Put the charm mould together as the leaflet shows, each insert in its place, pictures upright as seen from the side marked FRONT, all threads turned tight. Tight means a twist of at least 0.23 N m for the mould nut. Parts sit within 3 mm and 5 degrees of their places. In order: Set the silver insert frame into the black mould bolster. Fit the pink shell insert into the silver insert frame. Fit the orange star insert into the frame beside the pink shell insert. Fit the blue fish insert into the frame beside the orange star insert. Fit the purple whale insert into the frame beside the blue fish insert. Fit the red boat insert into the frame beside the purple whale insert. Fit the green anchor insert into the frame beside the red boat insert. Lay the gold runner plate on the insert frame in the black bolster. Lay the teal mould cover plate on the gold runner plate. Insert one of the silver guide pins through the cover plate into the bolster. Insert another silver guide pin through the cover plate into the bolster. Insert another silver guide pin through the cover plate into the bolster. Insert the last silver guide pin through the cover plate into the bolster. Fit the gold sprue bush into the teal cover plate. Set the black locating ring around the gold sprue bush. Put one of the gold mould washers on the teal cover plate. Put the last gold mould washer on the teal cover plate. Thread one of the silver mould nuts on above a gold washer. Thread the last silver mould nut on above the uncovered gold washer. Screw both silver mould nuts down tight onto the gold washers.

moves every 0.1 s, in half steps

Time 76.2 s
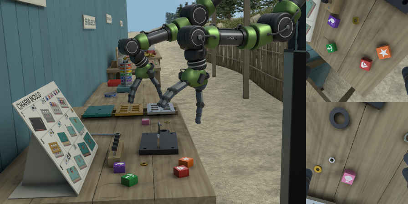C511 R492574644500600500410500456126t500425646i512574647m488574647e550488672 L522566536457588479579548539126t500575645i512426647m488426647e610503579

R506496503t500501500i500499500m500499500 L503498503t500499500i500501500m500501500
R491498495494506513500t500509500i500491500m500491500 L500500506501496501500t500491500i500509500m500509500
R471500484483514531500t500512500i500488500m500488500 L498504514503492503500t500488500i500512500m500512500
R471504484480532534500t500511500i500489500m500489500 L493512534508478510500t500489500i500511500m500511500
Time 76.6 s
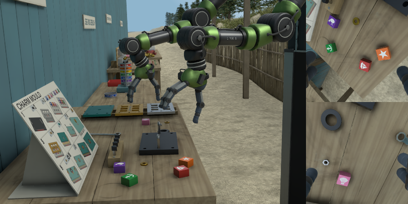C511 R489574643491600496409490461111t500435646i512563647m488563647e552492674 L521567537457588479577548541112t500565646i512436647m488436647e610504579

R488508495484552521500t500510499i500490499m500490499 L487524561512462514500t500489500i500511500m500511500
R513512506490572499500t500511500i500489500m500489500 L487534588521446516500t500489500i500511500m500511500
R532516518492586482500t500511500i500489500m500489500 L487540607528436517500t500489500i500511500m500511500
R546520523493592472500t500512500i500488500m500488500 L494544619533428514500t500489500i500511500m500511500
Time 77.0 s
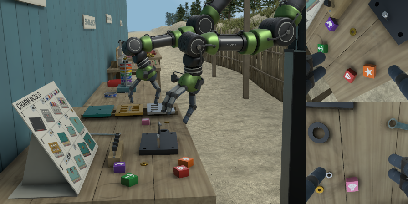C511 R490577643489599494401489499086t500448646i512551647m488551647e557499679 L519572550456586475557548566087t500553646i512449647m488449647e613507584

R558520528491594468500t500501500i500500499m500500499 L502544626539426511500t500498500i500499500m500499500
R572520533490592467500t500513500i500490500m500490500 L513542631543426506500t500488500i500509500m500509500
R584520538491588465500t500504500i500496500m500496500 L524540635545426501500t500497500i500504500m500504500
R590520541490584467500i500495500m500495500 L532538637551428495500t500496500i500504500m500504500
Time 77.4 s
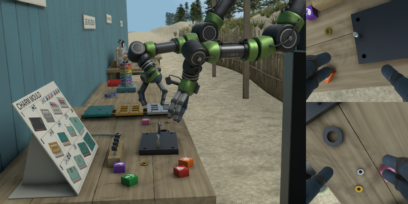C511 R501580648503600492412507548070t500457646i512544647m488544647e564508687 L520579571463591479523531592072t500544646i512455647m488455647e619513591

R588520540490582469500t500512498i500489499m500489499 L538534640553430489500t500493499i500505500m500505500
R581520536490578475500t500500499i500499500m500499500 L544528642557432484500t500477496i500516498m500516498
R571518529491574481500t500498500 L548522646559434480500t500499500i500501500m500501500
R553516521491562486500i500505500m500505500 L552516642560438476500t500508501i500497500m500497500
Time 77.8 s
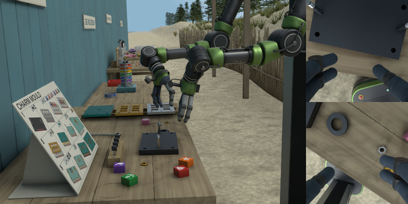C511 R514584654511598483442520579066t500458645i512541647m488541647e579519696 L527584595477597496487501599055t500534645i512462647m488462647e626518597

R538512515492548490500 L553510638558444472500t500513501
R523506510496532496500 L547504618550454475500
L537502590540466480500
L525500558528478487500
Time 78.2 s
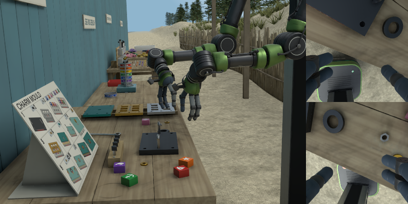C511 R517585655510597478457524587070t500456646i512543646m488543646e588522700 L534585613488598518461479590069t500544645i512458647m488458647e632521601

L516500530
hold
hold
hold
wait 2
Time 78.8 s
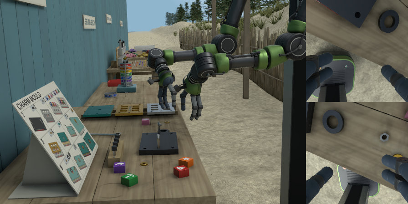C511 R517585655510597478458524587070t500456646i512543646m488543646e588523700 L536585616489597522458476587069t500544645i512458647m488458647e634522602

hold
R504498498 L504498498
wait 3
L503498500 B500499499
R503498500 B502494490
B504485476
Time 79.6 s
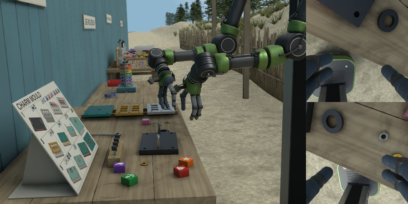C511 R517585657510597479459524588070t500456646i512543646m488543646e588523701 L535585617489597522459475588069t500544645i512458647m488458647e633522603

B506475460
B507467447
B508461438
L500498508 B508458433
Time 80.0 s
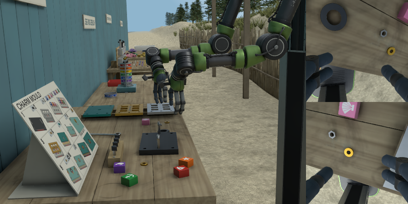C511 R509585690507597477473524593070t500456646i512543646m488543646e586523723 L520585648493597524473475593069t500544645i512458647m488458647e615522619

B508458432
B508460436
B507465443
B506473454
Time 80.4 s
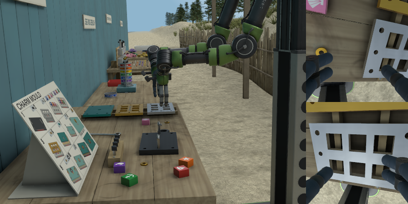C511 R506585735502597476491524597070t500456646i512543646m488543646e589523751 L510585692498597524491476597069t500544645i512458647m488458647e597522643

B504482469
B502491485
hold
hold
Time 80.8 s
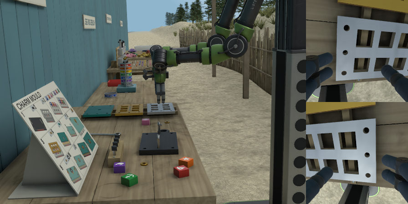C511 R508585748501597476497524597070t500456646i512543646m488543646e591523759 L508585704499597524497476597069t500544645i512458647m488458647e593522651

hold
hold
hold
hold
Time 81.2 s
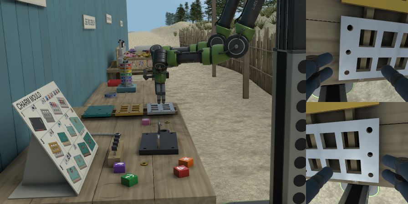C511 R508585747501597476497524597070t500456646i512543646m488543646e591523759 L509585703499597524497476597069t500544645i512458647m488458647e592522651

hold
hold
hold
hold
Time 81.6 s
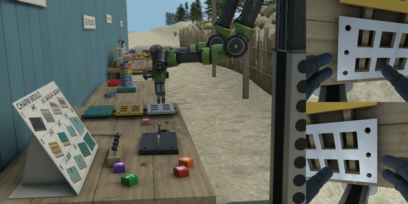C511 R508585747501597476497524597070t500456646i512543646m488543646e591523759 L509585704499597524497476597069t500544645i512458647m488458647e592522651

hold
hold
R501510501 L501510501
R503522503 L503522500
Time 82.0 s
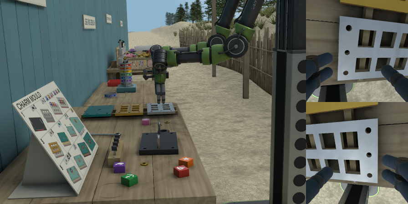C511 R508585747501597476497524597070t500456646i512543646m488543646e591523759 L508585704499597524497476597069t500544645i512458647m488458647e592522651

R503540503500502500500 L504540501500502500500
R503554503 L503554503
R504560501500504500500 L503560503
R504560501 L503560503
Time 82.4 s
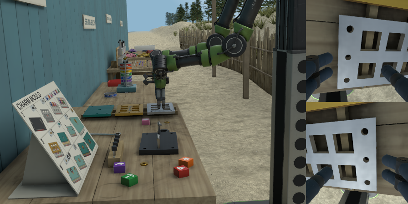C511 R508593748501597476498524597070t500456646i512543646m488543646e589522760 L509593704499597524498476597069t500544645i512458647m488458647e590521652

R504550496 L502550504
R502538491 L502538507
R503522484 L502522513
R502510480 L504510517
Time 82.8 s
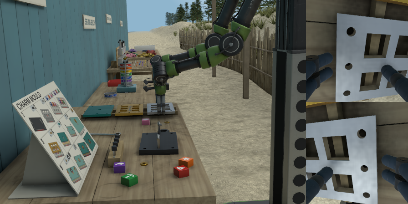C511 R508600747501597476499524597070t500456646i512543646m488543646e587522760 L509600706500597524498476597069t500544645i512458647m488458647e587520653

R503502479 L501502520
R503498479 L501500520
R502498483 L501498517
R501498484 L502498515
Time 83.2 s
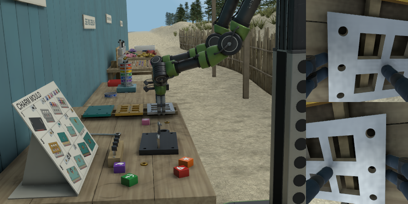C511 R508600744500597476499524597074t500456646i512547646m488547646e588522759 L509601708499597524498476597074t500544645i512452646m488452646e587519654

R502500489i500495501m500495501 Li500506500m500506500
Ri500493501m500492501 Li500508500m500508500
Ri500490501m500490501 Li500510500m500511500
Ri500489501m500489501 Li500512500m500512500
Ri500488500m500487500 Li500513500m500514500
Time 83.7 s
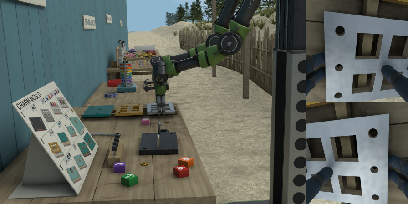C511 R508600743500597477499523597076t500456646i512549647m488549646e588522759 L509601709499597523498477597077t500544645i512450646m488450646e586519654

Ri500487500m500486500 Li500515500m500515500
Ri500486500m500485500 Li500516500m500516500
R502498491i500485500m500485500 Li500517500m500517500
R502494491i500484500m500484500 L502494507i500518500m500518500
R502486491i500484499m500483499 L502484507i500519500m500519500
R504472490i500483499m500482499 L503470508503502500500i500519499m500519499
R506452487497500500500i500481499m500481499 L503450506i500519499m500520499
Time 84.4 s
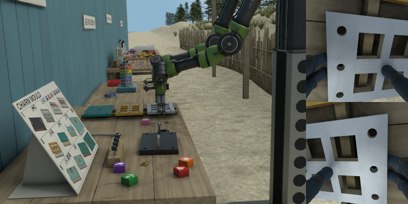C511 R508600744500597477499523597075t500456646i512548647m488548647e589522759 L509600708500597523498477597074t500544645i512453647m488453647e587519654

R513432480497504500500m500480499 L504428498503506500500i500520499
R523424469497510500500i500480498m500479498 L508420488503510500500i500521498m500521498
R530424455497516500500i500479498m500478498 L509422476503516500500i500521498m500521498
R538436443497520500500i500478498m500477498 L510432466503522500500i500522498m500521498
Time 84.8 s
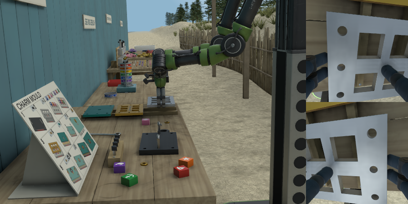C511 R510589742499597477503523597074t500456646i512548647m488548647e595524757 L509589706501597523502477597073t500544645i512453647m488453647e590521652

R545452433497526500500i500477498m500477498 L511448456503528500500m500522498
R549466428497528500500m500476498 L513462453503530500500i500523497m500523497
R550474427497528500500i500476497m500475497 L515472454503530500500
R545478433496526502500i500476497m500475497 L514480461503528500500i500524497m500524497
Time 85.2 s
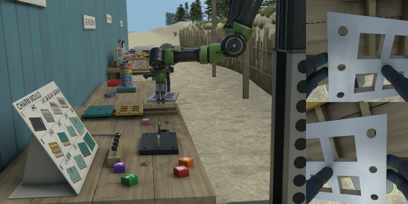C511 R517583733496597478518522596073t500456646i512547647m488547647e608527754 L510583697504597523516477596073t500544645i512454647m488454647e590521650

R534482445496520502500i500475497m500474497 L513484474503522500500i500524497m500524497
R522488458496514502500 L511488485503516500500
Ri500475497m500474497 Li500525497m500525497
R505494480i500474496m500473496
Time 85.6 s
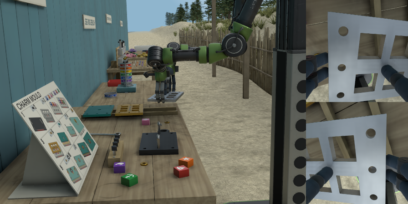C511 R521582727494597478526523594072t500456646i512546647m488546647e616528753 L511582692506597522525477594072t500544645i512454647m488454647e589521648

Li500526497m500526497
Ri500474496m500473496
Ri500474496m500473496 Li500526496m500527496
Li500527496
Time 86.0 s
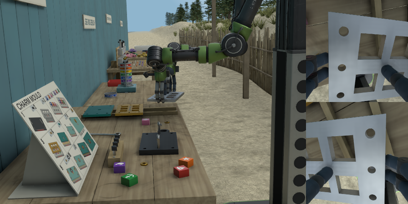C511 R522582727494597478527523594071t500456646i512545646m488545646e616528753 L511582692506597522526477594072t500544645i512455646m488455647e588520648

Ri500473496m500473496 Lm500527496 B501502501
Rm500472496 Li500527496m500528496 B505509505
B511519512
Li500528496 B517530518
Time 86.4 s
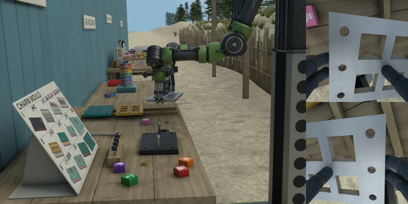C511 R519582720494597477525523594071t500456646i512545646m488545646e613528748 L509581684505598521524478595072t500544645i512455646m488455646e587520643

Ri500472496 Lm500528496 B522540523
Rm500471495 Lm500529495 B525547528
B528552531
Ri500472496 Li500528495 B530555533
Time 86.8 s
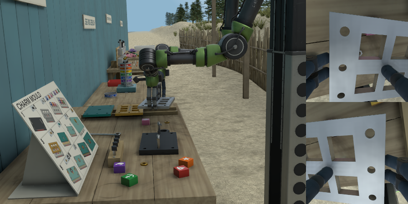C511 R506582685497597478517522596071t500456646i512544646m488544646e599528725 L499582649504597523515477596071t500544645i512456647m488456646e582520619

Ri500471496 Lm500529495 B530556533
Rm500471495 Li500528495 B528555532
Lm500529495 B527551530
Rm500471495 Li500528495 B524545527
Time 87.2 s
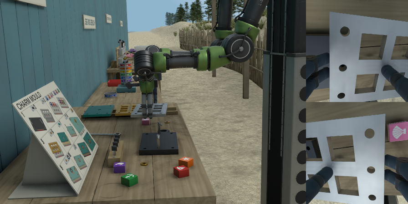C511 R497582648499598478507522597070t500456646i512544646m488544646e586528696 L494582611501597523506477597071t500544645i512456646m488456646e579521588

B520538523
Ri500471496m500471495 Li500529495m500530495 B516529518
B511518511
B504507505
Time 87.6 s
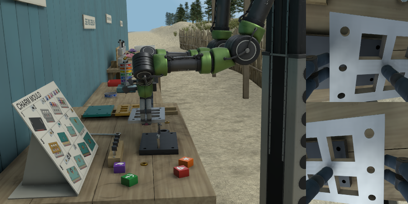C511 R494582629500598478503522598070t500456646i512543647m488543646e580528679 L493582592500597523501477597071t500544645i512456646m488456646e578521571

Rm500471495
hold
Rm500470495
Ri500471495 Lm500531495
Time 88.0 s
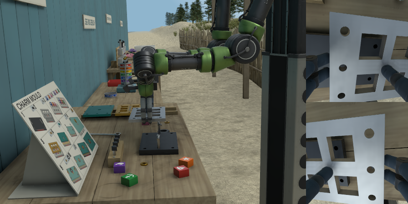C511 R494582631500597477503523597070t500456646i512543647m488543646e580528679 L493581594500598522501478598071t500544645i512456646m488456646e579521571

Li500530495
hold
hold
hold
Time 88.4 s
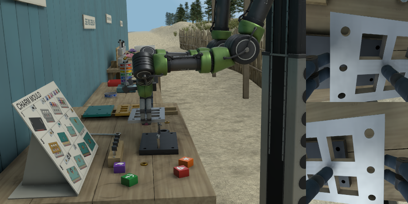C511 R494582630500598478503522597070t500456646i512543647m488543646e579528679 L493582593500597523501477597070t500544645i512457646m488457646e578520571

hold
hold
hold
hold
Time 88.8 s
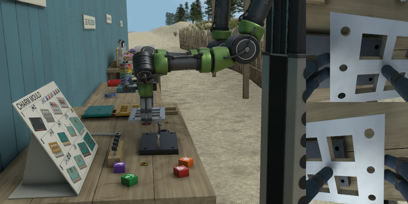C511 R494582631500597478503522597070t500456646i512543647m488543646e579528679 L493582593500597522501478597070t500544645i512457646m488457646e578520571

R504494474 L506498508
R508494464i500470495 L513498498
R519496447 L522502479
R526500429 L529504462
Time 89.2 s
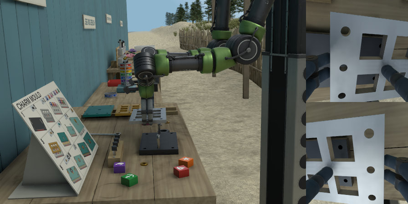C511 R495582627500598478503522597070t500456646i512543647m488543646e580528679 L494582590500597522501478597070t500544645i512457646m488457646e579521570

R534502412 L536506446
R538504402 L541508437
R539504400 L541510434
R537504406i500470494 L538510440
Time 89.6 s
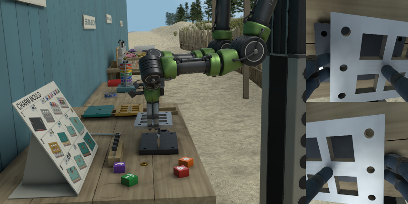C511 R501584614500598478502522598070t500456646i512543647m488543646e581528679 L500584577500597523501477597070t500544645i512457647m488457646e583522567

R530502422 L532508456
R521498438 L526504475504502501500
R512494457 L518502492
hold
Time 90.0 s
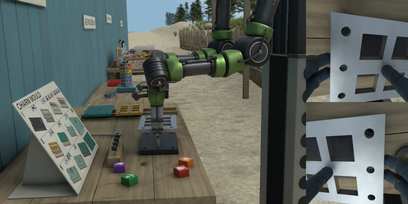C511 R504585608500598478502522598069t500456646i512543646m488543646e581528679 L503585570500597523502477597070t500544645i512457647m488457646e585523565

hold
L505498518504502498500
Rm500470496 L505498518i500528495
R499490483496500502500
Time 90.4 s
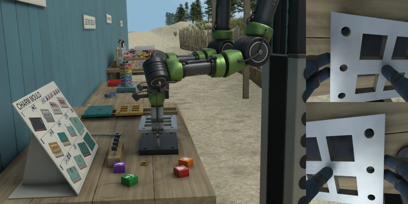C511 R504586607500598478503522598069t500456646i512543647m488543647e581528679 L503585570500597523502477597070t500544645i512457646m488457646e585523565

hold
Ri500471494m500471495 Lm500531494
hold
R499492483 L505500518
R499496483 L504504520506502500500
R498500485497500500500m500471494 L504510520507500498500
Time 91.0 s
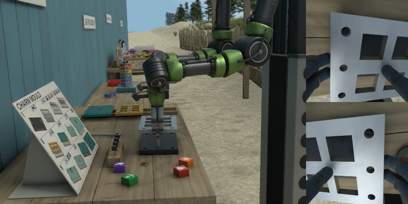C511 R504586607500598478503522598069t500456646i512543646m488543647e581528678 L503585570500597523502477597070t500544645i512457646m488457646e585522565

R498506485 L505516521
R498508485497498500500 L507518520
R499510483 L507518520
R499506483 L507514520
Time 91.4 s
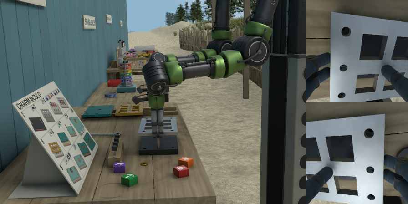C511 R504588607500598479502521598069t500456646i512543646m488542647e580528678 L503588570501597524501476597070t500544645i512457646m488457646e584522565

R499502483494500500500m500472494 L507512520
R499498483i500472495
hold
hold
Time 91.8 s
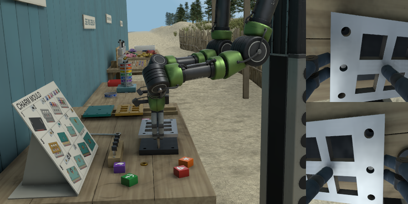C511 R504590607501598479502521598069t500456646i512543646m488543647e580528678 L503590570501597524501476597070t500544645i512457646m488457646e584522565

hold
R499498483 L504508520
R499508483m500473494 L504518520
R499522483 L505532518
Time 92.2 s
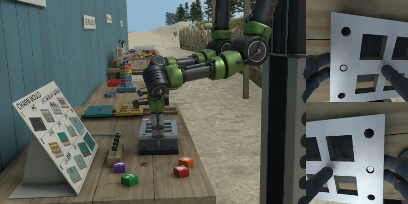C511 R504592607501598479503521598069t500456646i512543646m488543646e580528678 L503591570501597524501476597070t500544645i512457646m488457646e583522564

R499534483 L505540518
R499540483 L507546520
R499538483m500473495 L504544520i500527495
R499528483 L507536520
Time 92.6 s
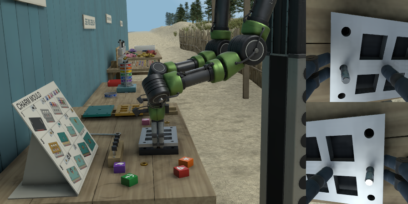C511 R504599607501598479502521598069t500456646i512543646m488542646e579528677 L503599570501597524501476597070t500544645i512457646m488457646e581521564

R498516485t500496500i500476496m500477496 L505524518t500504500i500523497m500527496
R498504487t500494500i500479498m500480498 L505512515t500506500i500520498m500524497
R498498493i500480498m500481498 L505504510i500519498m500523497
R499494504i500481498m500482498 L506502500i500518499m500522498
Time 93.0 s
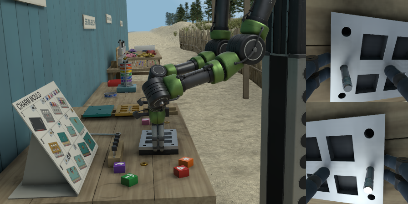C511 R504601607501598479502521598074t500452646i512543647m488543646e578528677 L503601570501597524501476597074t500549645i512457647m488457647e580520563

R499494513i500482498m500483498 L505502488i500517499m500521498
R499494518t500499500i500484499m500485499 L503500484i500514499m500518498
R500494521i500488499m500489499 L503500481i500510499m500514498
R501494517i500493499m500494499 L503498484i500504499m500508499
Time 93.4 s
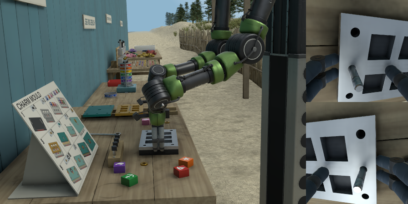C511 R504601610500597477502523597066t500450646i512533646m488533646e579528678 L503601567501597525502475597064t500550645i512468646m488469646e579520562

R502496515i500498500m500499500 L502496489i500499500m500502500
Ri500504500m500505500 Li500491501m500497501
Ri500511501m500513501 L501498496i500485501m500490501
Ri500515501m500515501 Li500486500m500484500
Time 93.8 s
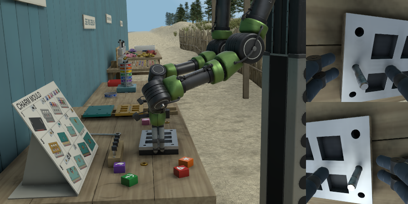C511 R504600612500597477502523597071t500450646i512538647m488539647e580528678 L503601566501597526502474597071t500550645i512458647m488464647e578519561

Ri500513500m500512500 Li500490500m500485500
hold
hold
R501490501i500502500 L501490501m500497500
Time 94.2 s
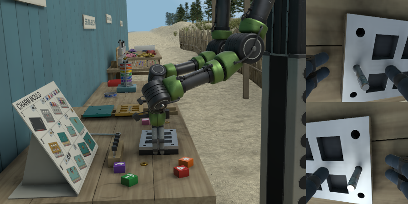C511 R504600612500597477502523597081t500450646i512548647m488548646e580528678 L503601565501597526502474597081t500550645i512452647m488452647e578519561

R500478506t500504500i500496500m500495500 L503478503
R497458521503500500500t500512500i500488500m500488500 L501456501m500499500
R492438544506500500500m500488500 L503436500
R484428580510500501500t500512500i500489500m500489500 L504426501
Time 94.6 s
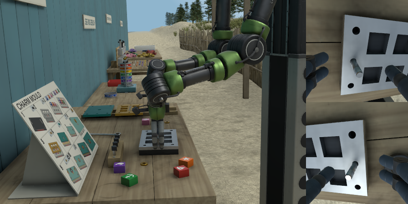C511 R503594616500598479502521598061t500460646i512538647m488538646e581528679 L503594565501597526502474597081t500550645i512452647m488451647e580520562

R474430615513498501500t500510498i500492499m500491499 L504428501
R470448640516498501500t500503500i500497500m500498500 L501446501
R466470656518498501500t500511498i500491499m500492499 L501466501
R465488663520498499500t500499501i500500501m500500501 L501482501
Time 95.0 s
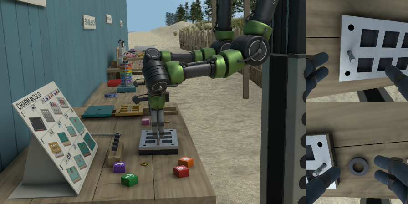C511 R498586638500599486501514599043t500470645i512531646m488531646e583528680 L503586565501597526502474597081t500550645i512452647m488451647e583521563

R464500665520498499500i500501500
R465510657520498499500
R469520645518498501500
R474526615516498501500
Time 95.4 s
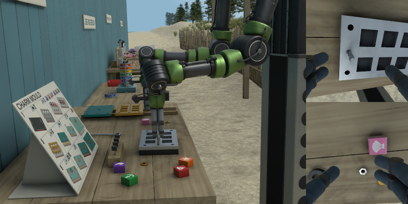C511 R493588662500600496500504600049t500466646i512533646m488532647e580528680 L503586565501597526502474597081t500550645i512452647m488451647e583522563

R483526584
R491518549
R497510524
R500504508503500500500
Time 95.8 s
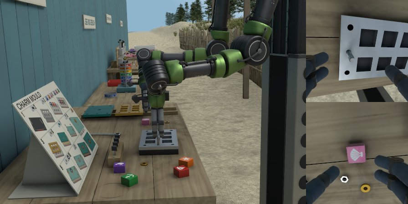C511 R491591670500600499500501600050t500466646i512533646m488532647e577528681 L503586566501597526502474597081t500550645i512452647m488451647e583522563

hold
hold
hold
R500508500
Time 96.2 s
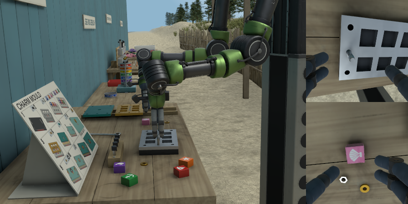C511 R491591671500600500500500600050t500466646i512533646m488532647e577528681 L503586565501597526502474597081t500550645i512452647m488451647e583522563

R499520499
R497538497
R494554497501500501500
R494558497
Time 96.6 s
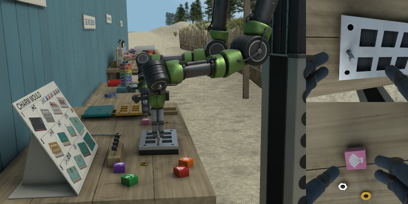C511 R490596670500600500500500600050t500466646i512533646m488532647e575528681 L503586566501597526502474597081t500550645i512452647m488451647e583522563

R497556497t500505500i500496500m500495500
R501542499i500495500
R503528500t500505500m500494500
Rt500506500i500495500m500494500
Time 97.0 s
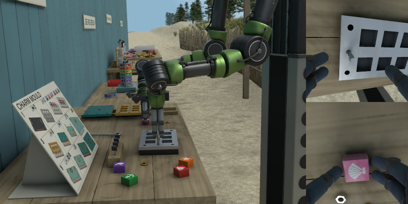C511 R489604670500600500500500600040t500471646i512529646m488527647e574528681 L503586565501597526502474597081t500550645i512452647m488451647e583522563

Rt500506500i500495500m500494500
Rt500506500i500495500m500494500
Rt500500499i500495500m500499499
Rt500502499i500500501m500498499
Rt500509497i500495499m500493498
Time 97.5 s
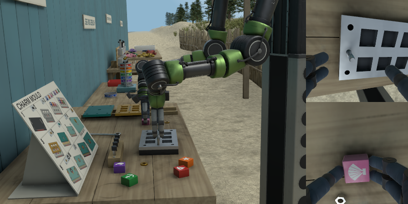C511 R489604670500600500500500600034t500473646i512525647m488524647e573528681 L503586565501597526502474597081t500550645i512452647m488451647e583522563

Rt500517495i500491497m500488497
Rt500521492i500485495m500483495
Rt500520493
hold
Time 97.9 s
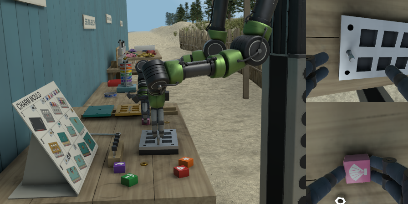C511 R489604670500600500500500600030t500477645i512524647m488524647e573528681 L503586565501597526502474597081t500550645i512452647m488451647e583522563

Rt500518494
Ri500485495
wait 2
R501492501
R501484499
R501464496500492500500
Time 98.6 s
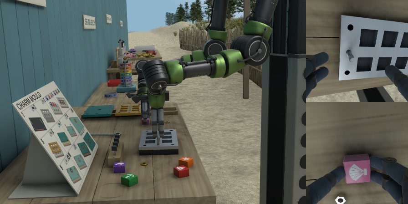C511 R489604670500600500500500600030t500477645i512524646m488524647e574528681 L503586566501597526502474597081t500550645i512452647m488451647e583522563

R504444490500480500500
R500422479500462500500
R498408469500444503500
R488408457502430507500
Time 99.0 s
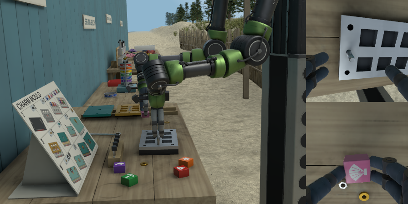C511 R489595668499600500487500599030t500477645i512524646m488524647e573527681 L503585566501597526502474597081t500550645i512452647m488451647e583522563

R478420450502420513500
R463446442502418518500
R452468434504418525500
R444484430506418529500
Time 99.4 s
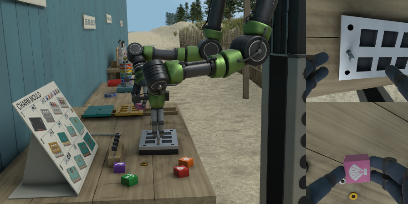C511 R484583659490599500443494582030t500477645i512524646m488524647e566526679 L503586565501597526502474597081t500550645i512452647m488451647e583522563

R443492426507416534500
R445496426510412533500
R452498424514406535500
R461498424517400535500
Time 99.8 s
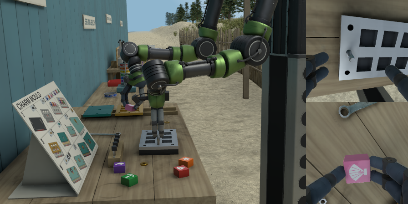C511 R475583649474597497417480551030t500477645i512524646m488524647e559525675 L503586565501597526502474597081t500550645i512452647m488451647e583522563

R471498425520394532500
R481498429524388527500
R492498431528384523500
R504498436531382517500
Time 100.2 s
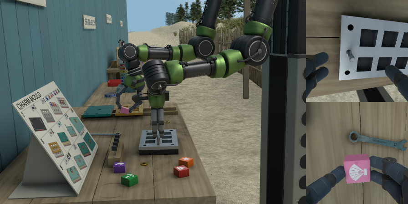C511 R469583635462592487409460486030t500477645i512524646m488524647e556523670 L503586565501597526502474597081t500550645i512452647m488451647e583522563

R517498440533382511500
R530498446536384505500
R540498453537388498500
R551498462538392494500
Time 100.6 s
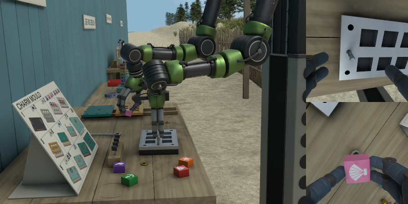C511 R473583626468593482440465428030t500477645i512524646m488524647e556523665 L503586565501597526502474597081t500550645i512452647m488451647e583522563

R558496469538398488500
R565498476539404484500
R570498482536408481500
R571498484533414479500
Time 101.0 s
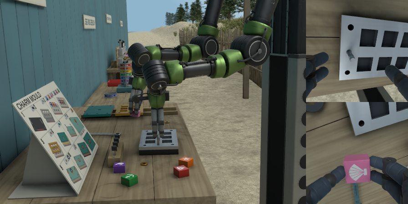C511 R481583622482597487480483403030t500477645i512524646m488524647e559523662 L503586565501597526502474597081t500550645i512452647m488451647e583522563

R569498487529416480500
R557498482523416483500
R546498477518414486500
R532498467511410491500
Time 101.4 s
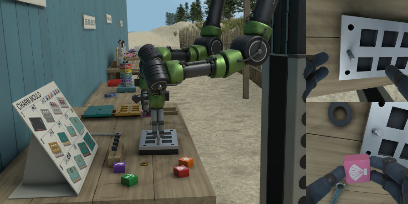C511 R492583618497600498532499405030t500477645i512524646m488524647e563524661 L503586565501597526502474597081t500550645i512452647m488451647e583522563

R522498461507406495500i500484494
R515500457503404497500
R511498456501402499500
R508502453500402500500
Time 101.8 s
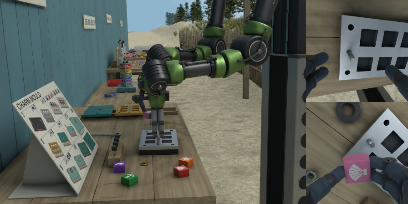C511 R495583612500600500575500434030t500477645i512524646m488524647e567525663 L503586565501597526502474597081t500550645i512452647m488451647e583522563

R508508453500402500500
R506518457499410501500
R504528463499422501500
R506532473499442501500
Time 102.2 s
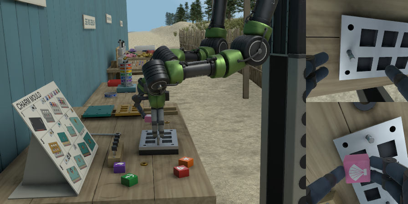C511 R496585604500600501598500479030t500477645i512524646m488524647e570526665 L503586565501597526502474597081t500550645i512452647m488451647e583522563

R503530481499460501500
hold
R503510497
hold
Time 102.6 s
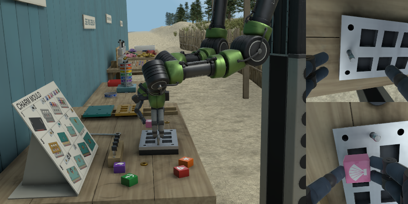C511 R496589602500600501600500496030t500477645i512524646m488524647e571526666 L503586565501597526502474597081t500550645i512452647m488451647e583522563

L501498501
R501498501
hold
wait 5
R501506501500498500500
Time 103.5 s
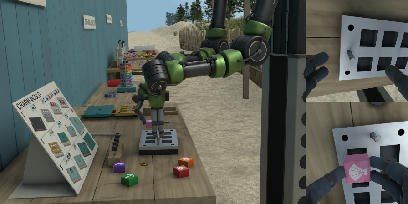C511 R496589602500600500600500496030t500477645i512524646m488524647e571526666 L503585565501597526502474597081t500550645i512452647m488451647e583522563

R501516501t500517495
R502530504499498499500
R502538504499498499500
R503538503
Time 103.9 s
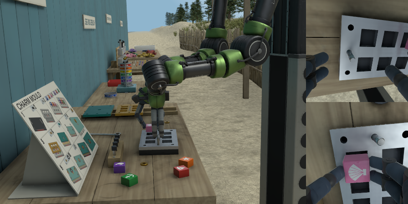C511 R496594602500600500600500498030t500476645i512523646m488523647e571526666 L503585565501597526502474597081t500550645i512452647m488451647e583522563

R501530501
R501520501
R501512501
hold
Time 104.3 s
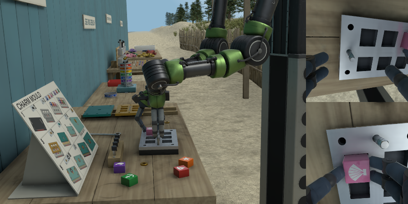C511 R496597602500600500600500498030t500476645i512523646m488523647e570526665 L503585565501597526502474597081t500550645i512452647m488451647e583522563

hold
hold
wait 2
R501500501t500509498i500492498m500492498
R501498501t500501500i500500501m500499500
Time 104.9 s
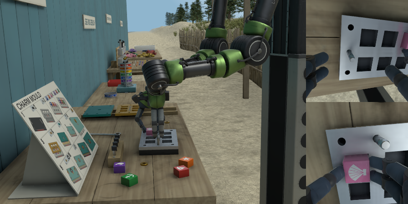C511 R496598602500600500600500498031t500476645i512524646m488523647e570526665 L503585565501597526502474597081t500550645i512452647m488451647e583522563

Rt500499500i500501500m500501500
Rt500497500i500503500m500503500
Rt500497500m500503500
R501496501i500502500
R503488503t500498500i500501500m500502500
R503480503t500505500i500497501m500495500
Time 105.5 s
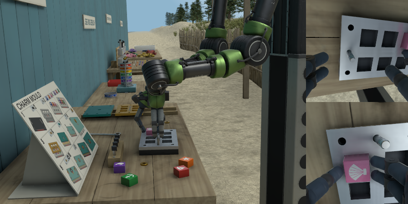C511 R496597602500600500600500498038t500472646i512527646m488527647e570526665 L503585565501597526502474597081t500550645i512452647m488451647e583522563

R503474503t500512500i500489501m500487500
R501474501501500501500t500512500i500489500
R501480501t500499500i500488500m500489500
Rt500506498i500495498m500495498
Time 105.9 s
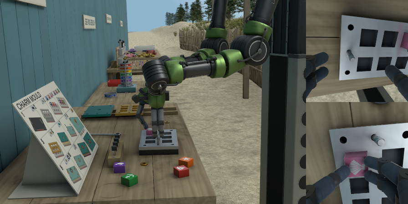C511 R496594602500600500600500498018t500481646i512517647m488516647e571526666 L503585565501597526502474597081t500550645i512452647m488451647e583522563

R501496501t500508497i500495498m500495498
R501500501t500510497m500496498
Rt500503501i500498501m500499501
R501502501t500508497i500493498m500492498
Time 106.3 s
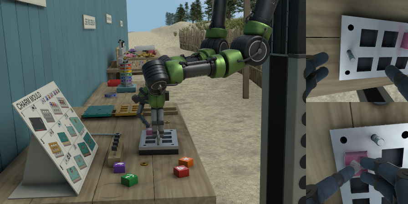C511 R496593602500600501600500498006t500488643i512513645m488511645e571526666 L503585565501597526502474597081t500550645i512452647m488451647e583522563

R501510501t500521488i500481491m500481491
R501518501t500502500i500498500m500498500
R501524501t500491505i500506503m500507503
R501528501
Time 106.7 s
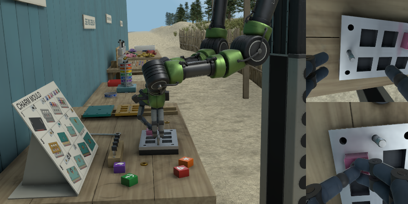C511 R496595602500600501600500498000t500494642i512506644m488505644e571526665 L503585565501597526502474597081t500550645i512452647m488451647e583522563

R503532503i500507503m500508503
R503534503t500493503i500507504m500509504
Rt500493503i500508504m500509504
R504530504t500491504m500509504
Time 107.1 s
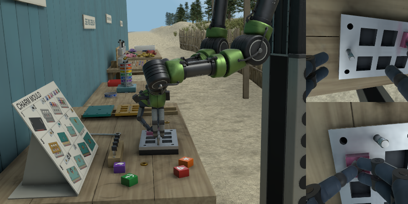C511 R496596602499600500600501498000t500492643i512508644m488508644e570526665 L504585566501597526502474597081t500550645i512452647m488451647e583521563

Rt500490504i500508504m500510504
Rt500489505i500509505m500511505
Rt500488505i500510505m500512505
Rt500487505i500511505m500513505
R504528504t500486505i500511505m500514505 L501500499t500495500i500503500m500504500
R504522504t500485506i500512506 L513500498499494499500t500488500i500511499m500511499
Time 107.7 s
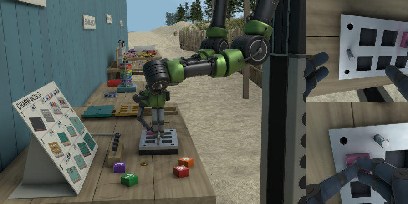C511 R496596602499600500600501498000t500492643i512509645m488508645e570526665 L504585566501597526502474597080t500549645i512452647m488452647e583521563

R504514504t500482506i500515506m500517506 L528500496496488499500t500488500m500511500
R507506504t500481505i500515505m500517505 L558500493492478500500t500489500i500512500m500512500
R509498505t500481504i500517504m500517504 L587500490487466499500t500494500i500504500m500504500
R509490508500504497500t500493498i500526502m500526502 L617498487483456498500t500480496i500515498m500515498
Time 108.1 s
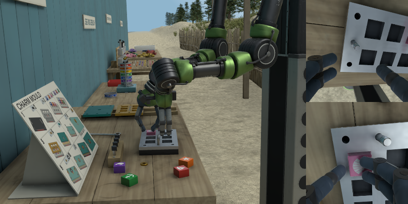C511 R495596602500600500600500498025t500473649i512514647m488516647e570526665 L510586564499598522491478597054t500536645i512464647m488464647e593525566

R508482512500510500500t500492497i500535500m500535500 L640496486480448495500t500497500i500503500m500503500
R503466524500524500500i500528498m500525498 L651494486478444494500t500485497i500513498m500514498
R495448538499540501500i500504498m500502498 L654496485478442494500t500508502i500496501m500496501
R489448557500562500500i500491498m500490498 L642496486480446492500
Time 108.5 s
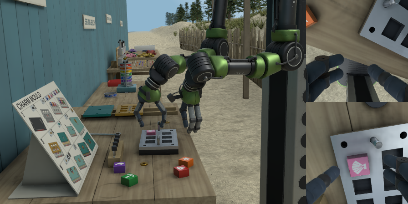C511 R496591605500600500599500487062t500466646i512545647m488545647e571526666 L533585561497599510463489592033t500524644i512473646m488474646e620528576

R484456572500580500500t500500499i500488499m500488499 L625498487483450492500m500493501
R481472580500590500500 L596498490485462492500
R481484583501596501500 L569500492490472493500t500502500
R483494584503598500500 L542500495
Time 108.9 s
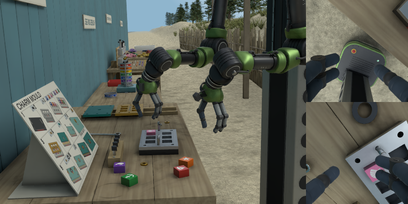C511 R493586617500600499583500444050t500466645i512534646m488534646e570526667 L550585559499600501442498581049t500534646i512467647m488467647e636525586

R483498587503598500500 L523500499497492497500
R482498586501598501500
R480498587501598501500
R476498583497596503500
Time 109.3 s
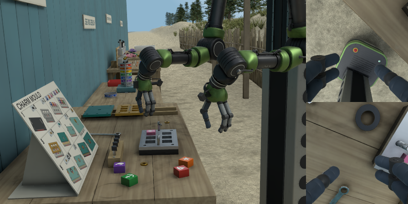C511 R490585630500600500542500409050t500466645i512533646m488533646e566525667 L553585558500600500439500579050t500534646i512467647m488467647e638524588

R469500582496592504500
R454498577493588510500
R443498575489586515500
R431498573485584519500
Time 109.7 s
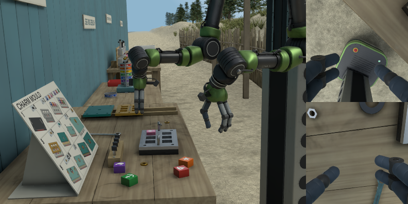C511 R483585643494600497493497400050t500466645i512533646m488533646e561524668 L553585559500600500439500579050t500534646i512467647m488467647e638524588

R426498576481586524500
R426500579478588524500
R428500583478592524500
R432498590478596521500
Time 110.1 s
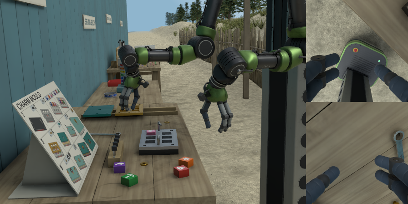C511 R471585654479598492449482416050t500466645i512533646m488533646e555523671 L553585559500600500439500579050t500534646i512467647m488467647e638524588

R438498595477600520500
R447498597475604515500
R454498601475606513500
R465498604474610508500
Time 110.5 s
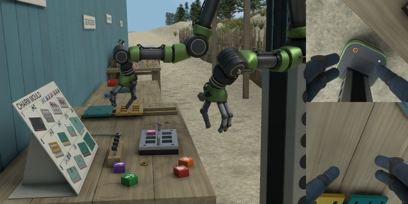C511 R461586670467594495415468459050t500466645i512533646m488533646e550522676 L553585559500600500439500579050t500534646i512467647m488467647e638524588

R475496605475612504500
R488498605474612498500
R498498603476612494500
R508498602474610490500
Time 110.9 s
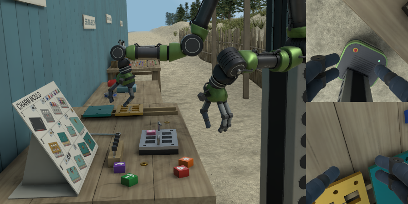C511 R457585687465594503409465521050t500466645i512533646m488533646e547521683 L553585559500600500439500579050t500534646i512467647m488467647e638524588

R519498598475608486500
R529498593476604481500
R537496587478600477500
R544496583478594474500
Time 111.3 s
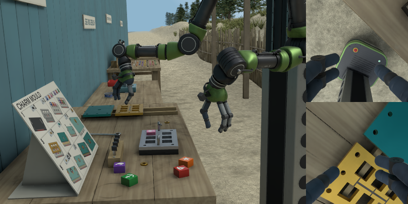C511 R461585702478597508434479572050t500466645i512533646m488533646e546519690 L553585559500600500439500579050t500534646i512467647m488467647e638524588

R548496578479590473500
R546498574480586474500
R540498572483586477500
R526498570488582484500
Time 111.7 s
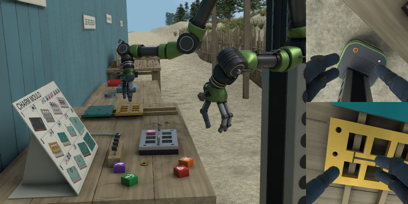C511 R468585714495600503475496597050t500466645i512533646m488533646e546519696 L553585559500600500439500579050t500534646i512467647m488467647e638524588

R514498564492576490500
R507498552497562494500
R500498538499546499500
R500498521500528500500
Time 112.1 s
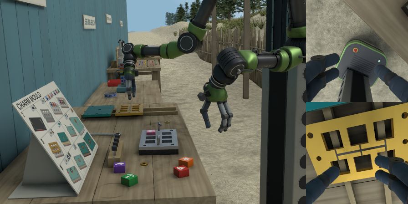C511 R470585724500600500512500599050t500466645i512533646m488533646e547519700 L553585559500600500439500579050t500534646i512467647m488467647e638524588

R499498510
hold
hold
hold
hold
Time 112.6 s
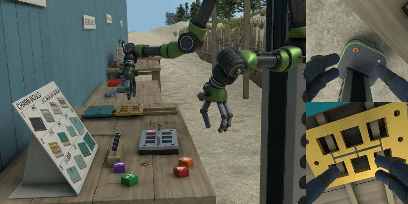C511 R469585725500600501518500598050t500466645i512533646m488533646e548519700 L553585559500600500439500579050t500534646i512467647m488467647e638524588

hold
R504498498
hold
hold
R503498497
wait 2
B503500502
B511498508
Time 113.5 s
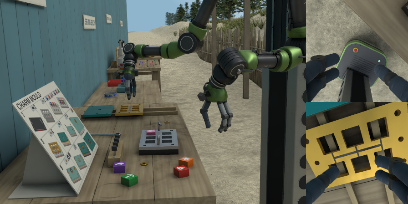C511 R469585724500600500518500598050t500466645i512533646m488533646e547519700 L553585559500600500439500579050t500534646i512467647m488467647e638524588

B522497516
B533495523
B542494530
B548493535
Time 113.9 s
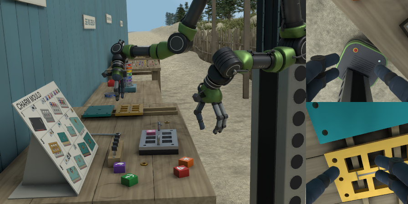C511 R451585712499600500511500599050t500466645i512533646m488533646e530519693 L545585553500600500434500575050t500534646i512467647m488467647e628524587

B552493537
B553493538
B551494537
B547494534
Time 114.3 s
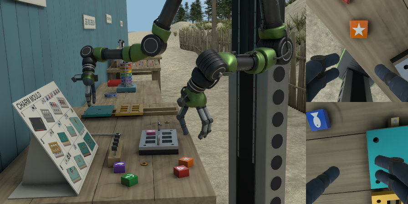C511 R419586688500600501499499600050t500466645i512533646m488533646e501519678 L531585540500600500425500567050t500534646i512467647m488467647e610524584

B540495529
B531496523
B521497515
B510498507
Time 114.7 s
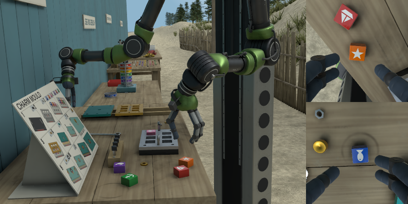C511 R401586671500600501492499600050t500466645i512533646m488533646e484519667 L523586531501600500421500561050t500534646i512467647m488467647e600524582

hold
hold
hold
hold
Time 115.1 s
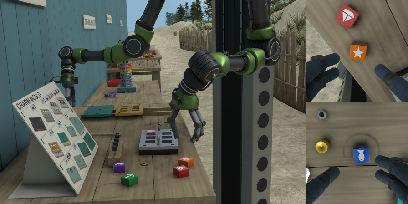C511 R402585671499600500492500600050t500466645i512533646m488533646e483519667 L525585532500600500421500561050t500534646i512467647m488467647e599524581

hold
hold
hold
R504496501
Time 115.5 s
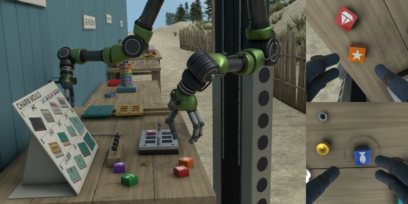C511 R401586670500600501492499600050t500466645i512533646m488533646e483519667 L523585531500600500421500561050t500534646i512467647m488467647e599524581

hold
hold
hold
hold
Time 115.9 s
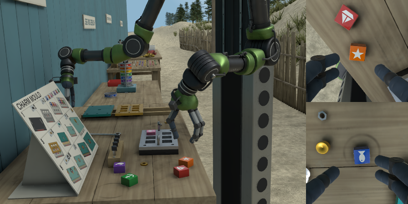C511 R401585671500600500492500600050t500466645i512533646m488533646e483519667 L524585531500600500421500561050t500534646i512467647m488467647e599524581

R503498503 L501514501
R507498507 L503530503
R511498512500502500500 L505554507
R512500516 L506574508
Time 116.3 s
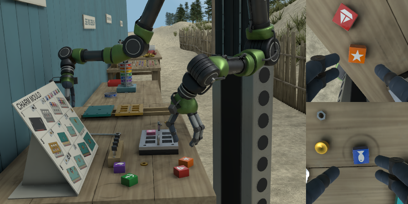C511 R401585671500600500492499600050t500466645i512533646m488533646e483519667 L524589532500600500421500561050t500534646i512467647m488467647e599524581

R512500516 L506582508
R511500512 L503578506t500496500i500504500m500504500
R507498507 L503560503499502501500t500495500i500505500m500505500
R504498504 L503542500t500495500i500505500m500505500
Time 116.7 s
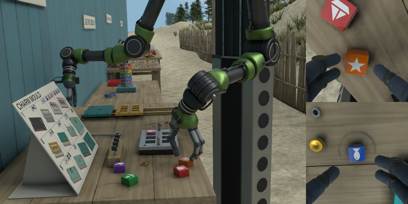C511 R403586674500600500493500600050t500466645i512533646m488533646e484519667 L524602533500600500421500561045t500532646i512470647m488470647e598525580

Lt500494500i500505500m500505500
L503510500500500500500t500494500i500505500m500505500
Lt500494500i500505500m500505500
Lt500494500i500505500m500505500
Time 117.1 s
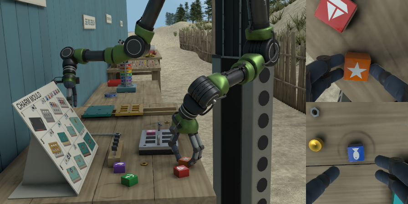C511 R403586674500600500493500600050t500466645i512533646m488533646e484519668 L524604533500600500421500561033t500525646i512475647m488475647e598525579

Lt500496498i500503499m500503499
Lt500489496i500508498m500508498
Lt500482493i500513496m500513496
Lt500481493i500515495m500515495
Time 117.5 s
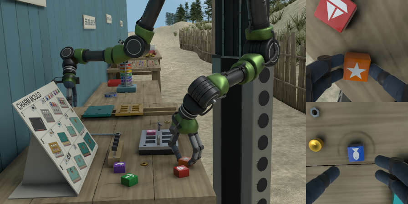C511 R403586674500600500493500600050t500466645i512533646m488533646e484519668 L524604533500600500421500561031t500523645i512475647m488475647e598525579

Lt500481493i500516495m500516495
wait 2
L503494500
L501486501
L496468510500506500500
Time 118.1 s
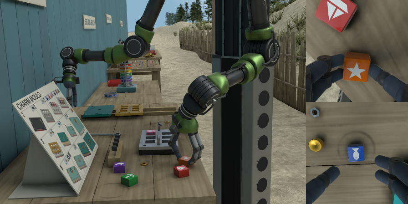C511 R403585674500600500493500600050t500466645i512533646m488533646e484519668 L524604533500600500421500561030t500523645i512476646m488476646e598525580

R504498498 L490448526500512500500
L476424554500526500500
L461410581501540501500
L447410609501552501500
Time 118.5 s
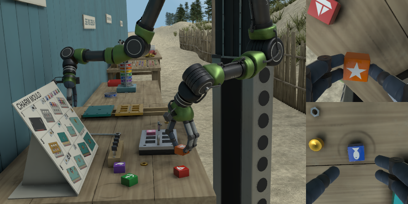C511 R403586674500600500493500600050t500466645i512533646m488533646e484519668 L521594540500600500429500570030t500523645i512476646m488476646e602524578

L438420628501562501500
L433442639500566500500
L431464645503570500500
L429486646503570500500
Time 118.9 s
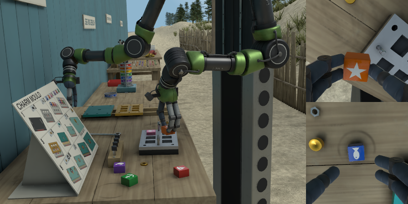C511 R403586674500600501493499600050t500466645i512533646m488533646e484519667 L510583560500600499457501590030t500523645i512476646m488476646e601526568

L431502645503570500500
L437518632501564501500
L446528616501554501500
L460532585503540500500
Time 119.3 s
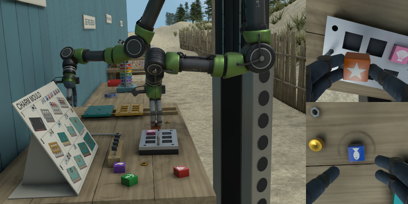C511 R403586674500600501493499600050t500466645i512533646m488533646e484519667 L499585582500600499491501600030t500523645i512476646m488476646e588528562

L474528558503528500500
L486520530
hold
hold
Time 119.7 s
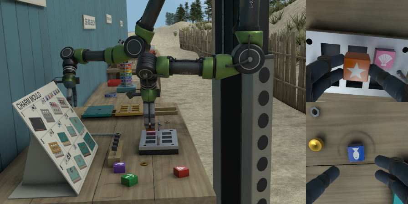C511 R403586674500600500493500600050t500466645i512533646m488533646e485519667 L496589589500600500503500600030t500523645i512476646m488476646e581528562

L501500501
Lt500483494
hold
R503500500 L503500500
R503510500 L503508500499500501500
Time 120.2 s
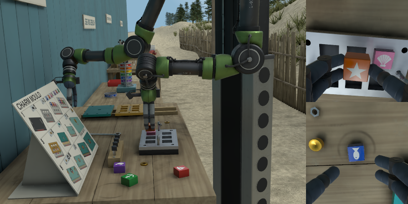C511 R403586674500600500493500600050t500466645i512533646m488533646e485519667 L496589589500600500503500600030t500523645i512476646m488476646e581528562

R503526500499502499500 L503518500496498502500
R501550499 L503530500
R501572499 L503540500494498500500
R504580498 L500538500
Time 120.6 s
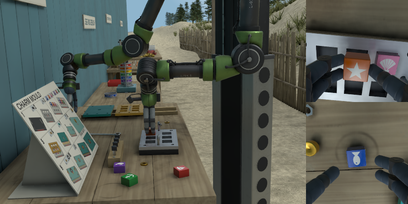C511 R403594674501600500494500600050t500466645i512533646m488533646e483518668 L496594589500600498502502600030t500523645i512476646m488476646e581528562

R504576498499500501500t500504500i500496500m500496500 L501532499
R504558498i500495500m500495500 L501520499
R504538498t500505500i500495500m500495500 L503514500
R503520500t500504500i500495500m500495500
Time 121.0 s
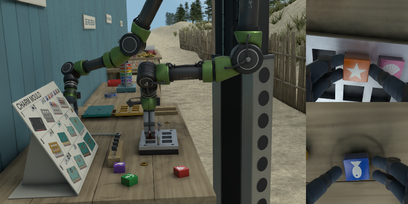C511 R403604673500600499494501600041t500470645i512529647m488529647e480517669 L496597589500600497502503600030t500523644i512476646m488476646e580528562

Rt500504500i500495500m500495500
Rt500504500i500495500m500495500
Rt500504500i500495500m500495500
Rt500501500i500495500m500495500
Rt500503499i500498499m500498499
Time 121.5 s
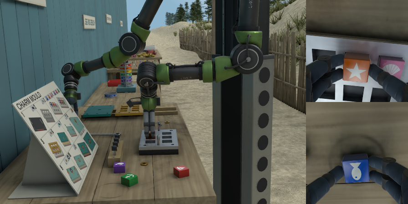C511 R403604674500600499494501600033t500473645i512524647m488524647e479516669 L495597589500600497502503600030t500523644i512476646m488476646e580528562

Rt500511497i500493498m500493498
Rt500519494i500488496m500488496
Rt500519493i500486495m500486495
Rt500519493i500485495m500485495
hold
Rt500518494m500484495
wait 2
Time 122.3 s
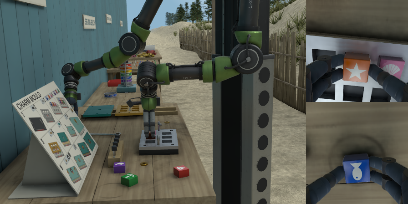C511 R403604674500600499494501600030t500476645i512523646m488523646e479516669 L495597589500600497502503600030t500523644i512476646m488476646e580528562

R501490499t500528487i500476491m500476491 L503502500t500492498i500509498m500509498
R501482499t500538478i500467485m500467485 L503498500t500501500i500501500m500501500
R507462495500490500500t500539478 Lt500501500i500499500m500499500
R514440488501480501500i500466485m500466485 Lt500502500i500497500m500497500
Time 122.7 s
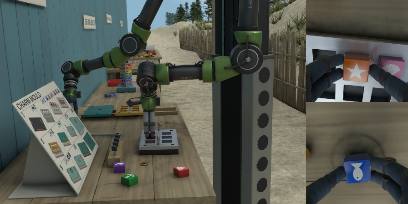C511 R403601673500600499491501600029t500478644i512524646m488524646e480517669 L495597589500600497502503600034t500525645i512474647m488474647e580528562

R517416481502460504500t500537479i500466484 Lt500502500i500497500m500497500
R518402471505444510500m500466484 L504496498t500502500
R505408464509432519500 L504488498t500502500
R492424458513426528500 L506480497t500498501i500505500m500505500
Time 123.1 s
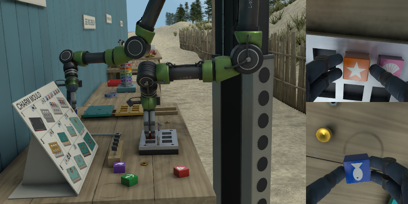C511 R404587669493600502462496592029t500478644i512523646m488524646e485520666 L496596589500600497502503600038t500527645i512472647m488472647e580528562

R481450453517420535500 L504474496504500501500t500490501i500512500m500512500
R478472450520414537500 L504474496506500500500i500512500m500512500
R483486447524406536500 L503480497506500500500t500501500i500512500m500512500
R493494445527400533500 Lt500493497i500506498m500506498
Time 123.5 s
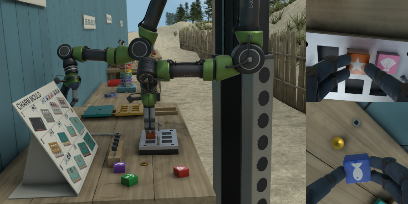C511 R400583661472596504426475563029t500478644i512523646m488524646e489522661 L496593589500600499502501600019t500521646i512485647m488485647e581528562

R506496440531394528500 L503498500t500492497i500505498m500505498
R517496437532388524500 Lt500497500i500502500m500502500
R532496435535382518500 L503502500t500499502
R546498434536380511500 L503504500t500500502
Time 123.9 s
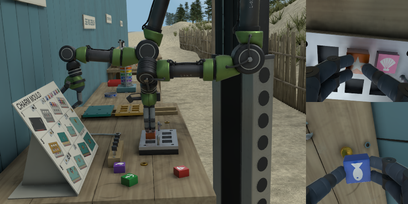C511 R402582653459591500410459513029t500478644i512523646m488524646e495524656 L496593589500600500502500600011t500515645i512487646m488487646e581528562

R560498433537378504500 L503510500t500492497i500507498m500507498
R575498435538380497500 L503520500t500477488i500519492m500519492
R589498438536384490500 L503528500t500495499i500503499m500503499
R599498441536388484500 L503532500t500507504i500493503m500493503
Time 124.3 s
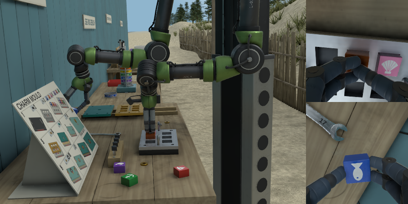C511 R414582641463592491428465440029t500478644i512523646m488524646e505526653 L496595589500600500502500600000t500504641i512496643m488496643e581528562

R608498444533394481500 L503534500
R615498448532398480500 L504534498t500510505
R621498453529404477500 L504534498t500511505i500490504m500490504
R624498456527410476500 Lt500512505i500489504m500489504
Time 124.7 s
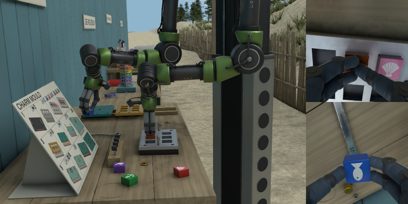C511 R433582632479597491470485406029t500478644i512523646m488524646e517528654 L496597589499600500502500600000t500505642i512494644m488494643e580528562

R624500461526414475500 Lt500514506i500488505m500488505
R622500467523416475500 Lt500516506i500487505m500487505
R610500471517420478500 Lt500517507i500486506m500486506
R595500476513426482500 Lt500519507i500485506m500484506
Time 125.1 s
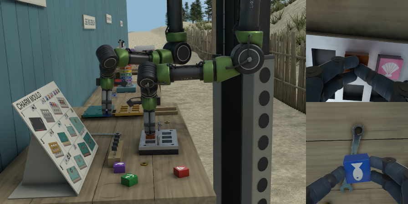C511 R453582627494600497514498401029t500478644i512523646m488524646e527528660 L496597589499600500502500600000t500505642i512494644m488494643e580528562

R571500481509440487500t500536480 Lt500521508i500483507m500483507
R549500485505456491500 Lt500522508i500482507m500482507
R526498492503474494500 Lt500523508i500481507m500481507
R513500495 Lt500524507i500481506m500481507
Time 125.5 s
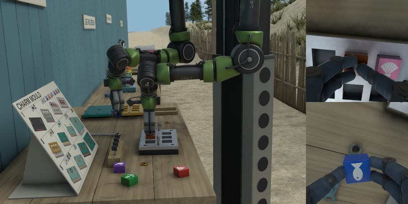C511 R461582625500600500537500407029t500477644i512523646m488523646e532527665 L495596589499600500502500600000t500508644i512491645m488491645e580528562

Lt500524507i500481506m500481507
Lt500524506m500481506
Lt500523506i500483505m500481506
L507534495t500523505
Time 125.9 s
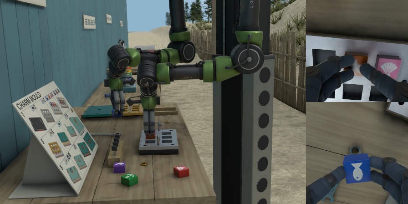C511 R461582625500600500538500408029t500477644i512523646m488523646e532527665 L495596589499600501502499600008t500513645i512487647m488489646e580528562

Lt500522505i500484505m500481505
Lt500513503
R496500499 Lt500493498
R493500499 Lt500490498m500481506
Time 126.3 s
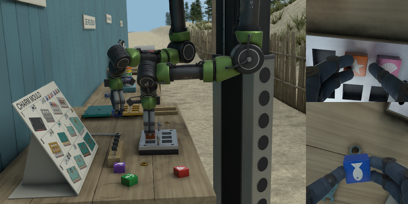C511 R461582625500600500538500408029t500477644i512523646m488523646e532527665 L495596589499600500502500600019t500524648i512487646m488488646e580528562

Lt500489497m500481506
R494502497 Lt500492498i500486506
Li500486505m500481506
Lt500497499
Lt500498499i500487505
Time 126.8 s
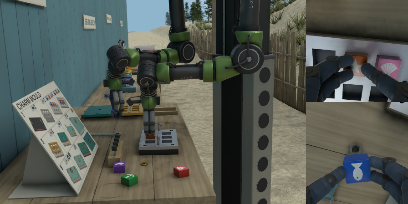C511 R460582625500600500538500408029t500477644i512523646m488523646e532527665 L495596590499600499502501600010t500514646i512486646m488488646e580528562

Lt500498499
L508532494
L508524494
L508516494t500501500i500486506m500478506
L508506494
L507498493501498499500t500506500i500481504m500473504
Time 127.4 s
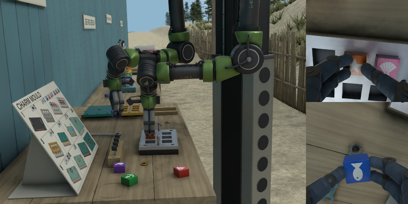C511 R460583625500600500538500408029t500477644i512523646m488523646e532527665 L495595590499600499502501600014t500514645i512484649m488482649e580528562

R501498499 L505492488501496499500t500514500i500471501m500466500
L499482477501488499500t500519500i500465498m500471497
L487460461503472500500i500487497m500497497
R506498497500498500500 L477446439500452500500i500504497m500510498
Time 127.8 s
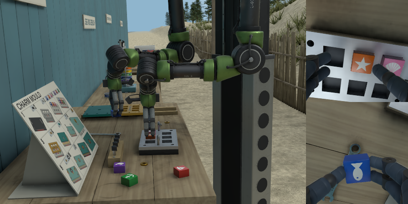C511 R460582624500600500538500408029t500477644i512523646m488523646e532527665 L495593586500600500496500600060t500531646i512455649m488453648e581528562

R512500489500490500500 L466448410500430500500i500511498m500513499
R523500472500480500500t500536481i500465483m500465483 L458458389500416500500i500509499m500508499
R540500447500464500500 L451476375500406500500
R557500422500448500500 L451488369499402501500i500502500
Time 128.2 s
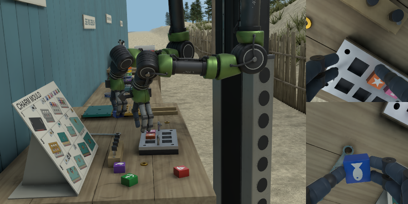C511 R464582619500600500550500413029t500477644i512523646m488523646e532527666 L487586568501600501450500586051t500534645i512466647m488466647e582528562

R573500402500434500500 L450496368499400501500m500501500
R585500388500424500500 L450498368499400501500
R591500382500418500500 L448498367499400501500
R592500378499416499500 L448500369497402500500
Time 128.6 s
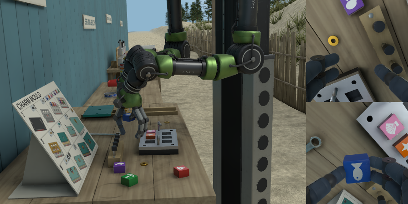C511 R476583601500600501580501440029t500477644i512523646m488523646e529527668 L479585547500600501412500547050t500534645i512467647m488467647e578528562

R593506377499414499500 L451500375497406500500
R590514380499418499500 L455500389497416500500
R581524393499426499500 L465498414499434501500
R568530410497438500500 L476498440499454501500
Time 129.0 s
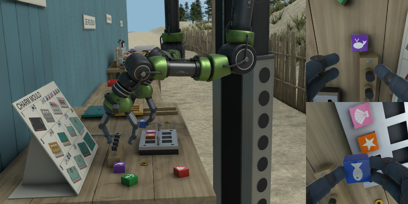C511 R488584584500600501597501476029t500477644i512523646m488523646e524528664 L472585531501600501400500508050t500534645i512467647m488467647e571528559

R549530437497454500500 L487498467497474500500
R533526460499470499500
hold
R508508494499494499500 L501500501499498501500
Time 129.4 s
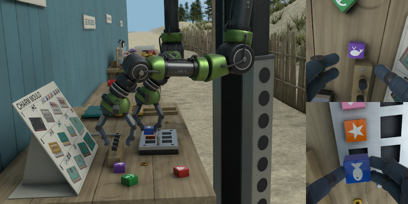C511 R495589576500600501600500496029t500477644i512523646m488523646e523528661 L471585527500600500400500497050t500534645i512467647m488467647e569527558

hold
L501500501
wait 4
R503498503 L500500503
hold
hold
hold
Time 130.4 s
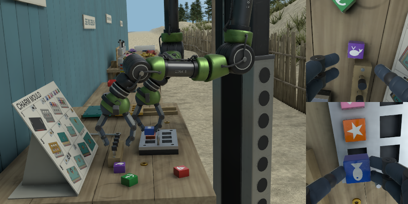C511 R495589576500600500600500497029t500477644i512523646m488523646e523528661 L471586527500600500400500496050t500534645i512467647m488467647e569527558

R504508501t500534484i500467485m500467485 L503512503
R504518501500500497500t500528488i500471487m500471487 L503528503
R504532501t500524492i500475490m500475490 L504554501
R501540501t500522493i500477491m500477491 L503572500
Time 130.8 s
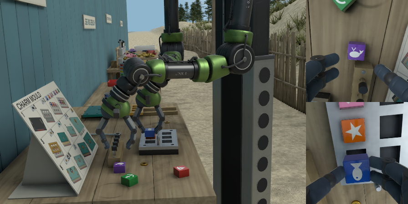C511 R495591576501600500600499497029t500477644i512523646m488523646e523528661 L471588527500600500400500496050t500534645i512467647m488467647e569527558

R501538501500502497500t500520493i500479492m500479492 L504580498
R501530501t500520493i500481493m500481493 L504578501t500496500i500504500m500504500
R501520501t500520494i500483494m500483494 L504560501t500495500i500505500m500505500
R501514501500500500500t500519494 L503540503t500495500i500505500m500505500
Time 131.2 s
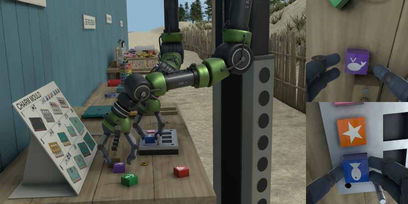C511 R496597576502600500600498496030t500475645i512522646m488522646e523528660 L471602527500600500400500496045t500531646i512469647m488469647e568527558

Rt500518494i500484494m500484494 L501520501t500495500i500505500m500505500
Lt500495500i500505500m500505500
Rt500518495m500484495 Lt500495500i500505500m500505500
Ri500485495m500485495 Lt500495500i500505500m500505500
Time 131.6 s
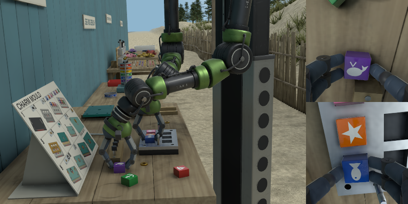C511 R496598576502600500600498496030t500475645i512522645m488522646e523528660 L471604527500600500400500496034t500526646i512475647m488475647e567527557

Lt500499500i500501500m500501500
Lt500493497i500506498m500506498
Lt500485494i500511496m500511496
Lt500480492i500515495m500515495
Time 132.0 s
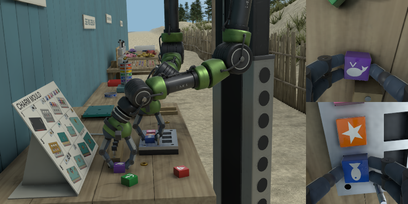C511 R496598576502600500600498496030t500475645i512522646m488522646e523528660 L471604527500600500400500496031t500524645i512476646m488476646e567527557

Lt500481493
Lt500482494i500515495m500515495
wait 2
R500500503t500509498i500493498m500492498 L501492501t500472487i500524491m500524491
R500498503t500501500i500499500m500499500 L501484501t500462479i500532486m500532486
Rt500499500i500501500m500501500 L501466501t500462478i500533485m500533485
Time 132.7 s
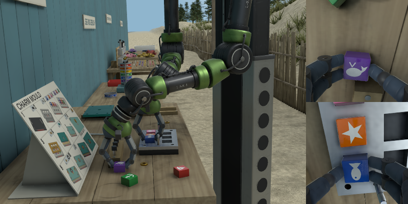C511 R496598576502600500600498497032t500474646i512523646m488523646e523528660 L471604527500600500400500496029t500522644i512476646m488476646e567527557

Rt500497500i500502500m500502500 L501446501
Rt500497500i500503500m500503500 L501424501t500463479m500534485
R503498503 L501410501i500534485
R503490503 L501410501
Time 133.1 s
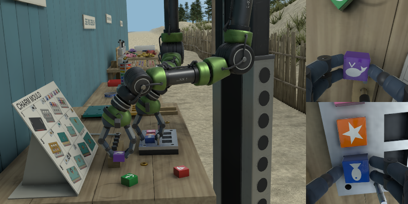C511 R495598576502600500600498496038t500471646i512526646m488526646e523528660 L471594527500600500400500496029t500522643i512476646m488476646e569527558

R503482503t500505500i500497501m500497501 L501422501
R503476500500500503500t500512500i500489501m500489501 L501444501
R503474500499500504500t500512500 L501464501
Rt500501500
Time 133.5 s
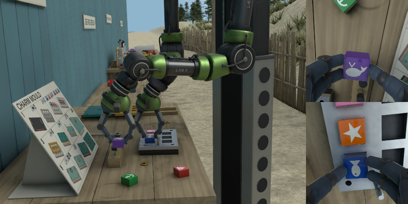C511 R496594576501600500600499496023t500479646i512520647m488520647e523528660 L471583527500600500400500496029t500522643i512476646m488476646e570527558

R501490501500500503500t500503498i500499498m500498498
R501498501t500508497i500494498m500494498
Rt500511497m500494498
R501502501t500503501i500497501m500497501
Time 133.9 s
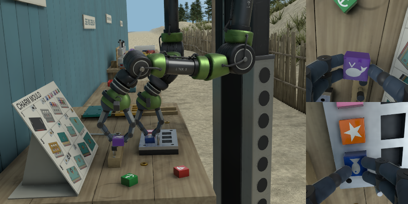C511 R496593576500600500600500496010t500486643i512513645m488513645e523528661 L471583527500600500400500496029t500522643i512476646m488476646e570527558

R501504501t500500502i500499501m500499501
R501510501t500508497i500492497m500493497
R501518501t500524487i500480491m500480491
R501526501t500527484i500478489m500478489
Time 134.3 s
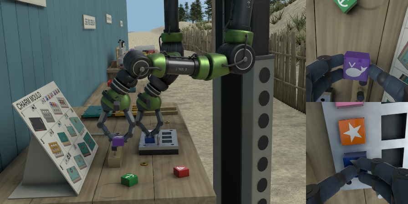C511 R496595576500600500600500496000t500495641i512505643m488505643e523528660 L471583527500600500400500496029t500522643i512476646m488476646e570527558

R501528501t500515492i500488495m500488495 Lt500464480i500534484m500534484
R501532501t500489506i500510505m500510505
R500532503t500487506m500511505
R500528503i500510505
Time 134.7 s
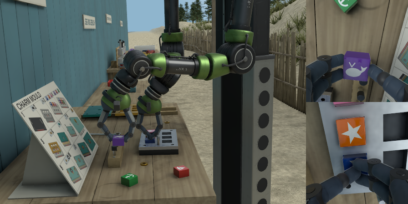C511 R496597576500600500600500496000t500496641i512503642m488503642e523528660 L471582527500600500400500496029t500522643i512476646m488476646e569527558

Rt500488505i500511505m500511505
Rt500487506i500513506m500513506
Rt500485507i500515507m500515507
Rt500483508i500517507m500517507
Rt500481509i500518508m500519508
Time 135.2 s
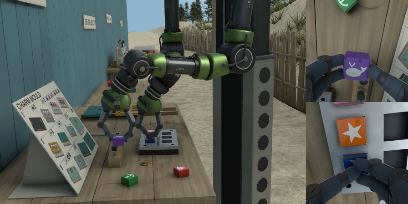C511 R496597576499600500600501496000t500495641i512505643m488505643e523528660 L471582527500600500400500496029t500522643i512476646m488476646e569527558

Rt500479509i500520508m500520508
Rt500478509i500520508m500520508
Rt500478508i500520507m500520507 L498500496
Rt500477507i500520506m500520506 L497500494
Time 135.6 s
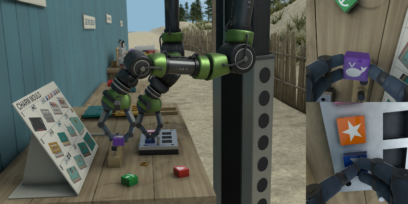C511 R496596575499600499600501496000t500492644i512509646m488509646e523528659 L472582527500600500400500496029t500522643i512476646m488476646e569527558

L496500496
Rt500477507i500519506m500519506
Rt500477506
Rt500477506i500518506
Rt500477505i500518505m500518505
hold
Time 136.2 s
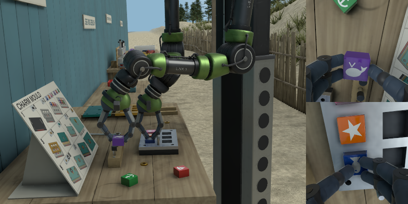C511 R496596575499600499600501496009t500487646i512512647m488513647e523528659 L471582527500600500400500496029t500522643i512476646m488476646e569527558

R502532507 Lt500464481
R500526508
R500516508t500479504i500518504m500518504 L502500504500504500500
R500508508m500517503 L511500512500512500500
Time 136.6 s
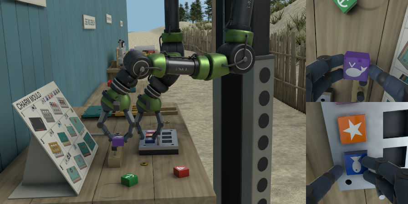C511 R495596575500600499600500496031t500468650i512516648m488516648e523528659 L471583527500600500400500497029t500522643i512476646m488476646e569527558

R503498511t500508498 L526500531500530500500
R505492515t500517496m500513503 L544498553500550500500
R501476525t500517496i500501500m500498500 L562496575500568500500
R495458544i500488497m500488497 L574496588500584500500
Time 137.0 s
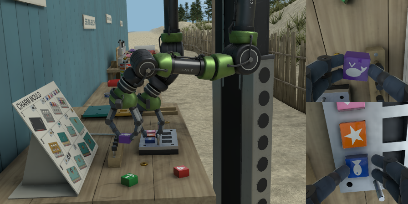C511 R495595577500600500600500496031t500481647i512529651m488529650e523528661 L476583533500600500402500519029t500522643i512476646m488476646e575528560

R485450573i500486496m500486496 L580498597500592500500
R477450603i500489497 L581500601500598500500
R475460620 L581500604501598501500
R475474623 L581500604503600500500
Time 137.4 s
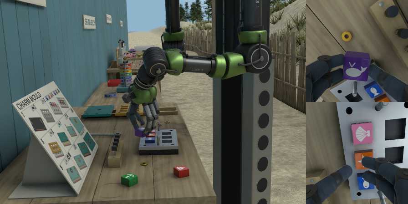C511 R492587593500600500600500496013t500485646i512515647m488515647e526526675 L491582551500600499429500570029t500522643i512476646m488476646e585528564

R478486607m500499500 L584502604503600500500
R484494583m500499500 L586506602501600499500
R490498553 L583516597501594499500
L574526586501584499500
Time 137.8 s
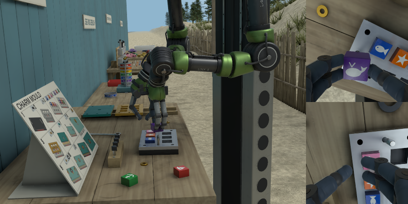C511 R489585606500600500600500496013t500485646i512514647m488514647e532523687 L504584567499600499475501597029t500522643i512476646m488476646e593527565

L559534569501568499500
R500500503 L542534549501548499500
L526526531501530499500t500465482i500535483m500535483
L513516515
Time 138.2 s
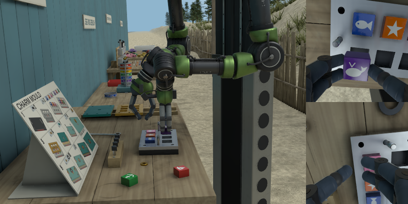C511 R489585607500600500600500496013t500485646i512514647m488514647e532522688 L510589575500600500502500600029t500522644i512476646m488476646e596527564

hold
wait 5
L501498501
hold
hold
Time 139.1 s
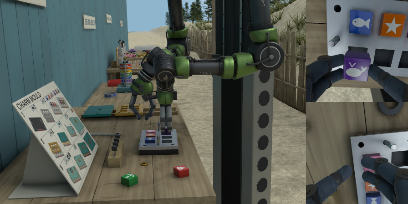C511 R489585607500600500600500496013t500485646i512514647m488514647e532522688 L511589575500600500503500600029t500522644i512476646m488476646e596527563

L503508503499500501500
L504520504496500502500
L504532504
L504540504494500500500
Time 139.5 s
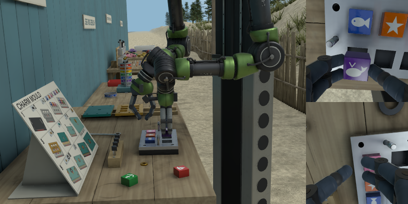C511 R489585607500600500600500496013t500485646i512514647m488514647e532522688 L511592576500600499503501600029t500522644i512476646m488476646e596527563

L503538503
L501532501
L501522501
L500514500
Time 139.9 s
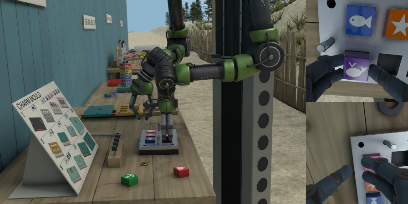C511 R489585607500600500600500496013t500485646i512514647m488514647e532522688 L511597576500600497503503600029t500522644i512476646m488476646e596527563

hold
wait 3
L501500501t500481493i500519493m500519493
L501498501t500501500i500501500m500501500
Lt500501500i500499500m500499500
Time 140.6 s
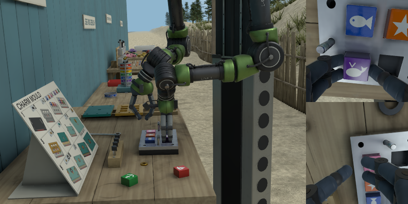C511 R489585607500600500600500496013t500485646i512514647m488514647e532522688 L511598576500600497503503600032t500524644i512475646m488475646e596527563

L501498501t500502500i500498500m500498500
Lt500502500i500498500m500498500
L501498501i500498500m500498500
L503490500
L501482499t500499501i500504500m500504500
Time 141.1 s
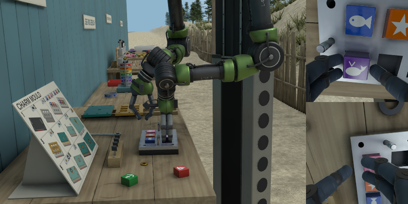C511 R489585607500600500600500496013t500485646i512514647m488514647e532522688 L511597576500600497503503600037t500526644i512472646m488472646e596527563

L501476499503500500500t500491501i500512500m500512500
L500474497506500500500t500491501
L500480500506500500500t500490501i500501500m500501500
L500490500t500495499i500505499m500505499
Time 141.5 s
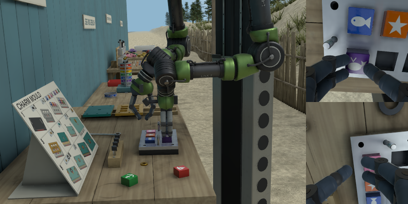C511 R489585607500600500600500496013t500485646i512514647m488514647e532522688 L511593576500600499503501600019t500517645i512480647m488480647e596527563

Lt500495498i500506498m500506498
L501500501t500497500i500503500m500503500
Li500504501m500504501
L501502501
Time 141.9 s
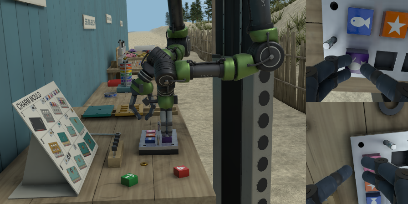C511 R489585607500600500600500496013t500485646i512514647m488514647e532522688 L511593576500600500503500600011t500513645i512485647m488485647e596527563

Lt500495498i500504499m500504499
L501504499t500480490i500516493m500516493
L501510499t500501501i500501500m500501500
L501518499
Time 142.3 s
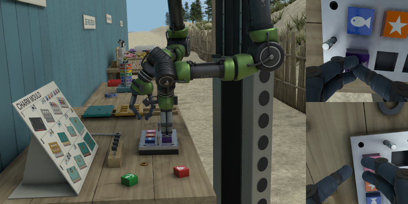C511 R489585607500600500600500496013t500485646i512514647m488514647e532522688 L511594575500600500503500600000t500506642i512492645m488492645e596527563

L501524501
L501530501t500506502
L503534500t500506502i500496502m500495502
L503536500t500507502i500495502
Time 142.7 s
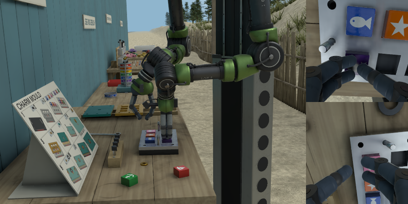C511 R489585607500600500600500496013t500485646i512514647m488514647e532522688 L511596576499600500503500600001t500509644i512491645m488491645e595527563

L503532500t500508503m500495503
Li500494503m500494503
Lt500509504
Lt500510505i500493504m500493504
Lt500511505
Lt500512505i500492504m500492504
L503530500t500513505i500492504m500492504
L503524500t500514506i500491505m500491505
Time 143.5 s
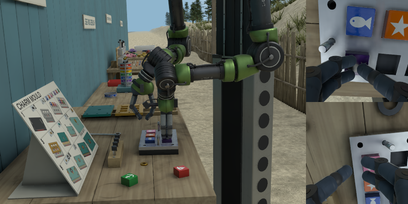C511 R490585607500600500600500496013t500485646i512514647m488514647e532522688 L511596576499600500503500600001t500509643i512490645m488490645e595527563

L503516500t500517506i500489505m500488505
L503506500t500518506i500488505m500487505
L501498499t500521505i500485504m500484504
L504490493501496499500t500529502i500476502m500476502
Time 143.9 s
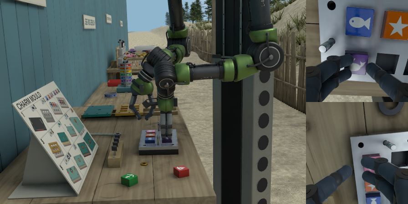C511 R489585607500600500600500496013t500485646i512514647m488514647e532522688 L511596576500600500503500600025t500525649i512484648m488483648e595527563

L503480481500492500500t500520498i500467499m500467500
L499462453500482500500t500507497i500474498m500477498
Rt500496500i500504500m500504500 L498448422500470500500t500498498i500495498m500496498
R505500494500508500500t500488500i500512500m500512500 L495448387500456500500t500495499i500506499m500507499
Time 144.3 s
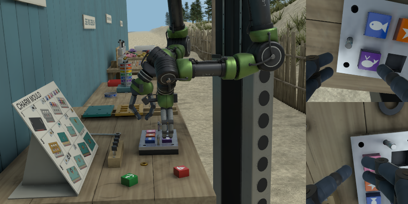C511 R489585607500600500600500496014t500484646i512515647m488515647e532522688 L511591570500600500495500600062t500537646i512458647m488458647e596527565

R509500484500518500500t500482500i500518500m500518500 L493458359500444500500i500509499
R515500465500538500500 L492474339500438500500m500505500
R521500447500556500500 L490486329499434499500i500503500
R526500427497570500500 L492496325499432499500
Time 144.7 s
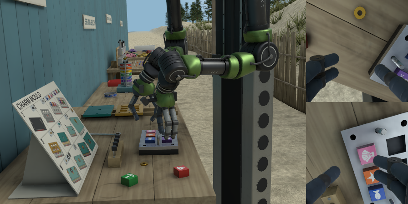C511 R491585601500600500597500475048t500467646i512532647m488532647e529524682 L509585543500600501459499591051t500534646i512467646m488466647e592527568

R528500407493578499500 L493498323497432500500
R527500384484580499500m500501500 L493500323497432500500
R525498366477578498500 L493500326497432500500
R521498349467578495500 L493500335499436499500
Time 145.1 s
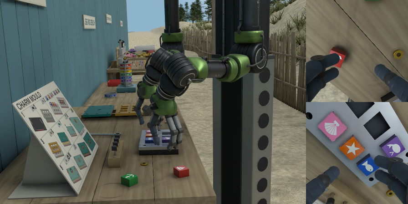C511 R495586585499600493580496441049t500466646i512533647m488533647e524528664 L507585518499600501432499573050t500534646i512467647m488466647e582528564

R520498338459578492500 L493498347499440499500
R522498336455584487500 L495498377497452500500
R526498343457590479500 L497498411497466500500
R533498360463600472500 L499498450497480500500
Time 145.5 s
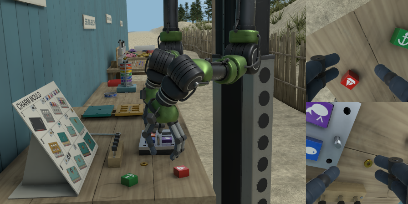C511 R499586555496595469540473412050t500466646i512533647m488533647e521527645 L506586496500600501413499550050t500534646i512467647m488466647e575528556

R538496375470608467500 L499498477
R542496400483614463500
R544498421494616459500
R548498447508614459500
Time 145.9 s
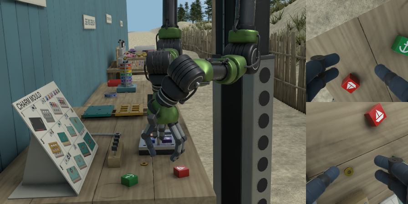C511 R505585538493593463476462410050t500466646i512533647m488533647e519524630 L506586494500600500412500548050t500534646i512467647m488466647e574528554

R549498466518610459500
R550498486529602465500
R550498499537594468500
R546498506538580475500
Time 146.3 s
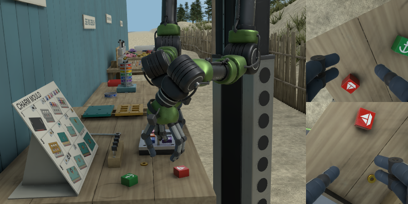C511 R513586536495598482426484435050t500466646i512533647m488533647e517521621 L506586494500600500412500548050t500534646i512467647m488466647e574528554

R540498509536568481500
R530498511529550486500
R523498510521534492500
R513498509513520495500
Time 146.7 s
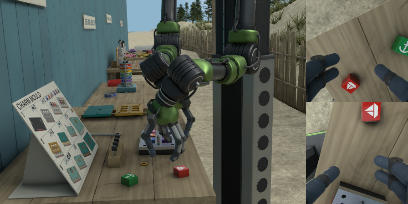C511 R518586537499600498410499456050t500466646i512533647m488533647e516518616 L506586494500600500412500548050t500534646i512467647m488466647e574528554

hold
hold
hold
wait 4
L502496504
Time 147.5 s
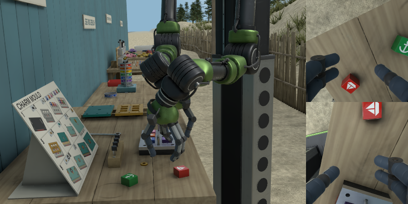C511 R519585537500600500409500459050t500466646i512533647m488533647e516518615 L506586494500600500412500548050t500534646i512467647m488466647e574528554

hold
hold
L500498503
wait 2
B502504500
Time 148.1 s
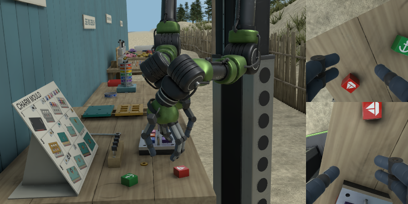C511 R519585537500600500409500459050t500466646i512533647m488533647e516518615 L506585494500600500412500548050t500534646i512467647m488466647e574528554

B508514499
R500500500 B515528498
B520538497
B522542497
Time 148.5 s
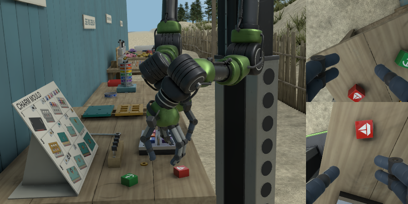C511 R519585524500600499409500459050t500466646i512533647m488533647e517518603 L506585481500600500412500548050t500534646i512467647m488466647e574528542

R502502491 B520537497
B514526498
B506511499
hold
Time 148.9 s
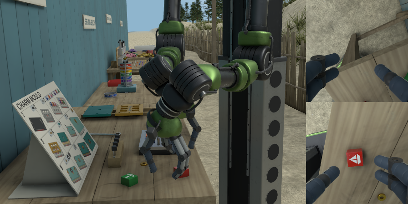C511 R519586510500600501408500460050t500466646i512533647m488533647e517519591 L506586467500600501413499549050t500534646i512467647m488466647e575528529

hold
hold
hold
hold
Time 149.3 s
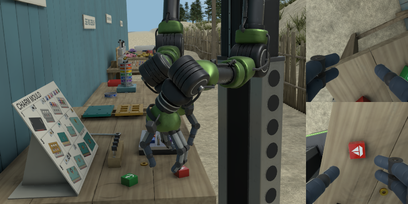C511 R519585515500600499408500460050t500466646i512533647m488533647e517518591 L506585472500600499413500549050t500534646i512467647m488466647e575528530

hold
hold
hold
hold
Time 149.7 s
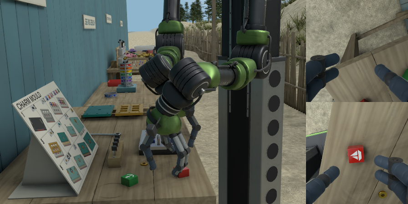C511 R519586513500600500408500460050t500466646i512533647m488533647e517518591 L506585469500600500413500549050t500534646i512467647m488466647e575528529

hold
hold
hold
hold
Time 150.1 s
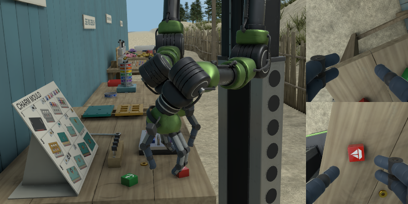C511 R519585513500600500408500460050t500466646i512533647m488533647e517518591 L506585470500600500413500549050t500534646i512467647m488466647e575528529

R500512503
R502528504
R502554507
R502572504
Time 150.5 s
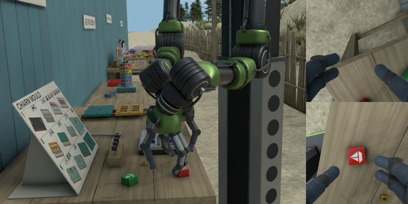C511 R519589513500600500408500460050t500466646i512533647m488533647e517518590 L506585470500600500413500549050t500534646i512467647m488466647e575528529

R503582503
R501578501t500505500i500495500m500496500
R501560501m500495500
R500538503t500506500i500495500m500495500
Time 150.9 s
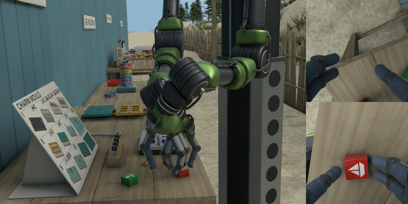C511 R519602513500600500408500460044t500469646i512530647m488530647e517516586 L506585470500600500413500549050t500534646i512467647m488466647e575528529

R500520506t500506500i500494500m500495500
Rt500506500i500494500m500495500
Rt500506500i500494500m500495500
R500500503t500501500i500499500m500495500
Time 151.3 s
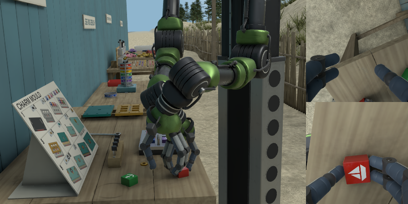C511 R519604514500600500408500460033t500474646i512525647m488525647e516515585 L506585470500600500413500549050t500534646i512467647m488466647e575528529

Rt500505498i500496499m500497499
Rt500512496i500491497m500492498
Rt500520493i500485496m500487496
Rt500521492i500484495m500485495
hold
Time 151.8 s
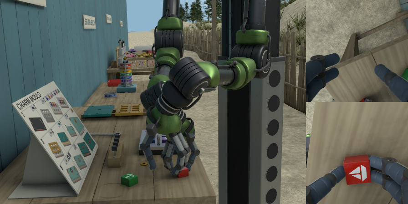C511 R519605514500600500408500460030t500477645i512524647m488524647e516515585 L506585470500600500413500549050t500534646i512467647m488466647e575528529

Rt500519493i500483495
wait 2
R501492501
R500484503500498500500
R496466502497492500500
R490446502493486502500
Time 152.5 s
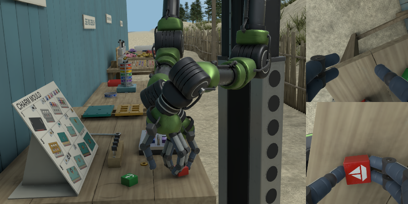C511 R519603513500600500409500459030t500477645i512524647m488524647e517516586 L506585470500600500413500549050t500534646i512467647m488466647e575528529

R482422502485472505500
R472408501475456510500
R459410492463442517500
R450422484454428523500
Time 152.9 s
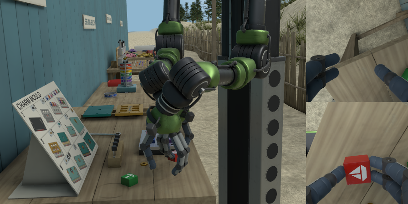C511 R515590512497599487420490441030t500477645i512524647m488524647e517520594 L506585470500600500413500549050t500534646i512467647m488466647e575528529

R444444490455414532500
R445466504462402539500 L499498504
R451482531475390542500 L492498515500502500500
R459492554488384546500 L480498528500506500500
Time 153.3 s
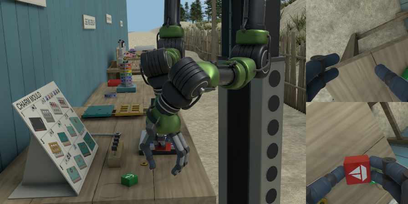C511 R506583511493592462462462416030t500477645i512524647m488524647e519523603 L505585470500600500413500549050t500534646i512467647m488466647e575528530

R476496583502380545500 L460498553500510500500
R491498605513380545500 L441498576500516500500
R505498629523386540500 L423500600500520500500
R514498645531392534500 L413500613500522500500
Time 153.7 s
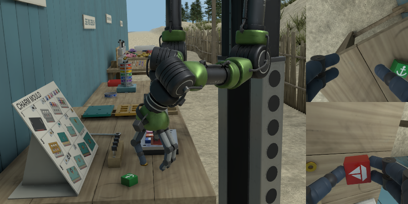C511 R503582526496592461530464412030t500477645i512524647m488524647e522527617 L497585480500600500417500555050t500534646i512467647m488466647e574528531

R522498660537400528500 L411500613500522500500
R525498672541408521500 L417498606500520500500
R527498679542416516500 L433498585501516501500
R527500679540422512500 L452498562500512503500
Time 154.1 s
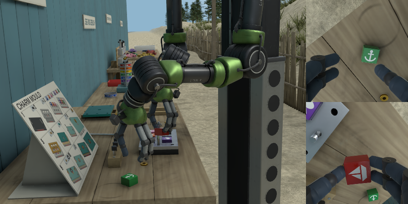C511 R507582552500598480575487435030t500477645i512524647m488524647e525528638 L484586497501600500423501564050t500534646i512467647m488466647e571527531

R525504672534422510500 L474498538
R522508655529420507500
R516518631520424505500 L498500509500502500500
R512528606514432502500
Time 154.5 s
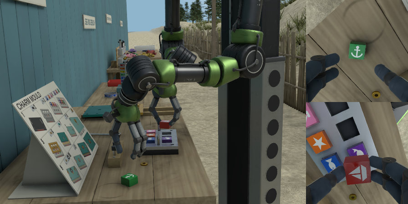C511 R510584578500600497596499472030t500477645i512524647m488524647e523524661 L480585502500600500425500567050t500534646i512467647m488466647e570527531

R508532572507448501500 L500500500
R505530545503464500500
R505520524 L501498499
hold
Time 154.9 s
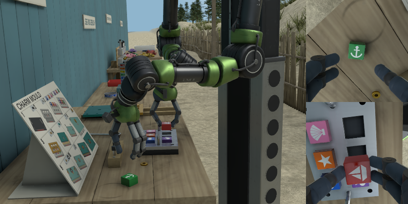C511 R511588587500600500600500495030t500477645i512524647m488524647e520519671 L480586502500600500426500567050t500534646i512467647m488466647e569527531

hold
hold
hold
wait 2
R503500497 L503500500
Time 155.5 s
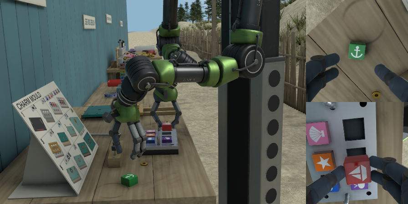C511 R511589588500600500600500497030t500477645i512524647m488524647e520519672 L480586502500600500426500567050t500534646i512467647m488466647e569527531

hold
Rt500518494i500483494m500484495
R503498500 L503498500
hold
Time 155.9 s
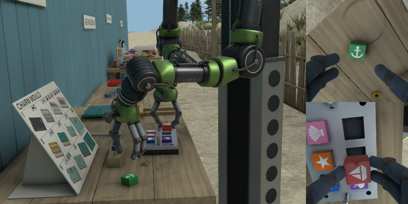C511 R511589588500600500600500497030t500477645i512524647m488524647e520519672 L480586501500600500426500567050t500534646i512467647m488466647e569527531

hold
R502508504 L501512501
R500518506501502499500 L501528501
R500530508 L503552503
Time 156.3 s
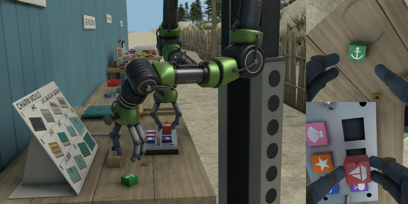C511 R511591588500600500600500496030t500477645i512524647m488524647e520519672 L480588501500600500426500567050t500534646i512467647m488466647e569527531

R500536508500502497500 L503572503501502501500
R500536506 L503580503
R502530504 L503576500t500495500i500504500m500505500
R501522501 L503558500i500505500m500506500
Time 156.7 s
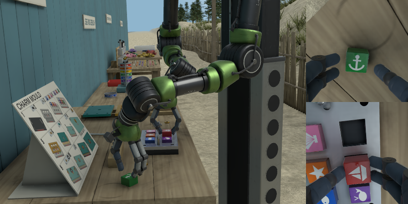C511 R511596589502600500600498496030t500477645i512524647m488524647e521519671 L480600502500600501426500567046t500532646i512469647m488468647e568527530

R501514501 L503538500t500495500i500505500m500506500
L503520503t500494500i500505500m500506500
Lt500494500i500505500m500506500
Lt500494500i500505500m500506500
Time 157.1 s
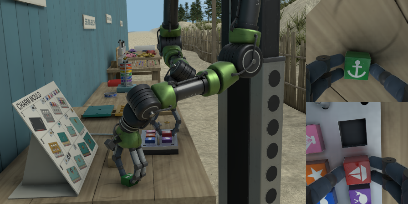C511 R511598589502600500600498496030t500477645i512524646m488524646e521520671 L481604502500600500426500567034t500526646i512474647m488475647e567527530

Lt500499500i500505500m500503500
Lt500496499i500503500m500504499
Lt500488496i500508498m500510497
Lt500481493i500513496m500515495
Lt500479492i500515495m500516494
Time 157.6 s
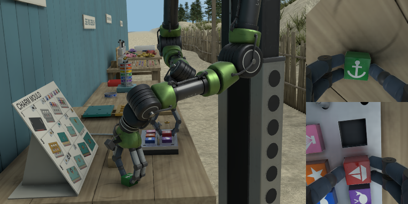C511 R511598589502600500600498496030t500477645i512524646m488524646e521520671 L481604502500600500426500567031t500524645i512476647m488476647e567527530

Li500515495m500517495
hold
Lt500481493
Lm500517494
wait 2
R501500501t500509498i500491498m500492498 L501494499t500471486i500524491m500525490
R501498501t500501500i500499500m500499500 L501484499t500461477i500532485m500534484
Rt500499500i500501500m500501500 L501466501t500460477i500533485m500535484
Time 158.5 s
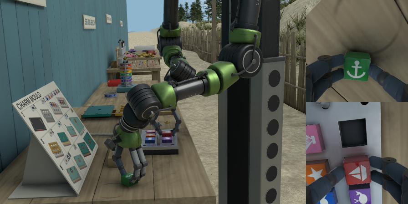C511 R511597589502600500600498496032t500476645i512524647m488525647e521520671 L481604502500600500426500567029t500522644i512476647m488476647e567527530

R501498501t500497500i500503500m500503500 L501446501t500461478
Rt500497500i500503500m500503500 L501424501t500462478i500534484
R501496501 L501410501
R503490500t500498500m500501500 L503412500
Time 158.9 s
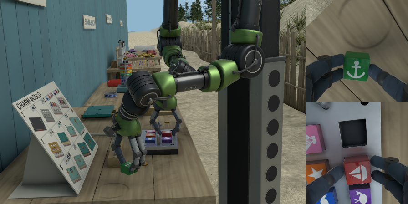C511 R511597589502600500600498496038t500473645i512528647m488528647e521520671 L480593502499600500426499567029t500522644i512476646m488476647e569527531

R503482500t500504500i500495500m500495500 L503422500
R503476497500500503500t500512500i500487500m500488500 L503446500
R503474497t500512500m500488500 L501466501
Rt500501500i500499500m500498500
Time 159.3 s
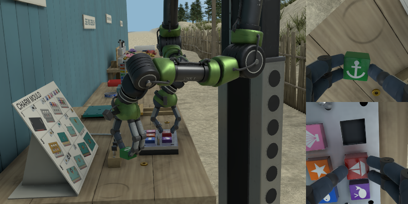C511 R511594589501600500600499496022t500481646i512520647m488520647e520519672 L481583502500600500426500567029t500522644i512476646m488476647e570527531

Rt500507498i500493498m500494498
Rt500507498i500493498m500494498
R503500500t500503500i500496500m500496500
R503502500t500502501i500497501m500497501
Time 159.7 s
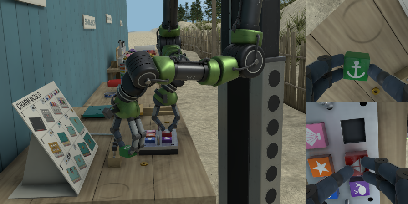C511 R511593588500600500600500496010t500487644i512514646m488514646e520519671 L480583502500600500426500567029t500522644i512476646m488476647e569527531

R503504500t500501500i500499500m500500501
R501510501t500518492i500486494m500487495
R501518501t500500501i500499500m500498500
R501526501t500507497i500494498m500493497
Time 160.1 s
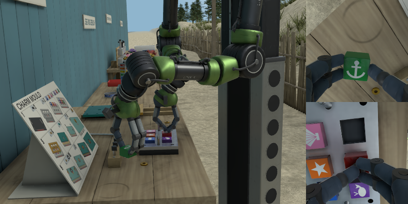C511 R511594588500600500600500496000t500495642i512507644m488508644e520520671 L480583502500600500426500567029t500522644i512476646m488476647e569527531

R501530501t500491504i500506503m500505503
R501534501t500491503i500506503m500506503
R501534501t500489505i500508504m500507504
R500530503t500488505i500509504m500508504
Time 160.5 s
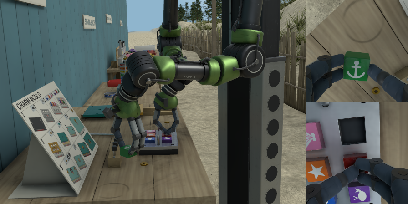C511 R511597588500600500600500496000t500494642i512506644m488507644e520520670 L481583502500600500426500567029t500522644i512476646m488476647e569527531

Rt500487506i500510505m500510505
Rt500485506i500512505m500511505
Rt500484507i500513506m500512506
Rt500482507i500514506m500513506
Rt500481507i500515506m500514506
Rt500479508i500517507m500515507
Rt500477508i500518507m500517507 Lt500462479i500535483m500536483
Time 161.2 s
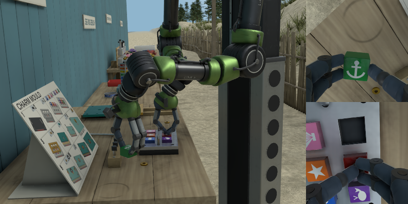C511 R512596588500600500600500496000t500493643i512507644m488507644e520520671 L481583502500600500426500567029t500522644i512476646m488476647e569527531

Rt500476508i500519507m500518507 L499498499
Rt500476507i500519507m500519507 L497498497
Rt500475507i500520507m500519507
Rt500474507i500521507m500520507
Rt500475506i500521506m500520506
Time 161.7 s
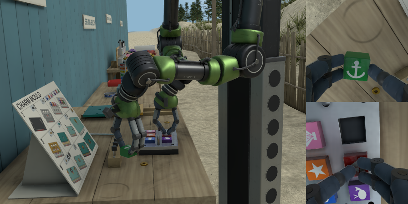C511 R511596588500600500600500496002t500489644i512509646m488509646e520520671 L481582502500600500426500567029t500522644i512476646m488476647e569527531

Rt500476506i500521506m500521506
Rt500476505i500521505
Rt500477505m500520505
R500530506i500520505m500520505
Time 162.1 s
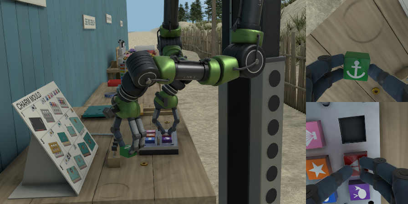C511 R511596588500600500600500496009t500485645i512512647m488511647e520520670 L481582502500600500426499567029t500522644i512476646m488476647e569527531

R500524506m500520505
R502514507t500483504i500520504m500521504
R503504506t500510498
R503496508501502501500t500518496m500520504 L503498508500502500500
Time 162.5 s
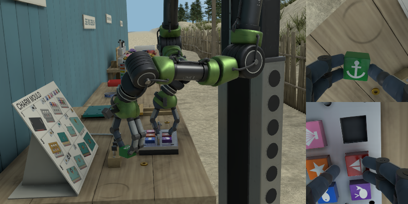C511 R511596588501600500600499496032t500468650i512518647m488517647e521520671 L480583501500600500426500567029t500522644i512476646m488476647e569527531

R502488510501504501500t500516496 L510498522500506500500
R494472516500514503500t500509497i500493498m500499499 L519498550500512500500
R480454528499530501500i500484497m500486497 L528500579500520500500
R467450546500550500500i500484496m500484496 L535500610500526500500
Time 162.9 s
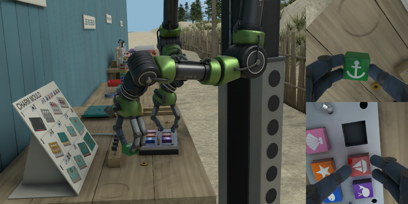C511 R510592590500600500599500489023t500484646i512524649m488526649e521519673 L482582508500600500430500571029t500522644i512476646m488476647e572528533

R451452563500568500500m500488498 L543500634500532500500t500463480
R441462576500582500500m500494499 L547500648500536500500
R436476585501590501500m500497499 L550500653500538500500
R435488587501596501500i500499500 L551500655500540500500
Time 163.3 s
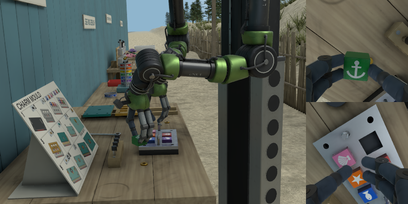C511 R502586600501600500590499456013t500485645i512515647m488515647e533517676 L488582527500600500442500582029t500522644i512476646m488476647e582528538

R435496587501596501500 L553500653501540501500
R433500588501596501500 L553500653503540500500
R432500587501596501500 L551500655503538500500
R433502585501594501500 L550500656501538499500
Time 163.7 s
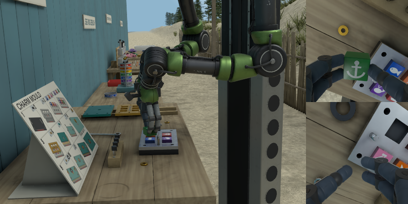C511 R492585613501600499555499416012t500485645i512514647m488514646e552517667 L496582551500600499462500592029t500522644i512476646m488476647e589528537

R437502581501588501500 L552500657501538499500
R447502568501574501500 L550502656503540500500
R460500553501556501500 L550508656503540500500
R473500535503538500500 L547516648503536500500
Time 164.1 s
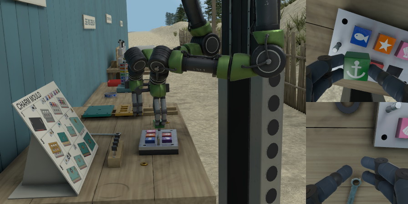C511 R482585626500600499508499400012t500485645i512514647m488514646e558520651 L505583579500600499485501599029t500522644i512476646m488476647e589528534

L543526637503534500500
L536532609501526499500
L526532578501520499500
L515526546
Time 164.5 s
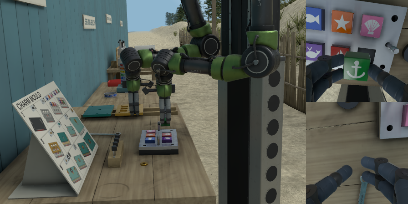C511 R480585629501600500499500400012t500485645i512514647m488514646e557521647 L511587598500600499501501600029t500522644i512476646m488476647e584528535

L508516524501506501500
hold
hold
hold
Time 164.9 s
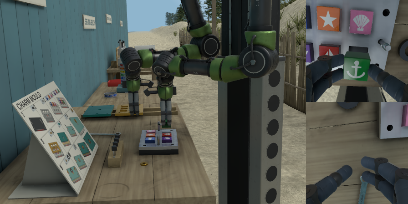C511 R480585629501600500499500400012t500485645i512514647m488514646e557521647 L512589601500600500504500600029t500522644i512476646m488476647e583528536

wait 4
L503500500
hold
hold
L501508501
L501516501497500500500
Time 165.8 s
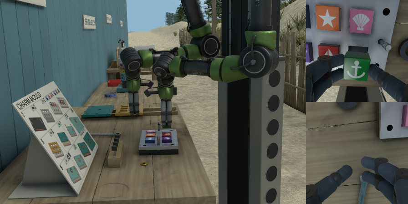C511 R480585629501600500499500400012t500485645i512514647m488514646e557521647 L512590601500600500504500600029t500522644i512476646m488476647e583528536

L500528503t500463481i500535482m500536482
L500536503497500500500
L501536501
L501530501
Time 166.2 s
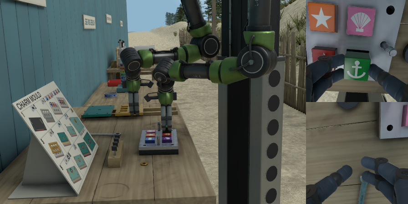C511 R480585629501600500499500400012t500485645i512514647m488514646e557521647 L512595601500600498504502600029t500523644i512477646m488477646e582528537

L500520500
L500512500
hold
hold
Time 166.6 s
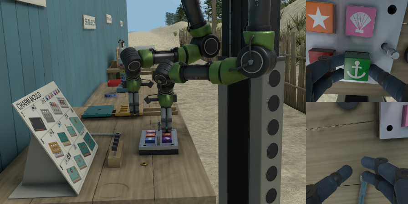C511 R480585629500600500499500400012t500485645i512514647m488514646e557521647 L512597602500600498504502600029t500523644i512477646m488477646e582528537

hold
L500502500t500471487i500527488m500528489
L501498499t500490497i500510497m500510497
Lt500501500i500499500m500499500
Lt500502500i500498500m500498500
Lt500502500i500497500m500497500
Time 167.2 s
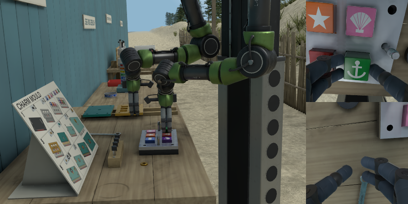C511 R480585629501600500499500400012t500485645i512514647m488514646e557521647 L512597601500600498504502600033t500525645i512475646m488475647e582528537

L501496501t500502500
L503490500
L501482499t500497501i500504500m500504500
L501478499503500500500t500490501i500511500m500512500
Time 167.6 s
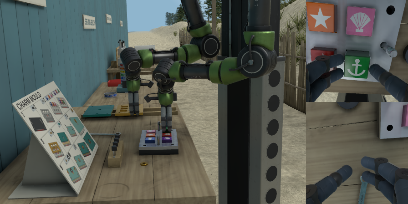C511 R480585629501600500499500400012t500485645i512514647m488514646e557521647 L512595601500600498503502600034t500525645i512475646m488475647e582528537

L501476499t500489500i500511500m500512500
L501482499504500498500t500495500i500511500m500508500
L501492499503500500500t500494498i500504499m500505498
Lt500493498i500504499m500505498
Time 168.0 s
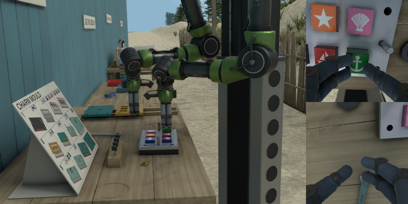C511 R480585629501600500499500400012t500485645i512514647m488514646e557521647 L512593601500600500503500600014t500516645i512485646m488485646e582528536

Lt500492498i500503499m500505499
L501502499t500499500i500501500m500500501
L501504499t500486493i500513495m500512495
L503512500t500502502i500501501m500500501
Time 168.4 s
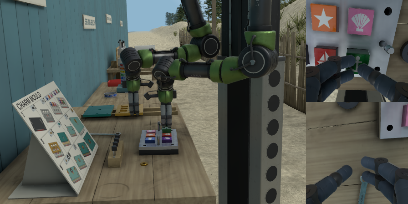C511 R480585629501600500499500400012t500485645i512514647m488514646e557521647 L512593601500600500504500600000t500506641i512492644m488492644e583528536

L503520500t500494498i500505499m500506498
L501528501t500508504i500495503m500495503
L501532499t500506503i500496502
L503538500t500508504i500494503m500494503
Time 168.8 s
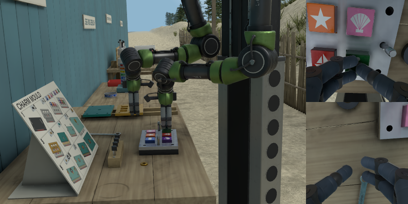C511 R480585629500600500499500400012t500485645i512514647m488514646e557521647 L512595601500600501503499600000t500508643i512492644m488493644e582528536

L503540500t500508504m500493504
R499500501 L504538498t500509504i500492504m500492504
Lt500511505i500491505m500491505
Lt500512505i500491505m500490505
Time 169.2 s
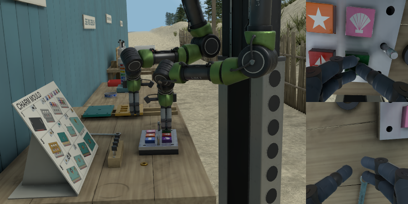C511 R480585629500600500499500400012t500485645i512514647m488514646e557521647 L512596602499600501503499600000t500507643i512492644m488492644e582528537

Lt500513505i500490505m500489505
Lt500515505i500489505m500489505
Lt500516506i500489506m500488506
L504530498t500517506i500488506m500487506
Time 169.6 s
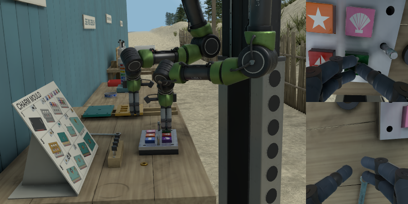C511 R480585629500600500499500400012t500485645i512514647m488514646e557521647 L512596602499600501503499600000t500508644i512491645m488491645e582528537

L503524497t500518506i500487506m500487506
L504516496t500520505i500485505m500484505
L504508496t500520505i500484505m500483505
L503500494t500520504i500482504m500482504
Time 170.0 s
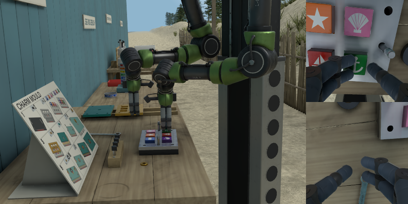C511 R480585629500600500499500400012t500485645i512514647m488514646e557521647 L512596602500600501503499600022t500526649i512488647m488487647e582528537

L501492490t500506498i500473503m500472503
L496484483t500506497i500464500m500464500
L480468468500496500500t500512497i500468497m500468497
L461452451500492500500t500514498i500487497m500486497
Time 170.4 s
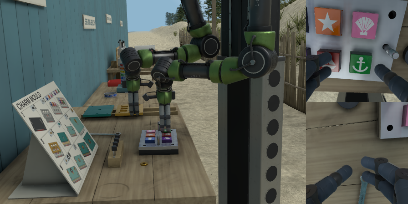C511 R480585629501600500499500400012t500485645i512514647m488514646e557521647 L510593599500600500502500600068t500537646i512452648m488452648e582528536

L436450428500488500500t500510499i500500498m500501498
R500500497499500501500t500496500i500504500m500505500 L418454409500486500500i500506500
R492500488499506504500t500487500i500513500m500513500 L404468394500486500500m500505500
R480500471495512509500t500480500i500521500m500521500 L398482386500484500500
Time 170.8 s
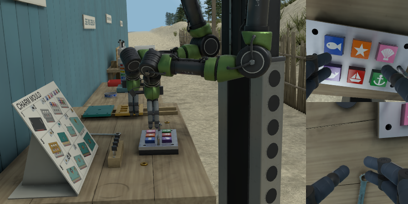C511 R479585628499600500498500400027t500477646i512521647m488521646e557521647 L497586585500600501495499600071t500544645i512456647m488456646e580528538

R460500442489524515500t500475500i500525500m500525500 L399492382499484501500i500501500
R442500412481538524500t500482500 L398498380499484501500
R423500379470554530500 L398500380497484500500
R414500357459568530500 L397500382497482500500
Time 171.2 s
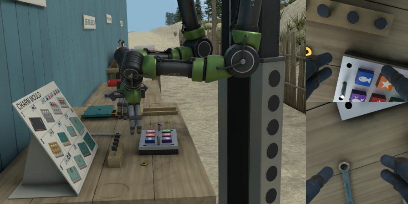C511 R469585613485598490477487404068t500456646i512542647m488542646e549524646 L480586566500600501486499599070t500544645i512457647m488456646e570527539

R419500345450582525500 L397500382497482500500
R433498345447596517500 L398498383499482501500
R458498353448608501500 L405498390500484500500
R481498366451616488500 L416498399499486501500
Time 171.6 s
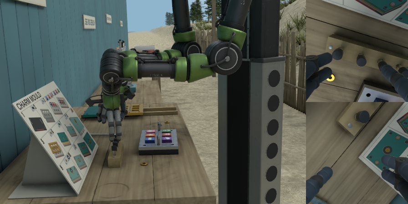C511 R458585589467592477435460435070t500456646i512543647m488543646e537527641 L463586548501600501477499597070t500544645i512457647m488457646e555525536

R506498384460618472500 L435498422499490501500
R521498403468614460500 L453498444499492501500
R526498424481608453500 L474498469
R523498445492600449500
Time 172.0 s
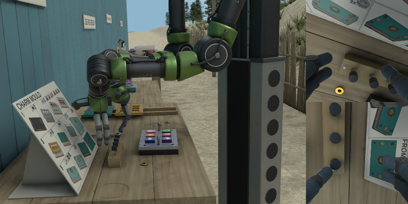C511 R460586573472594482405470493070t500456646i512543647m488543646e528528635 L456586539500600501473499596070t500544645i512457647m488457646e546521533

R515498462502590450500
R509498476508580453500
R502498483511570458500
R498498485511560467500
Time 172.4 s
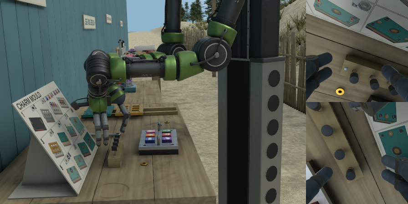C511 R461586569491599494406494535070t500456646i512543647m488543646e521528630 L455586539500600500472500596070t500544645i512457647m488457646e546521533

R497498489510546477500
R498498493509532484500
L503498500
R501498499504510496500
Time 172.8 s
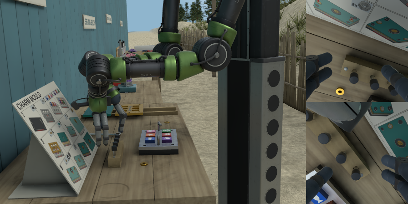C511 R461585568500600500414500551070t500456646i512543647m488543646e517528627 L455586539500600500472500596070t500544645i512457647m488457646e546521533

R503498500501504499500
hold
hold
hold
B497496497
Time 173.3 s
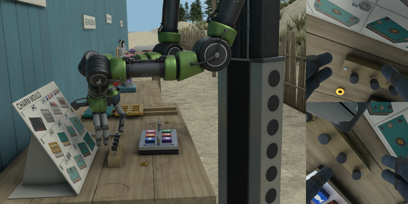C511 R461585568500600500414500552070t500456646i512543647m488543646e516528627 L455586539500600500472500596070t500544645i512457647m488457646e546521533

B492489491
B486481484
B481474478
B475468472
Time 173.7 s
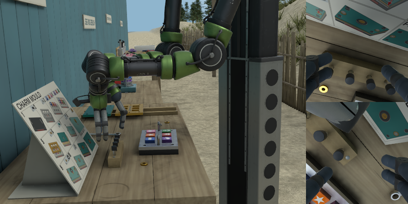C511 R461585581500600501417500555070t500456646i512543647m488543646e519528638 L454586552500600501477499597070t500544645i512457647m488457646e544521543

B471462467
B467457463
B463454459
B460451456
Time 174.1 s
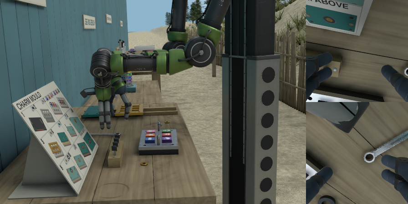C511 R464586623500600500425500566070t500456646i512543647m488543646e528528667 L454586594500600501489500599070t500544645i512457647m488457646e542521569

B459448454
B458447453
B458447453
B458448454
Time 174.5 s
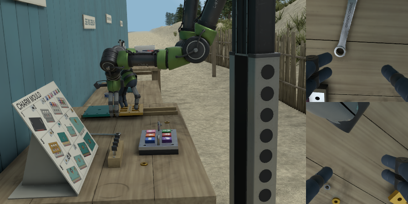C511 R474585668500600500435500576070t500456646i512543647m488543646e543528701 L460586641500600500504500600070t500544645i512457647m488457646e543521603

B460449456
B462452458
B466456461
L501500496 B470461465
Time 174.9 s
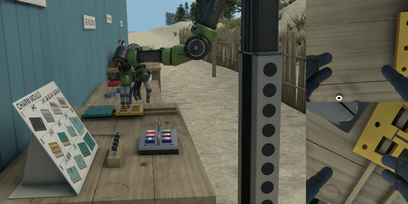C511 R486585701500600500444501583070t500456646i512543647m488543646e561528731 L469586676500600500515500599070t500544645i512457647m488457646e549521633

R501500496 B474466470
B479473476
B484480482
B490486488
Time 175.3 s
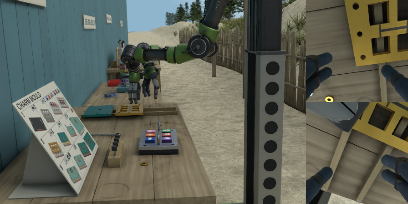C511 R498585724500600500451501587070t500456646i512543647m488543646e574528746 L478586701500600500523500597070t500544645i512457647m488457646e554521650

hold
hold
hold
hold
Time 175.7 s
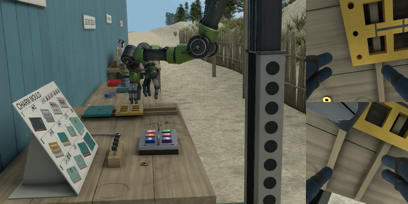C511 R497586725500600500451500587070t500456646i512543647m488543646e575528748 L478586701500600500523499597070t500544645i512457647m488457646e554521652

hold
hold
R493498510497504500500 L494496503506492500500
R478498518494512497500 L480498504515484498500
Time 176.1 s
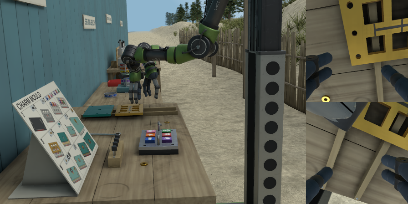C511 R497585726500600499452501588070t500456646i512543647m488543646e575528748 L478586702500600502522498598070t500544645i512457647m488457646e554521652

R452498535490522496500 L461506505527472497500
R430498550487534494500 L451514507534466496500
R408500568480544492500 L454518506532466497500
R396502581477552493500 L465518506525472499500
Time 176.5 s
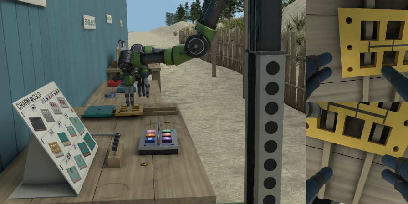C511 R486586734503599490469510595070t500456646i512543647m488543646e567526750 L471588704501598519504481598070t500544645i512457647m488457646e551520651

R396508584474552496500 L480514504517482499500
R406514577477548498500
R428516562482538499500 L497502500504496501500
R448516542489528501500 L501498499
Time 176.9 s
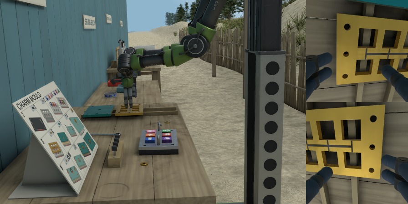C511 R471588745501597477494523597070t500456646i512543647m488543646e554523756 L469589704500597524499476597070t500544645i512457647m488457646e550520650

R470510524
hold
hold
hold
hold
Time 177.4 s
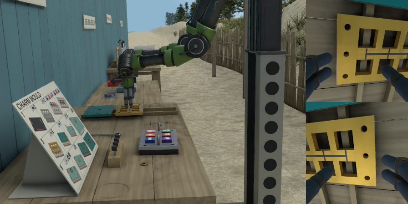C511 R468589747500597476499524597070t500456646i512543647m488543646e550521758 L469589704500597524499476597070t500544645i512457647m488457646e550520650

hold
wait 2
R501498496
hold
hold
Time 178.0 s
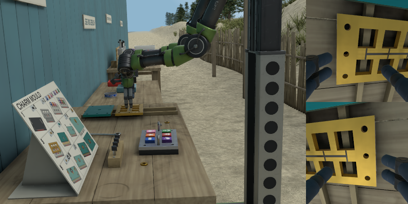C511 R468589747500597476499524597070t500456646i512543647m488543646e550521758 L469589704500597524499476597070t500544645i512457647m488457646e550520650

hold
hold
R501508499 L503508497
R501520499 L501522496
R499538499 L498538496
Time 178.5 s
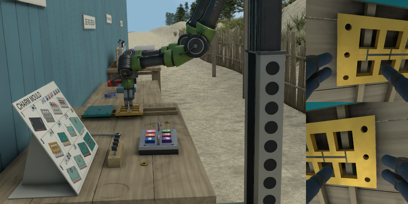C511 R468591747500597476499524597070t500456646i512543647m488543646e550521758 L469591704500597524499476597070t500544645i512457647m488457646e550520650

R497550497 L498550496
R498550496499500499500 L499550499
R501544493 L500544503
R502530486500500500500 L502530510
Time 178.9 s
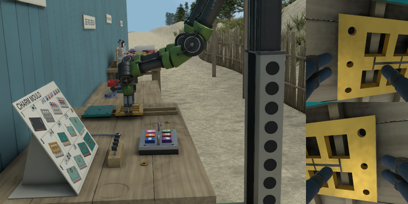C511 R467599746501597475499525597070t500456646i512543647m488543646e547520758 L468599704500597524499476597070t500544645i512457647m488457646e547518651

R502516480 L502516515
R503506476 L501506520
R505500477 L502502521
R503498481 L502500518
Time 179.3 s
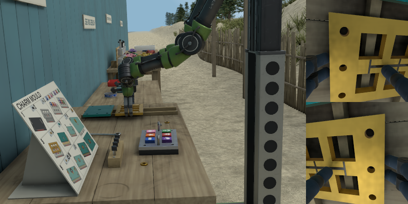C511 R467600744500597476499524597073t500456646i512546647m488546646e546520757 L468601707499597524499476597073t500544645i512454647m488454646e545517652

R502500483 L502498515
R502500486i500495500m500495501 Li500505500m500505500
Ri500493500m500493501 L503500508503500500500i500507500m500507500
Ri500490500m500490501 Li500510500m500509501
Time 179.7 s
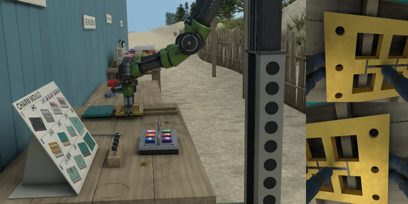C511 R467600743500597477499523597077t500456646i512550646m488550646e547520757 L468600708499597523498477597077t500544645i512450646m488450646e544517653

Ri500489501m500488501 Li500511500m500511501
Ri500487500m500487500 Li500513500m500512501
Ri500486500m500486500 Li500514500m500514500
Ri500485500m500484500 Li500515500m500515500
Ri500484500m500483500 Li500516500m500516500
Ri500483500m500482500 Li500517500m500517500
Ri500482500 L502496507i500518500m500517500
R504496490i500481499m500481499 L502494507i500518500m500518500
R504488490i500481499m500480499 L503486508i500519499m500519499
R504478490i500480499 L503476508i500519499m500519499
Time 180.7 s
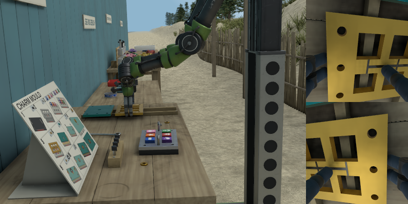C511 R467600743500597477499523597075t500456646i512548647m488548647e547520757 L468600707500597523498477597074t500544645i512453647m488453647e545517653

R506460487i500479499m500479498 L505458507i500520499m500520499
R512444481497502500500i500479498m500478498 L506440503503504500500i500521499
R521434473497506500500i500478498m500478498 L510430495503506500500i500522498m500521498
R529428465497510500500m500477498 L515424487503512500500m500522498
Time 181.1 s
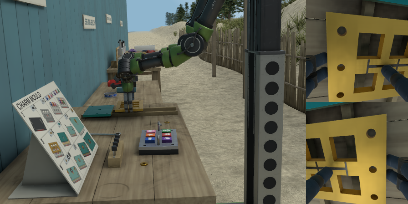C511 R468593742500597477500523597074t500456646i512547647m488547647e551522756 L468594707500597523499477597074t500544645i512453647m488453647e548519651

R540434453497514500500i500477498m500477497 L522430476503516500500i500523498
R550444442497518500500m500476497 L525440466503520500500m500523498
R560458433497522500500i500477497 L531454457503524500500i500524497
R567468426497526500500i500476497m500475497 L535468453503528500500i500525497m500524497
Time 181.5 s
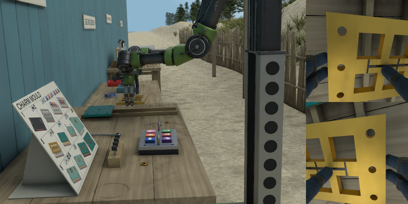C511 R473585737498597477508523597073t500456646i512546647m488546647e563526753 L471586701502597523507477597074t500544645i512453647m488454647e552521648

R569476424496526499500 L535476453503528500500m500525497
R563480428494524500500i500476497 L535480456503526500500i500525497
R552484437496520502500m500474497 L531484466503522500500i500526497m500526497
R539486449496516502500i500475496m500474496 L524488479503518500500
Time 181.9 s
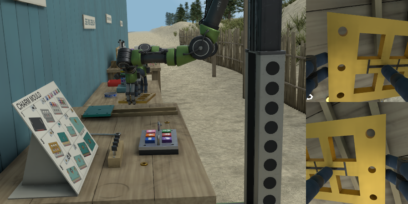C511 R485582727495597478523523595072t500456646i512545647m488545647e578528750 L476582691505597522522477595073t500544645i512454647m488454647e554522645

R525490461 L518490489i500527496m500526496
R513492474496506502500i500475496m500474496 Lm500527496
Ri500475496m500474496 Li500528496
Ri500474496m500473496 Lm500527496
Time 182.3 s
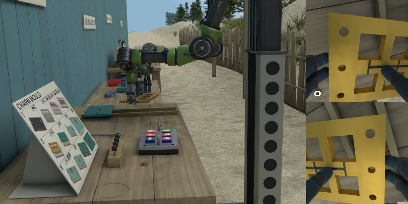C511 R488582724494597478527523594072t500456646i512545646m488545646e583528749 L478581689506597522526477594072t500544645i512455647m488455647e555522645

Lm500527496
Li500528496m500528496
Ri500474496m500473496
Li500528495 B500503502
Ri500473496m500472496 Lm500528495 B500512507
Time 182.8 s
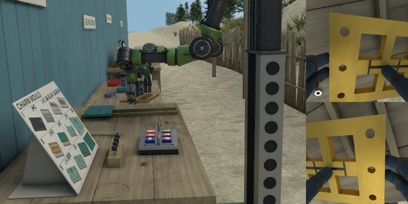C511 R488582723494597478527523593071t500456646i512544646m488544646e583528749 L478581688506597522526477594071t500544645i512456647m488456647e555522644

Li500528495 B498524513
Lm500528495 B497536520
Ri500472496 L510496501506502500500 B496546526
Rm500471496 B496554531
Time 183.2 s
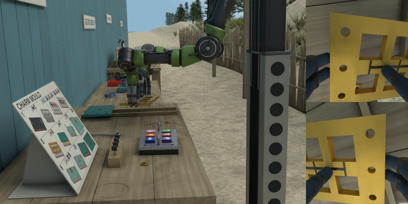C511 R488582703495597477522523595071t500456646i512544646m488544646e582528733 L480581667505598522520478595070t500544645i512457646m488456646e559522627

B495558534
B494560535
Rm500471495 B494559534
Ri500472495 B495555532
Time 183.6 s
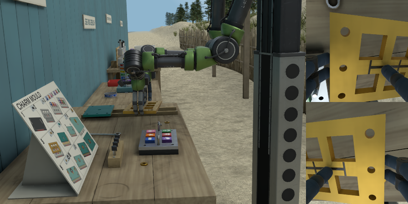C511 R491582663498597478512523597071t500456646i512544646m488544646e581528704 L487582626502597523511477597070t500544645i512457646m488456646e570522596

Ri500471495 Li500528495m500528495 B495549529
Rm500470495 B496541524
B498530518
B499518511
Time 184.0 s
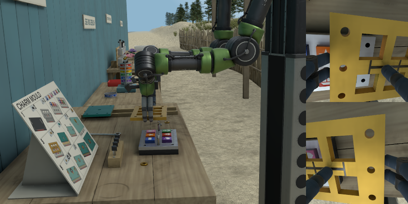C511 R497582636499598478504522597071t500456646i512544646m488544646e583528684 L495581598500597523503477597070t500544645i512457646m488456646e580522576

Li500528496m500529496 B499507505
R497494494
hold
Ri500471495
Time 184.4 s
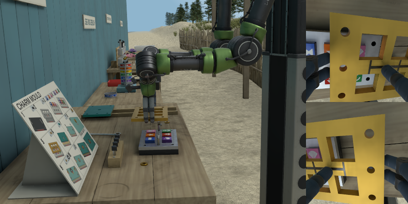C511 R497582634499597477504523597071t500456646i512544646m488544647e583528682 L496581597500597522502478597070t500544645i512457646m488456647e581522574

hold
hold
Rm500470495 B500500500
hold
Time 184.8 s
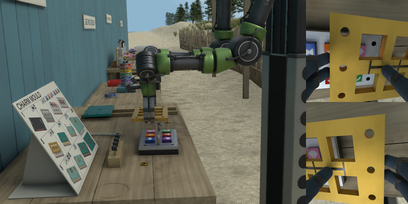C511 R497582634499597477503523597071t500456646i512544646m488544647e583528682 L496581597500597522502478597070t500544645i512457646m488456647e581522574

Li500529495
Lm500530495
hold
Ri500470495
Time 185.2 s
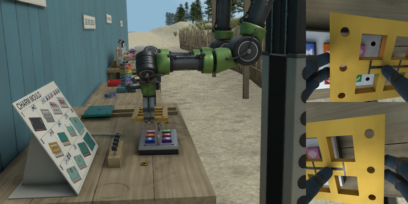C511 R497582634499597477504523597071t500456646i512544646m488544647e583528682 L495581597500597522502478597070t500544645i512457646m488456647e581522574

hold
Rm500469494
R503494476 L508498510
R505494467 L510498498
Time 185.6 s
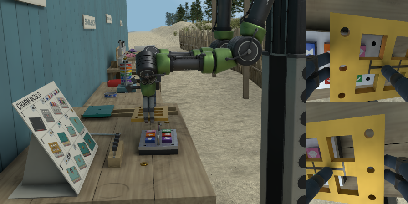C511 R497582634499597477504523597070t500456646i512543646m488543647e583528682 L496581597500597522502478597070t500544645i512457646m488456647e581522574

R512498446 L516502477
R516500423 L521504457
R524502403 L527508438506500500500
R526502391497498500500 L530508425
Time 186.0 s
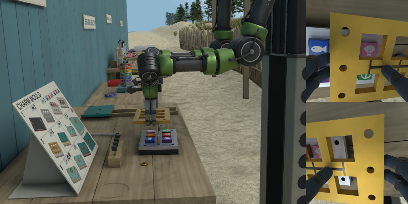C511 R499583626499597478504522597070t500456646i512543646m488543646e583528682 L498583589500597523502477597070t500544645i512457646m488456647e582523572

R527502387 L530510422
R526502391 L530508425
R522500407 L527508441
R518498427 L521504459
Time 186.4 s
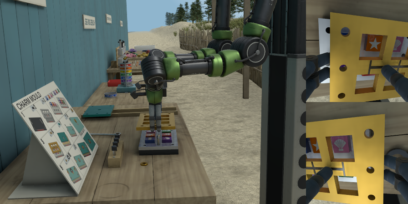C511 R503585612500598479503521598070t500456646i512543646m488543646e581528681 L502584574500597523502477597070t500544645i512457646m488456647e584523568

R510494447 L516502482i500529495m500531494
hold
hold
Rm500471494
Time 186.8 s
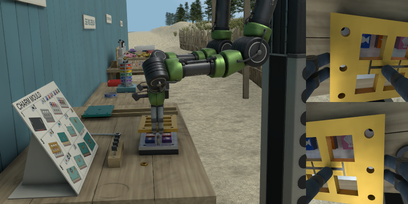C511 R505585607500598479503521598070t500456646i512543646m488543646e580528680 L503585570500597523502477597070t500544645i512457646m488457647e584523567

hold
hold
R499492483m500471495 L504502517506500500500
R498496482 L504506517
R498502482496498502500 L504510517
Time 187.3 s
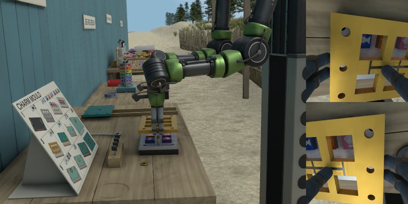C511 R505586607500598478503522598070t500456646i512543646m488543646e580528680 L503586570500597523502477597070t500544645i512457646m488457647e584523566

R495506482i500471495 L504514517507500501500i500529495
R496508483 L504516517
R496508483 L505518518
R499506483496500502500 L505516518
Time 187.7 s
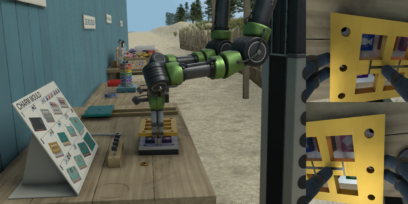C511 R504588607500598479502521598070t500456646i512543646m488543646e579528679 L503588569500597524501476597070t500544645i512457646m488457646e584523566

R499504483 L505512518
hold
hold
Rm500472495 Li500528496
Ri500472496 Li500527496m500529495
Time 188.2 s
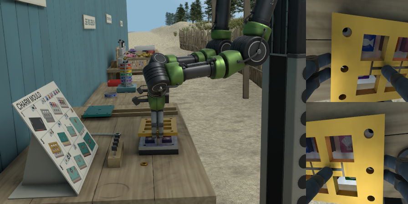C511 R504589607499598480502520598069t500456646i512542646m488542646e579528679 L503589569499597524501477597068t500544645i512459646m488458646e583522566

hold
Rm500473496
Li500526497m500528496
R499498483i500473496
R499494483 L507502520i500525497
R499488483m500474496 L508496521
R499478483 L508488521i500525497m500527497
R499470489i500473497 L506480527i500525497
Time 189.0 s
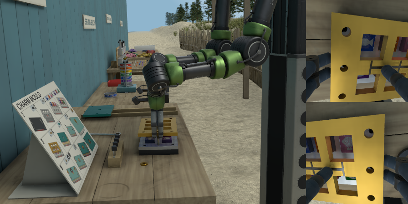C511 R504588607500598480502520598070t500456646i512543646m488542646e579528679 L503588569500597524501476597070t500544645i512457647m488457646e584523566

R497464500 L503472535
R492464520i500473496m500473496 L498470552
R486470542 L494474575
R480474560 L486480596i500527496
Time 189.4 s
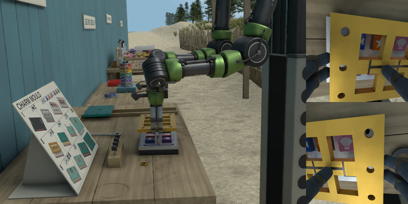C511 R503584611500598479502521598070t500456646i512543647m488543647e580528680 L502584574500597524501476597071t500544645i512456647m488456647e584523567

R475478575 L481484607m500530495
R474480579m500473496 L479486613
R475482578 L480486611i500527495
R481484569 L484486601
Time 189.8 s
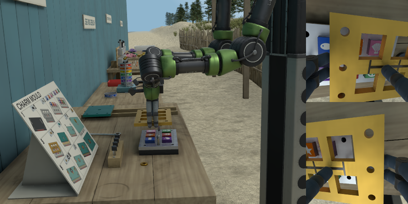C511 R499582625499598479502521598070t500456646i512543647m488543647e582528682 L498583588500597524501476597071t500544645i512456647m488456647e583523571

R486486552i500473495m500473496 L488488584
R492488530 L495490563m500530494
R495490509 L499492543i500527495
Lm500530494
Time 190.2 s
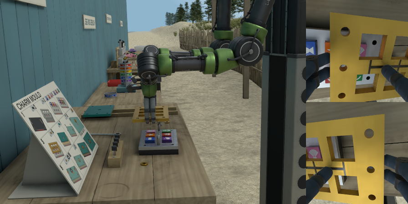C511 R497581634499598479502521598070t500456646i512543647m488543647e583528682 L496582596500597524501476597070t500544645i512457647m488457647e582523573

hold
hold
R503494476 L505496510i500527494
R507496463 L508498497503502500500
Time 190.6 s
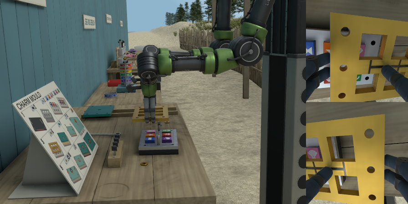C511 R497581634499598479502521598071t500456646i512544647m488544647e582528682 L496581597500597524501476597070t500544645i512457647m488457647e582523573

R513500441i500472494m500472495 L516502474
R519502420 L522506452
R522504401 L525508434
R526504391 L528510425i500526495
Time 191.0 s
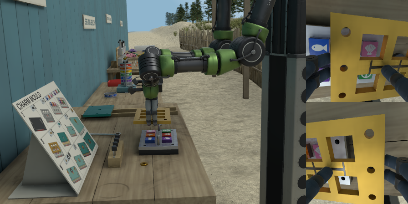C511 R499582626500598479502521598071t500456646i512543646m488544647e582528682 L498583588500597524501476597070t500544645i512458646m488457647e583523571

R526504388 L529510424
R526504394 L528510428
R520500410i500472495 L524506444
R515498430 L518504465
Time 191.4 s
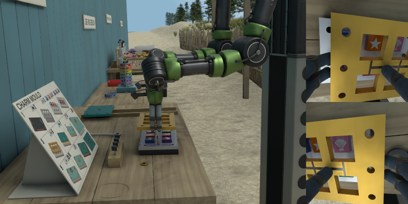C511 R503584613500598479502521598070t500456646i512543646m488543647e580528680 L501584575500597524501476597070t500544645i512458646m488457647e584523568

R509494451 L514502488i500525496
R504492469 L509500502
hold
Ri500471495
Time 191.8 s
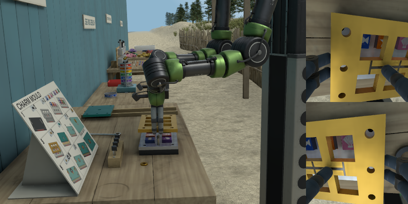C511 R504585607500598479502521598070t500456646i512543646m488543647e580528680 L503585570500597524502476597070t500544645i512458646m488457647e584523566

Rm500472494
hold
L505498518m500528494
R499494483 L505500518
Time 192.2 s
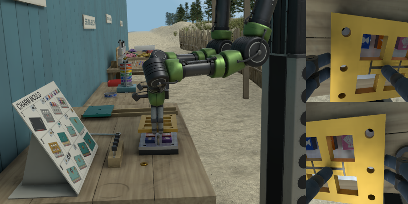C511 R504585607500598479502521598070t500456646i512543646m488543646e580528680 L503585570500597524502476597070t500544645i512458646m488457646e584523566

R496496483 L505504518
R496502483496500499500 L504510517504500498500i500524496
R495506482m500472495 L504514517506500497500i500524497
R498510482 L504518517
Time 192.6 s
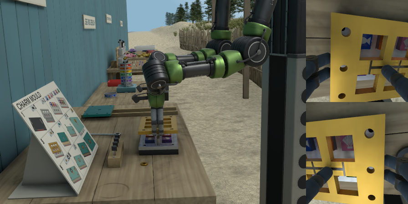C511 R504587607500598479502521598070t500456646i512543646m488543646e579528679 L503587570501597524501476597070t500544645i512457646m488457646e584523566

R498510482 L504518517m500528495
R499508483 L505516518
R499504483 L505512518m500529495
hold
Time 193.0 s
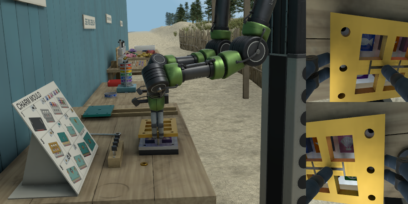C511 R504589607501598479502521598070t500456646i512543646m488543646e579528679 L503589570501597524501476597070t500544645i512457647m488457646e583522566

hold
R498492485
hold
hold
R499496483 L505504518
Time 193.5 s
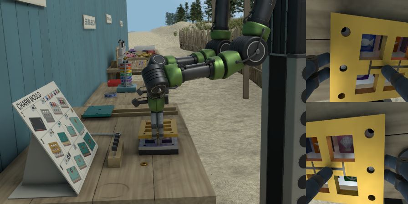C511 R504590607501598479502521598070t500456646i512543646m488543646e579528679 L503590570501597524501476597070t500544645i512457647m488457646e583522566

R498504485i500471496 L505512518
R498516485 L505524518
R498524485 L505532518
R499526483 L505534518
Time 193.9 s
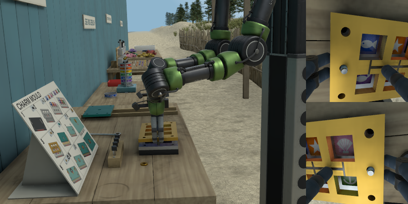C511 R504594607501598479503521598070t500456646i512543647m488543646e578528679 L503594570501597524501476597070t500544645i512457647m488457646e582522566

R499524483i500471495 L505532518
R498516485 L505524518
R498508485t500496500i500475497m500476497 L504516517t500504500i500521498m500526497
R498502487t500494500i500477498m500479498 L505508513t500506500i500518499m500523498
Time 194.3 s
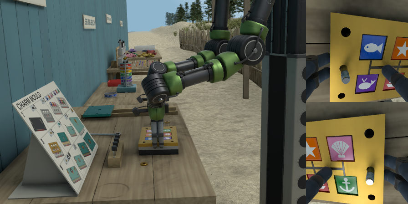C511 R504598607501598479502521598072t500454646i512543647m488543646e578528679 L503598570501597524501476597072t500546645i512457647m488456646e580521565

R498496493i500478498m500480498 L505504507i500517499m500522498
R499494504i500479498m500481498 L506502497i500516499m500521498
R499494513i500481498m500482499 L505502488i500515499m500520499
R499494518i500483498m500485499 L505502483i500512499m500517499
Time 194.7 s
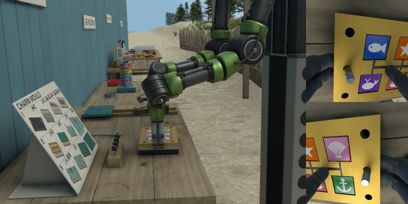C511 R504598609500598478502522598070t500450646i512538647m488538647e578528679 L503598568501597525501475597070t500550645i512463647m488463647e580521564

R498494520497498500500i500488499m500489499 L503500481i500508500m500512499
R499494518i500493499m500494499 L503500484i500502500m500507499
R501496514i500498500m500500499 L502498489i500497500m500501499
Ri500503500m500505500 L502498491i500489500m500496500
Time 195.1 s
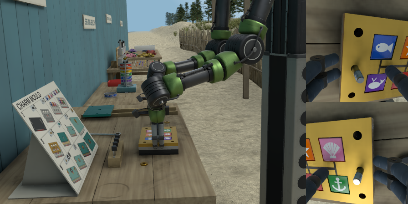C511 R504597611500597477502523597064t500450646i512531646m488532646e579528680 L503598566501597526501474597065t500550645i512465647m488469646e579520563

Ri500512501m500514501 Li500486500m500488501
Ri500516501m500515501 L501498499i500488500m500485501
Ri500514500m500512500 Lm500487500
Li500496500m500491499
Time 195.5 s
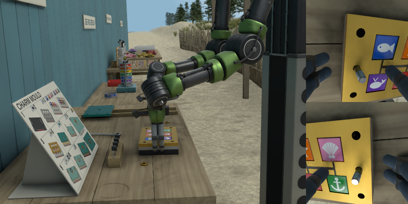C511 R504597611501597477502523597079t500450646i512546647m488547647e579528680 L503598565501597526501474597079t500550645i512452647m488454647e578520563

hold
Lm500498500
Rm500501500
R502498504
L503498503
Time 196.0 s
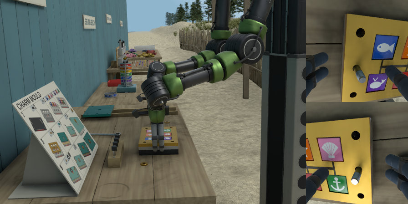C511 R504597612501597477502523597081t500450646i512548647m488549647e579528680 L503598565501597526501474597082t500550645i512451647m488451647e578520563

R502498504
hold
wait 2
R501492501 L501490501
R499482504t500504500i500496500m500496500 L501480501
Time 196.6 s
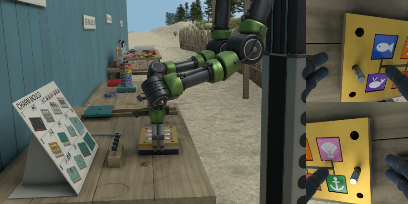C511 R504597612501597477502523597081t500450646i512548647m488549647e579528680 L503598565501597526501474597081t500550645i512451647m488451647e579520563

R492462517500498500500m500495500 L501458501
R483446536500494500500t500505500i500495500 L501438501t500495500i500504500m500504500
R469442567500490500500t500504500m500497500 L500422508i500505500m500505500
R454446596500484500500t500516498i500488499m500488499 L497416521500498500500t500495500
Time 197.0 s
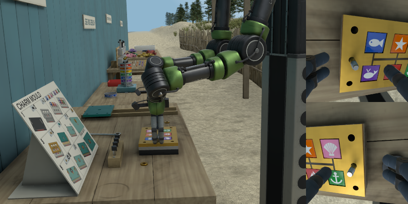C511 R501590617501597477499523597072t500455646i512544647m488544647e580528680 L503590566501597526501474597076t500547645i512454647m488454647e581521564

R439460618499480501500t500505500i500496500m500496500 L491426551500492500500t500496500i500503500m500503500
R430476634499478501500t500497500i500501500m500501500 L483442582500488500500t500486499i500510500m500510500
R428490642499476501500i500505500 L476466616500482500500t500496500i500503500m500503500
R428496645500476500500t500495500 L468482639499478501500t500503500i500499500m500499500
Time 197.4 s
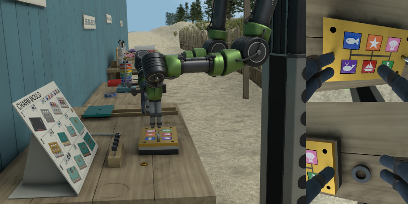C511 R491585636503597476488524596066t500458645i512541647m488541647e572527681 L500580576500597526496474597059t500537645i512461647m488461647e584523568

R432498638500476500500 L465492655499476501500
R438498625500478500500 L465496660499476501500
R451498599500484500500 L465500660500476503500i500499500m500499500
R465498571500488500500 L468504652500478503500
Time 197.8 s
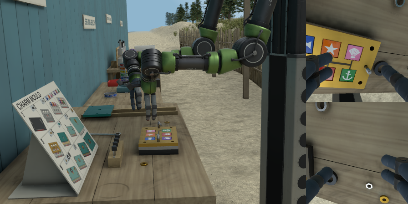C511 R481585657506597476477525594069t500456645i512543646m488542647e559525684 L494579601497597524483476596070t500544645i512457647m488457647e586524575

R481498542 L474516627500480503500
L481526596501484501500
L489530560501490501500
L494528530
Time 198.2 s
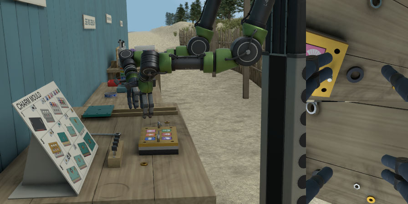C511 R478585662507597476474525593069t500456645i512543646m488542647e555523685 L490582618494597523475476594070t500544645i512457647m488457647e584523580

L501520511
hold
hold
L503500500
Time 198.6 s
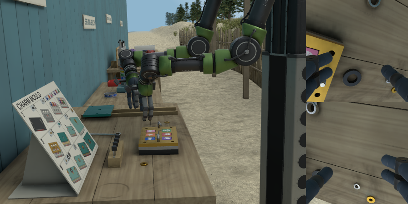C511 R478585662507597476474525593069t500456645i512543646m488542647e555523685 L490585620494597524474476593070t500544645i512457647m488457647e583523580

hold
hold
hold
hold
R503498497 L500498497
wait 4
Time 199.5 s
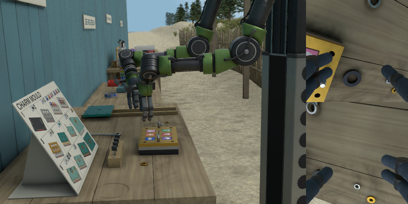C511 R478585662507597476474525593069t500456645i512543646m488542647e555523685 L490585620493597524474476593070t500544645i512457647m488457647e583523580

B504496497
B511488493
B519480488
B526472484
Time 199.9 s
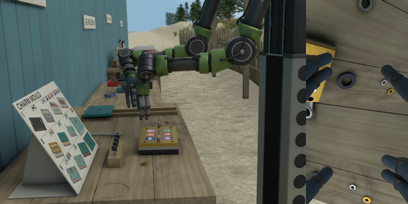C511 R474585667506597477476524594069t500456645i512543646m488542647e551523689 L485585625493597524476475594070t500544645i512457647m488457647e576523584

B532465479
B537460476
L500500503 B541456474
B543453472
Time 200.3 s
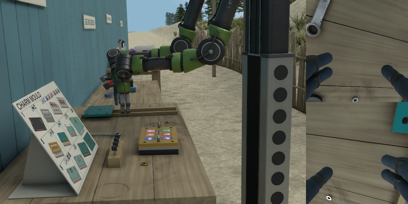C511 R456585691504597476482524595069t500456645i512543646m488542647e535523707 L464585648496597524482475595070t500544645i512457647m488457647e553523600

B543452471
B543452471
B542454472
B539457474
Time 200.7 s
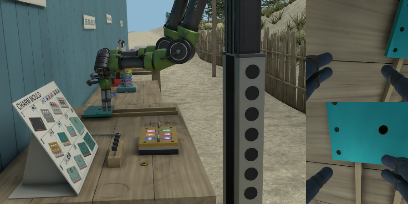C511 R438585721502597475491525596069t500456645i512543646m488542647e518523729 L442585677498597524491476597070t500544645i512457647m488457647e527523621

L504498498 B535462477
B530468481
B523475485
B516483490
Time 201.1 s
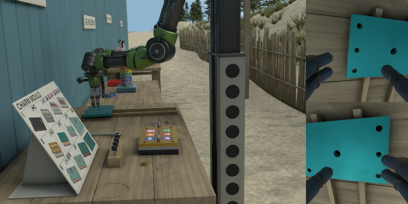C511 R427586741501597475496525597069t500456645i512543646m488542647e508524746 L429585697499597524496476597070t500544645i512457647m488457647e510523637

B508491494
hold
hold
hold
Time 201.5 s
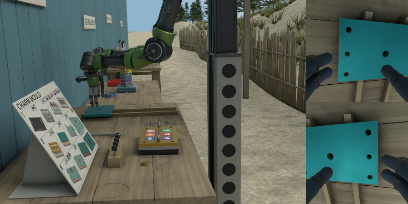C511 R426585746500597475498525597069t500456645i512543646m488542647e507524748 L427585702500597524498476597070t500544645i512457647m488457647e508523640

hold
hold
R500512503 L500512503
R503522503 L503522503
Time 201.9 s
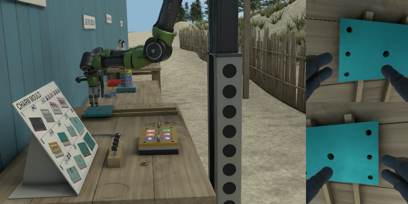C511 R425585745500597475498525597069t500456645i512543646m488542647e506523749 L427585702500597524498475597070t500544645i512457647m488457647e507523640

R507540504 L506540503
R509552505500502500500 L506552505
R507560504 L504560504
R506560503 L502560504
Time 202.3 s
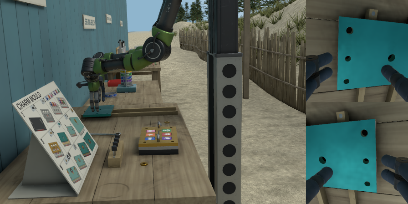C511 R426593746501597475498525597069t500456645i512543646m488542647e505523749 L427593703500597524498476597070t500544645i512457647m488457647e506522641

R504550498 L502552507
R503538494 L503540508
R502522486 L502522513
R503510479 L504510517500500500500
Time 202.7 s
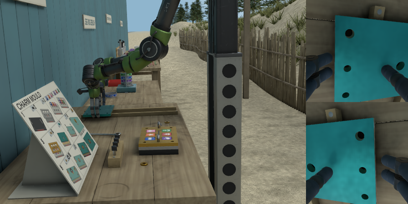C511 R426601746501597475499525597069t500456645i512543646m488542647e503522750 L427601705500597524498476597070t500544645i512457647m488457647e503521642

R503502476 L502502518
R505500477 L502500518
R502500483 L501500517
R502500486 L502500515i500504500m500504500
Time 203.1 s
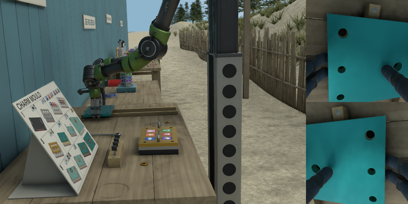C511 R426601743500597476499524597073t500456645i512546646m488546646e504523749 L427601707500597524498476597074t500544645i512453647m488453647e502520644

R502500489500500500500 Li500506500m500506500
Ri500494500m500493500 Li500509500m500509500
R502500491i500492500m500491500 L502498507i500511500m500511500
Ri500490501m500490501 Li500512500m500512500
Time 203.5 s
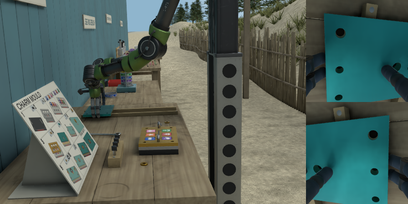C511 R426601743500597477499523597076t500456645i512550646m488550646e504523748 L427601708500597523498477597076t500544645i512451646m488451646e501520644

Ri500489501m500488501 Li500513500m500513500
Ri500487501m500487500 Li500514500m500514500
Ri500486500m500485500 Li500515500m500515500
R502498491i500485500m500484500 L502496504i500516500m500516500
R504492490i500484500m500483500 L503490506i500517500m500517500
R504480490i500483500m500482500 L503476506i500518500m500518500
R508464488i500482499m500481499 L503460506
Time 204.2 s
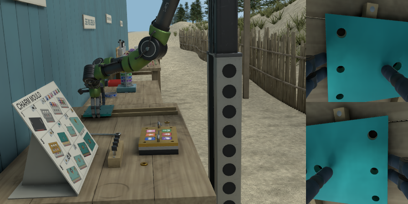C511 R426600743501597477499523597075t500456645i512549647m488549647e505523748 L427600707500597523498477597074t500544645i512452647m488452647e502521644

R515444484i500481499m500480499 L511442502i500519499m500519499
R529432477i500480499m500479498 L522428496i500520499m500520499
R548430468i500479499m500478498 L543426485501502501500i500521498
R566434457497502500500i500478498m500477498 L560428476i500521498m500521498
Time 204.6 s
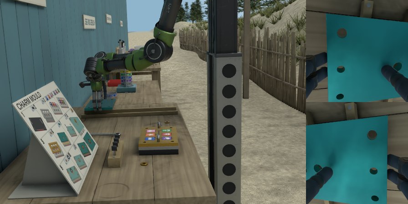C511 R429592741500597477499523597075t500456645i512548647m488548647e511525746 L430592706500597523498477597074t500544645i512453647m488453647e508523641

R582446448i500478498m500477498 L578440468i500522498m500522498
R595458440i500477497m500476497 L589452462503504500500i500522498
R604470435497502500500i500477497m500476497 L598464457i500523497m500523497
R611478431i500476497m500475497 L605474455503504500500i500524497
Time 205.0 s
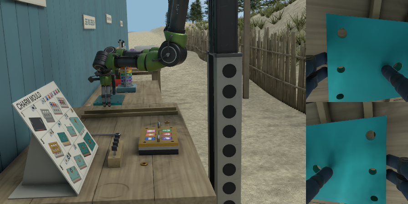C511 R444584734499597477501523597073t500456645i512546646m488547647e526528741 L445585698500597523500477597073t500544645i512453647m488453647e522527635

R616482429497502500500m500475497 L611478452m500524497
R616484429497502500500i500476497m500474497 L611480452503504500500i500525497m500524497
R613486432i500475497m500474496 L605482455m500525496
R603488437496502499500m500473496 L596482460503504500500i500526496m500526496
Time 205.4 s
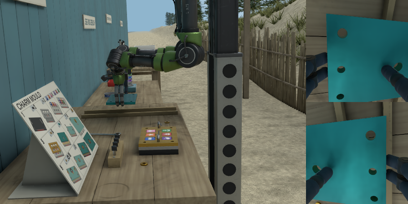C511 R462583724499597477502523597073t500456645i512546646m488546646e545527737 L462583688500597523501477597073t500544645i512454647m488454647e540528627

R582490448i500474497 L578486471
R562490459m500472496 L556486483i500527496m500526496
R537492471i500473496 L534490496m500527496
Rm500471496 Li500527496
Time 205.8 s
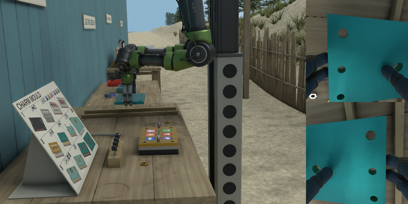C511 R471582720499597477503523597073t500456645i512546646m488546646e556525735 L471582684501597522502478597072t500544645i512454646m488454647e550527623

R508496485497500500500i500472496 Li500528495
Rm500470495 Lm500528495
Ri500472496 Li500529495
Ri500471496m500469495 Lm500528495
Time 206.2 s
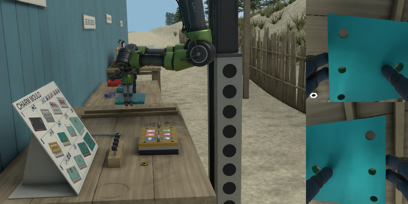C511 R471582720499597477503523597072t500456645i512545646m488546646e557525735 L471582683501597522502478597072t500544645i512455646m488455646e551527623

Lm500528495 B499501500
Ri500471495 Li500529495 B498506500
Ri500470495m500468494 Lm500529495 B495515500
B491526501
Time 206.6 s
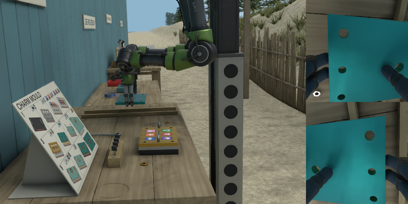C511 R473582717500597477503523597072t500456645i512545646m488545646e558525732 L472582680501598522502478598071t500544645i512455646m488455646e552527620

Rm500468494 Li500530495 B488536501
Ri500470495m500468494 B485544501
Rm500467494 Lm500530495 B483551501
Ri500469495 Li500531495 B481557501
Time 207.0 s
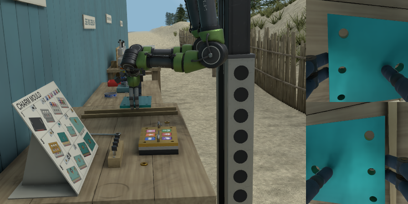C511 R480582695499597477503523597071t500456645i512544646m488545646e565525714 L480582658501598522501478598071t500544645i512455646m488455646e559527602

B480560501
Lm500531495 B479561501
Li500532495 B479561501
Rm500467493 B480560501
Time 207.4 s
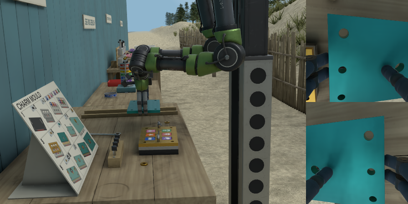C511 R490582668499597478503522597071t500456645i512544647m488544646e575525687 L490582631501598522501478598071t500544645i512456646m488456646e569527575

Ri500469494 Lm500531495 B481556501
Li500532495m500531495 B483550501
B485543501
R501498490m500467493 Li500533495m500532495 B488535501
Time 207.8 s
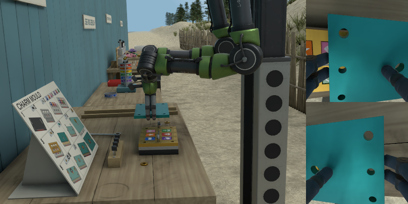C511 R498582646499598478502522598070t500456645i512543646m488544646e583525665 L498582609501597522501478597071t500544645i512456646m488456646e577527553

B491525501
B495515500
Rm500466493 Lm500532494
hold
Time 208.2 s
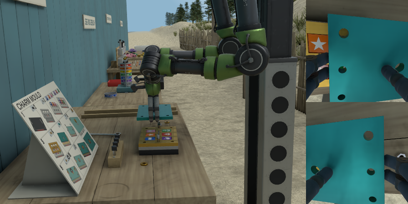C511 R500582640499598478502522598070t500456645i512543646m488544646e585525657 L500582604501597522501478597071t500544645i512456647m488456647e580527545

Li500534494m500533494
hold
hold
hold
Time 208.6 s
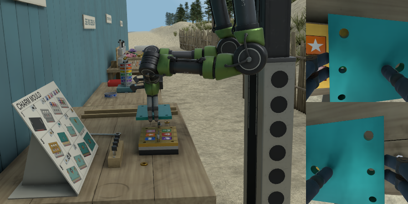C511 R499582642500597478502522597070t500456645i512543646m488544646e585525658 L499582605501598522501478598071t500544645i512456647m488456647e580527545

R507496471 L503490503i500534493
R505498462i500469494 L503492494m500533493
R510502441 L504496474
R512504422m500465493 L508498453506502500500
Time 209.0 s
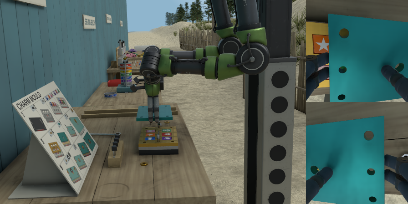C511 R500582637500598478502522598070t500456645i512543646m488544646e586525658 L500583600501598522501478598071t500544645i512456647m488456647e581527546

R515504403494502500500 L511500434i500535493m500534493
R519504390 L513502423
R518504384 L514502416504504501500
R520504383494502500500 L516504414i500535492
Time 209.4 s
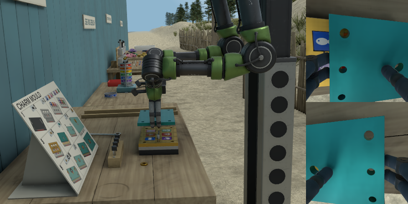C511 R502584623500598478503522598070t500456645i512543646m488543646e588524664 L501584586501597523502477597071t500544645i512456647m488456647e586526548

R517504386 L514504419
R513502393 L513504426
R510500412 L513502444
R507496430 L512500463504502498500
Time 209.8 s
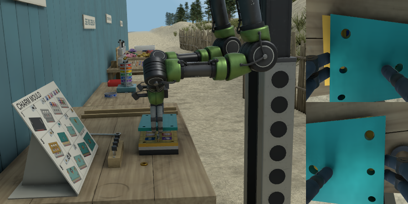C511 R505586610500598478504521598070t500456645i512543646m488543646e585525670 L503585572501597523503477597070t500544645i512457647m488457647e587525553

R505494450 L509500484
Ri500468494
L505498510503502500500
L506496514
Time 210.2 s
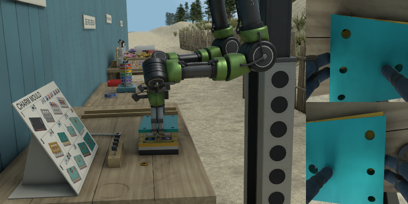C511 R505586607500598478504522597070t500456645i512543646m488543646e584525671 L503585569501597522503478597070t500544645i512457646m488457646e586526555

hold
Lm500534492
Rm500465494
R494492483 L504500517506500500500
R491496483496500502500 L502504518
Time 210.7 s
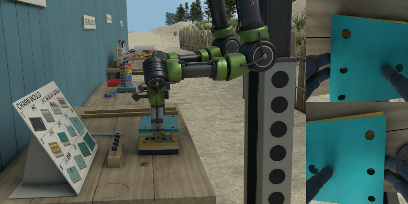C511 R506586607500598478504522597070t500456645i512543646m488543647e584525671 L503585569501598522503478597069t500544645i512458646m488457646e586526555

R489500485499498501500m500465493 L502508518508498500500m500534493
R489504485 L502512518i500533493
R489506485 L502516518
R492508485 L502516518
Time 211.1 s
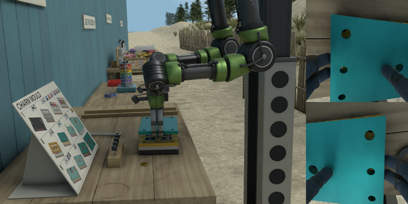C511 R504588607500598479503521598070t500456645i512543646m488543647e583525671 L503587570501597523502477597069t500544645i512458646m488457646e586526555

R494508483 L504514517
R496504483m500466492 L504510517
Li500532493m500533493
hold
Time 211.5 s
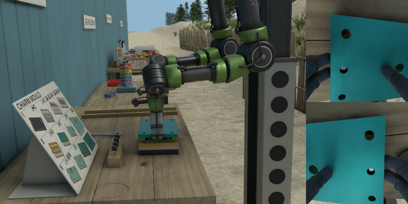C511 R504590607500598480503520598070t500456645i512543646m488543647e582525670 L502590570501597524502476597069t500544645i512458646m488457646e585526554

R498494482 L506498517
hold
hold
L506496517506500500500
L504498517i500532494m500533494
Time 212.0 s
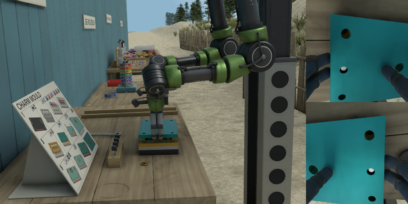C511 R504590607500598480503520598070t500456645i512543646m488543647e582525670 L502590570501597523502477597070t500544645i512457646m488457646e585526555

R499498483m500466491 L504504517
R499504483 L504510517
R499514483 L506518517
R498520482i500468494 L506524517i500532494
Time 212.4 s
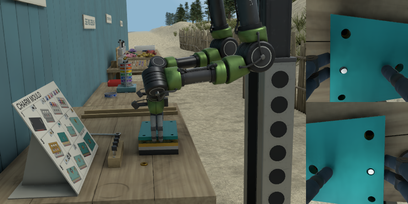C511 R504593607500598480503520598070t500456645i512543646m488543646e582525670 L502592570501597524502476597070t500544645i512457646m488457646e585526554

R498518482 L506522517
R499510483t500496500i500471495m500470493 L505516515t500504500i500528495m500530495
R498502487t500494500i500474497m500473495 L506506511t500506500i500525496m500527496
R498496493i500475497m500474495 L506502505i500524497m500526497
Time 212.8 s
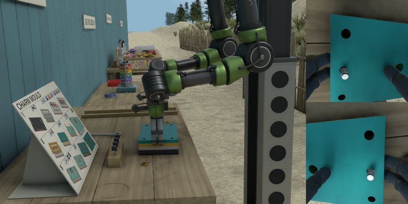C511 R504595607500598479503521598074t500452645i512543647m488543646e582526670 L502595570501597524502476597074t500548645i512457646m488457646e584526554

R499494501i500476497m500475496 L506500497i500523497m500525497
R501494511i500478497m500477496 L505500488i500521497m500523497
R499494516i500481498m500479497 L505500483i500518498m500520498
R499494518i500485498m500484497 L503498481i500514498m500515498
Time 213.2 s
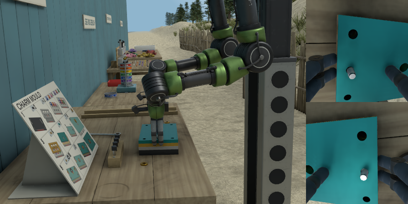C511 R504595610500598478503522598066t500450645i512534647m488534646e583525670 L502596567501597525502475597066t500550645i512467646m488466647e584526555

R499494516i500490498m500489498 L503496484i500508499m500510498
R501496511i500496499m500495499 L502496489i500502500m500504499
R502498507i500502500m500501501 L502498491i500497501m500498500
R502498504i500507501m500506501 Li500490501m500493501
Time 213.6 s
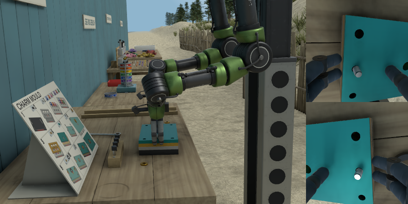C511 R504595611500597477503523597062t500450645i512529646m488529645e584525669 L503595566501597526502474597062t500550645i512470646m488471646e583526556

Ri500515501m500513502 Li500484501m500485501
Ri500516501m500516501 Li500485500m500484501
Ri500513500m500514500 Li500489500m500487500
Rm500509500 L501498501
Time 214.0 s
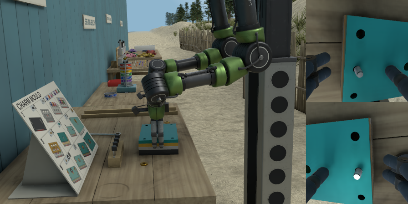C511 R504595612500597477503523597078t500450645i512547647m488546647e584525669 L503595565501597526502474597079t500550645i512453647m488454647e583526556

hold
Lm500498500
R501500501
R500500503 L502500504
hold
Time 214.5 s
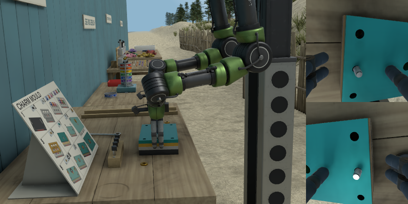C511 R504595612500597477503523597081t500450645i512548646m488548647e584525669 L503595565501597526502474597081t500550645i512452647m488451647e583526556

hold
hold
hold
R501492501 L500490500
R500482500500498500500t500504500i500496500m500496500 L498480496t500495500i500504500m500504500
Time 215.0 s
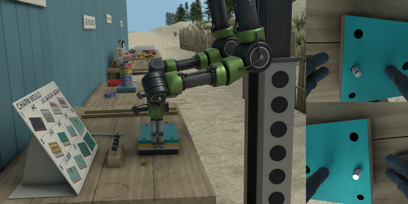C511 R504594612500597477503523597081t500450645i512548646m488548647e584525669 L503595566501597526502474597081t500550645i512452647m488452647e583526556

R498468496500488500500t500512500i500488500m500488500 L494464483497496500500t500487500i500511500m500512500
R492456490501476501500t500512500i500488500 L485454462494492500500i500511500
R485454481503456500500t500512500i500488500m500488500 L471452431489486501500t500488500i500512500m500512500
R479460473504438501500t500512500i500488500m500488500 L457458402486482501500t500488500i500512500m500512500
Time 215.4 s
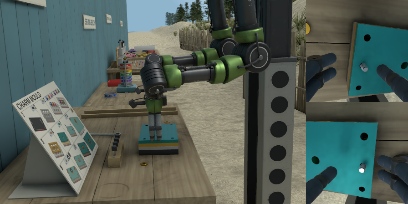C511 R502588610503598478488522597054t500464646i512535647m488536647e581526668 L500588559500597522497478597054t500536645i512464647m488464647e582526556

R471472466504420501500t500512500i500488500m500488500 L447470377482476499500t500488500i500512500m500512500
R468484460504412501500t500512500i500488500m500488500 L439484361480474498500t500488500i500513500m500512500
R463492458504408504500t500504499i500497499m500496499 L436494353479472497500t500496499i500504499m500504499
R458496451503408506500t500518494i500486496m500486496 L438496352477472495500t500482494i500514496m500514496
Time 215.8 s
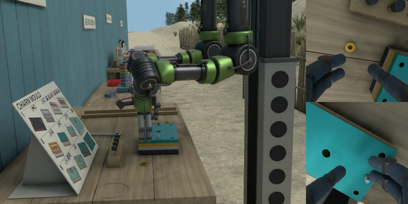C511 R498586605509598483450519584032t500475645i512524646m488524647e564528662 L491586540498599514485486598031t500524645i512476647m488475647e571528554

R448496442502414513500t500502500i500498500m500498500 L442498358478472494500t500497499i500503499m500503499
R439496431498420520500t500515495i500488497m500488497 L447498371480474495500t500484494i500514496m500513496
R427496420496424529500t500495503i500501502m500501502 L460498399484480497500t500505503i500499502m500499502
R421496412495426536500t500507498i500494499m500493498 L471496428489486498500t500495499i500505499m500505499
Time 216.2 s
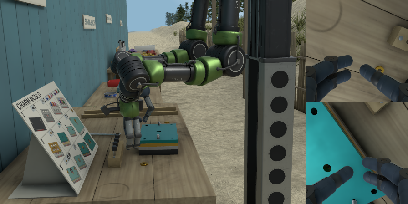C511 R486586593505599487413510548015t500484643i512517645m488517645e546526652 L481586517500600503470498595013t500514643i512484645m488484645e559528547

R418496409495422541500t500493503i500504502m500504502 L484496458t500509504i500495502m500495502
R419498410497418545500t500495502
R425498416499408545500 L500498494497498500500m500496502
R435498422502402545500
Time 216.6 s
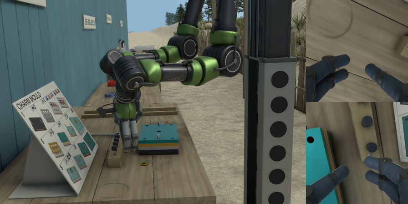C511 R474586580489598485401491510022t500480645i512519646m488519647e533521641 L479585513501600501468500595022t500520645i512481646m488481646e556528545

R446496432508392542500
R459496441512386538500
R472496453517382532500
R484496467524380524500
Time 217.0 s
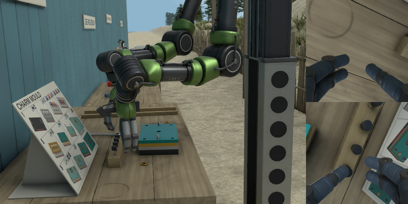C511 R465586569479595479422471445023t500479646i512520646m488519647e527516630 L479585513500600500467500595024t500521645i512481646m488480647e557528545

R498496479529382516500
R507496490534386507500
R517496502538392500500
R522498512538400494500
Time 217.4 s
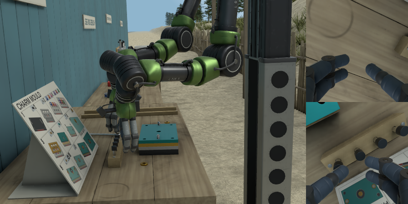C511 R466586567486598486472482406023t500479646i512520646m488519647e526512623 L480585513500600500467500595024t500521645i512481646m488480647e557528545

R525498517536406490500
R525498517533412487500
R517498510526414489500 L500498503
R507498501519414491500
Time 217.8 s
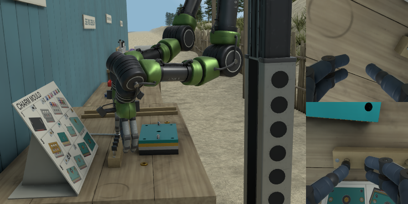C511 R469586569497600499520499402023t500479646i512520646m488519647e528511619 L479585513500600500467500595024t500521645i512481646m488480647e557528545

R494498489511410494500
R483498480506408497500
R479498473501412499500
R478498474499418499500
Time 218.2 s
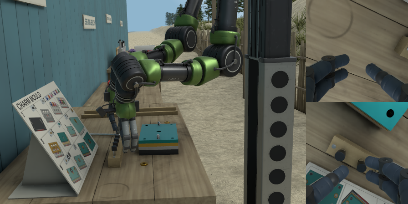C511 R467586566499600501564501423023t500479646i512520646m488519647e530512619 L479585513500600500467500595024t500521645i512481646m488480647e556528545

R482496478499434499500
R487498485499452499500
R492498490
hold
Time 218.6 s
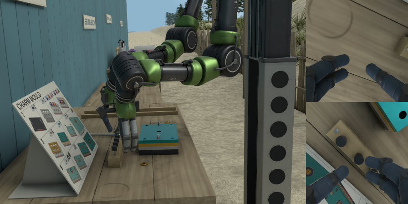C511 R465586563500600501581500442023t500479646i512520646m488519647e530513620 L479585513500600500467500595024t500521645i512481646m488480647e556528545

R500498500
R501498501499498501500
hold
hold
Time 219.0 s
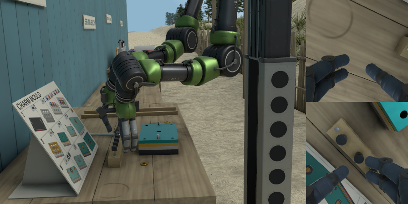C511 R464586563500600500582500443023t500479646i512520646m488519647e531513620 L479585513500600500467500595024t500521645i512481646m488480647e556528545

R504508504
R506520505
R507536507
R506542505t500504500i500496500m500496500
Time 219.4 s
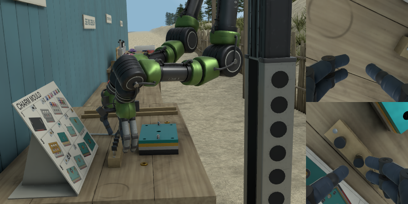C511 R465588563500600500582500443023t500479646i512520646m488519647e531513620 L479585513500600500467500595024t500521645i512481646m488480647e556528545

R504538504t500505500m500495500
R503528503t500505500i500495500m500495500
Rt500505500i500495500m500495500
Rt500505500i500495500m500495500
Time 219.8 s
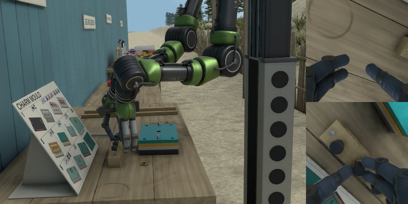C511 R465594564500600500582500443011t500485646i512514647m488514647e530512619 L479585513500600500467500595024t500521645i512481646m488480647e556528545

Rt500505500i500495500m500495500
Rt500502499i500499499m500498499
R503500503499500499500t500507497i500495498m500495498
Rt500511494i500492496m500491496
Rt500513494i500490496m500490496
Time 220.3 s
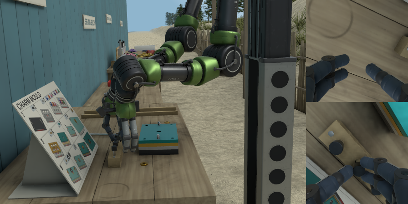C511 R465594564500600500582500443009t500487645i512513646m488512647e530512619 L479585513500600500467500595024t500521645i512481646m488480647e556528545

Rm500490496
hold
Rm500490496
hold
hold
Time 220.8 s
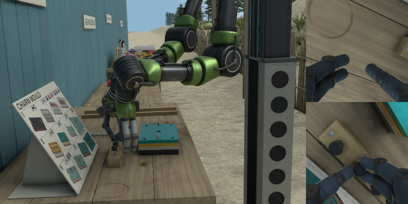C511 R465594564500600500582499443007t500488645i512513646m488512647e530512620 L479585513500600500467500595024t500521645i512481646m488480647e556528545

hold
hold
hold
R502498504
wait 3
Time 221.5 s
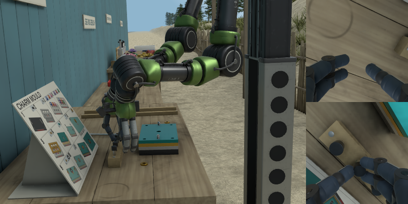C511 R465594564500600500582499443007t500488645i512513646m488512646e530512620 L479585513500600500467500595024t500521645i512481646m488480647e556528545

R501492501
R501484501
R503468503
R505450507 L502498504
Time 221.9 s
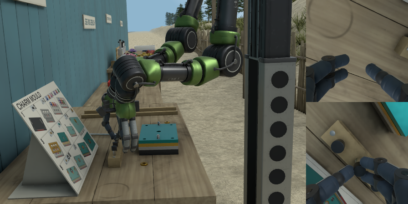C511 R465591564500600499582499443007t500488645i512513646m488512646e530513620 L479585513500600500467500595024t500521645i512481646m488480647e556528545

R511430521 L498498517500504500500
R523416540 L493498534500510500500
R537416569500498500500 L481498566500520500500
R554428595 L471498595499528501500
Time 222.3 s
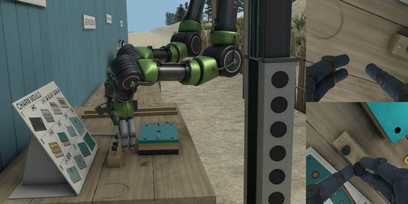C511 R469579570500600499583500444007t500488645i512513646m488512646e535518627 L477585519501600500474500596024t500521645i512481646m488480647e556528546

R567450620500496500500t500510496i500489496m500489496 L461498624499536501500
R574470632 L456498641500542500500
R578486641 L455496642501542501500
R578496641501498499500 L458498632501538501500
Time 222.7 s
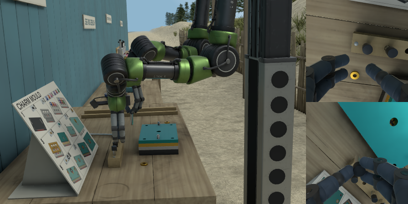C511 R480574591500600499583500445007t500488645i512512646m488511646e548526645 L470585540500600499496501600024t500521645i512481646m488480647e554527547

R574506632501496499500 L467498605501530501500
R568514618 L477498576501522501500
R553518594 L488498546
R539518568501498501500
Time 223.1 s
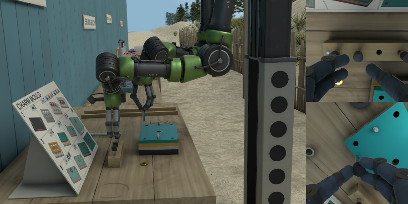C511 R490576609500600499584499446007t500488645i512512646m488511646e562528662 L466585552500600499507501600024t500521645i512481646m488480647e551527548

R523512540
hold
hold
L503500500500502500500
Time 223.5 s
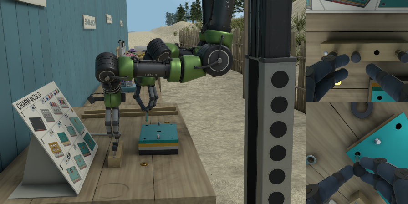C511 R492578612500600500585500447007t500488645i512512646m488511646e566528666 L466585553500600500508500600024t500521645i512481646m488480647e550527549

R503500500
L501498501
R503500500 L501500501500500500500
R500508500498500496500 L501508501
R499516499497500494500 L501520501
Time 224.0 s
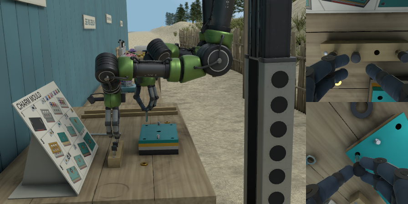C511 R492578612500600500585499447007t500488645i512512646m488511646e566528666 L466586553500600500508500600024t500521645i512481646m488480647e550527549

R497526500498500493500 L500536500
R500530500497500494500 L500544500t500496500i500503501m500505500
R500526500 L500540500t500495500i500504501
R501518501 L503528500t500495500i500504500m500506500
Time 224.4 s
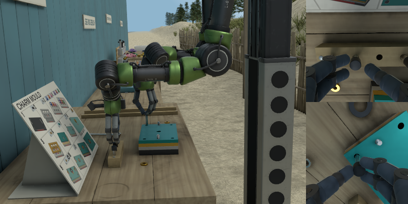C511 R491582612504600498585496447007t500488645i512512646m488511646e565528665 L466592553500600500508500600019t500518645i512482647m488483647e549527548

R501510501 L501516501t500495500i500506500m500506500
Lt500495500i500506500m500506500
Lt500495500i500505500m500506500
Lt500499499i500501499m500502499
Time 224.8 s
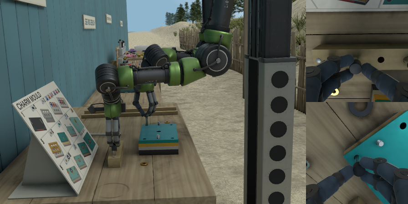C511 R491584612504600498585496447007t500488645i512512646m488511646e565528665 L466594553500600500508500600010t500514646i512487647m488488647e549527548

Lt500494498i500505498m500504498
L503500500t500490495i500508496m500508496
Lt500487494i500510496m500510496
Li500510496
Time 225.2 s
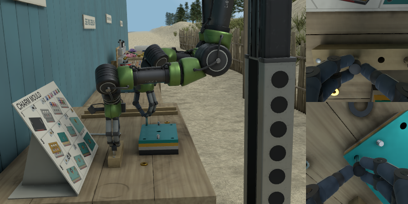C511 R491584612504600498585496447007t500488645i512512646m488511646e565528665 L466594553500600500508500600007t500512645i512488647m488489647e549527548

Li500511496
Lm500510496
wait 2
R501508501 L501492501
R501518501 L501484501
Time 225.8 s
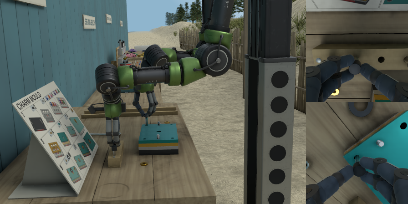C511 R491584612504600498585496447007t500488645i512512646m488511646e565528665 L466594553500600500508500600007t500512644i512488647m488489646e549527548

R503534500 L501466501
R503544500t500508497i500492497m500492497 L503448503500502500500
R503544500t500503499i500497499m500497499 L502428504500510503500
R501536501t500499500i500501500m500501500 L499414504499522507500
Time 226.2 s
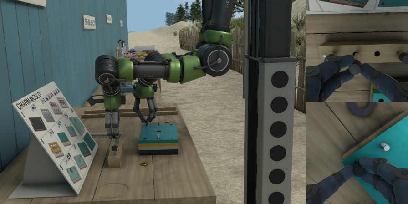C511 R491590612504600498585496447008t500487645i512513646m488512647e565528665 L466587553499600500510500600007t500512644i512488647m488489647e550527549

R501522501t500498500i500502500m500502500 L492416509499536516500
Rt500497500i500503500m500503500 L484428515497550521500
Rt500496500i500504500m500504500 L474452520494560530500
Rt500493501i500506500m500507500 L467472521489566536500
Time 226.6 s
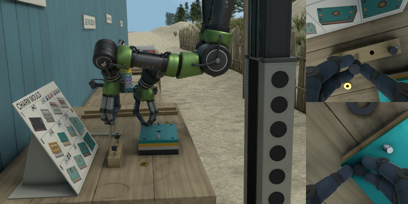C511 R491593612504600498585496447014t500485645i512516647m488516647e565528665 L462575555486599500537506593007t500512644i512487647m488489647e549527549

Rt500492501i500504500 L466488523485572540500
R501500501t500491501m500503500 L467494524478578542500
R500492506500502500500t500492501m500501500 L474498525471588541500
R495482512500506500500t500493501 L481498524467594540500
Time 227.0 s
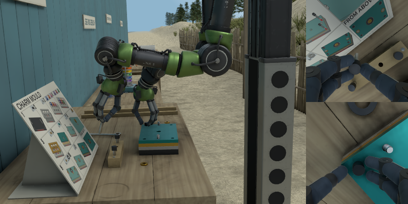C511 R491592612504600498584496446026t500477645i512520647m488520647e565528665 L457574559463593499569528567007t500512644i512487647m488489647e550527550

R482470532501514501500t500497501 L493498523461602534500
R466460555503524503500t500502500 L505500521456610530500
R447462582504538504500t500504500 L519500520449616524500
R434472599504544504500m500497499 L535500521447622517500
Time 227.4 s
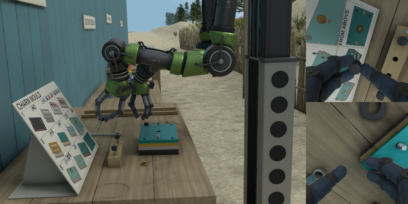C511 R485587621502600499576497435026t500477646i512520647m488521647e565528664 L457574562449586504586551508007t500512644i512487647m488489646e555528551

R439484591504542504500 L552498520445622507500
R454492572504532504500 L567498518445620498500t500490496
R472496545503520503500 L583498516447616490500
L596496514450610484500
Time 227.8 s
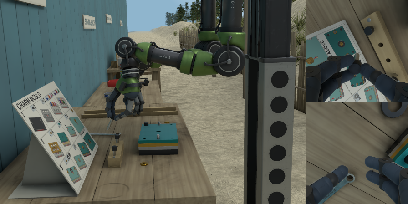C511 R478586632501600500564499423024t500479646i512520647m488520647e563528662 L465574565453587511572545447007t500512644i512488647m488489646e563528551

L605496512454604480500
L614498511458598475500
L619498508463590472500
L626498507467584470500
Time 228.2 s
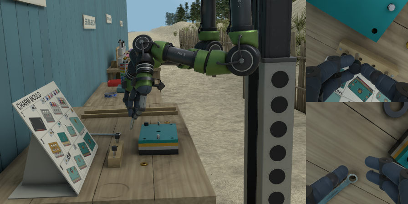C511 R477586633501600500563500422024t500479646i512520647m488520647e563528662 L485574567472596510529518406007t500512644i512488647m488489646e574528547

L629500504472580469500
L629502498476576470500
L621508494479570473500
L609514490483562474500
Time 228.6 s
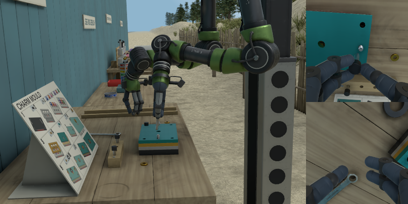C511 R477586633501600500563500422024t500479646i512520647m488520647e563528662 L506575567491600504490503401007t500512644i512488647m488489646e585525539

L586518492488550481500
L561518493492536485500
L535514497
L517506499
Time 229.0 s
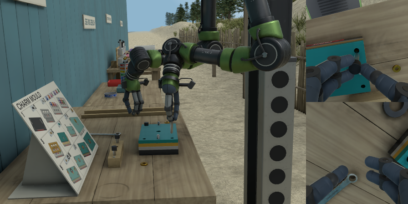C511 R477586633501600500563500422024t500479646i512520647m488520647e563528662 L515577565499600500471500404007t500512644i512488647m488489646e591523532

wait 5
R501500499 Li500512495
hold
hold
hold
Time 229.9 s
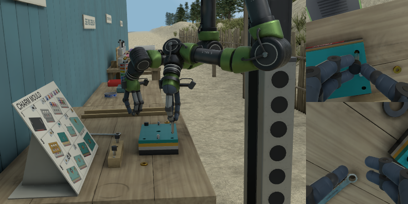C511 R477586633501600500563500422024t500479646i512520647m488520647e563528662 L516578565500600500470500404007t500512644i512488647m488489646e591522532

L499508499501502499500
R503498500 L497518497506500497500
L497526497507500495500
L499530499506500497500
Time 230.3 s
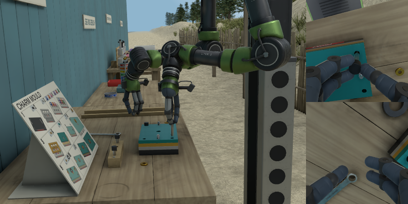C511 R477586633501600500563500422024t500479646i512520647m488520647e563528662 L515580565502600502470503405007t500512644i512488647m488489646e592522533

L500526500
L500518500
L501510499
L501504499501500501500
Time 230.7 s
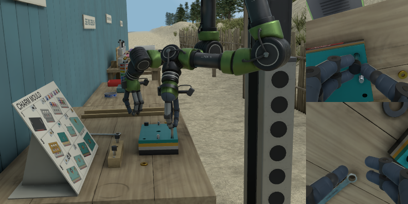C511 R477586633501600500563500422024t500479646i512520647m488520647e563528662 L515583565502600504470504405007t500512644i512488647m488489646e592523534

hold
hold
hold
L501508501
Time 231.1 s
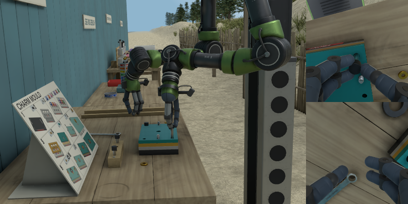C511 R477586633501600500563500422024t500479646i512520647m488520647e563528662 L515584565502600504470505405007t500512644i512488647m488489646e592522534

L501518501
L501534501
L501544501t500493498i500509497m500508497
L501544501t500498499i500503499m500503499
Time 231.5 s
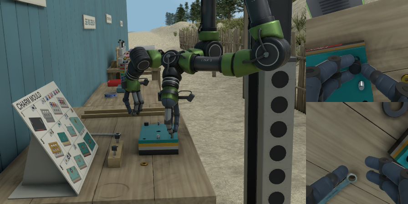C511 R477586633501600500563500422024t500479646i512520647m488520647e563528662 L515589565502600504470505405007t500513645i512488647m488490646e592523534

L503536500t500501500i500499500m500499500
L503522500t500502500i500498500m500498500
Lt500502500i500496500m500496500
Lt500504500i500496500m500496500
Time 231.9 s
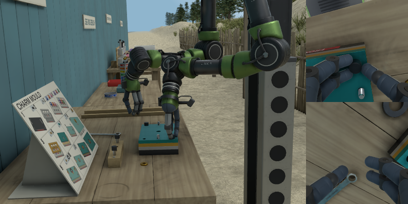C511 R477586633501600500563500422024t500479646i512520647m488520647e563528662 L515593565502600504470505405012t500515645i512485647m488487647e591523534

R501500499 Lt500507500i500494500m500492500
R498500485500496500500 Lt500508501i500496500m500494500
R494500462500490500500 Lt500508501
R486498426500480500500 L503492497t500502501
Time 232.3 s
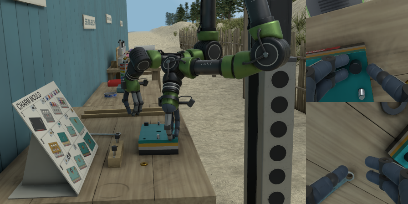C511 R477586631501600500564500423024t500479646i512520647m488520647e562528661 L515593565502600504470504405025t500522645i512480647m488481647e591523534

R479498392499472501500 L505482491t500499500
R474498363499464501500 L516468471497500500500
R471498344499458501500 L527460446496500502500
R469498334500456500500 L539462419494500503500
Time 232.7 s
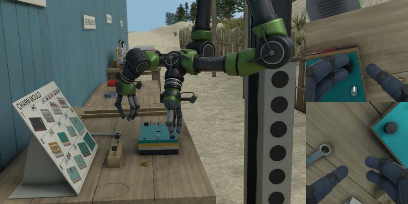C511 R472586608500600500579500439024t500479646i512520647m488520647e553527654 L517588560502600503470503405024t500522645i512480647m488480647e595521533

R471498333500456500500 L546472401494500503500
R471496339499456499500 L545482409494500503500
R473496351497460500500 L536490430
R479496381497468500500 L524494459
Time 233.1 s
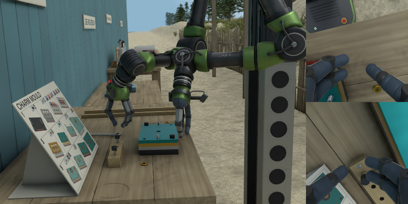C511 R467586585501600501590500456024t500479646i512520647m488520647e542523640 L523586547500600501470501405024t500522645i512480647m488480647e609516536

R486498414497476500500
R492498452
hold
hold
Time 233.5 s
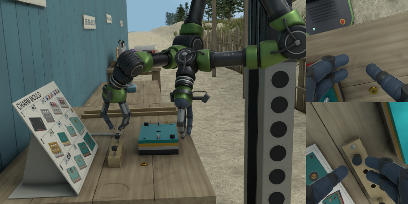C511 R465586574501600500594499466024t500479646i512520647m488520647e538521633 L524585544500600500470500405024t500522645i512480647m488480647e611515537

R501498499
hold
hold
R502510504 L501500501
R500520506
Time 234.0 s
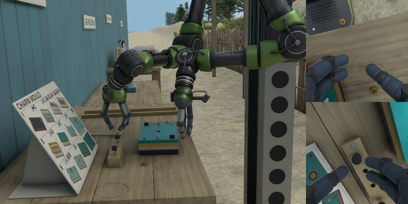C511 R465586574501600500594499466024t500479646i512520647m488520647e537520633 L524585544500600500470500405024t500522645i512480647m488480647e611515537

R499536507500498503500
R500542506t500505500i500496500m500496500
R500538506i500495500m500495500
R502528504t500506500i500495500m500495500
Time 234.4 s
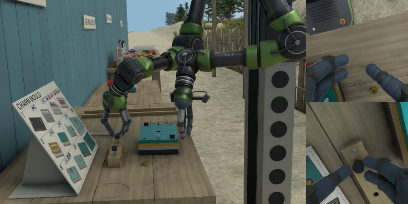C511 R465593574500600500594500467017t500483646i512516647m488517647e537520633 L524585544500600500470500405024t500522645i512480647m488480647e611515537

Rt500506500i500495500m500495500
Rt500506500i500495500m500495500
R501502501t500506500i500495500m500495500
Rt500503499i500498499m500498499
Rt500507496i500495497m500494497
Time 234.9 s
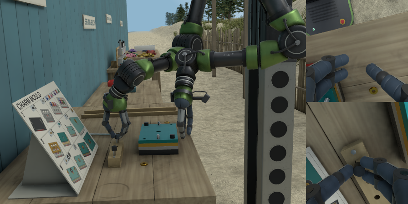C511 R465594574499600500594501467009t500487646i512513647m488513647e537520633 L524585544500600500470500405024t500522645i512480647m488480647e611515537

Rt500512494i500491496m500491496
Rt500513494i500490496m500490496
Rm500490496
Rt500511495
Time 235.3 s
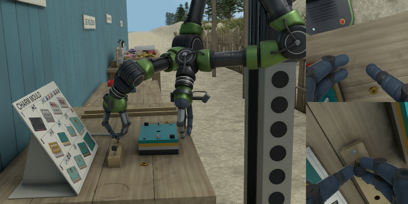C511 R465594574499600500594501467007t500489645i512512646m488513646e537520633 L524586544500600500470500405024t500522645i512480647m488480647e611515537

hold
hold
R501498501
hold
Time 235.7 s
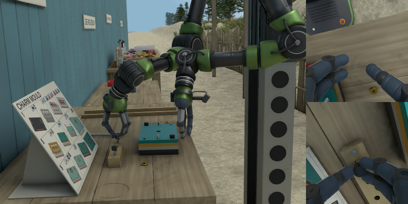C511 R465594574499600500594500467007t500489645i512512646m488513646e537520633 L524585544500600500470500405024t500522645i512480647m488480647e611515537

R501492501
R501482501
R504462504
R507442507500498500500
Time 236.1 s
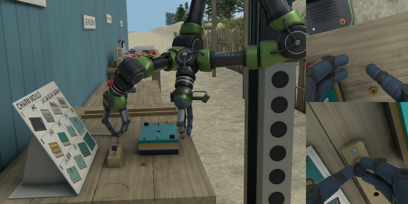C511 R465591575499600500594501467007t500489645i512512646m488513646e537520633 L524586544500600500470500405024t500522645i512480647m488480647e611515537

R526420519500494500500
R548404533500486500500
R581400557500476500500
R608404577501468499500 L500496503
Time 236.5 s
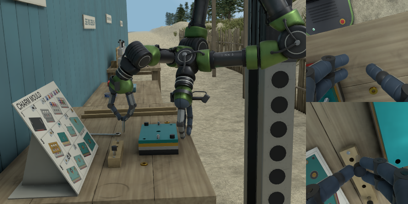C511 R473576580499600500597501475007t500489645i512512646m488513646e544524640 L524586544500600500470500405024t500522645i512480647m488480647e611515537

R629412593501462499500 L486490501
R638420601501458499500 L465482500
R641426604501456499500 L429468498499502501500
R641430604500456497500 L396454495
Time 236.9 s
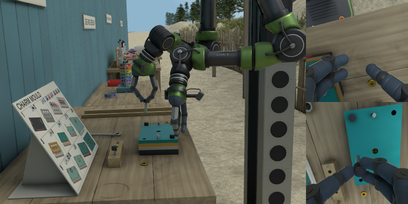C511 R494564595499600500600501497007t500489645i512512646m488513646e560528659 L517582544500600500469500405024t500522645i512480647m488480647e608517540

R635434598500458497500 L364442492
R623440590501460499500 L347432490499502499500
R600452572501468499500 L334428490499504499500
R572464552501476499500 L332426488
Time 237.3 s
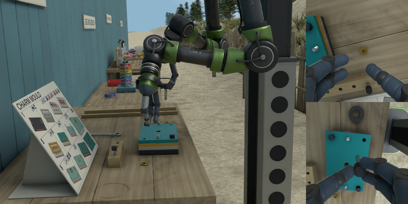C511 R513555609499600500598501518007t500489645i512512646m488513646e573526680 L493572542500600500468500405024t500522645i512480647m488480647e587525548

R543478531 L339428489500504500500
L354434489
L383446491
L416460494
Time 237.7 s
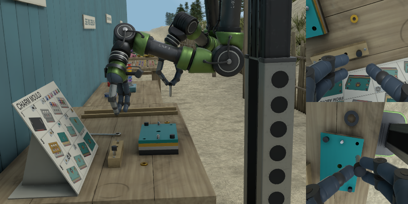C511 R516553611500600500598500522007t500489645i512512646m488513646e576524685 L470562541501600500467500406024t500522645i512480647m488480647e561528551

L453476495499502501500
L479486497
hold
hold
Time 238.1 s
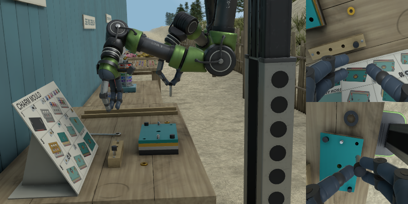C511 R517553611500600500598500522007t500489645i512512646m488513646e576524685 L466560541500600500466500406024t500522645i512480647m488480647e555528552

hold
Rt500510496i500490496m500489496 L501500501
hold
R503500500
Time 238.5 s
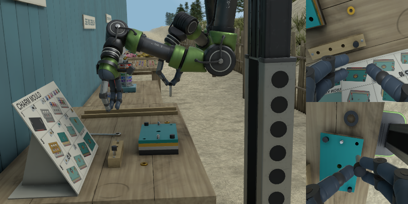C511 R517553611500600500598500522007t500489645i512512646m488513646e576524685 L466560541500600500466500406024t500522645i512480647m488480647e555528552

hold
L504500501
hold
L503500500
hold
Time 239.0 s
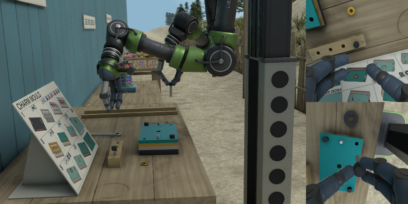C511 R517553611500600500598500522007t500489645i512512646m488513646e576524685 L466560541500600500466500406024t500522645i512480647m488480647e555528552

hold
R503502500 L503502500
R503514500e500514500 L503514500e500516500
R503530500e500532500 L503530500e500532500
R503550500e501546501 L503550500e500548500
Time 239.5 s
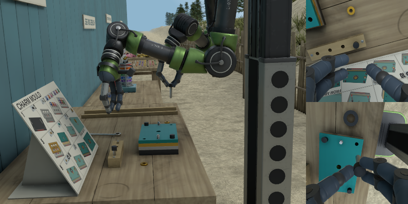C511 R517554611500600500598500522007t500489645i512512646m488513646e576526685 L466562541500600500466500406024t500522645i512480647m488480647e555529552

R500564500e503552503 L503564500e503554500
R501564501e503554503 L503564500e503556500
R501560501e503556503 L503560500e501556499
R503554500e501556501 L503554500e500556500
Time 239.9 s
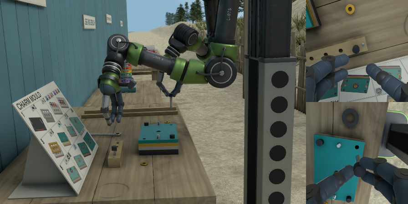C511 R517565611500600500598500522007t500489645i512512646m488513646e576534686 L466573541500600500466500406024t500522645i512480647m488480647e556538552

R503552500e500556500 L503552500e500556500
R503552500e500556500 L501552501e497556500
R503552500e500556500 L501552501e497556500
R503546500e500556497 L500546500e497556500
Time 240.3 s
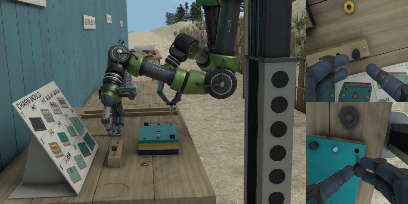C511 R517574611500600500598500522007t500489645i512512646m488513646e576543686 L466581541500600500466500406024t500522645i512480647m488480647e556547552

R503530500e498546496 L501530499e497544500
hold
R501504499 L503504500
hold
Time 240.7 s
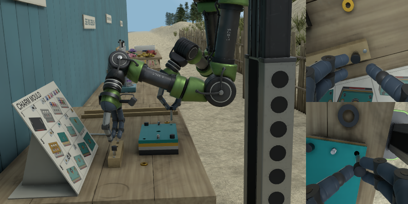C511 R517577611500600500598500522007t500489645i512512646m488513646e576549685 L466585541500600500466500406024t500522645i512480647m488480647e555552552

hold
hold
R501502501 L501502501
R499510501499500499500 L500510500
R497518500498500496500 L500522500501498501500
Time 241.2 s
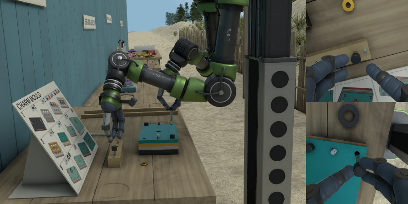C511 R517578611501600500598499522007t500489645i512512646m488513646e576549685 L466586541500600500466500406024t500522645i512480647m488480647e555552552

R497524500 L500536500
R497528500 L500546500t500496500i500505500m500505500
R499524501 L500542500t500495500i500506500
R500518500 L501530501t500495500m500505500
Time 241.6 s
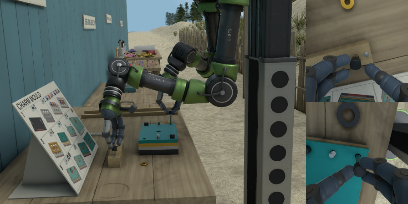C511 R516582611502600500598498522007t500489645i512512646m488513646e577549685 L466592541500600500467500406019t500519645i512483647m488483647e556553551

R501510501 L501516501t500495500i500506500m500505500
Lt500495500i500506500m500505500
Lt500495500i500506500m500505500
Lt500501500i500501500m500503500
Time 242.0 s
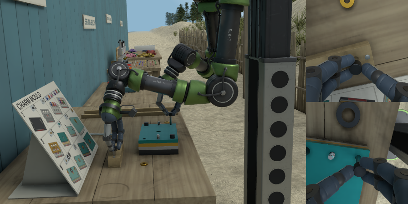C511 R516584612502600500598498522007t500489645i512512646m488513646e577548686 L466594541500600500467500406010t500514646i512488648m488487647e557553551

Lt500495498i500505498m500504498
Lt500490495i500508496m500507496
Lt500486494i500510495m500509496
hold
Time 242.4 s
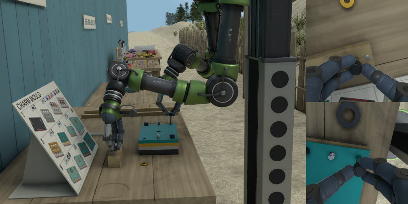C511 R516584612502600500598498522007t500489645i512512646m488513646e577548686 L466594541500600500467500406007t500513645i512489647m488489646e557553551

Li500510496
hold
hold
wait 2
L501498499
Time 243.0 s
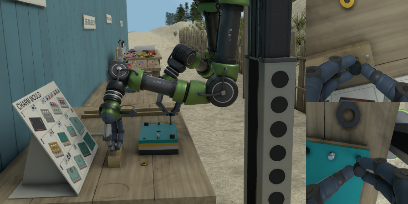C511 R516584612502600500598498522007t500489645i512512646m488513646e577548686 L466594541500600500467500406007t500513645i512489647m488489646e557553551

hold
hold
R501508499 L501492499
R501518499 L501482499
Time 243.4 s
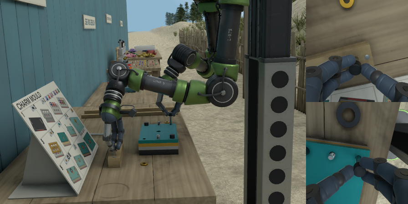C511 R516584611502600500598498522007t500489645i512512646m488513646e577548686 L466594541500600500467500406007t500513645i512489647m488489646e557553551

R503534500t500509496m500488495 L503462500
R503544500t500507497i500492497m500491496 L506444505500502500500
R503544500t500502499i500497499m500497499 L522422520500506500500
R501536501t500499500i500501500m500501500 L542410540500510500500
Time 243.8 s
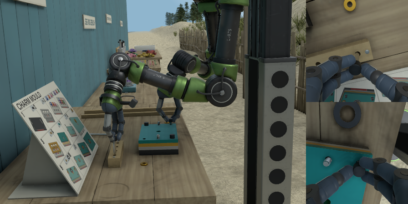C511 R516591611502600500598498522008t500487645i512512646m488513646e578548687 L467585542499600500465500406007t500513645i512489647m488489646e556553552

R501524501t500499500i500503500m500503500 L568418567500518500500
Rt500498500i500504500m500504500 L589434592501522499500
R503504500t500497500i500505500m500504500 L601466603501526499500
Rt500493500i500506500m500506500 L601492603501526499500
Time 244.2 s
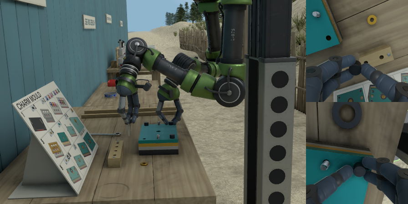C511 R516593611502600500598498522015t500485645i512517646m488517646e578548687 L480575556499600500454500411007t500513645i512489647m488489646e564553551

Rt500491500i500504500m500504500 L583510584501522499500
Rt500491500 L562516562501516499500
R497492500t500493501 L537514536
R492484503t500490501i500505500m500505500
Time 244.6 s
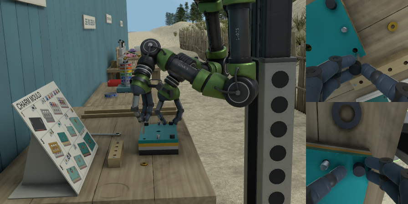C511 R516593611502600500598498522026t500477645i512520646m488520646e578548687 L489577565500600500447500415007t500513645i512489647m488489646e572553548

R474472508500504500500t500491500i500508500m500508500
R450464517500508500500t500496500
R415464528500512500500
R386470540500516500500
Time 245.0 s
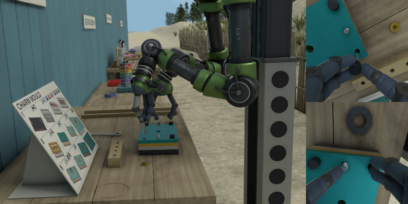C511 R507587614503600499598497517039t500471645i512527646m488528647e579549682 L490577566500600501447500415007t500513645i512489647m488489646e573553547

R365480548501518501500
R354488551501520501500
R348494554500520503500
R347498556500522503500
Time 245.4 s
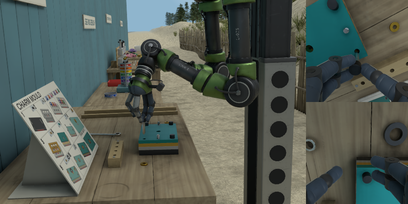C511 R484586622503600499600497507040t500470645i512528646m488528647e573552668 L490578566500600501447501415007t500513645i512489647m488489646e573553547

R347498556502522504500
R348498554503522503500
R347498553503520503500
R347498553500520503500
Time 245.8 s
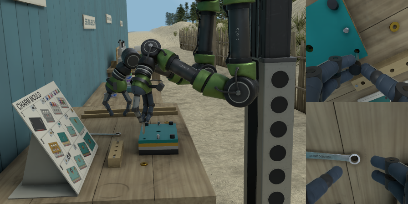C511 R459586631502600499600498495040t500470645i512528646m488528647e556553659 L490578566500600501447501415007t500513645i512489647m488489646e573553547

R347498553500520503500
R348496554500522503500
R348496554502522504500
R348496554502522504500 Lt500489496m500510496
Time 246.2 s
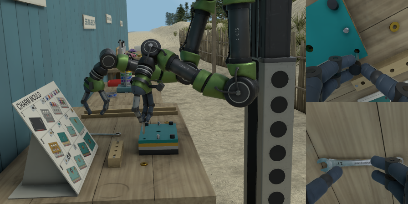C511 R434586640501600499599498483040t500470645i512528646m488528647e536549655 L490578566500600501447501415007t500513645i512489647m488489646e573553547

R348498554503522503500
R350498553501520501500
R356496548500520503500
R370496545500518503500 Lt500493497i500507497m500507497
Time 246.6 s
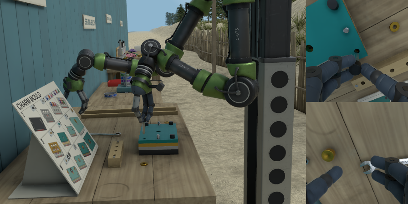C511 R410586648501600499596499472040t500470645i512528646m488528647e514540655 L490578566500600501447501415007t500513645i512489647m488489646e573553547

R400496533500514503500
R429496525500510503500
R461498513
hold
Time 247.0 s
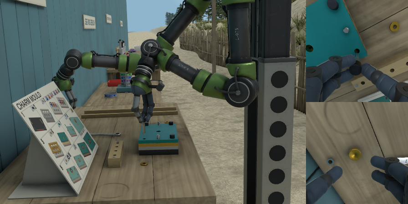C511 R399586652501600499594499467040t500470645i512528646m488528647e502531655 L490578566500600501447501415007t500513645i512489646m488489646e573553547

hold
R500498500
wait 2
R501512499 L501508499t500490496i500508497
R500528497 L503518497503500500500i500509497m500508497
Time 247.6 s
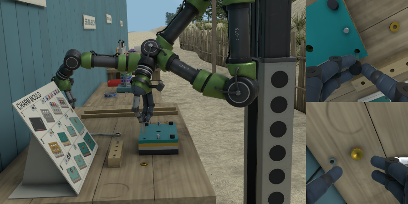C511 R398586652500600499594500467040t500470645i512528646m488528647e501531655 L490578566500600501447501415007t500513645i512489646m488489646e573553547

R498552496 L503526497
R498570496501500501500 L503528497504500498500
R500578497 L501524499501500499500i500509496
R500574497t500504500i500496500m500496500 L501518499
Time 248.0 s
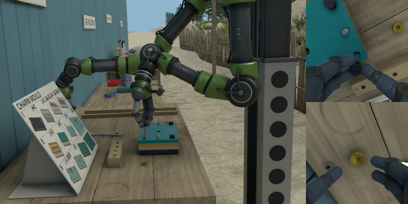C511 R397596652500600500594500467040t500470645i512528646m488528647e500529655 L490582566501600502447502415007t500513645i512489647m488489646e575552547

R501558499t500505500m500495500
R503538500i500496500m500495500
R503520500t500505500i500496500m500495500
Rt500505500i500496500m500495500
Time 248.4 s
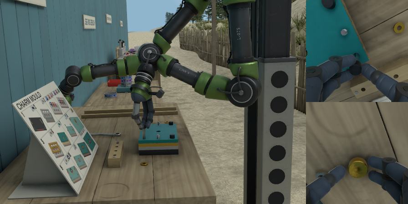C511 R397604652500600500594500467031t500475645i512524646m488523647e498528654 L490583566501600502447502415007t500513645i512490647m488489646e575552546

Rt500505500i500496500m500495500
Rt500505500i500496500m500495500
Rt500505500i500496500m500495500
Rt500499500i500501500m500498500
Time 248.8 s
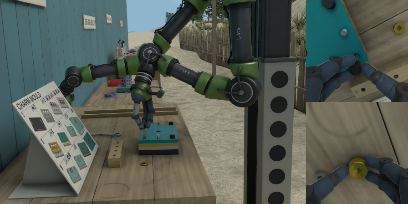C511 R397604651500600500594500467022t500480646i512520647m488518647e498528654 L490583566501600502447502415007t500513645i512490647m488489646e575552546

Rt500506498i500496499m500496499
Rt500512495i500491497m500492497
Rt500517493i500487496m500488495
Rt500515494
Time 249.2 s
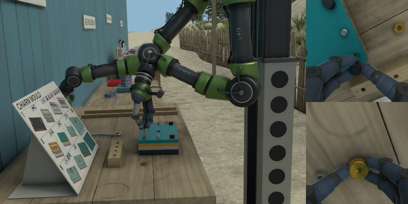C511 R397604651500600500594500467019t500482645i512520646m488517646e498528654 L490583566501600502447502415007t500513645i512490647m488489646e575552546

Ri500487496m500488496
Rm500488496
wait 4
R501496501
hold
hold
R503496500 L503508500
L503520500
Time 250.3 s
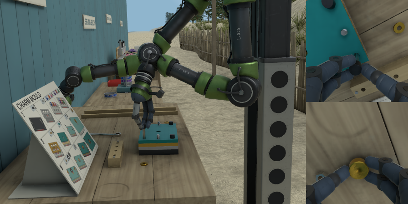C511 R397604652500600500594500467018t500483644i512519646m488517646e498528654 L490584566501600502447502415007t500513645i512490647m488489646e575552546

L503534500
R503496500 L501544501t500493497i500507497m500506497
R503492500 L501542501t500498499i500502499m500502499
R504484498 L501536501t500501500i500499500m500499500
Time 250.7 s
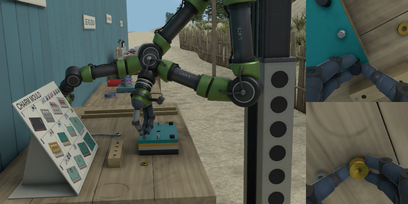C511 R397604652500600500594500467018t500483644i512519646m488517646e498528654 L490589566501600502447502415007t500513645i512489647m488489646e576552546

R518464492500498500500 L503522500t500502500i500498500m500498500
R537444480500496500500 L503512500t500503500i500497500m500497500
R568422461500490500500i500486495 Lt500504500i500496500m500496500
R595406446500486500500 Lt500506500i500492500m500493500
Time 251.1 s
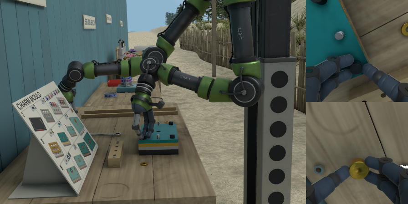C511 R401597649499600500595501469018t500483644i512519646m488517646e505533654 L490593566501600502447502415014t500517645i512486647m488486646e577552545

R620408430500482500500 Lt500506501i500494500
R635422423501480499500 Lt500506501
R645448418500478497500 L503492500t500505501
R646470416500478497500 L507484501500502500500t500509500i500495500m500496500
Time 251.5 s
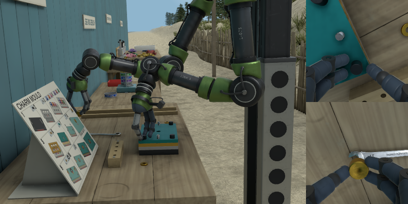C511 R421584637499600500598501479018t500483644i512519646m488517646e522544652 L490593566501600502447502415026t500523646i512480647m488480646e577552545

R646486416500478497500 L523472507500510500500t500513500i500487500m500488501
R646494416500478497500 L546464518500520500500t500517500i500481500m500481501
R648496418499478499500 L578464530499534501500t500512500i500484500m500484500
R648498418499478499500 L604468540499546501500
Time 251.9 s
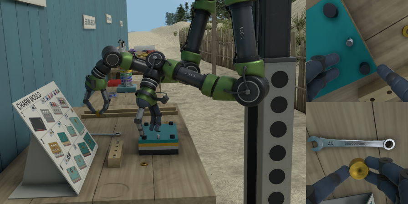C511 R444582624499600500600501490018t500483644i512519646m488517646e539550652 L496588568501600502439502421058t500539646i512464647m488464647e581551542

R646500416499478499500 L627480548499556501500
R646500416499478499500 L637488551500560500500
R646500416500478497500 L643496554500562500500m500499500
R643500417499478499500 L643498554500564500500
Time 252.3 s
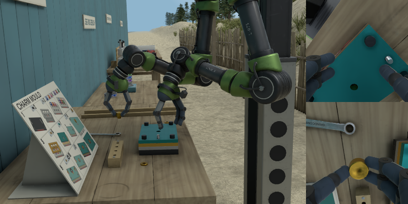C511 R467582610499600500600501503018t500483644i512519646m488517646e554552656 L517585576500600500418500443064t500541646i512460647m488460647e590546525

R641500420500478500500 L640500554500564500500
R635500423500478500500 L637500551501562499500
R629504426499480499500t500513496 L630500548501558499500
R623508430500482497500 L621500545501552499500
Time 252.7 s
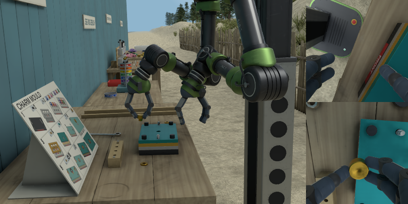C511 R489582597499600500599501514018t500482644i512519646m488517646e562553661 L538585584499600500403499474064t500541646i512460647m488460647e575541506

R602512444500486497500 L599500536501544499500
R576512458499488499500 L576500529501532499500
R548508474 L548500519501520499500
hold
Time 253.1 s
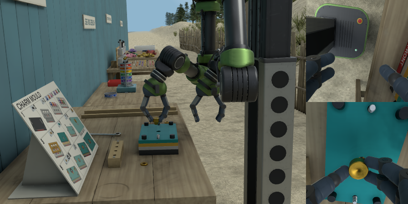C511 R501584590499600500598501521018t500482645i512519646m488516646e563553664 L551585589499600501400499494064t500541646i512460647m488460647e559541505

hold
R504500498
hold
hold
hold
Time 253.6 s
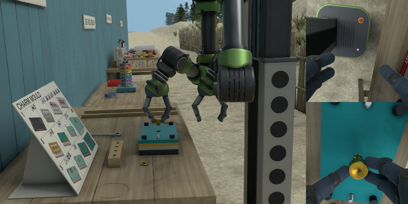C511 R503584589500600500598500522018t500482645i512519646m488516646e563553664 L553585590500600501400500496064t500541646i512460647m488460647e558541506

hold
hold
R501500501 L503500503
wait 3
R501508501501500499500
R500516500
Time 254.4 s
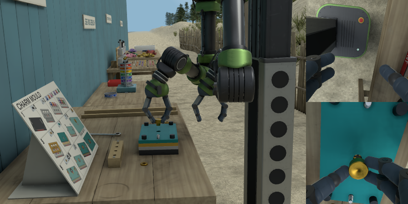C511 R503585589500600500598500522018t500482645i512519646m488516646e563553664 L553585590500600501400500496064t500541646i512460647m488460647e558541506

R500526500503500497500
R500532500
R500532500
R501528501
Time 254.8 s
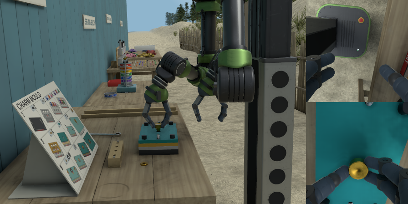C511 R503590589501600501598498522018t500482645i512519646m488516646e563553664 L553585590500600501400500496064t500541646i512460647m488460647e558541506

R501518501
R501512501
hold
hold
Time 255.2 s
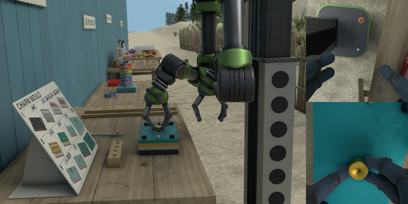C511 R503592588501600501598499522018t500482645i512519646m488516646e563553664 L553585590500600501400500496064t500541646i512460647m488460647e558541506

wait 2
R501500501t500510496i500490496m500492497
R501498501t500504499i500496499m500497499
Rt500499500i500501500m500501500
Rt500498500i500502500m500502500
R501498501t500497500i500503500m500503500
R501496501m500503500
R500488503t500498500i500502500
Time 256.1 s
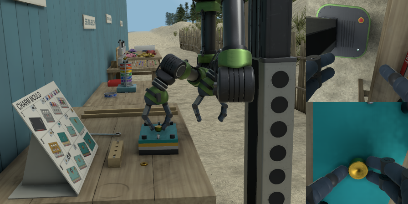C511 R503591588501600501598499522026t500478645i512522646m488520646e563553664 L553585590500600501400500496064t500541646i512460647m488460647e558541506

R500480503t500504500i500496500m500496500
R500474503499500501500
R499472501497500503500m500495500
Rt500505500i500496500m500501500
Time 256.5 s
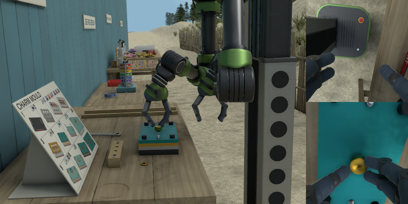C511 R503588589500600500598500522018t500482645i512518646m488516647e563553664 L553585590500600501400500496064t500541646i512460647m488460647e558541506

Ri500496500
Rt500504500i500496500
R501500501t500505500i500496500
Ri500496500
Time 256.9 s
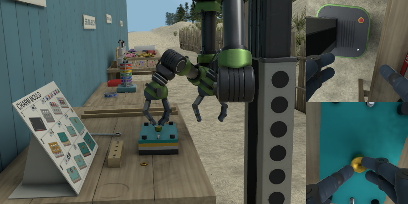C511 R503587589500600500598500522013t500487645i512514646m488519647e563553664 L553585590500600501400500496064t500541646i512460647m488460647e558541506

R501504501t500505500i500496500
R501512501t500505500i500496500
R501520501t500505500i500496500
R501528501i500496500
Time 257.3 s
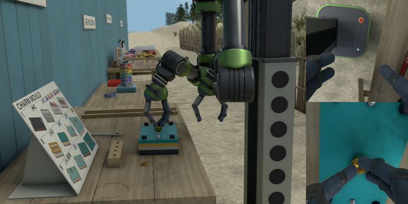C511 R502588588500600499598500522005t500492646i512509646m488519647e563553664 L553585590500600501400500496064t500541646i512460647m488460647e558541506

R504536501t500499500i500496501
R506538503t500500499i500497501
R506540503t500509496i500500501m500494498
Rt500524487i500491495m500482493
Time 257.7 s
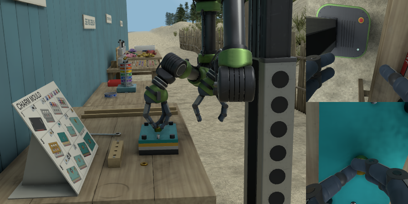C511 R502590588498600499598502522000t500492644i512500643m488518646e564553665 L553585590500600501400500496064t500541646i512460647m488460647e558541506

Rt500535476i500482488m500471486
Rt500538472i500479486m500467483
hold
R512532508t500535475i500482489
Rt500534475
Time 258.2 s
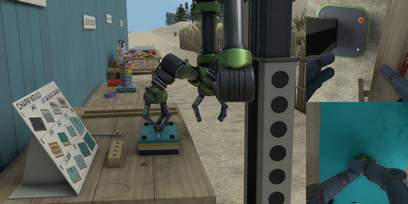C511 R501591588498600498598502522000t500495642i512496641m488521647e564553665 L553585590500600501400500496064t500541646i512460647m488460647e558541506

R512530508
R512522508
R512514508i500484489m500465483
R512502508t500526484i500491494m500471488
R510492509t500507497i500506502m500483496
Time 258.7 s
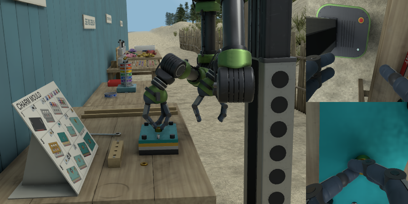C511 R502591588499600499598501522000t500494643i512497641m488520647e564553664 L553586590500600501400500496064t500541646i512460647m488460647e558541506

R509484517503504497500t500492503i500517506m500493500
R506480527501508499500t500490502i500516505
R500474554500518500500t500490502
R493476582500530500500t500495501m500495499
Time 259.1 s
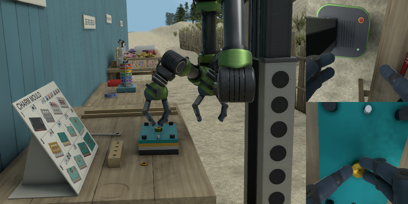C511 R503588591500600499598500518011t500485645i512512646m488515647e565553666 L553585590500600501400500496064t500541646i512460647m488460647e558541506

R487482615500544500500t500499500m500499499
R486488641501554499500t500501500
R485494656501562499500m500501500
R485498665500564500500 L500500503
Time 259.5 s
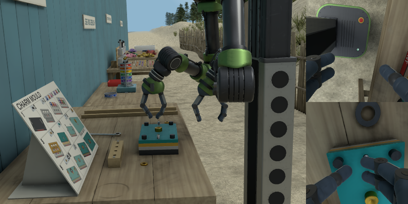C511 R500586615500600499599499487012t500484645i512514646m488514646e572552673 L553585590500600501400500496064t500541646i512460647m488460647e558541506

R485500668501566501500 L491500510
R484500669501566501500 L477500522499498501500
R484500669503566500500 L455500543499496501500
R484500669503566500500 L435500563500492500500
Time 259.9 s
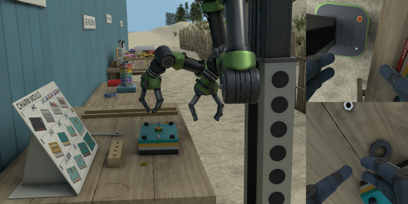C511 R497586638500600499590499457012t500485645i512514646m488514647e585549675 L550585593500600501400500496064t500541646i512460647m488460647e562543509

R484500669503566500500 L413500581500490500500
R484500669503566500500 L398498594500490500500
R484502669503566500500 L389498602500488500500
R483502671503564500500 L383500605500488503500
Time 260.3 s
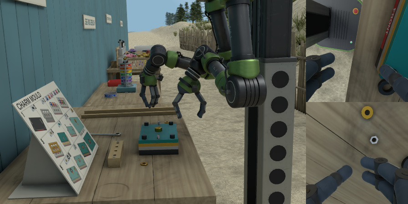C511 R494586668500600499565499424012t500485645i512514646m488514647e590549666 L533585609501600500401501489064t500541646i512460647m488460647e570550527

R483502671503566500500 L383506605500488503500
R481500669503564500500 L387514600500490503500
R484500661503562500500 L401526588501490501500
R485498648503556500500 L419534575501492501500
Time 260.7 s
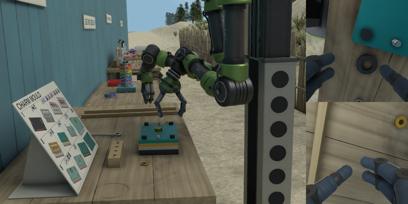C511 R491586694500600499535499407012t500485646i512514646m488514647e580551657 L515588625500600500401500483064t500541646i512460647m488460647e566553548

R490498618503546500500 L444536552
R493498585503534500500 L466530531
R495498550 L485520513501498501500
hold
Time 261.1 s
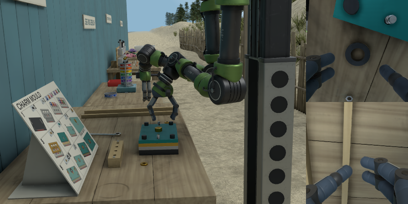C511 R490586708500600499518499402012t500485646i512514646m488514647e570552658 L510593630500600500402500481064t500541646i512460647m488460647e562553556

hold
R501498501
hold
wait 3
R504498496 L503498497
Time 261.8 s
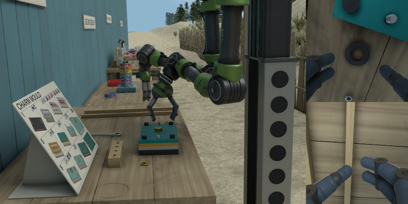C511 R490586709500600500518500402012t500485646i512514646m488514647e569553658 L509593630500600501402500481064t500541646i512460647m488460647e562553556

hold
hold
hold
hold
L501510499
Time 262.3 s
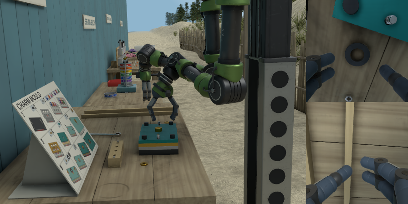C511 R490586708500600500518500402012t500485646i512514646m488514647e570553658 L509593630500600501402500481064t500541646i512460647m488460647e563553556

L501522499
L500542500
L499556501499500501500
L499562501
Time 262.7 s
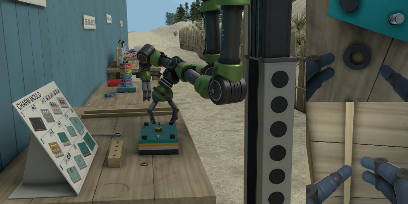C511 R490586708500600500518500402012t500485646i512514646m488514647e570553658 L509599630500600500402500481064t500541646i512460647m488460647e563553556

L500556500t500496500i500504500m500504500
L500542500500500500500t500495500i500505500m500505500
L501528499t500495500i500505500m500505500
Lt500495500i500505500m500505500
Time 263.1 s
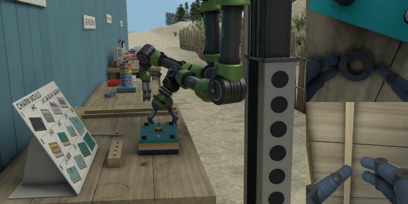C511 R490586708500600500518500402012t500485646i512514646m488514647e570553658 L509606631500600500402500481056t500537646i512464647m488464647e563553556

Lt500495500i500505500m500505500
Lt500495500i500505500m500505500
L501502499t500495500i500505500m500505500
Lt500495500i500506500m500505500
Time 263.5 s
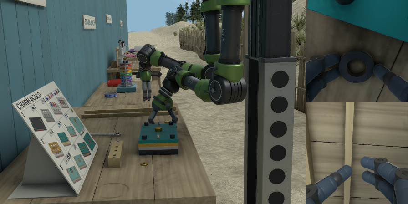C511 R490586708500600500518500402012t500485646i512514646m488514647e570553658 L509607631500600500402500481047t500532646i512467647m488469647e563553556

Lt500498500m500505500
Lt500500499i500506500m500501500
Lt500496499i500502499m500503499
Lt500491498i500505499m500506499
Lt500487497i500508498m500509498
hold
Li500509498m500510498
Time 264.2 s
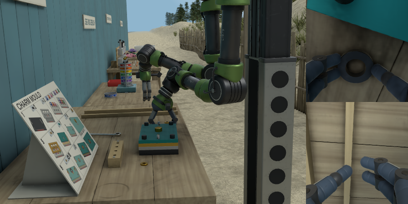C511 R490586708500600500518500402012t500485646i512514646m488514647e570553658 L509607631500600500402500481042t500529645i512470646m488470646e563553556

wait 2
L501496499
L501488499
L501468499
L501448499
R501498499 L501426499
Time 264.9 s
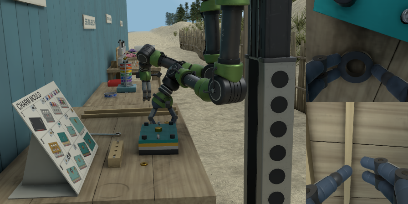C511 R490586708500600500518500402012t500485646i512514646m488514647e570553658 L509604631500600500402500481042t500529645i512470646m488470647e563553556

L503410494
L501408482500494500500
L498416463500486500500
L494436430500474500500
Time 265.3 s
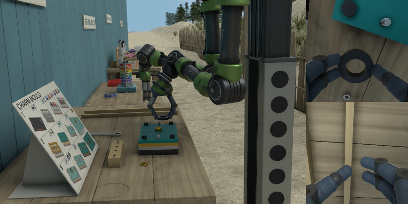C511 R490586708500600500518500402012t500485645i512514646m488514647e570553658 L509589628500600500402500478042t500529645i512470646m488470647e562553556

L488458397500462500500
L484476369500452500500
L483490352500444500500
L484496351500444500500
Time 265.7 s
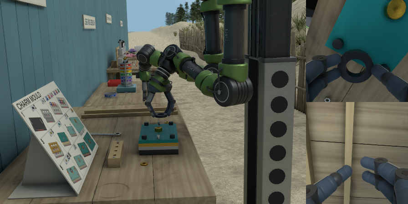C511 R490586708500600500518500402012t500485645i512514646m488514647e569553658 L506584610500600501410500456042t500529645i512470646m488470647e567553548

L485498362500448500500
L488500389500458500500
L492500420499470501500
L496500453497482500500
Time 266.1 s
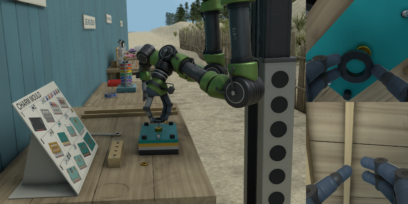C511 R490586708500600500518500402012t500485645i512514646m488514647e570553658 L503584591500600501424501435042t500529645i512470646m488470647e574552541

L499498477
hold
hold
hold
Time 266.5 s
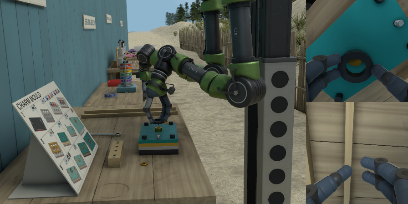C511 R490586708500600500518500402012t500485646i512514646m488514647e570553658 L503584588500600500426500432042t500529645i512470646m488470647e574552541

L503508500
L503518500
L504528498
L504534498
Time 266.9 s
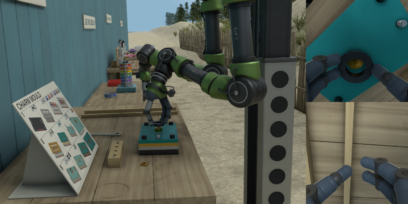C511 R490586708500600500518500402012t500485646i512514646m488514647e570553658 L503587588500600500426500432042t500529645i512470646m488470647e575552541

L503534500
L503528500
L503522500
L503516500
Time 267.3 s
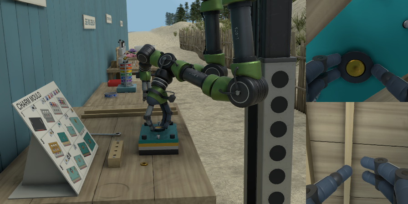C511 R490586708500600500518500402012t500485646i512514646m488514647e570553658 L503592588500600500426500432042t500529645i512470646m488470647e576552540

hold
hold
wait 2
Ri500501500 L501498499
Rt500492503i500509503m500509503
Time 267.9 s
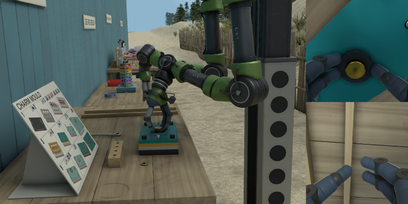C511 R490586708500600500518500402013t500484646i512514646m488514647e570553658 L503593588500600500426500432042t500529645i512470646m488470647e576552540

Rt500472506i500528506m500528506
Rt500456503i500546503m500543503
Rt500450497i500547498m500547498
Rt500465494i500536494m500536494
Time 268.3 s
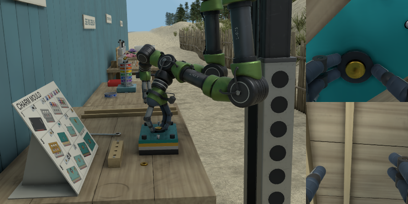C511 R490586708500600500518500402106t500437649i512561650m488560651e570553658 L503593588500600500426500432042t500529645i512470646m488470647e576552540

Rt500481495m500521495
hold
hold
R511498485500498500500t500504500i500496500m500497500 L501500499t500493499i500506499m500508499
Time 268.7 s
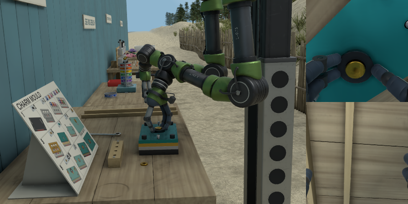C511 R490586708500600500518500402126t500425646i512574647m488573647e570553658 L503593588500600500426500432042t500529645i512470646m488470647e576552540

R523498469500494500500t500512500i500488500m500489500 Lt500497500i500502500m500503500
R544500443500488500500t500512500i500488500m500489500 Lt500501500i500499500m500499500
R561500418500482500500t500511499i500489499m500490499 Lt500502500i500498500m500498500
R580500394499478501500t500511499i500489499m500490499 Lt500503500i500497500m500497500
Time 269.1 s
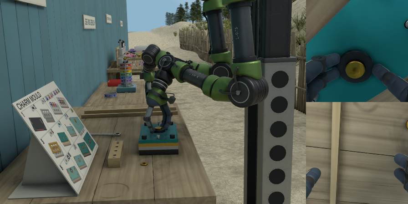C511 R497586699500600500524500403103t500440646i512559647m488560647e578551655 L503593588500600500426500432046t500531645i512468647m488468647e576552540

R589502381499474501500t500511500i500489500m500489500 L503500500t500504500i500496500m500496500
R592514378500474500500t500512500i500487500m500488500 L503500500t500506500i500495500m500494500
R588530385500474500500t500513497i500487496m500488499 Li500497500m500494500
R572546406499478499500t500512493i500488492m500488494 L501494501m500495500
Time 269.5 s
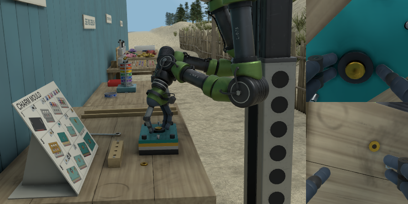C511 R510589680500600501538501407072t500455644i512543644m488546646e600545658 L503593588500600500426500432056t500536645i512464647m488463647e576552540

R555558431497484500500t500513486i500486485m500488489 L500488500
R532554459t500512487i500488488m500487486 L500476500m500501500
R517544478t500511491i500489492m500489489 L500468500
Rt500504496i500497497m500491494 L501464499m500502500
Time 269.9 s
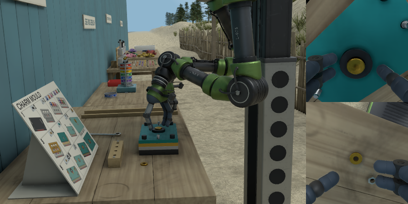C511 R516597673500600500543500410042t500470630i512528631m488530632e609540667 L503589588500600500426500432057t500537645i512464647m488462647e575552540

Rt500502499i500496499m500498498 L501466499
R501504499t500501499i500499499m500499499 L501476499
Rt500506498i500496499m500497499
Rt500503500i500499500m500498500 L500494500
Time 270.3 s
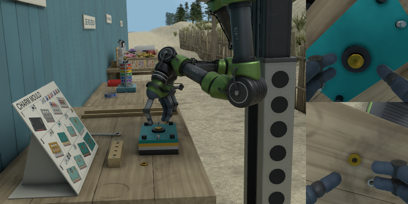C511 R516598673500600499543500410036t500473629i512525630m488527630e609540667 L503585588500600500426500432057t500537645i512464647m488463647e575552541

Rt500505498i500496499m500496499
Rt500500501i500500501m500500501
hold
Rm500501501
Ri500501500
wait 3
R500500500
hold
hold
R499508501
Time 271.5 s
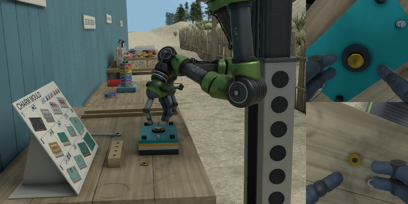C511 R516598673500600499543500410035t500474630i512525630m488526631e609540667 L503585588500600500426500432057t500537645i512464647m488463647e575552541

R499520501501498499500
R497540503
R496554504
R496558504
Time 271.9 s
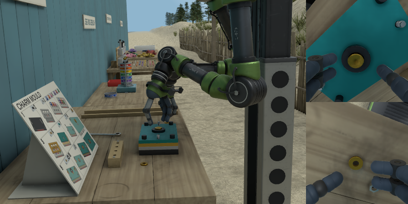C511 R515603673501600500543500410035t500474630i512525630m488526631e608541666 L503585588500600500426500432057t500537645i512464647m488463647e575552541

R496554502
R497540500
R500528500
hold
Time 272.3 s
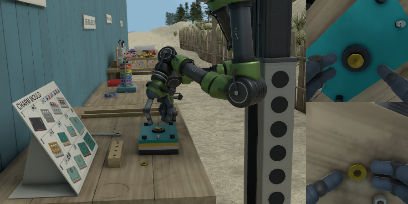C511 R515610673501600500543500410035t500474630i512525630m488526631e607541666 L503585588500600500426500432057t500537645i512464647m488463647e575552541

hold
hold
Rt500504500i500496500m500496500
Ri500495500m500495500
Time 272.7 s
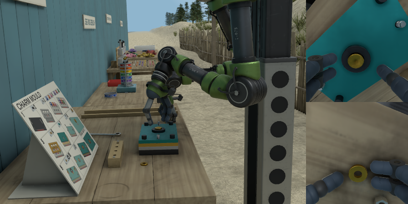C511 R514611674500600500543500410031t500475629i512524630m488524631e607541666 L503585588500600500426500432057t500537645i512464647m488463647e575552541

Rt500504500i500495500m500495500
Rt500504501i500495500m500495500
Rt500504501i500495500m500495500
Rt500504501i500495500m500495500
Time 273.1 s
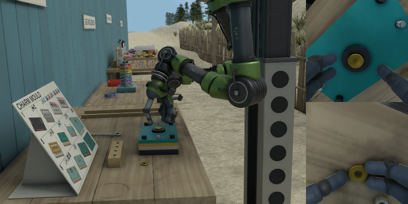C511 R514611674500600500543500410021t500480629i512518630m488518631e607541666 L503585588500600500426500432057t500537645i512464647m488463647e575552541

Rt500504500i500495500m500495500
Rt500505500i500495500m500495500
Ri500495500m500495500
Rt500499500i500500499m500499499
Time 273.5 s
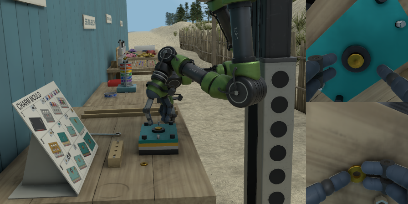C511 R514611673500600500543500410014t500483629i512514631m488514631e607541666 L503585588500600500426500432057t500537645i512464647m488463647e575552541

Rt500501499i500498499m500498498
Rt500502498i500498498m500498498
Rt500503499
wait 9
R503500500 L488498492
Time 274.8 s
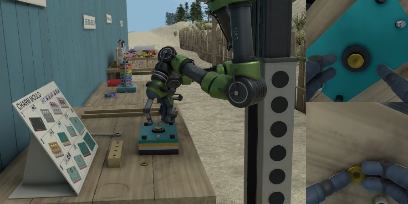C511 R515611673500600500543500410014t500483628i512514630m488514630e607541665 L503585588500600500426500432057t500537645i512464647m488463647e575552541

R501496499 L471498482
R501490499 L442500463
R501482496500498500500 L417500446
R505468483500490500500 L399500436
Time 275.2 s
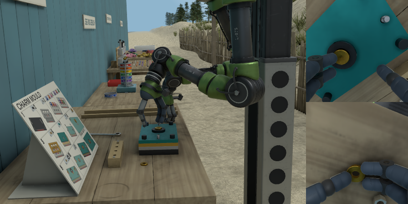C511 R515610673500600500544500410012t500484628i512513630m488513630e607541666 L496585584501600500426501432057t500537645i512464647m488463647e574552544

R507450463500478500500i500498500m500498500 L395498431
R511428432500458500500 L409500442
R515410406500440500500t500502499m500498499 L433498455
R521402381500424500500 L460498472
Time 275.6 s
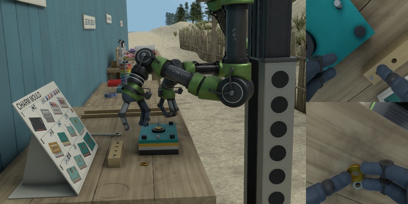C511 R516600664500600501560500420011t500484628i512513630m488513631e608539676 L481585574501600501426501432057t500537645i512464647m488463647e568553549

R525402366499416501500m500498499
R526416356500410500500
R527436351499408499500 L499500499
R527460349499406499500
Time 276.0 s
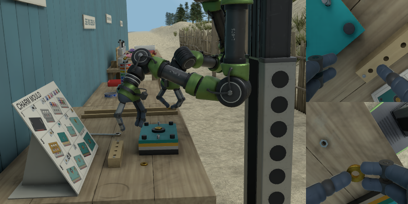C511 R519586643499600501590501456011t500484628i512513630m488513630e595540696 L478585573500600500426500432057t500537645i512464647m488463647e567553550

R528478347499406499500
R528490347499406499500
R527496349499406499500
R526498359499412499500
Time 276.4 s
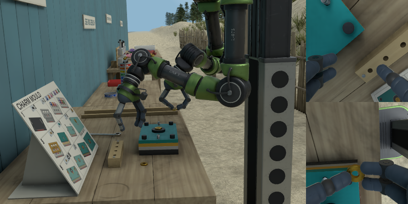C511 R523584619500600501600500506011t500484628i512513630m488513630e578545695 L478585573500600500426500432057t500537645i512464647m488463647e567553550

R522498372497420500500
R518498400497438500500
R512500427497454500500
R508500456
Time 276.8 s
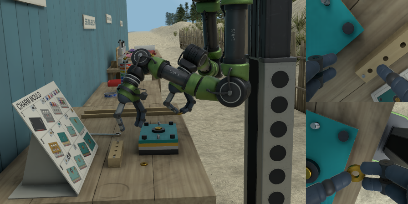C511 R526584602499600501590500543011t500484628i512513630m488513630e571549687 L478585573500600500426500432057t500537645i512464647m488463647e567553550

hold
R502500491499494499500
R501500499499498499500
hold
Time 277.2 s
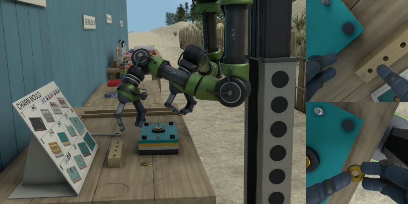C511 R526584599500600500588500548011t500484628i512513630m488513630e571549686 L478585573500600500426500432057t500537645i512464647m488463647e567553550

hold
B501499501
B505492508
B513481521
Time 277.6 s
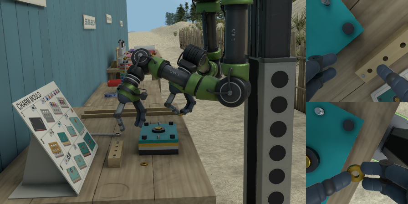C511 R526584599500600500587500549011t500484628i512513630m488513630e569549687 L478585572500600500427500432057t500537645i512464647m488463647e566553551

B523469534
B530461544
B533457549
B533457549
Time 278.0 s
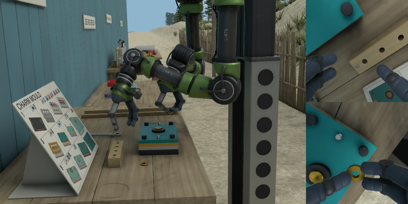C511 R516584606500600500582500558011t500484628i512513630m488513630e547549700 L472585575500600500435500424057t500537645i512464647m488463647e561553564

B529462543
B522471534
R510498492 B513483520
hold
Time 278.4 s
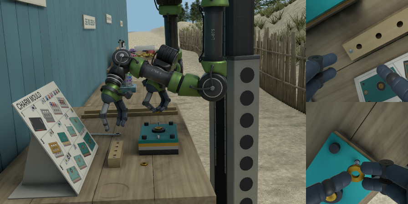C511 R502584614501600499574500567011t500484628i512513630m488513630e526549708 L462586577500600500444500417057t500537645i512464647m488463647e555553575

hold
hold
hold
hold
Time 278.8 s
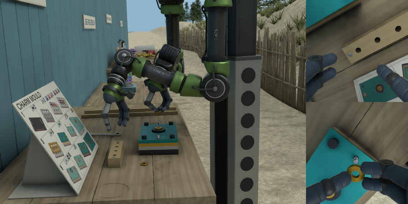C511 R505583612500600500574500567011t500484628i512513630m488513630e527549708 L464585576500600500444500417057t500537645i512464647m488463647e555553575

hold
hold
hold
hold
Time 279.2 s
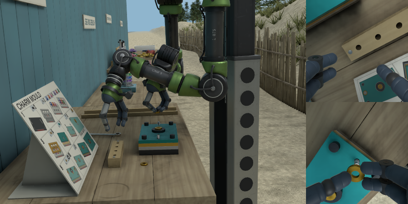C511 R503584613500600500574500567011t500484628i512513630m488513630e527549708 L463585576500600500444500417057t500537645i512464647m488463647e555553575

R507512495
R507526495
R507544495
R508554497
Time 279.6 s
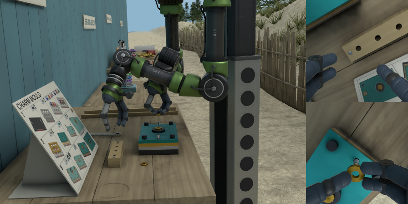C511 R504587612500600500574500567011t500484628i512513630m488513630e526549708 L463585576500600500444500417057t500537645i512464647m488463647e555553575

R507554498
R504544498
R503532500
R503522500
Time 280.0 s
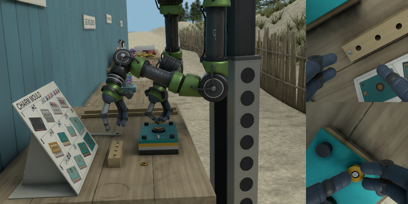C511 R505594612500600500574500567011t500484628i512513630m488513630e526549709 L463585576500600500444500417057t500537645i512464647m488463647e555553575

hold
hold
hold
hold
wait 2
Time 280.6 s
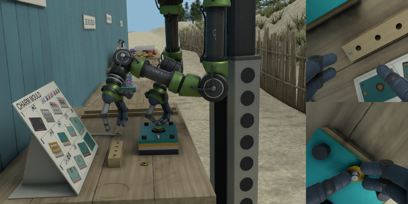C511 R505596612500600500574500567011t500484628i512513630m488513630e526549709 L463585576500600500444500417057t500537645i512464647m488463647e555553575

R503500500
R503500500501500501500
hold
hold
hold
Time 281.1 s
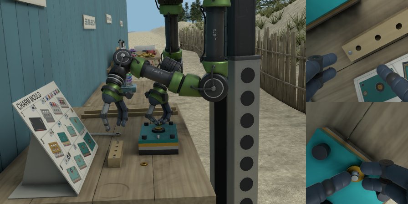C511 R505596612500600500574500567011t500484628i512513630m488513630e526549709 L463585576500600500444500417057t500537645i512464647m488463647e555553575

Lt500501500
Lt500506502i500494502m500495502
Lt500518503i500482503m500483503
Lt500526502i500472501m500475501
Lt500530499i500473499m500473499
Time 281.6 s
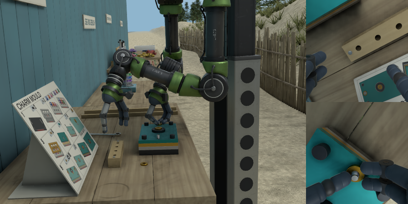C511 R505596612500600500574500567011t500484628i512513630m488513630e526549709 L463585576500600500444500417088t500553648i512448650m488448650e555553575

Lt500522497i500478497m500478497
hold
hold
hold
R503500500m500499500 L511498488500492500500t500496500i500504500m500504500
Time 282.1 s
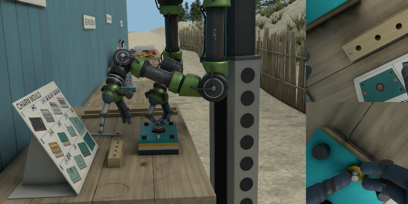C511 R505596612500600500574500567011t500484628i512513630m488513630e526549709 L463585576500600500444500417126t500575646i512426647m488427647e555553575

Rt500501500i500499500 L524498471500482500500t500488500i500512500m500512500
Rt500499500i500501500m500501500 L544500440500466500500t500488500
Rt500497500i500502500m500502500 L564500412500450500500t500489499i500510499m500510499
Rt500496500i500504500m500504500 L582500388500436500500t500489499i500510499m500510499
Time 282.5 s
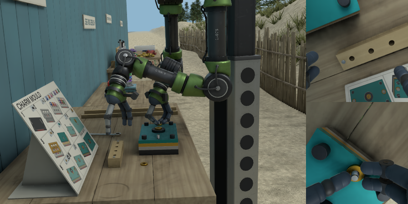C511 R505596612500600500574500567012t500484628i512513630m488513631e526549709 L467585570500600500454500411108t500563646i512437647m488438647e559553575

Rt500495500i500505500m500505500 L592502375500428500500t500489500i500511500m500511500
Rt500494501i500508500m500508500 L594514372499424499500t500488500i500512500m500512500
Rt500496501 L590528377499428499500t500487496i500512498m500513497
R499492501 L576546399499440499500t500488493i500512494m500512493
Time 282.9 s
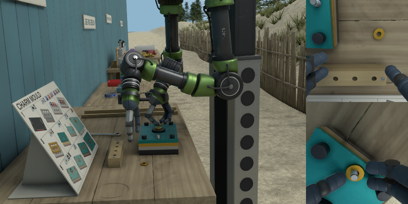C511 R505596612500600500574500567026t500477629i512520630m488521631e526549709 L483587548500600501496501400077t500547645i512453646m488453646e566552577

R494480503500502500500t500500501i500501500m500501500 L559558424497454500500t500487486i500513488m500513486
R478462510500512500500 L537556453497472500500t500488487i500513486m500512487
R455448516499522501500 L520544475t500489491i500511490m500511491
R418446528499540501500 L508528491499494499500t500500499i500499500m500499500
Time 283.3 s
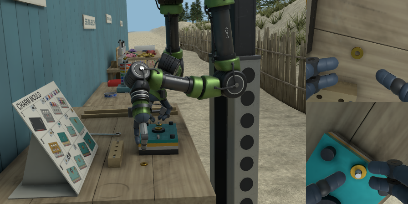C511 R503593613500600500576500565028t500477630i512522630m488522631e527549709 L490595539499600501516501401048t500533631i512468633m488468633e569551580

R387452538499554501500 L504514498t500498498i500500499m500501498
R362466548500566503500 Lt500498499i500502498m500502499
R350482553499572504500 Lt500494497i500507496m500506497
R344492556500576506500 Lt500492497i500507497m500506498
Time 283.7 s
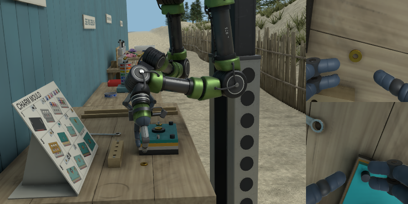C511 R482586619499600499593501536027t500477630i512522630m488522631e533550703 L490598538500600500518500402040t500529629i512471631m488472630e569551580

R340496557500576506500 Lt500492497i500506498m500506498
R340498557500578506500 Lt500501501i500500501m500500501
R337498557500578506500 Lt500503502i500499501m500499501
R337500557502578504500
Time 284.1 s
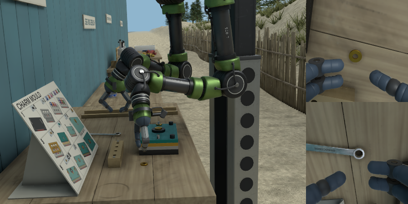C511 R457585628497600499600503494027t500477630i512522630m488522631e531552690 L490598538500600500518500402033t500525628i512475630m488475630e569551580

R337500557503578506500 Lt500501501
R338498556503578506500
R338498556503578506500
R338498556503578506500
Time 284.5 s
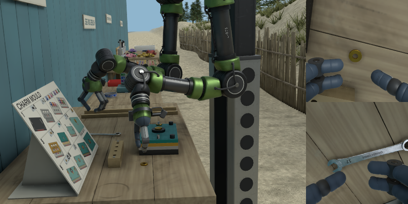C511 R431585637496600502588504453027t500477630i512522630m488522631e516553677 L490598538500600500518500402034t500526629i512475630m488475630e569551580

R338498556504576504500
R337498557504576504500
R338496556504576504500
R347496553504574504500
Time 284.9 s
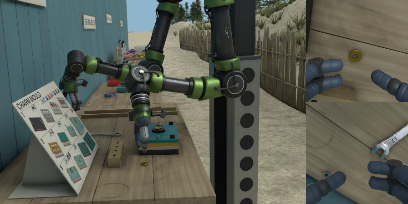C511 R405586646496600505561506421027t500477630i512522630m488522631e494547667 L490598538500600500518500402034t500526629i512475630m488475630e569551580

R361494549504568504500
R390494541503554503500
R422496529503538503500
R457496518501522501500
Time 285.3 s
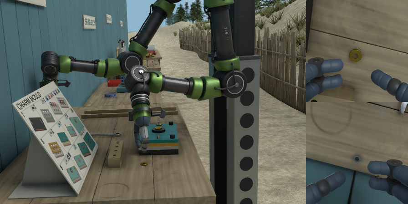C511 R385585653498600508533508406027t500477630i512522630m488522631e473536663 L490598538500600500518500402034t500526629i512475630m488475630e569551581

hold
hold
hold
hold
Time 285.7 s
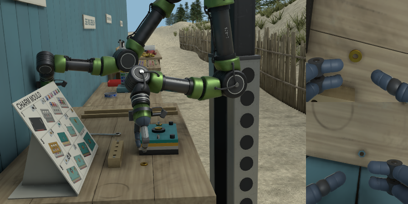C511 R383585654498600509528509404027t500477630i512522630m488522631e470534662 L490598538500600500518500402034t500526629i512475630m488475630e569551581

hold
L501508501
R501498501 L500520503
L502540504
L502554504
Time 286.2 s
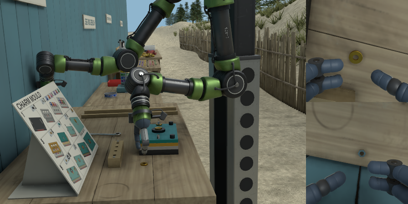C511 R383585654498600509528509404027t500477630i512522630m488522631e470534662 L490599538500600500517500402034t500526629i512475630m488475630e570551580

L502560504
L500556503
L500542503
L501528501
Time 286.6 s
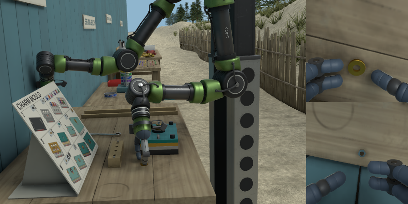C511 R383585654498600509528509404027t500477630i512522630m488522631e470534662 L490609539500600500518500402034t500526629i512475630m488475630e570551580

hold
hold
hold
Lt500497501i500504501m500504501
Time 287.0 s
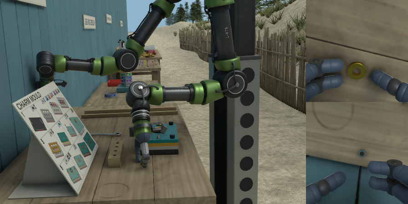C511 R383585654498600509528509404027t500477630i512522630m488522631e470534662 L490611539500600500518500402034t500526629i512475630m488475630e570551580

Lt500496501
Li500505500m500505500
Lt500495500i500505500m500505500
Lt500495500i500505500m500505500
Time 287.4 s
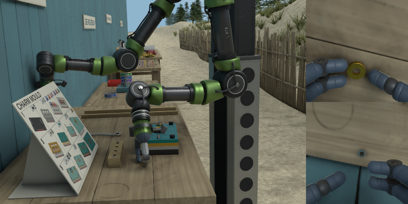C511 R383585654498600509528509404027t500477630i512522630m488522631e470534662 L490611539500600500518500402025t500522629i512480631m488480631e570551580

Lt500495500i500505500m500505500
Lt500496501i500505500m500505500
Lt500496501i500505500m500505500
Lt500501501i500501500m500505500
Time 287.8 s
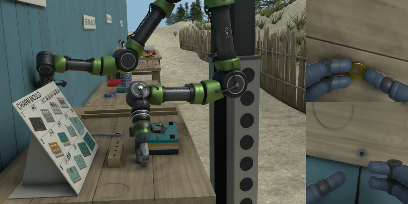C511 R383585654498600509528509404027t500477630i512522630m488522631e470534662 L490611539500600500518500402015t500517630i512485632m488486631e570551580

Lt500499500i500501499m500501500
Lt500498499i500502499m500501499
Lt500496498i500503498m500502498
hold
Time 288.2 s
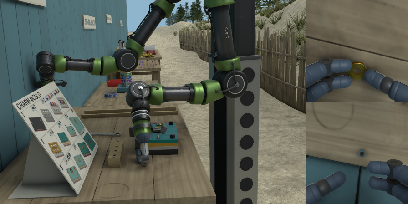C511 R383585654498600509528509404027t500477630i512522630m488522631e470534662 L490611539500600500518500402015t500517629i512485631m488486631e570551580

hold
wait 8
R500500500 L501498501
L501496501
R499500501 L501488501
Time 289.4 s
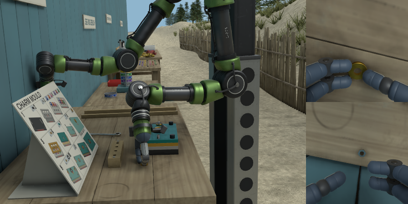C511 R382585654498600509528509404027t500477630i512522630m488522631e470534662 L490611539500600500517500402013t500516628i512485630m488487630e570551580

R499500504499500501500 L503478500
R499500504 L503460500
L504442504
L508418515499506501500
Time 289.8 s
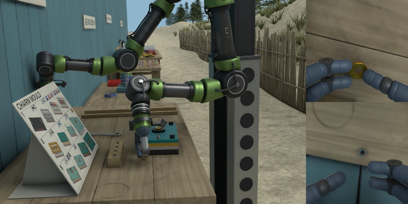C511 R382585654497600508528509404027t500477630i512522630m488522631e470534662 L490604539500600500517500402013t500516628i512485630m488487630e570551580

L516404533499516501500
L531398564500532500500
R501498501 L547404591500546500500
L556422611500556500500
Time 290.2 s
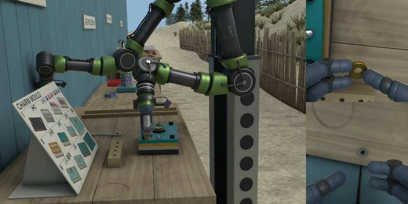C511 R382586654497600508528509404027t500477630i512522630m488522631e470534662 L494590547500600499504499400013t500516628i512485630m488487630e577550580

L558444615500560500500
L550468600501552499500
L538486575501540499500
L522496544
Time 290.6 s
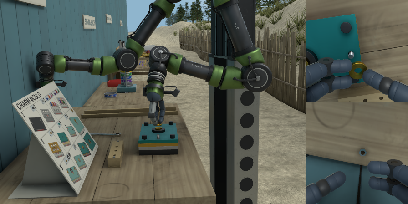C511 R382585654497600508528509404027t500477630i512522630m488522631e470534662 L502583564500600499473499404013t500516628i512485630m488487630e590545571

L512500522503512500500
L505500510
hold
hold
hold
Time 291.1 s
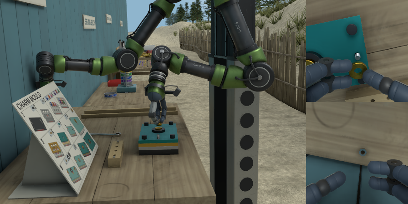C511 R382585654497600508528509404027t500477630i512522630m488522631e470534662 L503583566500600500470500405013t500516628i512485630m488487630e592544569

R501512499 L501512501
R501528499 L501528501i500502500m500501500
R500552497 L501546501
R498570496 L501556501
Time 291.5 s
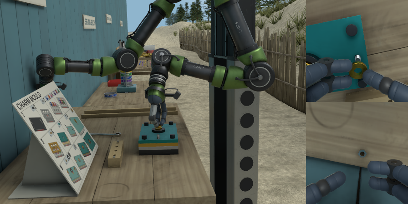C511 R382589654497600508528509404027t500477630i512522630m488522631e469533662 L503587566500600500470500405012t500516628i512485631m488487630e593544569

R498586496 L503556500
R500590497 L501546501
R500586497500498500500 L501532501500500500500
R501576499 L501522501t500499500m500501500
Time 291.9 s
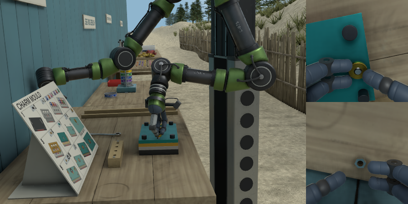C511 R381603653498600508528509405027t500477630i512522630m488522631e467531661 L503595566500600500470500405012t500516628i512485631m488487630e593543568

R501556499
R503538500500500500500 Li500501499m500500499
Li500502499m500501500
hold
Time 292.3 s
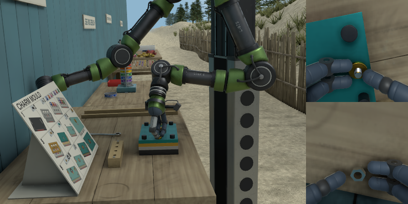C511 R381611653498600508529509405027t500477630i512522630m488522631e464528660 L503596566500600500470500405012t500516628i512486631m488487630e593543568

hold
Rt500505500i500496501m500496501
hold
Rt500506500i500496501m500496501
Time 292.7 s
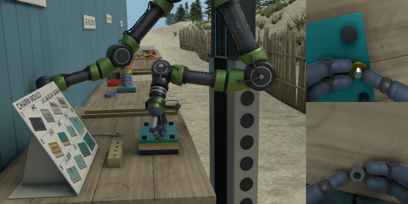C511 R381611653498600508529509405021t500480630i512519630m488519630e464528660 L503596566500600500470500405012t500516628i512486631m488487631e593543568

Rt500506499i500495500m500495500
Rt500506499i500495500m500495500
Rt500505500
Rt500500501i500501501m500496501
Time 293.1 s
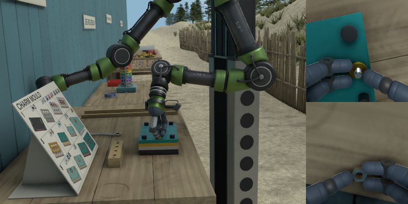C511 R381611653498600508529509405011t500486630i512515630m488514630e464528660 L503596566500600500470500405012t500516628i512486631m488487631e593543568

Rt500501499i500499500m500499500
hold
Rt500502498m500500499
hold
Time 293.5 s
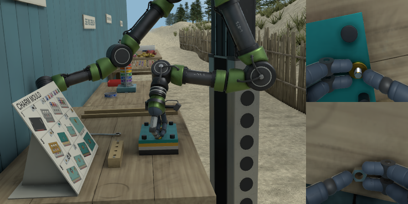C511 R381611653498600508529509405011t500486629i512515630m488514630e464528660 L503596566500600500470500405012t500516628i512486631m488487631e593543568

hold
hold
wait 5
Li500501500m500500499
L501502501t500500501i500501500m500501500
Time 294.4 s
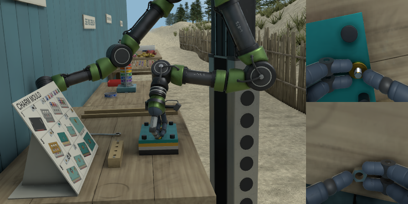C511 R381611653498600508529509405011t500486629i512515630m488514630e464528660 L503596566500600500470500405012t500516628i512486631m488487631e593543568

Lt500502500i500498500m500498500
Lt500503500i500497500m500497500
Lt500505500i500495500m500495500
Lt500508501i500493500m500492500
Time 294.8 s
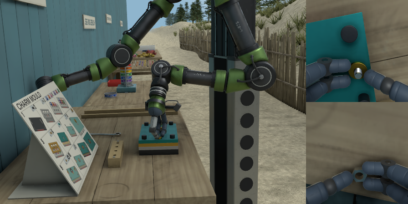C511 R381611653498600508529509405011t500486629i512515630m488514630e464528660 L503597566500600500470500405017t500518628i512483631m488484631e593543568

Lt500508501m500493500
Lt500503501
hold
hold
hold
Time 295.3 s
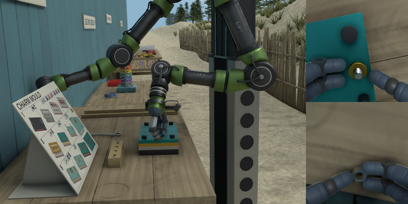C511 R381611653498600508529509405011t500486629i512515630m488514630e464528660 L503597566500600500470500405029t500523629i512477631m488477631e593543568

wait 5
L501496501
L501488501
L496472510499494501500t500499500i500501500m500501500
L488454522499484507500
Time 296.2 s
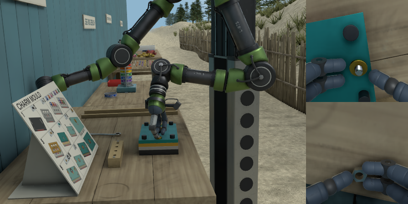C511 R381611653498600508529509405011t500486629i512515630m488514630e464528660 L502594567499600500471500404028t500523629i512478631m488478631e593544568

L470444545501472514500
L448444569504460522500
L421456596513452533500
L397470617523448543500
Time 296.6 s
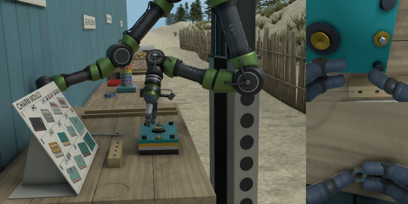C511 R381611653498600508529509405011t500486629i512515630m488514630e464528660 L495587576488599501489500401027t500523629i512478631m488478631e583547564

L383484637538444548500
Rt500501500 L379492655555436550500
L397496655564432542500
L426496638568432526500
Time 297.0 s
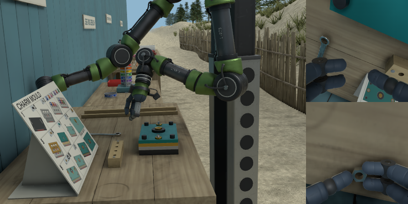C511 R381611653498600508529509405012t500486629i512515630m488514630e464528660 L474585602458589518523530407027t500523629i512478631m488478631e568551567

L452496621567434512500
L468498609567436504500
L484500601565434494500
L502500596563430481500
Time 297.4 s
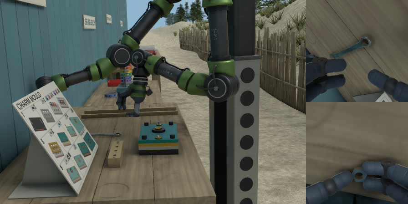C511 R381611653498600508529509405012t500486629i512515630m488514630e464528660 L469584620447579530551559437027t500523629i512478631m488478631e561552570

L517500591562426470500
L524500589561422463500
L534500582556424456500
L544500570544430451500
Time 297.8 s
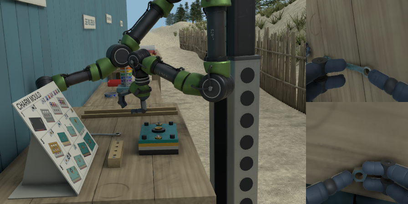C511 R381611653498600508529509405012t500486629i512515630m488514630e464528660 L471584633447578533577560479027t500523629i512478631m488478631e557553573

L554500557536436446500
L559500551531438442500
L569498546524438435500
R503498503 L584498541515434427500
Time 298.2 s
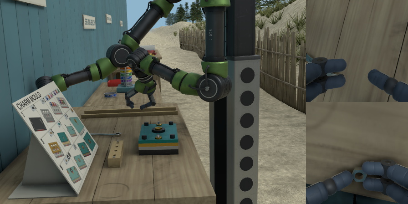C511 R381611653498600508529509405012t500486629i512515630m488514630e464528660 L482585642464588531593530523027t500523629i512478631m488478631e555553574

R503494503 L596498531502434423500
R503486503 L601500516488438427500
R503472506500502500500 L598500508480442436500
R506452511500504500500 L588502507475442447500
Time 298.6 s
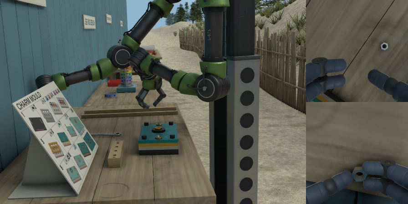C511 R381609653498600508528509404011t500486629i512515631m488514630e465529660 L498585645492598518584497554027t500523629i512478631m488478631e554553575

R514432532499510501500 L573504518477438460500
R525412558497518500500 L554506536482430473500
R537402590496526499500 L537512555489422482500
R548398617493536499500 L523524572495416490500
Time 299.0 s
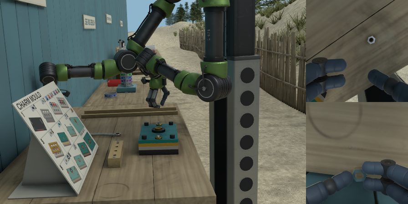C511 R385595663498600507518507402011t500486629i512515631m488514630e471535665 L506586651503600507556493582027t500523629i512478631m488478631e554553574

R556410637493542499500i500498499 L515538573500424494500
R561428647493544499500 L509554562503438497500
R559452646493544499500 L505556542503458500500
R556472637493542499500 L501550523503476503500
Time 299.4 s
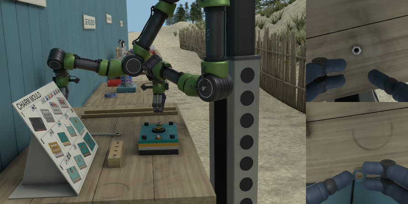C511 R394584686499600502495502400011t500486629i512515630m488514630e478541675 L508594660503600507527492596027t500523629i512478631m488478631e555553573

R548486617494536500500 L502534510501488501500
R537494587496528499500 L501520501
R524498557499518499500
R514498529500510500500
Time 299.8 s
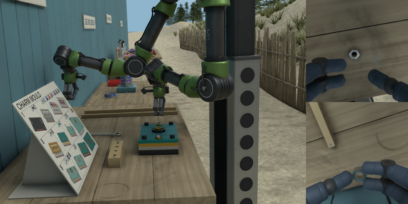C511 R399584700500600500480500402011t500486629i512515630m488514630e481543682 L508598661502600508523492597027t500523629i512478631m488478631e555553572

hold
R504498504
hold
hold
hold
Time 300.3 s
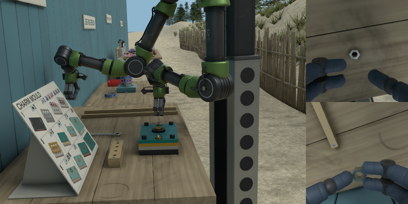C511 R399584701499600500479500402011t500486629i512515630m488514630e481543682 L508598661502600508523492597027t500523629i512478631m488478631e555553572

L500508500
L497520500501500501500
L496538502
L494554503
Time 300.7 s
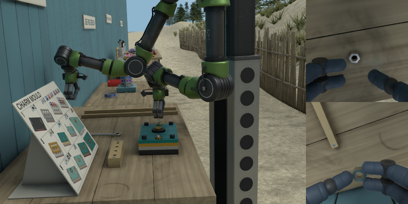C511 R399584701499600500479500402011t500486629i512515630m488514630e481543682 L507602661502600508523491597027t500523629i512478631m488478631e555553572

L496560502
L496556502
L500540500
L500526500
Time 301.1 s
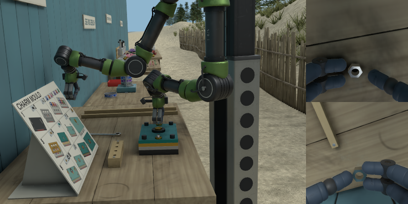C511 R399584701499600500479500402011t500486629i512515630m488514630e481543682 L506610662502600508523491597027t500523629i512478631m488478631e555553572

L501514499
hold
hold
Lt500496500i500504500m500504500
Lt500495500i500505500m500505500
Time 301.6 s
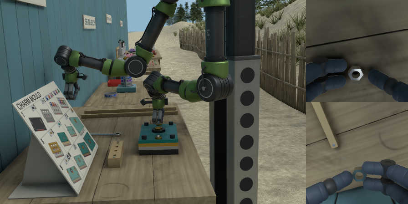C511 R399584701499600500479500402011t500486629i512515630m488514630e481543682 L506611661501600508523491597025t500522629i512479630m488479630e555553572

L503502500501498499500t500495500
L503502500t500495500i500504501m500504501
Lt500495500i500504501m500504501
Lt500495500i500504501m500504501
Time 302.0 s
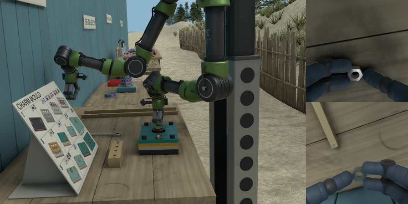C511 R399584701499600500479500402011t500486629i512515630m488514630e481543682 L506611662502600509522491597015t500516629i512484630m488484630e555553572

Lt500495500i500505500m500504500
Lt500501500i500502500m500499500
Lt500498498i500501499m500501499
hold
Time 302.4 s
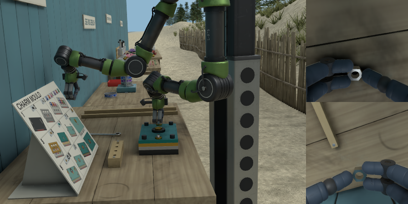C511 R399584701499600500479500402011t500486629i512515630m488514630e481543682 L506611661502600509522491597011t500515630i512487631m488485630e555553572

hold
hold
hold
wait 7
L503496500
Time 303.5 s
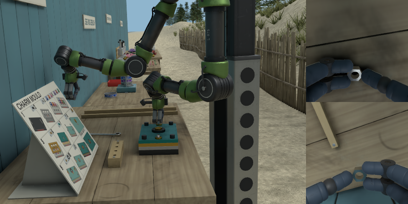C511 R399584701499600500479500402011t500486629i512515630m488514630e481543682 L506611662502600509522491597011t500514629i512487630m488485630e555553572

L503492500
L503482500
L503474497
L503474497
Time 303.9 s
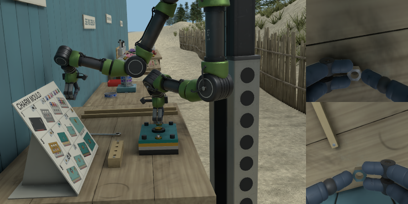C511 R399584701499600500479500402011t500486629i512515630m488514630e481543682 L506609662502600509522491597011t500514629i512486630m488485630e555553572

L501478499
hold
hold
L503496500
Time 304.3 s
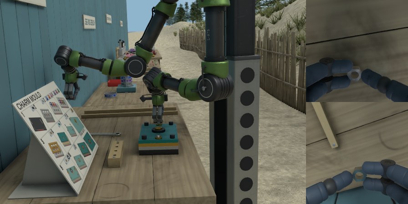C511 R399584701499600500479500402011t500486629i512515630m488514630e481543682 L506606662502600509522491597011t500514629i512486630m488485630e555553572

hold
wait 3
R501490499e497490500 L501492499e500492500
R501474499e497476500 L501476499e500476500
R501456499e497458500 L501458499e500460500
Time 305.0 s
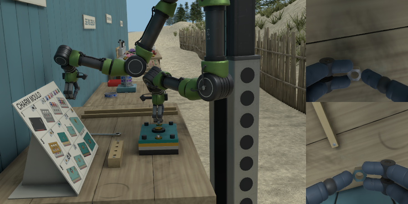C511 R399582701499600500479500402011t500486629i512515630m488514630e481542682 L506605662502600509522491597011t500514629i512486630m488485630e555552572

R504440498e497448500 L503440500e500448500
R504430498e497442500 L504432498e500444500
R504434498e497442500 L504434498e500442500
R501436499e497442500 L503438500e500442500
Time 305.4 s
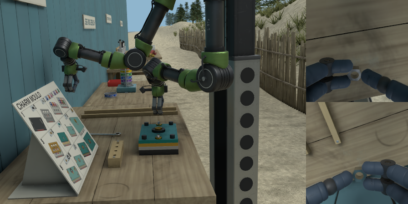C511 R399573701499600500479500402011t500486629i512515630m488514630e481533682 L506595662502600509522491597011t500514629i512486630m488485630e555543572

R501440499e497442500 L501442499t500499500i500502499m500502499e500444500
R501442499e497442500 L501442499e499444501
R503442500e497442500 L501444499e500444500
R503448500e500442500 L503450500e500444500
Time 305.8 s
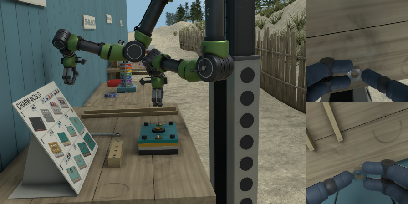C511 R399563700499600500479500402011t500486629i512515630m488514630e481524682 L506586662502600509522491597011t500514629i512487630m488485630e555534572

R503462500e500450500 L503464500e500450500
hold
Lm500501500
L501496499
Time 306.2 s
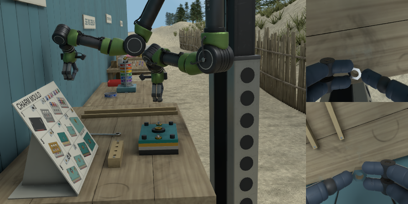C511 R399559701499600500479500402011t500486629i512515630m488514630e481518682 L506582662502600509522491597010t500514629i512487630m488486630e555528572

hold
hold
hold
R506500487500492500500 L492498490499494501500
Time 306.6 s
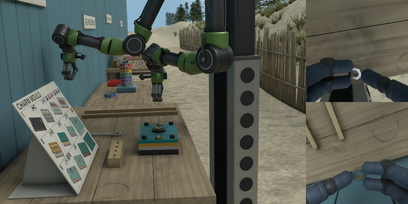C511 R399559701499600500479500402011t500486629i512515630m488514630e481518682 L506582662502600509522491597010t500514629i512487630m488486630e555528572

R509504473500482500500 L479498478499486501500
R512512448500462500500 L457500455499472501500
R516518426500444500500 L435500435499460501500
R519526401500428500500 L412502415497448500500
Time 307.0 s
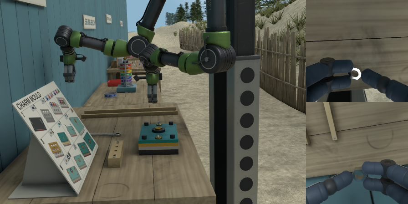C511 R401561692500600500501500400011t500486629i512515630m488514630e485520680 L498582655500600508507492599010t500514629i512487630m488486630e557528571

R521530387500416500500 L398500404496438502500
R524534378500410500500 L390500398494434500500
R525534377500408500500 L386502394494430500500
R525536377499406501500 L384502392494430500500
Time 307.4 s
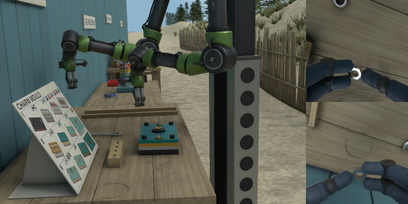C511 R404567673500600500548500412011t500486629i512515630m488514630e495523676 L480582639499600506471494595010t500514629i512487630m488486630e559528571

R525536377499406501500 L383502394494430500500
R525536377499406501500 L383500394494430500500
R524534376499406501500 L383500394496430499500
R524536376499406501500 L383502394496430499500
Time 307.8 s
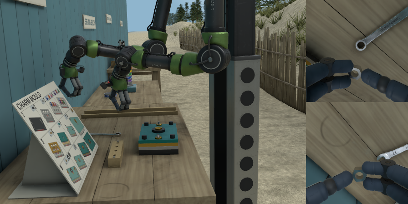C511 R407573654500600500585500448011t500486629i512515630m488514630e502525674 L461582622498600503437496578010t500514629i512487630m488486630e555528574

R524536376499406501500 L384500395496430499500
R525536377497406500500 L390500401496434499500
R525534377497408500500 L401500410496440499500
R524532384499412501500 L422500429496452499500
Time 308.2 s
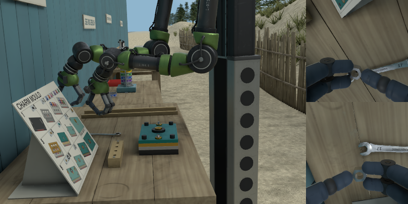C511 R410578636500600500600500491011t500486629i512515630m488514630e505526673 L446583608499600501416499554010t500514629i512487630m488486630e545528577

R522530396499422501500 L444500449497466500500
R517524418499438501500 L469498472
R513516441497456500500 L485498487499490501500
R508508467499474499500
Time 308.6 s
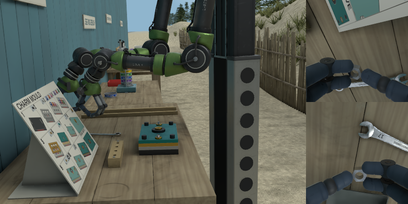C511 R413583621500600500595500530011t500486629i512515630m488514630e505525671 L438583601499600500409499541010t500514629i512487630m488486630e540527578

hold
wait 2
L503498500
hold
hold
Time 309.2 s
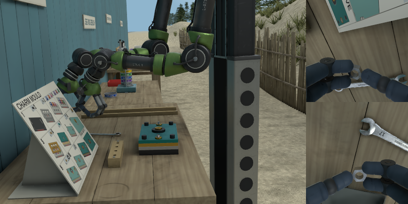C511 R413583620501600500594499534011t500486629i512515630m488514630e504525670 L438583601499600500408499540010t500514629i512487630m488486630e540527578

B496503498
B489508494
B482514490
B475520486
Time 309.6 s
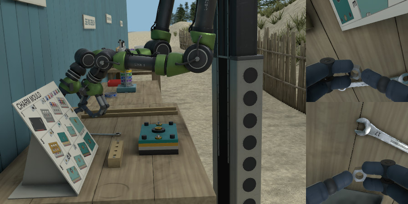C511 R417584621501600500595499532011t500486629i512515630m488514630e510525669 L442583602500600500409500542010t500514629i512487630m488486630e544527576

B467526482
R507496495 B461531479
B457535477
B454538474
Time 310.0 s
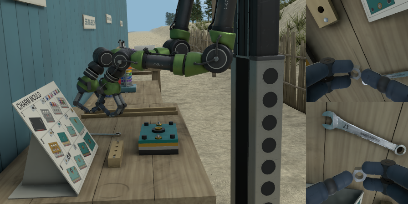C511 R437583620500600500596500526011t500486629i512515630m488514630e531525663 L460583600499600500412499547010t500514629i512487630m488486630e560527568

B451540472
B448542471
B447543471
B448542471
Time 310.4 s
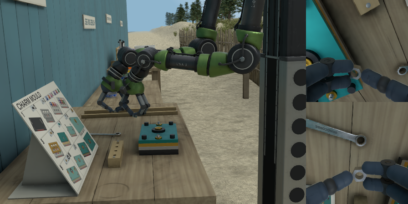C511 R459583619501600500598499519011t500486629i512515630m488514630e560525653 L481583597499600500416499554010t500514629i512487630m488486630e580527556

B449541471
B451540472
B454537475
B459533477
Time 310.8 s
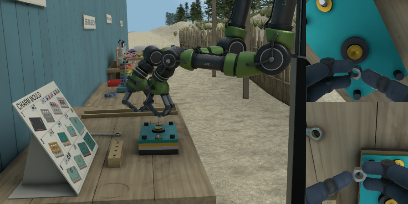C511 R484583615500600500599500510011t500486629i512515630m488514630e587525641 L504583592499600500421499561010t500514629i512487630m488486630e599527543

B464529480
B470524483
B476519487
B483513491
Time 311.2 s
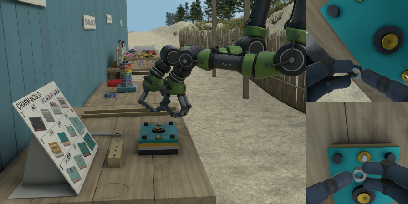C511 R501583612500600500600500504011t500486629i512515630m488514630e603525633 L519583587499600500425499566010t500514629i512487630m488486630e610527534

B491507495
hold
hold
hold
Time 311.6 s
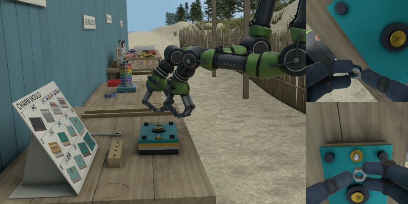C511 R504583611500600500600500503011t500486629i512515630m488514630e606525631 L523583586499600500425499567010t500514629i512487630m488486630e612527532

hold
hold
hold
hold
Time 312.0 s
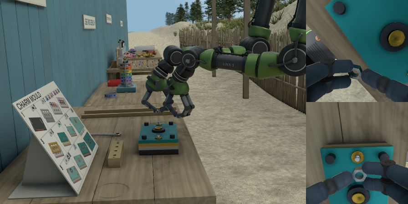C511 R504583611500600500600500503011t500486629i512515630m488514630e606525631 L523583586499600500425499567010t500514629i512487630m488486630e612527532

hold
hold
R500504503 L490500491500496500500
R502508504 L478500477500492500500
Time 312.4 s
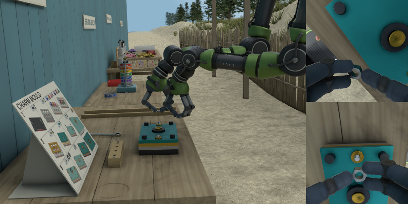C511 R504583611501600500600499503011t500486629i512515630m488514630e606525631 L522583586499600500425499566010t500514629i512487630m488486630e612527532

R502514507 L457502455500484500500
R502518507 L435504435500476500500
R499520507 L418510423500470500500
R499518507500498500500 L414518419499470499500
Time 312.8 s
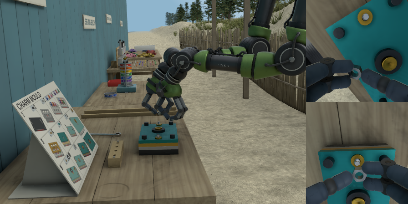C511 R504586612501600500600499503011t500486629i512515630m488514630e606525631 L513584577500600500418499558010t500514629i512487630m488486630e607527533

L427520431499474499500
L447520449500480500500
L472512469i500501500m500502499
hold
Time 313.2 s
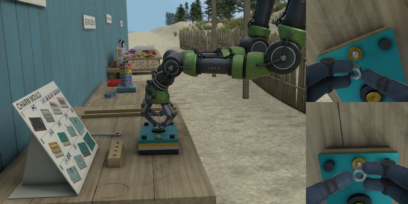C511 R504588613501600500600499504011t500486629i512515630m488514630e606525632 L503587568500600500412500547010t500514629i512487630m488486630e601525533

R503498500 L498500493499498501500
hold
hold
hold
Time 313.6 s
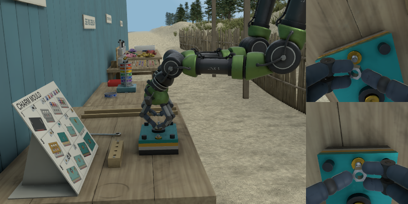C511 R504588613501600500600499504011t500486629i512515630m488514630e606525632 L502587567500600500411500546010t500514629i512487630m488486630e601525533

R500510497 L501502499497500494500
R501522493500500503500 L501506499495500490500
R501532493 L501514496492500485500
R500536494 L501524493491500481500
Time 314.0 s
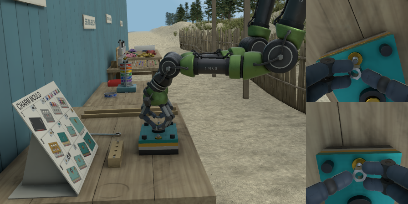C511 R504590612500600500600500504011t500486629i512515630m488514630e605525631 L502589567504600498411505546010t500514629i512487630m488486630e598524534

R501530496 L500528494492500485500
R500520497 L501528496
L501520499497500494500
L503512500
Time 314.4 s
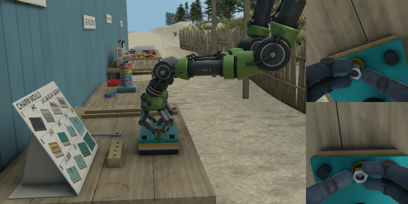C511 R503594612500600500600500504012t500486629i512515630m488515630e605525631 L502593566511599494412512546010t500514629i512487630m488486630e594523536

Rm500498499 L503506500
hold
hold
hold
R503498500500538500500t500502499i500497498m500497498 L501500501501538501500t500497499i500502499
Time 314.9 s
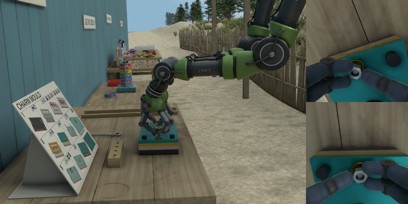C511 R503595612499600500600501504012t500486629i512515630m488515631e605525631 L503594566512599494412514546010t500514629i512487631m488486630e593523536

R501498501500576500500t500503499i500496498m500496498 L501500501503576503500t500495498i500504498m500503499
R503498503501612499500 L501502501504610504500t500496498i500503498
R500498503500632500500i500498499 L504502501506632505500t500497499
R500498503501646501500t500504498 L504502501509646505500i500504498
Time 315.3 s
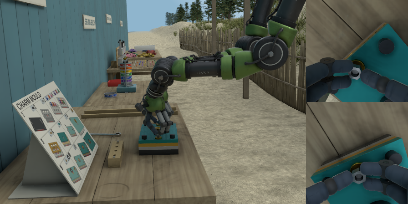C511 R504595612501600499590499456009t500487629i512512629m488514630e601524628 L503594566507599490445512582009t500513629i512487630m488486630e591522535

R500496503503652503500m500496499 L503502503511652502500t500497498
R500496503504656501500t500504498 L503502503511654499500t500496498m500504498
R500496503503656500500t500505498i500498500 L503502503511654497500
R501496501503656500500 L504500501510656495500
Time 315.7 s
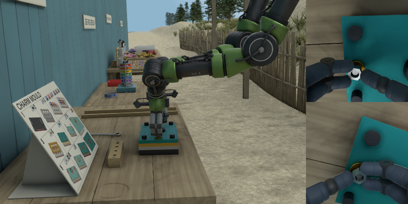C511 R504595612500600499527499404008t500487629i512513629m488513630e588518623 L503594566498600492524508597009t500513629i512487630m488486630e582518535

R501496501501656499500i500497499 L504500501510656492500
R501496501501656499500 L503500500508656491500
R501496501503656497500 L503500500507654490500
R501496501501656496500 L504500498502654491500
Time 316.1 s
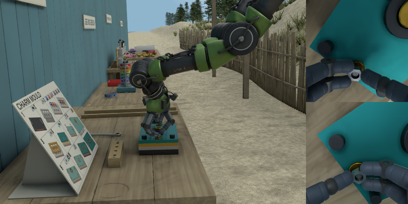C511 R505595612499600499454498411008t500487629i512513629m488513630e573509621 L503594566497600498584504554009t500513629i512488630m488486630e568509540

R503494500501656496500 L504500498500656492500
R503494500500656497500 L504500498497656494500
R503496500500656497500 L503498497497656497500
R503496500497656497500 L501498496497656497500i500501500
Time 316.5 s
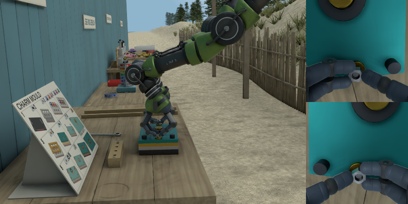C511 R505595612499600501401499486008t500487629i512512629m488513630e566503624 L503595566499600501593501463009t500514629i512489629m488486630e562503547

R501496499497656497500 L501498496497656500500
R501496499496656499500 L500500494497656500500
R501496499496656499500 L498500496496656502500
R501496499496656499500 L497500497496656502500
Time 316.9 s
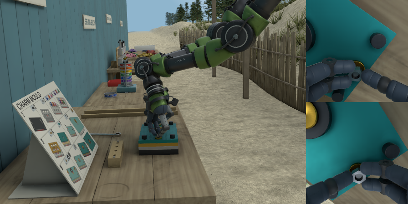C511 R505595611499600501418498557008t500487630i512512629m488513630e573510631 L503595565500600502543502410009t500514629i512489629m488486630e572510548

R500496500496656499500 L497500497496656502500
R500496500497656500500 L496500499497656503500
R499496499497656500500 L496500499497656503500
R500496500496656502500 L496500502499656504500
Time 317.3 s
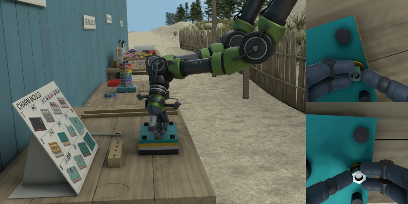C511 R504595611501600502500498600008t500487630i512512630m488513630e588519634 L503595565502600502451503413009t500514629i512489629m488486630e587519544

R500496500497656503500 L496500502499656504500
R499496501496652504500 L497500503497652506500
R499496501497642506500t500505497i500499500m500497498 L497498503499642507500
R499496501497626506500t500504498m500498499 L497498506500626506500t500497499i500501500m500503498
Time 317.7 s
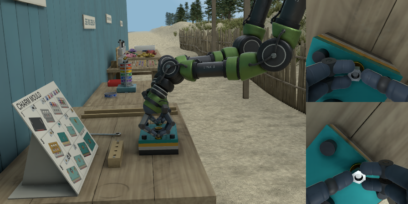C511 R504595611502600501567497574008t500487630i512512629m488513630e601524633 L503595565503600500405503469009t500514629i512489629m488486630e597524537

R500496500497588506500t500501499m500499499 L499498504500588506500t500499500i500501500m500501500
R500496500499550504500t500499500i500501500m500501500 L500500503502550504500t500501500i500499500m500499500
Rt500498500i500502500m500502500 L500500503502522504500t500502500i500498500m500498500
Rt500497500i500504500m500504500 Lt500504500i500497500m500496500
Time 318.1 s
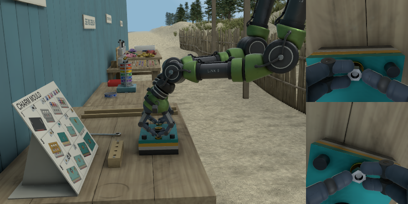C511 R504595612501600500593499536010t500486630i512513630m488514631e604525632 L502595565501600499401501515011t500514629i512488630m488485630e600525535

Rt500496500i500505500m500504500 Li500497500
Li500497500m500499500
Rt500497500i500502500 Li500497500
hold
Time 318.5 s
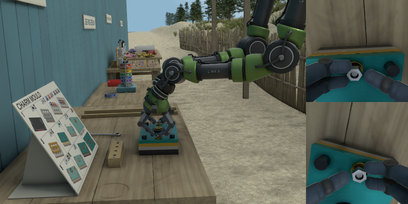C511 R504595611501600500594499534018t500482630i512517630m488517631e604525632 L502595566500600500402500517017t500518629i512485629m488482630e600525534

Li500499500
Lt500501500i500499501
Ri500500501 L503498500i500499501m500499500
R503498500499496501500 L503498500500494500500
R503498500500470500500 L503498500500462500500
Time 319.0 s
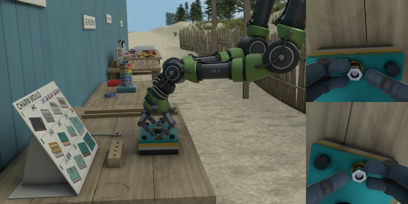C511 R504595611500600500594500534020t500481630i512518631m488518631e604525632 L502595566500600500401500517019t500519629i512483630m488482630e600525534

R504498501500438500500 L504496498500426500500i500499500
R503498500500410500500 L503496500500392500500
R503498500499392501500 L503496500499370501500
R501496499499380501500 L500496500499356501500
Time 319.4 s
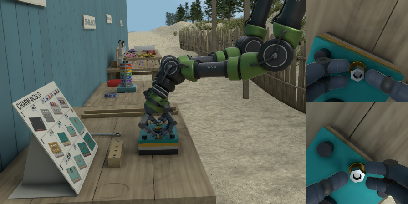C511 R505595612501600501567499574020t500481630i512518631m488518631e601524633 L503595565502600501409502459020t500519629i512482630m488482630e597524537

R501496499499374501500 L499496499497348503500
R500496497497372500500 L499496499497346503500
R501496499497372500500 L500496500497344503500
R501496499497372500500 L503496500497346500500
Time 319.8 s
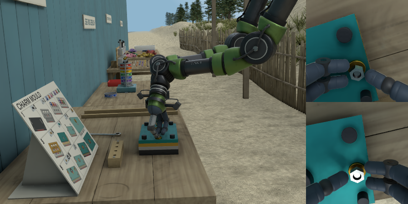C511 R504595612500600501503499600020t500481630i512518631m488518631e591520634 L503595566500600501470501404020t500519629i512482630m488482630e586518544

R503496500497370500500 L503496500497346500500
R503496500497370500500 L504496498499346499500
R503496500499372499500 L504496498499346499500
R504496498499372499500 L504496498499346499500
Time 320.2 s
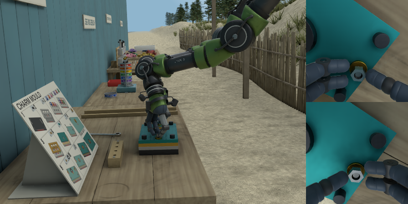C511 R504595612499600500444499583020t500481630i512518631m488518631e578513633 L503595566499600501543502410020t500519629i512482630m488482630e571509549

R504496498500372497500 L504494498499346499500
R506496500500372497500 L504494498500346497500
R506496500500372497500 L504494498500346497500
R504496501500372497500 L504496498500346497500
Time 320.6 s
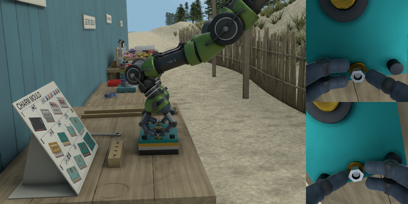C511 R504595612499600500404499526020t500481630i512518631m488518631e567505628 L503595566499600500596501473020t500519629i512482630m488482630e562503547

R503494500501372499500 L503496500501346499500
R503494500500372500500 L504496498501346499500
R504496498500372500500 L506498500501346499500
R506498500501372499500 L504496501503346500500
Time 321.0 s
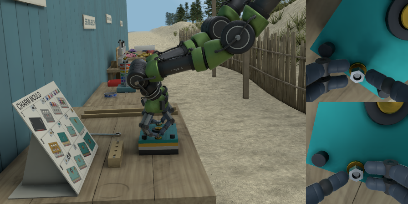C511 R504595612499600499414499449020t500481630i512518631m488518631e566503622 L502595566499600499578502563020t500519629i512482630m488482630e568509539

R504496501501372499500 L504496501503344500500
R503496503501372499500 L503496500503344500500
R503496503501372501500 L503498500503346500500
R501498501501372501500 L503498500503346500500
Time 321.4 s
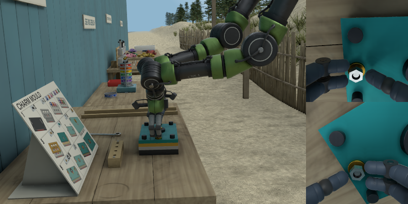C511 R504595612500600499459499409020t500481630i512518631m488518631e575510620 L502595566500600498514502599020t500519629i512482630m488482630e583519534

R503498500501372501500 L503498500501346501500
R501498501503374500500 L503496500502350504500
R503498503501382501500 L501496501502358504500
R501498501501394501500 L500496503502374504500
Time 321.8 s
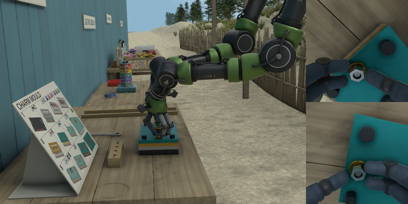C511 R504595612501600499527499404020t500481630i512518631m488518631e588518623 L503595565502600499436502577020t500519629i512482630m488482630e596524533

R501498501501428501500 L499496504503414506500
R501498501501460501500 L499498504502452504500
hold
hold
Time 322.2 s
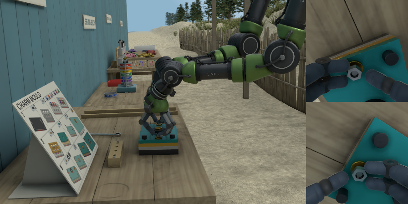C511 R504595612501600500556500417020t500481630i512518631m488518631e593521625 L502594566500600500412500548020t500519629i512482630m488482630e600525533

hold
hold
R504498498500464500500 L506498500500512500500
R506500497500436500500t500505500i500495500m500496500 L506500500500522500500t500496500i500504500m500504500
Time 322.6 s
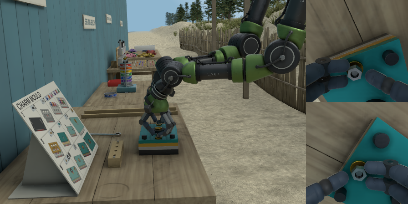C511 R504595612501600500563499422020t500481630i512518631m488518631e594521625 L502594566500600500413500550020t500519629i512482630m488482630e600525533

R504500498500438500500t500506500m500495500 L504500498500522500500t500495500i500505500m500505500
R503500500499460501500i500495500m500495500
R500498500t500506500i500494500m500495500 Lt500495500i500505500m500505500
Rt500500499i500500499m500495500 Lt500500501i500505500m500505500
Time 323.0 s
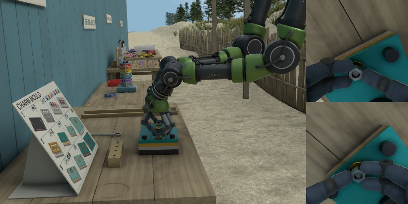C511 R504595612501600500579499438010t500486630i512513631m488513631e599523627 L503595566500600500418500557011t500515629i512487630m488487631e599525533

Rm500495500 Lt500501500i500505500m500499500
Rm500494500 Lt500499500i500500499m500501500
Rm500494499 Lt500496498i500501499m500502499
Ri500499500m500499499 Lt500494497m500503498
Rt500503498i500497499m500499498 Li500502499m500504498
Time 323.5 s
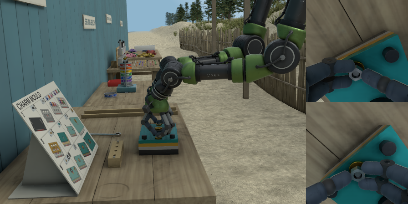C511 R504595612500600499579499439010t500485629i512514631m488509632e599523627 L502595566500600500418500557009t500514629i512489630m488487631e599525533

Rt500505497i500496498m500498497
Rm500496497
Rt500503499i500497499m500497498
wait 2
R501498501 Li500503499
R501498501501506501500 L501500501500508500500m500505498
R500498503500536500500 L501500501500540500500
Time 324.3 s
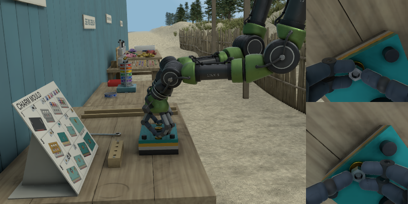C511 R504595612500600500578500437008t500486629i512514631m488509631e599523627 L503595566500600500419500559008t500513629i512489630m488487631e599525533

R500498503500572500500t500503499i500496498m500496498 L501500501500580500500t500495498
R502498504500602500500 L502500504500614500500
R502498504500622500500 L502500504501634501500i500503498
R503498503503632500500 L502500504503646500500
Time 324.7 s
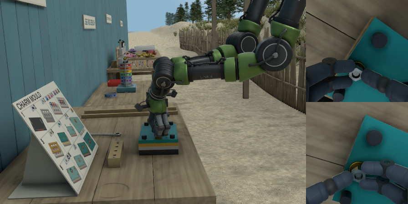C511 R504595612500600499534499406008t500486629i512514630m488509631e591520624 L503595566500600498466502594008t500514629i512489630m488488631e593523533

R503498503503636500500t500504498i500495497m500495497 L503500506503650500500
R504498504501636499500 L503498506504652498500
R504498504501638499500i500495498 L504498504504652498500
R506498503501638499500 L503498503503654497500
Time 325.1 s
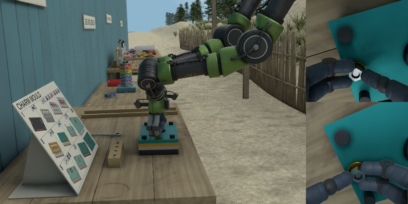C511 R504595612499600499461498408008t500486629i512514630m488508631e578512621 L503595566499600499546502589008t500513629i512489630m488487631e579517535

R506496503503638497500m500496498 L506498503503654497500
R506496503501638496500 L504498501500652497500
R506498500500638497500 L504498501500652497500
R506498500500638497500 L506498500500652497500
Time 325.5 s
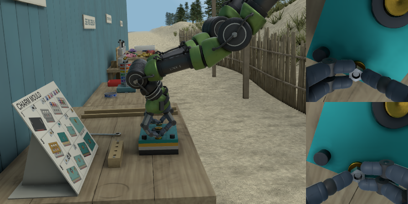C511 R504595612499600500409499459008t500486629i512513630m488508631e567504622 L503595566498600500597502525008t500514629i512489630m488488630e566507541

R506498500500638497500 L506498500500654497500
R506498500500638497500 L506498500497654497500
R504498498499638499500 L504498498497654497500
R506498497499638499500 L503498497497652497500
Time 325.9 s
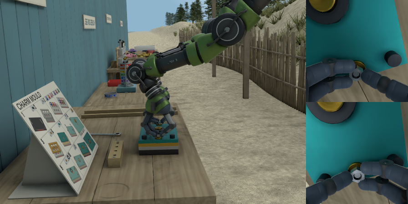C511 R505595612499600501403499524008t500486629i512513630m488508631e567505627 L503595566499600501589502454008t500514629i512489630m488488630e563503547

R504498496499638499500 L503498497497652497500
R503498497499638499500 L501498499497652500500
R501498496497638500500 L500498497497654500500
R501498496497638500500 L500498497496654502500
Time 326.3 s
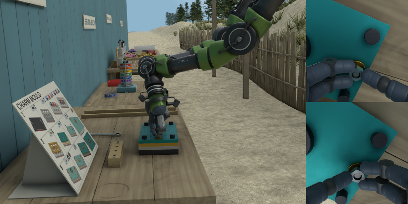C511 R505595612500600502446499584008t500486629i512513630m488508631e578513632 L503595565500600502526502403008t500514629i512489630m488488631e574511548

R501498496497638500500 L500498497496654502500
R498498496497638500500 L499498499496654502500
R498498496497636500500t500504498i500497498m500497498 L499498499497654503500
R497498497499636501500t500505498 L497500500497654503500
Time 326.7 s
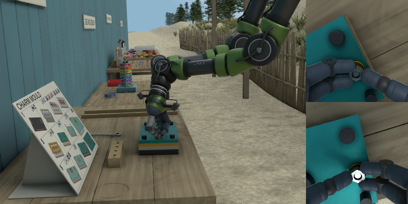C511 R504595611501600501528499596008t500486629i512513630m488509631e592521634 L503595565502600501437502423008t500514629i512489630m488488631e588520543

R499498499499636501500i500496498 L497500500499652504500
R497498500499630501500t500503498i500497498 L497498500499646504500
R497498500497622503500 L499498501500636506500
R497496500499606504500t500502499i500498499m500498499 L499498501500618506500t500496498i500502499m500503498
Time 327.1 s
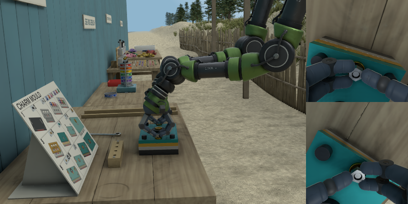C511 R504595611502600501584498555008t500486629i512513630m488509631e602524633 L503595565502600500400502490008t500514629i512489630m488488631e598524537

R497496500499572504500t500501500i500499500m500499500 L499498501500580506500t500499500i500501500m500501500
Rt500499500i500501500m500501500 Lt500501500i500499500m500499500
R500498500t500498500i500503500m500502500 Lt500503500i500498500m500498500
Rt500496500i500504500m500503499 Lt500504500i500496500m500496500
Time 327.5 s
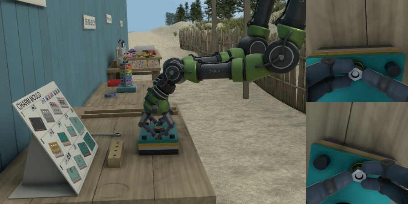C511 R504595611500600500594500534011t500485629i512514631m488511632e605525632 L502595566500600500401500516011t500515630i512488630m488486631e600525535

Rt500496500i500504500m500503499 Lt500504500i500496500m500496500
Ri500504500m500503499 Li500496500m500496500
Rt500499500i500502500
Ri500500499
Li500499500
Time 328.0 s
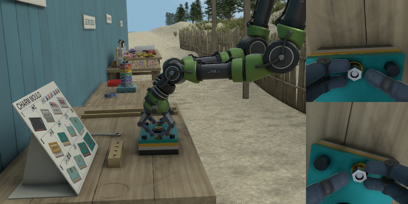C511 R504595611500600500594500534018t500481629i512518630m488515631e605525632 L502595566500600500401500517019t500519630i512483631m488482631e600525534

Ri500499500
Rm500502500
R503498500500488500500m500503500 L501498499500490500500
R503496500500456500500 L503496500500456500500
R504496498500420500500 L504496498500420500500
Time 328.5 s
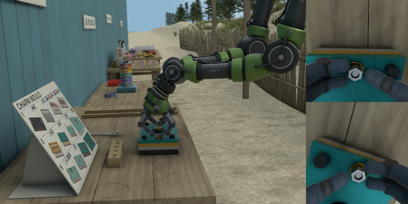C511 R504595611501600500589499545019t500481629i512518630m488518631e604525633 L502595566501600500400501505020t500519630i512482631m488482631e600525535

R504496498500386500500 L504496498500386500500
R503496500499364501500 L501496499499364501500
R500496500497350500500 L500496500499350501500
R499496499496342502500 L500496500497342503500
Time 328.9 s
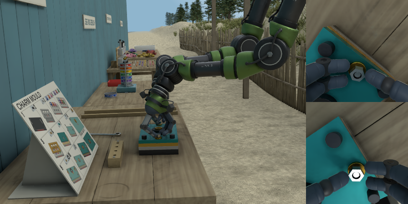C511 R505595612501600502536498593019t500481629i512518630m488518631e597523634 L503595565502600501423502437020t500519630i512482631m488482631e594523539

R499496499496340502500t500499501 L500496500497338503500
R501494499496338499500 L500494500496338502500
R504494498497338497500 L501494499497338500500
R504494498499338499500 L504494498497340500500
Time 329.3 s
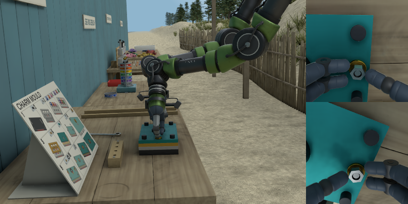C511 R504595612499600501450499587020t500480630i512518630m488518631e581515633 L503595566500600501501501400020t500519630i512482631m488482631e580515547

R504496498499340499500 L504496498499340499500
R506496500500340497500 L504496498499340499500
R504494501500340497500 L504496498500338497500
R506494500500338497500 L504494498500338497500
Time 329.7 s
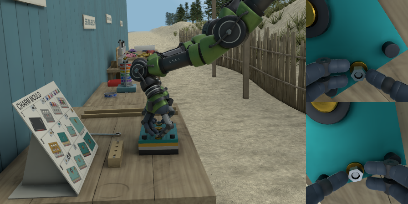C511 R504595612499600500404499527020t500480630i512518630m488518631e567505628 L503595566499600501570502429020t500519630i512482631m488482631e566505549

R506494500500338497500 L506494500500340497500
R504496501501338499500 L504494498500340497500
R503496500503340500500 L504496498500340497500
R503496500503340500500 L504496498501338499500
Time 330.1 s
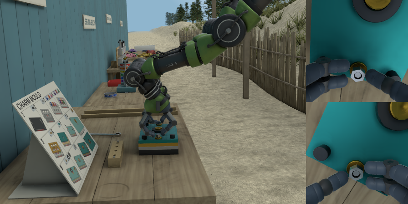C511 R504595612499600498425498434020t500480630i512518630m488518631e568505622 L502595566499600499598501520020t500519630i512482631m488482631e563504543

R503496500503340500500 L504496501501338499500
R504496501503338500500 L504496501503338500500
R504496501503338500500 L504496501503340500500
R504496501504338501500 L504496501503340500500
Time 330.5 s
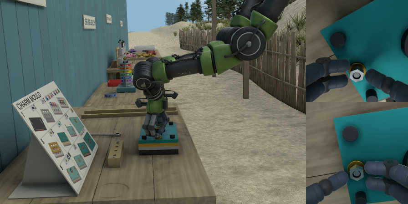C511 R504595612501600498504498400020t500480630i512518630m488518631e582514621 L502595566500600498546502589020t500519630i512482631m488482631e575514536

R503496503503338503500 L503496500503340500500
R503498500503340503500 L501498501504338501500
R501498501502370504500 L501498501503370503500
R500496503502418504500 L500496503503418503500
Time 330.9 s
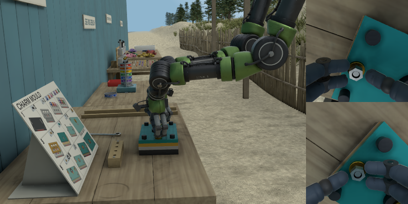C511 R504595612501600500575499434020t500480630i512518630m488518631e596522626 L503595566501600499467501595020t500519630i512482631m488482631e590522533

L500496503
hold
R500500500
hold
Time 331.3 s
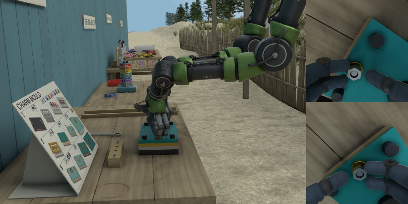C511 R503594612500600500582500442020t500480630i512518630m488518631e599523627 L502594566500600500458500591020t500519630i512482631m488482631e593523533

Rt500501499m500499499 Lt500499500i500501500m500501500
R504500498t500506499i500495500m500495499 L504500498t500495500i500505500m500505500
R504502498500498500500m500495500 L504502498500504500500t500495500
R504502498t500505500i500495500m500495500 L504504498t500495500i500505500m500505500
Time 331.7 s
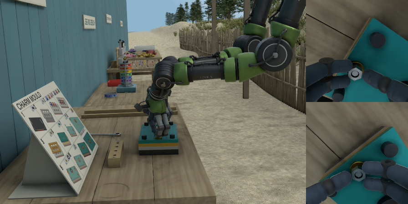C511 R504595612500600500582500443012t500485629i512514630m488514630e599523627 L502595566500600500459500591012t500515630i512486631m488485631e593523533

Rt500504500i500501500m500495500 L503502500500504500500t500495500i500505500m500506500
Rt500499500i500501500m500495500 Lt500499500i500505500m500500499
Rt500499500m500495500 Li500505500
R501500501499530499500m500495500 L501500501500532500500i500506499m500499499
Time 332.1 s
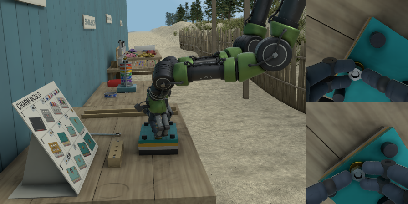C511 R504595612500600500582500442010t500485629i512515631m488510631e600523627 L503595566500600500460500592009t500514630i512489632m488486631e593523533

R503500503499578499500m500495500 L503500503500578500500t500500499i500506499
R502500504500622500500t500502499i500499500m500499499 L503500503500620500500t500498499i500502499m500501500
R502500504501646501500t500504498i500497499m500498498 L504502504500646500500t500495498i500502498m500503499
R503500506503656500500t500506497i500496498m500497497 L504500504501656499500t500493497i500503497m500504498
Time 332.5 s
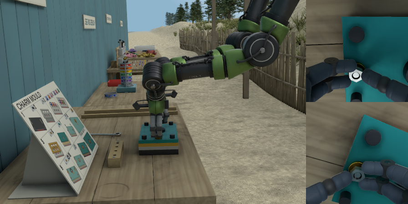C511 R504595612500600499542498409009t500485629i512514630m488509631e591519624 L503595566500600499511501599009t500514630i512491631m488486630e584519534

R504498504503660500500 L506498503501658499500i500504497
R506496505501660499500 L507496501503660497500t500494497m500505498
R507496504503660497500 L506496500503660497500
R506496503503660497500 L507496498500660497500
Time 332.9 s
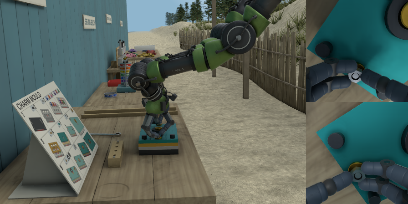C511 R504596612499600498456498410008t500486629i512514630m488508630e575510621 L503596566499600500584501555007t500513629i512491630m488486630e568510539

R507496501503660497500 L506496497499660499500
R507496501503662497500 L506496497499660499500
R507496498501662499500 L504496496499660499500
R506496497500662497500 L501496496497660497500
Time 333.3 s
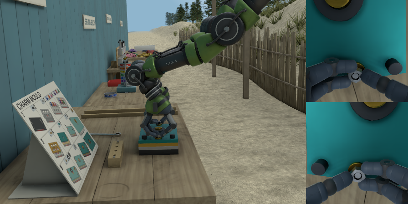C511 R505596612499600500403499477008t500486629i512514630m488508630e565503624 L503596566499600501596501471007t500513629i512491630m488486630e562503546

R504496496499662499500 L501496496497662497500
R504496496499662499500 L498496496497662500500
R503496494499660499500 L498496496499662501500
R501496496499660499500 L497496497497662503500
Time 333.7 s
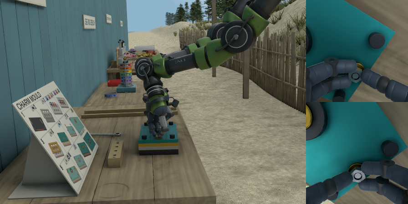C511 R505596612499600501428499569008t500486629i512514630m488508630e572510630 L503596565501600502528502404007t500513629i512491631m488486630e571509549

R500496494497662500500 L497496497497662503500
R498496496497662500500 L496496499497662503500
R498496496497662500500 L496496499497662503500
R497496497497662500500 L494496500499662504500
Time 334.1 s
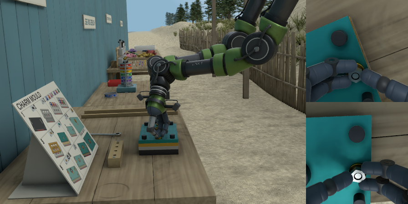C511 R505596611501600502509498600008t500486629i512514630m488509630e588519634 L503596565502600501443502418007t500513629i512491631m488486630e586519544

R497496497499662501500 L496496502499662504500i500503498
R496496499497654503500 L496496502500654506500
R496496499499642504500 L497496503502644507500
R497496500497626506500t500503499 L496496504502626507500t500496498i500502499m500504498
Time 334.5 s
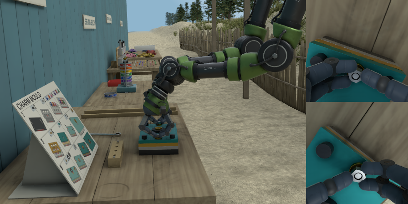C511 R504596611502600501580498560008t500486628i512514630m488509631e601524633 L503596565503600500401503487007t500513629i512491631m488486630e597524537

R497496500499588504500t500501500i500499500m500499500 L497496503502590507500t500499499i500501499m500501499
R499496501499550504500t500499500i500501500m500501500 Lt500501500i500499500m500499500
Rt500498500i500502500m500502500 Lt500502500i500498500m500498500
Rt500496500i500503499m500503499 Lt500503500i500497500m500497500
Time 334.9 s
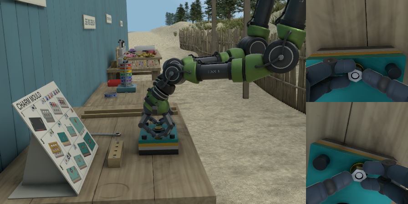C511 R504595611500600500594500534011t500485629i512516631m488511632e605525632 L502595565501600499401501516010t500515629i512490631m488485631e600525535

Rt500496500i500503499m500503499 Lt500504500i500496500m500496500
Rt500498500 L501498501i500492499m500495500
Ri500501500m500501499 Li500492499m500497500
Ri500499500 Lt500501500i500495499m500501500
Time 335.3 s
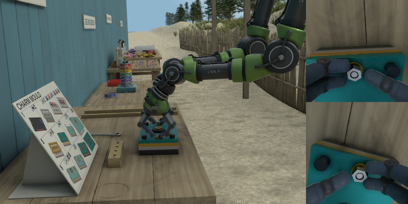C511 R504595611500600500594500534017t500482629i512518630m488514631e605525632 L502595566500600500401500517021t500518629i512482630m488480631e600525534

Ri500499500m500500499 Li500499500
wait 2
Rm500501500
Rm500504500 L503496500
R501496499500494500500 L503494500500494500500
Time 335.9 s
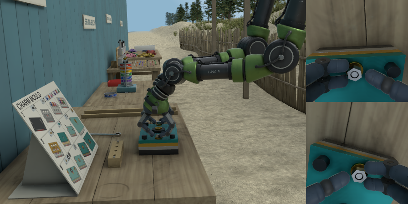C511 R504595611500600500594500534017t500482629i512518630m488515630e605525632 L502595566500600500401500517020t500519629i512482630m488482631e600525534

R504494498500462500500t500499500 L503494500500462500500
R504494498500426500500 L504494498500426500500
R504494501500392500500 L503494500500392500500
R503496500499368501500 L503496500499368501500
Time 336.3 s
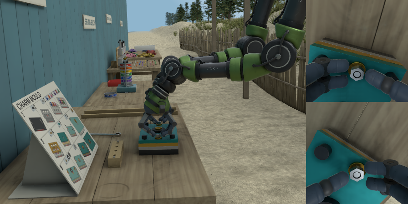C511 R505595612501600501573498568019t500481629i512518630m488518630e603524633 L503595565502600500403502477020t500519629i512482630m488482631e599524536

R500496500497352500500i500501501 L500496500499352501500
R499496499496342502500 L499496499497344503500
R499496499496340502500 L499496499497340503500
R501496499497338500500t500500501 L500496500497338503500
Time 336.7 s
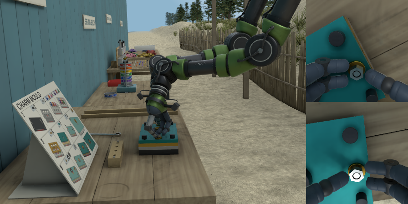C511 R504595612500600501497499600020t500481629i512518631m488518630e590520634 L503595566501600501453502412020t500519629i512482630m488482631e589520543

R504496498497338500500 L503496500496338502500
R504494498497338497500 L504496498497338500500
R504494498498340496500 L504494498499340499500
R504494498500340497500 L504494498499340499500
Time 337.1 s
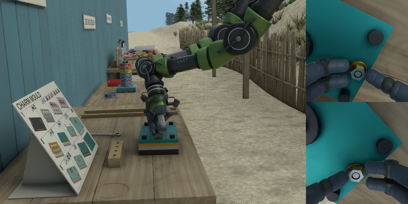C511 R504595612499600500421499561020t500481630i512518631m488518630e574511631 L503595566499600501539501408020t500519629i512482630m488482631e573511549

R506494500500340497500 L504494498500340497500
R506494500500338497500 L504496498500340497500
R506494500500338497500 L504494498500338497500
R504496501501338499500 L504494498500338497500
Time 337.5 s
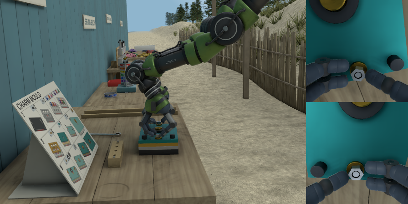C511 R504595612499600499403499477020t500481630i512518631m488518630e565503625 L503595566499600500596501472020t500519629i512482630m488482631e562503547

R503496500501340499500 L504494498500338497500
R503496500503340500500 L506496500501340499500
R503496500503340500500 L504496501501340499500
R504496501503338500500 L504496501503340500500
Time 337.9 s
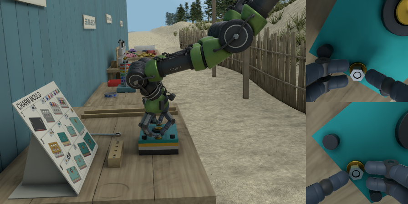C511 R504595612500600498456498410020t500481630i512518631m488518630e573509620 L502595566499600499582502557020t500519629i512482630m488482631e567508540

R504496501503338500500 L503496500503338500500
R504496501503338500500 L503498500503338500500
R503496503503340503500 L503498500503338500500
R501498501503340503500 L501498501501338501500
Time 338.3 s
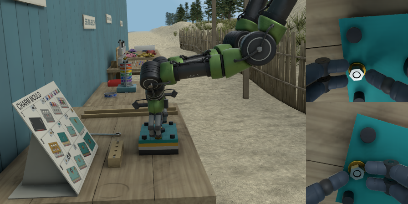C511 R504595612501600499532498405020t500481630i512518631m488518630e589518623 L502595566501600498519502598020t500519629i512482630m488482631e582518534

R501498501502362504500 L501496501503362503500
R501496501502408504500 L502496504504408504500
hold
hold
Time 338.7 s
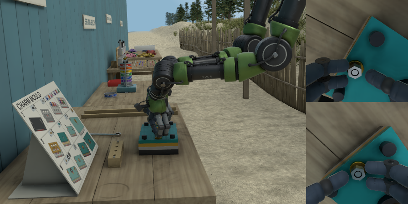C511 R504594612500600500581500441020t500481630i512518631m488518630e599523627 L503594566500600500459500591020t500519629i512482630m488482631e593523533

hold
hold
hold
R504502501500482500500 L503502497500486500500
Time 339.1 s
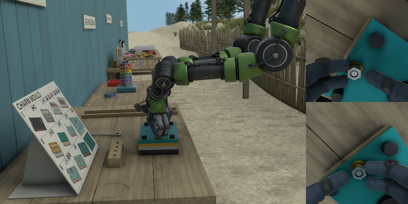C511 R504594612500600500582500442020t500481630i512518631m488518630e599523627 L502594566500600500457500590020t500519629i512482630m488482631e593523533

R504504501500468500500t500505500i500495500m500496501 L504504496500474500500t500496500i500504500m500504500
R503506500500470500500t500506500 L503504497500474500500t500495500i500505500m500505500
Ri500495500m500495501 Lt500495500m500505500
Rt500506500i500495500m500495500 Lt500495500i500505500m500505500
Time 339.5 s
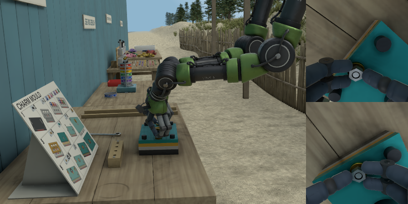C511 R504595612500600500589500454011t500486630i512514631m488514631e601524628 L502595566500600500447500585012t500515630i512486630m488486631e595524532

Rt500500499i500499499m500494499 Lt500501500i500505500m500500499
R501498499500498500500i500500499m500497499 Li500505500m500500499
Rt500503498i500497499m500499499 L501500499t500501499i500505500
Rt500506497i500496498m500498498 Lt500498499i500500499m500501499
Lt500496498i500501499m500503499
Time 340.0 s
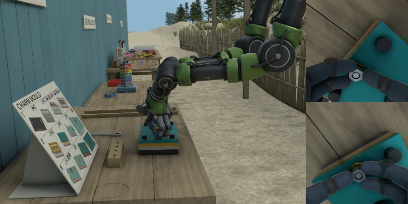C511 R504595612500600500590500455009t500487629i512513631m488512631e601524628 L502595566500600500446500584010t500515629i512490630m488486630e595524532

Rt500506497 Lt500495498i500501498m500504499
Ri500495498
Rm500497499 L501498501i500502499
R500498500
Lm500504498
R500498500500508500500i500494497m500496498 L501498501500506500500
R501500501500546500500 L501500501499546499500
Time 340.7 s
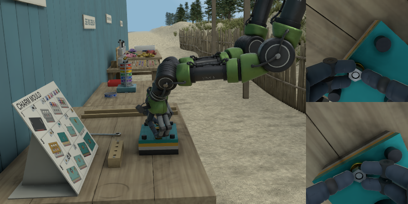C511 R504595612500600500589500455008t500488629i512514631m488512631e601524628 L502595566500600500447500585009t500514629i512490630m488486631e595524532

R501500501500592500500 L503500503499590499500
R501500501500628500500 L503500503500626500500
R503498503501646501500 L503500503501644501500
R503498503501652501500 L504498504503650500500
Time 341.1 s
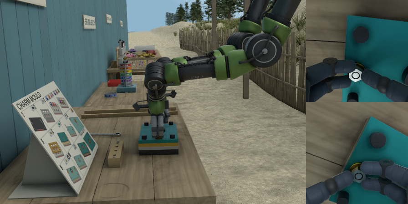C511 R504595612501600498541498409008t500487629i512513631m488512631e592520624 L503596566500600498512502599009t500514629i512490630m488486630e585520533

R503498503503652500500 L506498503503652500500i500503499m500505498
R503498503504654498500 L506498503503652497500t500496498
R503498503504654498500 L504498501501652496500
R503498503504654498500 L506498500500652497500
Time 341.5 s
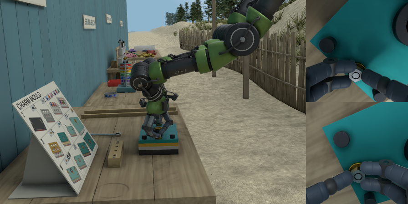C511 R504596612499600498459498409008t500487629i512513630m488511630e577512621 L503596566499600500581501558008t500514629i512490630m488486630e570511538

R504498501503654497500 L506498500500652497500
R504498501503654497500 L506498500499652499500
R504496501500654497500 L506498497499654499500
R506496500500654497500 L506498497499654499500
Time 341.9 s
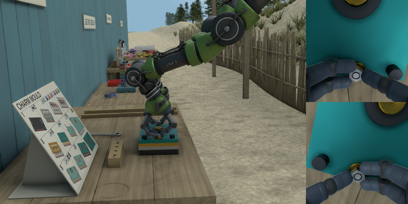C511 R505596612499600500409499459008t500486630i512512630m488511630e566503622 L503596566498600501599502489008t500514629i512491630m488486630e562503545

R506496500500654497500 L504498496497654497500
R504498498500654497500 L503498497496652499500
R504498498497656497500 L501498496496652499500
R503498497497656497500 L501498496497654500500
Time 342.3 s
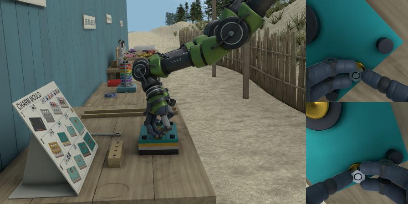C511 R505596612499600501414498550008t500486630i512512630m488511630e569507629 L503596566500600502550501413008t500514629i512491630m488487630e567506549

R503498497497656497500 L498498496497654500500
R501498496497654497500 L498498496497654503500
R501498496497654500500 L498498496497654503500
R500498497497654500500 L497498497497654503500
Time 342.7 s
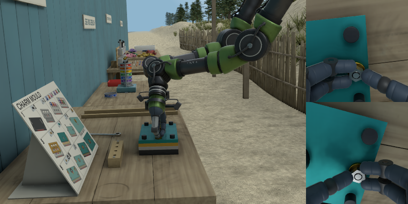C511 R504596611500600502480498598008t500487629i512512631m488511631e582516633 L503596565501600502468502405008t500514629i512490630m488487630e582516546

R500498497497654500500 L496498499497654503500
R499498499497654500500 L496498499499654504500
R499498499497652503500 L497498500499652504500
R499498499497644503500 L496498502500644506500
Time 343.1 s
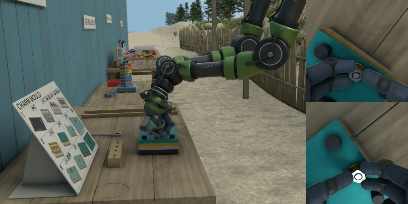C511 R504596611502600502561498580008t500487629i512512631m488512631e597523634 L503596565502600500408502461008t500514629i512490630m488487630e594523539

R499498499497634503500 L496498502500634506500
R499498499497606503500t500503499i500498499m500498499 L496498502500606506500t500498499i500501499m500502499
R499498499499566504500t500499500i500499500m500499500 L499498501500566506500t500501500i500501500m500501500
Rt500498500i500501500m500501500 Lt500502500i500499500m500499500
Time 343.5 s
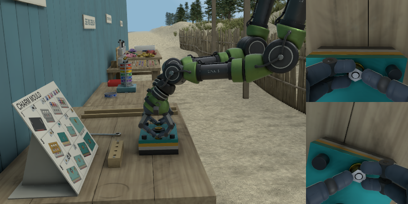C511 R504596611501600500592499539009t500486630i512513631m488512631e604525632 L502596565501600500401501512009t500514629i512490631m488486631e600525535

Rt500497500i500503500m500503500 Lt500503500i500498500m500497500
Rt500496500i500504500m500504500 L500500500500504500500t500504500i500496500m500496500
R503500500500502500500t500496500i500504500m500504500 Lt500503500m500496500
Ri500504500m500504500
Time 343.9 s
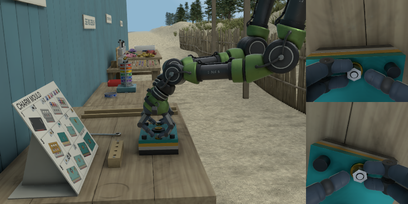C511 R503596611500600500594500534017t500482630i512517631m488516631e604525632 L502596566500600500401500517017t500518629i512486631m488482631e600525534

L503498500i500498499m500500499
Ri500501500m500501500
R503498500m500501500
Li500497500
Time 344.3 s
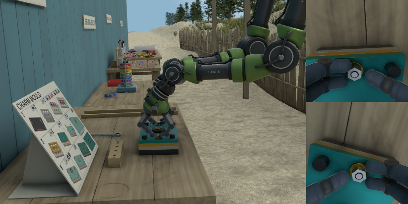C511 R504596611500600500594500534020t500481630i512519631m488517631e604525632 L502596566500600500401500517018t500519629i512484630m488482630e600525534

hold
hold
R503494500 L503494500
R503492500500480500500 L503492500500480500500
R504492501500444500500 L504492498500444500500
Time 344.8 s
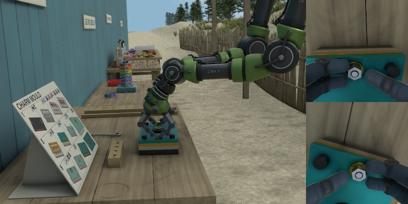C511 R504595611501600500592499539020t500481630i512519631m488518631e604525632 L502595566501600500401500512019t500519629i512482630m488482630e600525534

R504494501500408500500 L504494498500408500500
R503496500499378501500 L503496500499380501500
R501496499497358500500 L501496499499360501500
R500496497496346502500 L500496500497346503500
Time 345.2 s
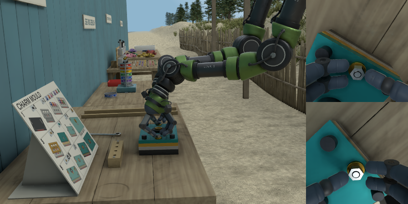C511 R505595612501600502550498587020t500481630i512519631m488518631e599523634 L503595565502600501414502449020t500519629i512482630m488482630e596523538

R500496497496342502500 L499496499497340503500
R499496499496340502500 L499496499497338503500
R501496499497338500500 L501494499496338502500
R503494500497338497500 L503494500497340500500
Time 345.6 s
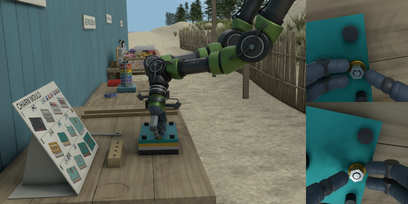C511 R504595612499600501464499593020t500481630i512519631m488518631e584517634 L503595566500600501485501401020t500519629i512482630m488482630e583517546

R504494498499338499500 L504494498499340499500
R504494498500340497500 L504496498499340499500
R506494500500340497500 L504496498500338497500
R506494500500340497500 L506494500500338497500
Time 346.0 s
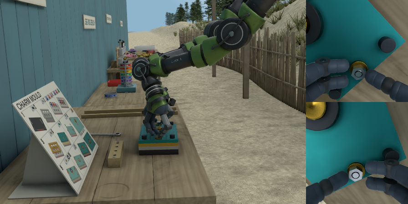C511 R504595612499600500405499532020t500481630i512519631m488518631e569507629 L503595566499600501567501426020t500519629i512482630m488482630e568507549

R506494500500340497500 L506494500500338497500
R506496500501338499500 L506494500500340497500
R504496501501338499500 L504496498500340497500
R504496501503338500500 L504496498501340499500
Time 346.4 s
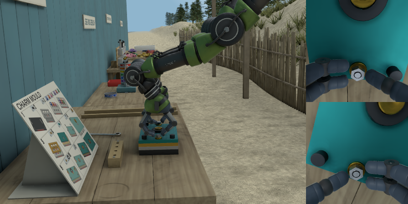C511 R504595612499600498416498446020t500481630i512519631m488518631e567504623 L503595566499600499600501505020t500519629i512482630m488482630e562503545

R503496500503340500500 L504496498501338499500
R503496500503340500500 L504496498501338499500
R503496500503338500500 L503496500503338500500
R503496503504338501500 L501496501503338500500
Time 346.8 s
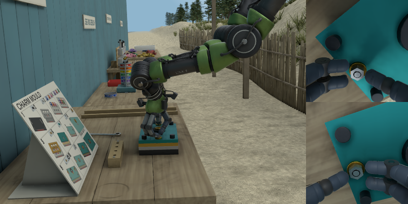C511 R504595612500600498488498401020t500481630i512519631m488518631e579512621 L502595566499600498559502581020t500519629i512482630m488482630e572512537

R503498503503338503500 L503498503503338500500
R503498503503340503500 L503496503503340500500
R503496500503344503500 L503498500503344503500
R501496501502384504500 L501496501503384503500
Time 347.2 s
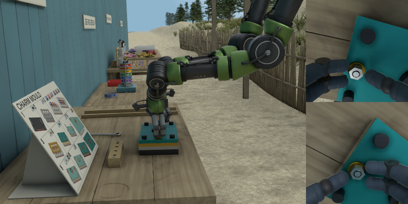C511 R504595612502600500568499427020t500481630i512519631m488518631e594521625 L502595566501600499476502597020t500519629i512482630m488482630e588521533

R500496503502432504500 L501496501503432503500
hold
R500500500 L500500500
hold
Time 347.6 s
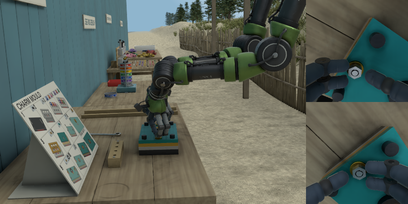C511 R504594612500600500582500442020t500481630i512519631m488518631e599523627 L502594566501600500457500591020t500519629i512482630m488482630e593523533

hold
hold
hold
hold
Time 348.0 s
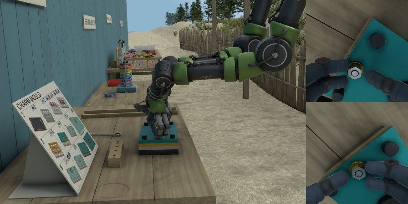C511 R504594612500600500582500442020t500481630i512519631m488518631e599523627 L502594566500600500457500591020t500519629i512482630m488482630e593523533

R504498501 L506498500
hold
R503498500
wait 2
R503502500t500505500i500494500m500495500 L501504501t500496500i500505500m500504500
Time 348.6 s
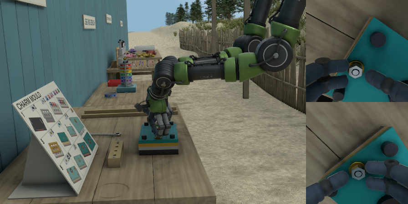C511 R504594612500600500581500442020t500481630i512519631m488518631e600523627 L503594566500600500458500591020t500519629i512482630m488482630e594523533

R503506500500502500500 L500508500
R503506500500504500500t500505500m500495500 Lt500496500m500504500
R500504500t500505500i500494500m500495500 Lt500496500i500505500m500504500
Rt500501500i500499500m500495500 Lt500496500i500505500m500501500
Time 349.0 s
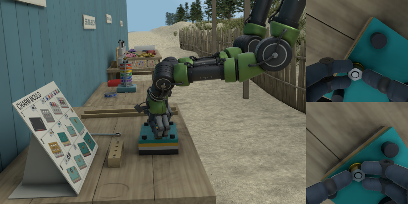C511 R504595612500600500581500441010t500486630i512513631m488513631e599523627 L503595566501600500458500591011t500514629i512487630m488486630e593523533

R500500500500508500500t500499500m500495500 L501498501500506500500t500500501i500505500m500499500
R501502501499548499500i500500499m500494500 L501500501500540500500t500501500i500505500m500499500
R503502503499596499500t500504498i500496498m500497498 L503500503500580500500t500495497i500504498m500504499
R503500503500634500500t500510494i500492496m500494495 L503500503500612500500t500489493i500507495m500508496
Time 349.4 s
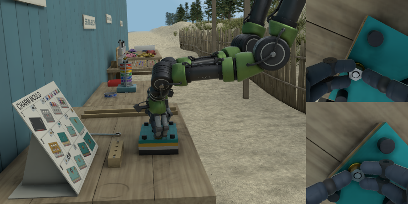C511 R504596612501600499566499425009t500485630i512513631m488510632e596522626 L503595566500600499474501597009t500514629i512490631m488486630e590522533

R503500506503650500500t500515490i500489494m500491493 L504500504500626500500m500509496
R504498504503658500500t500516490i500488494m500489493 L506498503503632500500t500489494i500507495
R506498503503660500500 L506498503503634500500t500489494i500509494m500510495
R506498503503660500500t500514492 L506498503501634499500t500489494i500510493m500512494
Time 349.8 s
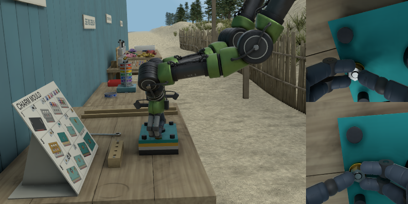C511 R504596612500600498499498400006t500488627i512513631m488510631e581514621 L503595566499600499534501594005t500510626i512489631m488486631e578516535

R507500501503660497500t500509496i500487492m500488492 L506500500500634497500t500492496
R507500501501660496500 L506500500500634497500i500511493m500513493
R508500500500660497500 L506500500500634497500t500491496m500514492
R507500498500660497500 L506500500500634500500
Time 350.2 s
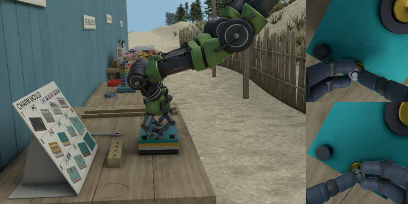C511 R505595612499600500416499446004t500490626i512513632m488510632e567504622 L503595566499600500593501538005t500509626i512490631m488486631e566507540

R507500498500660497500t500509497i500486491m500487491 L506500497500634500500
R506500497499662499500 L506500497499634501500i500512492
R506500497499662499500 L506500497497636500500
R504500496497662500500 L503500497496636499500
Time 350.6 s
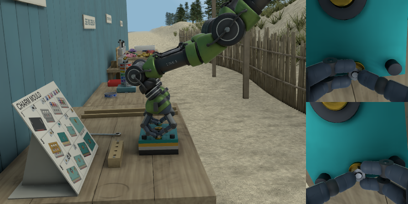C511 R505595612499600501405499530004t500490626i512513632m488510632e568506628 L503595566499600501594502466005t500509626i512490631m488486631e563503546

R504500496496662499500 L503500497496636499500t500492497m500514491
R501500496497662500500 L503500497496636499500
R501500496497662500500 L503500497497636500500
R501500496497662500500t500508498m500487490 L501500496497634500500
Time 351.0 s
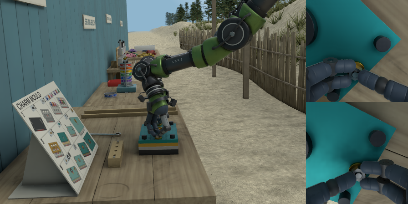C511 R505595611501600502463498593004t500490626i512513632m488510632e581515633 L503595565500600501546501411004t500510626i512490631m488486631e570508549

R500500497497662503500 L500500497499634501500
R500500497497662503500i500485490m500486489 L500500497499636501500
R499500499499660504500 L500500497499634501500
R499500499499650504500 L499500499499626501500
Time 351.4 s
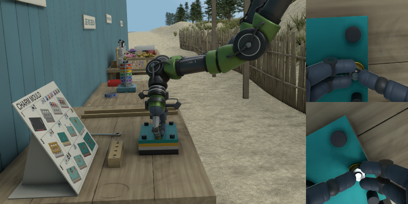C511 R504595611502600502548498587004t500490627i512513632m488510632e597523634 L503595565501600501475501403004t500510626i512490631m488486631e582516546

R500500500499640504500 L499500499499618504500t500492498i500512491m500515491
R499502499497614506500t500505499i500492495m500492495 L500500500499596504500t500496499i500507495m500509495
R499502499497574506500t500501499i500499500m500499500 L500500500500564503500t500499500i500501500m500501500
Rt500499499i500502500m500502500 Lt500501500i500499500m500498500
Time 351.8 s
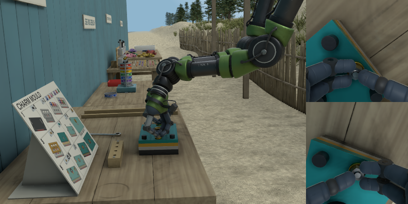C511 R504595611501600500592499540005t500489628i512512631m488510631e604525632 L503595565501600500428500430005t500510627i512489631m488486631e591521541

Rt500498499i500504500m500503500 Lt500503500i500497500m500497500
R501502499t500496499i500506500m500504500 Lt500504500i500496500m500495500
Rt500493501i500506500m500508500 Lt500506501i500493500m500494500
R503500500501500501500t500492503m500506500 Lt500508502m500498499
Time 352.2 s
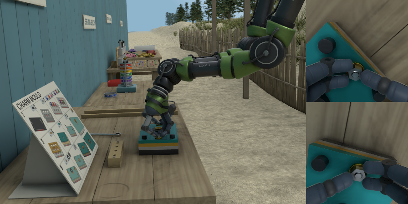C511 R504596611501600499594500534013t500485627i512517631m488515631e605525632 L503596565501600500424501435013t500514627i512486631m488482631e593522541

R503498500i500502500 Li500496499
R503498500t500498502m500502500 Lt500503501
Ri500499500 Lt500500501
Ri500499499 L503498500t500500501
hold
L503498500
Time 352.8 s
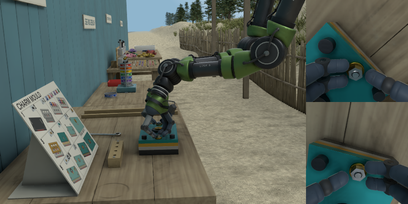C511 R504595611500600500594500534020t500481629i512518630m488518631e605525632 L503595565500600500424500435020t500519629i512482631m488482631e593522541

R503496500m500501500 L503496500
R503494500500484500500 L503494500500496500500
R503492500500448500500 L503492500499484501500
R503492500500412500500 L503492500499474501500
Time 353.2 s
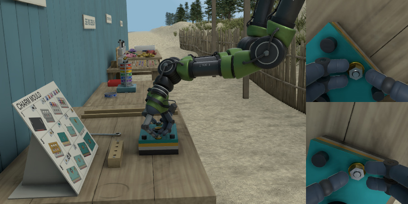C511 R504595611501600500591499542020t500481629i512518630m488519631e604525633 L503595565500600500426500433021t500519629i512482631m488482631e593522541

R503494500499386501500m500499500 L501494501500466500500
R501496499499374501500 L501496501500464500500
R500496497497368503500 L503498500500462500500
R500496497496366502500 L504500498500460500500
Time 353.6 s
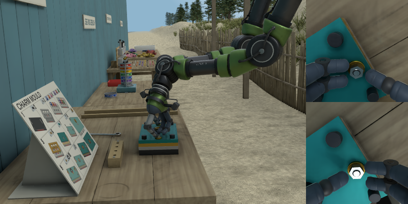C511 R505595611501600501539499592020t500481629i512518630m488518631e598523634 L503594565500600500442500418021t500519629i512482631m488482631e590520543

R501496499497366500500 L501498499500460500500
R501496499497378500500 L501498499500464500500
R501496499497414500500 L501498499500476500500
hold
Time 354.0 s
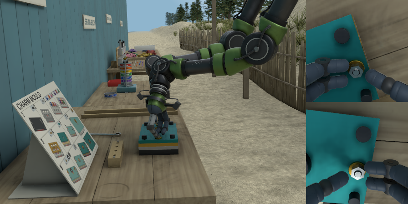C511 R505595611500600500479500598020t500481629i512518630m488518631e586518634 L503594565500600500457500409021t500519629i512482631m488482631e587519544

hold
hold
hold
R503498500
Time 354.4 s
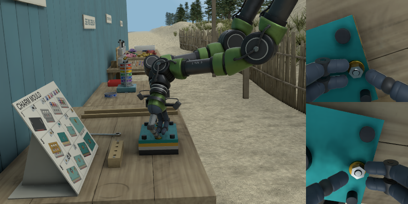C511 R505594611500600500475500597020t500481629i512518630m488518631e584517634 L503594565500600500459500409021t500519629i512482631m488482631e586519544

hold
hold
hold
L501500499
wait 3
R503502500500490500500t500505500i500495500m500495500 L504502498500490500500t500495500i500505500m500505500
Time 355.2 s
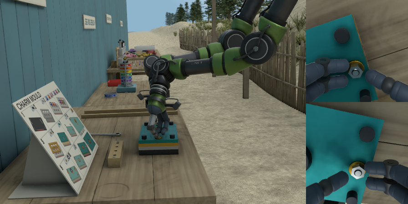C511 R505594611500600500475500597020t500481629i512518630m488518631e584517634 L503595565500600500459500409020t500519629i512482631m488482631e586519544

R504506498500482500500 L506506497500484500500
R503506497t500505500m500495500 L504506496500484500500t500495500i500505500m500505500
R503504497500490500500t500505500i500495500m500495500 Lt500495500i500505500m500505500
Rt500501500i500501500m500495500 Lt500499500i500505500m500501500
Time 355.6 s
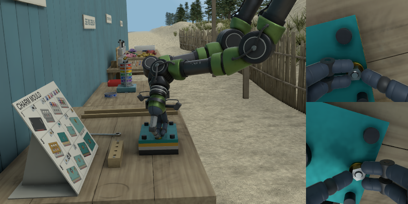C511 R505595611500600500467500594009t500486630i512514631m488512631e583516633 L503595565500600500466500406010t500514630i512487631m488486631e585518545

Ri500499500m500499500 Li500501500
R504502498t500510493i500492495m500493495 L503502500t500490494i500506496m500509495
R504504498500504500500t500519485i500484490m500487490 L501504499500506500500t500481485i500513491m500516490
R501504499500532500500t500524479i500478485m500482487 L501504499500530500500t500476479i500518487m500522485
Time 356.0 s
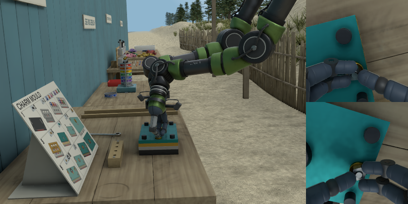C511 R505595611500600500467500594004t500490626i512515631m488508628e582516633 L503595565500600500465500406004t500510627i512491628m488485631e585518545

R501504499500564500500t500519484m500486491 L501504499500560500500t500481484i500515491m500523485
R500504497500592500500i500477485m500485492 L500504500500582500500t500480484m500524484
R500504497500604500500t500519485i500478486 L499504499500594500500i500514493
R500504497499610499500i500478485 L499504499500598500500i500513493m500523485
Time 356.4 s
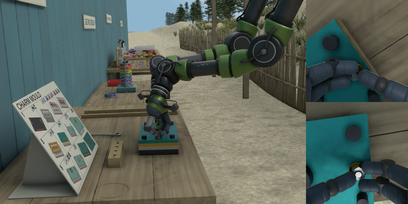C511 R505595611500600500513500599004t500490626i512515631m488508628e590520634 L503595565500600501430501429004t500510626i512493628m488485632e591521542

R500504497499610499500 L497504500499600501500
R498506496499612499500 L497506500499602501500
R498506496499606499500t500515489i500482489m500488494 L497504500499598501500t500484489i500511495m500518489
R499504499497580500500t500506497i500494497m500495498 L497504500499572501500t500494497i500505498m500507497
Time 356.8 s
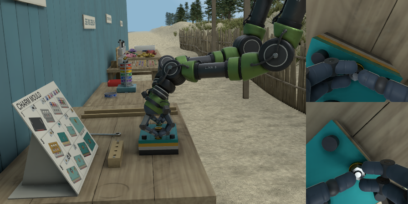C511 R504595611500600501564499576005t500490626i512514631m488509628e599523634 L503595565501600501404501473004t500510626i512492628m488486632e597524537

R500502500499548501500t500499500i500501500m500500501 L499502501499544501500t500501500i500501500m500499500
R501498499t500498500i500503500m500501500 L499498501t500503500i500499500m500497500
R503496500t500496500i500504500m500501499 L500494500t500504500i500499499m500495500
R503492500t500495500i500506500m500502499 L500492500t500505500i500498499m500494500
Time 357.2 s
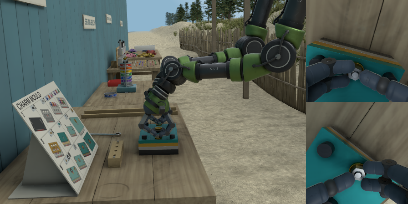C511 R504595611500600500575500567010t500487626i512517631m488512629e602524633 L502595565500600500401500485010t500513626i512489629m488483632e599524536

R503488500i500503500 L501488501t500506502i500494501
R503490500500502500500t500498500 Li500493501m500500499
Rt500498502m500504501 Lt500504502
Rt500498502m500504501 Li500497501
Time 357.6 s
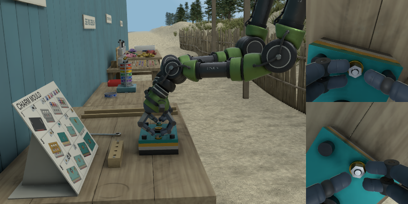C511 R504594611500600500575500566015t500484627i512519631m488514629e603524633 L502594565500600500401500486019t500518628i512483630m488481631e599525536

Rt500497502i500499499m500504501 Lt500501501
Lt500501501i500500501
Rt500498501i500499500m500502501
Rt500499501m500501501
hold
R503496500t500497501i500503500m500503501 Lt500503500i500497500m500497500
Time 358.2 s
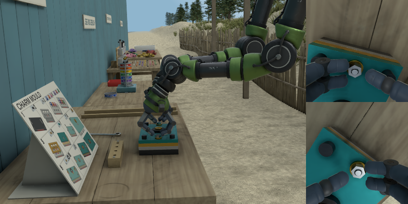C511 R504594611500600500575500566020t500481629i512518631m488518630e602524633 L502594565500600500401500486020t500519629i512482631m488482631e599524536

R503492500m500503500 L501492499
R503484500t500496500i500504500m500504500 L503486497t500504500i500496500m500496500
R510472507500498500500t500492500i500508500m500508500 L510472492500498500500t500508500i500492500m500492500
R519460517500496500500 L520460483500494500500
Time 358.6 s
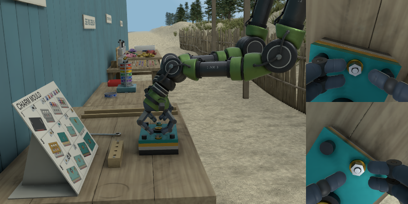C511 R505592611500600500575500566029t500476630i512523631m488522631e603525633 L502592565500600500401500486030t500524629i512477631m488477631e600525536

R537450534500492500500 L535450467500488500500
R552444547500488500500 L551444452500482500500
R565442559500484500500t500499500 L562440440500478500500
R571440565500482500500m500501500 L570440434500476500500
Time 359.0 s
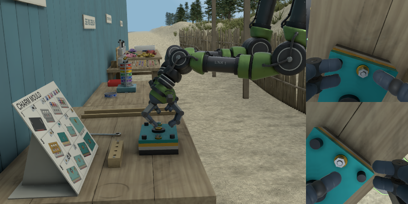C511 R511584618500600500571500570039t500471630i512528631m488527631e611526635 L509584559500600500402500478040t500529629i512472631m488472631e608527532

R573442566500482500500 L569442433500476500500
R568446562500484500500 L566448436499478499500
R556458551501488499500 L553458448499482499500
R540468536501490499500 L539468463499488499500
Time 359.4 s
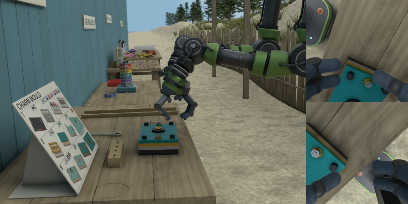C511 R522575628499600500565501576040t500471630i512528631m488528631e620528637 L519575548500600500406500466040t500529629i512472631m488472631e618528528

R525482523 L524480479
L514490488500496500500
hold
hold
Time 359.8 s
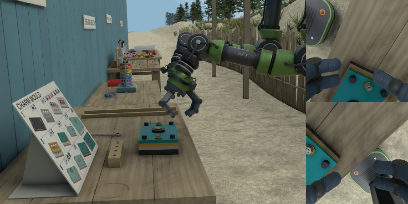C511 R525573631500600500563500578040t500471630i512528631m488528631e621528637 L522573546500600500407500463040t500529629i512472631m488472631e621528527

hold
hold
hold
hold
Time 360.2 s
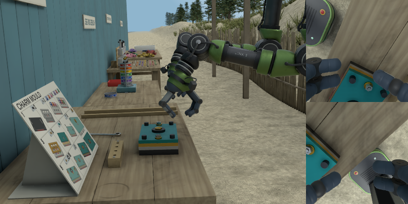C511 R525573631500600500563500578040t500471630i512528631m488528631e621528637 L522573546500600500407500463040t500529629i512472631m488472631e621528527

hold
hold
hold
hold
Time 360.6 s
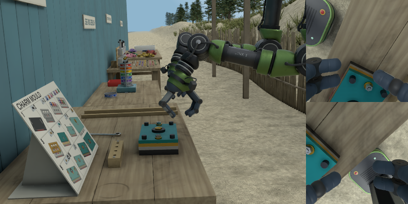C511 R525573631500600500563500578040t500471630i512528631m488528631e621528637 L522573546500600500407500463040t500529629i512472631m488472631e621528527

done
